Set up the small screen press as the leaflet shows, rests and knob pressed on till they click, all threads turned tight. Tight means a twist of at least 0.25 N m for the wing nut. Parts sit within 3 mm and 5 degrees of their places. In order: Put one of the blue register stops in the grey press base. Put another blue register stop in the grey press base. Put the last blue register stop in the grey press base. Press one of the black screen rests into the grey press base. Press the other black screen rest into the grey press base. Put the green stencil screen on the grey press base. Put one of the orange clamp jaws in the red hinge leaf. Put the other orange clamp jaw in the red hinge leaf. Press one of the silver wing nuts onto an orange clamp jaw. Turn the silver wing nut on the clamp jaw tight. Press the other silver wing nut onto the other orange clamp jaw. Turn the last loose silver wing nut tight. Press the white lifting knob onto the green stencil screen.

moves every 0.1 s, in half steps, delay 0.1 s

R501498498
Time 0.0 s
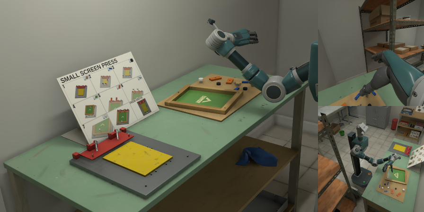C523 R587628722525558577590457503096t515488623i521606624m504606625r487607622l472604602e610662652

B500503500
B500509500
B500519501
B501529501
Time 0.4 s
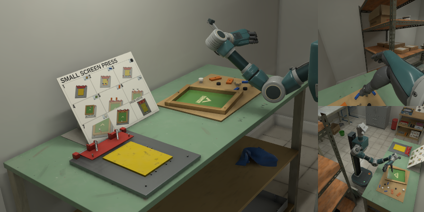C523 R586628720525558577590457503096t515488623i521606624m504606625r487607622l472604602e608662650

R496498493 B501539502
B501547502
B501554502
B501560502
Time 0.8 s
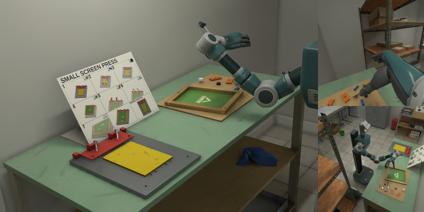C523 R572628706525558578590457504096t515488623i521606624m504606625r487607622l472604602e595662636

B501565503
B501568503
B501569503
B501569502
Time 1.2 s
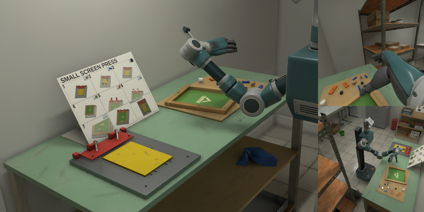C523 R552628686524558578590457504096t515488623i521606624m504606625r487607622l472604602e576662616

B501568502
B501565502
B501561503
B501556503
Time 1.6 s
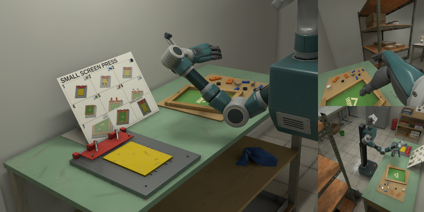C523 R534628665524558578590457505096t515488623i521606624m504606625r487607622l472604602e558662596

B501550502
B500542501
B500533501
B500523501
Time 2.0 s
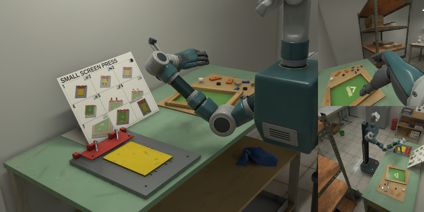C523 R521628651523558578590457505096t515488623i521606624m504606625r487607622l472604602e546662582

B501513501
hold
hold
hold
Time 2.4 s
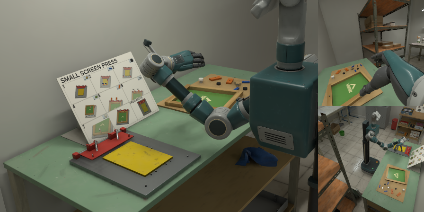C523 R519628649523558578590457506096t515488623i521606624m504606625r487607622l472604602e543662580

hold
hold
hold
hold
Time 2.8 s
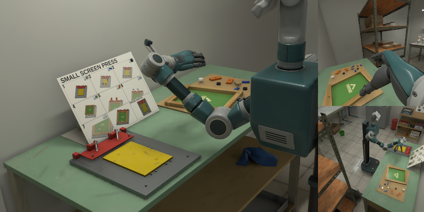C523 R519628649523558578590457506096t515488623i521606624m504606625r487607622l472604602e544662580

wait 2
R501496498
R500490502501498498500
R502482508505496495500
R501470514510494491500
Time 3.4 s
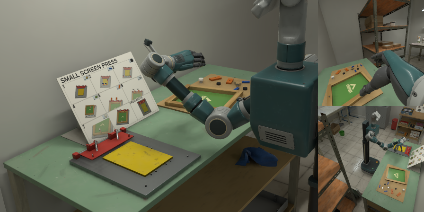C523 R519627650523557579590456506096t515488623i521606624m504606625r487607622l472604602e544662581

R500458518513492486500
R501448522515490484500
R505438528518490479500e513498538
R506432532523490476500e520498547
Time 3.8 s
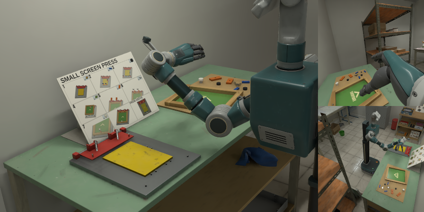C523 R519618654523548584585447507096t515488623i521606624m504606625r487607622l472604602e545661586

R511432536527492475500e527502551
R514438540529494474500e533504552
R521446542531496476500
R523454546533496475500
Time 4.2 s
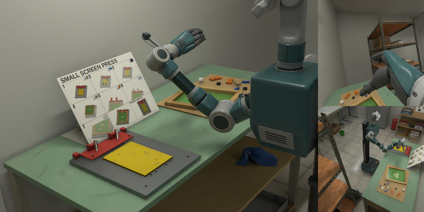C523 R521604663526528593573432500096t515488623i521606624m504606625r487607622l472604602e551662596

R528460549533496475500
R531462550533496475500e565510562
R530462548535496475500e571506565
R530462546536494471500e578504565
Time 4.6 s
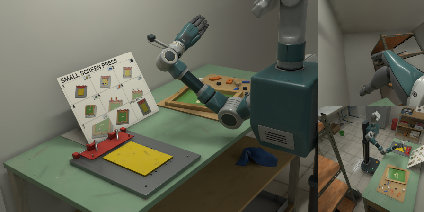C523 R527595673526502597561422485096t515488623i521606624m504606625r487607622l472604602e564664608

R527462545535494467500e583502562
R525464543532492463500e589496561
R523464542531492459500e594490557
R520468538531490457500e602484553
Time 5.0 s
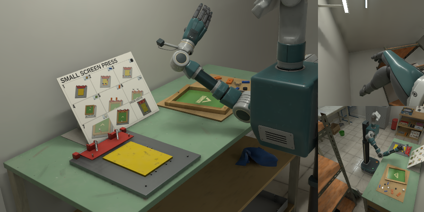C523 R532586683519474595542415468096t515488623i521606624m504606625r487607622l472604602e582664620

R517474537528488454500e605478551
R515480535523488451500e610472547
R512486534520490448500e613464542
R512494534517490444500
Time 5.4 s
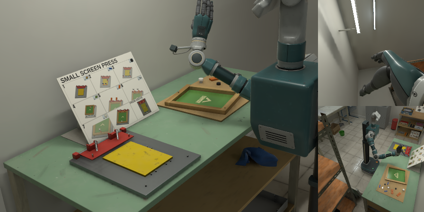C523 R535581691499454589516412455096t515488623i521606624m504606625r487607622l472604602e604658629

R506502534512486439500
R489514531505474435500
R462532528491462430500
R446552525475454432500
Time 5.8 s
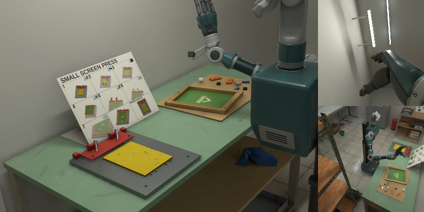C523 R533582698467456583485415449096t515488623i521606624m504606625r487607622l472604602e625646634

R445568528458456438500e548440511
R459576533447464445500e531448509
R474572537443478450500e521448509
R491564539442490455500e513452509
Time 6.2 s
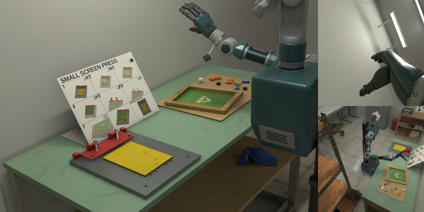C523 R522598705435501576461414467096t515488623i521606624m504606625r487607622l472604602e633635636

R503554538441500459500e506454509
R513546538440508465500e498454511
R527538537443516469500e500456508
R541532533444522473500e499462506
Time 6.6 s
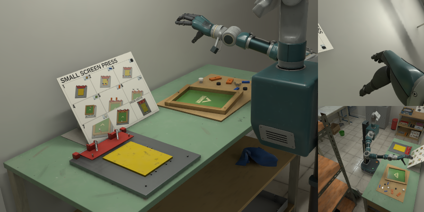C523 R524611714443548567438421503096t515488623i521606624m504606625r487607622l472604602e633626638

R555526532447528476500e499460506
R567522531448534480500e503462503
R575516529450540481500e500468502
R579512522453542485500e499472502
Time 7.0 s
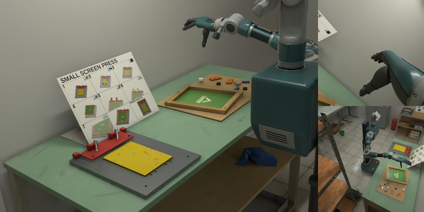C523 R537618720465578552433440544096t515488623i521606624m504606625r487607622l472604602e634619639

R584508517458544488500e502472501
R587504512461546491500e506470501
R588500507463548493500e504474501
R585496502468548494500e501476498
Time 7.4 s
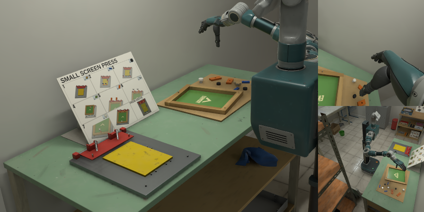C523 R555621724484593534448463577096t515488623i521606624m504606625r487607622l472604602e635613638

R582496497472546494500e503476497
R579494493474544496500e504476499
R576492490476542495500e500482500
R569490487479540497500e503484497
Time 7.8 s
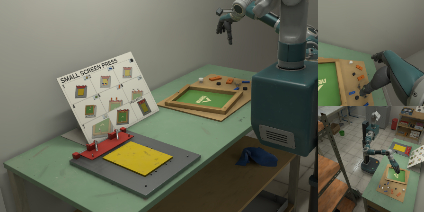C523 R572620723495598517476482595096t515488623i521606624m504606625r487607622l472604602e636609638

R560490485483536498500
R554490487485532499500
R546490487487528499500
R538492487489524498500
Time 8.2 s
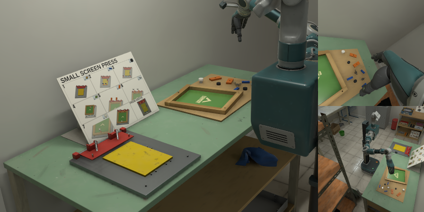C523 R584619720499600506500494600096t515488623i521606624m504606625r487607622l472604602e637607637

R530494487491518498500e503488497
R524494490493514498500
R517494492498510499500
R507496494
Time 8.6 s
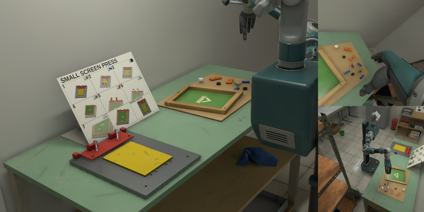C523 R590618718500600500513500599096t515488623i521606624m504606625r487607622l472604602e638605637

R501498496500502500500
hold
hold
hold
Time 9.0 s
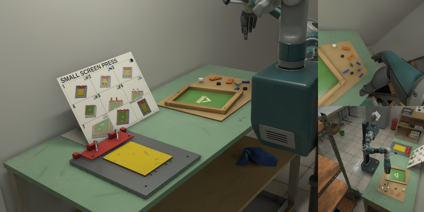C523 R590618718500600500514500599096t515488623i521606624m504606625r487607622l472604602e638605637

hold
R501498496
R501496494
hold
hold
R501498496
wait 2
R499500496
R499512496e498514500
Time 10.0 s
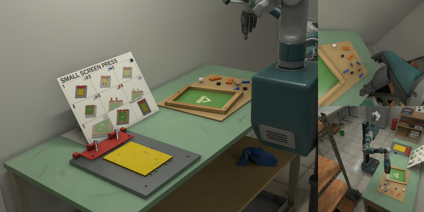C523 R590618717500600500514500599096t515488623i521606624m504606625r487607622l472604602e638605637

R501528496e498530500
R501544498e498548500
R501552498e500550500
R499556496e502552500
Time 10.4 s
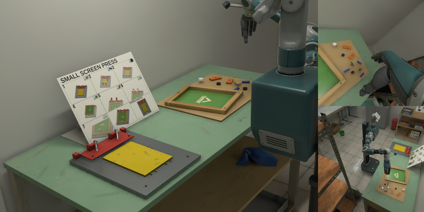C523 R591625717500600500514500599096t515488623i521606624m504606625r487607622l472604602e638613637

R501550496e502548500
R501544496e498548500
R501538496e496546501
R499530496e492540502
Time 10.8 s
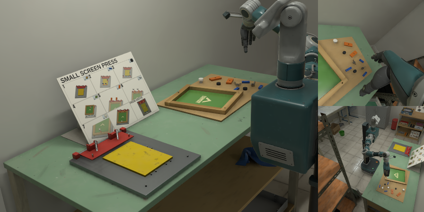C523 R591635717500600500514500599096t515488623i521606624m504606625r487607622l472604602e639623637

Re494524501
hold
hold
hold
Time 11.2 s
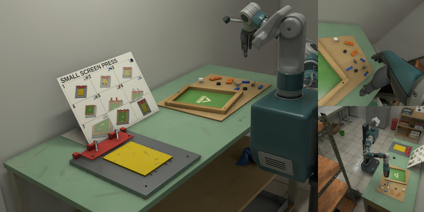C523 R590638717500600500514500599096t515488623i521606624m504606625r487607622l472604602e638625637

hold
hold
Rm500499500
Ri498500500m500485500r500492501l500499501
Ri496500500m500453485r500462496l502480507
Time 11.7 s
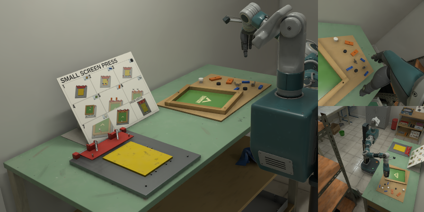C523 R590638717500600500514500599096t515488623i521606624m504602625r488605622l472604602e638625637

Ri495500500m501445465r502437471l505448498
Rm502459453r502447450l507438471
Ri498500500m502483465r502474452l505459452
Rm501495483r501496473l502486462
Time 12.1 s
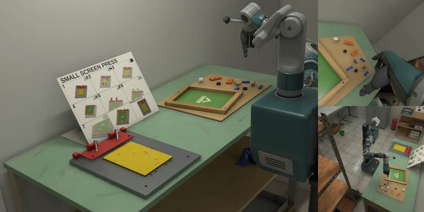C523 R590638717500600500514500599072t515488623i516604624m506545580r489540576l479538578e638625637

Rl500500483
hold
R511492503500504500500t500505501i500495501m500500499r500500499l501501498
R529478516500510500500t500511501i500489501r500500499
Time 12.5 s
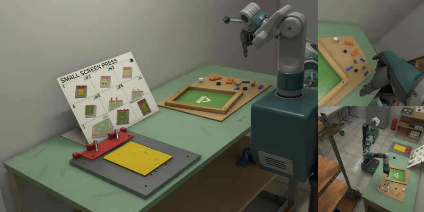C523 R591638718500600500515500599070t515489623i515604624m506544575r490540567l479538561e638625637

R553472530500520500500t500512501i500488501
R573478544500532500500t500513500i500487500l500500499
R584504549502538500500t500512500i500487500
R584542549502538500500t500512500i500489500
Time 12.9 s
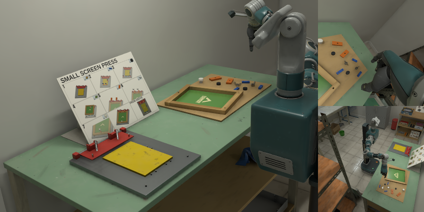C523 R604635726500600499534501594045t515505624i516587625m506544574r490540566l479539560e634623638

R570584541502530500500t500513500i500488500m500500499r500500499l500500499
R545616524500520500500t500501500i500498500m500499500r500500499l501500500
R523628511t500503500i500495500m500499500r500501500l501500500e533538490
R511624502502504500500t500499500i500503500m500500501r500500501
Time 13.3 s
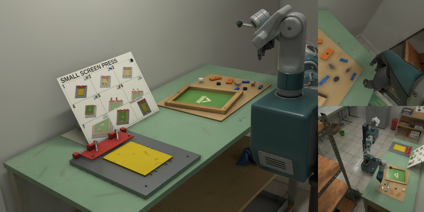C523 R614656733500600499548501588033t515513624i516578625m506543574r490540565l479539559e638629637

R506610499
R503598497
R501578498
R501562496
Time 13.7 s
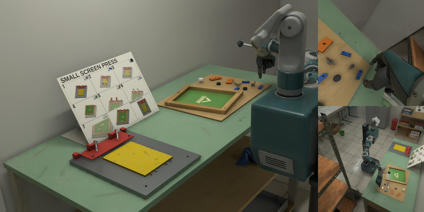C523 R615676733500600500548500588033t515514624i515580625m506543575r490540566l479539559e642634636

R499540496
R499518496
hold
hold
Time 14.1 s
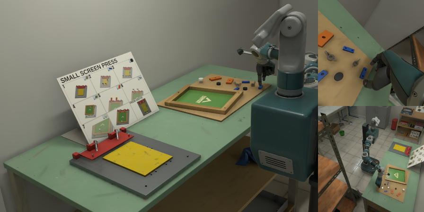C523 R615682733500600500548500588033t515514624i515581625m506543575r490540566l479539559e642636636

hold
R500504498i500499500
R500514500500498500500
R500530498
R500540498
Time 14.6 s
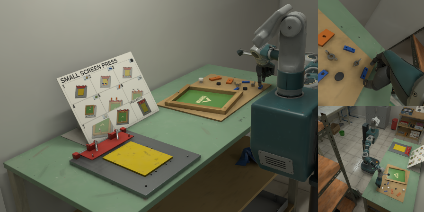C523 R615685733500600500548500588033t515514624i516580625m506543575r490540566l479539559e642637636

R499534496
R501522496
hold
R501516498i499500500
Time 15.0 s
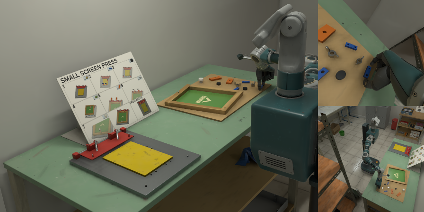C523 R615688733499600500548500588033t515514624i516580625m506543575r490540566l479539559e642638636

hold
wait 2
R497506497
R495498497t500502500i500497500
R495496497t500504500i500495500
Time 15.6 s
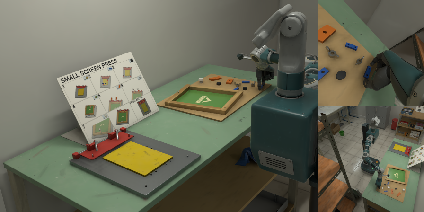C523 R615688733499600500548500588033t514514624i515580625m506543575r490540566l479539559e641638636

Rt501505500
Ri501495500
Rt500504500i500495500
Rt500504500i500496500
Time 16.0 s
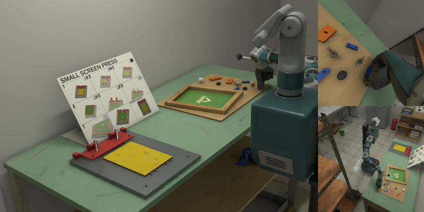C523 R614688733500600500548500588025t515519624i515574625m506543575r490540566l479539559e641638636

Rt500504500i500496500
Rt500499500i500500501
Rt501507499i501492499m500500498r500500499l500500499
Rt502515497i502484496m500500497r500500497l500500498
Rt502521495i503479494m500500497l500500497
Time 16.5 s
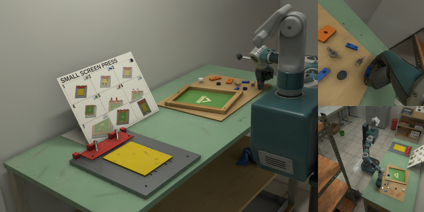C523 R614688733500600500548500588022t515520624i515572626m506543574r490540566l479539559e641637636

Rm500500497r500500497
Rt501522495i502480495m500500497r500500497l501500497
Ri502480494m500500497r500500497
Rt502522495m500500497r500500497l501501498
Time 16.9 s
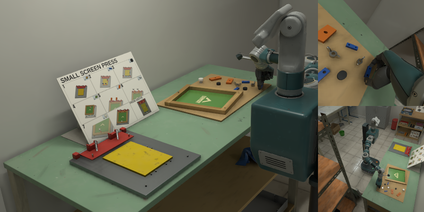C523 R614688733500600500548500588021t515521624i516571625m506544570r490540562l479539556e641637636

Rm500500497r500500497l500500498
R499492496
R499480496m500500497r500501497l500501498
R499462494
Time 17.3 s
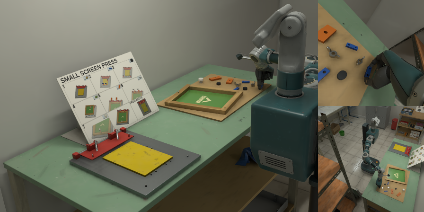C523 R614687733500600500548500588021t515521624i516571625m506544566r491540559l479539553e641637636

R495444489
R480432470502502500500m500501498r499501499l500501499
R459426442508502500500
R438432416515502501500
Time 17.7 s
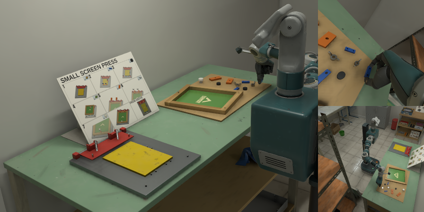C523 R611676730500600501548499588021t515522624i516571625m506544564r490541557l479541552e645635635

R423442397521504503500t503522494r500502499l500501499
R409458390522504505500
R401472388520504507500
R395482392515504509500
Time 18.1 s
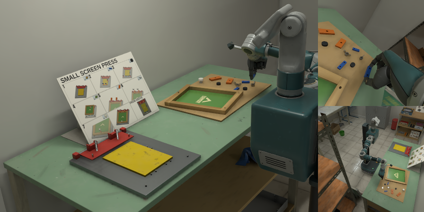C523 R596665711498599516551487585021t515522624i516571625m506545563r490543556l478542551e650634632

R391488393510506508500
R390492395504506507500
R390496395500504508500
R395500398496504509500e427488528
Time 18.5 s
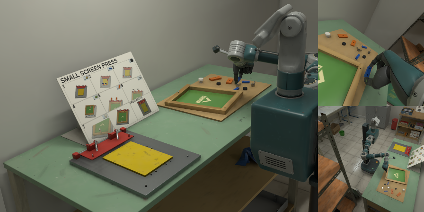C523 R574663691494597524555483582021t515522624i516571625m506545563r490543556l478542550e640636637

R402500400496504507500e424482525
R406500400496504507500
R408504391494502508500
R409502386494502508500e417410508
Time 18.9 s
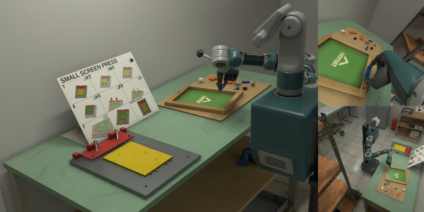C523 R554663671489597522557488581021t515522624i516571625m506545563r490543556l478542550e624632641

R415498381493504506500e409398499
R421500377493504506500e401420491
R424502374491504506500e398440486
R428502372491504506500e395434474
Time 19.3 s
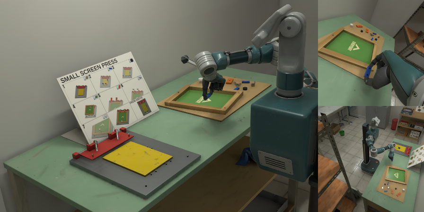C523 R536664647485597519559494580021t515522624i516571625m506545563r490543556l478542550e604614640

R433502368491504506500e395420460
R436502365491504506500e396410443
R440500364489504505500e398406426
R442502362486502501500e400408409
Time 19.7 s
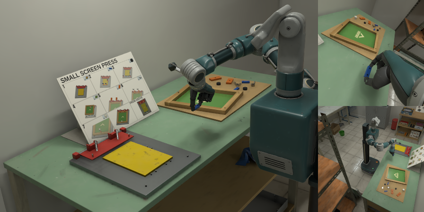C523 R523664621482597514562500579021t515522624i516571625m506545563r490543556l478542550e582597629

R442504364485502496500e401400380
R440506364485504491500e402418367
R436510365487506489500e399462381
R435518370488504484500e399512405
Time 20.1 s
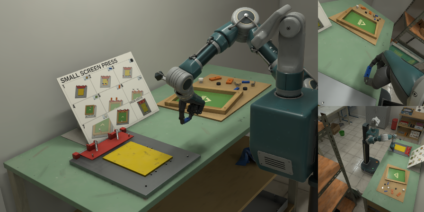C523 R511665593486599506564504577021t515522624i516571625m506545563r490543556l478542550e561581605

R436528382489502482500e399544422
R439538395492502483500e407562432
R451548415495502489500
R464552439498500492500
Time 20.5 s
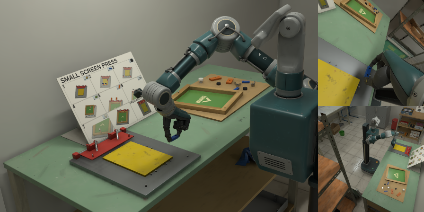C523 R498672571498600500566501575021t515522624i516571625m506545563r490543556l478542550e543591590

R482552467t503521495i502479494e465536465
R493546489500500500500e482518478
R500528500
hold
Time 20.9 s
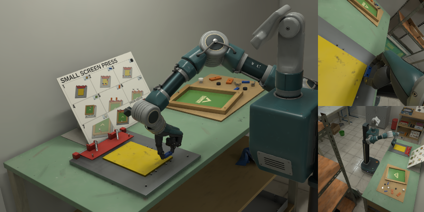C523 R495682565500600500567499575021t516522624i515571625m506545563r490543556l478542550e537596584

hold
R502498500
hold
hold
hold
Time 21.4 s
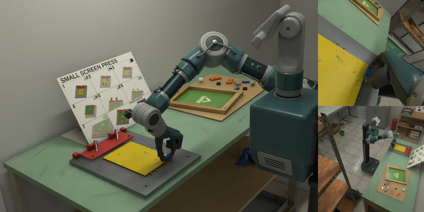C523 R495682565500600500567500575021t517522624i515571625m506545563r490543556l478542550e538596585

R502500501
hold
Rt501521494
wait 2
R505504488500494500500
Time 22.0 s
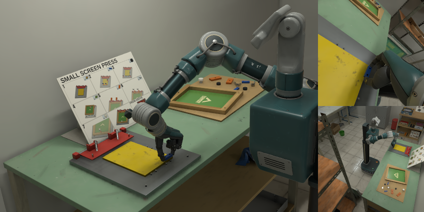C523 R495682565500600500567500575021t516522624i515571625m506545563r490543556l478542550e538596585

R508506482500490500500
R506506482500490500500
R502504491t500521495
R501504498
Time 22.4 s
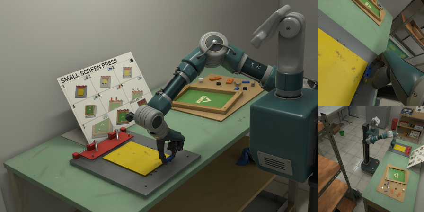C523 R496683562500600500562500578021t516522624i515571625m506545563r490543556l478542550e537596584

hold
hold
hold
R500498500500504500500
R500500502500506500500
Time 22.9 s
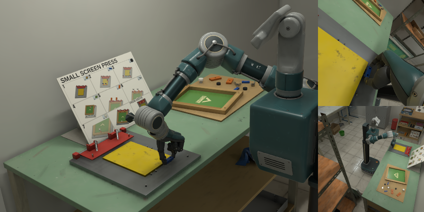C523 R496684562500600500562500578021t515522624i515571625m506545563r490543556l478542550e537597584

R500506502e499500496
R500510500
hold
hold
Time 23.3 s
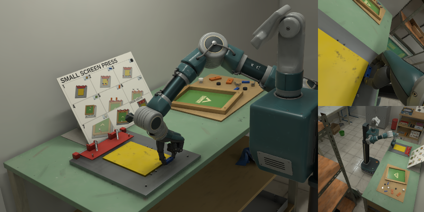C523 R495685563500600500564500576021t515522624i515571625m506545563r490543556l478542550e537597583

hold
R502506500
R502510500
R502510500
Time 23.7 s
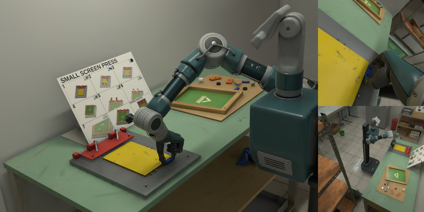C523 R495686563500600500564500577021t515522624i515571625m506545563r490543556l478542550e536598583

hold
hold
Rt501511498i501489498
Rt500501500i500500501
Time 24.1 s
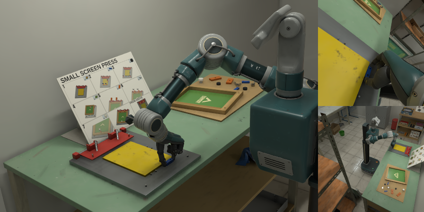C523 R495686563500600500564500577022t515520624i515571625m506545563r490543556l478542550e536598583

Rt500499500i500501500
R501504498t500499500i500502500
Rt500499500i500502500
Rt500498500i500503500
Rt500491500i500510500m500499504r500498504l500498503
Rt500490500i500512500m500499507r500499504l500499503
Rt500490500i500513500m500498507r500498507l501498506
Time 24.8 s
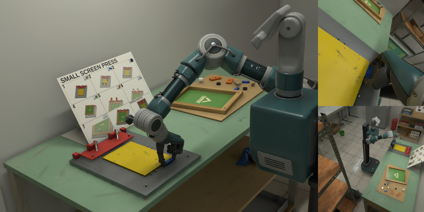C523 R495686563500600500564500577030t515515624i515576625m506544565r490542558l478541552e536598583

Rt501494500i500510500m500500506l500499503
Rm500500504r500500503
Rm500501503r500500502l500500502
Rt500507500i500494500r500500502l501499503
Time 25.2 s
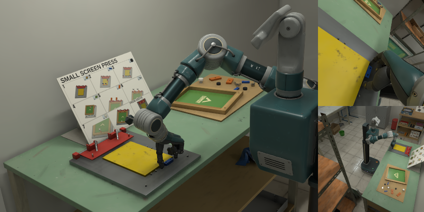C523 R495686563500600500564500577042t515508624i515587625m506543573r490541563l478540556e536598583

Rt501517499i501484500m500500498r500499500l501500501
Rt501525497i502476498m500500497r500500497l501501498
Rt501521497i502478497m500500497l501501497
Rt499492501i499506501m500500503r500500502l500500502
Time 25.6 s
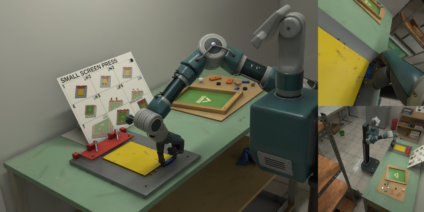C523 R495686563500600500564500577021t516522624i516573625m506544571r490540563l479540556e536598583

Rt500487501i499512501r500499503l500500502
Rt500485500i499513500r500500502l500500502
Rt500489500i499512500r500500502l500500501
Rt500498500i499508500
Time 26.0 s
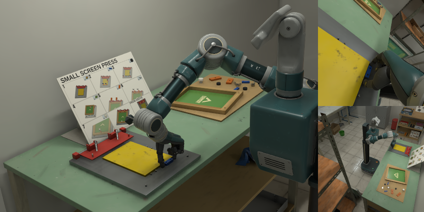C523 R495686563500600500564500577038t515509624i515582625m506543574r490540565l479540558e536598583

R502494500t500503500
R502482500t500503500l500499501
R505460503t500505500i501497500e512486516
R508442508e519482528
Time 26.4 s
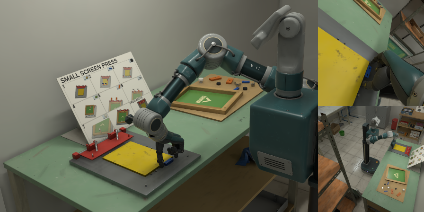C523 R495684563500600500564500577041t515510624i514588625m506543574r490540566l479539559e537596584

R520428530500494508500i501496500e540462546
R534424554502486518500t500499500i500499500e569440563
R548432579509476529500t500508500i500491500m500500499r500500498l500500499e595422569
R554448594515468535500t500501500i500497500m500501500r500500499l501500500e610416562
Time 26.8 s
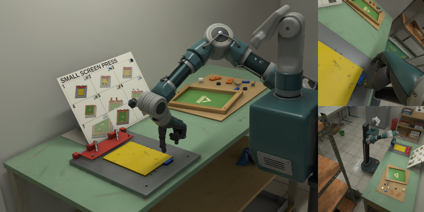C523 R499670571492600501559504581036t515513624i515583625m506543574r490540566l478539560e550585595

R554464602523462534500t500506499i500493499m500500499l500500499e613426551
R551474607528460530500t500497500i500502500m500500501r500500501l500500501e607444544
R546482612532460521500t500497500e597480561
R542484615534462512500e591516585
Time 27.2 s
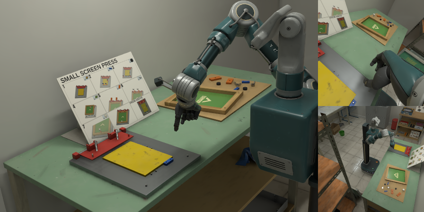C523 R509663592468594511535501594030t515516624i515578625m506544574r490540566l478539560e572574606

R541488620535464502500e592554607
R542488622535464493500e606578614
R546488621534464488500e623594608
R550488620533464484500e642604591
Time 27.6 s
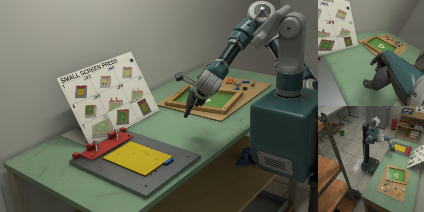C523 R517660618463590523509479597033t515514624i515580625m506544575r490540566l478539560e594587627

R553490615530466480500e648596565
R553492607528468479500e646594541
R549492593525472477500e629588522
R547496581525476475500e607584509
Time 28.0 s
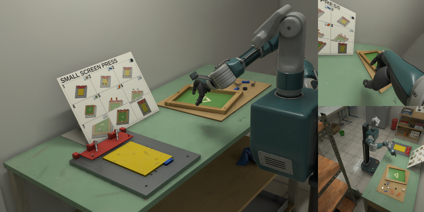C523 R528658641469589533483461591033t515514624i515580625m506544575r490540566l478539560e623606637

R534496554518484481500e572556501
R516500523
hold
hold
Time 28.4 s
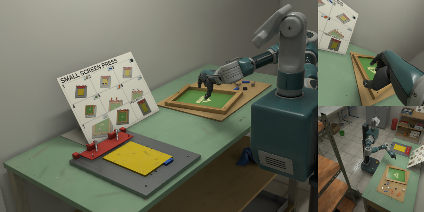C523 R535658651476589538470455584033t515514624i515580625m506544575r490540566l478539560e632613637

hold
hold
hold
B502496500
B506488500
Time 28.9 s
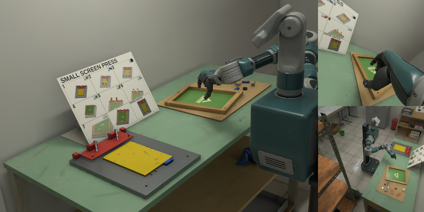C523 R534658651475589539470455584033t515514624i515580625m506544575r490540566l478539560e632613637

B513476501
B519466501
B523458501
R500500500 B525453501
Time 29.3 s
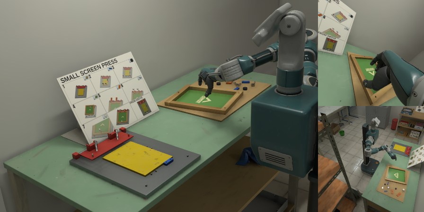C523 R536658662475589539470455584033t515514624i515580625m506544575r490540566l478539560e635613651

B526451501
B525453501
B523458501
B519465501
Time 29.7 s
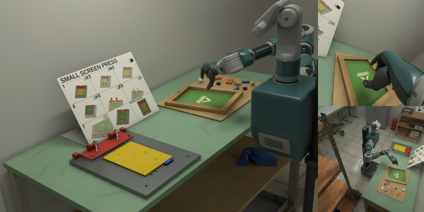C523 R541658684475589538470456584033t515514624i515580625m506544575r490540566l478539560e639613672

B514475501
B508486501
hold
hold
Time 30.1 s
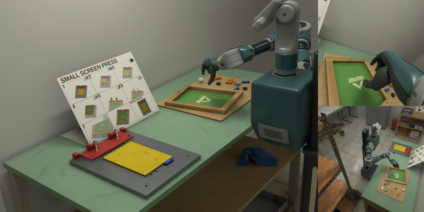C523 R542658694475589538470455584033t515514624i515580625m506544575r490540566l478539560e639613680

hold
hold
hold
hold
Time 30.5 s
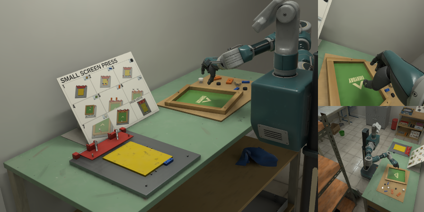C523 R542658693475589538470455584033t515514624i515580625m506544575r490540566l478539560e640613680

hold
hold
R514498517506494490500
R530498540512488481500
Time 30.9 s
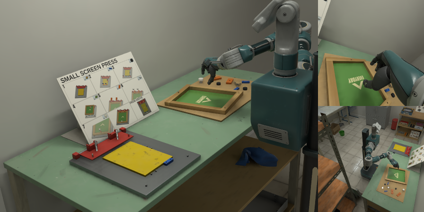C523 R542658693475589538469455584033t515514624i515580625m506544575r490540566l478539560e641613680

R545500559514482472500e573546486
R553500567514478466500e578548481
R561502572513474460500
R566502575510474456500
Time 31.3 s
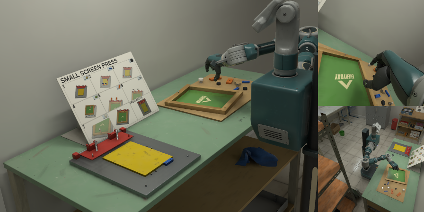C523 R552658706489589544450457575033t515514624i515580625m506544575r490540566l478539560e655622676

R569508574503472454500
R574510575497470453500
R576512574488468458500
R576512574481466464500
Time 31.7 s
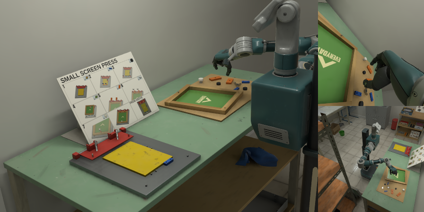C523 R568660722509590543425477562033t515514624i515580625m506544575r490540566l478539560e664628671

R576514576471464474500
R577514578465464484500
R575516580462464495500
R571518579462464505500
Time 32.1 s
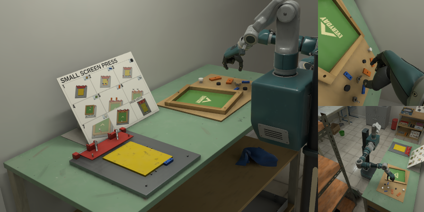C523 R584664737515595526410502544033t515514624i515580625m506544575r490540566l478539560e665629671

R562522576465468510500e460470520
R554524569470472513500
R543530559479480513500
R534544547486486510500
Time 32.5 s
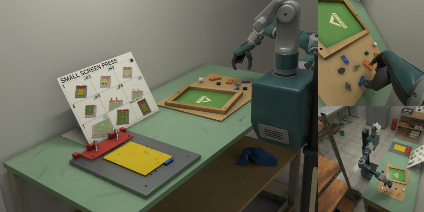C523 R595669751504600504402503522033t515514624i515580625m506544575r490540566l478539560e655624676

R524552531495492505500
R512550514
R504536501500500500500
hold
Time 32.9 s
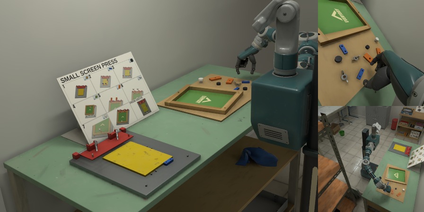C523 R599679757500600500401500517033t515514624i515580625m506544575r490540566l478539560e649626679

hold
hold
hold
hold
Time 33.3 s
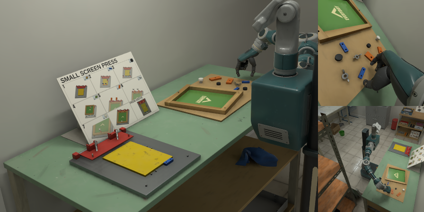C523 R599680757500600500401500517033t515514624i515580625m506544575r490540566l478539560e649626679

hold
R500498492
R500496490
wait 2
R499498496
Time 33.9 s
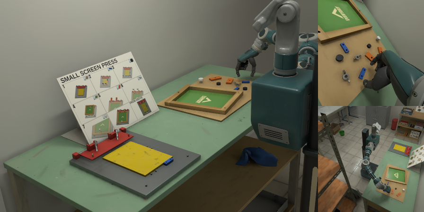C523 R599680756500600500401500517033t515514624i515580625m506544575r490540566l478539560e650626679

hold
Ri500499500
R502504491
R501512487
R503526487
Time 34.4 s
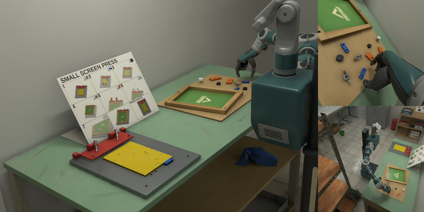C523 R599682756500600500401500517033t515514624i515580626m506544575r490540566l478539560e651626678

R500538492
R501536494
R499524496
R501508496
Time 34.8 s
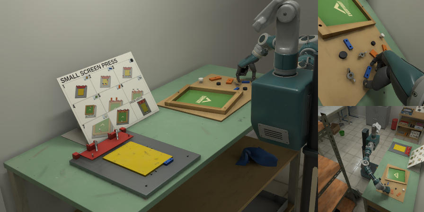C523 R598688755500600500401500517033t515513624i515579625m506544575r490540566l478539560e652628678

R501506496i500501500
hold
hold
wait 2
Rt500501500i500501500
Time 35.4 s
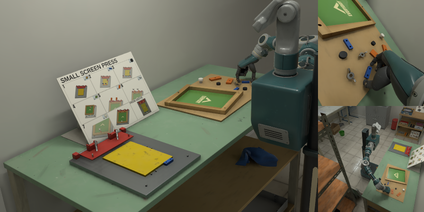C523 R598688755499600500402499517033t515514624i515580625m506544575r490540566l478539560e651628678

hold
Ri500502500
R501502496
R501500496
R501498496t500505500i500496500
Ri500495500
hold
R501498496t500504500i500495500
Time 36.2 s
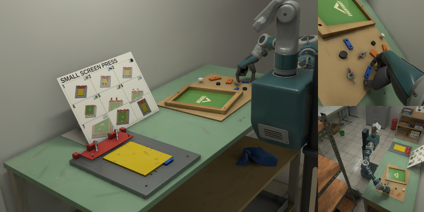C523 R598688755500600500401500517027t515518624i515577625m506544575r490540566l478539560e651628678

Ri500496500
Rt500503500i500496500
Rt500503500i500496500
Rt500499500i500500501
Rt500507499i501493499m500500498r500500499l501500499
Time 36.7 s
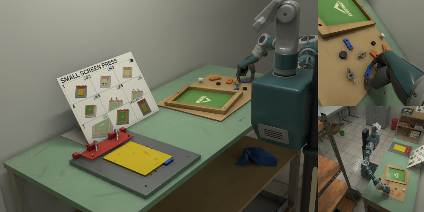C523 R598688755500600500401500517023t515521624i515574626m506544575r490540566l478539560e651628678

Rt501515497i502485497m500500497r500500497l501500497
Rt502521494i503479494m500500497
Rt502520495m500500497r500500497l501500497
Rt502521494i502479494m500500497r500500497l501500497
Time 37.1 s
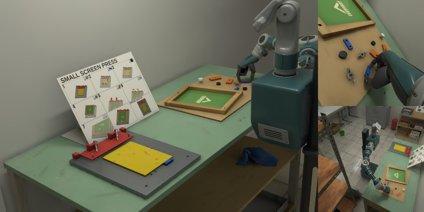C523 R598688755500600500402500517020t515523624i516572625m506544571r490540563l479539557e651628678

Rt502521495m500500497r500500497
Rm500500497r500500497l500500498
Rm500500497r500500497l500500498
hold
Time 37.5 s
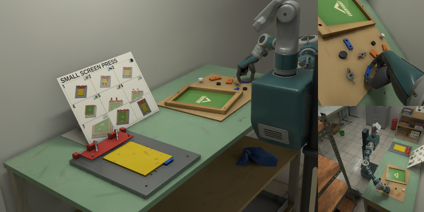C523 R598688755500600500401500517020t515523624i515572625m506544567r491540559l479539554e651628678

R499496496m500500497r500501498l500501498
R499486496
R499472496
R496452491m500501498r499501499l500501499
R489438480503500497500
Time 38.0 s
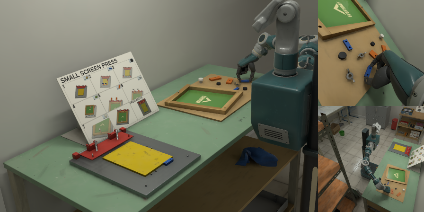C523 R598685755500600500401500517020t515523624i515572625m506544564r491541558l479540552e652627678

R476434461514502490500
R462438444525502484500r500501499l500501499
R450448430538502478500
R443458425548504476500
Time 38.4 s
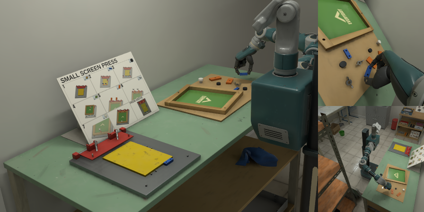C523 R593672748508599511402506519021t515523624i515572625m506545563r490542556l478541551e662627673

R439470420556504476500
R434478415559504479500
R429484410560504485500
R422488408560502492500
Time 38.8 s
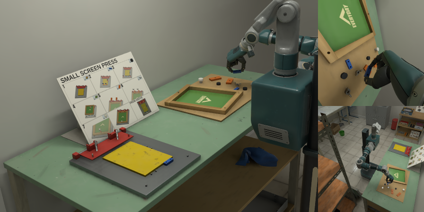C523 R581666734524585547404513526021t515523624i515572625m506545563r490542556l478542551e666630671

R415486403556500501500e467480518
R408484401550498510500e449468527
R404478402539496524500e437464530
R403476406525492535500e430470527
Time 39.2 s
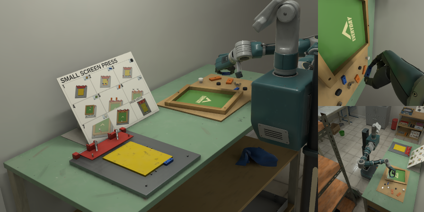C523 R564663716523562575404500529021t515523624i515572625m506545563r490542556l478542551e656624676

R404474410512490542500e432476525
R404478412505488546500e430482523
R406482410499486548500e427490522
R410486409496484550500e427498520
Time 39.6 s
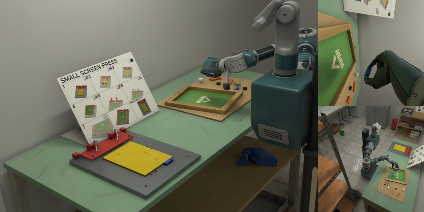C523 R543658699500558581407470522021t515523624i515572625m506545563r490542556l478542551e641620681

R418490407490482552500e428506516
R423492403486482551500e425512514
R426492401479482548500e418518510
R430494398474482547500e417524508
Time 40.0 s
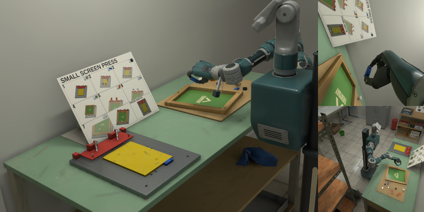C523 R525656680469558575421440515021t515523624i515572625m506545563r490542556l478542551e624621684

R436494396472482544500e416530502
R441496395467482541500e417534498
R443494392464482538500e414534494
R446498390459484535500e411538491
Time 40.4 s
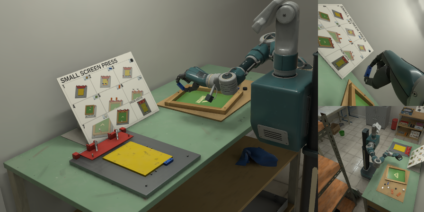C523 R511655658443559557441422521021t515523624i515572625m506545563r490542556l478542551e607627684

R448504389455484525500e409538481
R452510386451486512500e407534475
R456512387450490496500e408528469
R458518389450492481500e408522461
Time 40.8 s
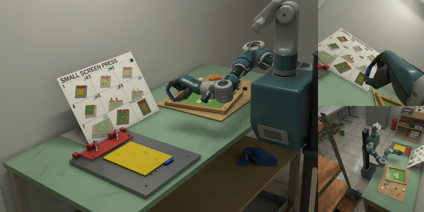C523 R499656635429564531449424540021t515523624i515572625m506545563r490542556l478542551e587634679

R460524396457496467500t501521494r500501499e409510454
R459528401464498455500e406504445
R457528408472502445500e404494437
R454530414479504439500e403488425
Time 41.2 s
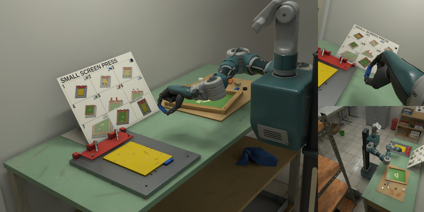C523 R491662614447585507433453558021t515523624i515572625m506545563r490543556l478542551e567635669

R451534419487506439500
R449538424494506440500
R452546429496504450500e424488409
R459554440499504463500
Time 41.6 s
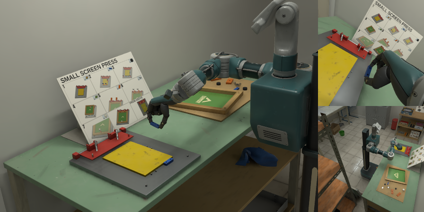C523 R483670598487599500423490564020t515523624i515572625m506545563r490543555l478542551e549633651

R472558462502502481500
R487558481e484496477
R497540497e497488497
hold
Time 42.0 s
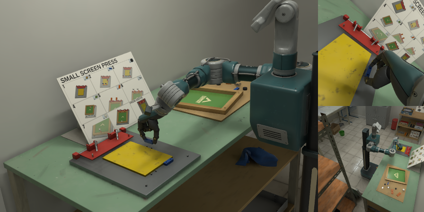C523 R478682591500600500423500564020t515523624i515572625m506545563r490543555l478542551e545632643

R502504500498500500500
hold
hold
hold
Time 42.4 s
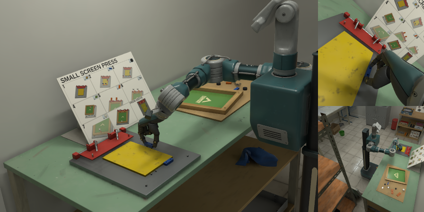C523 R478683591500600500423500564020t515523624i515572625m506545563r490543555l478542551e545633644

hold
R502500501
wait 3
R499504504500502500500
R498506509
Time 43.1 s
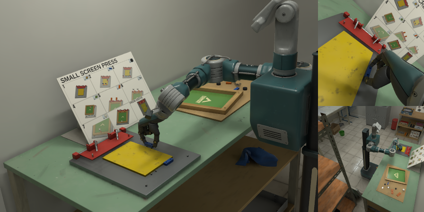C523 R478683591500600500424500564020t515523624i515572625m506545563r490543555l478542551e545633644

R500506508
hold
hold
hold
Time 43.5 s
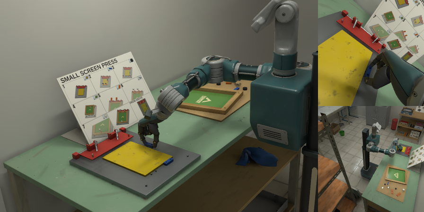C523 R478684593500600500424500565020t515523624i515572625m506545563r490543555l478542551e545634645

hold
hold
R500504498
R500508498
R500508498
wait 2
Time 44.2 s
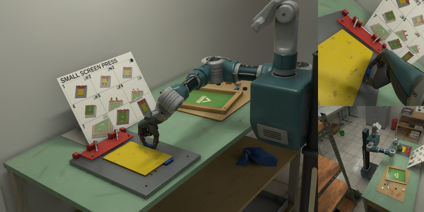C523 R477685593500600500424500565020t515523624i515572625m506545563r490543555l478542551e545634645

hold
R501504498
R501508498t500516496i502484496
Rt500505499i501495499
Rt500499500i500501500
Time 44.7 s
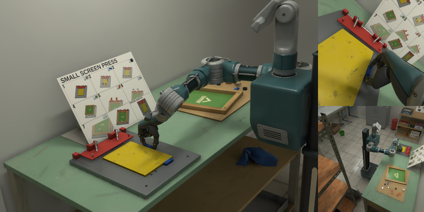C523 R477686593500600500424500565021t515523624i515572625m506545563r490543555l478542551e545635644

Ri500501500
Rt501498500i500502500
Rt500498500i500502500
Rt500493500i500506500m500500502r500499502l500499501
Rt500491500i500510500m500499506
Rt500493500i500510500m500500506r500498506l500499504
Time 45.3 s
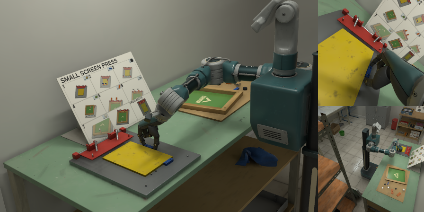C523 R478686593500600500424500565029t515517624i515577625m506545564r490542556l478541551e545635644

Ri500508500m500500506r500499504
Ri500505500m500500505r500498504l501499506
Rm500499504r500500505
Ri500501500m500499503l501499504
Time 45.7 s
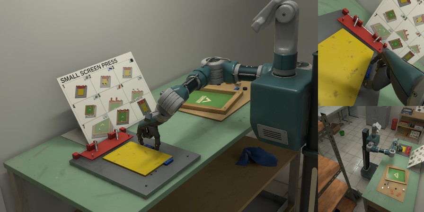C523 R477686593500600500424500565039t515512624i515587625m506544572r490540562l478540557e545635644

Rt500501500i500499500
Rt501508500i501491501m499500500
Rt501516498i501483499m500500497r500500497l500500498
Rt502522497i502477498
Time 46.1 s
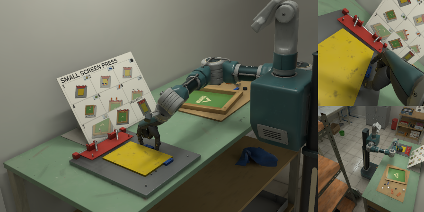C523 R477686593500600500424500565033t515516624i515583626m506543574r490540565l479539559e545635644

Rt500493501i500502500m500500501r500500501l500500501
Rt499487501i499509500r500500502l500500502
Rt499485500i499510500
Rt499491500i499507500r500500501
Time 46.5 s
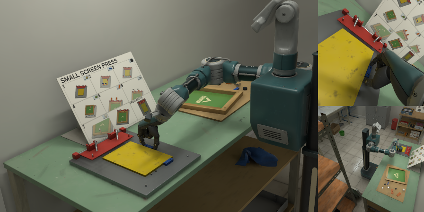C523 R478686593500600500424500565033t515514624i515580625m506543574r490540565l479539559e545635644

Rt500498500i500502500
R502492500t500502500
R502480500
R505460503t500503500i500497500
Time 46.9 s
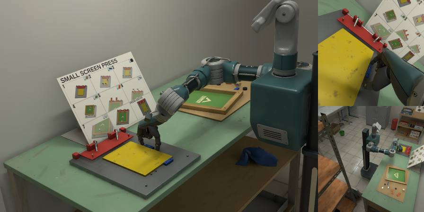C523 R478685593500600500424500565039t515510624i515584625m506543574r490540566l479539560e545634645

R508444506t501509500i501491500m500500499r500500499l500500499
R520434522501496514500t500502500i500497500m500500501r499500500l501500500e526466539
R535432541501490531500e550470568
R547440557503486547500m500500501r500500501l500500501e574478591
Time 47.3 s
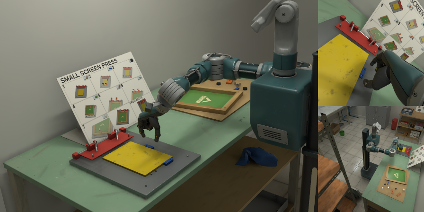C523 R480674596494600500423495564031t515515624i515578625m506543574r490540565l479539559e550628652

R550450560507484554500t500499500
R547460558516482556500
R545464557522482554500
R541472560533484550500e581498561
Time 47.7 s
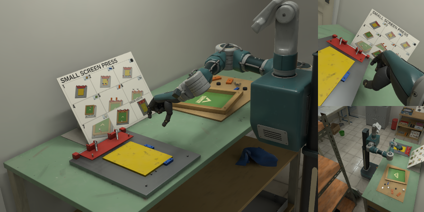C523 R488664608458590505424462553033t515513624i515580625m506543575r490540566l479539560e567627668

R538474563540486544500e578494551
R533476566549488533500e571486538
R531480569557494523500e563480532
R529484569560498510500e558468525
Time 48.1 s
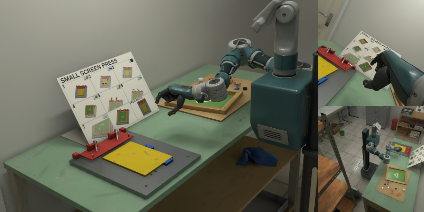C523 R495658623434571524435430529033t515513624i515580625m506543575r490540566l479539560e582625677

R530492571561500497500e556460517
R530496573557502482500e559450512
R532498572555506470500e558444511
R534502572548508460500e557440505
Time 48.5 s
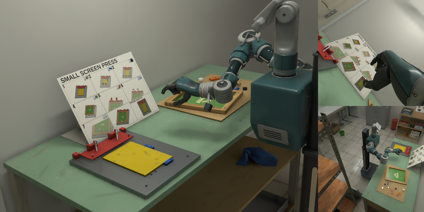C523 R501656639437559551431427499033t515513624i515580625m506543575r490540566l479539560e593615680

R536506572542508455500e558440500
R540506573537506450500e563440497
R545508574532506447500e562446493
R550512576526506446500e568468500
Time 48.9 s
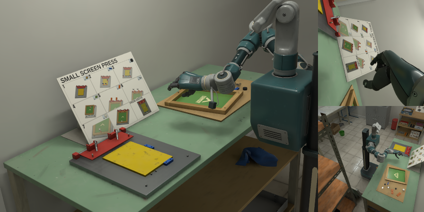C523 R510657655459558570412456485033t515513624i515580625m506543575r490540566l479539560e605603679

R554516577522504445500e573492505
R563516579517502444500e582508509
R571514579513498445500e588518505
R577508580510496446500e596530505
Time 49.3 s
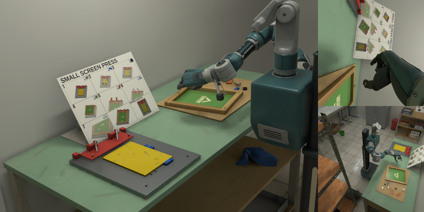C523 R522661671484559579401495484033t515513624i515580625m506543575r490540566l479539560e621604680

R582502583508494447500e595534502
R584498582504492448500e590532497
R586492582500492449500e576528492
R586492582492492449500
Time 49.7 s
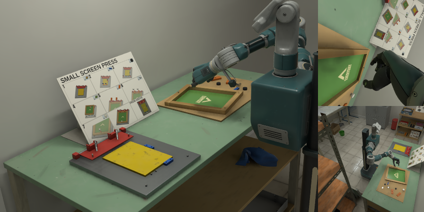C523 R540661688502559581407531480033t515513624i515580625m506543575r490540566l479539560e639610679

R583492581480490451500
R579496578465488459500
R574498575455486468500
R569504572447484478500
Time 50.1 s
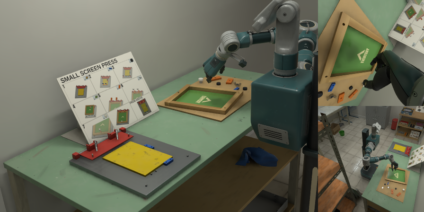C523 R557661704516570570422552465033t515513624i515580625m506543575r490540566l479539560e648614677

R564510567443484485500
R559514564441482494500
R554518563441482502500e478506510
R552524563443482510500e463508515
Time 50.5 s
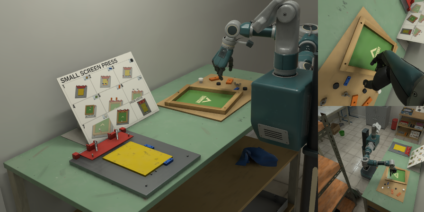C523 R570664717515591539432538437033t515513624i515580625m506543575r490540566l479539560e647617678

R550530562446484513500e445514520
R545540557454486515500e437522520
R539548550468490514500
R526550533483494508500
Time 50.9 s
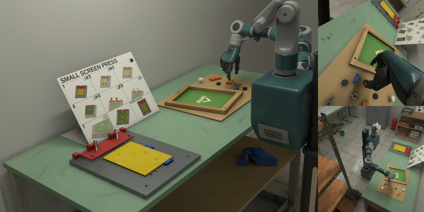C523 R579672728503600505438505422033t515513624i515580625m506543575r490540566l479539560e636620682

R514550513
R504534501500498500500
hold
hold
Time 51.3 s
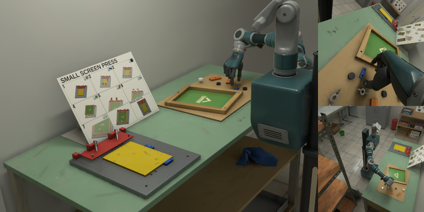C523 R582680731500600500440500420033t515513624i515580625m506543575r490540566l479539560e633624683

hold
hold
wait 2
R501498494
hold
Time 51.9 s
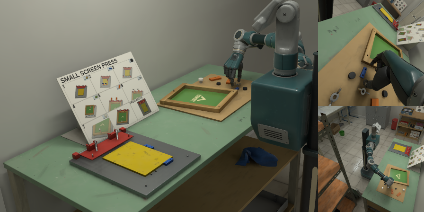C523 R582680731500600500440500420033t515513624i515580625m506543575r490540566l479539560e633624683

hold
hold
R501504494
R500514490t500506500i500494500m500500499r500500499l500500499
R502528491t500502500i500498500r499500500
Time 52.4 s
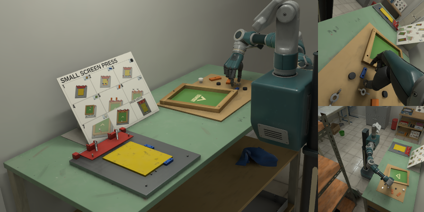C523 R582681731500600500440500420033t515513624i515580625m506543575r490540566l479539560e634624683

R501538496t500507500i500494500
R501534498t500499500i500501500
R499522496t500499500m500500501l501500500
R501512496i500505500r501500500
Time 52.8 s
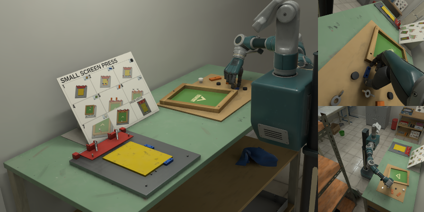C523 R582687731500600500440500420026t515518624i515574625m506543574r489540566l478539559e634627684

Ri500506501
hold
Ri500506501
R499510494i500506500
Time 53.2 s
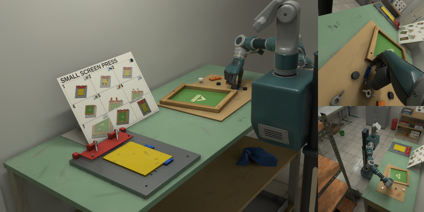C523 R582687731499600499439498420028t515516624i515575625m506543574r490540566l479539559e634627684

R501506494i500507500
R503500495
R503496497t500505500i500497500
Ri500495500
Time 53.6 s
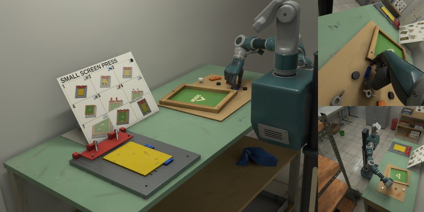C523 R582687731500600499440499420029t515517624i515579625m506543575r490540566l479539559e634627684

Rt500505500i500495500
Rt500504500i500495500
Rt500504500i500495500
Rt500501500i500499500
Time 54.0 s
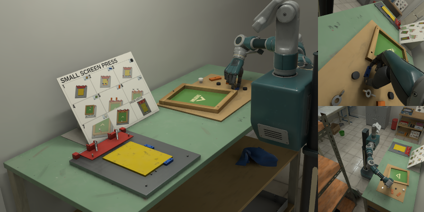C523 R582687731500600500440500420022t515522625i515573626m506543574r490540566l479539559e634627683

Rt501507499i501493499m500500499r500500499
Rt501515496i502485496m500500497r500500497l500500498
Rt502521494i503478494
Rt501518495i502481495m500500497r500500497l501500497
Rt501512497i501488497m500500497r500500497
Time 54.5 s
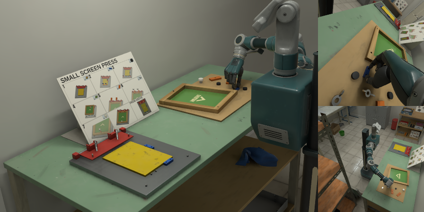C523 R582686730500600500440500420012t515528623i516566624m506543571r491540563l479539557e634626683

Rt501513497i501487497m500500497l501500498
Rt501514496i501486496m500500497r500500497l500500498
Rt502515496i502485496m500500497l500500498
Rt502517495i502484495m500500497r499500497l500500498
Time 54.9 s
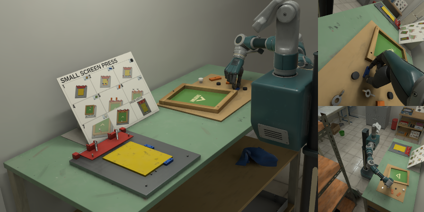C523 R582686730500600500440500420012t515528623i516566624m506543567r491540560l479539554e634626683

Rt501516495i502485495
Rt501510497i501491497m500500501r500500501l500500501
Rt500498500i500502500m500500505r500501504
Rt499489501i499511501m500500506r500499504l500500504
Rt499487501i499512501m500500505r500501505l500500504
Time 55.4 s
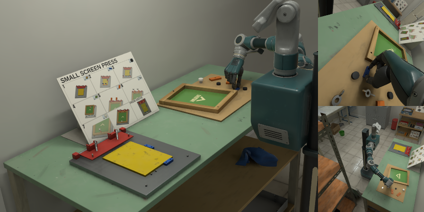C523 R582686731500600500440500420012t516528623i516567624m506543569r490540561l479539555e634626684

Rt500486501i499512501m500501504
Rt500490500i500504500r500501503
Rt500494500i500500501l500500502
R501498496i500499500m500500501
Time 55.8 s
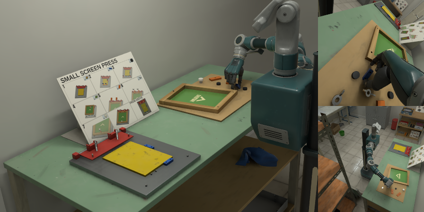C523 R583687731500600500440500420034t515513624i515579625m506544574r490541565l479539558e634627683

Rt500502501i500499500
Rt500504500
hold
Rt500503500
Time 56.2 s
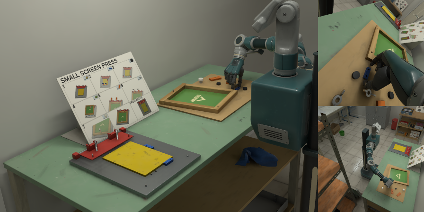C523 R583687731500600500440500420032t515514624i515578625m506544574r490541566l478539560e634627683

hold
R501492496
R501482496
R501466496t500497500i500502500
R499450496
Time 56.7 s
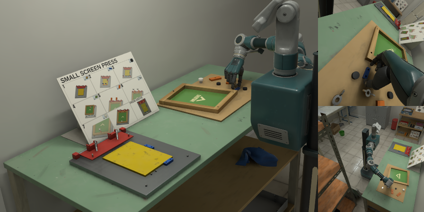C523 R583685731500600500440500420030t515516625i515578625m506544574r490541566l478539560e635626683

R499456496i500502500
R499482496t500499500
R501502496
hold
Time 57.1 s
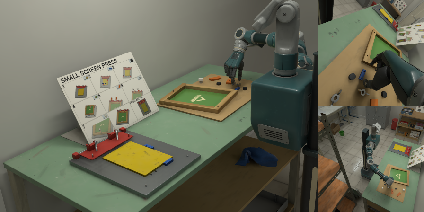C523 R583679730500600500440500420034t515513624i515580625m506544574r490541566l478539560e635624683

hold
hold
R506506499t500503500i500497500
R509516502500502500500t501510499i501491499m500500498r500500499l501500498
R509530502t500504500i500497500m500500499r500499500l501500500
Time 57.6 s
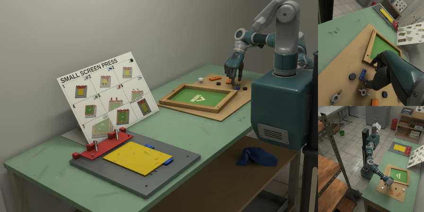C523 R583680731500600500440500420032t515515624i515578625m506544574r490541566l478539560e635625683

R504538499t500499500i500501500m500500501
R501534496m500500501r500500501l500500501e490508502
R499522496
hold
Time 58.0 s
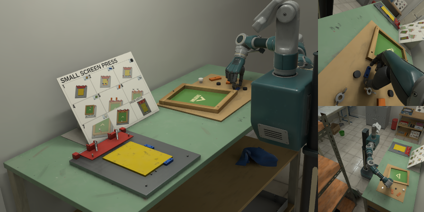C523 R584687731500600500439500421029t515516624i515577625m506544574r490540566l479539560e635627683

hold
R501498496
hold
hold
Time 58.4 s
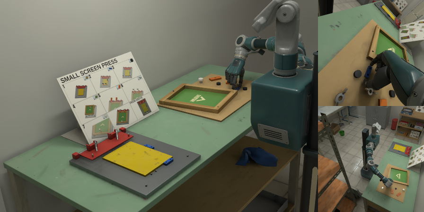C523 R584688731500600500439500421030t515516624i515577625m506544574r490540566l479539560e635627683

R501500496
R501502496
hold
R501502498
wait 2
R497500497
R497498497t500504500i500498500
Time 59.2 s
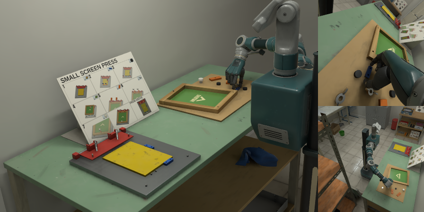C523 R584688731500600500439500421030t515516624i515578625m506544574r490540566l479539560e634627683

R497498497t500506500i500496500
Ri500496500
Rt500505500i500496500
Rt500504500i500496500
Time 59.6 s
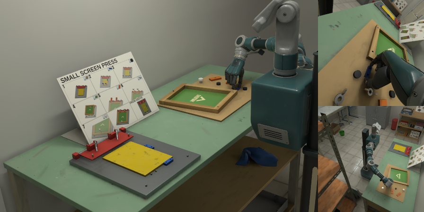C523 R583688731500600500439500421023t515521624i515575625m506544574r490540566l479539560e634627684

Rt500502500i500497500
Rt501510498i501489498m500500498r500500498l500500498
Rt501518496i502481496m500500497r500500497
Rt501520494i502479494m500500497l501500497
Rt502522494i503478494m500500497r500500497
Rm500500497r500500497l501501497
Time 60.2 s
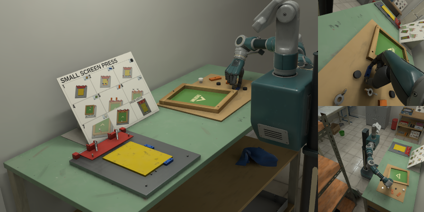C523 R583688731500600500439500421020t515523624i515572625m506544571r490540564l479539557e634627683

Rm500500497
Rm500500497r500500497l500500498
Rm500500497l500500498
Rm500500497r500500497l500500498
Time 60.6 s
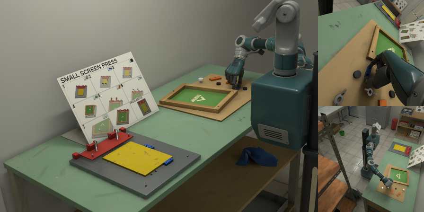C523 R583688731500600500439500421020t515523624i516572625m506544567r491540560l479540554e634627683

hold
R501496496m500501498r499501498l500501498
R501486496
R499470496
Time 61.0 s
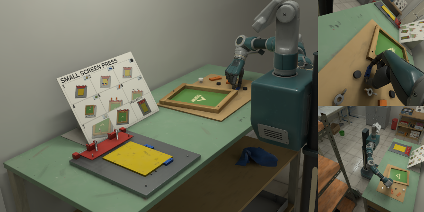C523 R583687731500600500439500421020t515523624i516572625m506545564r490541557l479541552e635627683

R496450493m500501499r500501499l500501499
R493438487502502500500
R484426475513512495500
R474424461524522490500r500502499
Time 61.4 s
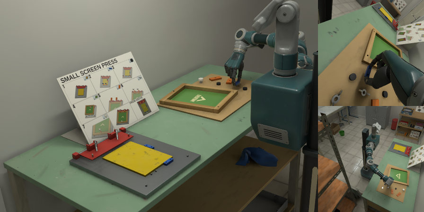C523 R582676729502600503437503423021t515523624i516572625m506545563r490542556l478542551e639623682

R465432451538528487500e566472476
R461448450548528486500e558478476
R457460449553528491500
R457468449555528497500
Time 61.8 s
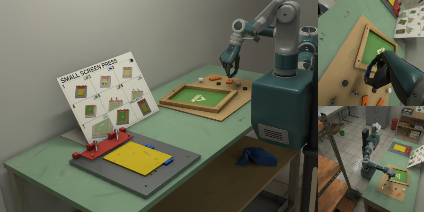C523 R575664721514594532425531442021t515523624i516572625m506546563r490543556l478542551e651618677

R457476451554530503500
R456484453554530510500
R454490454551530516500
R451494452549530523500
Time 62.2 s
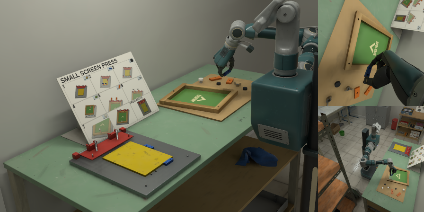C523 R566660714520576561414544474021t515523624i516572625m506546563r490543556l478542551e654619676

R449496453545528532500
R445498452541526540500
R444498454534526545500e474492511
R440494455525524552500
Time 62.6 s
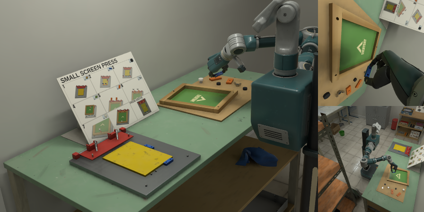C523 R555659706517561578403524502021t515523624i516572625m506546563r490543556l478542551e651618677

R440488455516522556500
R442484456508518560500
R447482459505514563500
R454482462501510564500
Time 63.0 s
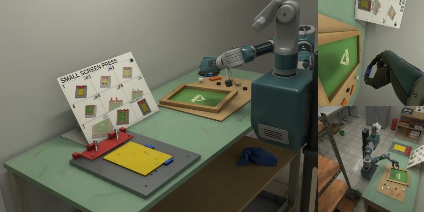C523 R543656698503558581403483516021t515523624i516572625m506546563r490543556l478542551e642618680

R458484463497506563500t504522494e473514509
R460486462492504562500e473512509
R462488462488504561500
R466490461482502560500
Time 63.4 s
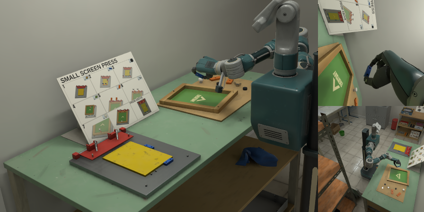C523 R533654690481558579420444521021t517523624i516572625m506546563r490543556l478542551e636621682

R468492462477502559500
R473494465478502553500
R484496475487500532500t501522494
R495498489495500512500
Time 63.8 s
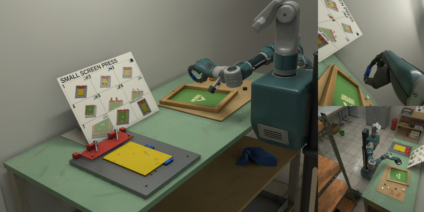C523 R527653684461558571443424531021t517523624i516572625m506546563r490543556l478542551e630626684

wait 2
R500498498
hold
B499501500
B496507500
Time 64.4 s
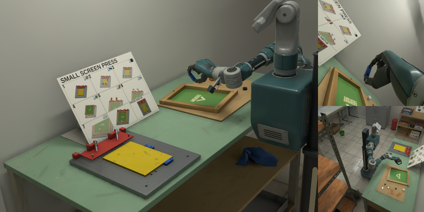C523 R527652684461558571443424531021t517523624i516572625m506546563r490543556l478542551e630626684

B491516500
B484528499
B478538499
B473547499
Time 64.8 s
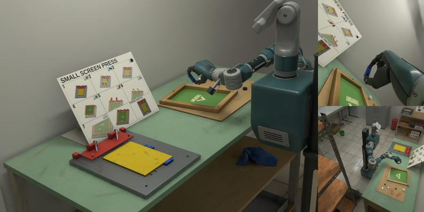C523 R526653676461558571443424531021t517523624i516572625m506546563r490543556l478542551e628626673

B470554499
B467558499
B465560498
Rt500521494 B465560499
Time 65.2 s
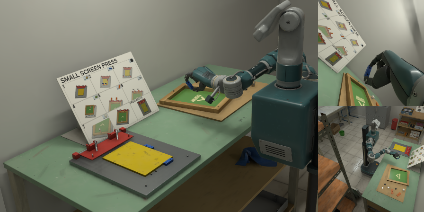C523 R522652651461558571443424531021t517523624i516572625m506546563r490543556l478542551e624626647

B467558499
B470553499
B474546499
B478538499
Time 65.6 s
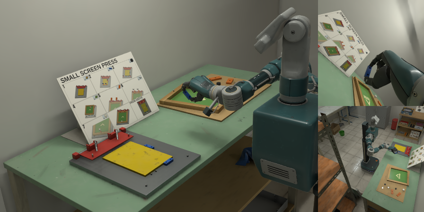C523 R517652625461558571444424531021t515523624i516572625m506546563r490543556l478542551e620626622

B483529499
B490518499
hold
hold
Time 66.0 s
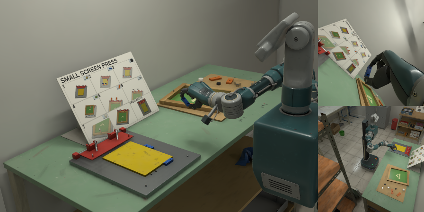C523 R516652613461558572444424532021t515523624i516572625m506546563r490543556l478542551e619626612

hold
hold
hold
hold
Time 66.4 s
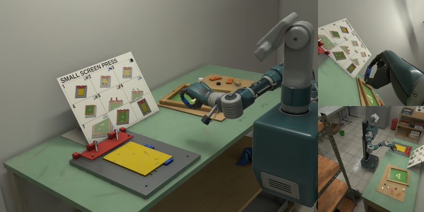C523 R516652614461558571444424532021t515523624i516572625m506546563r490543556l478542551e619626613

hold
Rt503521494
hold
hold
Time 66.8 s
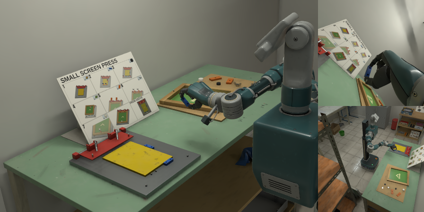C523 R515652614461558571444424532021t516523624i516572625m506546563r490543556l478542551e618626613

R489498482488500519500
R480496468474502537500
R473498455464502546500
R472500453462504546500e450520506
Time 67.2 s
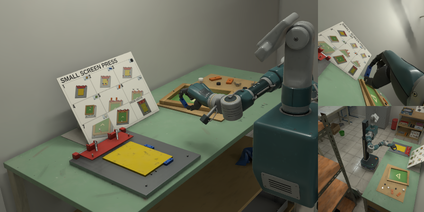C523 R513652610452559565457420541021t516523624i516572625m506546563r490543556l478542551e613629614

R472502451458504545500e443520502
R471504447455506542500
R471508441452510539500
R472510435451514535500
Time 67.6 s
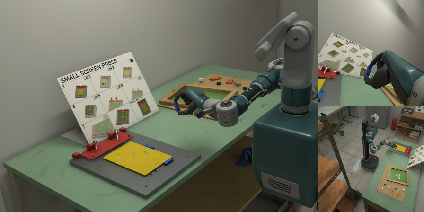C523 R506653599436558549483426566021t516523624i516572625m506546563r490543556l478542551e600634614

R474512436455516527500e410538485
R477514440460516520500e416522483
R479514441464514513500e413456480
R482514443468512504500
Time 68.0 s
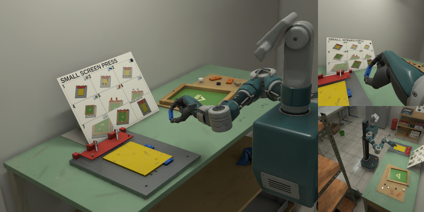C523 R501656587429559538503449586021t516523624i516572625m506546563r490543556l478542551e582637611

R485510446472510496500
R486516444471506491500e439406468
R480512437469506483500e440418465
R473518424461506468500e435472460
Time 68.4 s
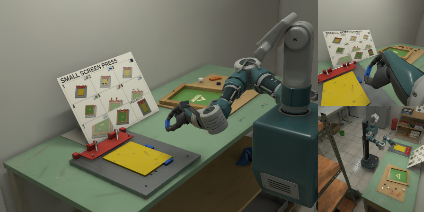C523 R497659576432567529508467594021t516523624i516572625m506546563r490543556l478542551e568621604

R468520428458514461500e432486457
R469518440457524459500e435480454
R474516451462534462500e438472447
R475512457465542465500e445472450
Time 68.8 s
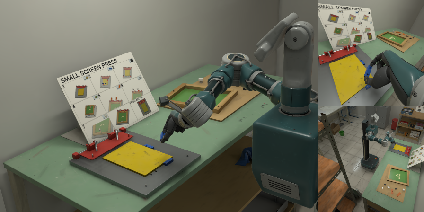C523 R491664562455588513515493599021t516523624i516572625m506546563r490543556l478542551e554617595

R476514461470546468500e445470441
R475516465474548467500e446472437
R473524465479548464500e443476427
R471528466485548463500e439486418
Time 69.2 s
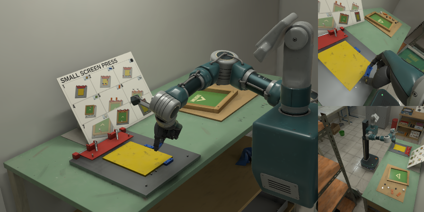C523 R487667554479598505545505589021t516523624i516572625m506546563r490543556l478542551e542611582

R473542465490538469500e445504425
R476554471493526479500e455526443
R485562481496514491500
R494554491499506496500
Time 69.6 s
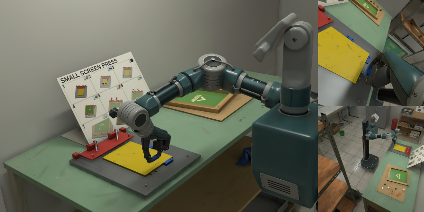C523 R482677548500600500566500575021t516523624i516572625m506546563r490543556l478542551e533615570

R501534498t501521494e494532501
hold
R502502500
hold
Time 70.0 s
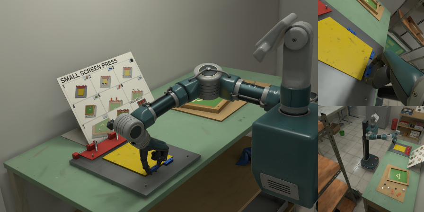C523 R482683547500600500567500574021t516523624i516572625m506546563r490543556l478542551e532619570

hold
hold
hold
R502500501
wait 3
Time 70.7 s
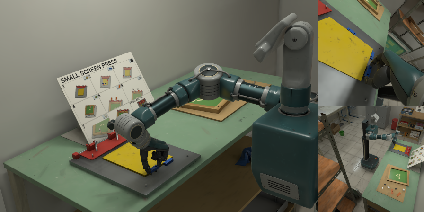C523 R482683548500600500567500574021t516523624i516572625m506546563r490543556l478542551e532619571

R502502500500498500500
R502504500500496500500
R502504500
hold
hold
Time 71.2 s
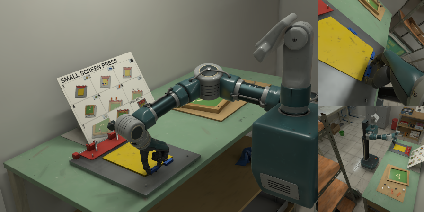C523 R482684548500600500566500576021t516523624i516572625m506546563r490543556l478542551e532619571

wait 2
R499500496500498500500
R499504496
R500510498e499518502
Re499520504
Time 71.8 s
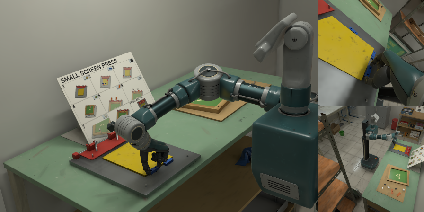C523 R482685548500600500565500576021t516523624i516572625m506546563r490543556l478542551e532620571

hold
hold
hold
R501504498
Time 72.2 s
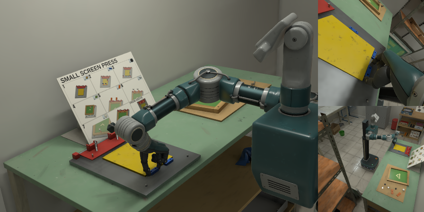C523 R482685548500600500565500576021t516523624i516572625m506546563r490543556l478542551e532622571

R501506498t501516496i501483496
R501506498t500505499i500494499
Rt500499500i500501500
Rt500499500i501501500
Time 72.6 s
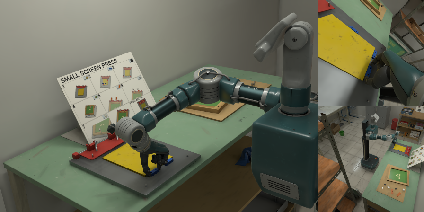C523 R482686548500600500565500576023t516522624i516573625m506546563r490543556l478542551e532622571

Rt500499500i501502500
Rt500498500i500502500
Rt500493500i500506500m500499502r500499501l500499501
Rt499491500i499510500m500499505r500499502
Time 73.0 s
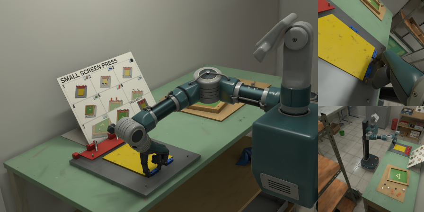C523 R482686548500600500565500576027t516519624i516576625m506545563r490543556l478542551e532622571

Ri499510500m500500506r500498506l501498505
Ri499508500m500500506r500499504l501499504
Rm500500505r500499507l500499503
Ri499502500m500499504l501498503
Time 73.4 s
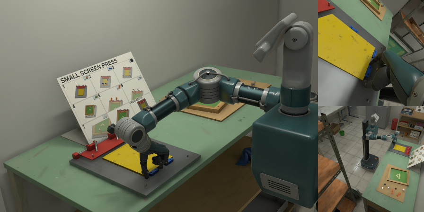C523 R482686548500600500565500576039t515512624i515587625m506545571r490541562l479540555e532622571

Rm500499503r500499504l501499503
Ri500496500l500500504
Rt501509500i501491500l500501501
Rt501517498i502483499m500500497r500500497l500501498
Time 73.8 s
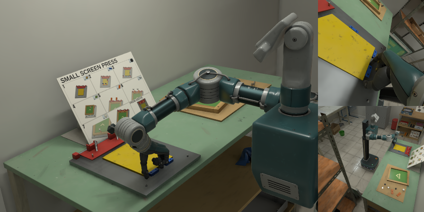C523 R482686548500600500565500576035t515513624i515584625m506544574r490540566l479539559e532622571

R500494500t501521497i502479498
R500482500t500492500i500504500m500500501r500500501l500500501
R502464501t499487501i499509500r500500502l500500502e503468497
R507448502t500485501i499510500e510450500
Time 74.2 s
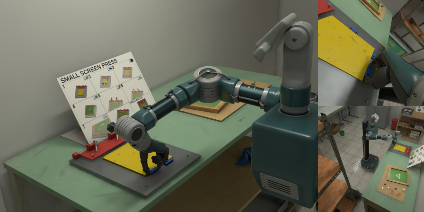C523 R482683548501600500565500576030t515516624i515579625m506543573r490540565l479539558e532620571

R516438515502494508500t500494500i500503500r500500501l500500501e525438517
R527434528505482519500t500499500e548432544
R539440542510472533500t500502500e571410555
R546454544516464539500t500502500i500499500e583406552
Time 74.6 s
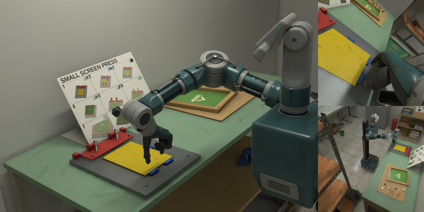C523 R486671553488599503556505583038t515510624i515583625m506544574r490540566l479539559e541605578

R546468544522462540500e584426549
R541478543525460537500e574488566
R538482544531462536500e564536577
R537486549537464534500e558544570
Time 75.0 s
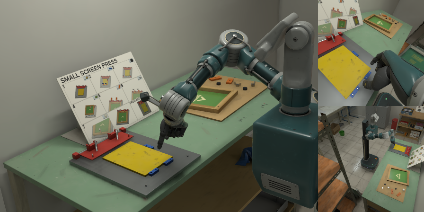C523 R494665563459591513530500595036t515511624i515582625m506544574r490540566l479539559e557599590

R538484553543468533500e557532556
R541482560545474532500e561524549
R544482572544486530500e563530548
R548482589540502529500e569536547
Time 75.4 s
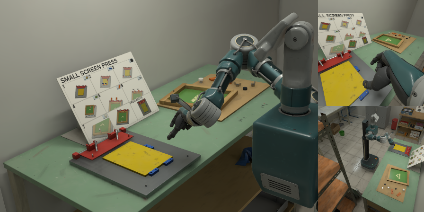C523 R501661577438573528516476596036t515511624i515582625m506544574r490540566l479539559e570605601

R553484600532516523500e574532544
R558486609522524515500e583518535
R560484611518524506500e594520533
R561486609519520493500e607530534
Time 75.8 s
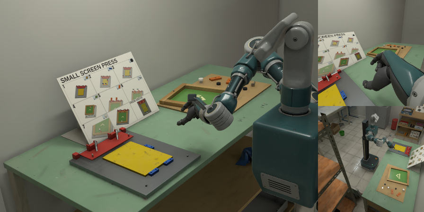C523 R513657599435559548531462587036t515511624i515582625m506544574r490540566l479539559e587610609

R562488602523512484500e614534528
R562486594527502477500e622538518
R561486580527498475500e619536508
R558488568525498475500e611536500
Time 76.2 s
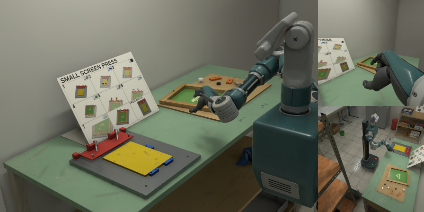C523 R526655620446558561528444578036t515511624i515582625m506544574r490540566l479539559e610617613

R542490547518498481500e579530493
R522494521510500489500e545518497
hold
hold
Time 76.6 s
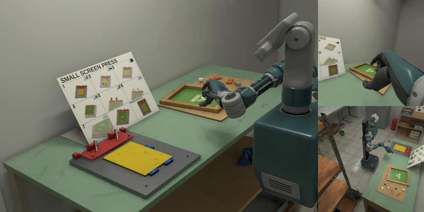C523 R532654626451558565522436574036t515511624i515582625m506544574r490540566l479539559e620621612

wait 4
R499498496
hold
hold
hold
Ri500501500
Rt500495501i500507501
Rt500486501i500512501
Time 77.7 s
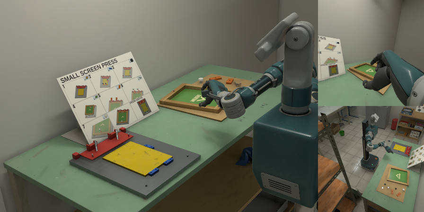C523 R532654626451558565522436574038t515510624i515584625m506544574r490540566l479539559e620621612

Rt500480499i500519499
Rt500484499i500513499
Rt500489498i500510498
hold
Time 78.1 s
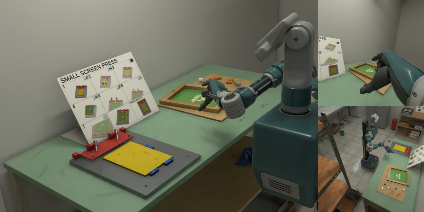C523 R532654626451558565522436574070t515489623i515604624m506544574r490540566l479539559e620621612

Ri500503499
hold
B502497500
B509490500
B519479500
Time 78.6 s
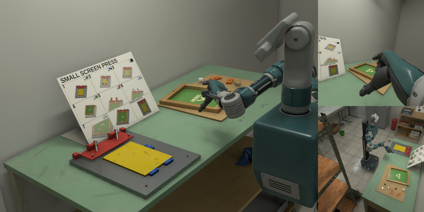C523 R532653627451558565522436573072t515488623i515606624m506544574r490540566l479539559e620621614

B529468501
B537459501
B542454501
B545452500
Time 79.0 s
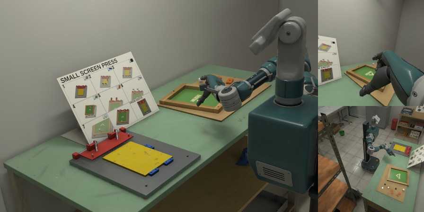C523 R531654648451558565522436574072t515488623i515606624m506544574r490540566l479539559e620621634

B544453501
B540456501
B534462501
B526471500
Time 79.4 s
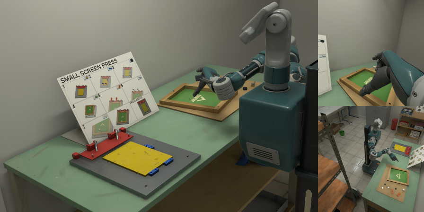C523 R530654673451558565522436574072t515488623i515606624m506544574r490540566l479539559e618621659

B516482500
hold
hold
hold
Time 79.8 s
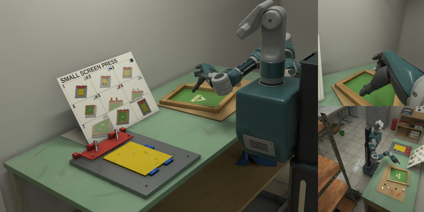C523 R529653678451558565522436574072t515488623i515606624m506544574r490540566l479539559e618621665

hold
hold
hold
hold
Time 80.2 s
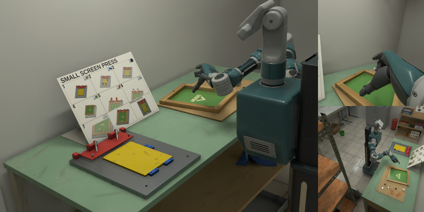C523 R529654678451558565522436574072t515488623i515606624m506544574r490540566l479539559e618621664

hold
R504498499501500498500t500501500i500499500
R518496516508500490500t500506502i500494502
R538494536514500480500t500511501i500489501
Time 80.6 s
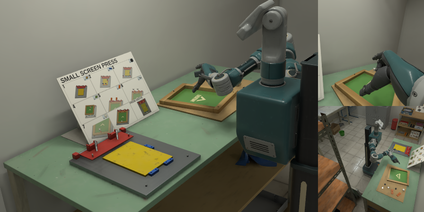C523 R531653680452558566520434573069t515489623i515604624m506544574r490540566l479539559e620621664

R558492554522502470500t500514500i500485499e592532482
R570490561525502461500t500511498i500488496e606544472
R577492564525504451500t500509493i500489488
R579494561524506445500t500511487i501488484
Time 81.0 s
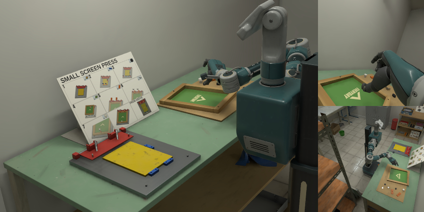C523 R545652692469558575502421561044t515505622i515585620m506544574r490540566l479539559e639628659

R578500557516506440500t500511485i501490487
R577508553508506438500t501511489i501490494
R574512552494504440500t501511494i501492499
R572516552479502441500t500503498i500499499
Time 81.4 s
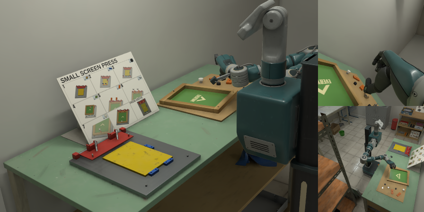C523 R562654704497562579471424558023t516520607i517572608m506544574r490540566l479539559e653633651

R571522553465500449500t500501499i500498500
R568526551455496459500t500501500
R564528552446492472500t501503500
R562528553440490484500t501504500
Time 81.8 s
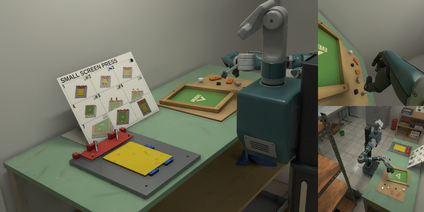C523 R576660714517580557451457575020t516522607i517570608m506544574r490540566l479539559e660636645

R560530553437488495500t501503499i501496499m500500499r500500499
R558534554437486505500t500501500i500499500m500500501r499500500e498506499
R556540554440484517500t500502499i501497499m500500499
R552546553446486522500t500500501i500502500m500500501r500500501
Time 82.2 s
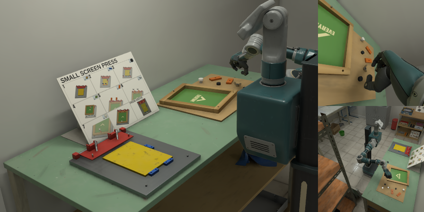C523 R588668724511598519443490582016t517525606i517568607m506543574r490540566l478539559e661637645

R546558546462490520500
R533564535479494513500
R521564518t500499500
R509554504
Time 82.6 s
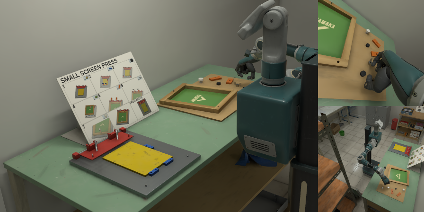C523 R595680732500600500439500579017t517525607i517569607m506543575r490540566l478539559e659636646

R501532498500500500500
hold
R499498496
hold
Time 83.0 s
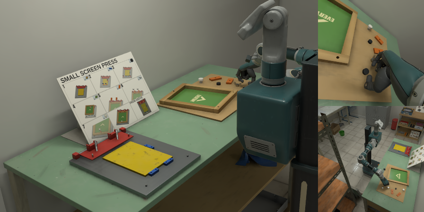C523 R595685732500600500439500579017t517525607i517569607m506544575r490540566l478539559e659636646

hold
hold
hold
R499498496
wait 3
R498504499
R496514499
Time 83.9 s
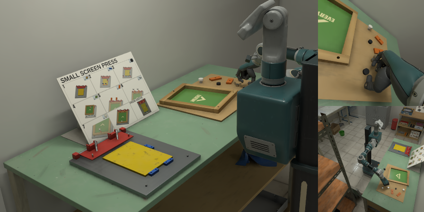C523 R595685732500600500439500579017t517525607i517569607m506544575r490540566l478539559e659636646

R496530499
R497538497
R499534496
R499520496
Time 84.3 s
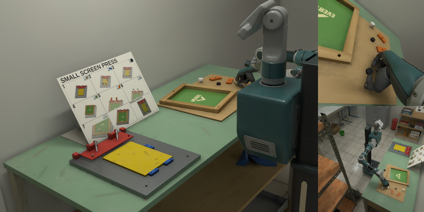C523 R594692732500600500439500579017t517524607i517569607m506544575r490540566l478539559e658635647

R501508496
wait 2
Ri499499501
R500500498
R500498498
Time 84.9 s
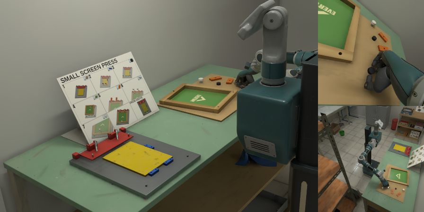C523 R594693732500600500439500579017t517524607i517569607m506543575r490540566l478539559e658635647

R501494498
R501492498t500503500i500497501
Rt501505500i501495500
Ri501494500
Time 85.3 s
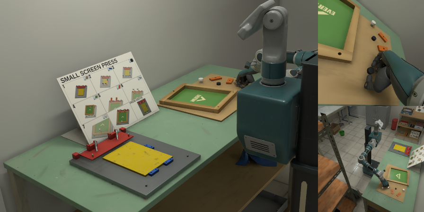C523 R594692732500600500439500579013t517527607i517566608m506543575r490540566l478539559e658635647

R499496496t500503500i501494500
Rt500502500i501495500
Rt499499499i500498498m500500499r500500499
Rt500502498i500497497m500500497r500500497l501500498
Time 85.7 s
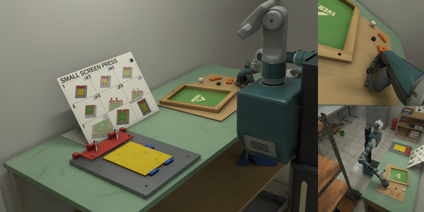C523 R594692732500600500439500579010t517528607i518562609m506543574r490540566l478539559e658635647

Rt500503497
Rt501505498i501496499m500500497r500500497l501500497
Ri501495499m500500497r500500497
Rm500500497r500500497l501500498
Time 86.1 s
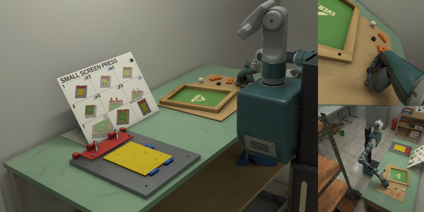C523 R594692732500600500439500579008t518530606i518562608m506544570r490540562l479539556e658635647

Rm500500497r500500497l500500498
Ri501494497m500500497r500500497l500500498
hold
R499492496m500500497r500501497l500501498
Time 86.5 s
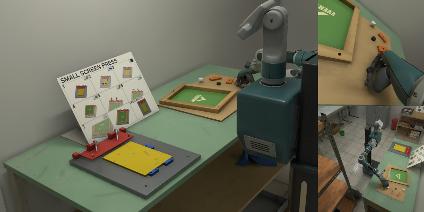C523 R594692732500600500439500579008t518530606i518562608m506544567r490540559l479539554e658635647

R499480496
R499462494m500500497l500501498
R498444490
R488428478507500496500t499502499m500501498r499501499l500501499
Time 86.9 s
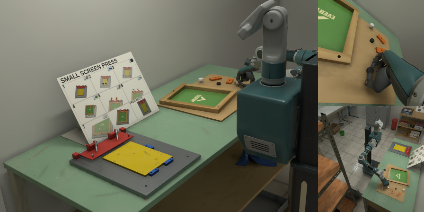C523 R594685731500600500439500579008t518530606i518562608m506544564r491540557l479541552e659635646

R476420459519498487500
R465424441534498479500e518516481
R459436434547500474500r500502499e517518484
R453452435557500472500e510512489
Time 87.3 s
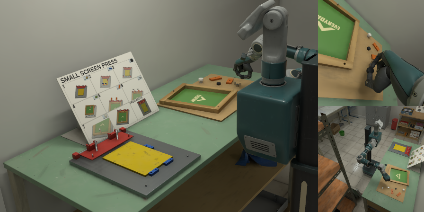C523 R588671722512597521438491578008t518530606i518562608m506545563r490542556l478541551e662638643

R448462439559498473500e501502498
R443468442561496479500e493494506
R435468446563494487500e486492512
R425468444561492496500
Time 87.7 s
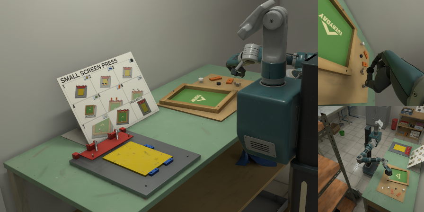C523 R578663713525577559434469569008t518530606i518562608m506545563r490543556l478541551e661637644

R410464444556488509500
R396468443542486521500
R386476445524482531500
R382482446509480537500
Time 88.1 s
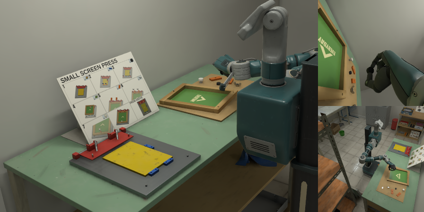C523 R557656703511557581435443550008t518530606i518562608m506545563r490543556l478541551e650632653

R383490444500478541500e424470541
R384492440496478542500e417472539
R387494435492478541500e412478534
R391496426487478538500e413488530
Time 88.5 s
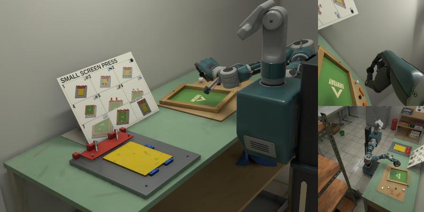C523 R532655691482558580447426541008t518530606i518562608m506545563r490543556l478541551e633626661

R398494418482480537500e412490526
R404496410480480536500e413496521
R410496402479480534500e414502517
R421500394477480532500e410506510
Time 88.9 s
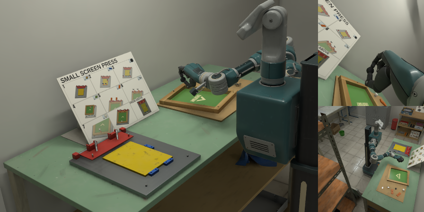C523 R511654674456559568460420545008t518530606i518562608m506545563r490543556l478541551e614625666

R431502385474480529500e413512505
R440504379471480526500e414516500
R451506374470480522500e415518496
R460508370466482514500e411514491
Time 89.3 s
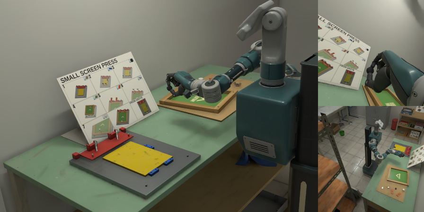C523 R497655650437560549469423555008t518530606i518562608m506545563r490543556l478541551e596628666

R470512367464484505500e410516485
R478514366462486497500e406516478
R484516366464488486500e405514472
R490520367465490476500
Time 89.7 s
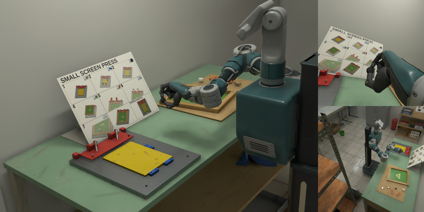C523 R491658622434570525462439570008t518530607i518562608m506545563r490543556l478541551e576631662

R497522371469492466500
R503524376472494460500
R508526381476496452500
R522530388483496447500
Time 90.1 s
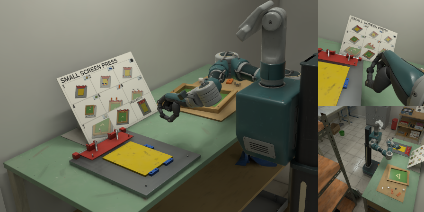C523 R492664597454589506447467578008t518530607i518562608m506545563r490543556l478541551e555634651

R537534396488498443500
R555538413493500444500e446354431
R571542429496500451500e468324438
R578546450499502463500e482370443
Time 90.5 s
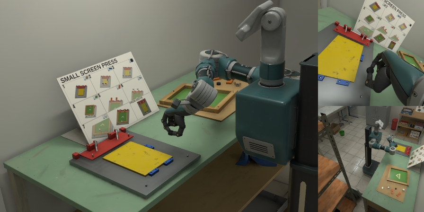C523 R503672578489599500438493578008t518530607i518562608m506545562r490543556l478541551e542615637

R569558463500500475500e480444453
R544558479501500487500e481474464
R522556490e483502480
R507542494e488516493
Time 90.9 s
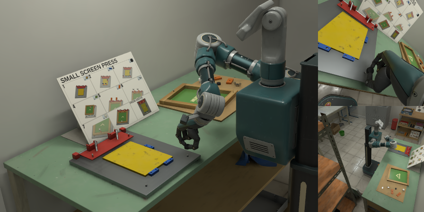C523 R513683573500600500438500578008t518530607i518562608m506545563r490543556l478541551e537609629

R501522498
hold
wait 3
R500500500
hold
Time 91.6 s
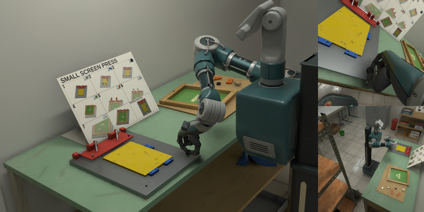C523 R513686572500600500438500578008t518530607i518562608m506545563r490543556l478541551e537610629

hold
hold
R498504500
R495508503
R495508503
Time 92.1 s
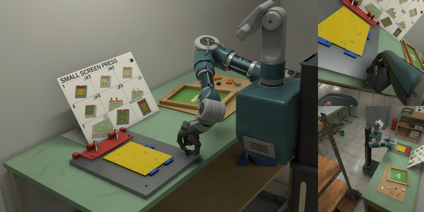C523 R513687573500600500438500578008t518530607i518562608m506545562r490543556l478541551e537611629

hold
hold
hold
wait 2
R501504498
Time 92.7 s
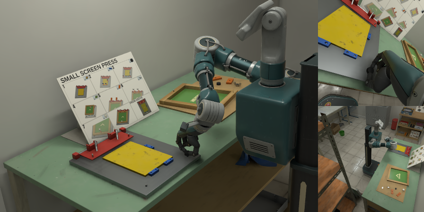C523 R512688573500600500438500578008t518530607i518562608m506545563r490543556l478541551e537611630

R501508498
R501508498
R500504498
hold
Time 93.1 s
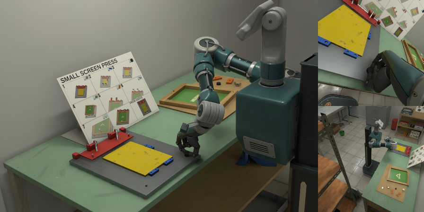C523 R512689573500600500438500578008t518530606i518562608m506545562r490543556l478541551e536612630

hold
R501502498t502508496i502489494m500500502r500500501l500500501
R501502498t503517491i504481488r500499502
R501504498t503523486i505476483r500500501
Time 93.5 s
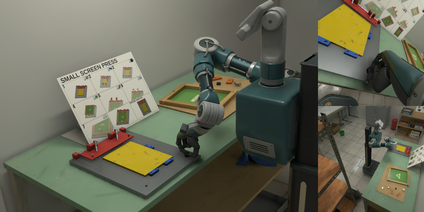C523 R512689574500600500438500578008t519531606i518562608m506545564r490542557l478541552e536612630

R501506498m500500499l501500500
R501510496t503525486i506475483r500501499l501500499
R499514496
R499520496t502524486
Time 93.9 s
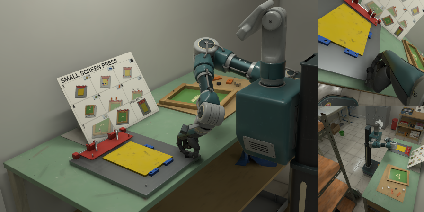C523 R512690574500600500438500578008t519531606i518562608m506545563r490543557l479541552e536613629

R499526496e493532506
R499530496
R499532496
hold
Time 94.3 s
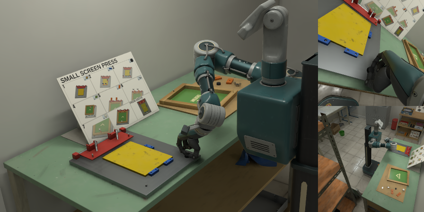C523 R513691574498600500438499578008t519531605i518563606m506545563r490543556l479541551e536615630

R499528496
R499520496i505474486
R501510496
R501504496
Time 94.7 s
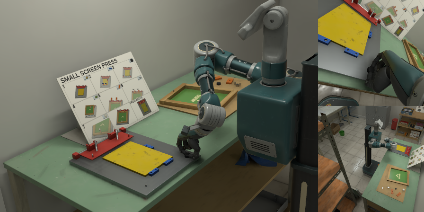C523 R513691574499600500438499579008t518531605i518563606m506545563r490543556l479541551e536615630

R502498493
R502498493
hold
Rt503524485i506474483
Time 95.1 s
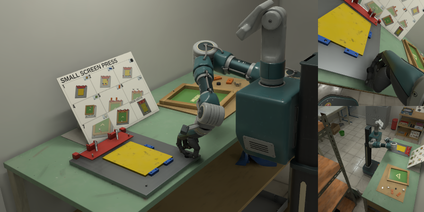C523 R512690574500600500438500579007t518531607i518563608m506545563r490543556l479541551e536615630

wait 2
R502496493t502521488i505477486m500501499r499500499l500501499
R502492493t501516490i504481489
Rt501512493i503484492m500501499r500501498
Rt501507495i503488493r500501499
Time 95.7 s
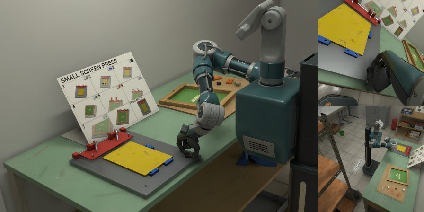C523 R513690573500600500438500578007t518532607i517563609m506546562r490543556l478542551e536615630

Rt500505497i502489495
Rt500504498i502490495
R501496494t500503498i501491495r500500501
Rt500501499i501495498r500500501
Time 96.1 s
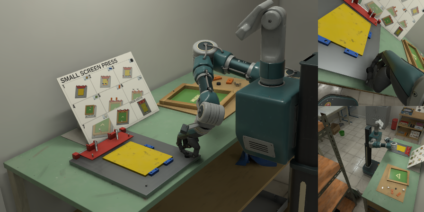C523 R513689573500600500438500579008t518532606i517563610m506546562r490543556l478542550e536615630

Rt501500500i501500500r500500499
Rt500499500i500501500r500500499
Rt500498500i500501499
Rt500497500i500501499
Rt500496500i500502499m500500501r500500501
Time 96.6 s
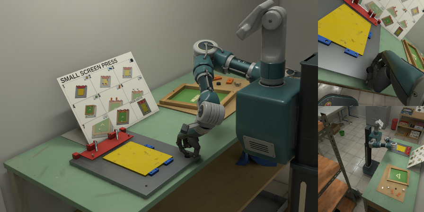C523 R513689573500600500438500578011t518530606i517566610m506546562r490543555l478542550e536615630

Rt500495501i500505499m500499505r500500503l500500503
Rt499496500i499504498m500499506r500499503l501497504
Rt499498500i500502498m500500506r500498506l501497506
Ri500499499m500500506r500499503l500499503
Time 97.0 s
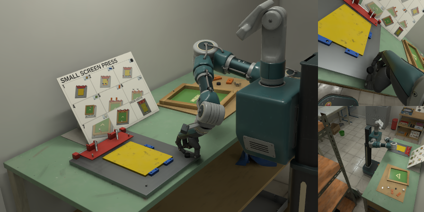C523 R513689573500600500438500578018t517525606i517570608m506545568r490542559l479540554e536615630

R502494500m500499505r500498506l501498503
R502482500m500499504l501499503
R498464500
R491448506m500500502r500500502
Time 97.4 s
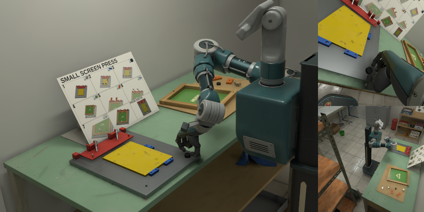C523 R513686573500600500438500578017t517525606i517569607m506544573r490540565l479538558e537613631

R471438517499500506500l500501501
R442438531499500515500
R424442550500500527500e546470538
R424448570502500541500e559474547
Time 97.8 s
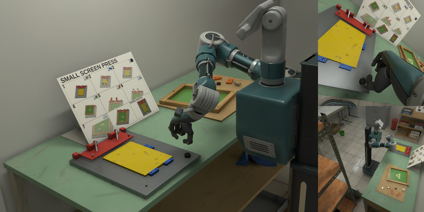C523 R502673579491600500438494578017t517525606i517569607m506544575r490540566l479539559e544606636

R441454588506500550500
R461460600511502555500
R477466607517502553500
R488470612523502550500e579500553
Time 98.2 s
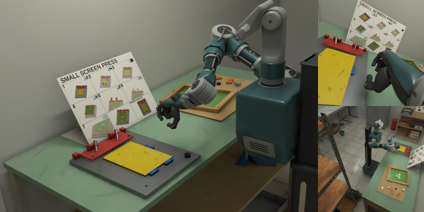C523 R492665600457590507445468577017t517525606i517569607m506544575r490540566l479539559e558605648

R497472616527504545500e577502545
R505474620532508539500e576504543
R511478623536510530500e573508536
R516480624540512521500e572506532
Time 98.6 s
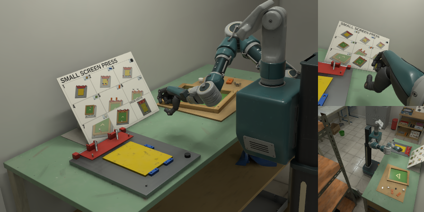C523 R492659625436572527461439569017t517525606i517569607m506544575r490540566l479539559e574605656

R520480625539512509500e585530537
R526482625539514499500e596548538
R535488627535518491500e601552535
R544490621533518484500e601550525
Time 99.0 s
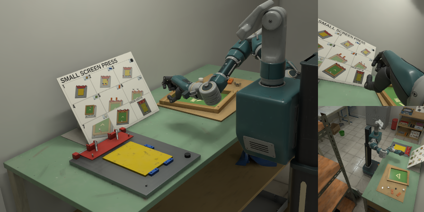C523 R497655652439561551468422554017t517525606i517569607m506544575r490540566l479539559e592612663

R553492615530518478500e610550519
R564494612528520473500e607536509
R575498605525520469500e600532498
R582498599525520467500e599528492
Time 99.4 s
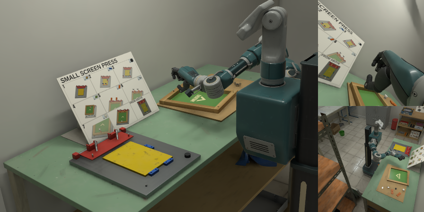C523 R511654676458559569459420544017t517525606i517569607m506544575r490540566l479539559e613620665

R587502594521520466500
R588502592518520465500
R589502594514520464500
R586504598511520462500
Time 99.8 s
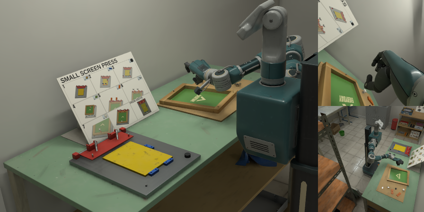C523 R530655696483557581446426541017t517525606i517569607m506544575r490540566l479539559e631624662

R583508603504520464500
R577514605494518466500
R571520604479516472500
R564524602462512478500
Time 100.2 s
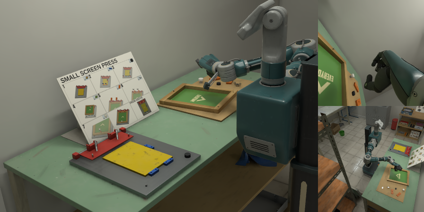C523 R547658718508562578436443551017t517525606i517569607m506544575r490540566l479539559e641627658

R556524593448508488500
R548524585440506498500
R540522579437504505500e481478507
R533524576436502509500
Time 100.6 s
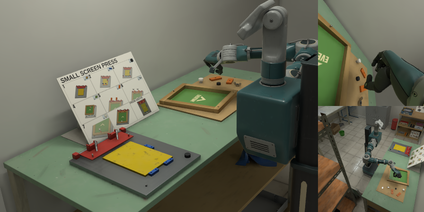C523 R558665735513587547437471572017t517525606i517569607m506544575r490540566l479539559e641625658

R530524573439502513500
R527532570444502516500e440496523
R524538564452502516500
R522552556466502512500
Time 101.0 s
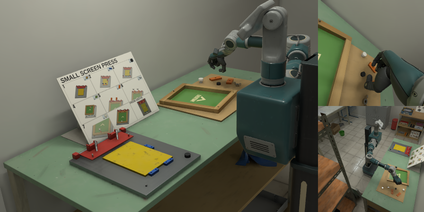C523 R563672748504599509439495579017t517525606i517569607m506544575r490540566l479539559e630623662

R515556544480500509500
R510556524
R504546507
R503524497
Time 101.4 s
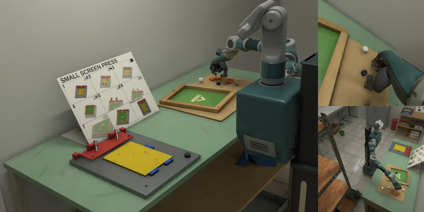C523 R564684755500600500439500579017t517525606i517569607m506544575r490540566l479539559e621628665

R501506496
hold
hold
hold
hold
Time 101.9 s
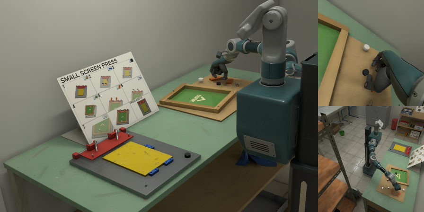C523 R564685755500600500439500579017t517525606i517569607m506544575r490540566l479539559e621628665

R501498494
R500496492
hold
hold
hold
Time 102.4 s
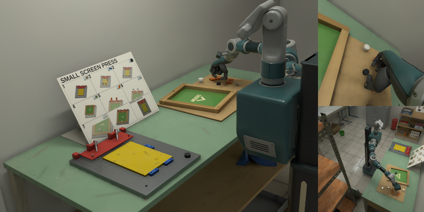C523 R565685754500600500439500579017t517525606i517569607m506544575r490540566l479539559e622628665

R499504496
R497514497
R497530497
R499538496
R501534498
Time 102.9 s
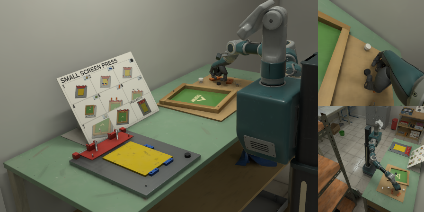C523 R564689754500600500439500579017t517525606i517569607m506544575r490540566l479539559e620630665

R503520495
R501508496
hold
hold
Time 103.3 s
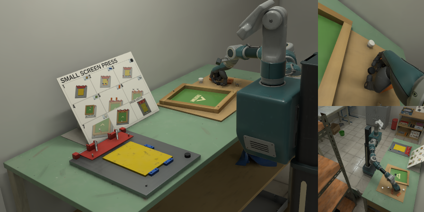C523 R564693755500600500439500579016t517525606i517569607m506544575r490540566l479539559e620631665

R501502496
hold
R501502496
Ri499500501
hold
Rt500499501
hold
R501500496i499501502
R501496498
R501492498t500504500i500496501
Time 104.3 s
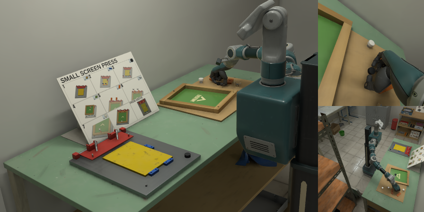C523 R564693755500600500439500579016t517525606i517568607m506544575r490540566l479539559e620631665

R501492498t501505500i501495500
Ri501494500
Rt500503500i501494500
Rt500499500i500499500
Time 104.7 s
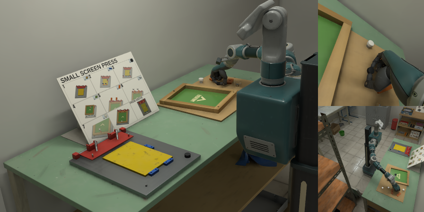C523 R564692755500600500439500579010t518529607i518563608m506544575r490540566l479539559e620631665

Rt499500499i500498498m500500499r500500499
Rt500503498i500496497m500500497r500500497l500500497
hold
Rt501505498i501495498m500500497r500500497
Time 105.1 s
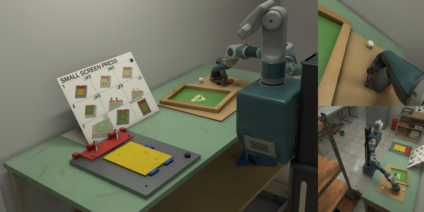C523 R564692755500600500439500579009t517529606i518562607m506544573r490540564l479539558e620631665

Rm500500497r500500497l501501498
Rm500500497l501501498
Rt500503499i501494498m500500497r500500497l501501498
Rm500500497r500500497l500500498
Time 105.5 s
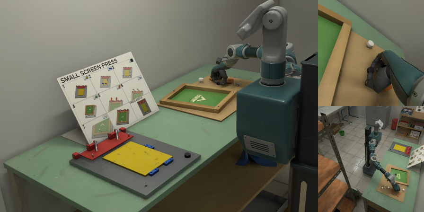C523 R564692755500600500439500579008t518530606i518562608m506544569r490540561l479540555e620631665

hold
R499488496m500500497r500501497l500500498
R499476496
R498456492m500500497l500501498e498480500
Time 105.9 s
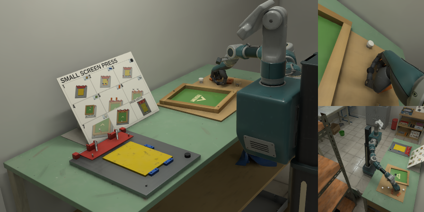C523 R564691755500600500439500579008t518530606i518562608m506544565r491541558l479540553e620630665

R499440486m500501498r499501499
R492420469508500498500
R486414450519500493500
R479422431535500490500r500502499l500501500
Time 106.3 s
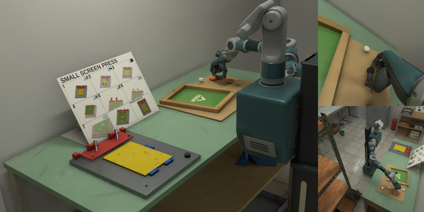C523 R563678752501600504439498579008t518530606i518562608m506545563r490542556l478541551e627624663

R473436424546500487500
R470450419552500487500
R465458416557500490500
R462464412561500496500
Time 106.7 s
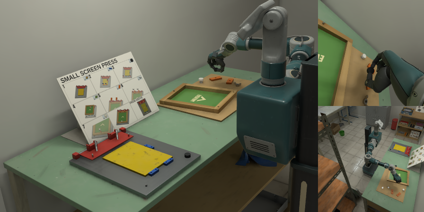C523 R558666738510593535439478576008t518530606i518562608m506545563r490543556l478542551e640624658

R458464411564498499500
R453466409559496506500
R446468404555492515500e495506503
R440470397543490525500e482498509
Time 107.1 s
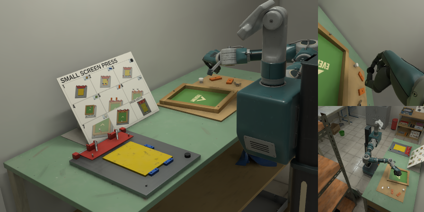C523 R550658722508570571439448559008t518530606i518562608m506545563r490543556l478542551e642627657

R432474391528488532500e471494515
R426478390511486536500e457494519
R423484393499482539500e451492520
R422490402491482537500e443492520
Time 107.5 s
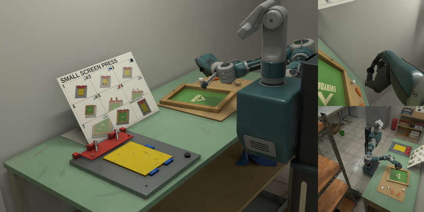C523 R535652702487557581449426543008t518530606i518562608m506545563r490543556l478542551e634626661

R426494409486482536500e436492518
R431496418485484532500e438496517
R439496426484486527500e444496514
R456498447488490517500
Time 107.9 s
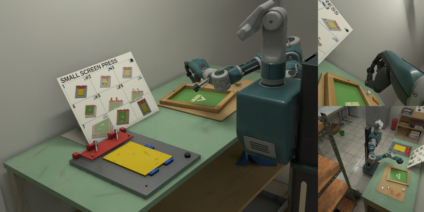C523 R519651684464557574463419545008t518530606i518562608m506545563r490543556l478542551e621624664

hold
R496498493499498502500
hold
R501498498
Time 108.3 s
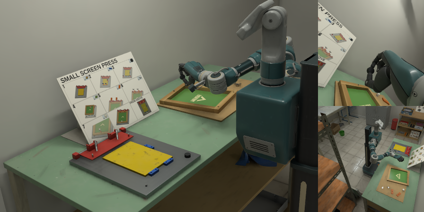C523 R515651679458558570466419547008t518530606i518562608m506545563r490543556l478542551e619624665

B500502500
B499509500
B499523500
B499539500
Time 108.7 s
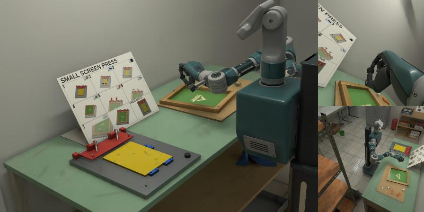C523 R514651678458558570466419547008t518530606i518562608m506545563r490543556l478542551e617624662

B499553499
B499561499
B498564499
B498562500
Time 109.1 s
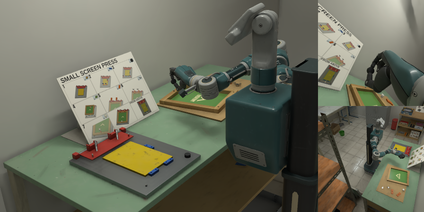C523 R500651661458558570466419547008t518530606i518562608m506545563r490543556l478542551e602624644

B498555500
B499544500
B500530499
B500514499
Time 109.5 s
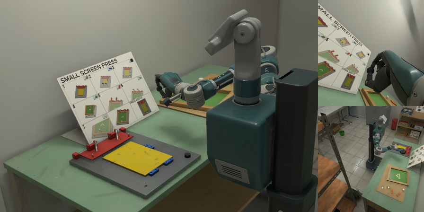C523 R487651644458558570466419547008t518530606i518562608m506545563r490543556l478542551e591625629

hold
hold
hold
hold
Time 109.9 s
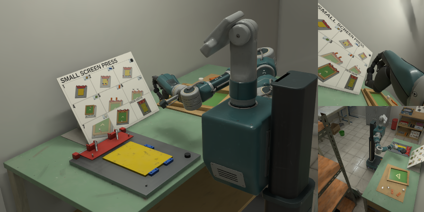C523 R487651644458558570467419548008t518530606i518562608m506545563r490543556l478542551e591625629

hold
hold
hold
hold
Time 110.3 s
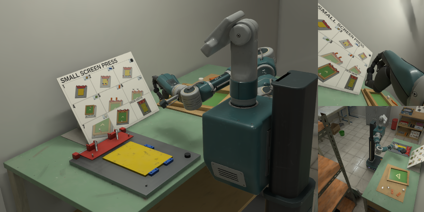C523 R486651643458558570466419547008t518530606i518562608m506545563r490543556l478542551e590624629

R484498475496496507500
R465500451489492515500
R449500426482488521500e440502506
R443502411479486522500e434502508
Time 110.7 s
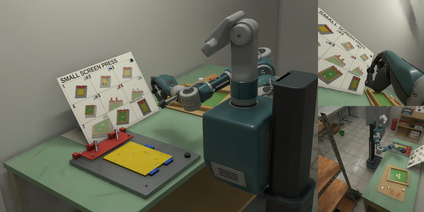C523 R482651637452558565470419550008t518530606i518562608m506545563r490543556l478542551e583625630

R443502394475484523500e423506504
R447506383471484524500e414514500
R453506374468484522500e406516494
R460510370467484516500e405518488
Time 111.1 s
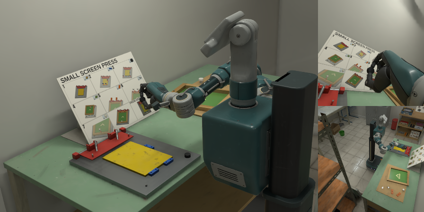C523 R470652616436559548477425562008t518530606i518562608m506545563r490543556l478542551e565627630

R470512367467486508500e403522482
R478516366467486500500e401522475
R483518364467488490500
R488518367467492481500e393520458
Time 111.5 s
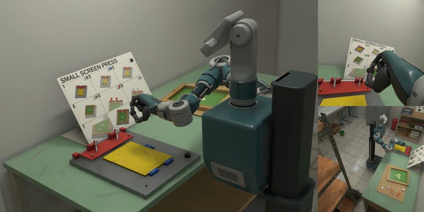C523 R463656588429565527473440575008t518530606i518562608m506545563r490543556l478542551e544631625

R495520369468494471500e390514446
R500522372471494464500
R509526378475496455500
R520526386479498449500
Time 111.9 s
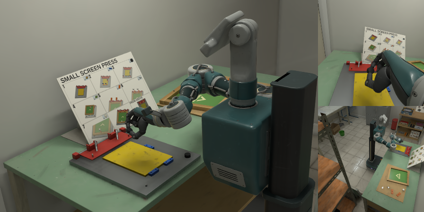C523 R463661562444582507460465585008t518530606i518562608m506545563r490543556l478542551e522634613

R532530393487500446500e426404423
R542534401493500444500e438408423
R547542412496500443500e448428422
R546552425500502449500e451474427
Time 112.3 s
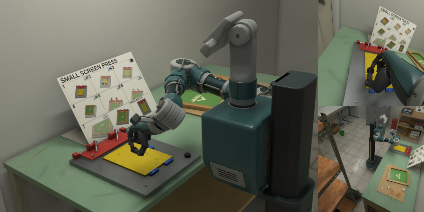C523 R470668541477597499451489587008t518530606i518562608m506545563r490543556l478542551e508617597

R531564441501502463500
R516570455501500479500
R506566474
R503552489500500498500
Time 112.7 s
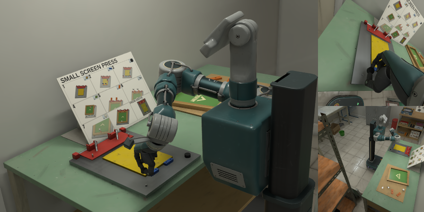C523 R476681529500600500451500587008t518530606i518562608m506545563r490543556l478542551e501622587

R502530500
R500512500
hold
hold
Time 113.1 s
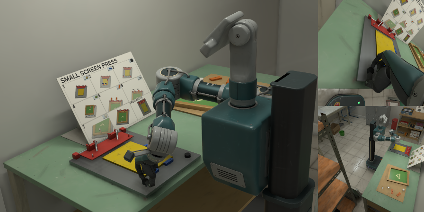C523 R476686529500600500451500587008t518530606i518562608m506545563r490543556l478542551e500625586

hold
hold
hold
R503500503t499502499
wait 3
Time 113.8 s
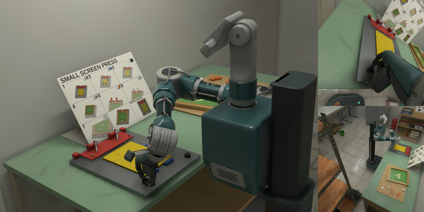C523 R476686530500600500451500587008t518530607i518562608m506545563r490543556l478542551e501625587

R500504502
R501508504
R502508501
hold
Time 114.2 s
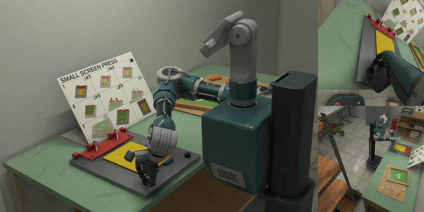C523 R476687530500600500451500587008t517530607i518562608m506545563r490543556l478542551e501625588

R501500498
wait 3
R500500500
R500506500
R500510498
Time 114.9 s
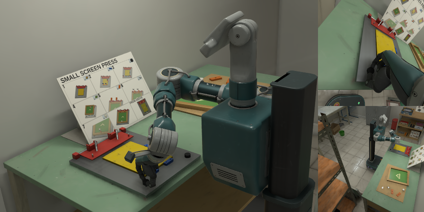C523 R476688530500600500451500587008t517530607i518562608m506545563r490543556l478542551e501625588

R501508498
hold
hold
hold
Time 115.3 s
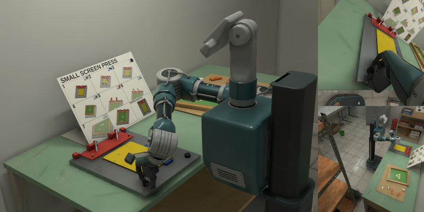C523 R476689530500600500451500587008t517530607i518562608m506545563r490543556l478542551e501626587

R501502498t500509496i502488494m500499501r500499502l501499501
Rt501517491i504481488m500499502
R501504498t503524486i506476483m500500501
R501506498m500501500r500500499
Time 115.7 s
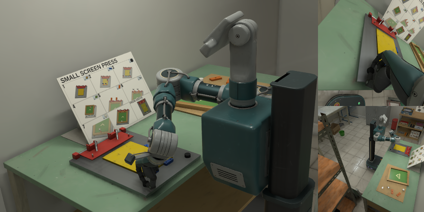C523 R476689530500600500451500587008t517531606i518562608m506544565r490542557l479541552e501626587

R501512498t503525486i506475483m500501499l500500499
R501514498m500500499e500524500
R501520498t502524486m500500499r499501499l500501499e499534504
R500524498e499540504
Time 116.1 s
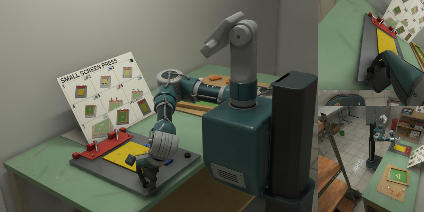C523 R476690530499600500451500587008t518531606i518562607m506545563r490543556l478541551e501629588

R501528496
R499530496
R499528496
Ri505474486
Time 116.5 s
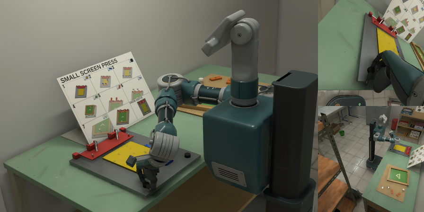C523 R476691530498600500451499587008t518531605i518563606m506545563r489543556l478542551e501632588

R499518496
R501508496
R501502496
R501496494
hold
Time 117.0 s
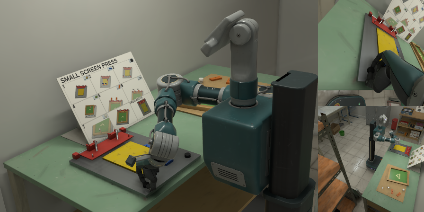C523 R476691531499600500451500587008t518531606i518562607m506545563r489543556l478542551e501631588

Rt503524485i506475483
hold
hold
R502496493t503523487i506476484
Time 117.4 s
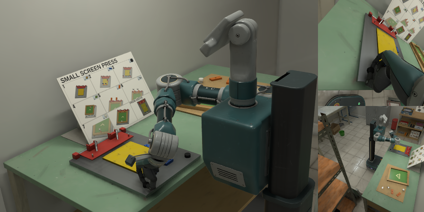C523 R476690530500600500451500587007t518531606i518562608m506545563r489543556l478542551e501631588

R501492494t502518490i505479487m500500499
R501492494t501514493i504482490r500501499l500500499
Rt500509495i503486492
Rt500506497i503489494
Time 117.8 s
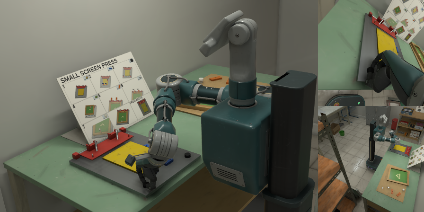C523 R476690530500600500451500587007t518532607i517563609m506545562r490544555l478542550e501631588

R501494496t500504497i502490494
Rt499503498i501491495r500499500l500500501
Rt500502499i500495497
Rt500500501i501500500r500501500l501500500
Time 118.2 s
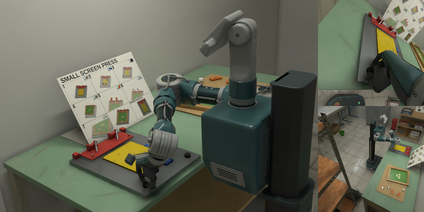C523 R476689530500600500451500587008t518532606i517563609m506545562r490543555l477542551e501631588

Rt500499501i500501500r500501500l500500499
Rt500498500i500501500
Rt500497500i500501499
Rt500497500i500502499
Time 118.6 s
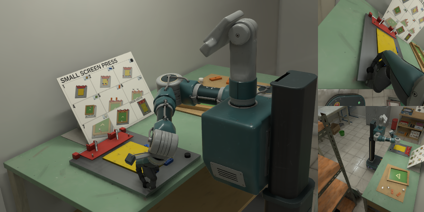C523 R477689530500600500451500587011t518530606i517566610m506545562r490544555l477542550e501631588

Rt500495500i500505498m500499504r500499502l500500503
Rt499496500m500498507r500498503l502497504
Ri499502499m500499508r500497507l502497505
Rm500500507r500496505l501499503
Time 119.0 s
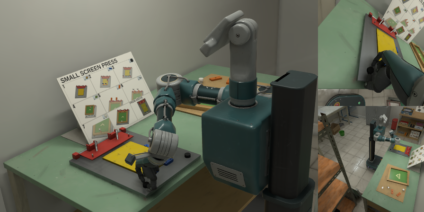C523 R476689530500600500451500587017t517525606i517571608m506543569r490542559l478540554e501631588

R502494500i500499500m500500505r500499505l500500503
R501482498r500500504l500500502
R500464500m500500502e503474505
R500446502r500500502l501500502e507442504
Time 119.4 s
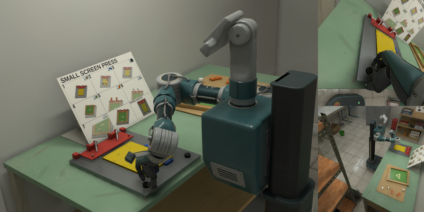C523 R476686530500600500451500587017t517525606i517570608m506543574r490540565l478539557e501629588

R490432511499494506500e521400511
R474422519498486519500r500500501l500500502e536392522
R455424527500476533500e545428542
R446438532502468543500l500500501e548468554
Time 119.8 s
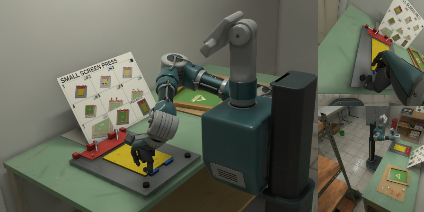C523 R471671533488599499444494582017t517525606i517570608m506543574r490540566l478539559e507611592

R445454538506464548500e553482559
R451462543512464551500
R459466545519462551500
R468468547526462547500
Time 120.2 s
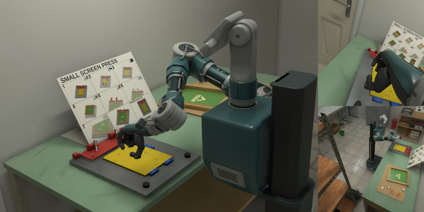C523 R460662542456590499431467564017t517525606i517570608m506543574r490540566l478539559e518607603

R475472549535466541500e556482542
R479476548544470537500e546476528
R480480546552474528500e536472514
R482486545558478519500e530466505
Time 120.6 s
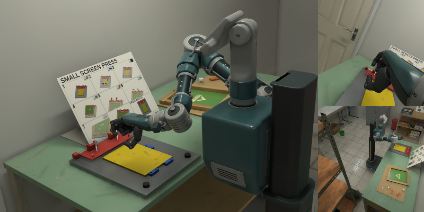C523 R454657553434575511432435534017t517525606i517570608m506543574r490540566l478539559e528602610

R485488547562484510500e526458496
R487492546564488499500e522452488
R490496544563490489500e522446480
R492500545561492481500e521440474
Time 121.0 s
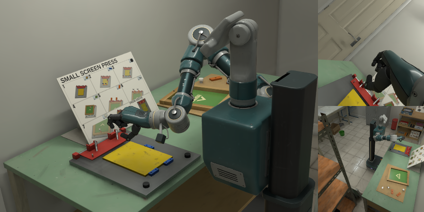C523 R451655564432564535431428496017t517525606i517570608m506543574r490540566l478539559e532593608

R494504545557494474500e527450483
R497506546554494466500e534462494
R503508547550494459500e539478507
R507506548546492454500e541476507
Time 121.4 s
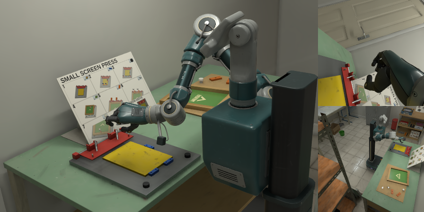C523 R451656574444561556418452469017t517525606i517570608m506543574r490540566l478539559e538585605

R514508548543490450500e543478508
R518508549539488449500e546484509
R529510551535484448500e551492514
R536506553531480449500e558492519
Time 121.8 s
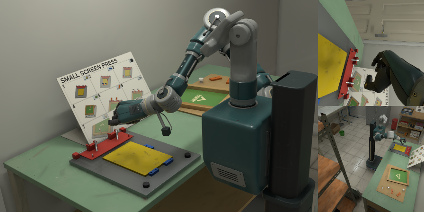C523 R456658585461560569411494455017t517525606i517570608m506543574r490540566l478539559e547581607

R542502554527478450500e559488514
R543498551525476451500e555484505
R536496537518480463500e541486500
R518496516509490479500e520492499
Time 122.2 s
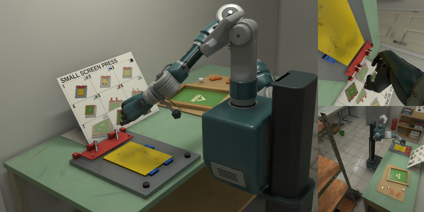C523 R464658596469560574423530444017t517525606i517570608m506543574r490540566l478539559e558578609

hold
R500500498
hold
hold
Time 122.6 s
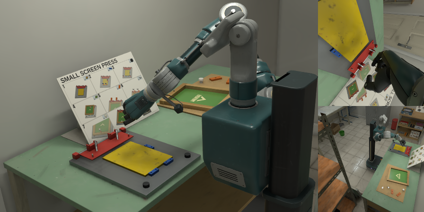C523 R465658597470560574425533443017t517525606i517570608m506543574r490540566l478539559e559578609

Rt500498504i499503505m500500504r500500501
Rt501489513i499514514m499501520r500498512l501498506
Rt500475517i501528516m498522541r498509538l501500525
Rt499470512i503530509m498555544r496541553l497523546
Rt500475504i505519502m499554529r496567540l492558539
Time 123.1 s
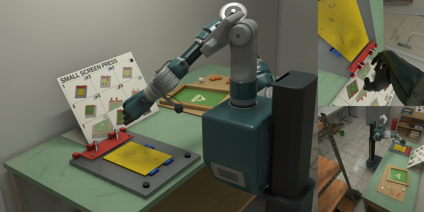C523 R465658597470560574424533443051t518507623i517593625m505553607r490541594l480537576e559578609

Rt498487499i504508499m500539509r498551517l492562516
Rt498495499m500518500r502526501l497537498
Rm500508499r502510498l500516494
Rl500507497 B500499500
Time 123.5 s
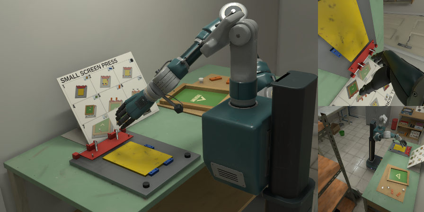C523 R465658597470560574424533443096t515488623i521606624m504605626r487601623l472599605e559578609

B500496500
B500490500
B500481500
B500473500
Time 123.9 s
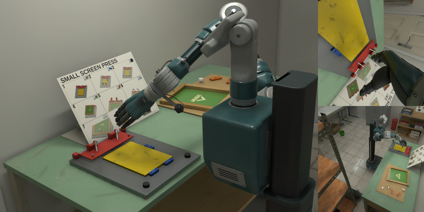C523 R466658598470560574425533443096t515488623i521606624m504606625r488607622l472604602e561578611

B500465501
B500459501
B500453501
B501448500
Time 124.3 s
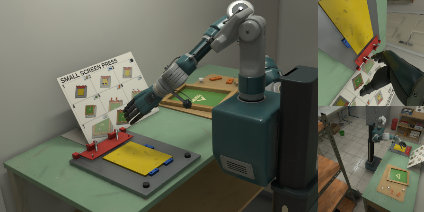C523 R476658609470560574425533443096t515488623i521606624m504606625r488607622l472604602e571578623

B501444500
B501442501
B500441501
B500441501
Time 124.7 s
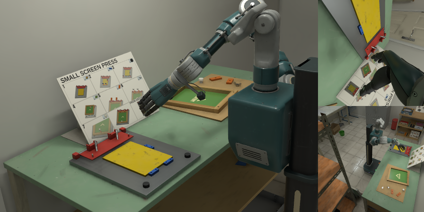C523 R490658627470560574425533443096t515488623i521606624m504606625r488607622l472604602e586578641

B500442500
B500445501
B500448501
B500452501
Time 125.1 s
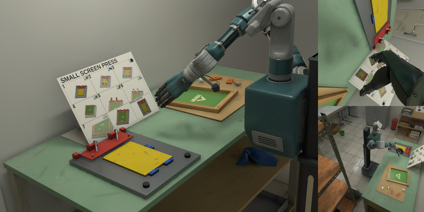C523 R505658644470560574425533443096t515488623i521606624m504606625r488607622l472604602e600578658

B500458500
B500464500
B500472500
B500479500
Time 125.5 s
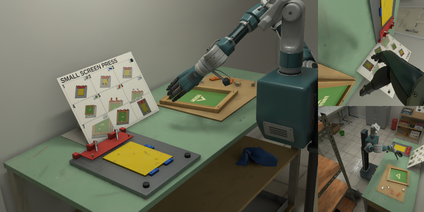C523 R516658657470560574425533443096t515488623i521606624m504606625r488607622l472604602e610578670

B500488500
hold
hold
hold
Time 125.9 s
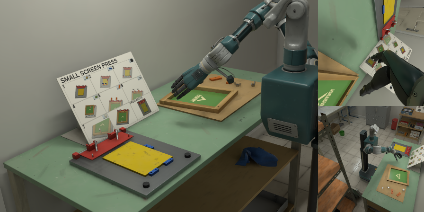C523 R518658660470560574425533443096t515488623i521606624m504606625r488607622l472604602e612578672

hold
hold
hold
hold
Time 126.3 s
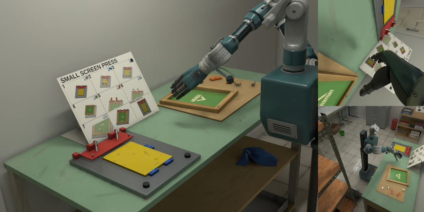C523 R518658660470560574425533443096t515488623i521606624m504606625r488607622l472604602e612578672

hold
R516496515506492484500t500503501i500496501m500496500r500496500l500497502e515502504
R532492531514484466500t500509501i500491501m500490500r500491500l501493504e528508514
R543488543518478455500t500511501i500488501m500488500r500489500l501492504e533522525
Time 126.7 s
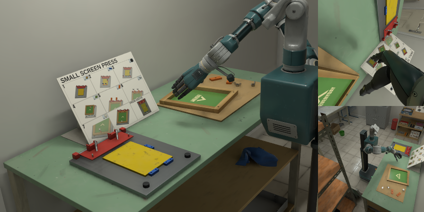C523 R521657663473560575432543441094t515492624i521600626m504602625r488602622l472602604e615579673

R547490542516476449500t500512500i500491499m500488500r500489500l501492504e525540537
R549490542515474445500t500511500i500491499m500488500r500489500l500491504e516538531
R551492541515472443500t500512500i500489500m500488500r500489500l500492503
R553492539515472443500t500513500i500487500m500488500r500489500l500490502
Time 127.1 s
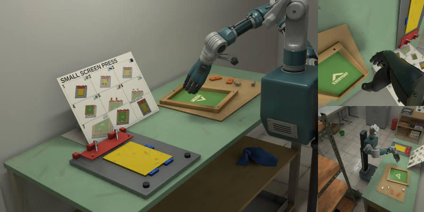C523 R532656672481561577464569437065t515507624i521587625m504586625r488588622l472590609e619585679

R554496534512472441500t500512500i500488500m500489500r500488500l500488500
R555498532504470441500t500504500i500498500m500499500r499493500l500492500
R555502530498470443500t500499500i500499500m500499500r499499500l500502499
R555504530489470445500t500502500i500498500m500498500r500498500l500499500e491510506
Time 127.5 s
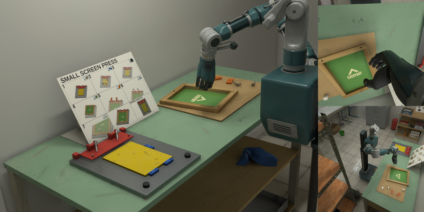C523 R543656679490564576508577436048t515515625i521578625m504579625r487578622l472580609e618585679

R550508527481470447500m500497500l500497500e489526515
R545510524474468451500t500501500i500498500l500498500e494544526
R543514525467466457500t500502500i500499500l500498500e496546528
R541516525462464462500t500501500m500499500l500499500
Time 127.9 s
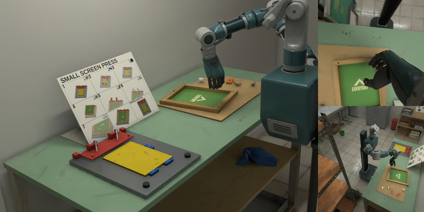C523 R553658684498579561546555430043t515517625i521575625m504576625r488576622l472579609e617592683

R537518524459462467500
R531520525455462474500
R527522528452462481500
R526526533450462488500
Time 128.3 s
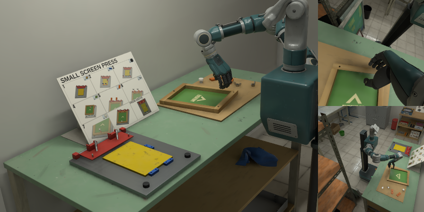C523 R560663689501594533572522434042t515518625i521575625m504575625r488576622l472578609e617600687

R523532536451464493500e502542516
R519542536458468496500e499538513
R516550533469476499500e497538511
R511552520482486500500e496532509
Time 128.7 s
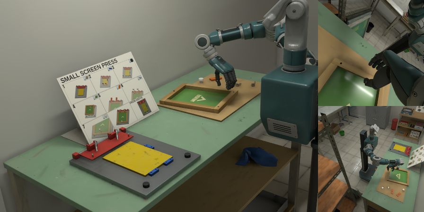C523 R564671695500600503585501448042t515518625i521575625m504575625r488576622l472578609e618608690

R504548507
R500528500
hold
hold
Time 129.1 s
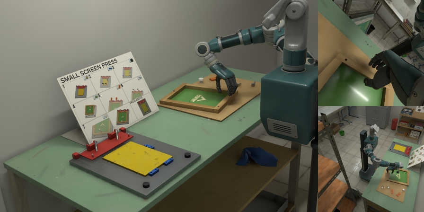C523 R565678696500600500587500450042t515518625i521575625m504575625r488576622l472578609e617611691

R501500496
hold
R503504497
R512508499
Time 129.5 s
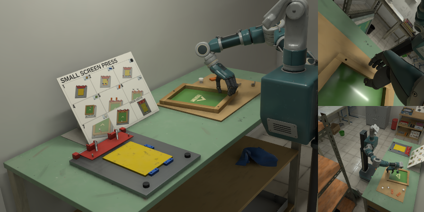C523 R565678696500600500587500450042t515518625i521575625m504575625r488576622l472578609e617611691

R514522499
R510536498
R503542495
R499532496
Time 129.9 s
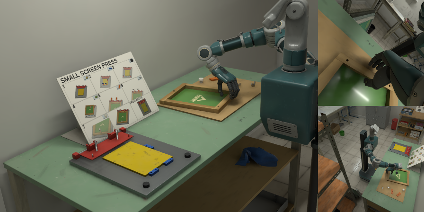C523 R567685696500600500587500450042t515518625i521575625m504575625r488576622l472578609e619615692

R499518496
hold
hold
hold
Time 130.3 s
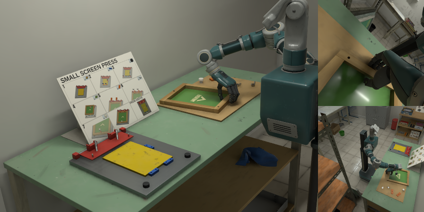C523 R567687696500600500587500450042t515518625i521575625m504575625r488576622l472578609e618616692

Rt500505500i500495500m500495500r500495500l500495500
hold
Rt500505500i500495500m500495500r500494500l500495500
Rt500505500i500495500m500495500r500494500l500495500
Rt500505500i500495500m500495500r500494500l500495500
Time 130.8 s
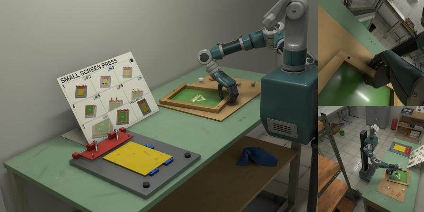C523 R567687696500600500587500450030t515524625i521569625m504569625r488569622l472571609e618616692

Rt500505500i500495500m500495500r500494500l500495500
Rt500505500i500495500m500495500r500494500l500495500
Rt500502500i500499500m500495500r500499500l500495500
Rt501513496i500494498m500498499r500497499l500495500
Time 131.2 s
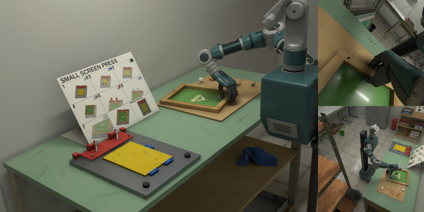C523 R567687696500600500587500450022t515527625i521564626m504564626r488564622l472565609e618616692

Rt503526491i499488496m500496498r500495498
Rt504536485i499483494m500492496r500494498
Rt504534485i499483494
Rt504534485i499481493m500490496l501499500
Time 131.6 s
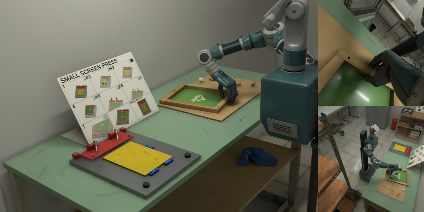C523 R567687696500600500587500450019t515530624i521564625m504564625r487564622l472562609e618616692

hold
Ri500481493
hold
hold
hold
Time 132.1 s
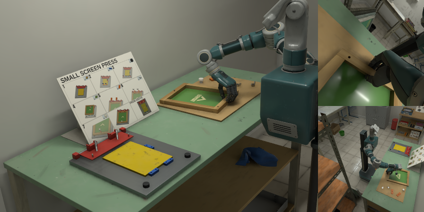C523 R567687696500600500587500450019t515530624i521564625m504564625r487564622l473561609e618616692

hold
R499498496
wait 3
R501492496504500507500
R503484495507500513500e527484500
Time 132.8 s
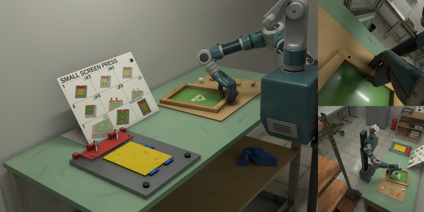C523 R566687696499600500587501450019t516530624i521564625m504564625r487563622l473561609e619616692

R503472495510500516500
R503466495511500518500t502534485
R503464495511500520500
R503462497511500520500
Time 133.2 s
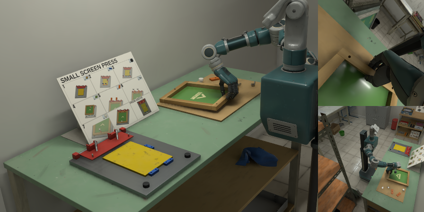C523 R567682696487599507586514451019t516529625i521563625m504562624r487561621l473561609e626612692

R503464495511500518500
R501470496508500515500
R501482496
R500490498
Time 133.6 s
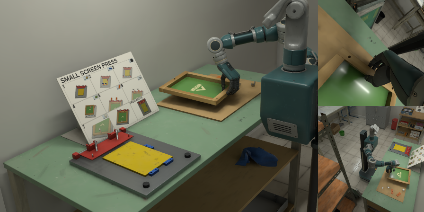C523 R567676696479597512584524452019t516528625i521563625m504562624r487561621l473561609e632611691

hold
Rt500535484m501493497
R501498498503500503500
hold
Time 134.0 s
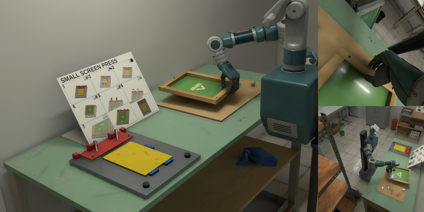C523 R567676696479597512584524452019t516528625i521563625m504563624r487561621l473561609e632611691

hold
R497470488
R494448475500502502500t501536484i499483494m500493498e496476493
R484444444501510504500
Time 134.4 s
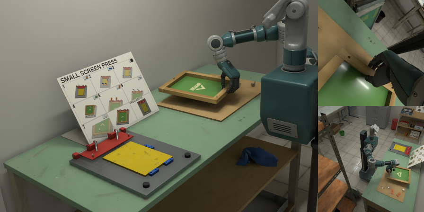C523 R566671694479597512584525451020t515528625i521563625m504563624r487562621l473561609e632608691

R476458417501518504500
R468472403501526504500
R465482399500532502500e465478492
R464490402500538502500e463478491
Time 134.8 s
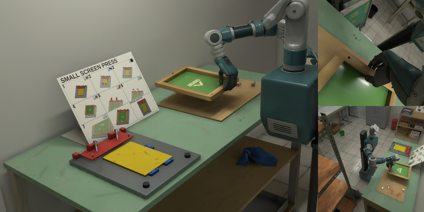C523 R560665677481597516575525439020t515528625i521563625m504563624r487562621l473561609e627604689

R460492405501540504500e462476489
R457494410501540504500e458480488
R456494412501540504500e455480486
R452496415501540504500e453482485
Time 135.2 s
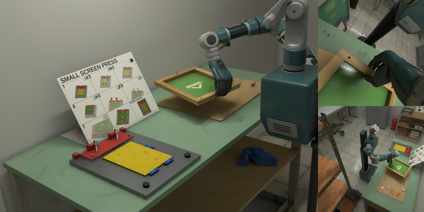C523 R552664659486597521555525421020t515528625i521563625m504563624r487562621l473561609e618599687

R450496420501540504500e450480481
R447496424501540504500e450480479
R445498427501542506500e449480477
R444498431501542506500e448480474
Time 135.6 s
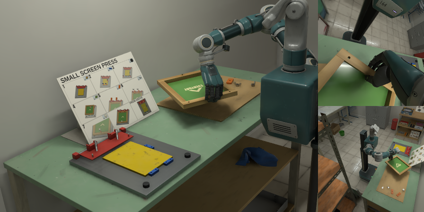C523 R542664644491597524531526408020t515528625i521563625m504563624r487562621l473561609e608595683

R443498434501542504500e448480472
R440498439501542504500e449480467
R439498443503542503500e448480465
R438496449503542503500e452480462
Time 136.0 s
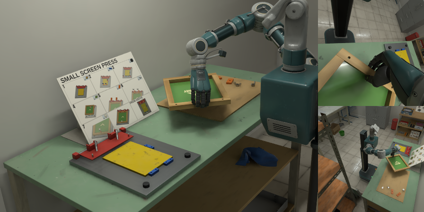C523 R530664632498597526503526403020t515528625i521563625m504563624r487562621l473561609e597591677

R437496454503542503500e452482462
R436498458501544504500e454496470
R437498462501542504500e454500472
R438498466501542504500e457494467
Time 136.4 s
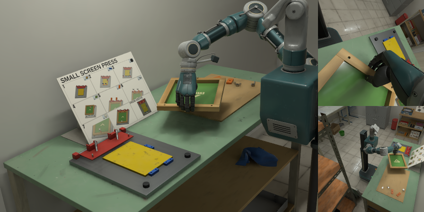C523 R517664623504597525474525407020t515528625i521563625m504563624r487562621l473561609e588589671

R439496470503542503500e458494465
R440496475503542503500e458508473
R446496480502538501500e463518482
R464496488502524501500
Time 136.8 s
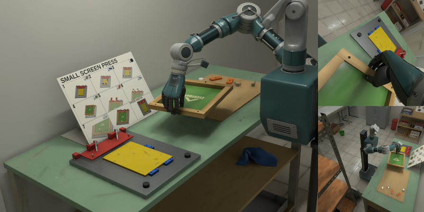C523 R505663619510597523448525418020t515528625i521563625m504563624r487562621l473561609e581590666

R486498493502510501500
hold
hold
R501498498503500497500
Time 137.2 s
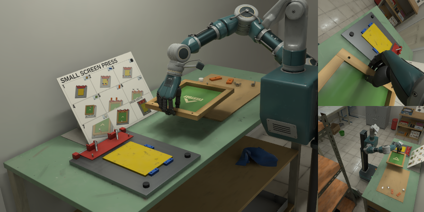C523 R504663618510597522444524421020t515528625i521563625m504563624r487562621l473561609e580591665

hold
hold
R501498498503500497500
hold
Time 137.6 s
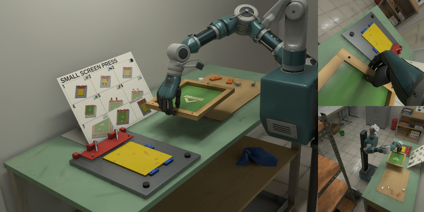C523 R504663618511597523444525421020t515528625i521563625m504563624r487562621l473561609e580591665

hold
B500504500
B500514500
B500530500
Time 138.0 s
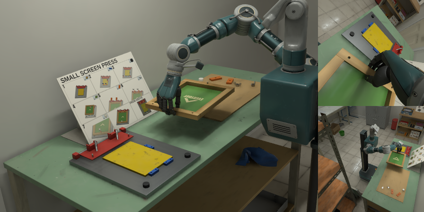C523 R503663618511597523444525421020t515528625i521563625m504563624r487562621l473561609e578591663

B500544499
R496498491 B500555499
B500558500
B500557500
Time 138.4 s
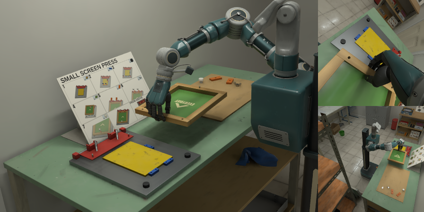C523 R489663601511597523444525421020t515528625i521563625m504563624r487562621l473561609e565591648

B500549500
B500537499
Rt501537483r501496499 B500522499
hold
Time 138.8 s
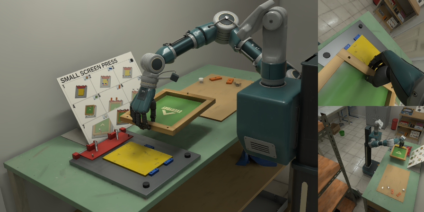C523 R478663588512597523444526421020t515528625i521563625m504563624r487562621l473561609e555590636

hold
hold
hold
hold
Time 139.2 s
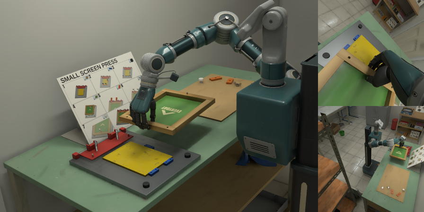C523 R480663590511597523444525421020t515528625i521563625m504563624r488562622l473561609e555591636

hold
hold
hold
Ri499484495m500493498
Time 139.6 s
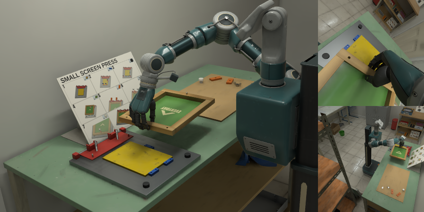C523 R479663590511597523444525421020t515528625i521563625m504563625r488562622l473561609e555591636

hold
R499498496
R485498496502512500500
R465496492502526500500
R451496491502536501500
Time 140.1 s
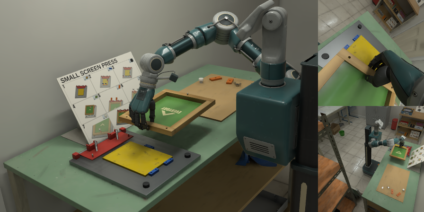C523 R477663589512597522440525424020t514528625i521563625m504563625r488562622l473561609e553590634

R446496490502540501500
R450494496502542501500e473502472
R451494500502542501500e473506474
R453496503500542502500e476498469
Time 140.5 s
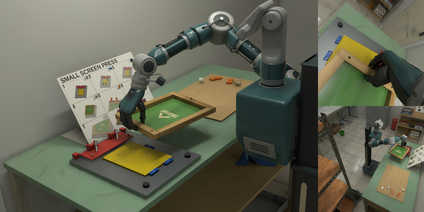C523 R467663588517597518421524444020t514529625i521563625m504563625r488562622l473561609e548590628

R454496505502542501500e477496466
R456494507502542501500e477506473
R461496509500542502500e477514481
R464496511500542500500e482516486
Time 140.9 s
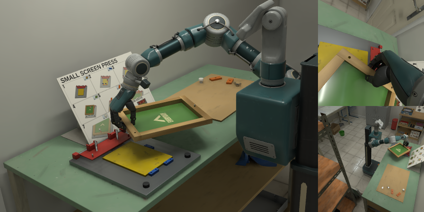C523 R458662590519597512407522470020t514529625i521563625m504563625r488562622l473561609e544590623

R468494512500542500500e481520490
R470496511500540502500e480526495
R474496512500542502500e483528498
R477496514500542500500e481532496
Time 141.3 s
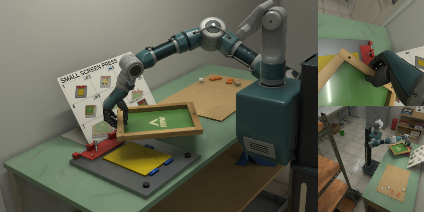C523 R451662592520598505402520497020t514529625i521563625m504563625r488562622l473561609e540594622

R481496513500542500500e483532498
R484498510500542500500e485530497
R488498509500542500500e483532496
R491500504498542500500e483532496
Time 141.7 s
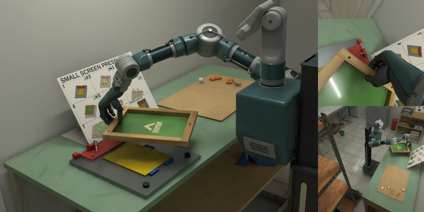C523 R447661595518598499405518526020t514529625i521563625m504563625r488562622l473561609e537600622

R492500502498542500500e485534496
R491504490498540500500e478534485
R488512476500538500500e475534473
R488530468500526500500e472546476
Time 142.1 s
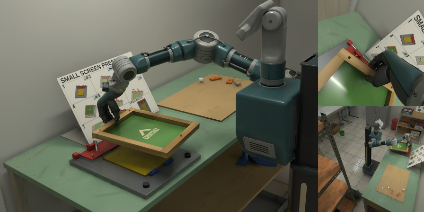C523 R444662595515599493416517552020t514529625i521563625m504563625r488562622l473561609e533606619

R488548468e476564487
R493556479e483568498
R500552490e488560503
R503532497497500497500
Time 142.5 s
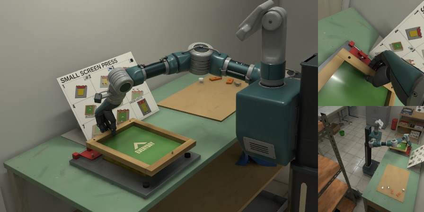C523 R442672590514599492421516559020t514529625i520563625m504563625r488562622l473561609e529618618

R504512499
R502498500
R502496500498500499500
R502498500
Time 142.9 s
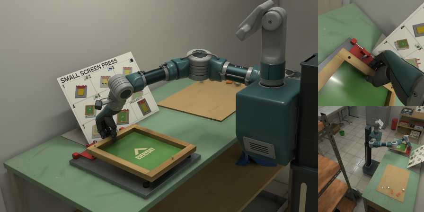C523 R442675590515599491421517559020t514529625i520563625m504563625r488562622l473561609e529619619

R500500500
R493506504499502494500
R486510510498504492500e487526479
R484514512500504490500e486534475
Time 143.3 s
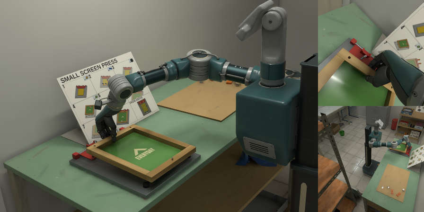C523 R441676590516598491422518560020t514529625i520563625m504563625r488562622l473561609e528621617

R488512509500502492500
R493506506499502494500
hold
hold
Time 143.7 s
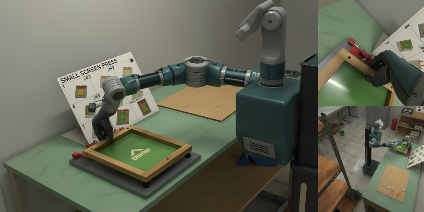C523 R438679592520598490424522561020t514529625i520563625m504563625r488562622l473561609e526625614

hold
hold
R504498501
R507498502
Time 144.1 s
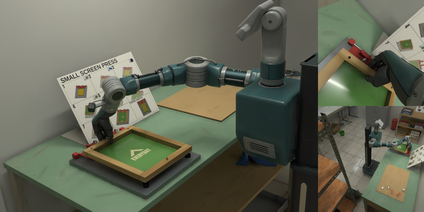C523 R438679592519598490424521561020t514529625i520563625m504563625r488562622l473561609e526625614

hold
hold
hold
R501496498
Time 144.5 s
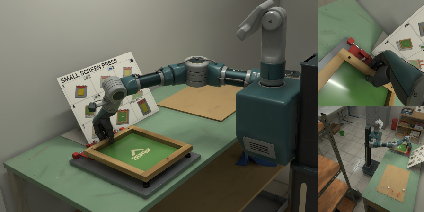C523 R439679593519598490424521561020t514529625i520563625m504563625r488562622l473561609e526625615

hold
R502502500
R502508500500498498500
R502512500
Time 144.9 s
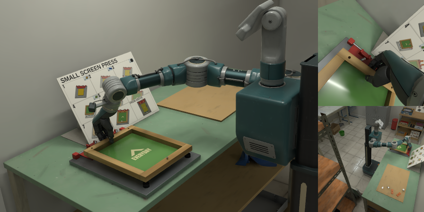C523 R439679593519598490424521561020t514529625i520563625m504563625r488562622l473561609e526625615

R502510500
hold
hold
hold
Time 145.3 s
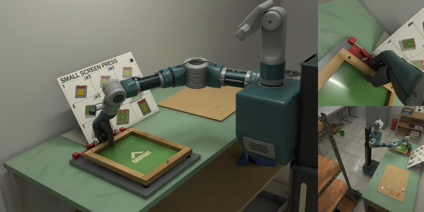C523 R439681593520598490423521561020t514529625i520563625m504563625r488562622l473561609e526626615

R504500499501500504500
R506504499504500509500e508512517
R506508499505500513500
R506510499505500513500e509518520
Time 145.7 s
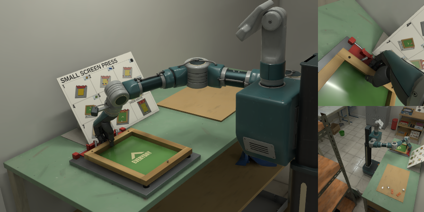C523 R439682593513599493422515561019t514529624i520564625m504564625r488563622l473561609e527627618

R506506499508500515500e512518522
R506504499508500517500t501528489i500486496m501494498r500496499
Rt500509498i500495499m500498500r500498499
Rt500499501i500500499m500500499r500500499
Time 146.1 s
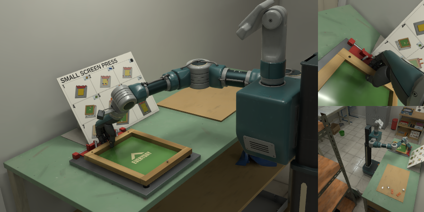C523 R439683593503600498421503562020t515530624i521565626m504565626r487564622l473561609e529629621

R502506500500500500500t500498500i500500499m500500499r500501500l500502500
Rt500498500i500502500m500502500r500502500l500503500
Rt500498499i500502500m500503500r500503500l500504500
Rt500494500i500505500m500506500r500506500l500507500
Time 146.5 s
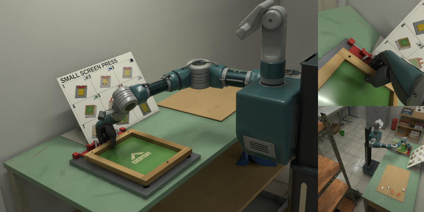C523 R439683593503600498421503562025t515527624i521567625m504567626r487566622l473563609e529630622

Rt500491500i500509500m500507500r500508500l500510500
Rt500493500i500510500m500504500r500506500l500510500
Ri500508500
Rt500501500i500506500
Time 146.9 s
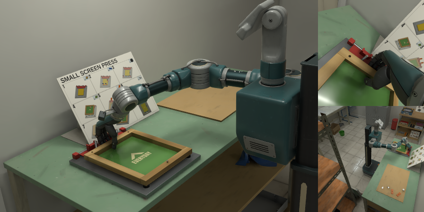C523 R439683593503600498421503562040t515519624i521575625m504572625r487573622l473575609e529630622

hold
Ri500502500
hold
Ri500499500
hold
R502492500i500498501
R502482500
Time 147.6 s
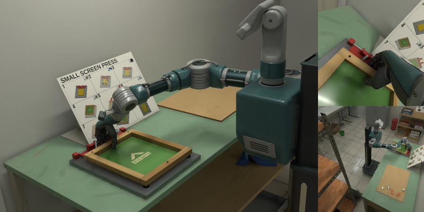C523 R439683593503600498421504562039t515521624i521577625m504572625r487573622l473575609e529629622

R502464500i500497500
R502448500i500497500
R513436511502500508500
R532434531503500520500
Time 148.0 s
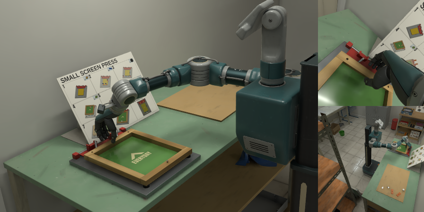C523 R440674593502600499421502562037t515521624i521573626m504572625r487573622l473575609e530625623

R552440551506498534500i500499500
R562452561509498545500
R564462561515498552500
R564468559518496555500e590504583
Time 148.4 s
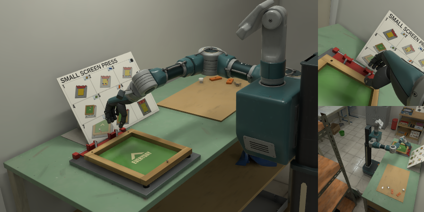C523 R450663606472596506424475560037t515521624i521573626m504572625r487573622l473575609e546623642

R566472558523496552500e592508574
R567474562528498549500e585514560
R569474565533500543500e585518553
R570476569540502538500e583514546
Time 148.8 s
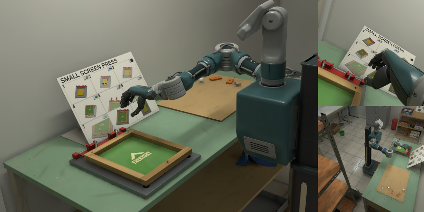C523 R462657619441578522439439551037t515521624i521573626m504572625r487573622l473575609e564625655

R572478575544506526500e579508536
R573482579545510516500e580498532
R574486583544512502500e583488527
R575492587542514488500e586480522
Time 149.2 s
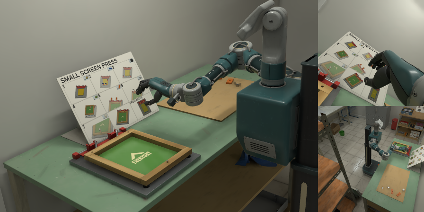C523 R477652637434560546450420532037t515521624i521573626m504572625r487573622l473575609e580625662

R575496589537514476500e588474516
R575500589532516472500e589474511
R572500585529516468500e581476505
R567502580524516465500e574478500
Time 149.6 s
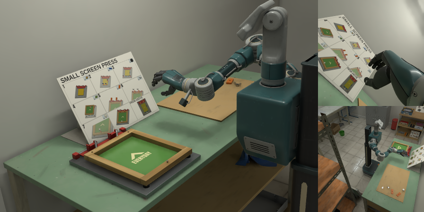C523 R493652656451557566438424519037t515521624i521573626m504572625r487573622l473575609e598620664

R561500574521516466500e567482498
R555500565517514469500e559488496
R540500548511510479500e542494496
R520498522505506488500
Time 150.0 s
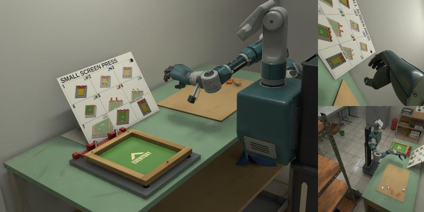C523 R505652670470556577425437517037t515521624i521573626m504572625r487573622l473575609e610617663

hold
R497498497500500500500
hold
hold
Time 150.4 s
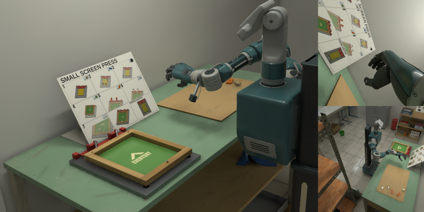C523 R505652670471557577424438517037t515521624i521573626m504572625r487573622l473575609e610616663

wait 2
R499500494
hold
R499498494
hold
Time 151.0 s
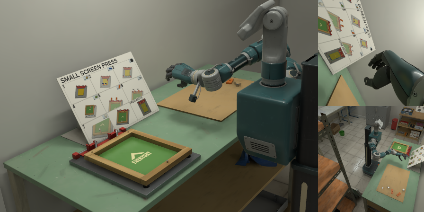C523 R505652670471557577424438517037t515521624i521573626m504572625r487573622l473575609e610616663

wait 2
Ri500501500
Rt500494501i499509501m500493497r500495498l500499500
Rt500482502i497520501m501478480r501479487l502487497
Rt500473500i495528499m502472460r502467466l505470483
Rt501474498i496523497m502480459r502473456l506465461
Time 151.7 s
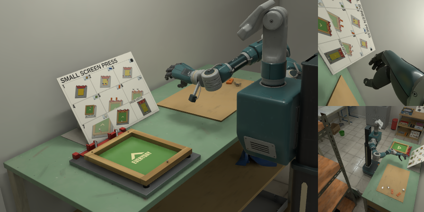C523 R505652670471557577424438517048t515509626i519587627m504556612r488558614l474567608e610616663

Rm501494472r501490463l504479456
Rr500499478l501494472
Rm500500495r500501491
Rm500500498r500501497l501500498
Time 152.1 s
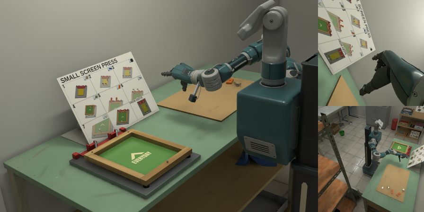C523 R505652670471557577424438517071t515488623i516605624m506544576r489540569l479538563e610616663

Rr501500498l501500498 B500497500
B500488500
Rr500500499 B500476500
Rl500501499 B501466500
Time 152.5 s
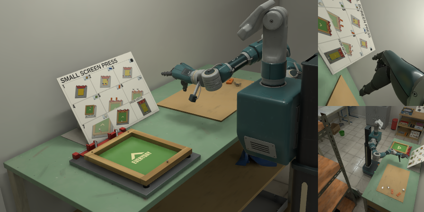C523 R506652671471556577424438517071t516488623i516605624m506543575r490540566l479538561e613616667

B501462500
B501467500
B500478500
hold
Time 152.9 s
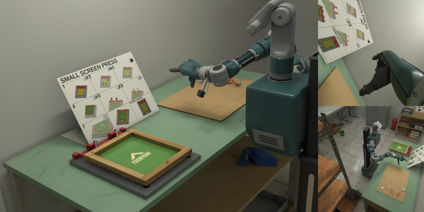C523 R516653684471557577424437518071t516488623i516605624m506543575r490540566l479539560e621616677

hold
hold
hold
hold
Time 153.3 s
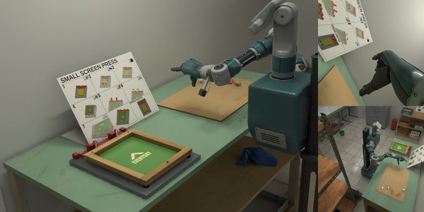C523 R515652683471556577424438517071t516488623i516605624m506543575r490540566l479539560e620616677

hold
hold
hold
R516498517504504491500t499506501i499499500
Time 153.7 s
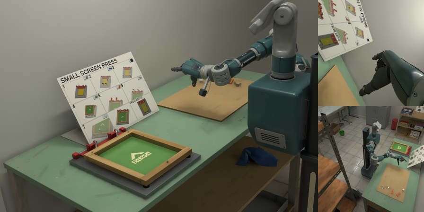C523 R516652683471557577424438517071t516488623i516605624m506543575r490540566l479539560e621616677

R535500541507508480500t499511501i499493501
R552500563507512471500t500514500i500489501
R559502574508514467500t500512496i500486498
R568506584507514461500t500511491i500487492
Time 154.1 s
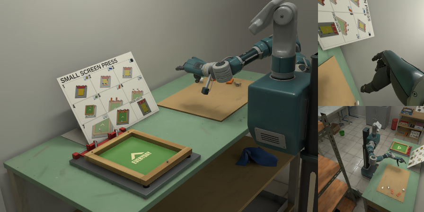C523 R524653693484557581417449520053t515501624i515595625m506543575r490540566l479539560e630616676

R574510593504514458500t501512484i500487485
R578516598498514459500t501510486i501489485
R578524598491514463500t501511491i501490491
R575528597478512470500t500504497i501497497e545524489
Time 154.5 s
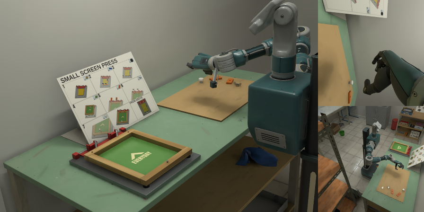C523 R540656712509557581408474528030t516516608i516578609m506543575r490540566l479539560e641618673

R575528597467508475500t500504499i500496499
R575524597457506484500t500501499m500500499l500500499
R574518593449504494500t500507498i501492497m500500497r500500498l500500498
R570516586445502503500t500501500i500499500m501500500r501500500l500500499
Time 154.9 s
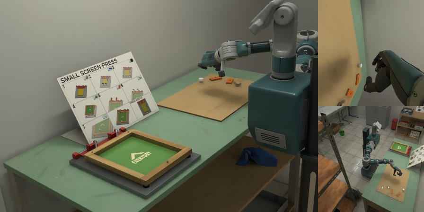C523 R556662732523573564407496537023t516521606i517573607m506543574r490540566l479539560e648621671

R565514583443498510500t500505499i501494499m500500499r500500499l500500499
R563516579442498516500t500498501i499503502m500500501r500500501l500500501
R559520574445498520500m500500501
R552524563451498520500
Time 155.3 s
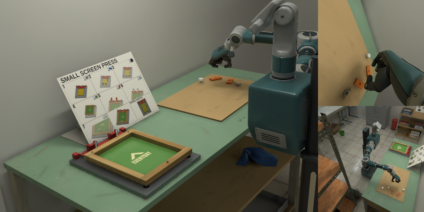C523 R569667747515594530407504536018t516524606i517570607m506543573r490540565l478539559e645622672

R546528555460498520500i500501500e437508521
R540534546469498518500
R534548537481498513500
R527558526489500507500
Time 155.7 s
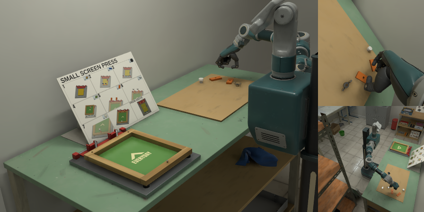C523 R578674758502600503406501534021t516522606i517572608m506543574r490540566l478539560e633625676

R515558513
R507542502
R501522496500500500500
hold
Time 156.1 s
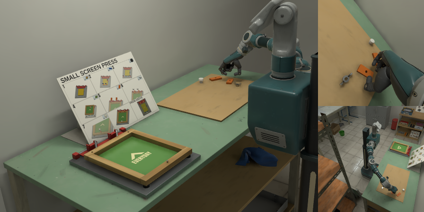C523 R580685761500600500406500534021t516522606i517572608m506543574r490540566l478539560e629630677

hold
hold
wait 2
R500496492
hold
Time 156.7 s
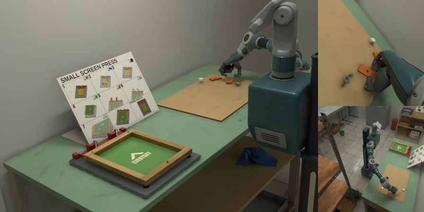C523 R580685761500600500406500534021t516522606i517572608m506543574r490540566l478539560e629630677

hold
R501498494
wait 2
R495504497
R492512500500502500500
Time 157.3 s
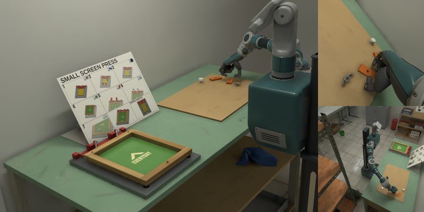C523 R580685760500600500406500534021t516522606i517572608m506543574r490540566l478539560e629630677

R493528498
R499536496
R501532494
R499520496
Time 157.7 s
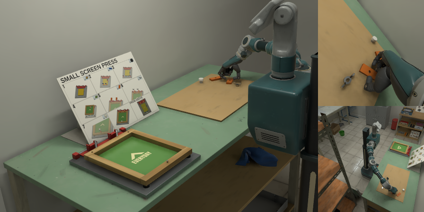C523 R579691761500600500406500534021t516522606i517572608m506543574r490540566l478539560e627633678

hold
R501502494
hold
hold
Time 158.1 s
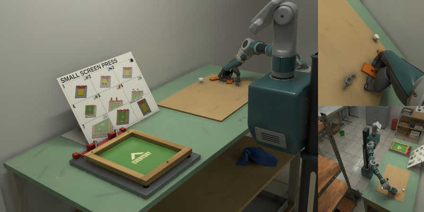C523 R579693761500600500406500534021t516522606i517572607m506543574r490540566l478539560e627634678

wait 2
R501498496
R501496498t501503500i500498501
Rt501505500i500496501
Ri501495500
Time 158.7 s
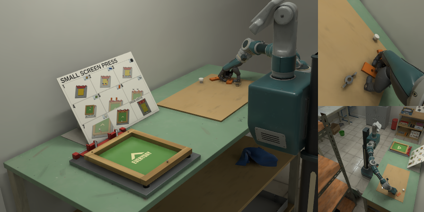C523 R579693761500600500406500534019t517523606i517571608m506543574r490540566l478539560e626634678

Ri501495500
Rt500502500i501495500
R501496494t500498500i500499500
Rt500501499i500498499m500500498r500500499l501500499
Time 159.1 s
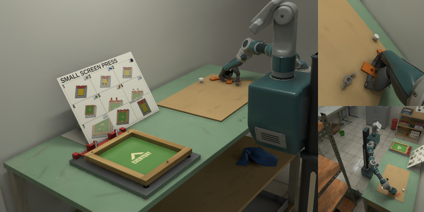C523 R579693761500600500406500534014t517526607i518566608m506543574r490540566l478539560e626634678

Rt500504498i500496497m500500497r500500497l501500497
Rt500505498m500500497
Rt500506498i501493498m500500497r500500497l501500497
Rm500500497r500500497l501500497
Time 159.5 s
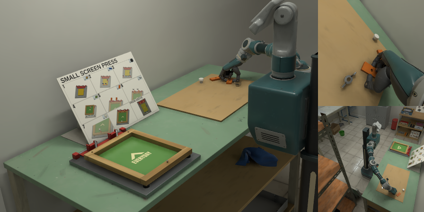C523 R579693761500600500406500534013t517527606i517566607m506543571r490540563l479539557e626634678

Rm500500497
Rm500500497r500500497l500500498
Rm500500497r500500497l500500498
R501492494
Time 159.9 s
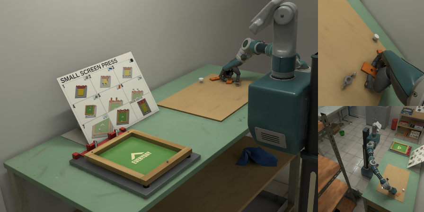C523 R579692761500600500406500534013t517527606i517566608m506544567r490540560l479539554e626634678

R501480494m500500497r500501498l500501498
R498462492
R496442491
R485430479505500497500m500501498r499501499l500501499e523458494
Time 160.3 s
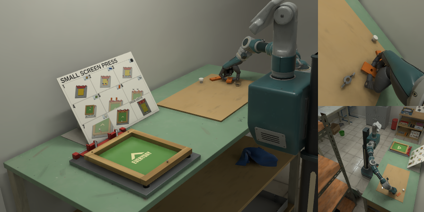C523 R579688761500600500406500534013t517527606i517566608m506544564r491541558l479540552e628631678

R473428463515496492500
R462432447524494488500
R454442437536490481500m500501500r500501499l500501499
R446452429546488477500
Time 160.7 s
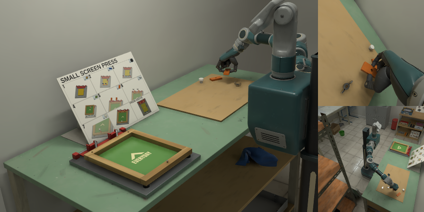C523 R574674754507599512405502532013t517527606i517566608m506545563r490541557l478541551e640622674

R437464421554484475500
R435472417554484477500
R431478412554482477500
R426482409553480479500
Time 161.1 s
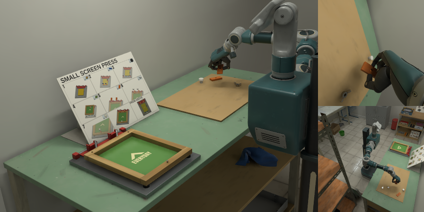C523 R562667741520586547404509525014t517527606i517566608m506545563r490542556l478542550e646620672

R422486402551478481500
R419488396546478487500
R416490393535476491500
R411492390523474494500
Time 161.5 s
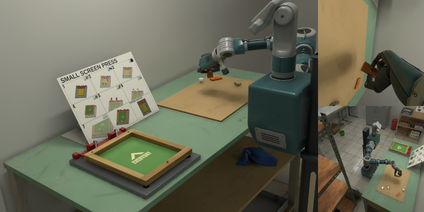C523 R546663723520562576402514514014t517527606i517566608m506545563r490542556l478542550e639618674

R411496390512472497500e439478511
R409496388504472501500e434474508
R411498390499472502500e429476505
R411498388499472502500e425482504
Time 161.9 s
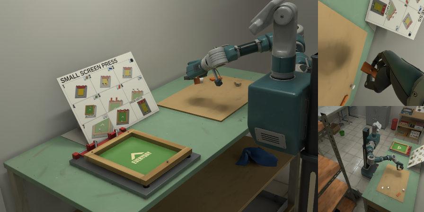C523 R527662701505555583401514497014t517527606i517566608m506545563r490542556l478542550e625613676

R411500390499472502500e420484501
R411500390499470502500e415488496
R409500390499470502500e414488492
R411500390500472502500e408490487
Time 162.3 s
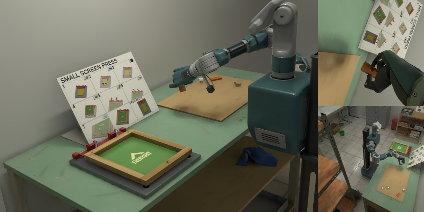C523 R508663679488556582404513477014t517527606i517566608m506545563r490542556l478542550e608610675

R412498392501472504500e407492482
R412500392499472502500e408496477
R410500392494472499500e411496472
R410502394486472495500e414494467
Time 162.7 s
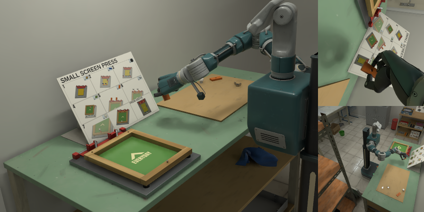C523 R489663658472556578410512459014t517527606i517566608m506545563r490542556l478542550e589608671

R412500400475474490500
R418500407465476482500
R421500414457480475500
R425502421452482473500
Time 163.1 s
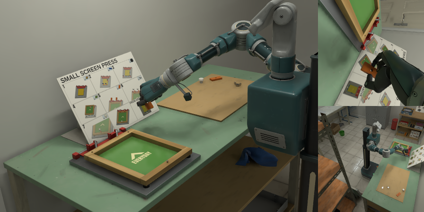C523 R471664637466573560419510442014t517527606i517566608m506545563r490542556l478542550e573606663

R427502429451484469500
R432504434451484467500
R435508438450484465500
R441512442452486464500
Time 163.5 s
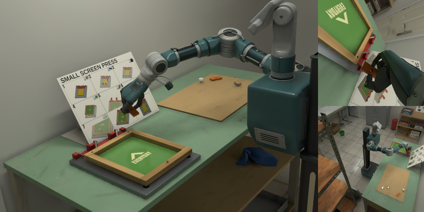C523 R457666622480594528429506430014t517527606i517566608m506545563r490542556l478542550e556617653

R446518445461488468500
R450524448470492477500
R468534462482496486500
R485540481
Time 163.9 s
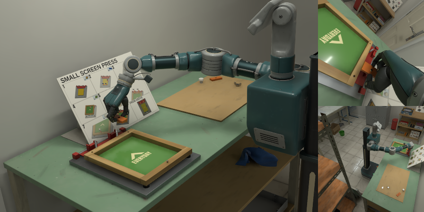C523 R446670610499600500435500424014t517527606i517566608m506545563r490542556l478542550e541628635

R497528497
R500512502
hold
hold
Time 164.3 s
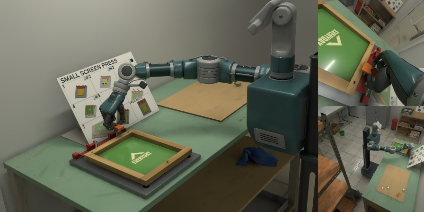C523 R445675609500600499435500424014t517527606i517566608m506545563r490542556l478542550e540630634

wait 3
R504498501
hold
R502500501
R502500500
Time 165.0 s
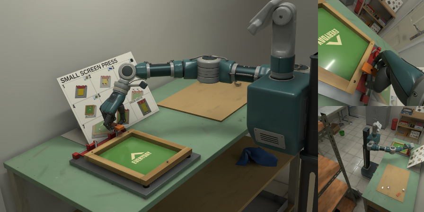C523 R445675610500600500435500424014t517527606i517566608m506545563r490542556l478542550e540630635

hold
hold
R503502497
R505506497500498500500
R505506497
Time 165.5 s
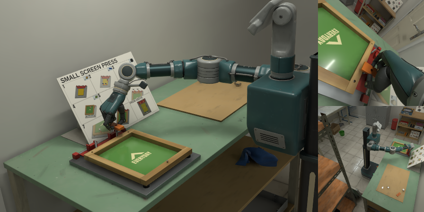C523 R445676610500600500435500424014t517527606i517566608m506545563r490542556l478542550e540630635

hold
hold
R504500499502498500500
hold
R501506498
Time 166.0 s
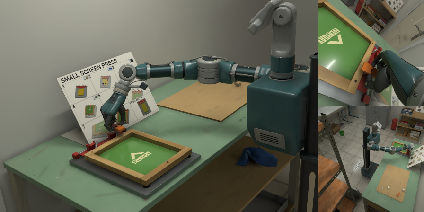C523 R446677610500600500436500423014t517527606i517566608m506545563r490542556l478542550e540631635

R501512498
hold
hold
Rt501504499i502492496r500501500
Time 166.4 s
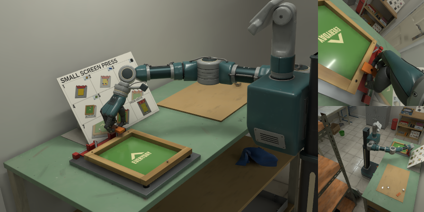C523 R446678610501600500437500423013t517527606i517566608m506545563r490542556l478542550e540632634

hold
hold
R504506499
R504512499
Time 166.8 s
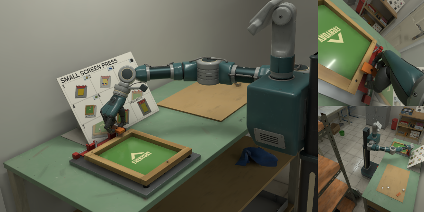C523 R446678610501600500436500423014t517527607i518566608m506545563r490543556l478542550e540632634

R504516499
R504516499e498506500
R504516499e500504500
R504514499
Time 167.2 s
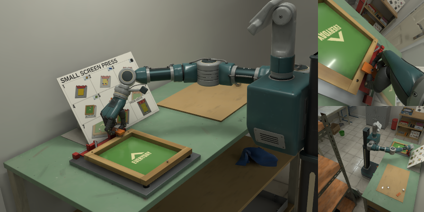C523 R446682610500600500436500423014t517527607i518566608m506545563r490543556l478542550e540633634

hold
hold
hold
Rt500504499i500494498
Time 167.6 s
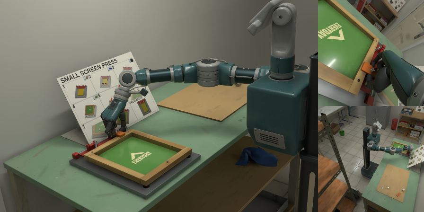C523 R446683610500600500436500423014t517527607i518566608m506545563r490543556l478542550e540633634

Rt500501499i500498499
R504502499t500499500i500501500
Rt500498500
Rt500497500i500502500
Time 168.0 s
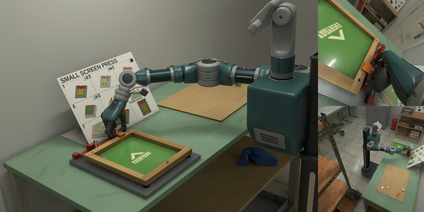C523 R446683610501600500436500423015t517526607i518567608m506545563r490543556l478542550e540633634

Rt500497500i500502500
Rt499495500i499506500m500499502r500499501l500499501
Rt499495500i499506500m500499505r500497503l501497503
Rm500500506r500498506l500499504
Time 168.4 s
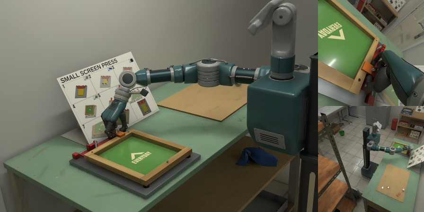C523 R446683610501600500436501423023t517521607i517573608m506544565r490541557l478540552e540633634

Rm500500506l500499503
Rm500500505r500500503l500500505
Rm500499505r500500502
Rr500500502l501500504
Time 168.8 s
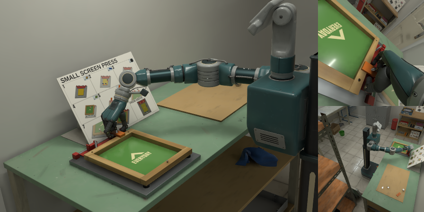C523 R446683610501600500436500423025t516519606i517575608m506544572r490540562l478539557e540633634

Rr500500502
Rr500500502
Rr500500502
R503492497
R503482497
R504464499i500498499
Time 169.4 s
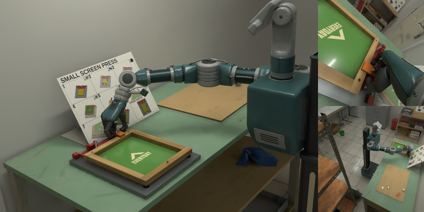C523 R446682610500600500436500423025t516519606i517575608m506544574r490540566l479540559e540633635

R505446503t500503499i500496498m500500499r500500499l500500499
R514436515506504507500t500501500i500499500m500500501r500500501l500499500
R528440532516508515500t500503500i500498500m500500499r500500499
R542452547527512524500t500501501i500500501m500500501r500500501l500500501e567442589
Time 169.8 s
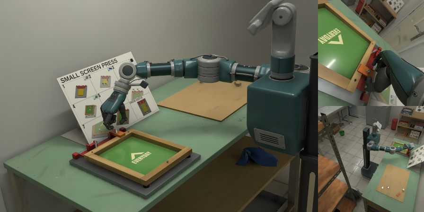C523 R447672612498600503435501424022t516521606i517572607m506544574r490540566l479539559e545626641

R550464554536518530500t500499500e581430585
R554474553542522537500t501500500e585420572
R554482553544522539500e583418552
R557488556544522537500t500501500
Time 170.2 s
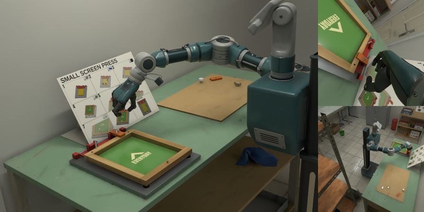C523 R456665624478593531425504434021t517521606i517572608m506544575r490540566l479539560e562610656

R558492560542524535500
R559492566540526536500
R562488576538528536500
R564480585531532536500
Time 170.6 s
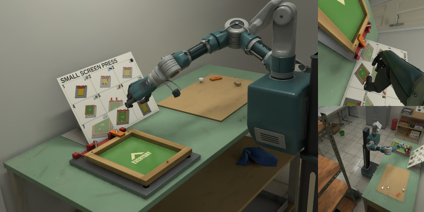C523 R467662639465572560414501449021t517522606i517572608m506544575r490540566l479539560e575603663

R568474593522534532500e568522543
R571470598513534528500e575518539
R573474604504534524500e583520537
R574478608497534521500e584524533
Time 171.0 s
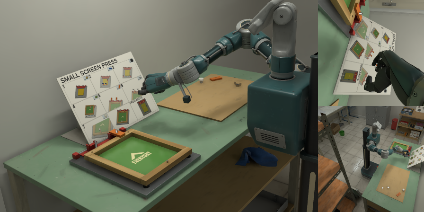C523 R482656659467555577406487470021t517522606i517572608m506544575r490540566l479539560e591607671

R571484604493534520500e581526528
R566488595494532518500e576526523
R559492582496526517500e563524515
R547492565497520513500
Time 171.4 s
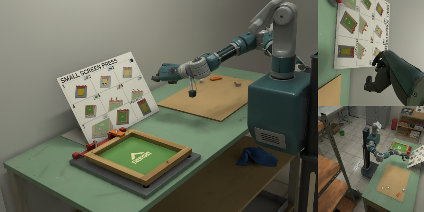C523 R497654680478555580404472492021t517522606i517572608m506544575r490540566l479539560e606612676

R525496535498512509500
R508498508
hold
R499498496
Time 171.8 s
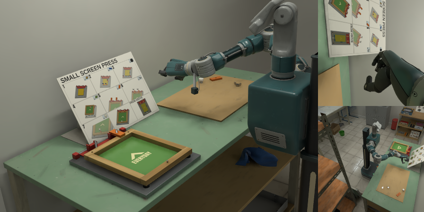C523 R501653687480555581406467499021t517522606i517572608m506544575r490540566l479539560e610614676

hold
hold
hold
R499498496
hold
R499498496
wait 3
B500496501
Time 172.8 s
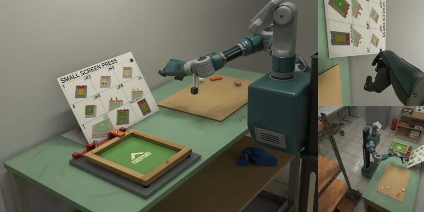C523 R501653687480555581406467499021t517522606i517572608m506544575r490540566l479539560e609614676

B500485503
B501472505
B501464506
B501464505
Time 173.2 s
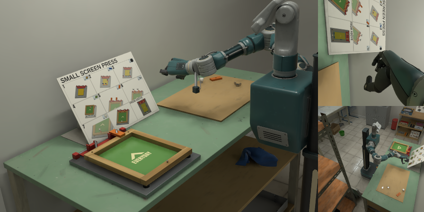C523 R505653692479555581406467498021t517522606i517572608m506544575r490540566l479539560e614614683

B500473504
B500487502
hold
hold
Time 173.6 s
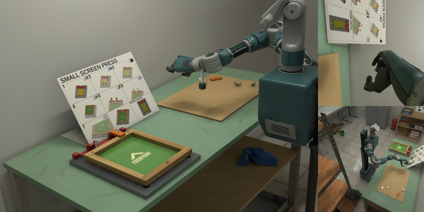C523 R509653698479555581406467497021t517522606i517572608m506544575r490540566l479539560e617613689

hold
hold
hold
hold
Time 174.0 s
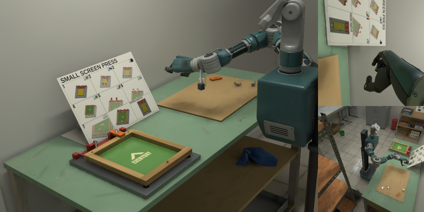C523 R509653697479555581406467498021t517522606i517572608m506544575r490540566l479539560e617614689

hold
hold
R515496519499506504500
R531496544498514511500
R548494571496520517500
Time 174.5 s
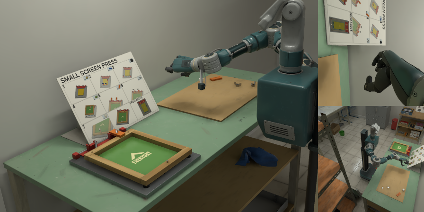C523 R510652700480555581406465500021t517522606i517572608m506544575r490540566l479539560e620615689

R557496583496524519500e557524505
R564496595495528524500e558526502
R568500601496530526500e562528501
R571508606490530527500e557530498
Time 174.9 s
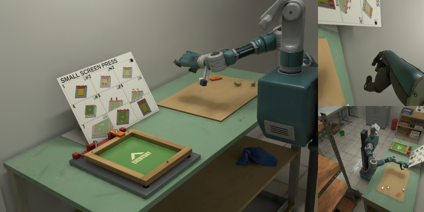C523 R523652718486555582414452517021t517522606i517572608m506544575r490540566l479539560e632621690

R571514606484530527500e550522496
R568518603473528523500
R562518596464528519500
R557518589454526515500
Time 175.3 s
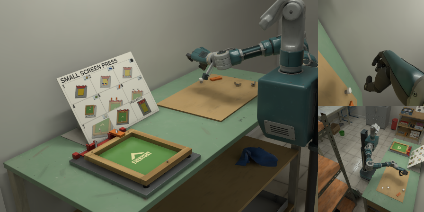C523 R537656739492564576429443541021t517522606i517572608m506544575r490540566l479539560e642624689

R553520584449526512500
R550520580447526511500
R547522575444524507500e488484501
R542526572444522505500
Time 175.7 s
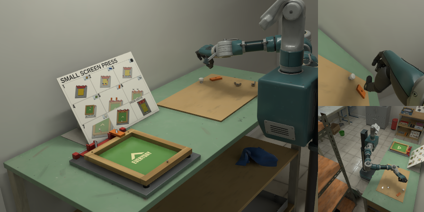C523 R548662756497587549444458571021t517522606i517572608m506544575r490540566l479539560e643623689

R542530570445522503500
R541542566447522501500
R540548562451520500500
R532558548465512500500
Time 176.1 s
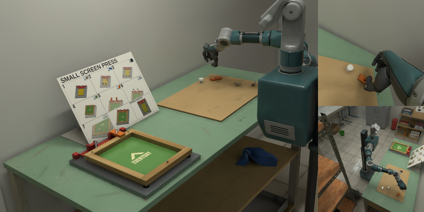C523 R557670768500599513457489589021t517522606i517572608m506544575r490540566l479539560e633623690

R525564533482506500500
R514560517494504499500
R507548504
R501528498
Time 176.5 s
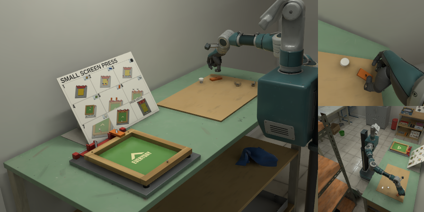C523 R561682775500600499461501592021t517522606i517572608m506544575r490540566l479539560e627628691

hold
hold
hold
hold
R503500495
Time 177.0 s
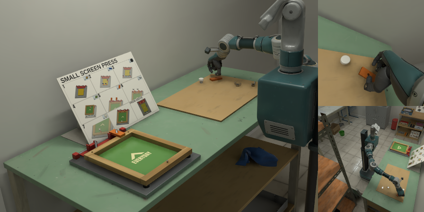C523 R561685775500600500461500592021t517522606i517572608m506544575r490540566l479539560e627629691

R507504494500502500500
R509506496500504500500
R509510496500504500500
R505522495e498502499
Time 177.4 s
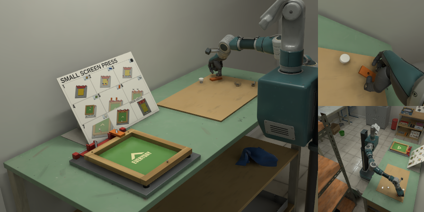C523 R562686774500600500463500593021t517522606i517572608m506544575r490540566l479539560e629629691

R503536495
R499532496
R501522496
R501508496
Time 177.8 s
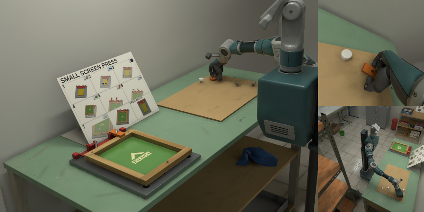C523 R562693774500600500463501593021t517522606i517572608m506544575r490540566l479539560e628630691

hold
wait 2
R503498497i500501500
R506496499t500503500i500498500
Rt500505500i500495500
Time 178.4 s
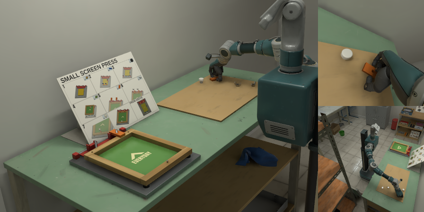C523 R563693774500600500463500593021t517522606i517572607m506544575r490540566l479539560e628630691

Rt501505500
Ri501495500
Ri501495501
Rt499498499i500499499m500500499
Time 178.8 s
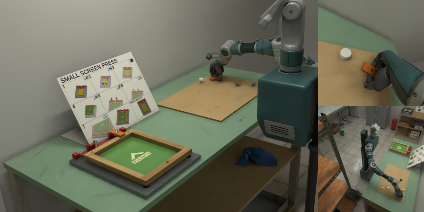C523 R563693775500600500463500593014t517526607i517567608m506544575r490540566l479539560e628630691

Rt499501498i500498498m500500497r500500498l500500498
Rt500505498i501496497r500500497l501500497
Rm500500497
Rt501506499i501494499m500500497r500500497l501501497
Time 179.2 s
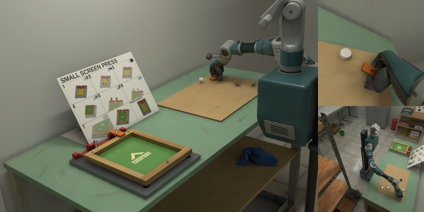C523 R563693775500600500463500593013t517526606i518566607m506544572r490540564l479539558e628630691

Rm500500497r500500497
Rm500500497l500500498
Ri501493498m500500497r500500497l500500498
hold
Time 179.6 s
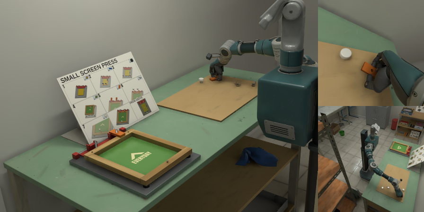C523 R563693774500600500463500593013t517527607i518566608m506544568r490540561l479540555e628630691

R501490498i501493497m500500497r500501497l500501498
R501480498
R499462496m500500497r499501498l500501498
R498442490
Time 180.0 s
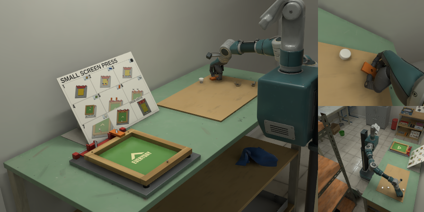C523 R563691775500600500463500593013t517527607i518565608m506544565r490541558l479541553e629629691

R490422478506498501500
R478410462519494502500m500501499r500501499l500501499
R468412446533488500500
R463426433547482499500
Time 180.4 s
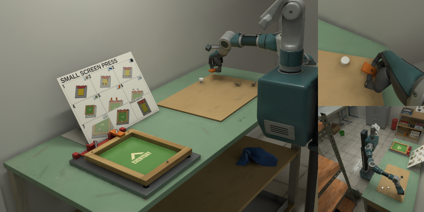C523 R560675770500600508461492592013t517527607i518565608m506544563r490542557l478542551e636624690

R459442426555478499500e551488490
R456454422559476498500e537500493
R451460419560474494500e525504494
R451468417559474490500
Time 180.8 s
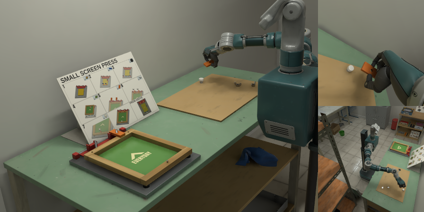C523 R552663758497589545448460575013t517527607i518565608m506545563r490542556l478542551e645623688

R448470414557474488500
R445472408554474485500
R439474402547472480500
R431474395539470476500e463486507
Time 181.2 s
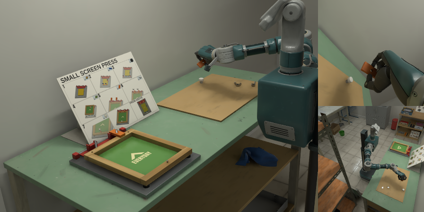C523 R541656742494566575432442545013t518527607i518565608m506545563r490542556l478542551e642624689

R428478390526470473500e450474506
R425484387515468470500e443466504
R427492388507468469500e440466500
R430498391505470470500
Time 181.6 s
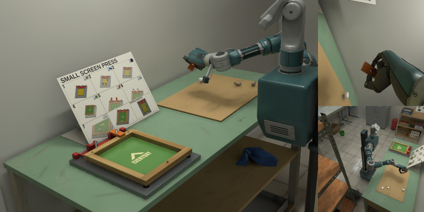C523 R526652720488554583414452519013t518527607i518565608m506545563r490542556l478542551e631618690

R437502400504472474500
R443504411503474479500
R460504438503482485500e457480494
R482500467500490492500
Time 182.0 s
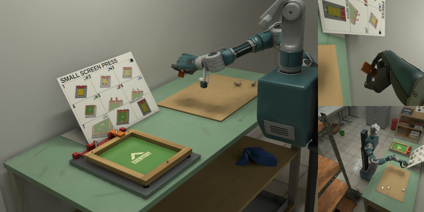C523 R513653701482555582405467501013t518527607i518565608m506545563r490542556l478542551e620613689

R496498491
hold
hold
B500501500
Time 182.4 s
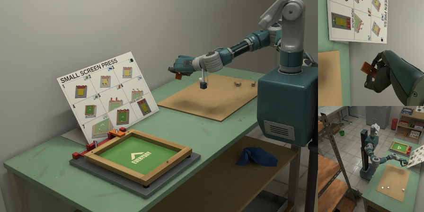C523 R511653699481555581405470498013t518527607i518565608m506545563r490542556l478542551e619612689

B500508500
B499521500
B499536500
B498549500
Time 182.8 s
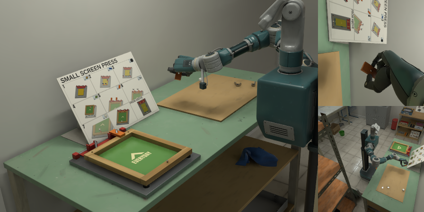C523 R509653696481555581405469499013t518527607i518565608m506545563r490542556l478542551e615612683

B498559500
B497565500
B497566500
B497562500
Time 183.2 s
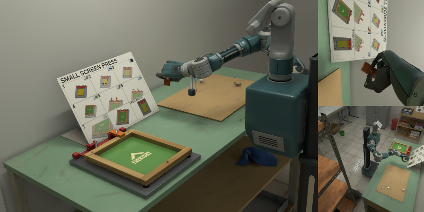C523 R494653676481555581405470498013t518527607i518565608m506545563r490542556l478542551e600612663

B498555500
B499546500
B499533500
B499518500
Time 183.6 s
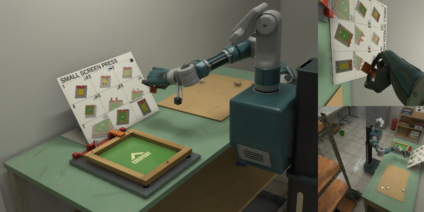C523 R481653659481555581405470498013t518527607i518565608m506545563r490542556l478542551e588612647

hold
hold
hold
hold
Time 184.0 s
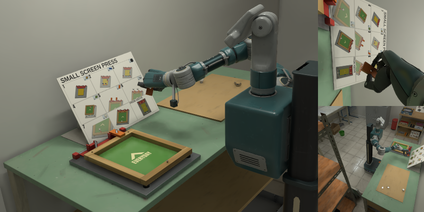C523 R480653658481555581405469499013t518527607i518565608m506545563r490542556l478542551e588612647

hold
hold
hold
hold
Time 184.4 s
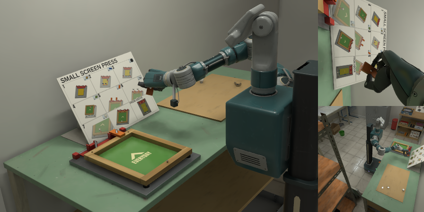C523 R479653657481555581405470498013t518527607i518565608m506545563r490542556l478542551e587612646

hold
R486500475501494496500
R469502450503486489500
R450506424506478482500e446478489
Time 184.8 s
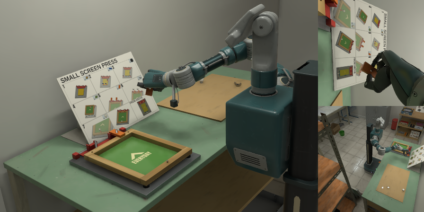C523 R477653653479555581404473494013t518527607i518565608m506545563r490542556l478542551e584611646

R441510411505472480500e434472481
R434514399507468480500e424474477
R433518393507466478500e422480474
R430524391500464475500e420478468
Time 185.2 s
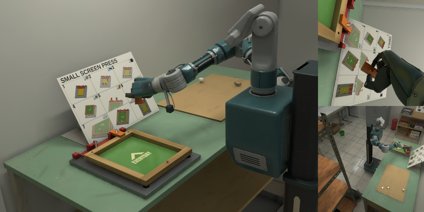C523 R463656634471555578405488473013t518527607i518565608m506545563r490542556l478542551e569606641

R432526397489464472500e427474462
R436522406476466469500
R442514415467468467500
R445504425461472466500e449506475
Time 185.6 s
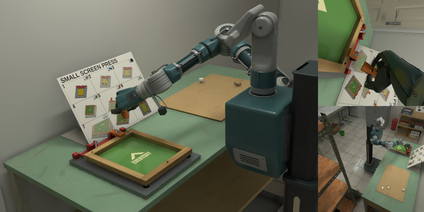C523 R450662614468572562413503451013t518527607i518565608m506545563r490542556l478542551e555600633

R446504431457474465500e446552490
R450508438454474464500e438574490
R453510442454474464500
R455510443454476464500
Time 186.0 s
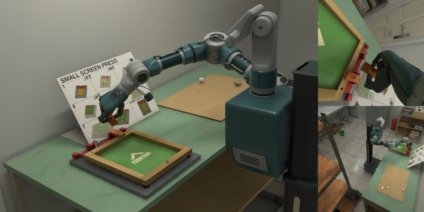C523 R439664601480593531424505435013t518527607i518565608m506545563r490542556l478542551e543611630

R457516443455478466500
R458524446462482470500
R463534451470486478500
R477542466485492487500
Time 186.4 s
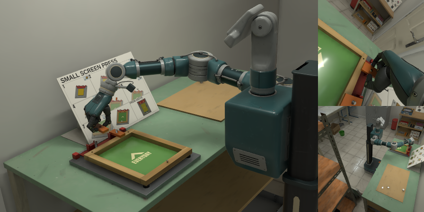C523 R431669589498600502434501425013t518527607i518565608m506545563r490542556l478542551e527624618

R492544483495498495500
R499528496
hold
hold
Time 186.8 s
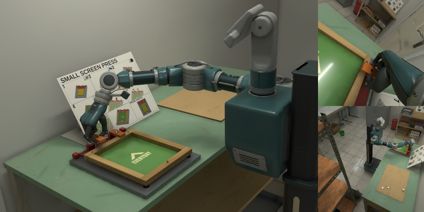C523 R430675587500600500435500424013t518527607i518565608m506545563r490542556l478542551e524629616

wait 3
R504500499
hold
R502500500
hold
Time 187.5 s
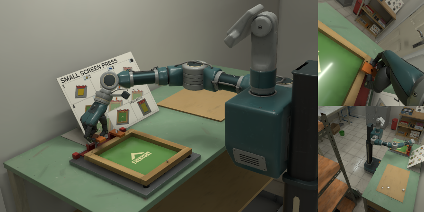C523 R430675587500600500435500424013t518527607i518565608m506545563r490542556l478542551e525629616

hold
hold
R492500502500498500500
R487500505500496500500
R488502503500496500500
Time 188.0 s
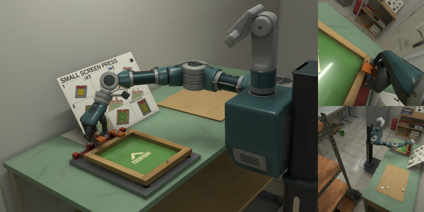C523 R429676588500600500436500423013t518527607i518565608m506545563r490542556l478542551e523629614

R496504501
R501502498
hold
hold
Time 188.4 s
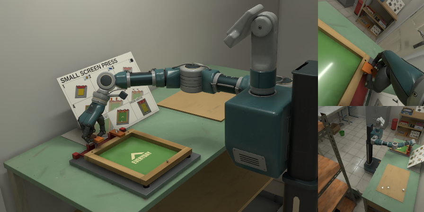C523 R428676588500600500437500422013t518527607i518565608m506545563r490542556l478542551e522630613

hold
R504502499
R504508499
R503512497e500502498
R501508498
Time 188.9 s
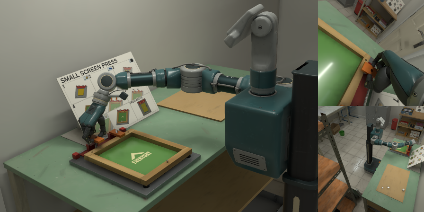C523 R428677589500600500437500423013t518527607i518565608m506545563r490542556l478542551e523630613

R501506498
hold
hold
R501498498
R501492496
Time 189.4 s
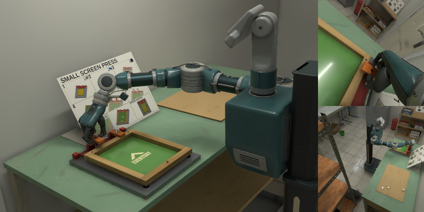C523 R428677589500600500437500423013t518527607i518566607m506545563r490542556l478542551e523630613

R499492496
R499494496
R499504496
R501510496
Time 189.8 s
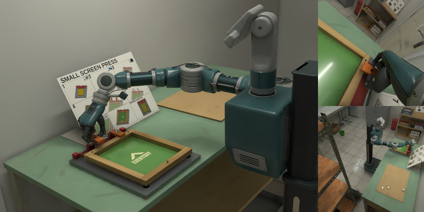C523 R428677588500600500437500423013t518527607i518566608m506545563r490542556l478542551e522630613

R501510498
hold
hold
hold
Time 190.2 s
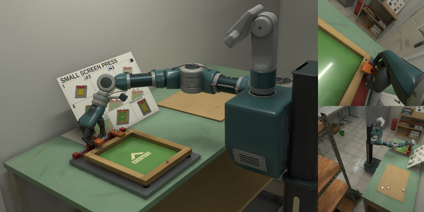C523 R428678588500600500437500423013t517527607i518566608m506545563r490542556l478542551e522630613

R501504498
R501510498
R501516498
R501514498
R501514498
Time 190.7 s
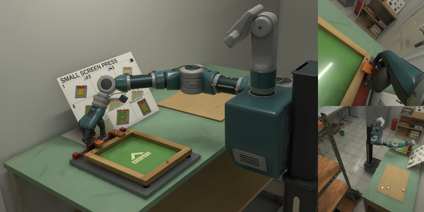C523 R428681588500600500437500423013t517527607i518566608m506545563r490542556l478542551e522632613

R503512497
R503510497
hold
R501500498
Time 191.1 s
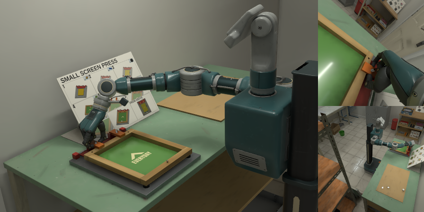C523 R428683588500600500437500423013t517527607i518566608m506545563r490542556l478542551e522633613

hold
hold
R501500498
R501502498
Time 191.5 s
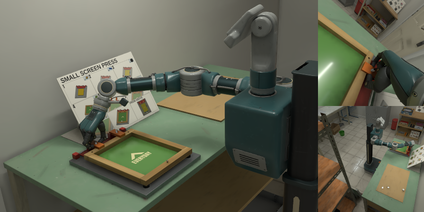C523 R428683588500600500437500423013t517527607i518566608m506545563r490542556l478542551e522633613

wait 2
Rt500502499i501496498
Rt500500501i500499500
Rt500499500i500501500
Rt500498500i500502500
Rt500497500i500502500
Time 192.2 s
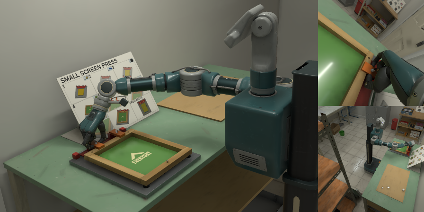C523 R428683588500600500437500423015t518526607i518567608m506545563r490542556l478542551e522633613

Rt499497500i499503500
Rt499494500i499507500m500499504r500499504l501498502
Ri499506500m500498507l500499503
Rm500498507r500497504l501498505
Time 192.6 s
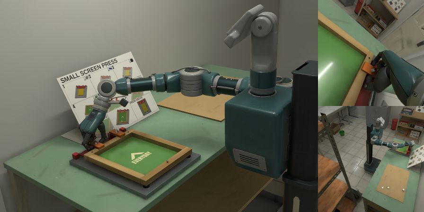C523 R428683588500600500437500423024t517520607i517573608m506543566r490541559l478541553e522633613

Rm500500506r500499505l500499504
Rm500501505
Rt500501500r500501503l500500502
Rr500500502l500500502
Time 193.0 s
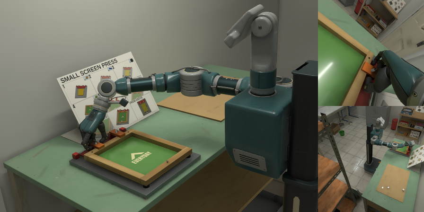C523 R428683588500600500437500423025t517519607i516574608m506544574r490540564l478540557e522633613

Rr500500502
hold
R501498498l501500501
R501488498
R503474497t500502500i500497500l501499501
R507454502t500500499i500498499
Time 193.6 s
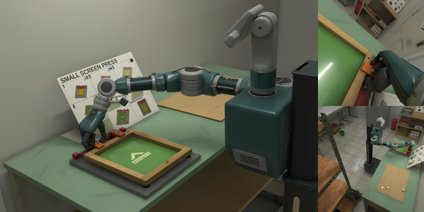C523 R428681588500600500437500423024t517520607i516574608m506544574r490540566l479539559e522632613

R513442509502502501500t500503499i501496499m500500499r500500498l500500499e509462512
R529442526513506509500i500498500m500500501r500501500l499500500
R548454538523512517500t500501500i500498500m499500500l500500499
R563468548533518525500t500501500i500500501m500500501r500500501l500500501
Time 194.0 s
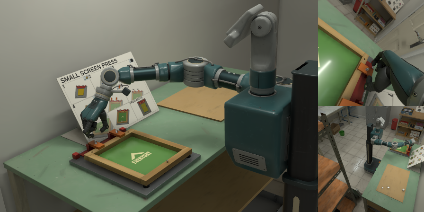C523 R433671593494600508433502425019t517523606i517570607m506544574r490541566l478539559e530623622

R568474551539522532500t500501500i500498500
R571482553543526535500i500501500
R573488554543528535500i500501500
R577494555543528533500i500501500
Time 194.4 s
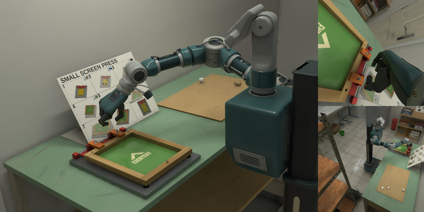C523 R446666607477589539420505440019t517524606i517571608m506544574r490540566l478539560e550608634

R578496559543530531500
R580494565539532532500e571494530
R582488573535534533500e570514532
R585482580530536530500e576524535
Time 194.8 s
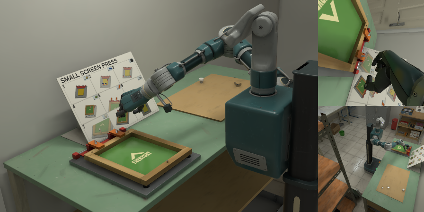C523 R462664621471569567408500460019t517524606i517571608m506544574r490540566l478539560e566605640

R589480585523536527500e580530532
R590478589512538524500e589526528
R593478593503538522500e596526522
R593480595499538521500e601528517
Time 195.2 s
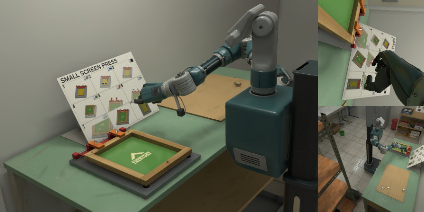C523 R481659640479557579402485484019t517524606i517571608m506544574r490540566l478539560e584611646

R595484596496538519500e603530510
R595486596497538521500e599532503
R593488595497538521500e596532497
R593490595499538523500e591536492
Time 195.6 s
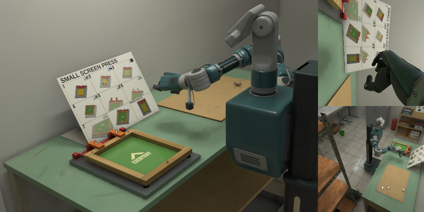C523 R501657660491557582405470510019t517524606i517571608m506544574r490540566l478539560e605617646

R595492596499538523500e589536486
R595494596500536525500
R595492596502536526500
R595496596504536526500
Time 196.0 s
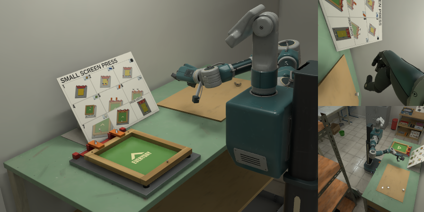C523 R521655680502557582417455533019t517524606i517571608m506544574r490540566l478539560e622625643

R595498596505534528500
R595504594501534529500
R595508594495532532500
R593510593487532532500
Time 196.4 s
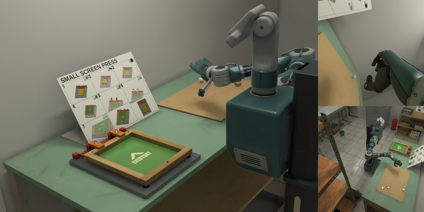C523 R541656699510558581438440551019t517524606i517571608m506544574r490540566l478539560e634631638

R591512593477532532500
R585514588468530530500
R580514583462530530500
R577516578456530529500
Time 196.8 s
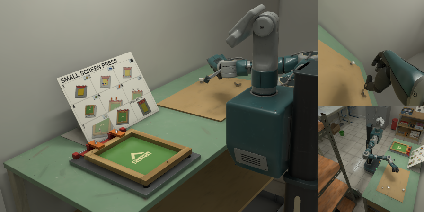C523 R559660717511575565465442574019t517524606i517571608m506544574r490540566l478539560e639632635

R574520577453530526500
R569524574450528523500e480484511
R567526572447526521500e464476519
R564530567448526517500e449474527
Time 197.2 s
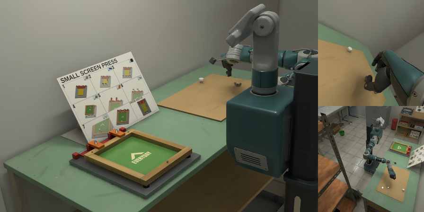C523 R573666732506595532490469594019t517524606i517571608m506544574r490540566l478539560e636629637

R563536565450524514500e434474533
R555544557459520510500
R546552546473514507500
R534558529486508503500
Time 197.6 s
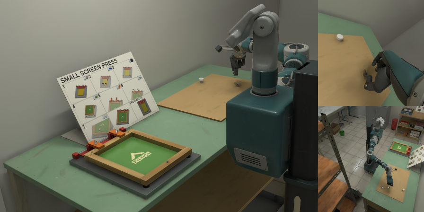C523 R584676743501600502504498600019t517524606i517571608m506544574r490540566l478539560e623626643

R520556514494504501500
R509540502
R501520498
hold
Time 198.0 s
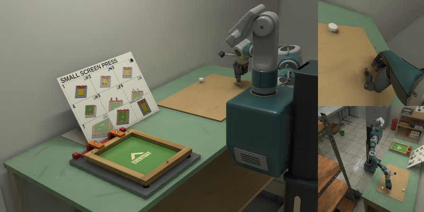C523 R587685745500600499506501600019t517524606i517571608m506544574r490540566l478539560e620628644

hold
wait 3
R501496494
hold
R499496494
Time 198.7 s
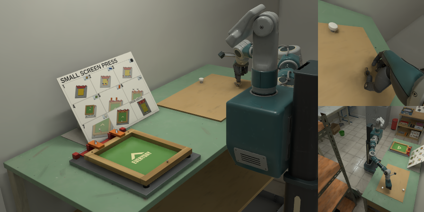C523 R587685745500600500506500600019t517524606i517571608m506544574r490540566l478539560e620628644

R499498494
hold
hold
R503500497500504500500
R505504497500508500500
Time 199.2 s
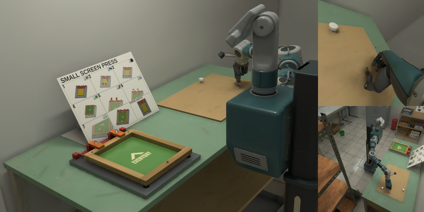C523 R586685744500600500506500600019t517524606i517571608m506544574r490540566l478539560e620628644

R505506497500510500500
R505510497502508500500
R503522495
R503536495500502500500
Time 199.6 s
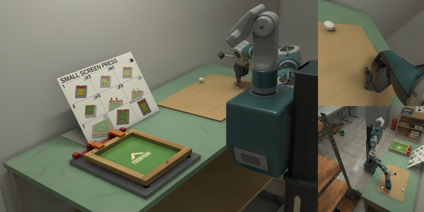C523 R587687745500600500512500599019t517524606i517571608m506544574r490540566l478539560e620629644

R501534496
R499522496
hold
hold
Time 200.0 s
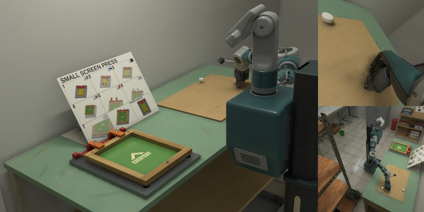C523 R587693745500600500513500599018t517524606i517571607m506544574r490540566l478539560e619630645

hold
R501498496
R503496497t500502500i500498500
Rt501505500i501495500
R501496496
Ri501495500
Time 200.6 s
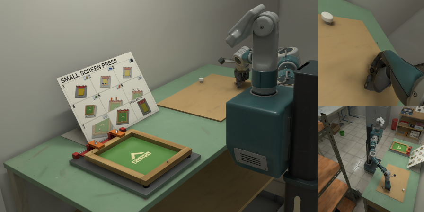C523 R588693745500600500513500599014t517527606i517567607m506544574r490540566l478539560e619630644

Ri500496500
Rt500501500i500496500
Rt500502500i500496500
Rt500503500i500496500
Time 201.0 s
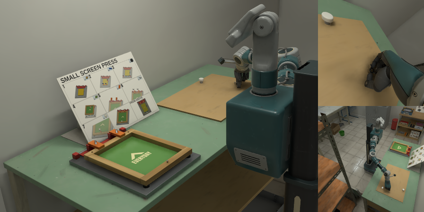C523 R588693745500600500513500599009t517529606i518562607m506544574r490540566l478539560e619630644

Rt500504500i500496500
Rt500501500i500500501
Rt500501499i500498499m500500499r500500499l500500499
Rt501503498i501496497m500500497r500500497l501500497
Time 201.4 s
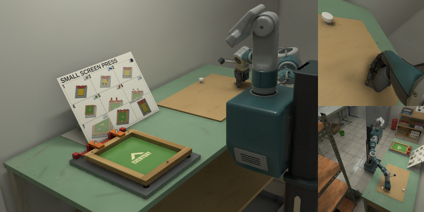C523 R588693745500600500513500599006t517531606i518561608m506544574r490540566l478539560e619630644

Rt501505498i501494497
Rm500500497r500500497l501501497
Rt500505498i501494498m500500497r500500497l501500498
Rt500506498m500500497r500500497l500500498
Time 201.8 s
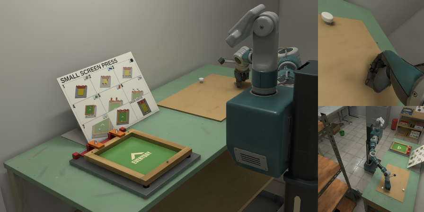C523 R588693745500600500513500599005t518532606i518560607m507544571r490540563l479540556e619630644

Ri501493497m500500497r500500497l500500498
Rm500500497r500500497l500500498
R501492496
R501480496m500500497r500501498l500501498
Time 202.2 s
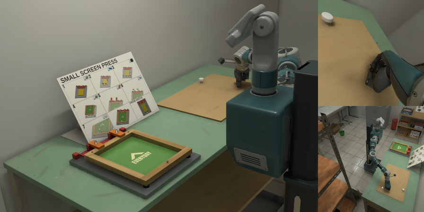C523 R588693745500600500513500599004t518532606i518560608m507544567r490540559l479540554e619630644

R499462494
R494442491
R483426481508496498500m500501498r499501499l500501499e520480491
R469416464518490498500e547484480
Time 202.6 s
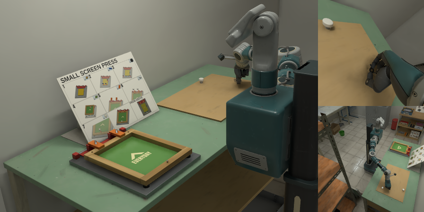C523 R587684744500600500512500599004t518532606i518560608m507544565r491541558l479541552e622628643

R456422447531482492500e565498472
R450434438542476488500r500501499
R443448436550472484500
R441458434553468481500
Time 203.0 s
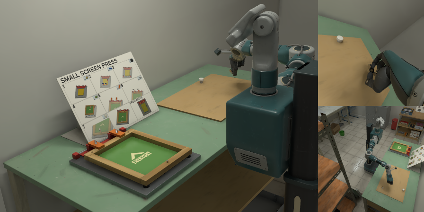C523 R579669735505597525499475597005t518532606i518560608m507545563r490542557l478542551e635629637

R438466431552468475500
R436472431548468470500
R433474430543468467500
R431480428538468462500
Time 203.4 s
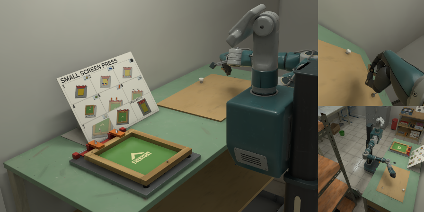C523 R566662724513580558472447580005t518532607i518560608m507545563r490542556l478542551e640632634

R431480426533468457500
R426482423528470454500
R421484420520470454500
R416488416509468453500e465480519
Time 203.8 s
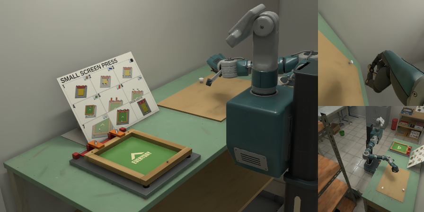C523 R552657710519560577440445558005t518532607i518560608m507545563r490542556l478542551e637631636

R415492414499466453500e462474520
R415498414493466456500e454470522
R415508414490466459500e450472523
R413512412488464460500e442466522
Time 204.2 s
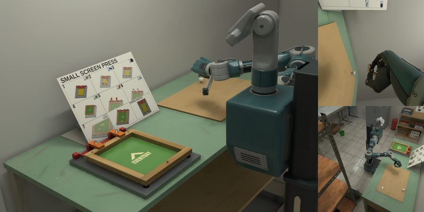C523 R534656693519555582414469541005t518532607i518560608m507545563r490542556l478542551e627626641

R412514410491462461500e439464521
R414516410493460465500e434466518
R414516410494458468500e433464514
R414514410495456470500
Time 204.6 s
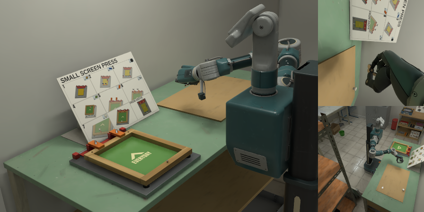C523 R516660676512555582401496517005t518532606i518560608m507545563r490542556l478542551e613618645

R414508410497456472500
R414506410499454471500
R412502410500454473500e417460498
R412496410498454474500e416458492
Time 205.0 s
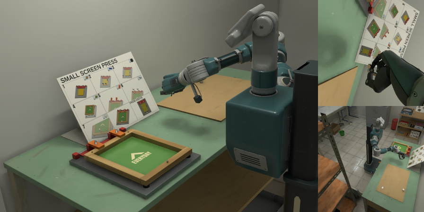C523 R498662658497556583403517485005t518532606i518560608m507545563r490542556l478542551e597611646

R413494412491454473500e416456485
R416494418485456473500
R421496422477458473500
R425498428468460471500
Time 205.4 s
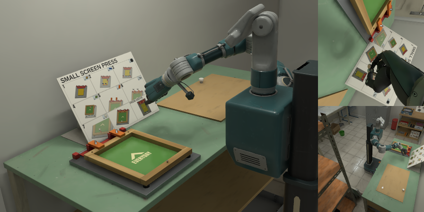C523 R479662641483563576417532455005t518532606i518560608m507545563r490542556l478542551e579603643

R429500435462462470500
R430502439458462471500
R434508442454464472500
R437510445454466470500
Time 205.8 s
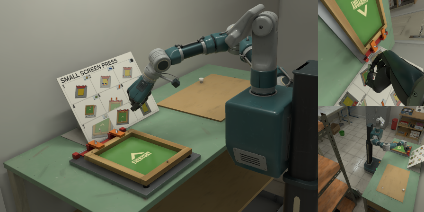C523 R465663628482584551440531426005t518532606i518560608m507545563r490542556l478542551e562607639

R440512449452466471500
R440514449452468473500
R445520452457472475500
R448526455464478480500
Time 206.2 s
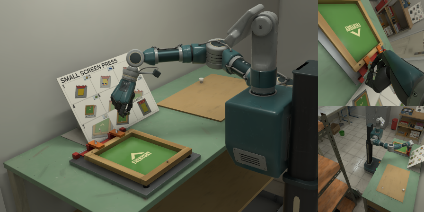C523 R453666616492598516464512407005t518532606i518560608m507545563r490542556l478542551e540620630

R458532463474484486500
R475540475
R491536488498498499500e476522477
R500520498e492508492
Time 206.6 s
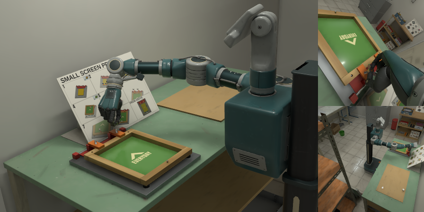C523 R445674609500600500474500403005t518532606i518560608m507545563r490542556l478542551e528627620

Re494502493
hold
R501500498
hold
R501504498
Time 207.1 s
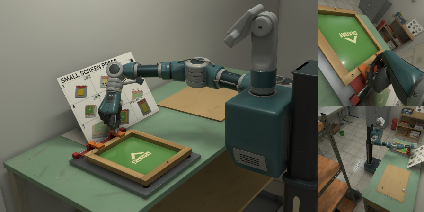C523 R445675609500600500474500403005t518532606i518560608m507545563r490542556l478542551e528627620

R500506498
R500506498
hold
hold
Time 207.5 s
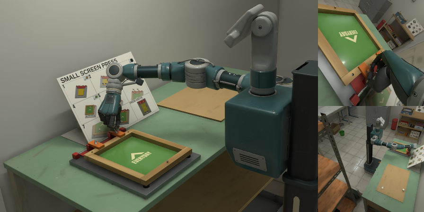C523 R445676609500600500474500403005t518532606i518560608m507545563r490542556l478542551e528628619

hold
hold
hold
R503500497
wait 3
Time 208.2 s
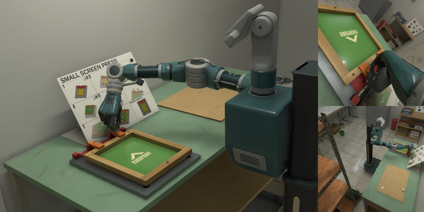C523 R445677609500600500474500403005t518532606i518560608m507545563r490542556l478542551e528628620

hold
R501500496
R501506496
R501510496
R501508498
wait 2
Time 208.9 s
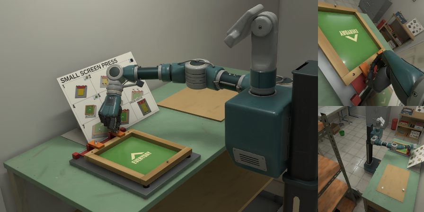C523 R445678609500600500474500403005t518532606i518560608m507545563r490542556l478542551e528629620

R501502498
R501506498500506500500
R502506500500534500500
R504502499500566500500e561484563
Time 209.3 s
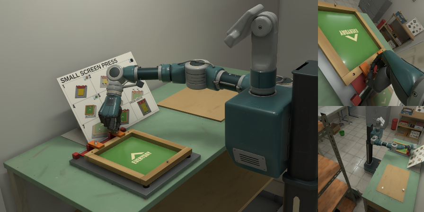C523 R445679609500600500471500404005t518532607i518560608m507545563r490542556l478542551e530629622

R504500501500586500500
R505500503500594500500e570448551
R505500503500596502500
R506500501500592502500
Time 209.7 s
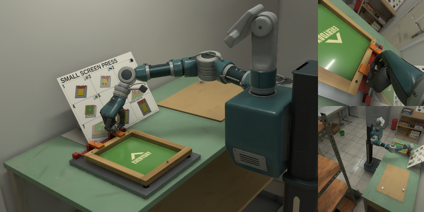C523 R445679610501600500422501437005t517533606i518560608m507545563r490542556l478542551e544619633

R506500501499584502500e518410487
R506500499498578500500
R506500499500574500500e477384430
R506500499500574500500
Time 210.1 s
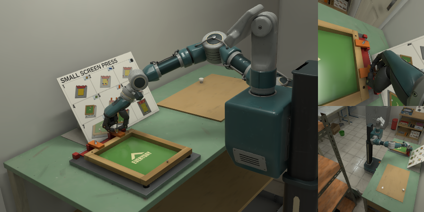C523 R446679610500600499401500489005t517533606i518560608m507545563r490542556l478542551e545599626

R508500500501576498500e458406395
R508500500501578498500e461446417
R508500500502582500500e467484450
R508500500502574501500t501502499i501494498e474508479
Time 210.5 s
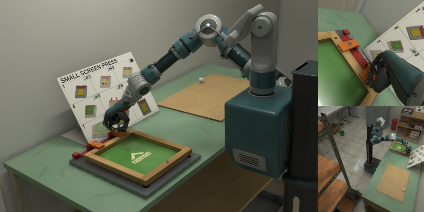C523 R446679610500600499409501541005t517533606i518561608m507545563r490542556l478542551e538586610

R506500501502546500500t500501500i500499500e484514494
Rt499499500i500501500
Rt499498500
Rt500497500i500502500
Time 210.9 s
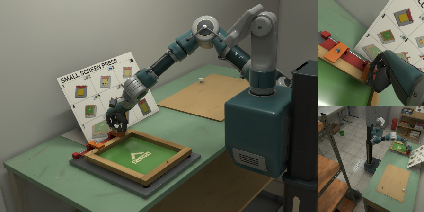C523 R447679610500600500423500564006t517533606i518562609m507545563r490542556l478542551e536587610

Rt500497500i500502500
Rt500497500i500504499
hold
Rm500499504r500498503l500499503
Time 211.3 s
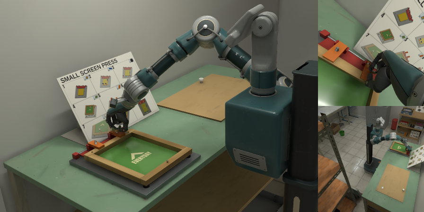C523 R447679610500600500423500564011t517529606i518566608m507545563r490542556l478542551e536587610

Rt500499500i499500500m500500506r500498506
R501496496t500496500i499503500m500500506r500500505l501497504
R501490496t499490501i499508500m500500506r500500503l501499504e504504507
R499482496t498488503i498513503m500499505r500500502l501499504e507506513
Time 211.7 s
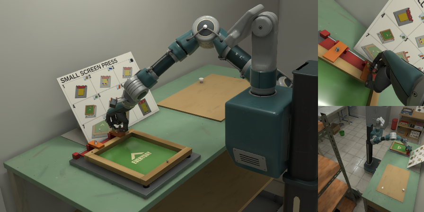C523 R447679610500600500423500564015t517526606i517568608m507544569r490541562l479539555e536587610

R500476498t497484511i498516512r500500502e508506517
R502474500t499485515i499516517m500500502r500500502l500500502e510504516
R503474497t501489513r500500502e510502516
R505476495t503494507r500500502l500500501e512502516
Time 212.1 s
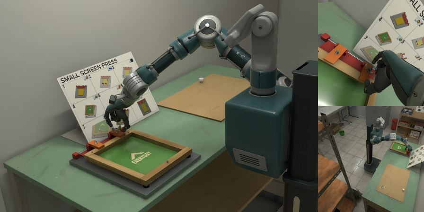C523 R447674610500600500423500564044t515507620i515590623m507544574r490541564l479539559e539588613

R509476494t501499503e512502514
R512480491t501498501e514502515
R517484492e514502515
R518490489t499499500e512504516
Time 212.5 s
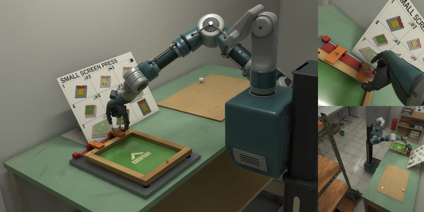C523 R449670609500600500423500564049t517504625i515591626m507544574r490541566l479539559e542587616

R520494491t498500500e512506516
R519498487e512506516
R520500489e510508516
R518500489e510508516
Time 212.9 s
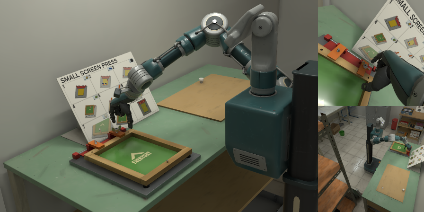C523 R453669608500600500423500564049t515503625i515591626m507544574r490541566l479539559e545588619

R515500492e508512517
R509500494e505512513
Re502508508
R501498496
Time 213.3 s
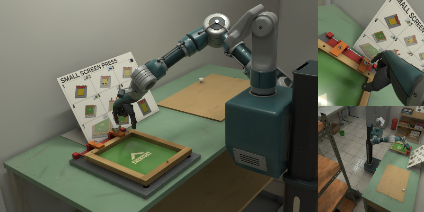C523 R455669607500600500423500564049t515503625i515591626m507544574r490541566l479539559e546589621

hold
hold
R502512493
R506522490
R516520488
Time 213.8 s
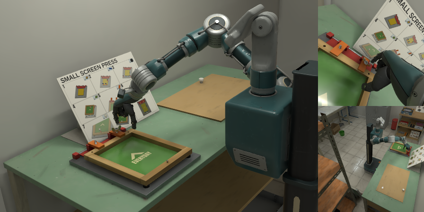C523 R455670606500600500423500564049t515503625i515591626m507544574r490541566l479539559e546590621

R521508487
R524500480i500499500
R518500471i500495500
R506500466i500494500e491508498
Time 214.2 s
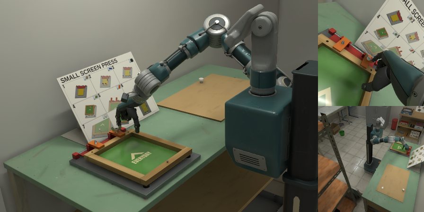C523 R459672604500600500423500564052t515503625i515595625m507544574r490541566l479539559e547589621

R493500465500500500500i500494501e484522504
R482500469i501495501e479534507
R473500476e477538508
R468500485
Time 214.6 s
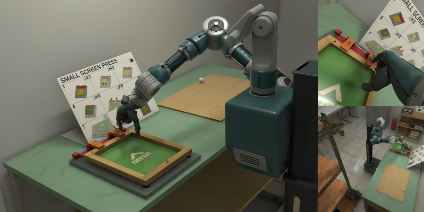C523 R458672598500600500423500564048t515503625i514588626m507544574r490541566l479539559e543594622

R466500494i502500500
R468498506
R473500515i501504500
R481500523i501506499
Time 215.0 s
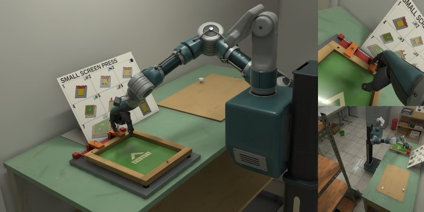C523 R451672598500600500423500564046t515503625i515585626m507544574r490541566l479539559e539597621

R488500528i500507499
R501498529i500508499
R511498526i499509499
R524500521
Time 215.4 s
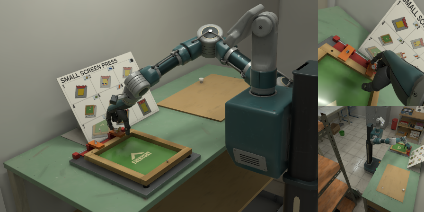C523 R450672603500600500423500564048t515503625i517588625m507544574r490541566l479539559e541599623

R531500517i498506499
R535500508e524490513
R537500499
R534498486i498498501
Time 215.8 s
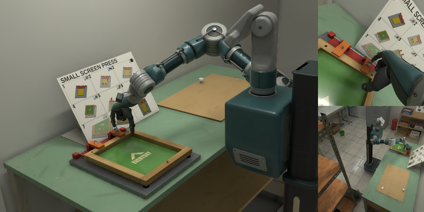C523 R455672606500600500423500564053t515503625i516597624m507544574r490541566l479539559e546597626

R527498477i498495501
R517500469i498492502
R508500467i499490502
R496500466i500489502
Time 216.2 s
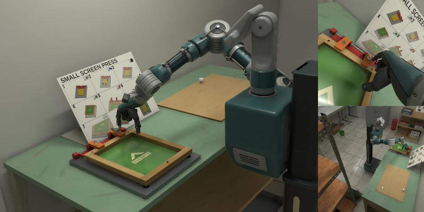C523 R459672603500600500423500564053t515503625i513598624m507544574r490541566l479539559e547596626

R486500466i501490501
R475500473i502492501
R469500481i503495500e472504480
R466500494
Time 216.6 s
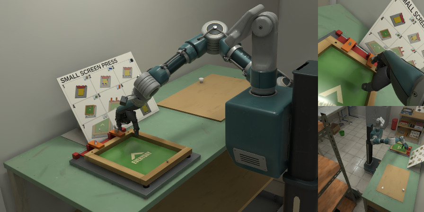C523 R456672598500600500424500565047t515503625i513586626m507544574r490541566l479539559e542596622

R467500502i502501500
R473500515i501505500
R480500521i501507500
R490500527i501508499
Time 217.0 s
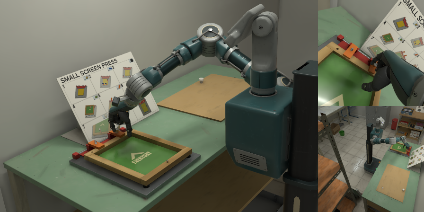C523 R450672599500600500423500564046t515503625i516583626m507544574r490541566l479539559e539598621

R501500529i500509499
R511500526i499510499
R520500524i499509499
R531500517i498507499e524492515
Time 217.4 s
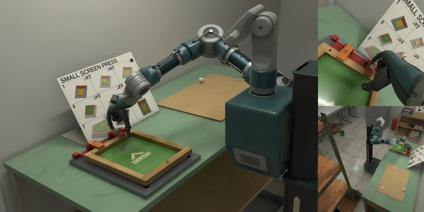C523 R450673604500600500423500564049t515503625i517590625m507544574r490541566l479539559e542599624

R535500510i498505499
R536498497i497501500
R534498488i497498500
R527500477i497495501
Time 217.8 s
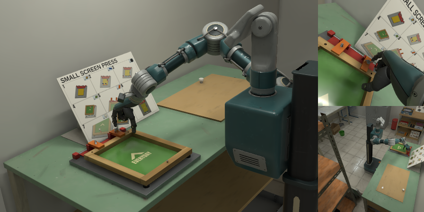C523 R456673606500600500423500564053t515503625i516599624m507544574r490541566l479539559e547597627

R520500471i498492501
R508500465i499491502
R498500466i501490502
R486500466i502490501
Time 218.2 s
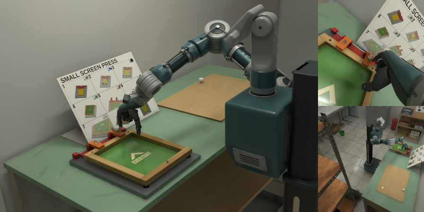C523 R459673601500600500423500564052t515503625i512596625m507544574r490541566l479539559e546596625

R477500473i503492501e472500478
R469500481i503495500
R465500492
R467500502i502501500
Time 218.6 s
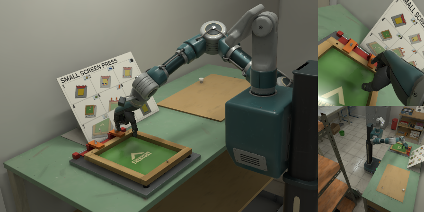C523 R454673597500600500423500564046t515503625i515584626m507544574r490541566l479539559e541597621

R473500515i501505500
R479500522i501507500
R488500528i500508500
R501500529i500509500
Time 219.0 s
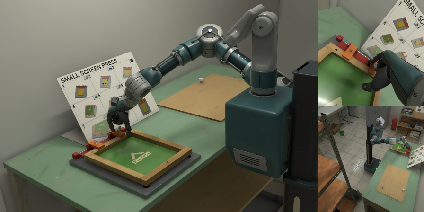C523 R449673600500600500423500564046t515503625i516584626m507544574r490541566l479539559e539599622

R511500528i499509499
R522500521i499508499
R529500516i498507499e524492515
R535498508
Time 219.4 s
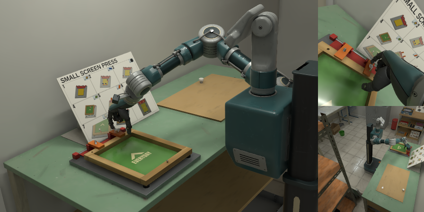C523 R452673605500600500423500564050t515503625i517592625m507544574r490541566l479539559e543599625

R537498499i497502499
R535498490i497498500
R528500479i497495500
R520500471i498492501
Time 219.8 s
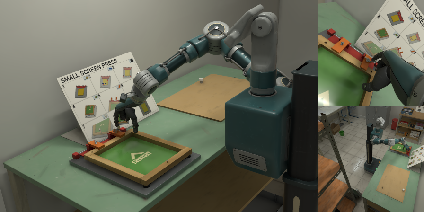C523 R458673605500600500423500564054t515503625i515599624m507544574r490541566l479539559e547597627

R508500467i499491501
R496500466i500490502
R486500466i501491502
R476500471i502492501e472502480
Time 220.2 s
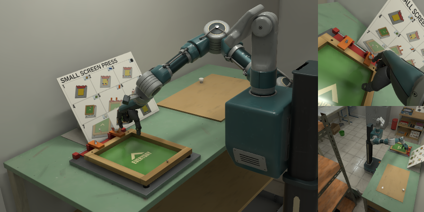C523 R459673600500600500424500564050t515503625i512593625m507544574r490541566l479539559e545596625

R470500478i503494501e472502480
R467500492i503498500
R466500502i503501500
R471500515i502504500
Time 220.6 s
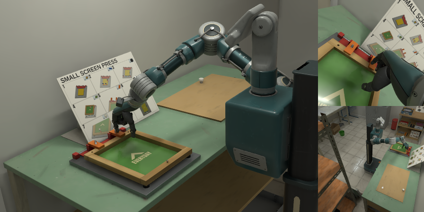C523 R453673597500600500423500564045t515503625i515583626m507544574r490541566l479539559e540597621

R478498520i500504495
R492488510t500504496i499499487
R502476501500494500500t501510488i500495482
R502476501500460500500t501512483i501493487e528500524
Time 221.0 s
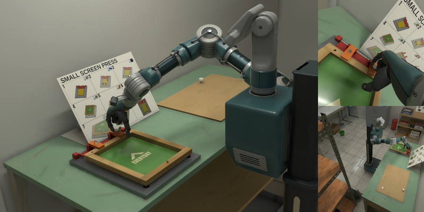C523 R449672600500600500423500564041t515506623i515581617m507544574r490541566l479539559e540598622

R498484509500424500500t501509486i501491494e544520547
R493492520500410502500t501509492e544540555
R490496525500416502500t501510497i501495500
R486500526500422502500t501510499i501495500
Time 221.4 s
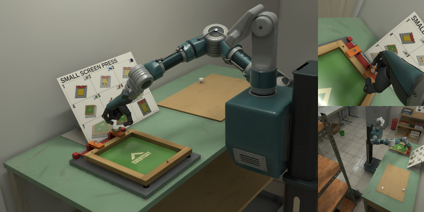C523 R449669603500600500402500521023t517520607i517571607m507544574r490541566l479539559e548604631

R485500522500424502500t500503500i500499500
R488500519500422500500t500502499i501493498m500500499r500500499l500500499e495600524
R491498515502418500500t500497500i500498500m499500500r500500501l501500500e478620510
R493500514500422500500t500502500e465612492
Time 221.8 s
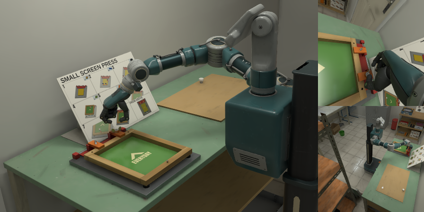C523 R446669608501600500405500468014t517526606i518566607m507544574r490541565l479539559e547622636

R496502507500450502500t501506499i501495499m500500499r500500499e474566488
Rt501515495i502486494m500500497r500500497l500500498
Rt500499500i500499500m500500501r500499500l499500500
Rt500496502i499506503m500500502r500500501l500500501
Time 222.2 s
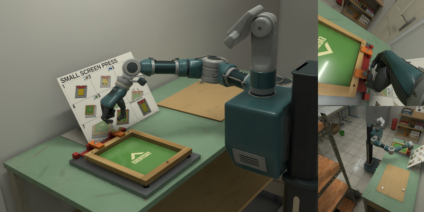C523 R445669609500600499419499442001t518535604i519557604m506544572r490540564l479539558e544630634

Ri498509504
hold
hold
R499500496
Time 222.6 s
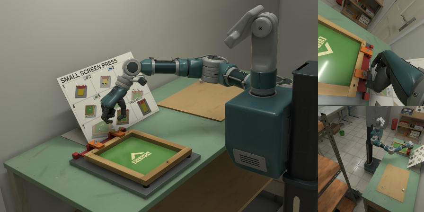C523 R445669609500600500419500442012t518528607i517566608m506544574r490540566l479539560e544630634

hold
hold
hold
R501518498502464500500
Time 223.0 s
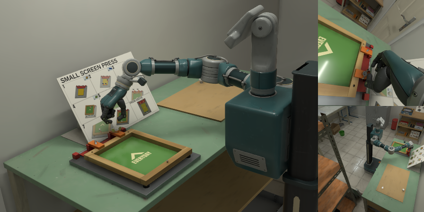C523 R445669609500600500419500442012t518528607i517566608m506544574r490540566l479539560e544630634

R503534497502428500500
R501532498500410498500
R499512496500414498500
R501506494500440500500
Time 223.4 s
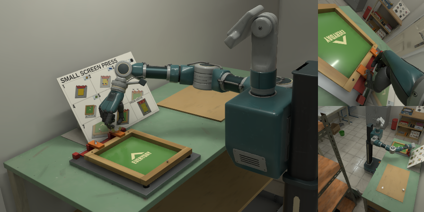C523 R445674610500600499460500408012t518528607i517566608m506544574r490540566l479539560e531635624

R503514495
R504520501
R502518501502504500500
R500510498502534500500e535504533
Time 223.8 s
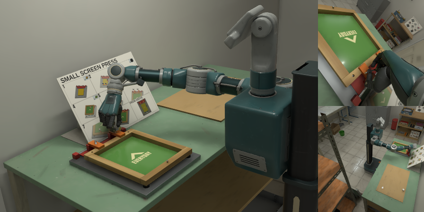C523 R446678609500600499470499404012t518528607i517566608m506544574r490540566l479539560e529636621

R501504498502568500500
R506500499500590502500
R504500499499596502500
R503498495499596502500e560472545
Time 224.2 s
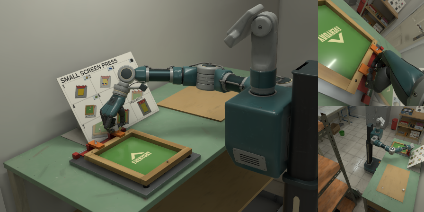C523 R446678610501600500425501434012t517528606i517566608m506544574r490540566l479539560e542636633

R501498496499592502500
R503498495499588502500
R503500495500588500500
R503500495500590500500e492470494
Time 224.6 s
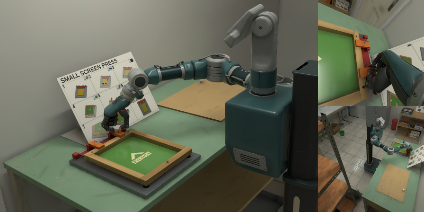C523 R446678610501600500400501490012t517528607i517566608m506544574r490540566l479539560e549627637

R501498496500594500500i500500499
R501498496500602500500
R501498496502610500500e444478458
R501498498502614500500t502500500
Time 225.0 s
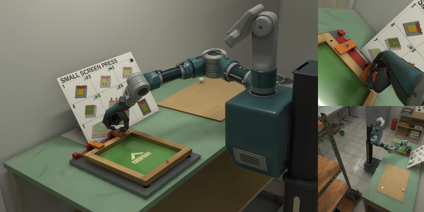C523 R446678610501600499417501556012t516528607i517567607m506544574r490540566l479539560e542623632

R501498498502614500500i500499500e424486432
R501498498502616500500t503500499
R501496498502616500500
R501496498502616500500
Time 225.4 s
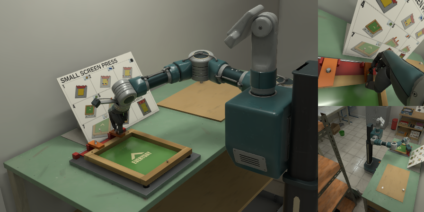C523 R446678609500600499482501598013t514527607i518566608m506544574r490540566l479539560e527623619

R503496497502610500500i499499500e435520409
R505498497502572500500t508501499
R506498499502532500500t509501499
Rt511502499
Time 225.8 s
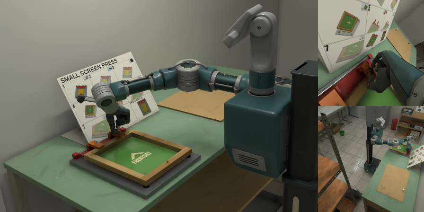C523 R446678609500600500532500595013t511527607i519567608m506544574r490540566l479539560e519625607

Rt512502498i498498499
Rt513502498
R506498499500518500500t514503498
R506496499500548500500t515503498
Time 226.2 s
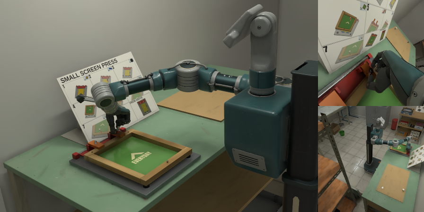C523 R446678609500600500535500594013t513527607i519566608m506544574r490540566l479539560e518626606

R506498499500572500500e459514417
R506496499500568500500t516504497
R505496497500540502500i497498499e476502442
hold
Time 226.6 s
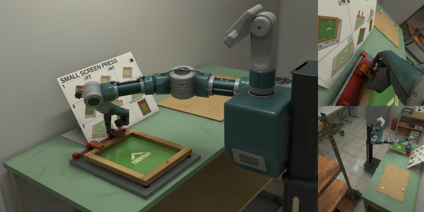C523 R446679609500600499567500575013t512527607i519566608m506544574r490540566l479539560e512627593

Rt517505497
hold
R508496498502502500500t518506496
R506496499502480500500
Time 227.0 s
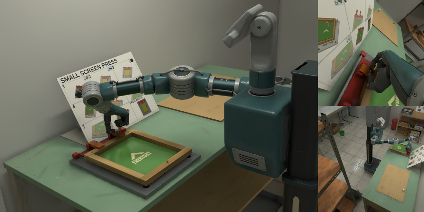C523 R446679609500600500566500575013t512527607i519566608m506544574r490540566l479539560e512626593

R508496498500452500500i496497499
R508496500498432500500t517507496
R504496501500414500500e545486582
R500496502500400500500t511507495
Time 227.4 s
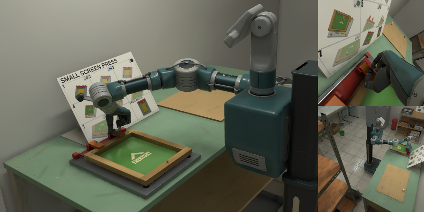C523 R447679609500600500527500596012t523528606i517565608m506544574r490540566l479539560e520623608

R499492502500400500500t508506496
R499490502500410500500t502505497i499501500
R498480499500442500500t499503499
R501472498498474500500t497500501i500503500
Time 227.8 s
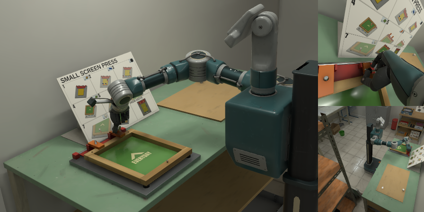C523 R447677610500600500469500595007t528533602i517565608m506544574r490540566l479539560e530620621

R509458502500494502500t494492503i499505500e517474510
R521448511501498506500t491491503e528468520
R542446527510496522500t492492503e559470547
R561456539516492539500t494496501i500501500e589482571
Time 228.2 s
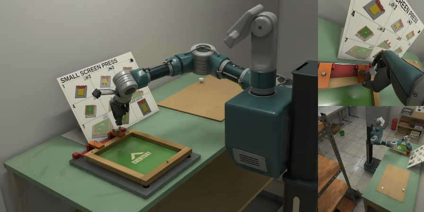C523 R450667612494600503465495594017t520525606i517570608m506544574r490540566l479539560e536614626

R575466546523488552500e609488576
R575470546528488555500
R576474543535488551500
R577476545540488546500
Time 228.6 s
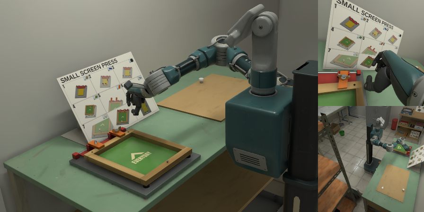C523 R464660623458589520466464587019t517523606i517571608m506544574r490540566l479539560e559613640

R580474548546490538500e600514539
R583476554550492529500e596514530
R586476555555496515500e592508523
R586480559558500502500e590502515
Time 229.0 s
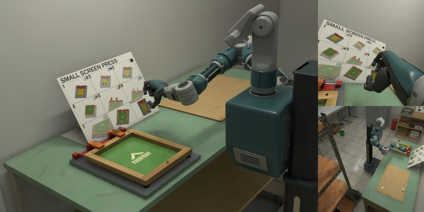C523 R480654635440567544472431566019t517523606i517571608m506544574r490540566l479539560e579616646

R585484562554502485500e597502509
R583488562548506470500e605514507
R581494563541510457500e608524505
R579500561535510450500e599528494
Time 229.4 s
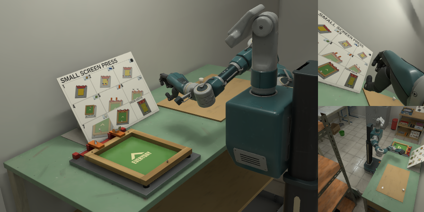C523 R498652649453558567459419541019t517523606i517571608m506544574r490540566l479539560e599618647

R574502560528510448500e596524489
R571502557525510449500
R566502552519510450500
R559502547513510454500e562516485
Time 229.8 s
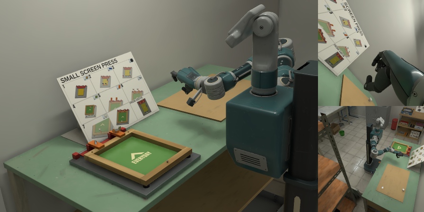C523 R514653661479558579434432532019t517523606i517571608m506544574r490540566l479539560e616621645

R538500530507506469500
hold
R501500498501500498500
hold
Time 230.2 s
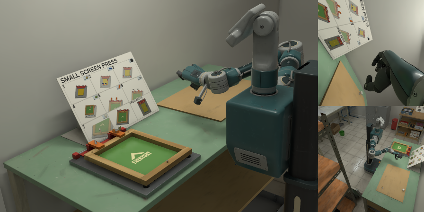C523 R519653666489558581426441532019t517523606i517571608m506544574r490540566l479539560e621623643

hold
B500497500
B501490500
B502478500
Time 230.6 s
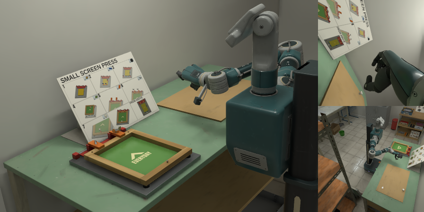C523 R520653666489557581426441532019t517523606i517571608m506544574r490540566l479539560e621623644

B502466500
R503500503 B503458499
B503456499
B503458499
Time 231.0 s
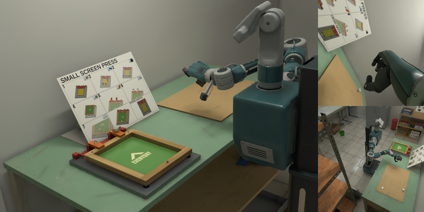C523 R529653680490558581426441533019t517523606i517571608m506544574r490540566l479539560e631623657

B502465500
B502475500
B501487500
hold
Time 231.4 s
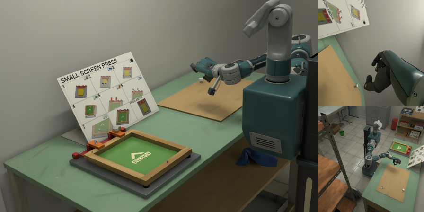C523 R536653689489558581426441533019t517523606i517571608m506544574r490540566l479539560e637623666

hold
hold
hold
hold
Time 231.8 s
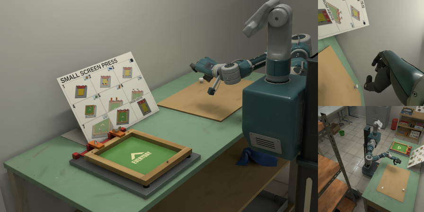C523 R535653688490557581426441532019t517523606i517571608m506544574r490540566l479539560e637623666

hold
hold
hold
R517500512501502485500
R538502530503506470500
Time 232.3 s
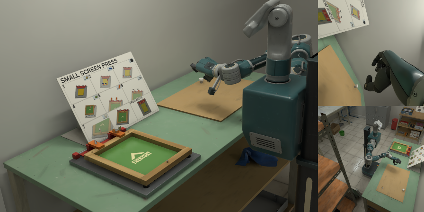C523 R535653688490558581426441532019t517523606i517571608m506544574r490540566l479539560e638623666

R556504546503508460500
R564508552499508455500
R572512561494508450500
R579516563492506449500
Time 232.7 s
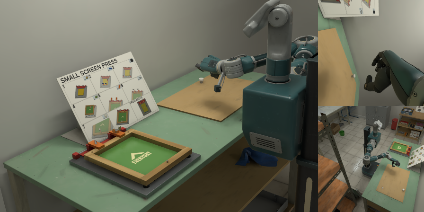C523 R548655698511558581414465537019t517523606i517571608m506544574r490540566l479539560e647626662

R584520568486504452500
R587522571479504456500
R590520575469500466500
R590516575459496477500
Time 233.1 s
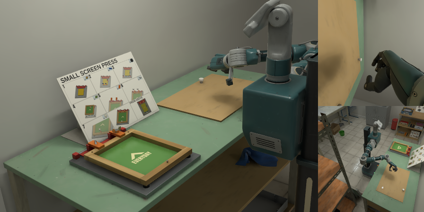C523 R566659712533560573409499542019t517523606i517571608m506544574r490540566l479539560e655630657

R590512573451494491500
R584508568447492501500
R577508564445490511500
R572512559445490518500
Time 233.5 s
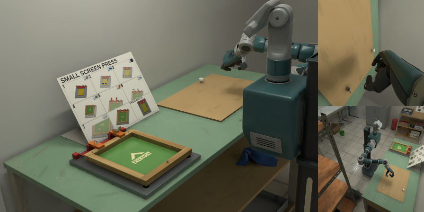C523 R584663726533580550408517534019t517523606i517571608m506544574r490540566l479539560e659632654

R569518555444490524500
R567524554447490527500
R561530547455490527500e459474524
R557536542462492528500e447472529
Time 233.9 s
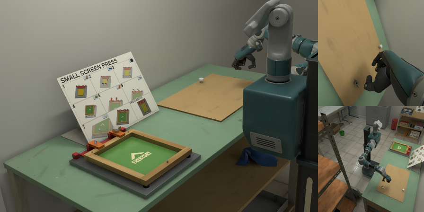C523 R597668737515597517403511521019t517523606i517571608m506544574r490540566l479539560e654629658

R548544536473494523500e442478531
R540554529485496514500e445500528
R525558517495498505500e460512522
R513556503
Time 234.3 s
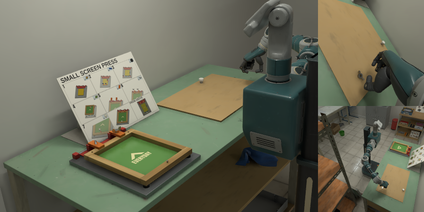C523 R605678743500600500401500516019t517523606i517571608m506544574r490540566l479539560e645628663

R503536497
R501516494500500500500
R499500496
hold
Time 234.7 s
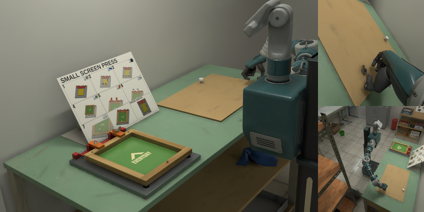C523 R606685744500600500401500515019t517523606i517571608m506544574r490540566l479539560e644629663

hold
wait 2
R500496492
hold
R500496492
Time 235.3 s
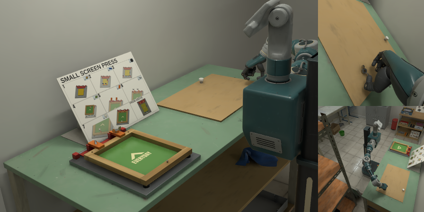C523 R606685743500600500401500516019t517523606i517571608m506544574r490540566l479539560e645629663

hold
hold
R498500492500502500500
R497504486
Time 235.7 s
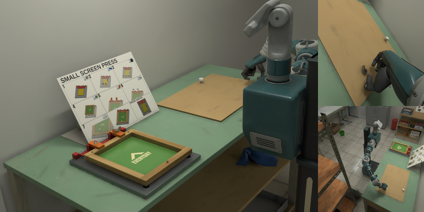C523 R606685743500600500401500516019t517523606i517571608m506544574r490540566l479539560e645629663

R498506484500504500500
R500508484
R500520490
R500534492
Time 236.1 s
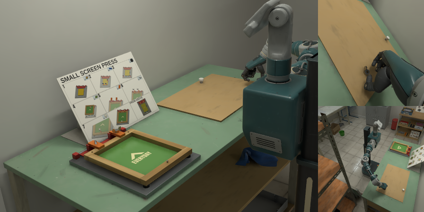C523 R606687741500600500402500518019t517523606i517571608m506544574r490540566l479539560e649630661

R501534496
R501522496
hold
hold
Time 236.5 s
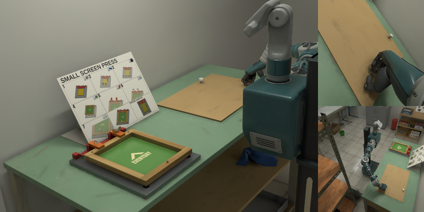C523 R606693741500600500402500518019t517523606i517570607m506544574r490540566l479539560e648631662

R501500496
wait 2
R499498496
R499496496t500503500i500498501
Rt500505500i500496500
R499496496i500495500
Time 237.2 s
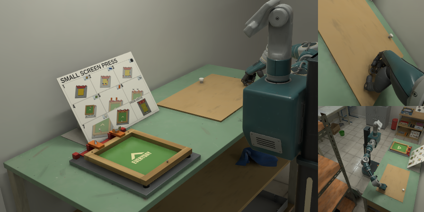C523 R606692741500600500402500518017t517524606i517569608m506544574r490540566l479539560e648631662

Ri501495500
Rt501502500i501495500
Ri501495500
Rt500502500i500495500
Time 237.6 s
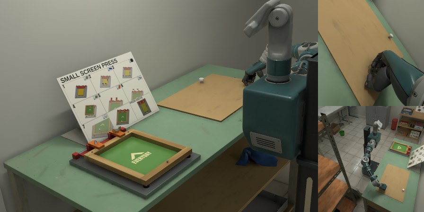C523 R606692741500600500402500518010t517529606i518563608m506544574r490540566l479539560e648631662

Rt500503500i500495500
Rt500504500i500495500
Rt500500499i500499499
Rt500502498i500497498m500500499r500500499l500500499
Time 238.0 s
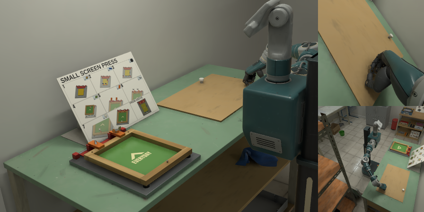C523 R605692741500600500402500518006t517531607i518559609m506544574r490540566l479539560e648631662

Rt501505498i501495497m500500497r500500497l500500497
Rt501505498i501495497l501500497
Rt500506498i501493497m500500497r500500497
Rm500500497r500500497l501501497
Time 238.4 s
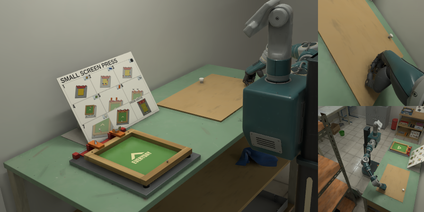C523 R605692741500600500402500518005t518532606i518559608m506544571r490540563l479539557e648631662

Rm500500497
Rm500500497r500500497l500500498
Rm500500497r500500497l500500498
R501492496
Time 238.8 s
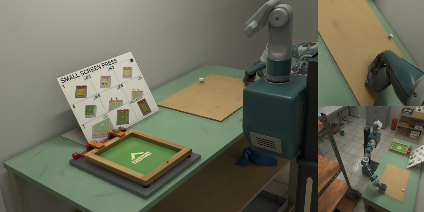C523 R605692741500600500402500518005t517532607i518560608m506544568r490540560l479540554e648631662

R501480496m500500497r500501498l500501498
R499462494
R496444493
R484428483505498497500t501505497m500501498r499501499l500501499
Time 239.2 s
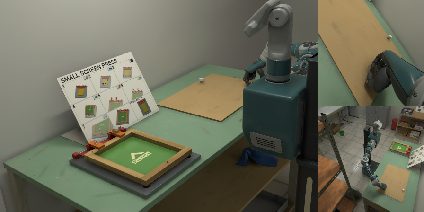C523 R605688741500600500402500518005t517532607i518560608m506544564r491541558l479540552e649630661

R466416469512496491500
R450416455524492480500
R440426447534486471500r500501499
R434442440543484465500
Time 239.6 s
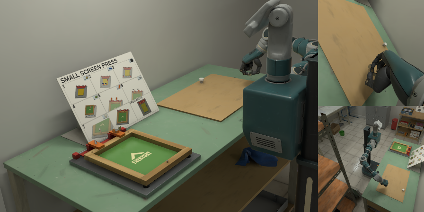C523 R599672736510599512401508515005t518532607i518560608m506545563r490542557l478541551e656630657

R431456438547482464500
R429464435549480465500
R424470432548478468500
R418476427544476469500
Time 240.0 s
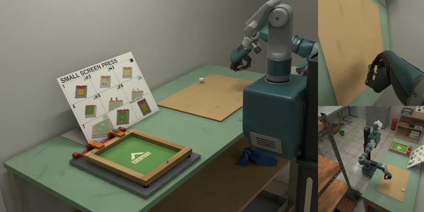C523 R585663725529584545405529508005t518532607i518560608m506545563r490542556l478541551e657630656

R413482422542474471500
R408486417536472477500e462472520
R402488411527470483500e454464523
R400488409518468489500e444456524
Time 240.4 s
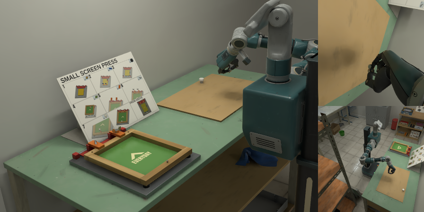C523 R568659711533562571411545502005t518532607i518560608m506545563r490542556l478541551e649625660

R397494408507468494500
R398494412500468498500
R403498416498470499500
R414498424498472499500
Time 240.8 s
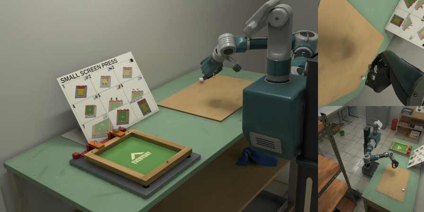C523 R546657694518557580414549485005t518532606i518560608m506545563r490542556l478541551e636617665

R426498434498474499500
R447498451500482500500e458480506
R473498476500490500500
hold
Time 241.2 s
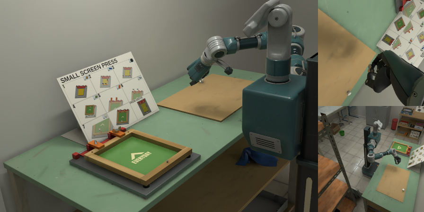C523 R532657683507557582418550472005t518532606i518560608m506545563r490542556l478541551e626613667

hold
hold
hold
R500500498
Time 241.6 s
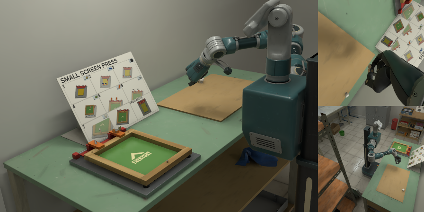C523 R532657683506558581418549471005t518532606i518560608m506545563r490542556l478541551e627613667

R500500500
hold
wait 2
B500504500
B500514500
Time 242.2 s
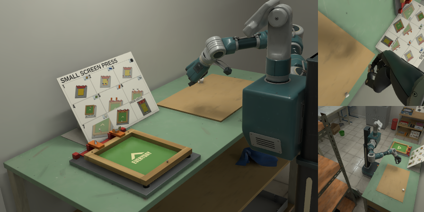C523 R532657683506558581418549471005t518532606i518560608m506545563r490542556l478541551e626613667

B500529500
B500544500
B500556500
B501563500
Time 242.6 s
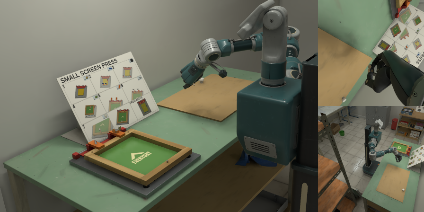C523 R522657671506558581418549471005t518532606i518560608m506545563r490542556l478541551e616612655

B501565499
B501563499
B500556499
B500547500
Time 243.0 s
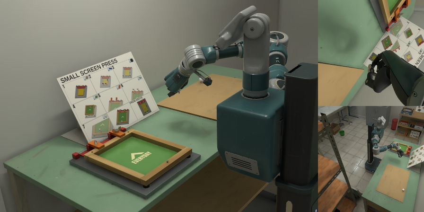C523 R505657651506558581418550471005t518532606i518560608m506545563r490542556l478541551e600613635

B500533500
B500519500
Rt499504498r500501499
hold
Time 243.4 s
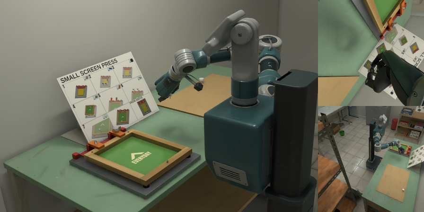C523 R499657644506558581418550471005t518532607i518560608m506545563r490543556l478541551e595613628

hold
hold
hold
hold
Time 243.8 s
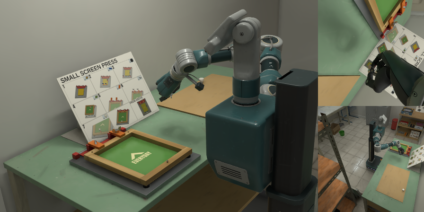C523 R500657644506558581418549471005t517532607i518560608m506545563r490543556l478541551e595613628

hold
hold
R481498480500494500500
R458498461500486500500
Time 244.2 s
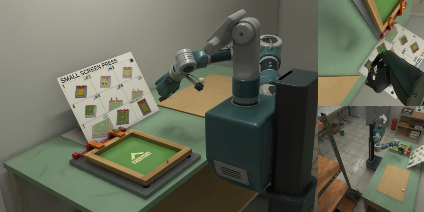C523 R499657643505558581418549470005t517532607i518560608m506545563r490543556l478541551e594612628

R432498440501478498500
R419498431501474498500
R407500422501470498500e413472499
R401502415500468498500e405472492
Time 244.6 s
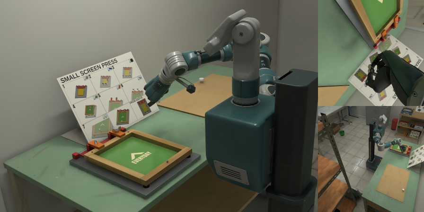C523 R482657631492558581426551457005t517532607i518560608m506545563r490543556l478541551e579608629

R397500414493468496500
R399502415484468494500
R403504423471470491500
R409506430461474485500
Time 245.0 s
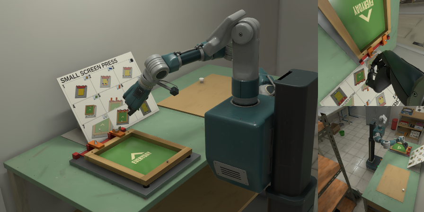C523 R461658614478566572440548437005t517532607i518560608m506545563r490543556l478541551e559606626

R413508439454476480500
R418510444451478477500e408536477
R426514448449480475500e404542470
R430516451448482474500
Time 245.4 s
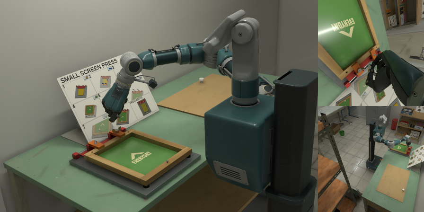C523 R444661601482589542458531415005t517532607i518560608m506545563r490543556l478541551e539612622

R436520456448484474500
R439524461453486474500
R443530462460488479500
R448538463471490482500
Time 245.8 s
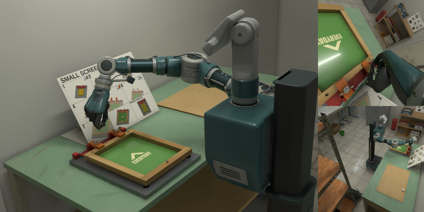C523 R432667592496600508471506404005t517532607i518560608m506545563r490543556l478541551e518623610

R467544473483494490500
R485544487
R500530500
hold
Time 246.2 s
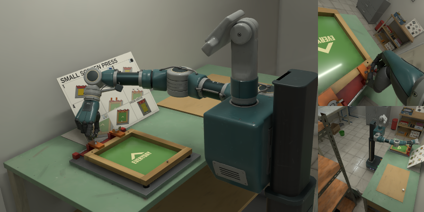C523 R427675589500600499474500403005t517532607i518560608m506545563r490543556l478541551e510630602

hold
hold
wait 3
R503500497
hold
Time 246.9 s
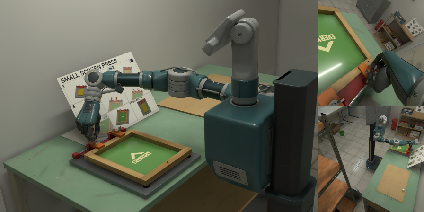C523 R428675589500600500474500403005t517532607i518560608m506545563r490543556l478541551e511630602

hold
hold
R503504495
R505506495
R505506495
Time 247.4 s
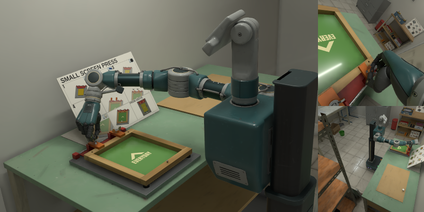C523 R428676588500600500474500403005t517532607i518560608m506545563r490543556l478541551e511630603

hold
hold
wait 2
R501500498t501504498
R501504498
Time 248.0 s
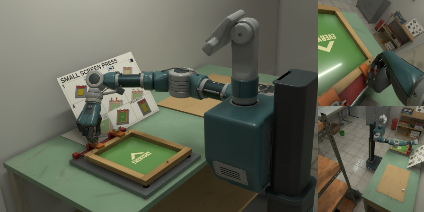C523 R428676588500600500474500403005t517532607i518560608m506545563r490543556l478541551e511630603

R501510498
hold
hold
hold
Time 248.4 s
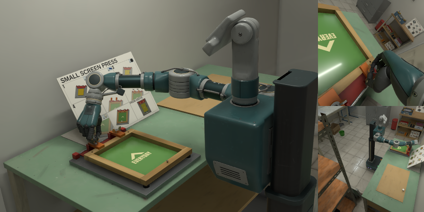C523 R428677588500600500474500404005t518532607i518559608m506545563r490543556l478541551e511631603

R501498496e497492495
R501494496
hold
R499496496
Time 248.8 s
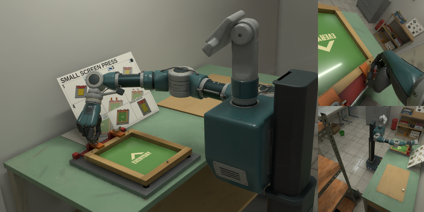C523 R428677588500600500474500403005t518532607i518559608m506545563r490543556l478541551e511630603

R500502498
R501508498
hold
R501504498
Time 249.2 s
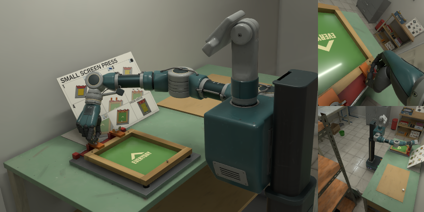C523 R428678588500600500474500403005t518532607i518559608m506545563r490543556l478541551e511630603

hold
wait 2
R501502498
R501506498500506500500
R501506498500538500500
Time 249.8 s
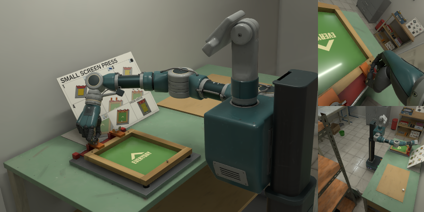C523 R428678588500600500474500404005t518532607i518559608m506545563r490543556l478541551e511631603

R504502499500572500500
R504498501500592502500e577470570
R504498501500596502500e568446551
R504500499499594502500e548430529
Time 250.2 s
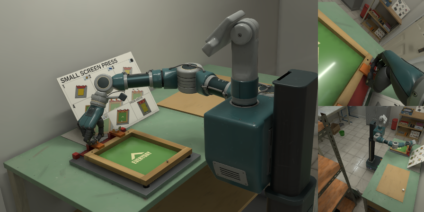C523 R428679588500600500432501427005t517532607i518560609m506545563r490543556l478541551e525625615

R504500499499586502500
R506498499498578500500e514414488
R506498499500574500500
R506498499500574500500
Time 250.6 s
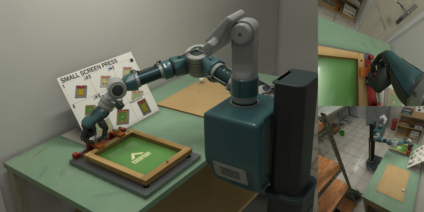C523 R428679588500600499403500477005t517533606i518560609m506545563r490543556l478541551e529608614

R506500499502574500500i502491495e477428448
R506500499501576498500e474466461
R506500499501588498500e468510479
R505500497502598500500t501503499i501492496e462540489
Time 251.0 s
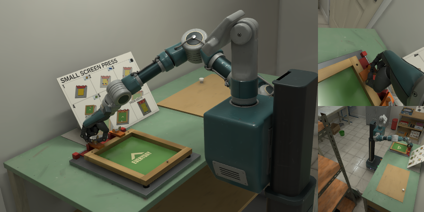C523 R428679589500600499404500529005t517533606i518561609m506545563r490543556l478541551e524599607

R505500497502572501500t500501500i500497499
Rt500499500i500501500e482522494
R504500499502508500500
R504500499t500498500i500502500
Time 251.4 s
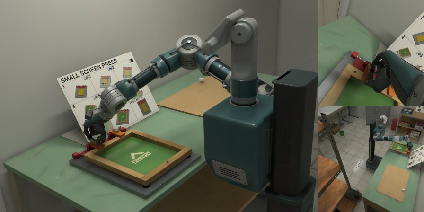C523 R429679588499600500423500564006t517532606i518563609m506545563r490543556l478541551e521604606

Rt500497500i500502500
Rt499495500i499504499
R500500498500500500500t499497500
Rt500499500m500500501r500500501
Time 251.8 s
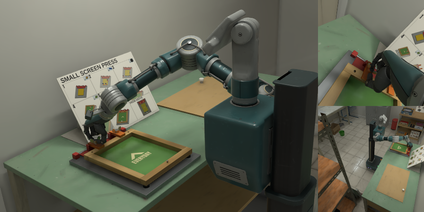C523 R429679588500600500424500564012t517529606i518566609m506545563r490543556l478541551e521604606

Rm500499505r500499502l501498503
R500498498t501497500i500502499m500498507r500498506l500498505
R500492498t499492500i499507499m500499507r500499504
R501484498t498487503i498512501m500500506r500499506
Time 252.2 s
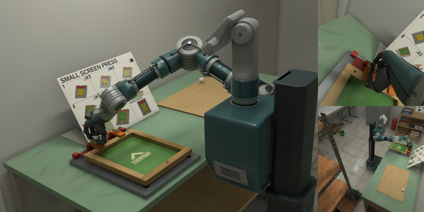C523 R429679589500600500423500564014t517527606i517568608m506543568r490541560l478539555e521604606

R501476498t497484510i498515510r500499505l500500502
R501474498t499485514i499517517m500500503r500498503
R501474498t500488514i500511514r500500502l501500502
R503474495t503493508r500500501
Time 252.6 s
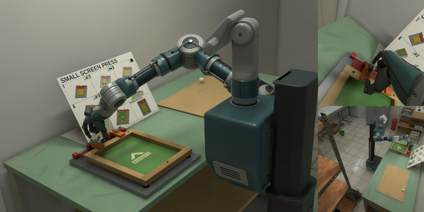C523 R429675589500600500423500564043t515508619i515589622m506543574r490540565l478539557e522602606

R509476494t502497504l500500502
R511478493t500499501
R515482494l500500501
R517486492
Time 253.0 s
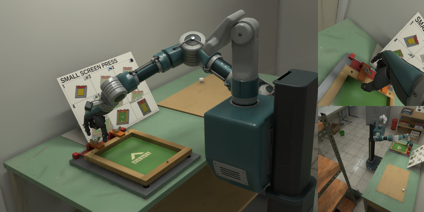C523 R430670588500600500424500564049t516503625i515590625m506543574r490540566l478539559e524600606

R520492491t499500500
R522496490e511488503
R522500490
R520500489
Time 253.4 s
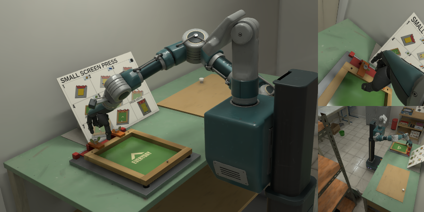C523 R435669587500600500423500564049t515503625i515590625m506543574r490540566l479539559e526597607

R517500492
R511498493
R505498497
R503500497
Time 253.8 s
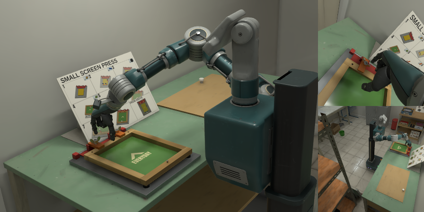C523 R437669586499600500423499564049t515503625i515590625m506543574r490540566l479539559e528597608

hold
hold
hold
R501514494
R504524491
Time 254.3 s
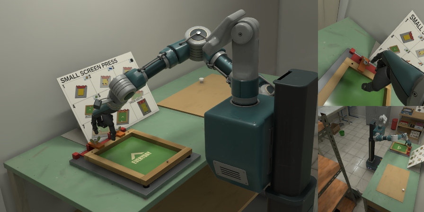C523 R438669586500600500423500564049t515503625i515590625m506543574r490540566l479539559e528597608

R515522486
R523508486
R524500480i500499500
R516500471i500496501e498490492
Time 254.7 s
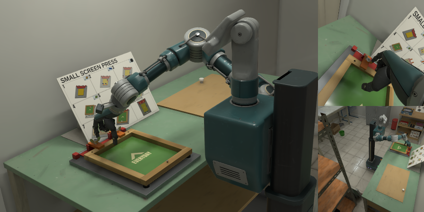C523 R441672584499600500424499564051t515503625i515595625m506543574r490540566l479539559e528597609

R504498464i500495501
R493498465i500494501
R482500469i501493501
R475500475i501494501
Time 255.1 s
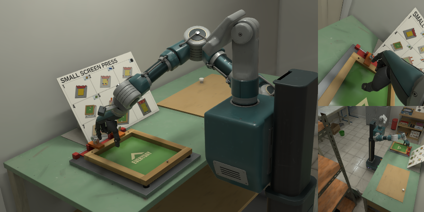C523 R441672578499600500424499565050t515503625i514592625m506543574r490540566l479539559e525596606

R470500485i502496500
R466500494
R466500506i502502500
R471500515i501505500
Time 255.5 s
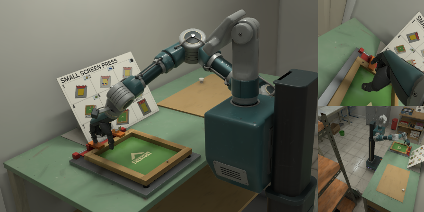C523 R435672576500600500424500564045t515503625i515584626m506543574r490540566l479539559e521599603

R481500523i501507500
R490500527i500507500
R503498528500500500500i500508499e511500512
R513498528i499509499e518496514
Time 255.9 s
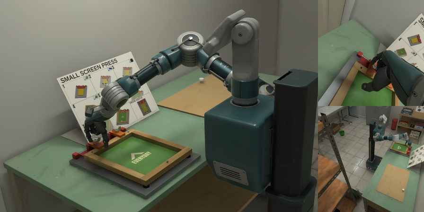C523 R431673581500600500423500564047t515503625i516587626m506543574r490540566l479539559e521600604

R524498521e523494517
R531500517i498506499e525494519
R535500508
R537500499i497501499
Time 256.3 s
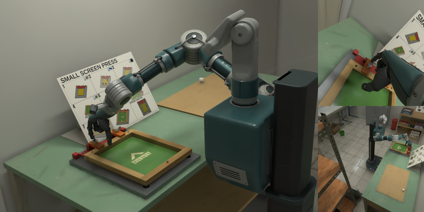C523 R436673585500600500423500564051t515503625i517595625m506543574r490540566l479539559e526598608

R534500486i497498500
R527500477i497495501
R517498469i498493501
R506498466i499491501
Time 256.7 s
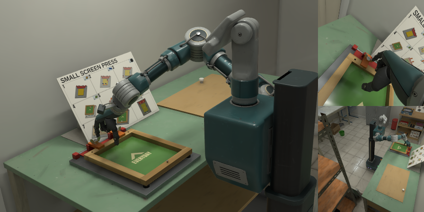C523 R441673583500600500423500564053t515503625i513599624m506543574r490540566l479539559e528597608

R494500466i501490501
R484500469i502491501
R475500475i503492501
R469500481e474504479
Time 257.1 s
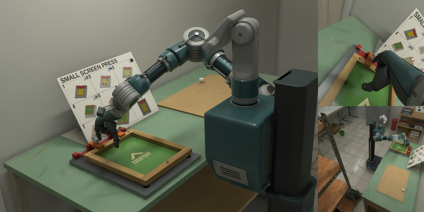C523 R440672578500600500424500565048t515503625i513589625m506543574r490540566l479539559e524597605

R466500494i503498501
R466500504i503501501
R473500515i502505501
R480500521i501507500
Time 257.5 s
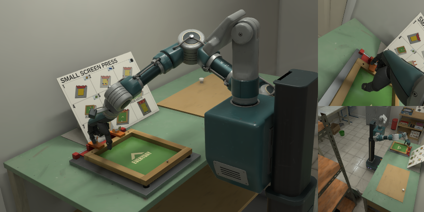C523 R433673577500600500423500564045t515503625i516583626m506543574r490540566l479539559e520599603

R490500527i500508500
R501500529i499509499
R513500528i499509499
R522500523i499508498
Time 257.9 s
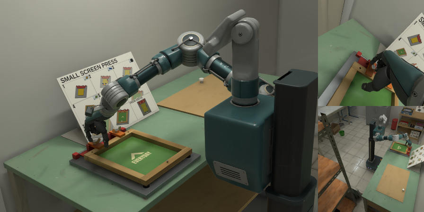C523 R432673582500600500423500564048t515503625i517588626m506543574r490540566l479539559e522600605

R529498518
R535498508i497505499e524488513
R536498497i497501500
R534500488i497498500
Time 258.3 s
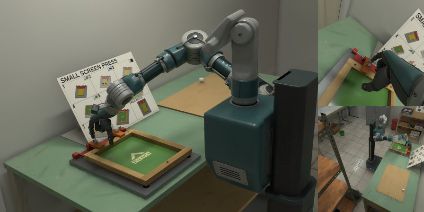C523 R437673585500600500423500564052t515503625i516597625m506543574r490540566l479539559e527598608

R528500479i497495500
R520500471i498493501
R508500465i499491501
R495500464i501490501
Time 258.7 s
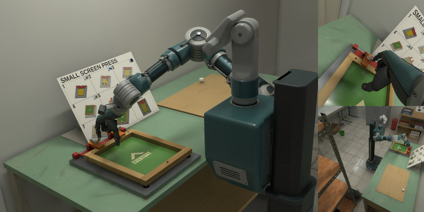C523 R442673582500600500424500564052t515503625i513597624m506543574r490540566l479539559e528597608

R484500469i502491501
R475500475i503493501
R467500483e474504479
R465500492i503499501
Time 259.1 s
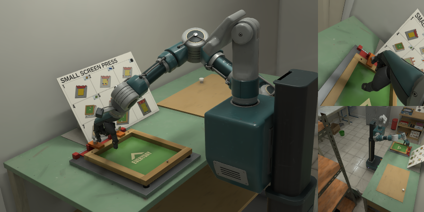C523 R439673577500600500424500565047t515503625i513587625m506543574r490540566l479539559e523598604

R468500504i502501501
R473500515i501505500
R479500524i501507500
R488500528i500508499
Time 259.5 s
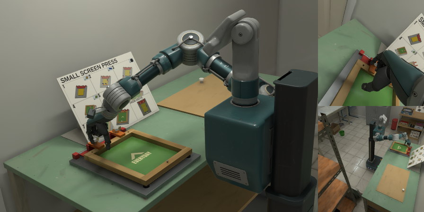C523 R432673578500600500423500564045t515503625i516583626m506543574r490540566l479539559e520600603

R501500529i500509499
R511500528i499509499
R522500523i499508499
R529498518i498507499
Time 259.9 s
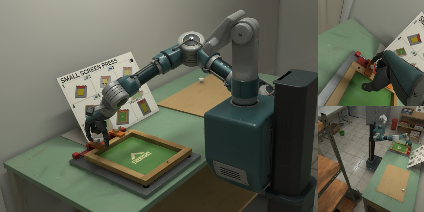C523 R433673583500600500423500564049t515503625i517590626m506543574r490540566l479539559e523600606

R535498508e524486513
R537500499i497501500
R534500488i497498500
R530500478i497495501
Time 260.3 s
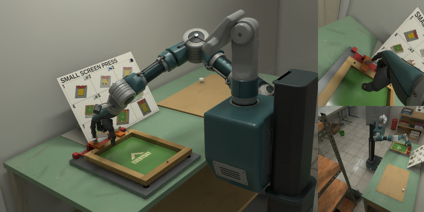C523 R439673585500600500423500564053t515503625i516599624m506543574r490540566l479539559e528598609

R519500469i498492501
R508500465i500491501
R493500465i501490501
R484500469i502491501
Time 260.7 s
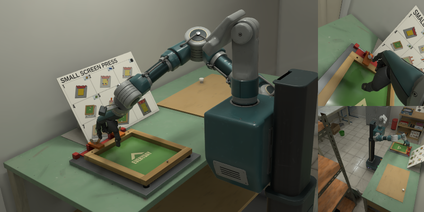C523 R442673580500600500424500565051t515503625i513595625m506543574r490540566l479539559e526597607

R475500475i502492501
R471498482i502495501
R467500492i502499500
R466500502i502502500e483508488
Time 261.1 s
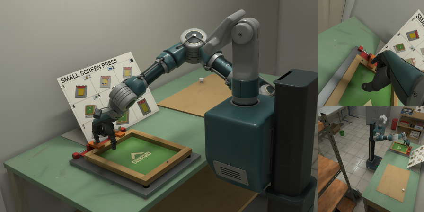C523 R437673576500600500424500565046t515503625i514585626m506543574r490540566l479539559e522598604

R471500515i502505500
R478498520t500501499i500504496
R491488513t501505494i500499487
R500476502500494500500t501511486i500495483
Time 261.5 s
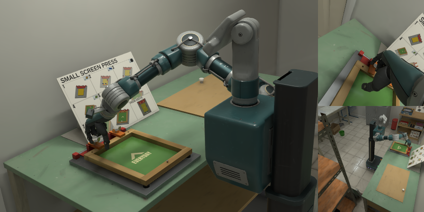C523 R432673579500600500423500564044t515504624i516582623m506543574r490540566l479539559e520600603

R502474501500460500500t500511484i500494487
R498484509500422500500t501510488i501491494e546520553
R493494522500406502500t501511494i501490498e547538558
R490496525500412502500i501495500e537546549
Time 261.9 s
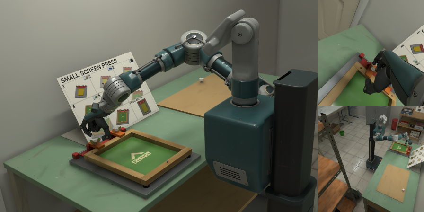C523 R431669581501600500406501535025t516518608i516573608m506543574r490540566l479539559e528602611

R488500526500420502500t500504499i500495500
R487498522500422502500t500504500i500499500
R488500519500422500500t500500499i501495498m500500499r500500499l500500499e493596522
R489500515500422500500t500498500i500499500m500501500r499500500l501500500e480612509
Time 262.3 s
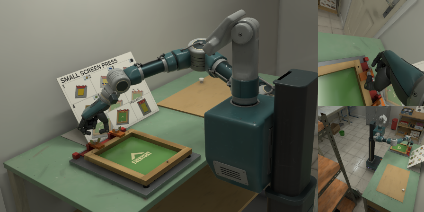C523 R429669586500600500402500479015t517526607i517568608m506543574r490540566l479539559e530616617

R493502512500428500500t500502500i500499500e468604494
R497502505500454502500t501508498i501493498m500500499r500500499l500500499e475564490
R500500498500480502500t502517494i503485493m500500497r500500497l500500497
Rt501500500i500500501m500500501r500500501l500500501
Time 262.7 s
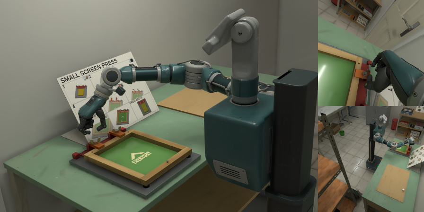C523 R428669588500600499418499442008t517530605i518562606m506544573r490540565l479539559e526630617

Rt500495502i499507503
Rm500500502r500500502l500500502
R501512498502478500500i499504501
R501528498502444500500
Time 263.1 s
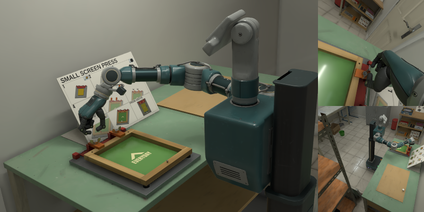C523 R428669588500600499419499441011t518528606i518565608m506544574r490540566l478539560e525631616

R501532498502418500500
R499518496502408500500
R501508496502428500500
R502512493500464500500
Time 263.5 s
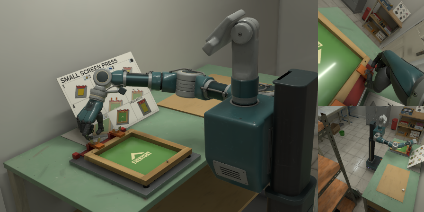C523 R428674588500600500462500407012t518528606i517566608m506544574r490540566l478539560e513635605

R504518499
R502520500
R500514500502524500500e522502521
R500508498502560500500
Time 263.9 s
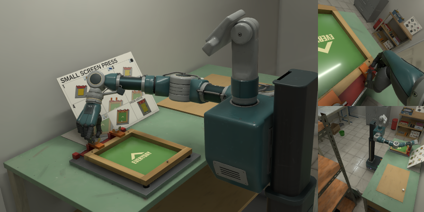C523 R428677588500600499469499405012t518528606i517566608m506544574r490540566l478539560e513636605

R504500501500588500500
R506498499499596502500
R503498497499596502500
R501498496499594502500e543458531
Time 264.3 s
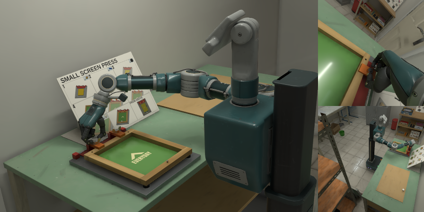C523 R428678589500600500422500437012t517528606i517566608m506544574r490540566l478539560e527634617

R501498496500590500500
R503498495500588500500e509458504
R503500495500592500500e497498497
R503498495500596502500e478516487
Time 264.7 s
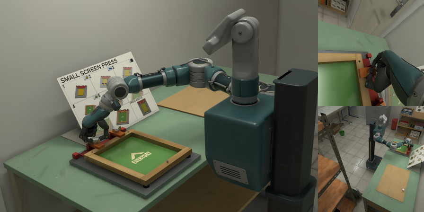C523 R428678589501600500400501496012t517528606i517566608m506544574r490540566l478539560e530627619

R501498496500602500500
R501498498500610500500e444490458
R501500498500614500500t502501500i500499499
R501500498502616500500e425486430
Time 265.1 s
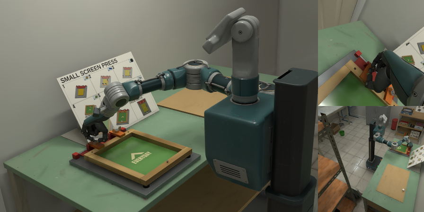C523 R429678589500600499422500563013t517528606i517567608m506544574r490540566l478539560e520627612

R501498498502616500500e422482418
R501498498502618500500i500499500
R502498500500618498500
R504498499500612498500t504502500
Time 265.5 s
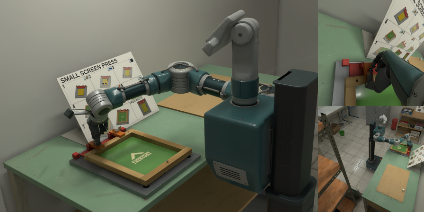C523 R428678588499600500490500600013t514527607i518567608m506544574r490540566l478539560e506627596

R506498499502576500500t506502500
R508500498502534500500t508502499i499498499
R508500498t510502499
Rt511503499
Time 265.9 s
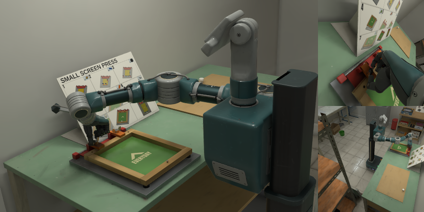C523 R428678588500600500532500595013t512527607i519566608m506544574r490540566l478539560e500629587

Rt512503499
R506498501500484500500t513504499i498498499e508492515
R506498501500442500500t513504498
R504498501500404500500t513504498i498498499
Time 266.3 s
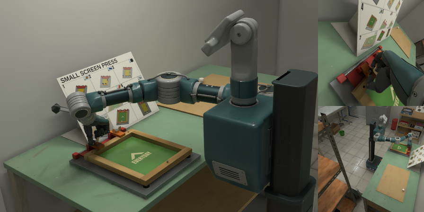C523 R429678588500600500524500597013t514526607i518566608m506544574r490540566l478539560e503627592

R502498501500388498500i498498499e564482587
R500496500500392498500t506504498
R500494498500400500500t503503498i499501500
R501488496500424500500t497501500i500501500
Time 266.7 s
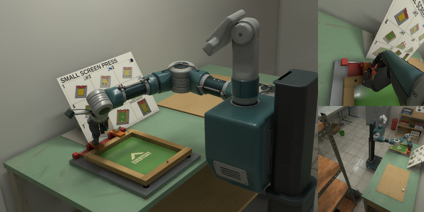C523 R429678589501600500453500588009t526530605i518565607m506544574r490540566l478539560e516625608

R501478496500458500500t493498501e529490526
R502466500t491492502i499505500e512478507
R506454507499498502500t494492502
R515446521503502514500t497495500
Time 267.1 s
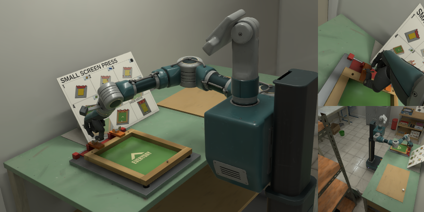C523 R429673589500600501431500572015t519526606i517568607m506544574r490540566l478539560e521621611

R529448536510504531500t499498500i500502500
R540458546517506545500
R543468549521506553500
R541472550525506554500
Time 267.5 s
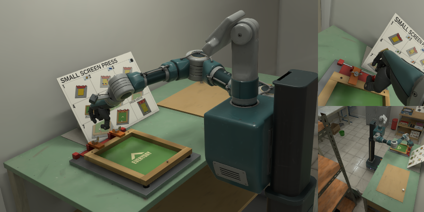C523 R434663597477597509436478573020t517523606i517571608m506544574r490540566l478539560e534620621

R541476552527506551500e571518538
R542476556529508551500
R546476561532510548500
R550478570533512543500e566530525
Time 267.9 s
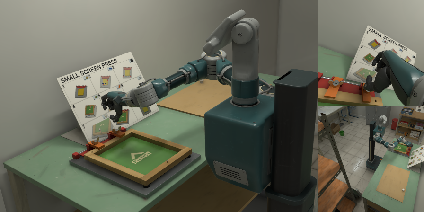C523 R442657610446579529454444569020t517523606i517571608m506544574r490540566l478539560e548625628

R555478581536514537500e569524522
R558480593533516525500e573516519
R562484602525520510500e572508515
R561490605516522500500e566498511
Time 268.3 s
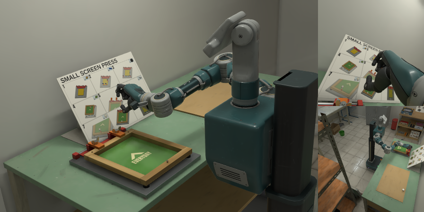C523 R453652628435557550475421556020t517523606i517571608m506544574r490540566l478539560e562628631

R558494601513520493500e564496507
R553498590510518491500e557496505
R546496579508516492500
R535498557505512495500
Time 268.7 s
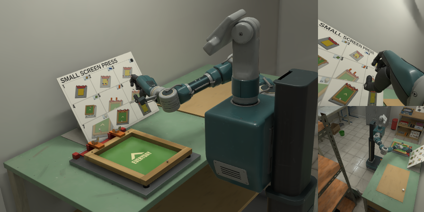C523 R465651648445555563479418553020t517523606i517571608m506544574r490540566l478539560e574627632

R517498529503506497500
hold
hold
hold
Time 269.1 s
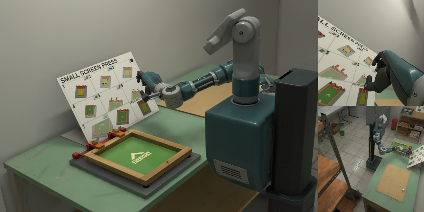C523 R468651655448554566479417552020t517523606i517571608m506544574r490540566l478539560e576628632

hold
B500498500
B500492500
R501498498 B500483500
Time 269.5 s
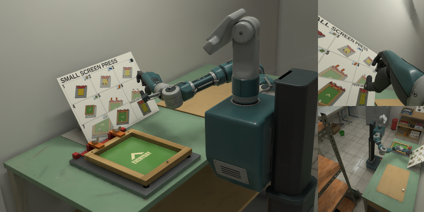C523 R469651655448554566479417552020t517523606i517571608m506544574r490540566l478539560e577628633

B500473500
B500464499
B500457499
B500452499
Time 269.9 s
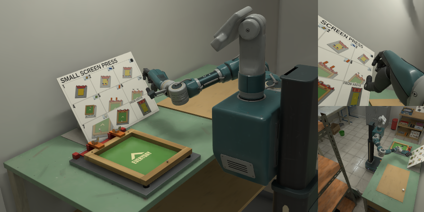C523 R478651666449554566479417552020t517523606i517571608m506544574r490540566l478539560e586628643

B500449500
B500447500
B500447500
B500449499
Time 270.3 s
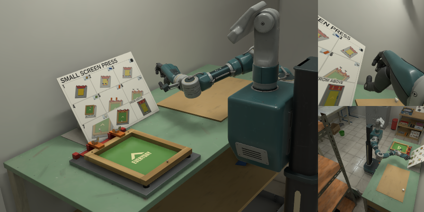C523 R491651682449554566479417552020t517523606i517571608m506544574r490540566l478539560e599628660

B500453499
B500458499
B501465500
B501474500
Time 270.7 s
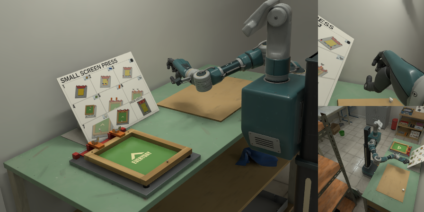C523 R503651696449554566480417552020t517523606i517571608m506544574r490540566l478539560e611628673

B500483500
hold
hold
hold
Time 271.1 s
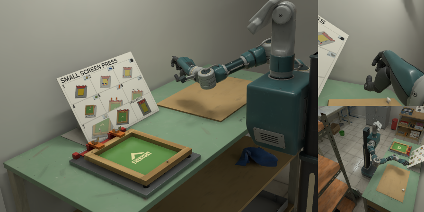C523 R506651699449554566480417552020t517523606i517571608m506544574r490540566l478539560e613628677

hold
hold
hold
hold
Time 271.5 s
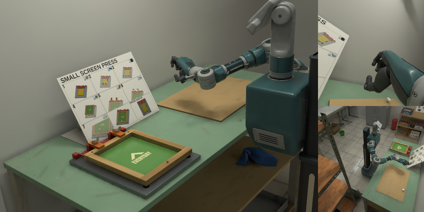C523 R505651699449554566480417552020t517523606i517571608m506544574r490540566l478539560e613628676

hold
R513498519501504498500
R527498543503508497500
R541498568505514495500
R547500581506516492500e534500498
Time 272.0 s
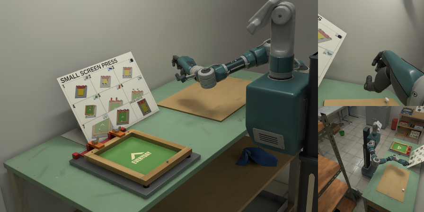C523 R509651705452554569480417552020t517523606i517571608m506544574r490540566l478539560e618628676

R554502596506518490500e538496497
R559504605503518489500e534494496
R561510607490518484500e536494495
R556516604474518479500e526488496
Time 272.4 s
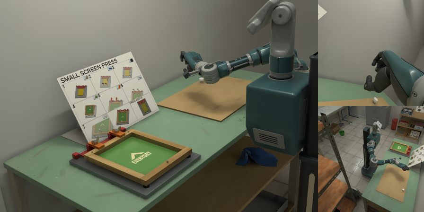C523 R521652725465556575480417552020t517523606i517571608m506544574r490540566l478539560e625627676

R549520593459514477500e514482497
R543524582451512477500e501476498
R536526572448510480500
R533528566446510480500
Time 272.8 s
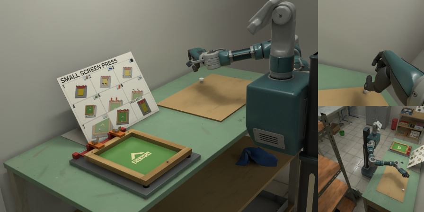C523 R531658744482580558475439576020t517523606i517571608m506544574r490540566l478539560e626623675

R532532562444508483500
R529532561444506483500
R528536555447506486500
R524540550452506489500
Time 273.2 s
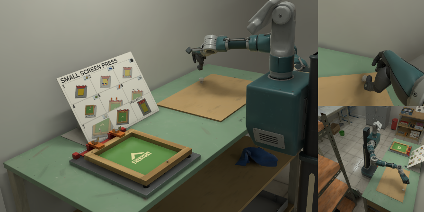C523 R538666756495597523474476594020t517523606i517571608m506544574r490540566l478539560e615621676

R522550540465504492500
R518558531478502495500
R515560519
R508552506498500499500
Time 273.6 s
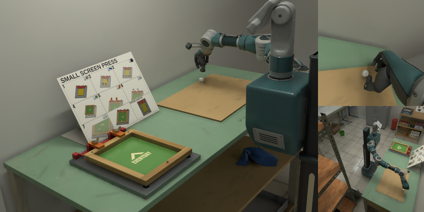C523 R542677763500600500476500597020t517523606i517571608m506544574r490540566l478539560e603626676

R504532499
R501512496
R501500496
hold
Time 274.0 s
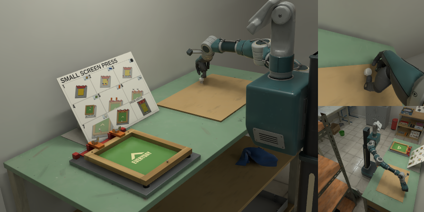C523 R542683764500600500475500597020t517523606i517571608m506544574r490540566l478539560e603628676

hold
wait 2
R501496494
R498496492
hold
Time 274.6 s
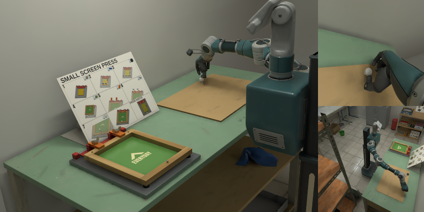C523 R542683763500600500475500597020t517523606i517571608m506544574r490540566l478539560e603628676

hold
hold
R504504501
R508512506
R507522504
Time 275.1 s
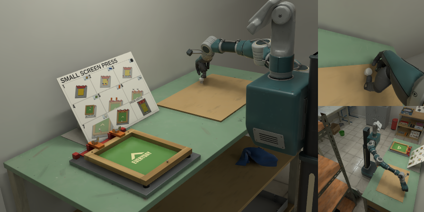C523 R543684764500600500475500597020t517523606i517571608m506544574r490540566l478539560e602629676

R502530500
R501526496
R501518496
R503508495
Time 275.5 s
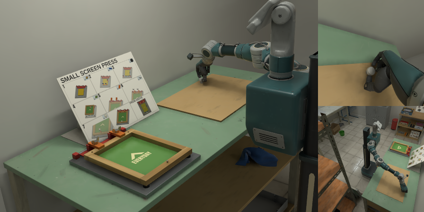C523 R543690765500600500475500597020t517523606i517571608m506544574r490540566l478539560e602632676

hold
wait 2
Rt500505500i500495500
hold
Ri500495500
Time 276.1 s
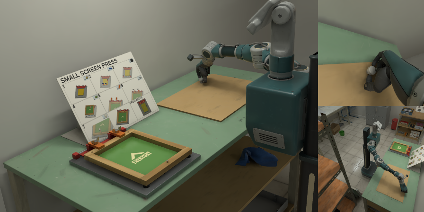C523 R543690765500600500476500597016t517525606i517569608m506544574r490540566l478539560e602632676

Ri501495500
Rt500501500i500495500
Rt500498500i500499500
Rt500500499i500499499m500500499r500500499l501500499
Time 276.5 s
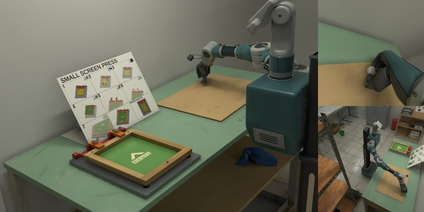C523 R543690765500600500476500597012t517527607i518564608m506544574r490540566l478539560e602632676

Rt501503498i501497498m500500497r500500497l501500497
hold
Rt501505499i501495499m500500497r500500497l501500497
Rm500500497r500500497l501500498
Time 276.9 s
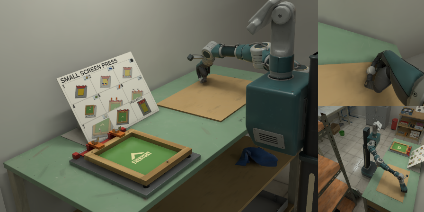C523 R543690765500600500476500597011t518528606i518564607m506544571r490540563l479539557e602632676

Rm500500497l501500498
Rt500504499m500500497r500500497l500500498
R501496496i501495498m500500497l500500498
R501486496
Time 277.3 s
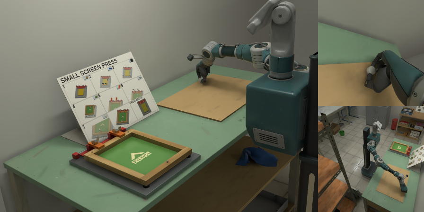C523 R543690765500600500475500597010t518529606i518564608m507544568r490540560l479539554e602632676

R501472496m500500497r500501498l500501498
R500452490e502476500
R497438480502500501500e515464503
R493432465511498503500m500501498r500501498l500501499
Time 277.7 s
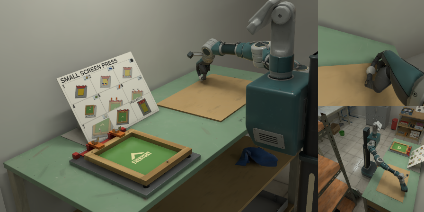C523 R543684764500600500475500597010t518529607i518564608m507544564r490540558l479540552e604627676

R492436449519496504500
R490442434528494506500
R487450423539494509500r499502499l500501499
R483456414548492511500
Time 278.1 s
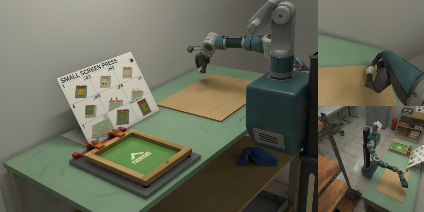C523 R541671755497599516473484595010t518529607i518564608m507545563r490541556l478541551e621621676

R479460404552488512500
R475462399555486513500
R472466392555486515500e540518494
R470468386556484517500e522516497
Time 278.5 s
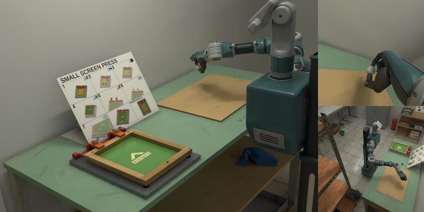C523 R537662738486585551470448580010t518529607i518564608m507545563r490543556l478542551e632624674

R466472377550482519500e502514500
R462478371543482516500e491516504
R457482366530480515500e473514507
R455486365517478512500e467504508
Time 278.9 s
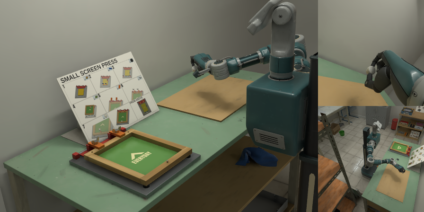C523 R529655714470561573470421554010t518529607i518564608m507545563r490543556l478542551e631626674

R450492364506476509500e457502508
R448496364498476507500e447500509
R445500365492474508500e436498507
R444500370490474509500e432500506
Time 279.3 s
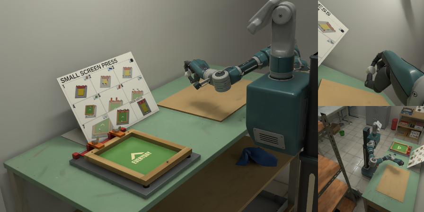C523 R518654687454556569468417546010t518529607i518564608m507545563r490543556l478542551e620626676

R442500370488472509500e424506502
R442502372488472509500e419508499
R445500369486472510500e414506494
R451502368483474508500e411510489
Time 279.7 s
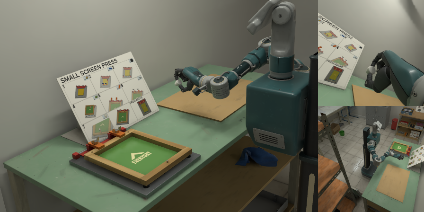C523 R506654661438557554465419546010t518529607i518564608m507545563r490543556l478542551e603627676

R459502364483472508500e411514482
R465504364483472508500e415520480
R471502363481472507500e413522472
R475506362480474503500e412524470
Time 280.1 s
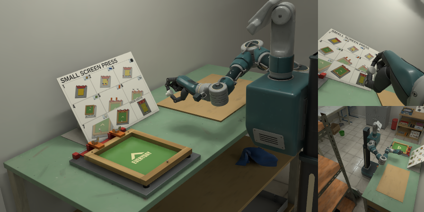C523 R497655634426559534460422549010t518529607i518564608m507545563r490543556l478542551e585631672

R480508361479474497500e410516460
R485512362478476487500e411514454
R488514365480476476500e415510449
R491516370483478465500e418504444
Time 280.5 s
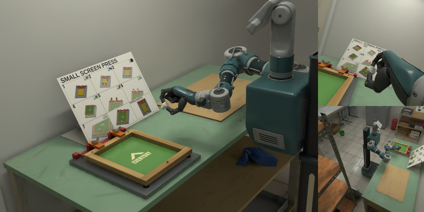C523 R493657605426566511448432552010t518529607i518564608m507545563r490543556l478542551e566634663

R496516375487480456500e422500441
R504518380490482451500
R507520387495484446500e427490427
R511522394500486442500
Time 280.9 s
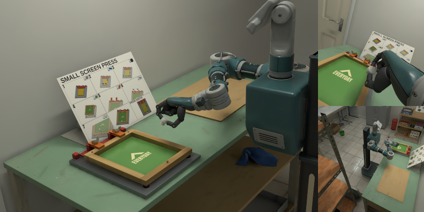C523 R493661580449586496424457549010t518529607i518564608m507545563r490543556l478542551e550633649

R509522403506486441500
R506524408511488442500e450398413
R500528416510490450500e462374411
R494530425510496465500e467420415
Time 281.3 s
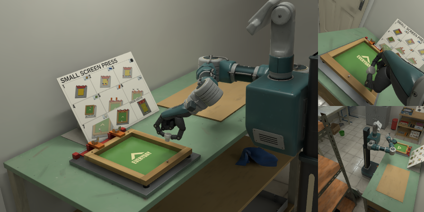C523 R495667561487599497409489540010t518529607i518564608m507545563r490543556l478542551e538618631

R494540450505498478500e474494445
R496544476e486516475
R501530496
hold
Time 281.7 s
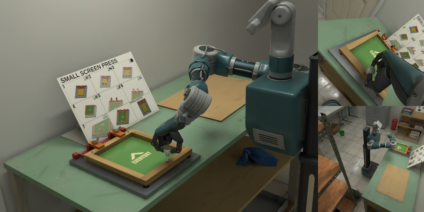C523 R495675552501600500408501538010t518529607i518564608m507545563r490543556l478542551e534618623

hold
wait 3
R500500500
R500500502
hold
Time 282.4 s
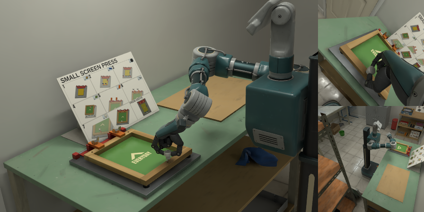C523 R495675552500600500408500538010t518529607i518564608m507545563r490543556l478542551e535618623

hold
R502500500
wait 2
R500504500
R498508500
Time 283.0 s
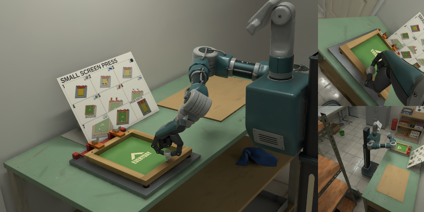C523 R495676552500600500408500538010t518529607i518564608m507545563r490543556l478542551e535618624

R498508500
hold
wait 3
R501502498
R501508498
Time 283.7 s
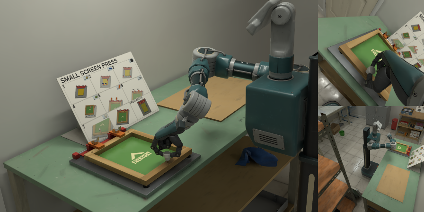C523 R494677552500600500408500538010t518529607i518564608m507545563r490543556l478542551e535619624

R502512500
R502510500
hold
hold
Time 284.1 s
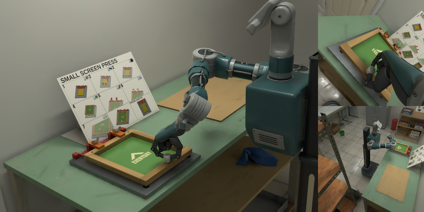C523 R494679552500600500408500538010t518529607i518564608m507545563r490543556l478542551e534620623

hold
R502502500t501509496i502488494m500500502r500500501l501499501
R502504500t502518491i504481488r500500502l501499502
R502506500t503524487i505476484m500500501r500500501
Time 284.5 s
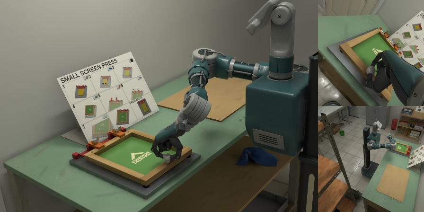C523 R494679552500600500408500538010t518529606i518563608m507545564r490543556l478541551e534620624

R502506500l500501500
R502510500t503525487m500500499r500500499
R501514498i505476484e499520502
R502520500m500500499l500500499e498536507
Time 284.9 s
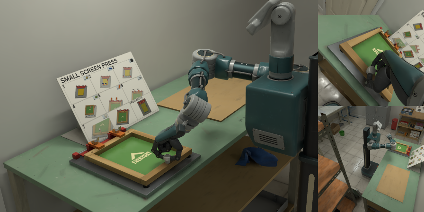C523 R494680552500600500408500538009t518530606i518563607m507545564r490543557l478542552e534622624

R502524500e498542507
R501526498e498526500
R501528498t502524488i504476486r500501499e500516498
Re498514500
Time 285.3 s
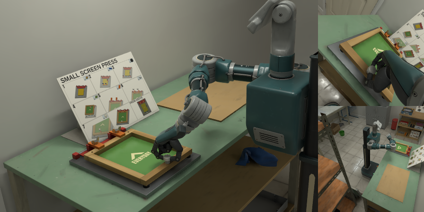C523 R494681552499600500408499539008t518530604i519563605m507545563r490542556l478542551e534626624

hold
R501518498
R503508497
R503502497
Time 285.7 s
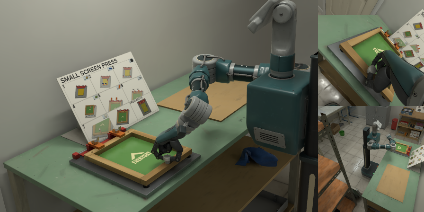C523 R494681552499600500408499539008t518531604i519563606m507545563r490543556l478542551e534626624

R505498497
R505498497
R505500497500498500500
R503500497
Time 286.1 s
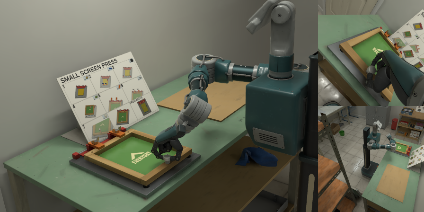C523 R494680552500600500408500539008t518531606i519563607m507545563r490543556l478542551e534626624

hold
hold
R503496497t502520489i504478487m500501499
R503492497t501516492i502482490r500500499
Rt501511494i502486493l500500499
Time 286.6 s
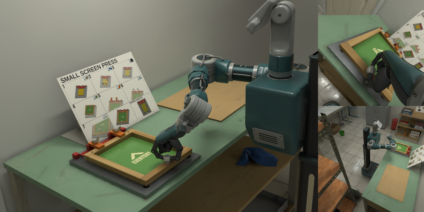C523 R494680552500600500408500538009t518531606i518563608m507545562r490543556l478542551e534625624

Rt500508496i500489495
Rt500506497i498491496
Rt500504498i500492497l501500501
hold
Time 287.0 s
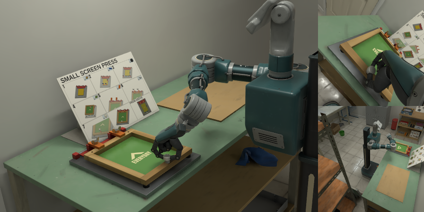C523 R494680552500600500408500538010t517530607i518564608m507546562r490543555l478542550e534625624

R504500499t501503498i501493497m500499501r500500501
R504504499t500502498i501494497m500499502r500500502l501499501
R504504499t500501499i500497499m500500501r500500501
Rt500500501i500500501m500501499r500500499l500500499
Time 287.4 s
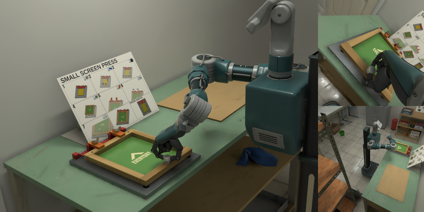C523 R494680552500600500407500538010t517530606i517565608m507545564r490543557l478541551e534626624

R504502499t500499500i500501500l500501499
Rt500498500i500501500
Rt500498500i500502500
Rt500497500i500502500
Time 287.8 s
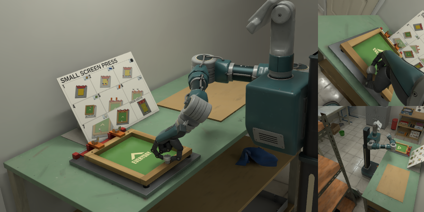C523 R494680552500600500407500538014t517528607i517567609m507546562r490543555l478542550e534626624

Rt499495500i499506499m500499504r500500503l501498502
Rm500498507r500499503l501498505
Ri500503499m500499506r500498507l500499504
Rt500499500m500500506r500499503l500499506
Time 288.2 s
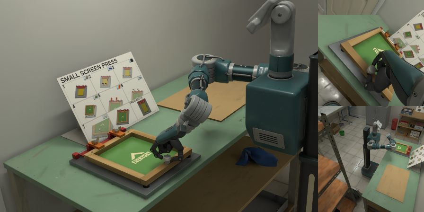C523 R494680552500600500407500538021t516523607i517572608m507544568r490542559l479540554e534626624

R502494500i500499500m500500505r500497504l500499504
R502482500m500499505r500498503l501499504
R501464498t499494500i499505500r500499503e502478501
R502448500t498489506i498511506e506450499
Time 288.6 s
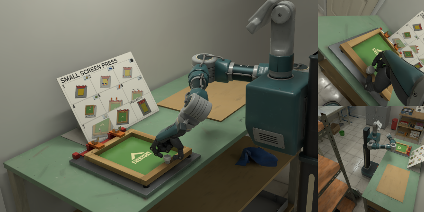C523 R495677552500600500407500538022t516521607i517573608m506543574r490539564l479539559e534624624

R500430500t499487510i499510509r500501501e516408496
R500414500i499507508r500501501e527380493
R502408500i500504505e536376489
R502412500t499499502r500500501e540388488
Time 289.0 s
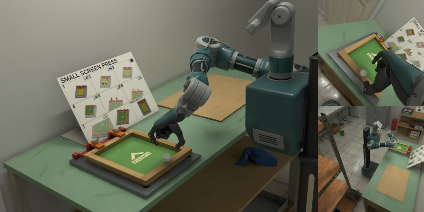C523 R495661552500600500407500538041t515508617i515584617m506543574r490540565l479539559e539603623

R502428500t500500501e538410487
R500446500e534430488
R500468500e524456490
R500484500
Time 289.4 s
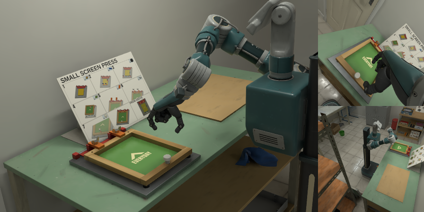C523 R495650552500600500407500538041t515508618i515586618m506543574r490540566l479539559e546588620

R501496498
hold
hold
hold
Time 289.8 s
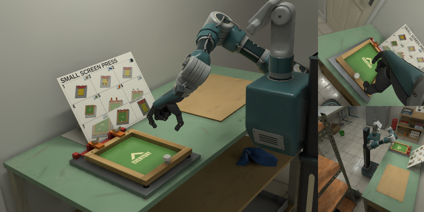C523 R494649552500600500407500538041t515508618i515586618m506543574r490540566l479539559e546587620

hold
hold
hold
hold
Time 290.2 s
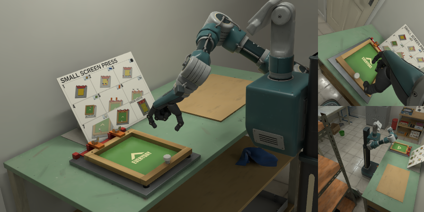C523 R495649552500600500407500538041t515508618i515586618m506543574r490540566l479539559e546587620

hold
hold
hold
hold
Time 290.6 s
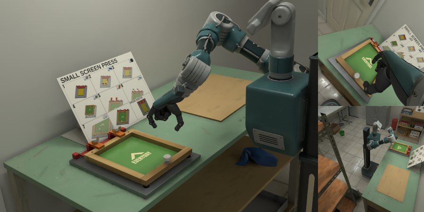C523 R495649552500600500407500538041t515508618i515586618m506543574r490540566l479539559e546587620

done
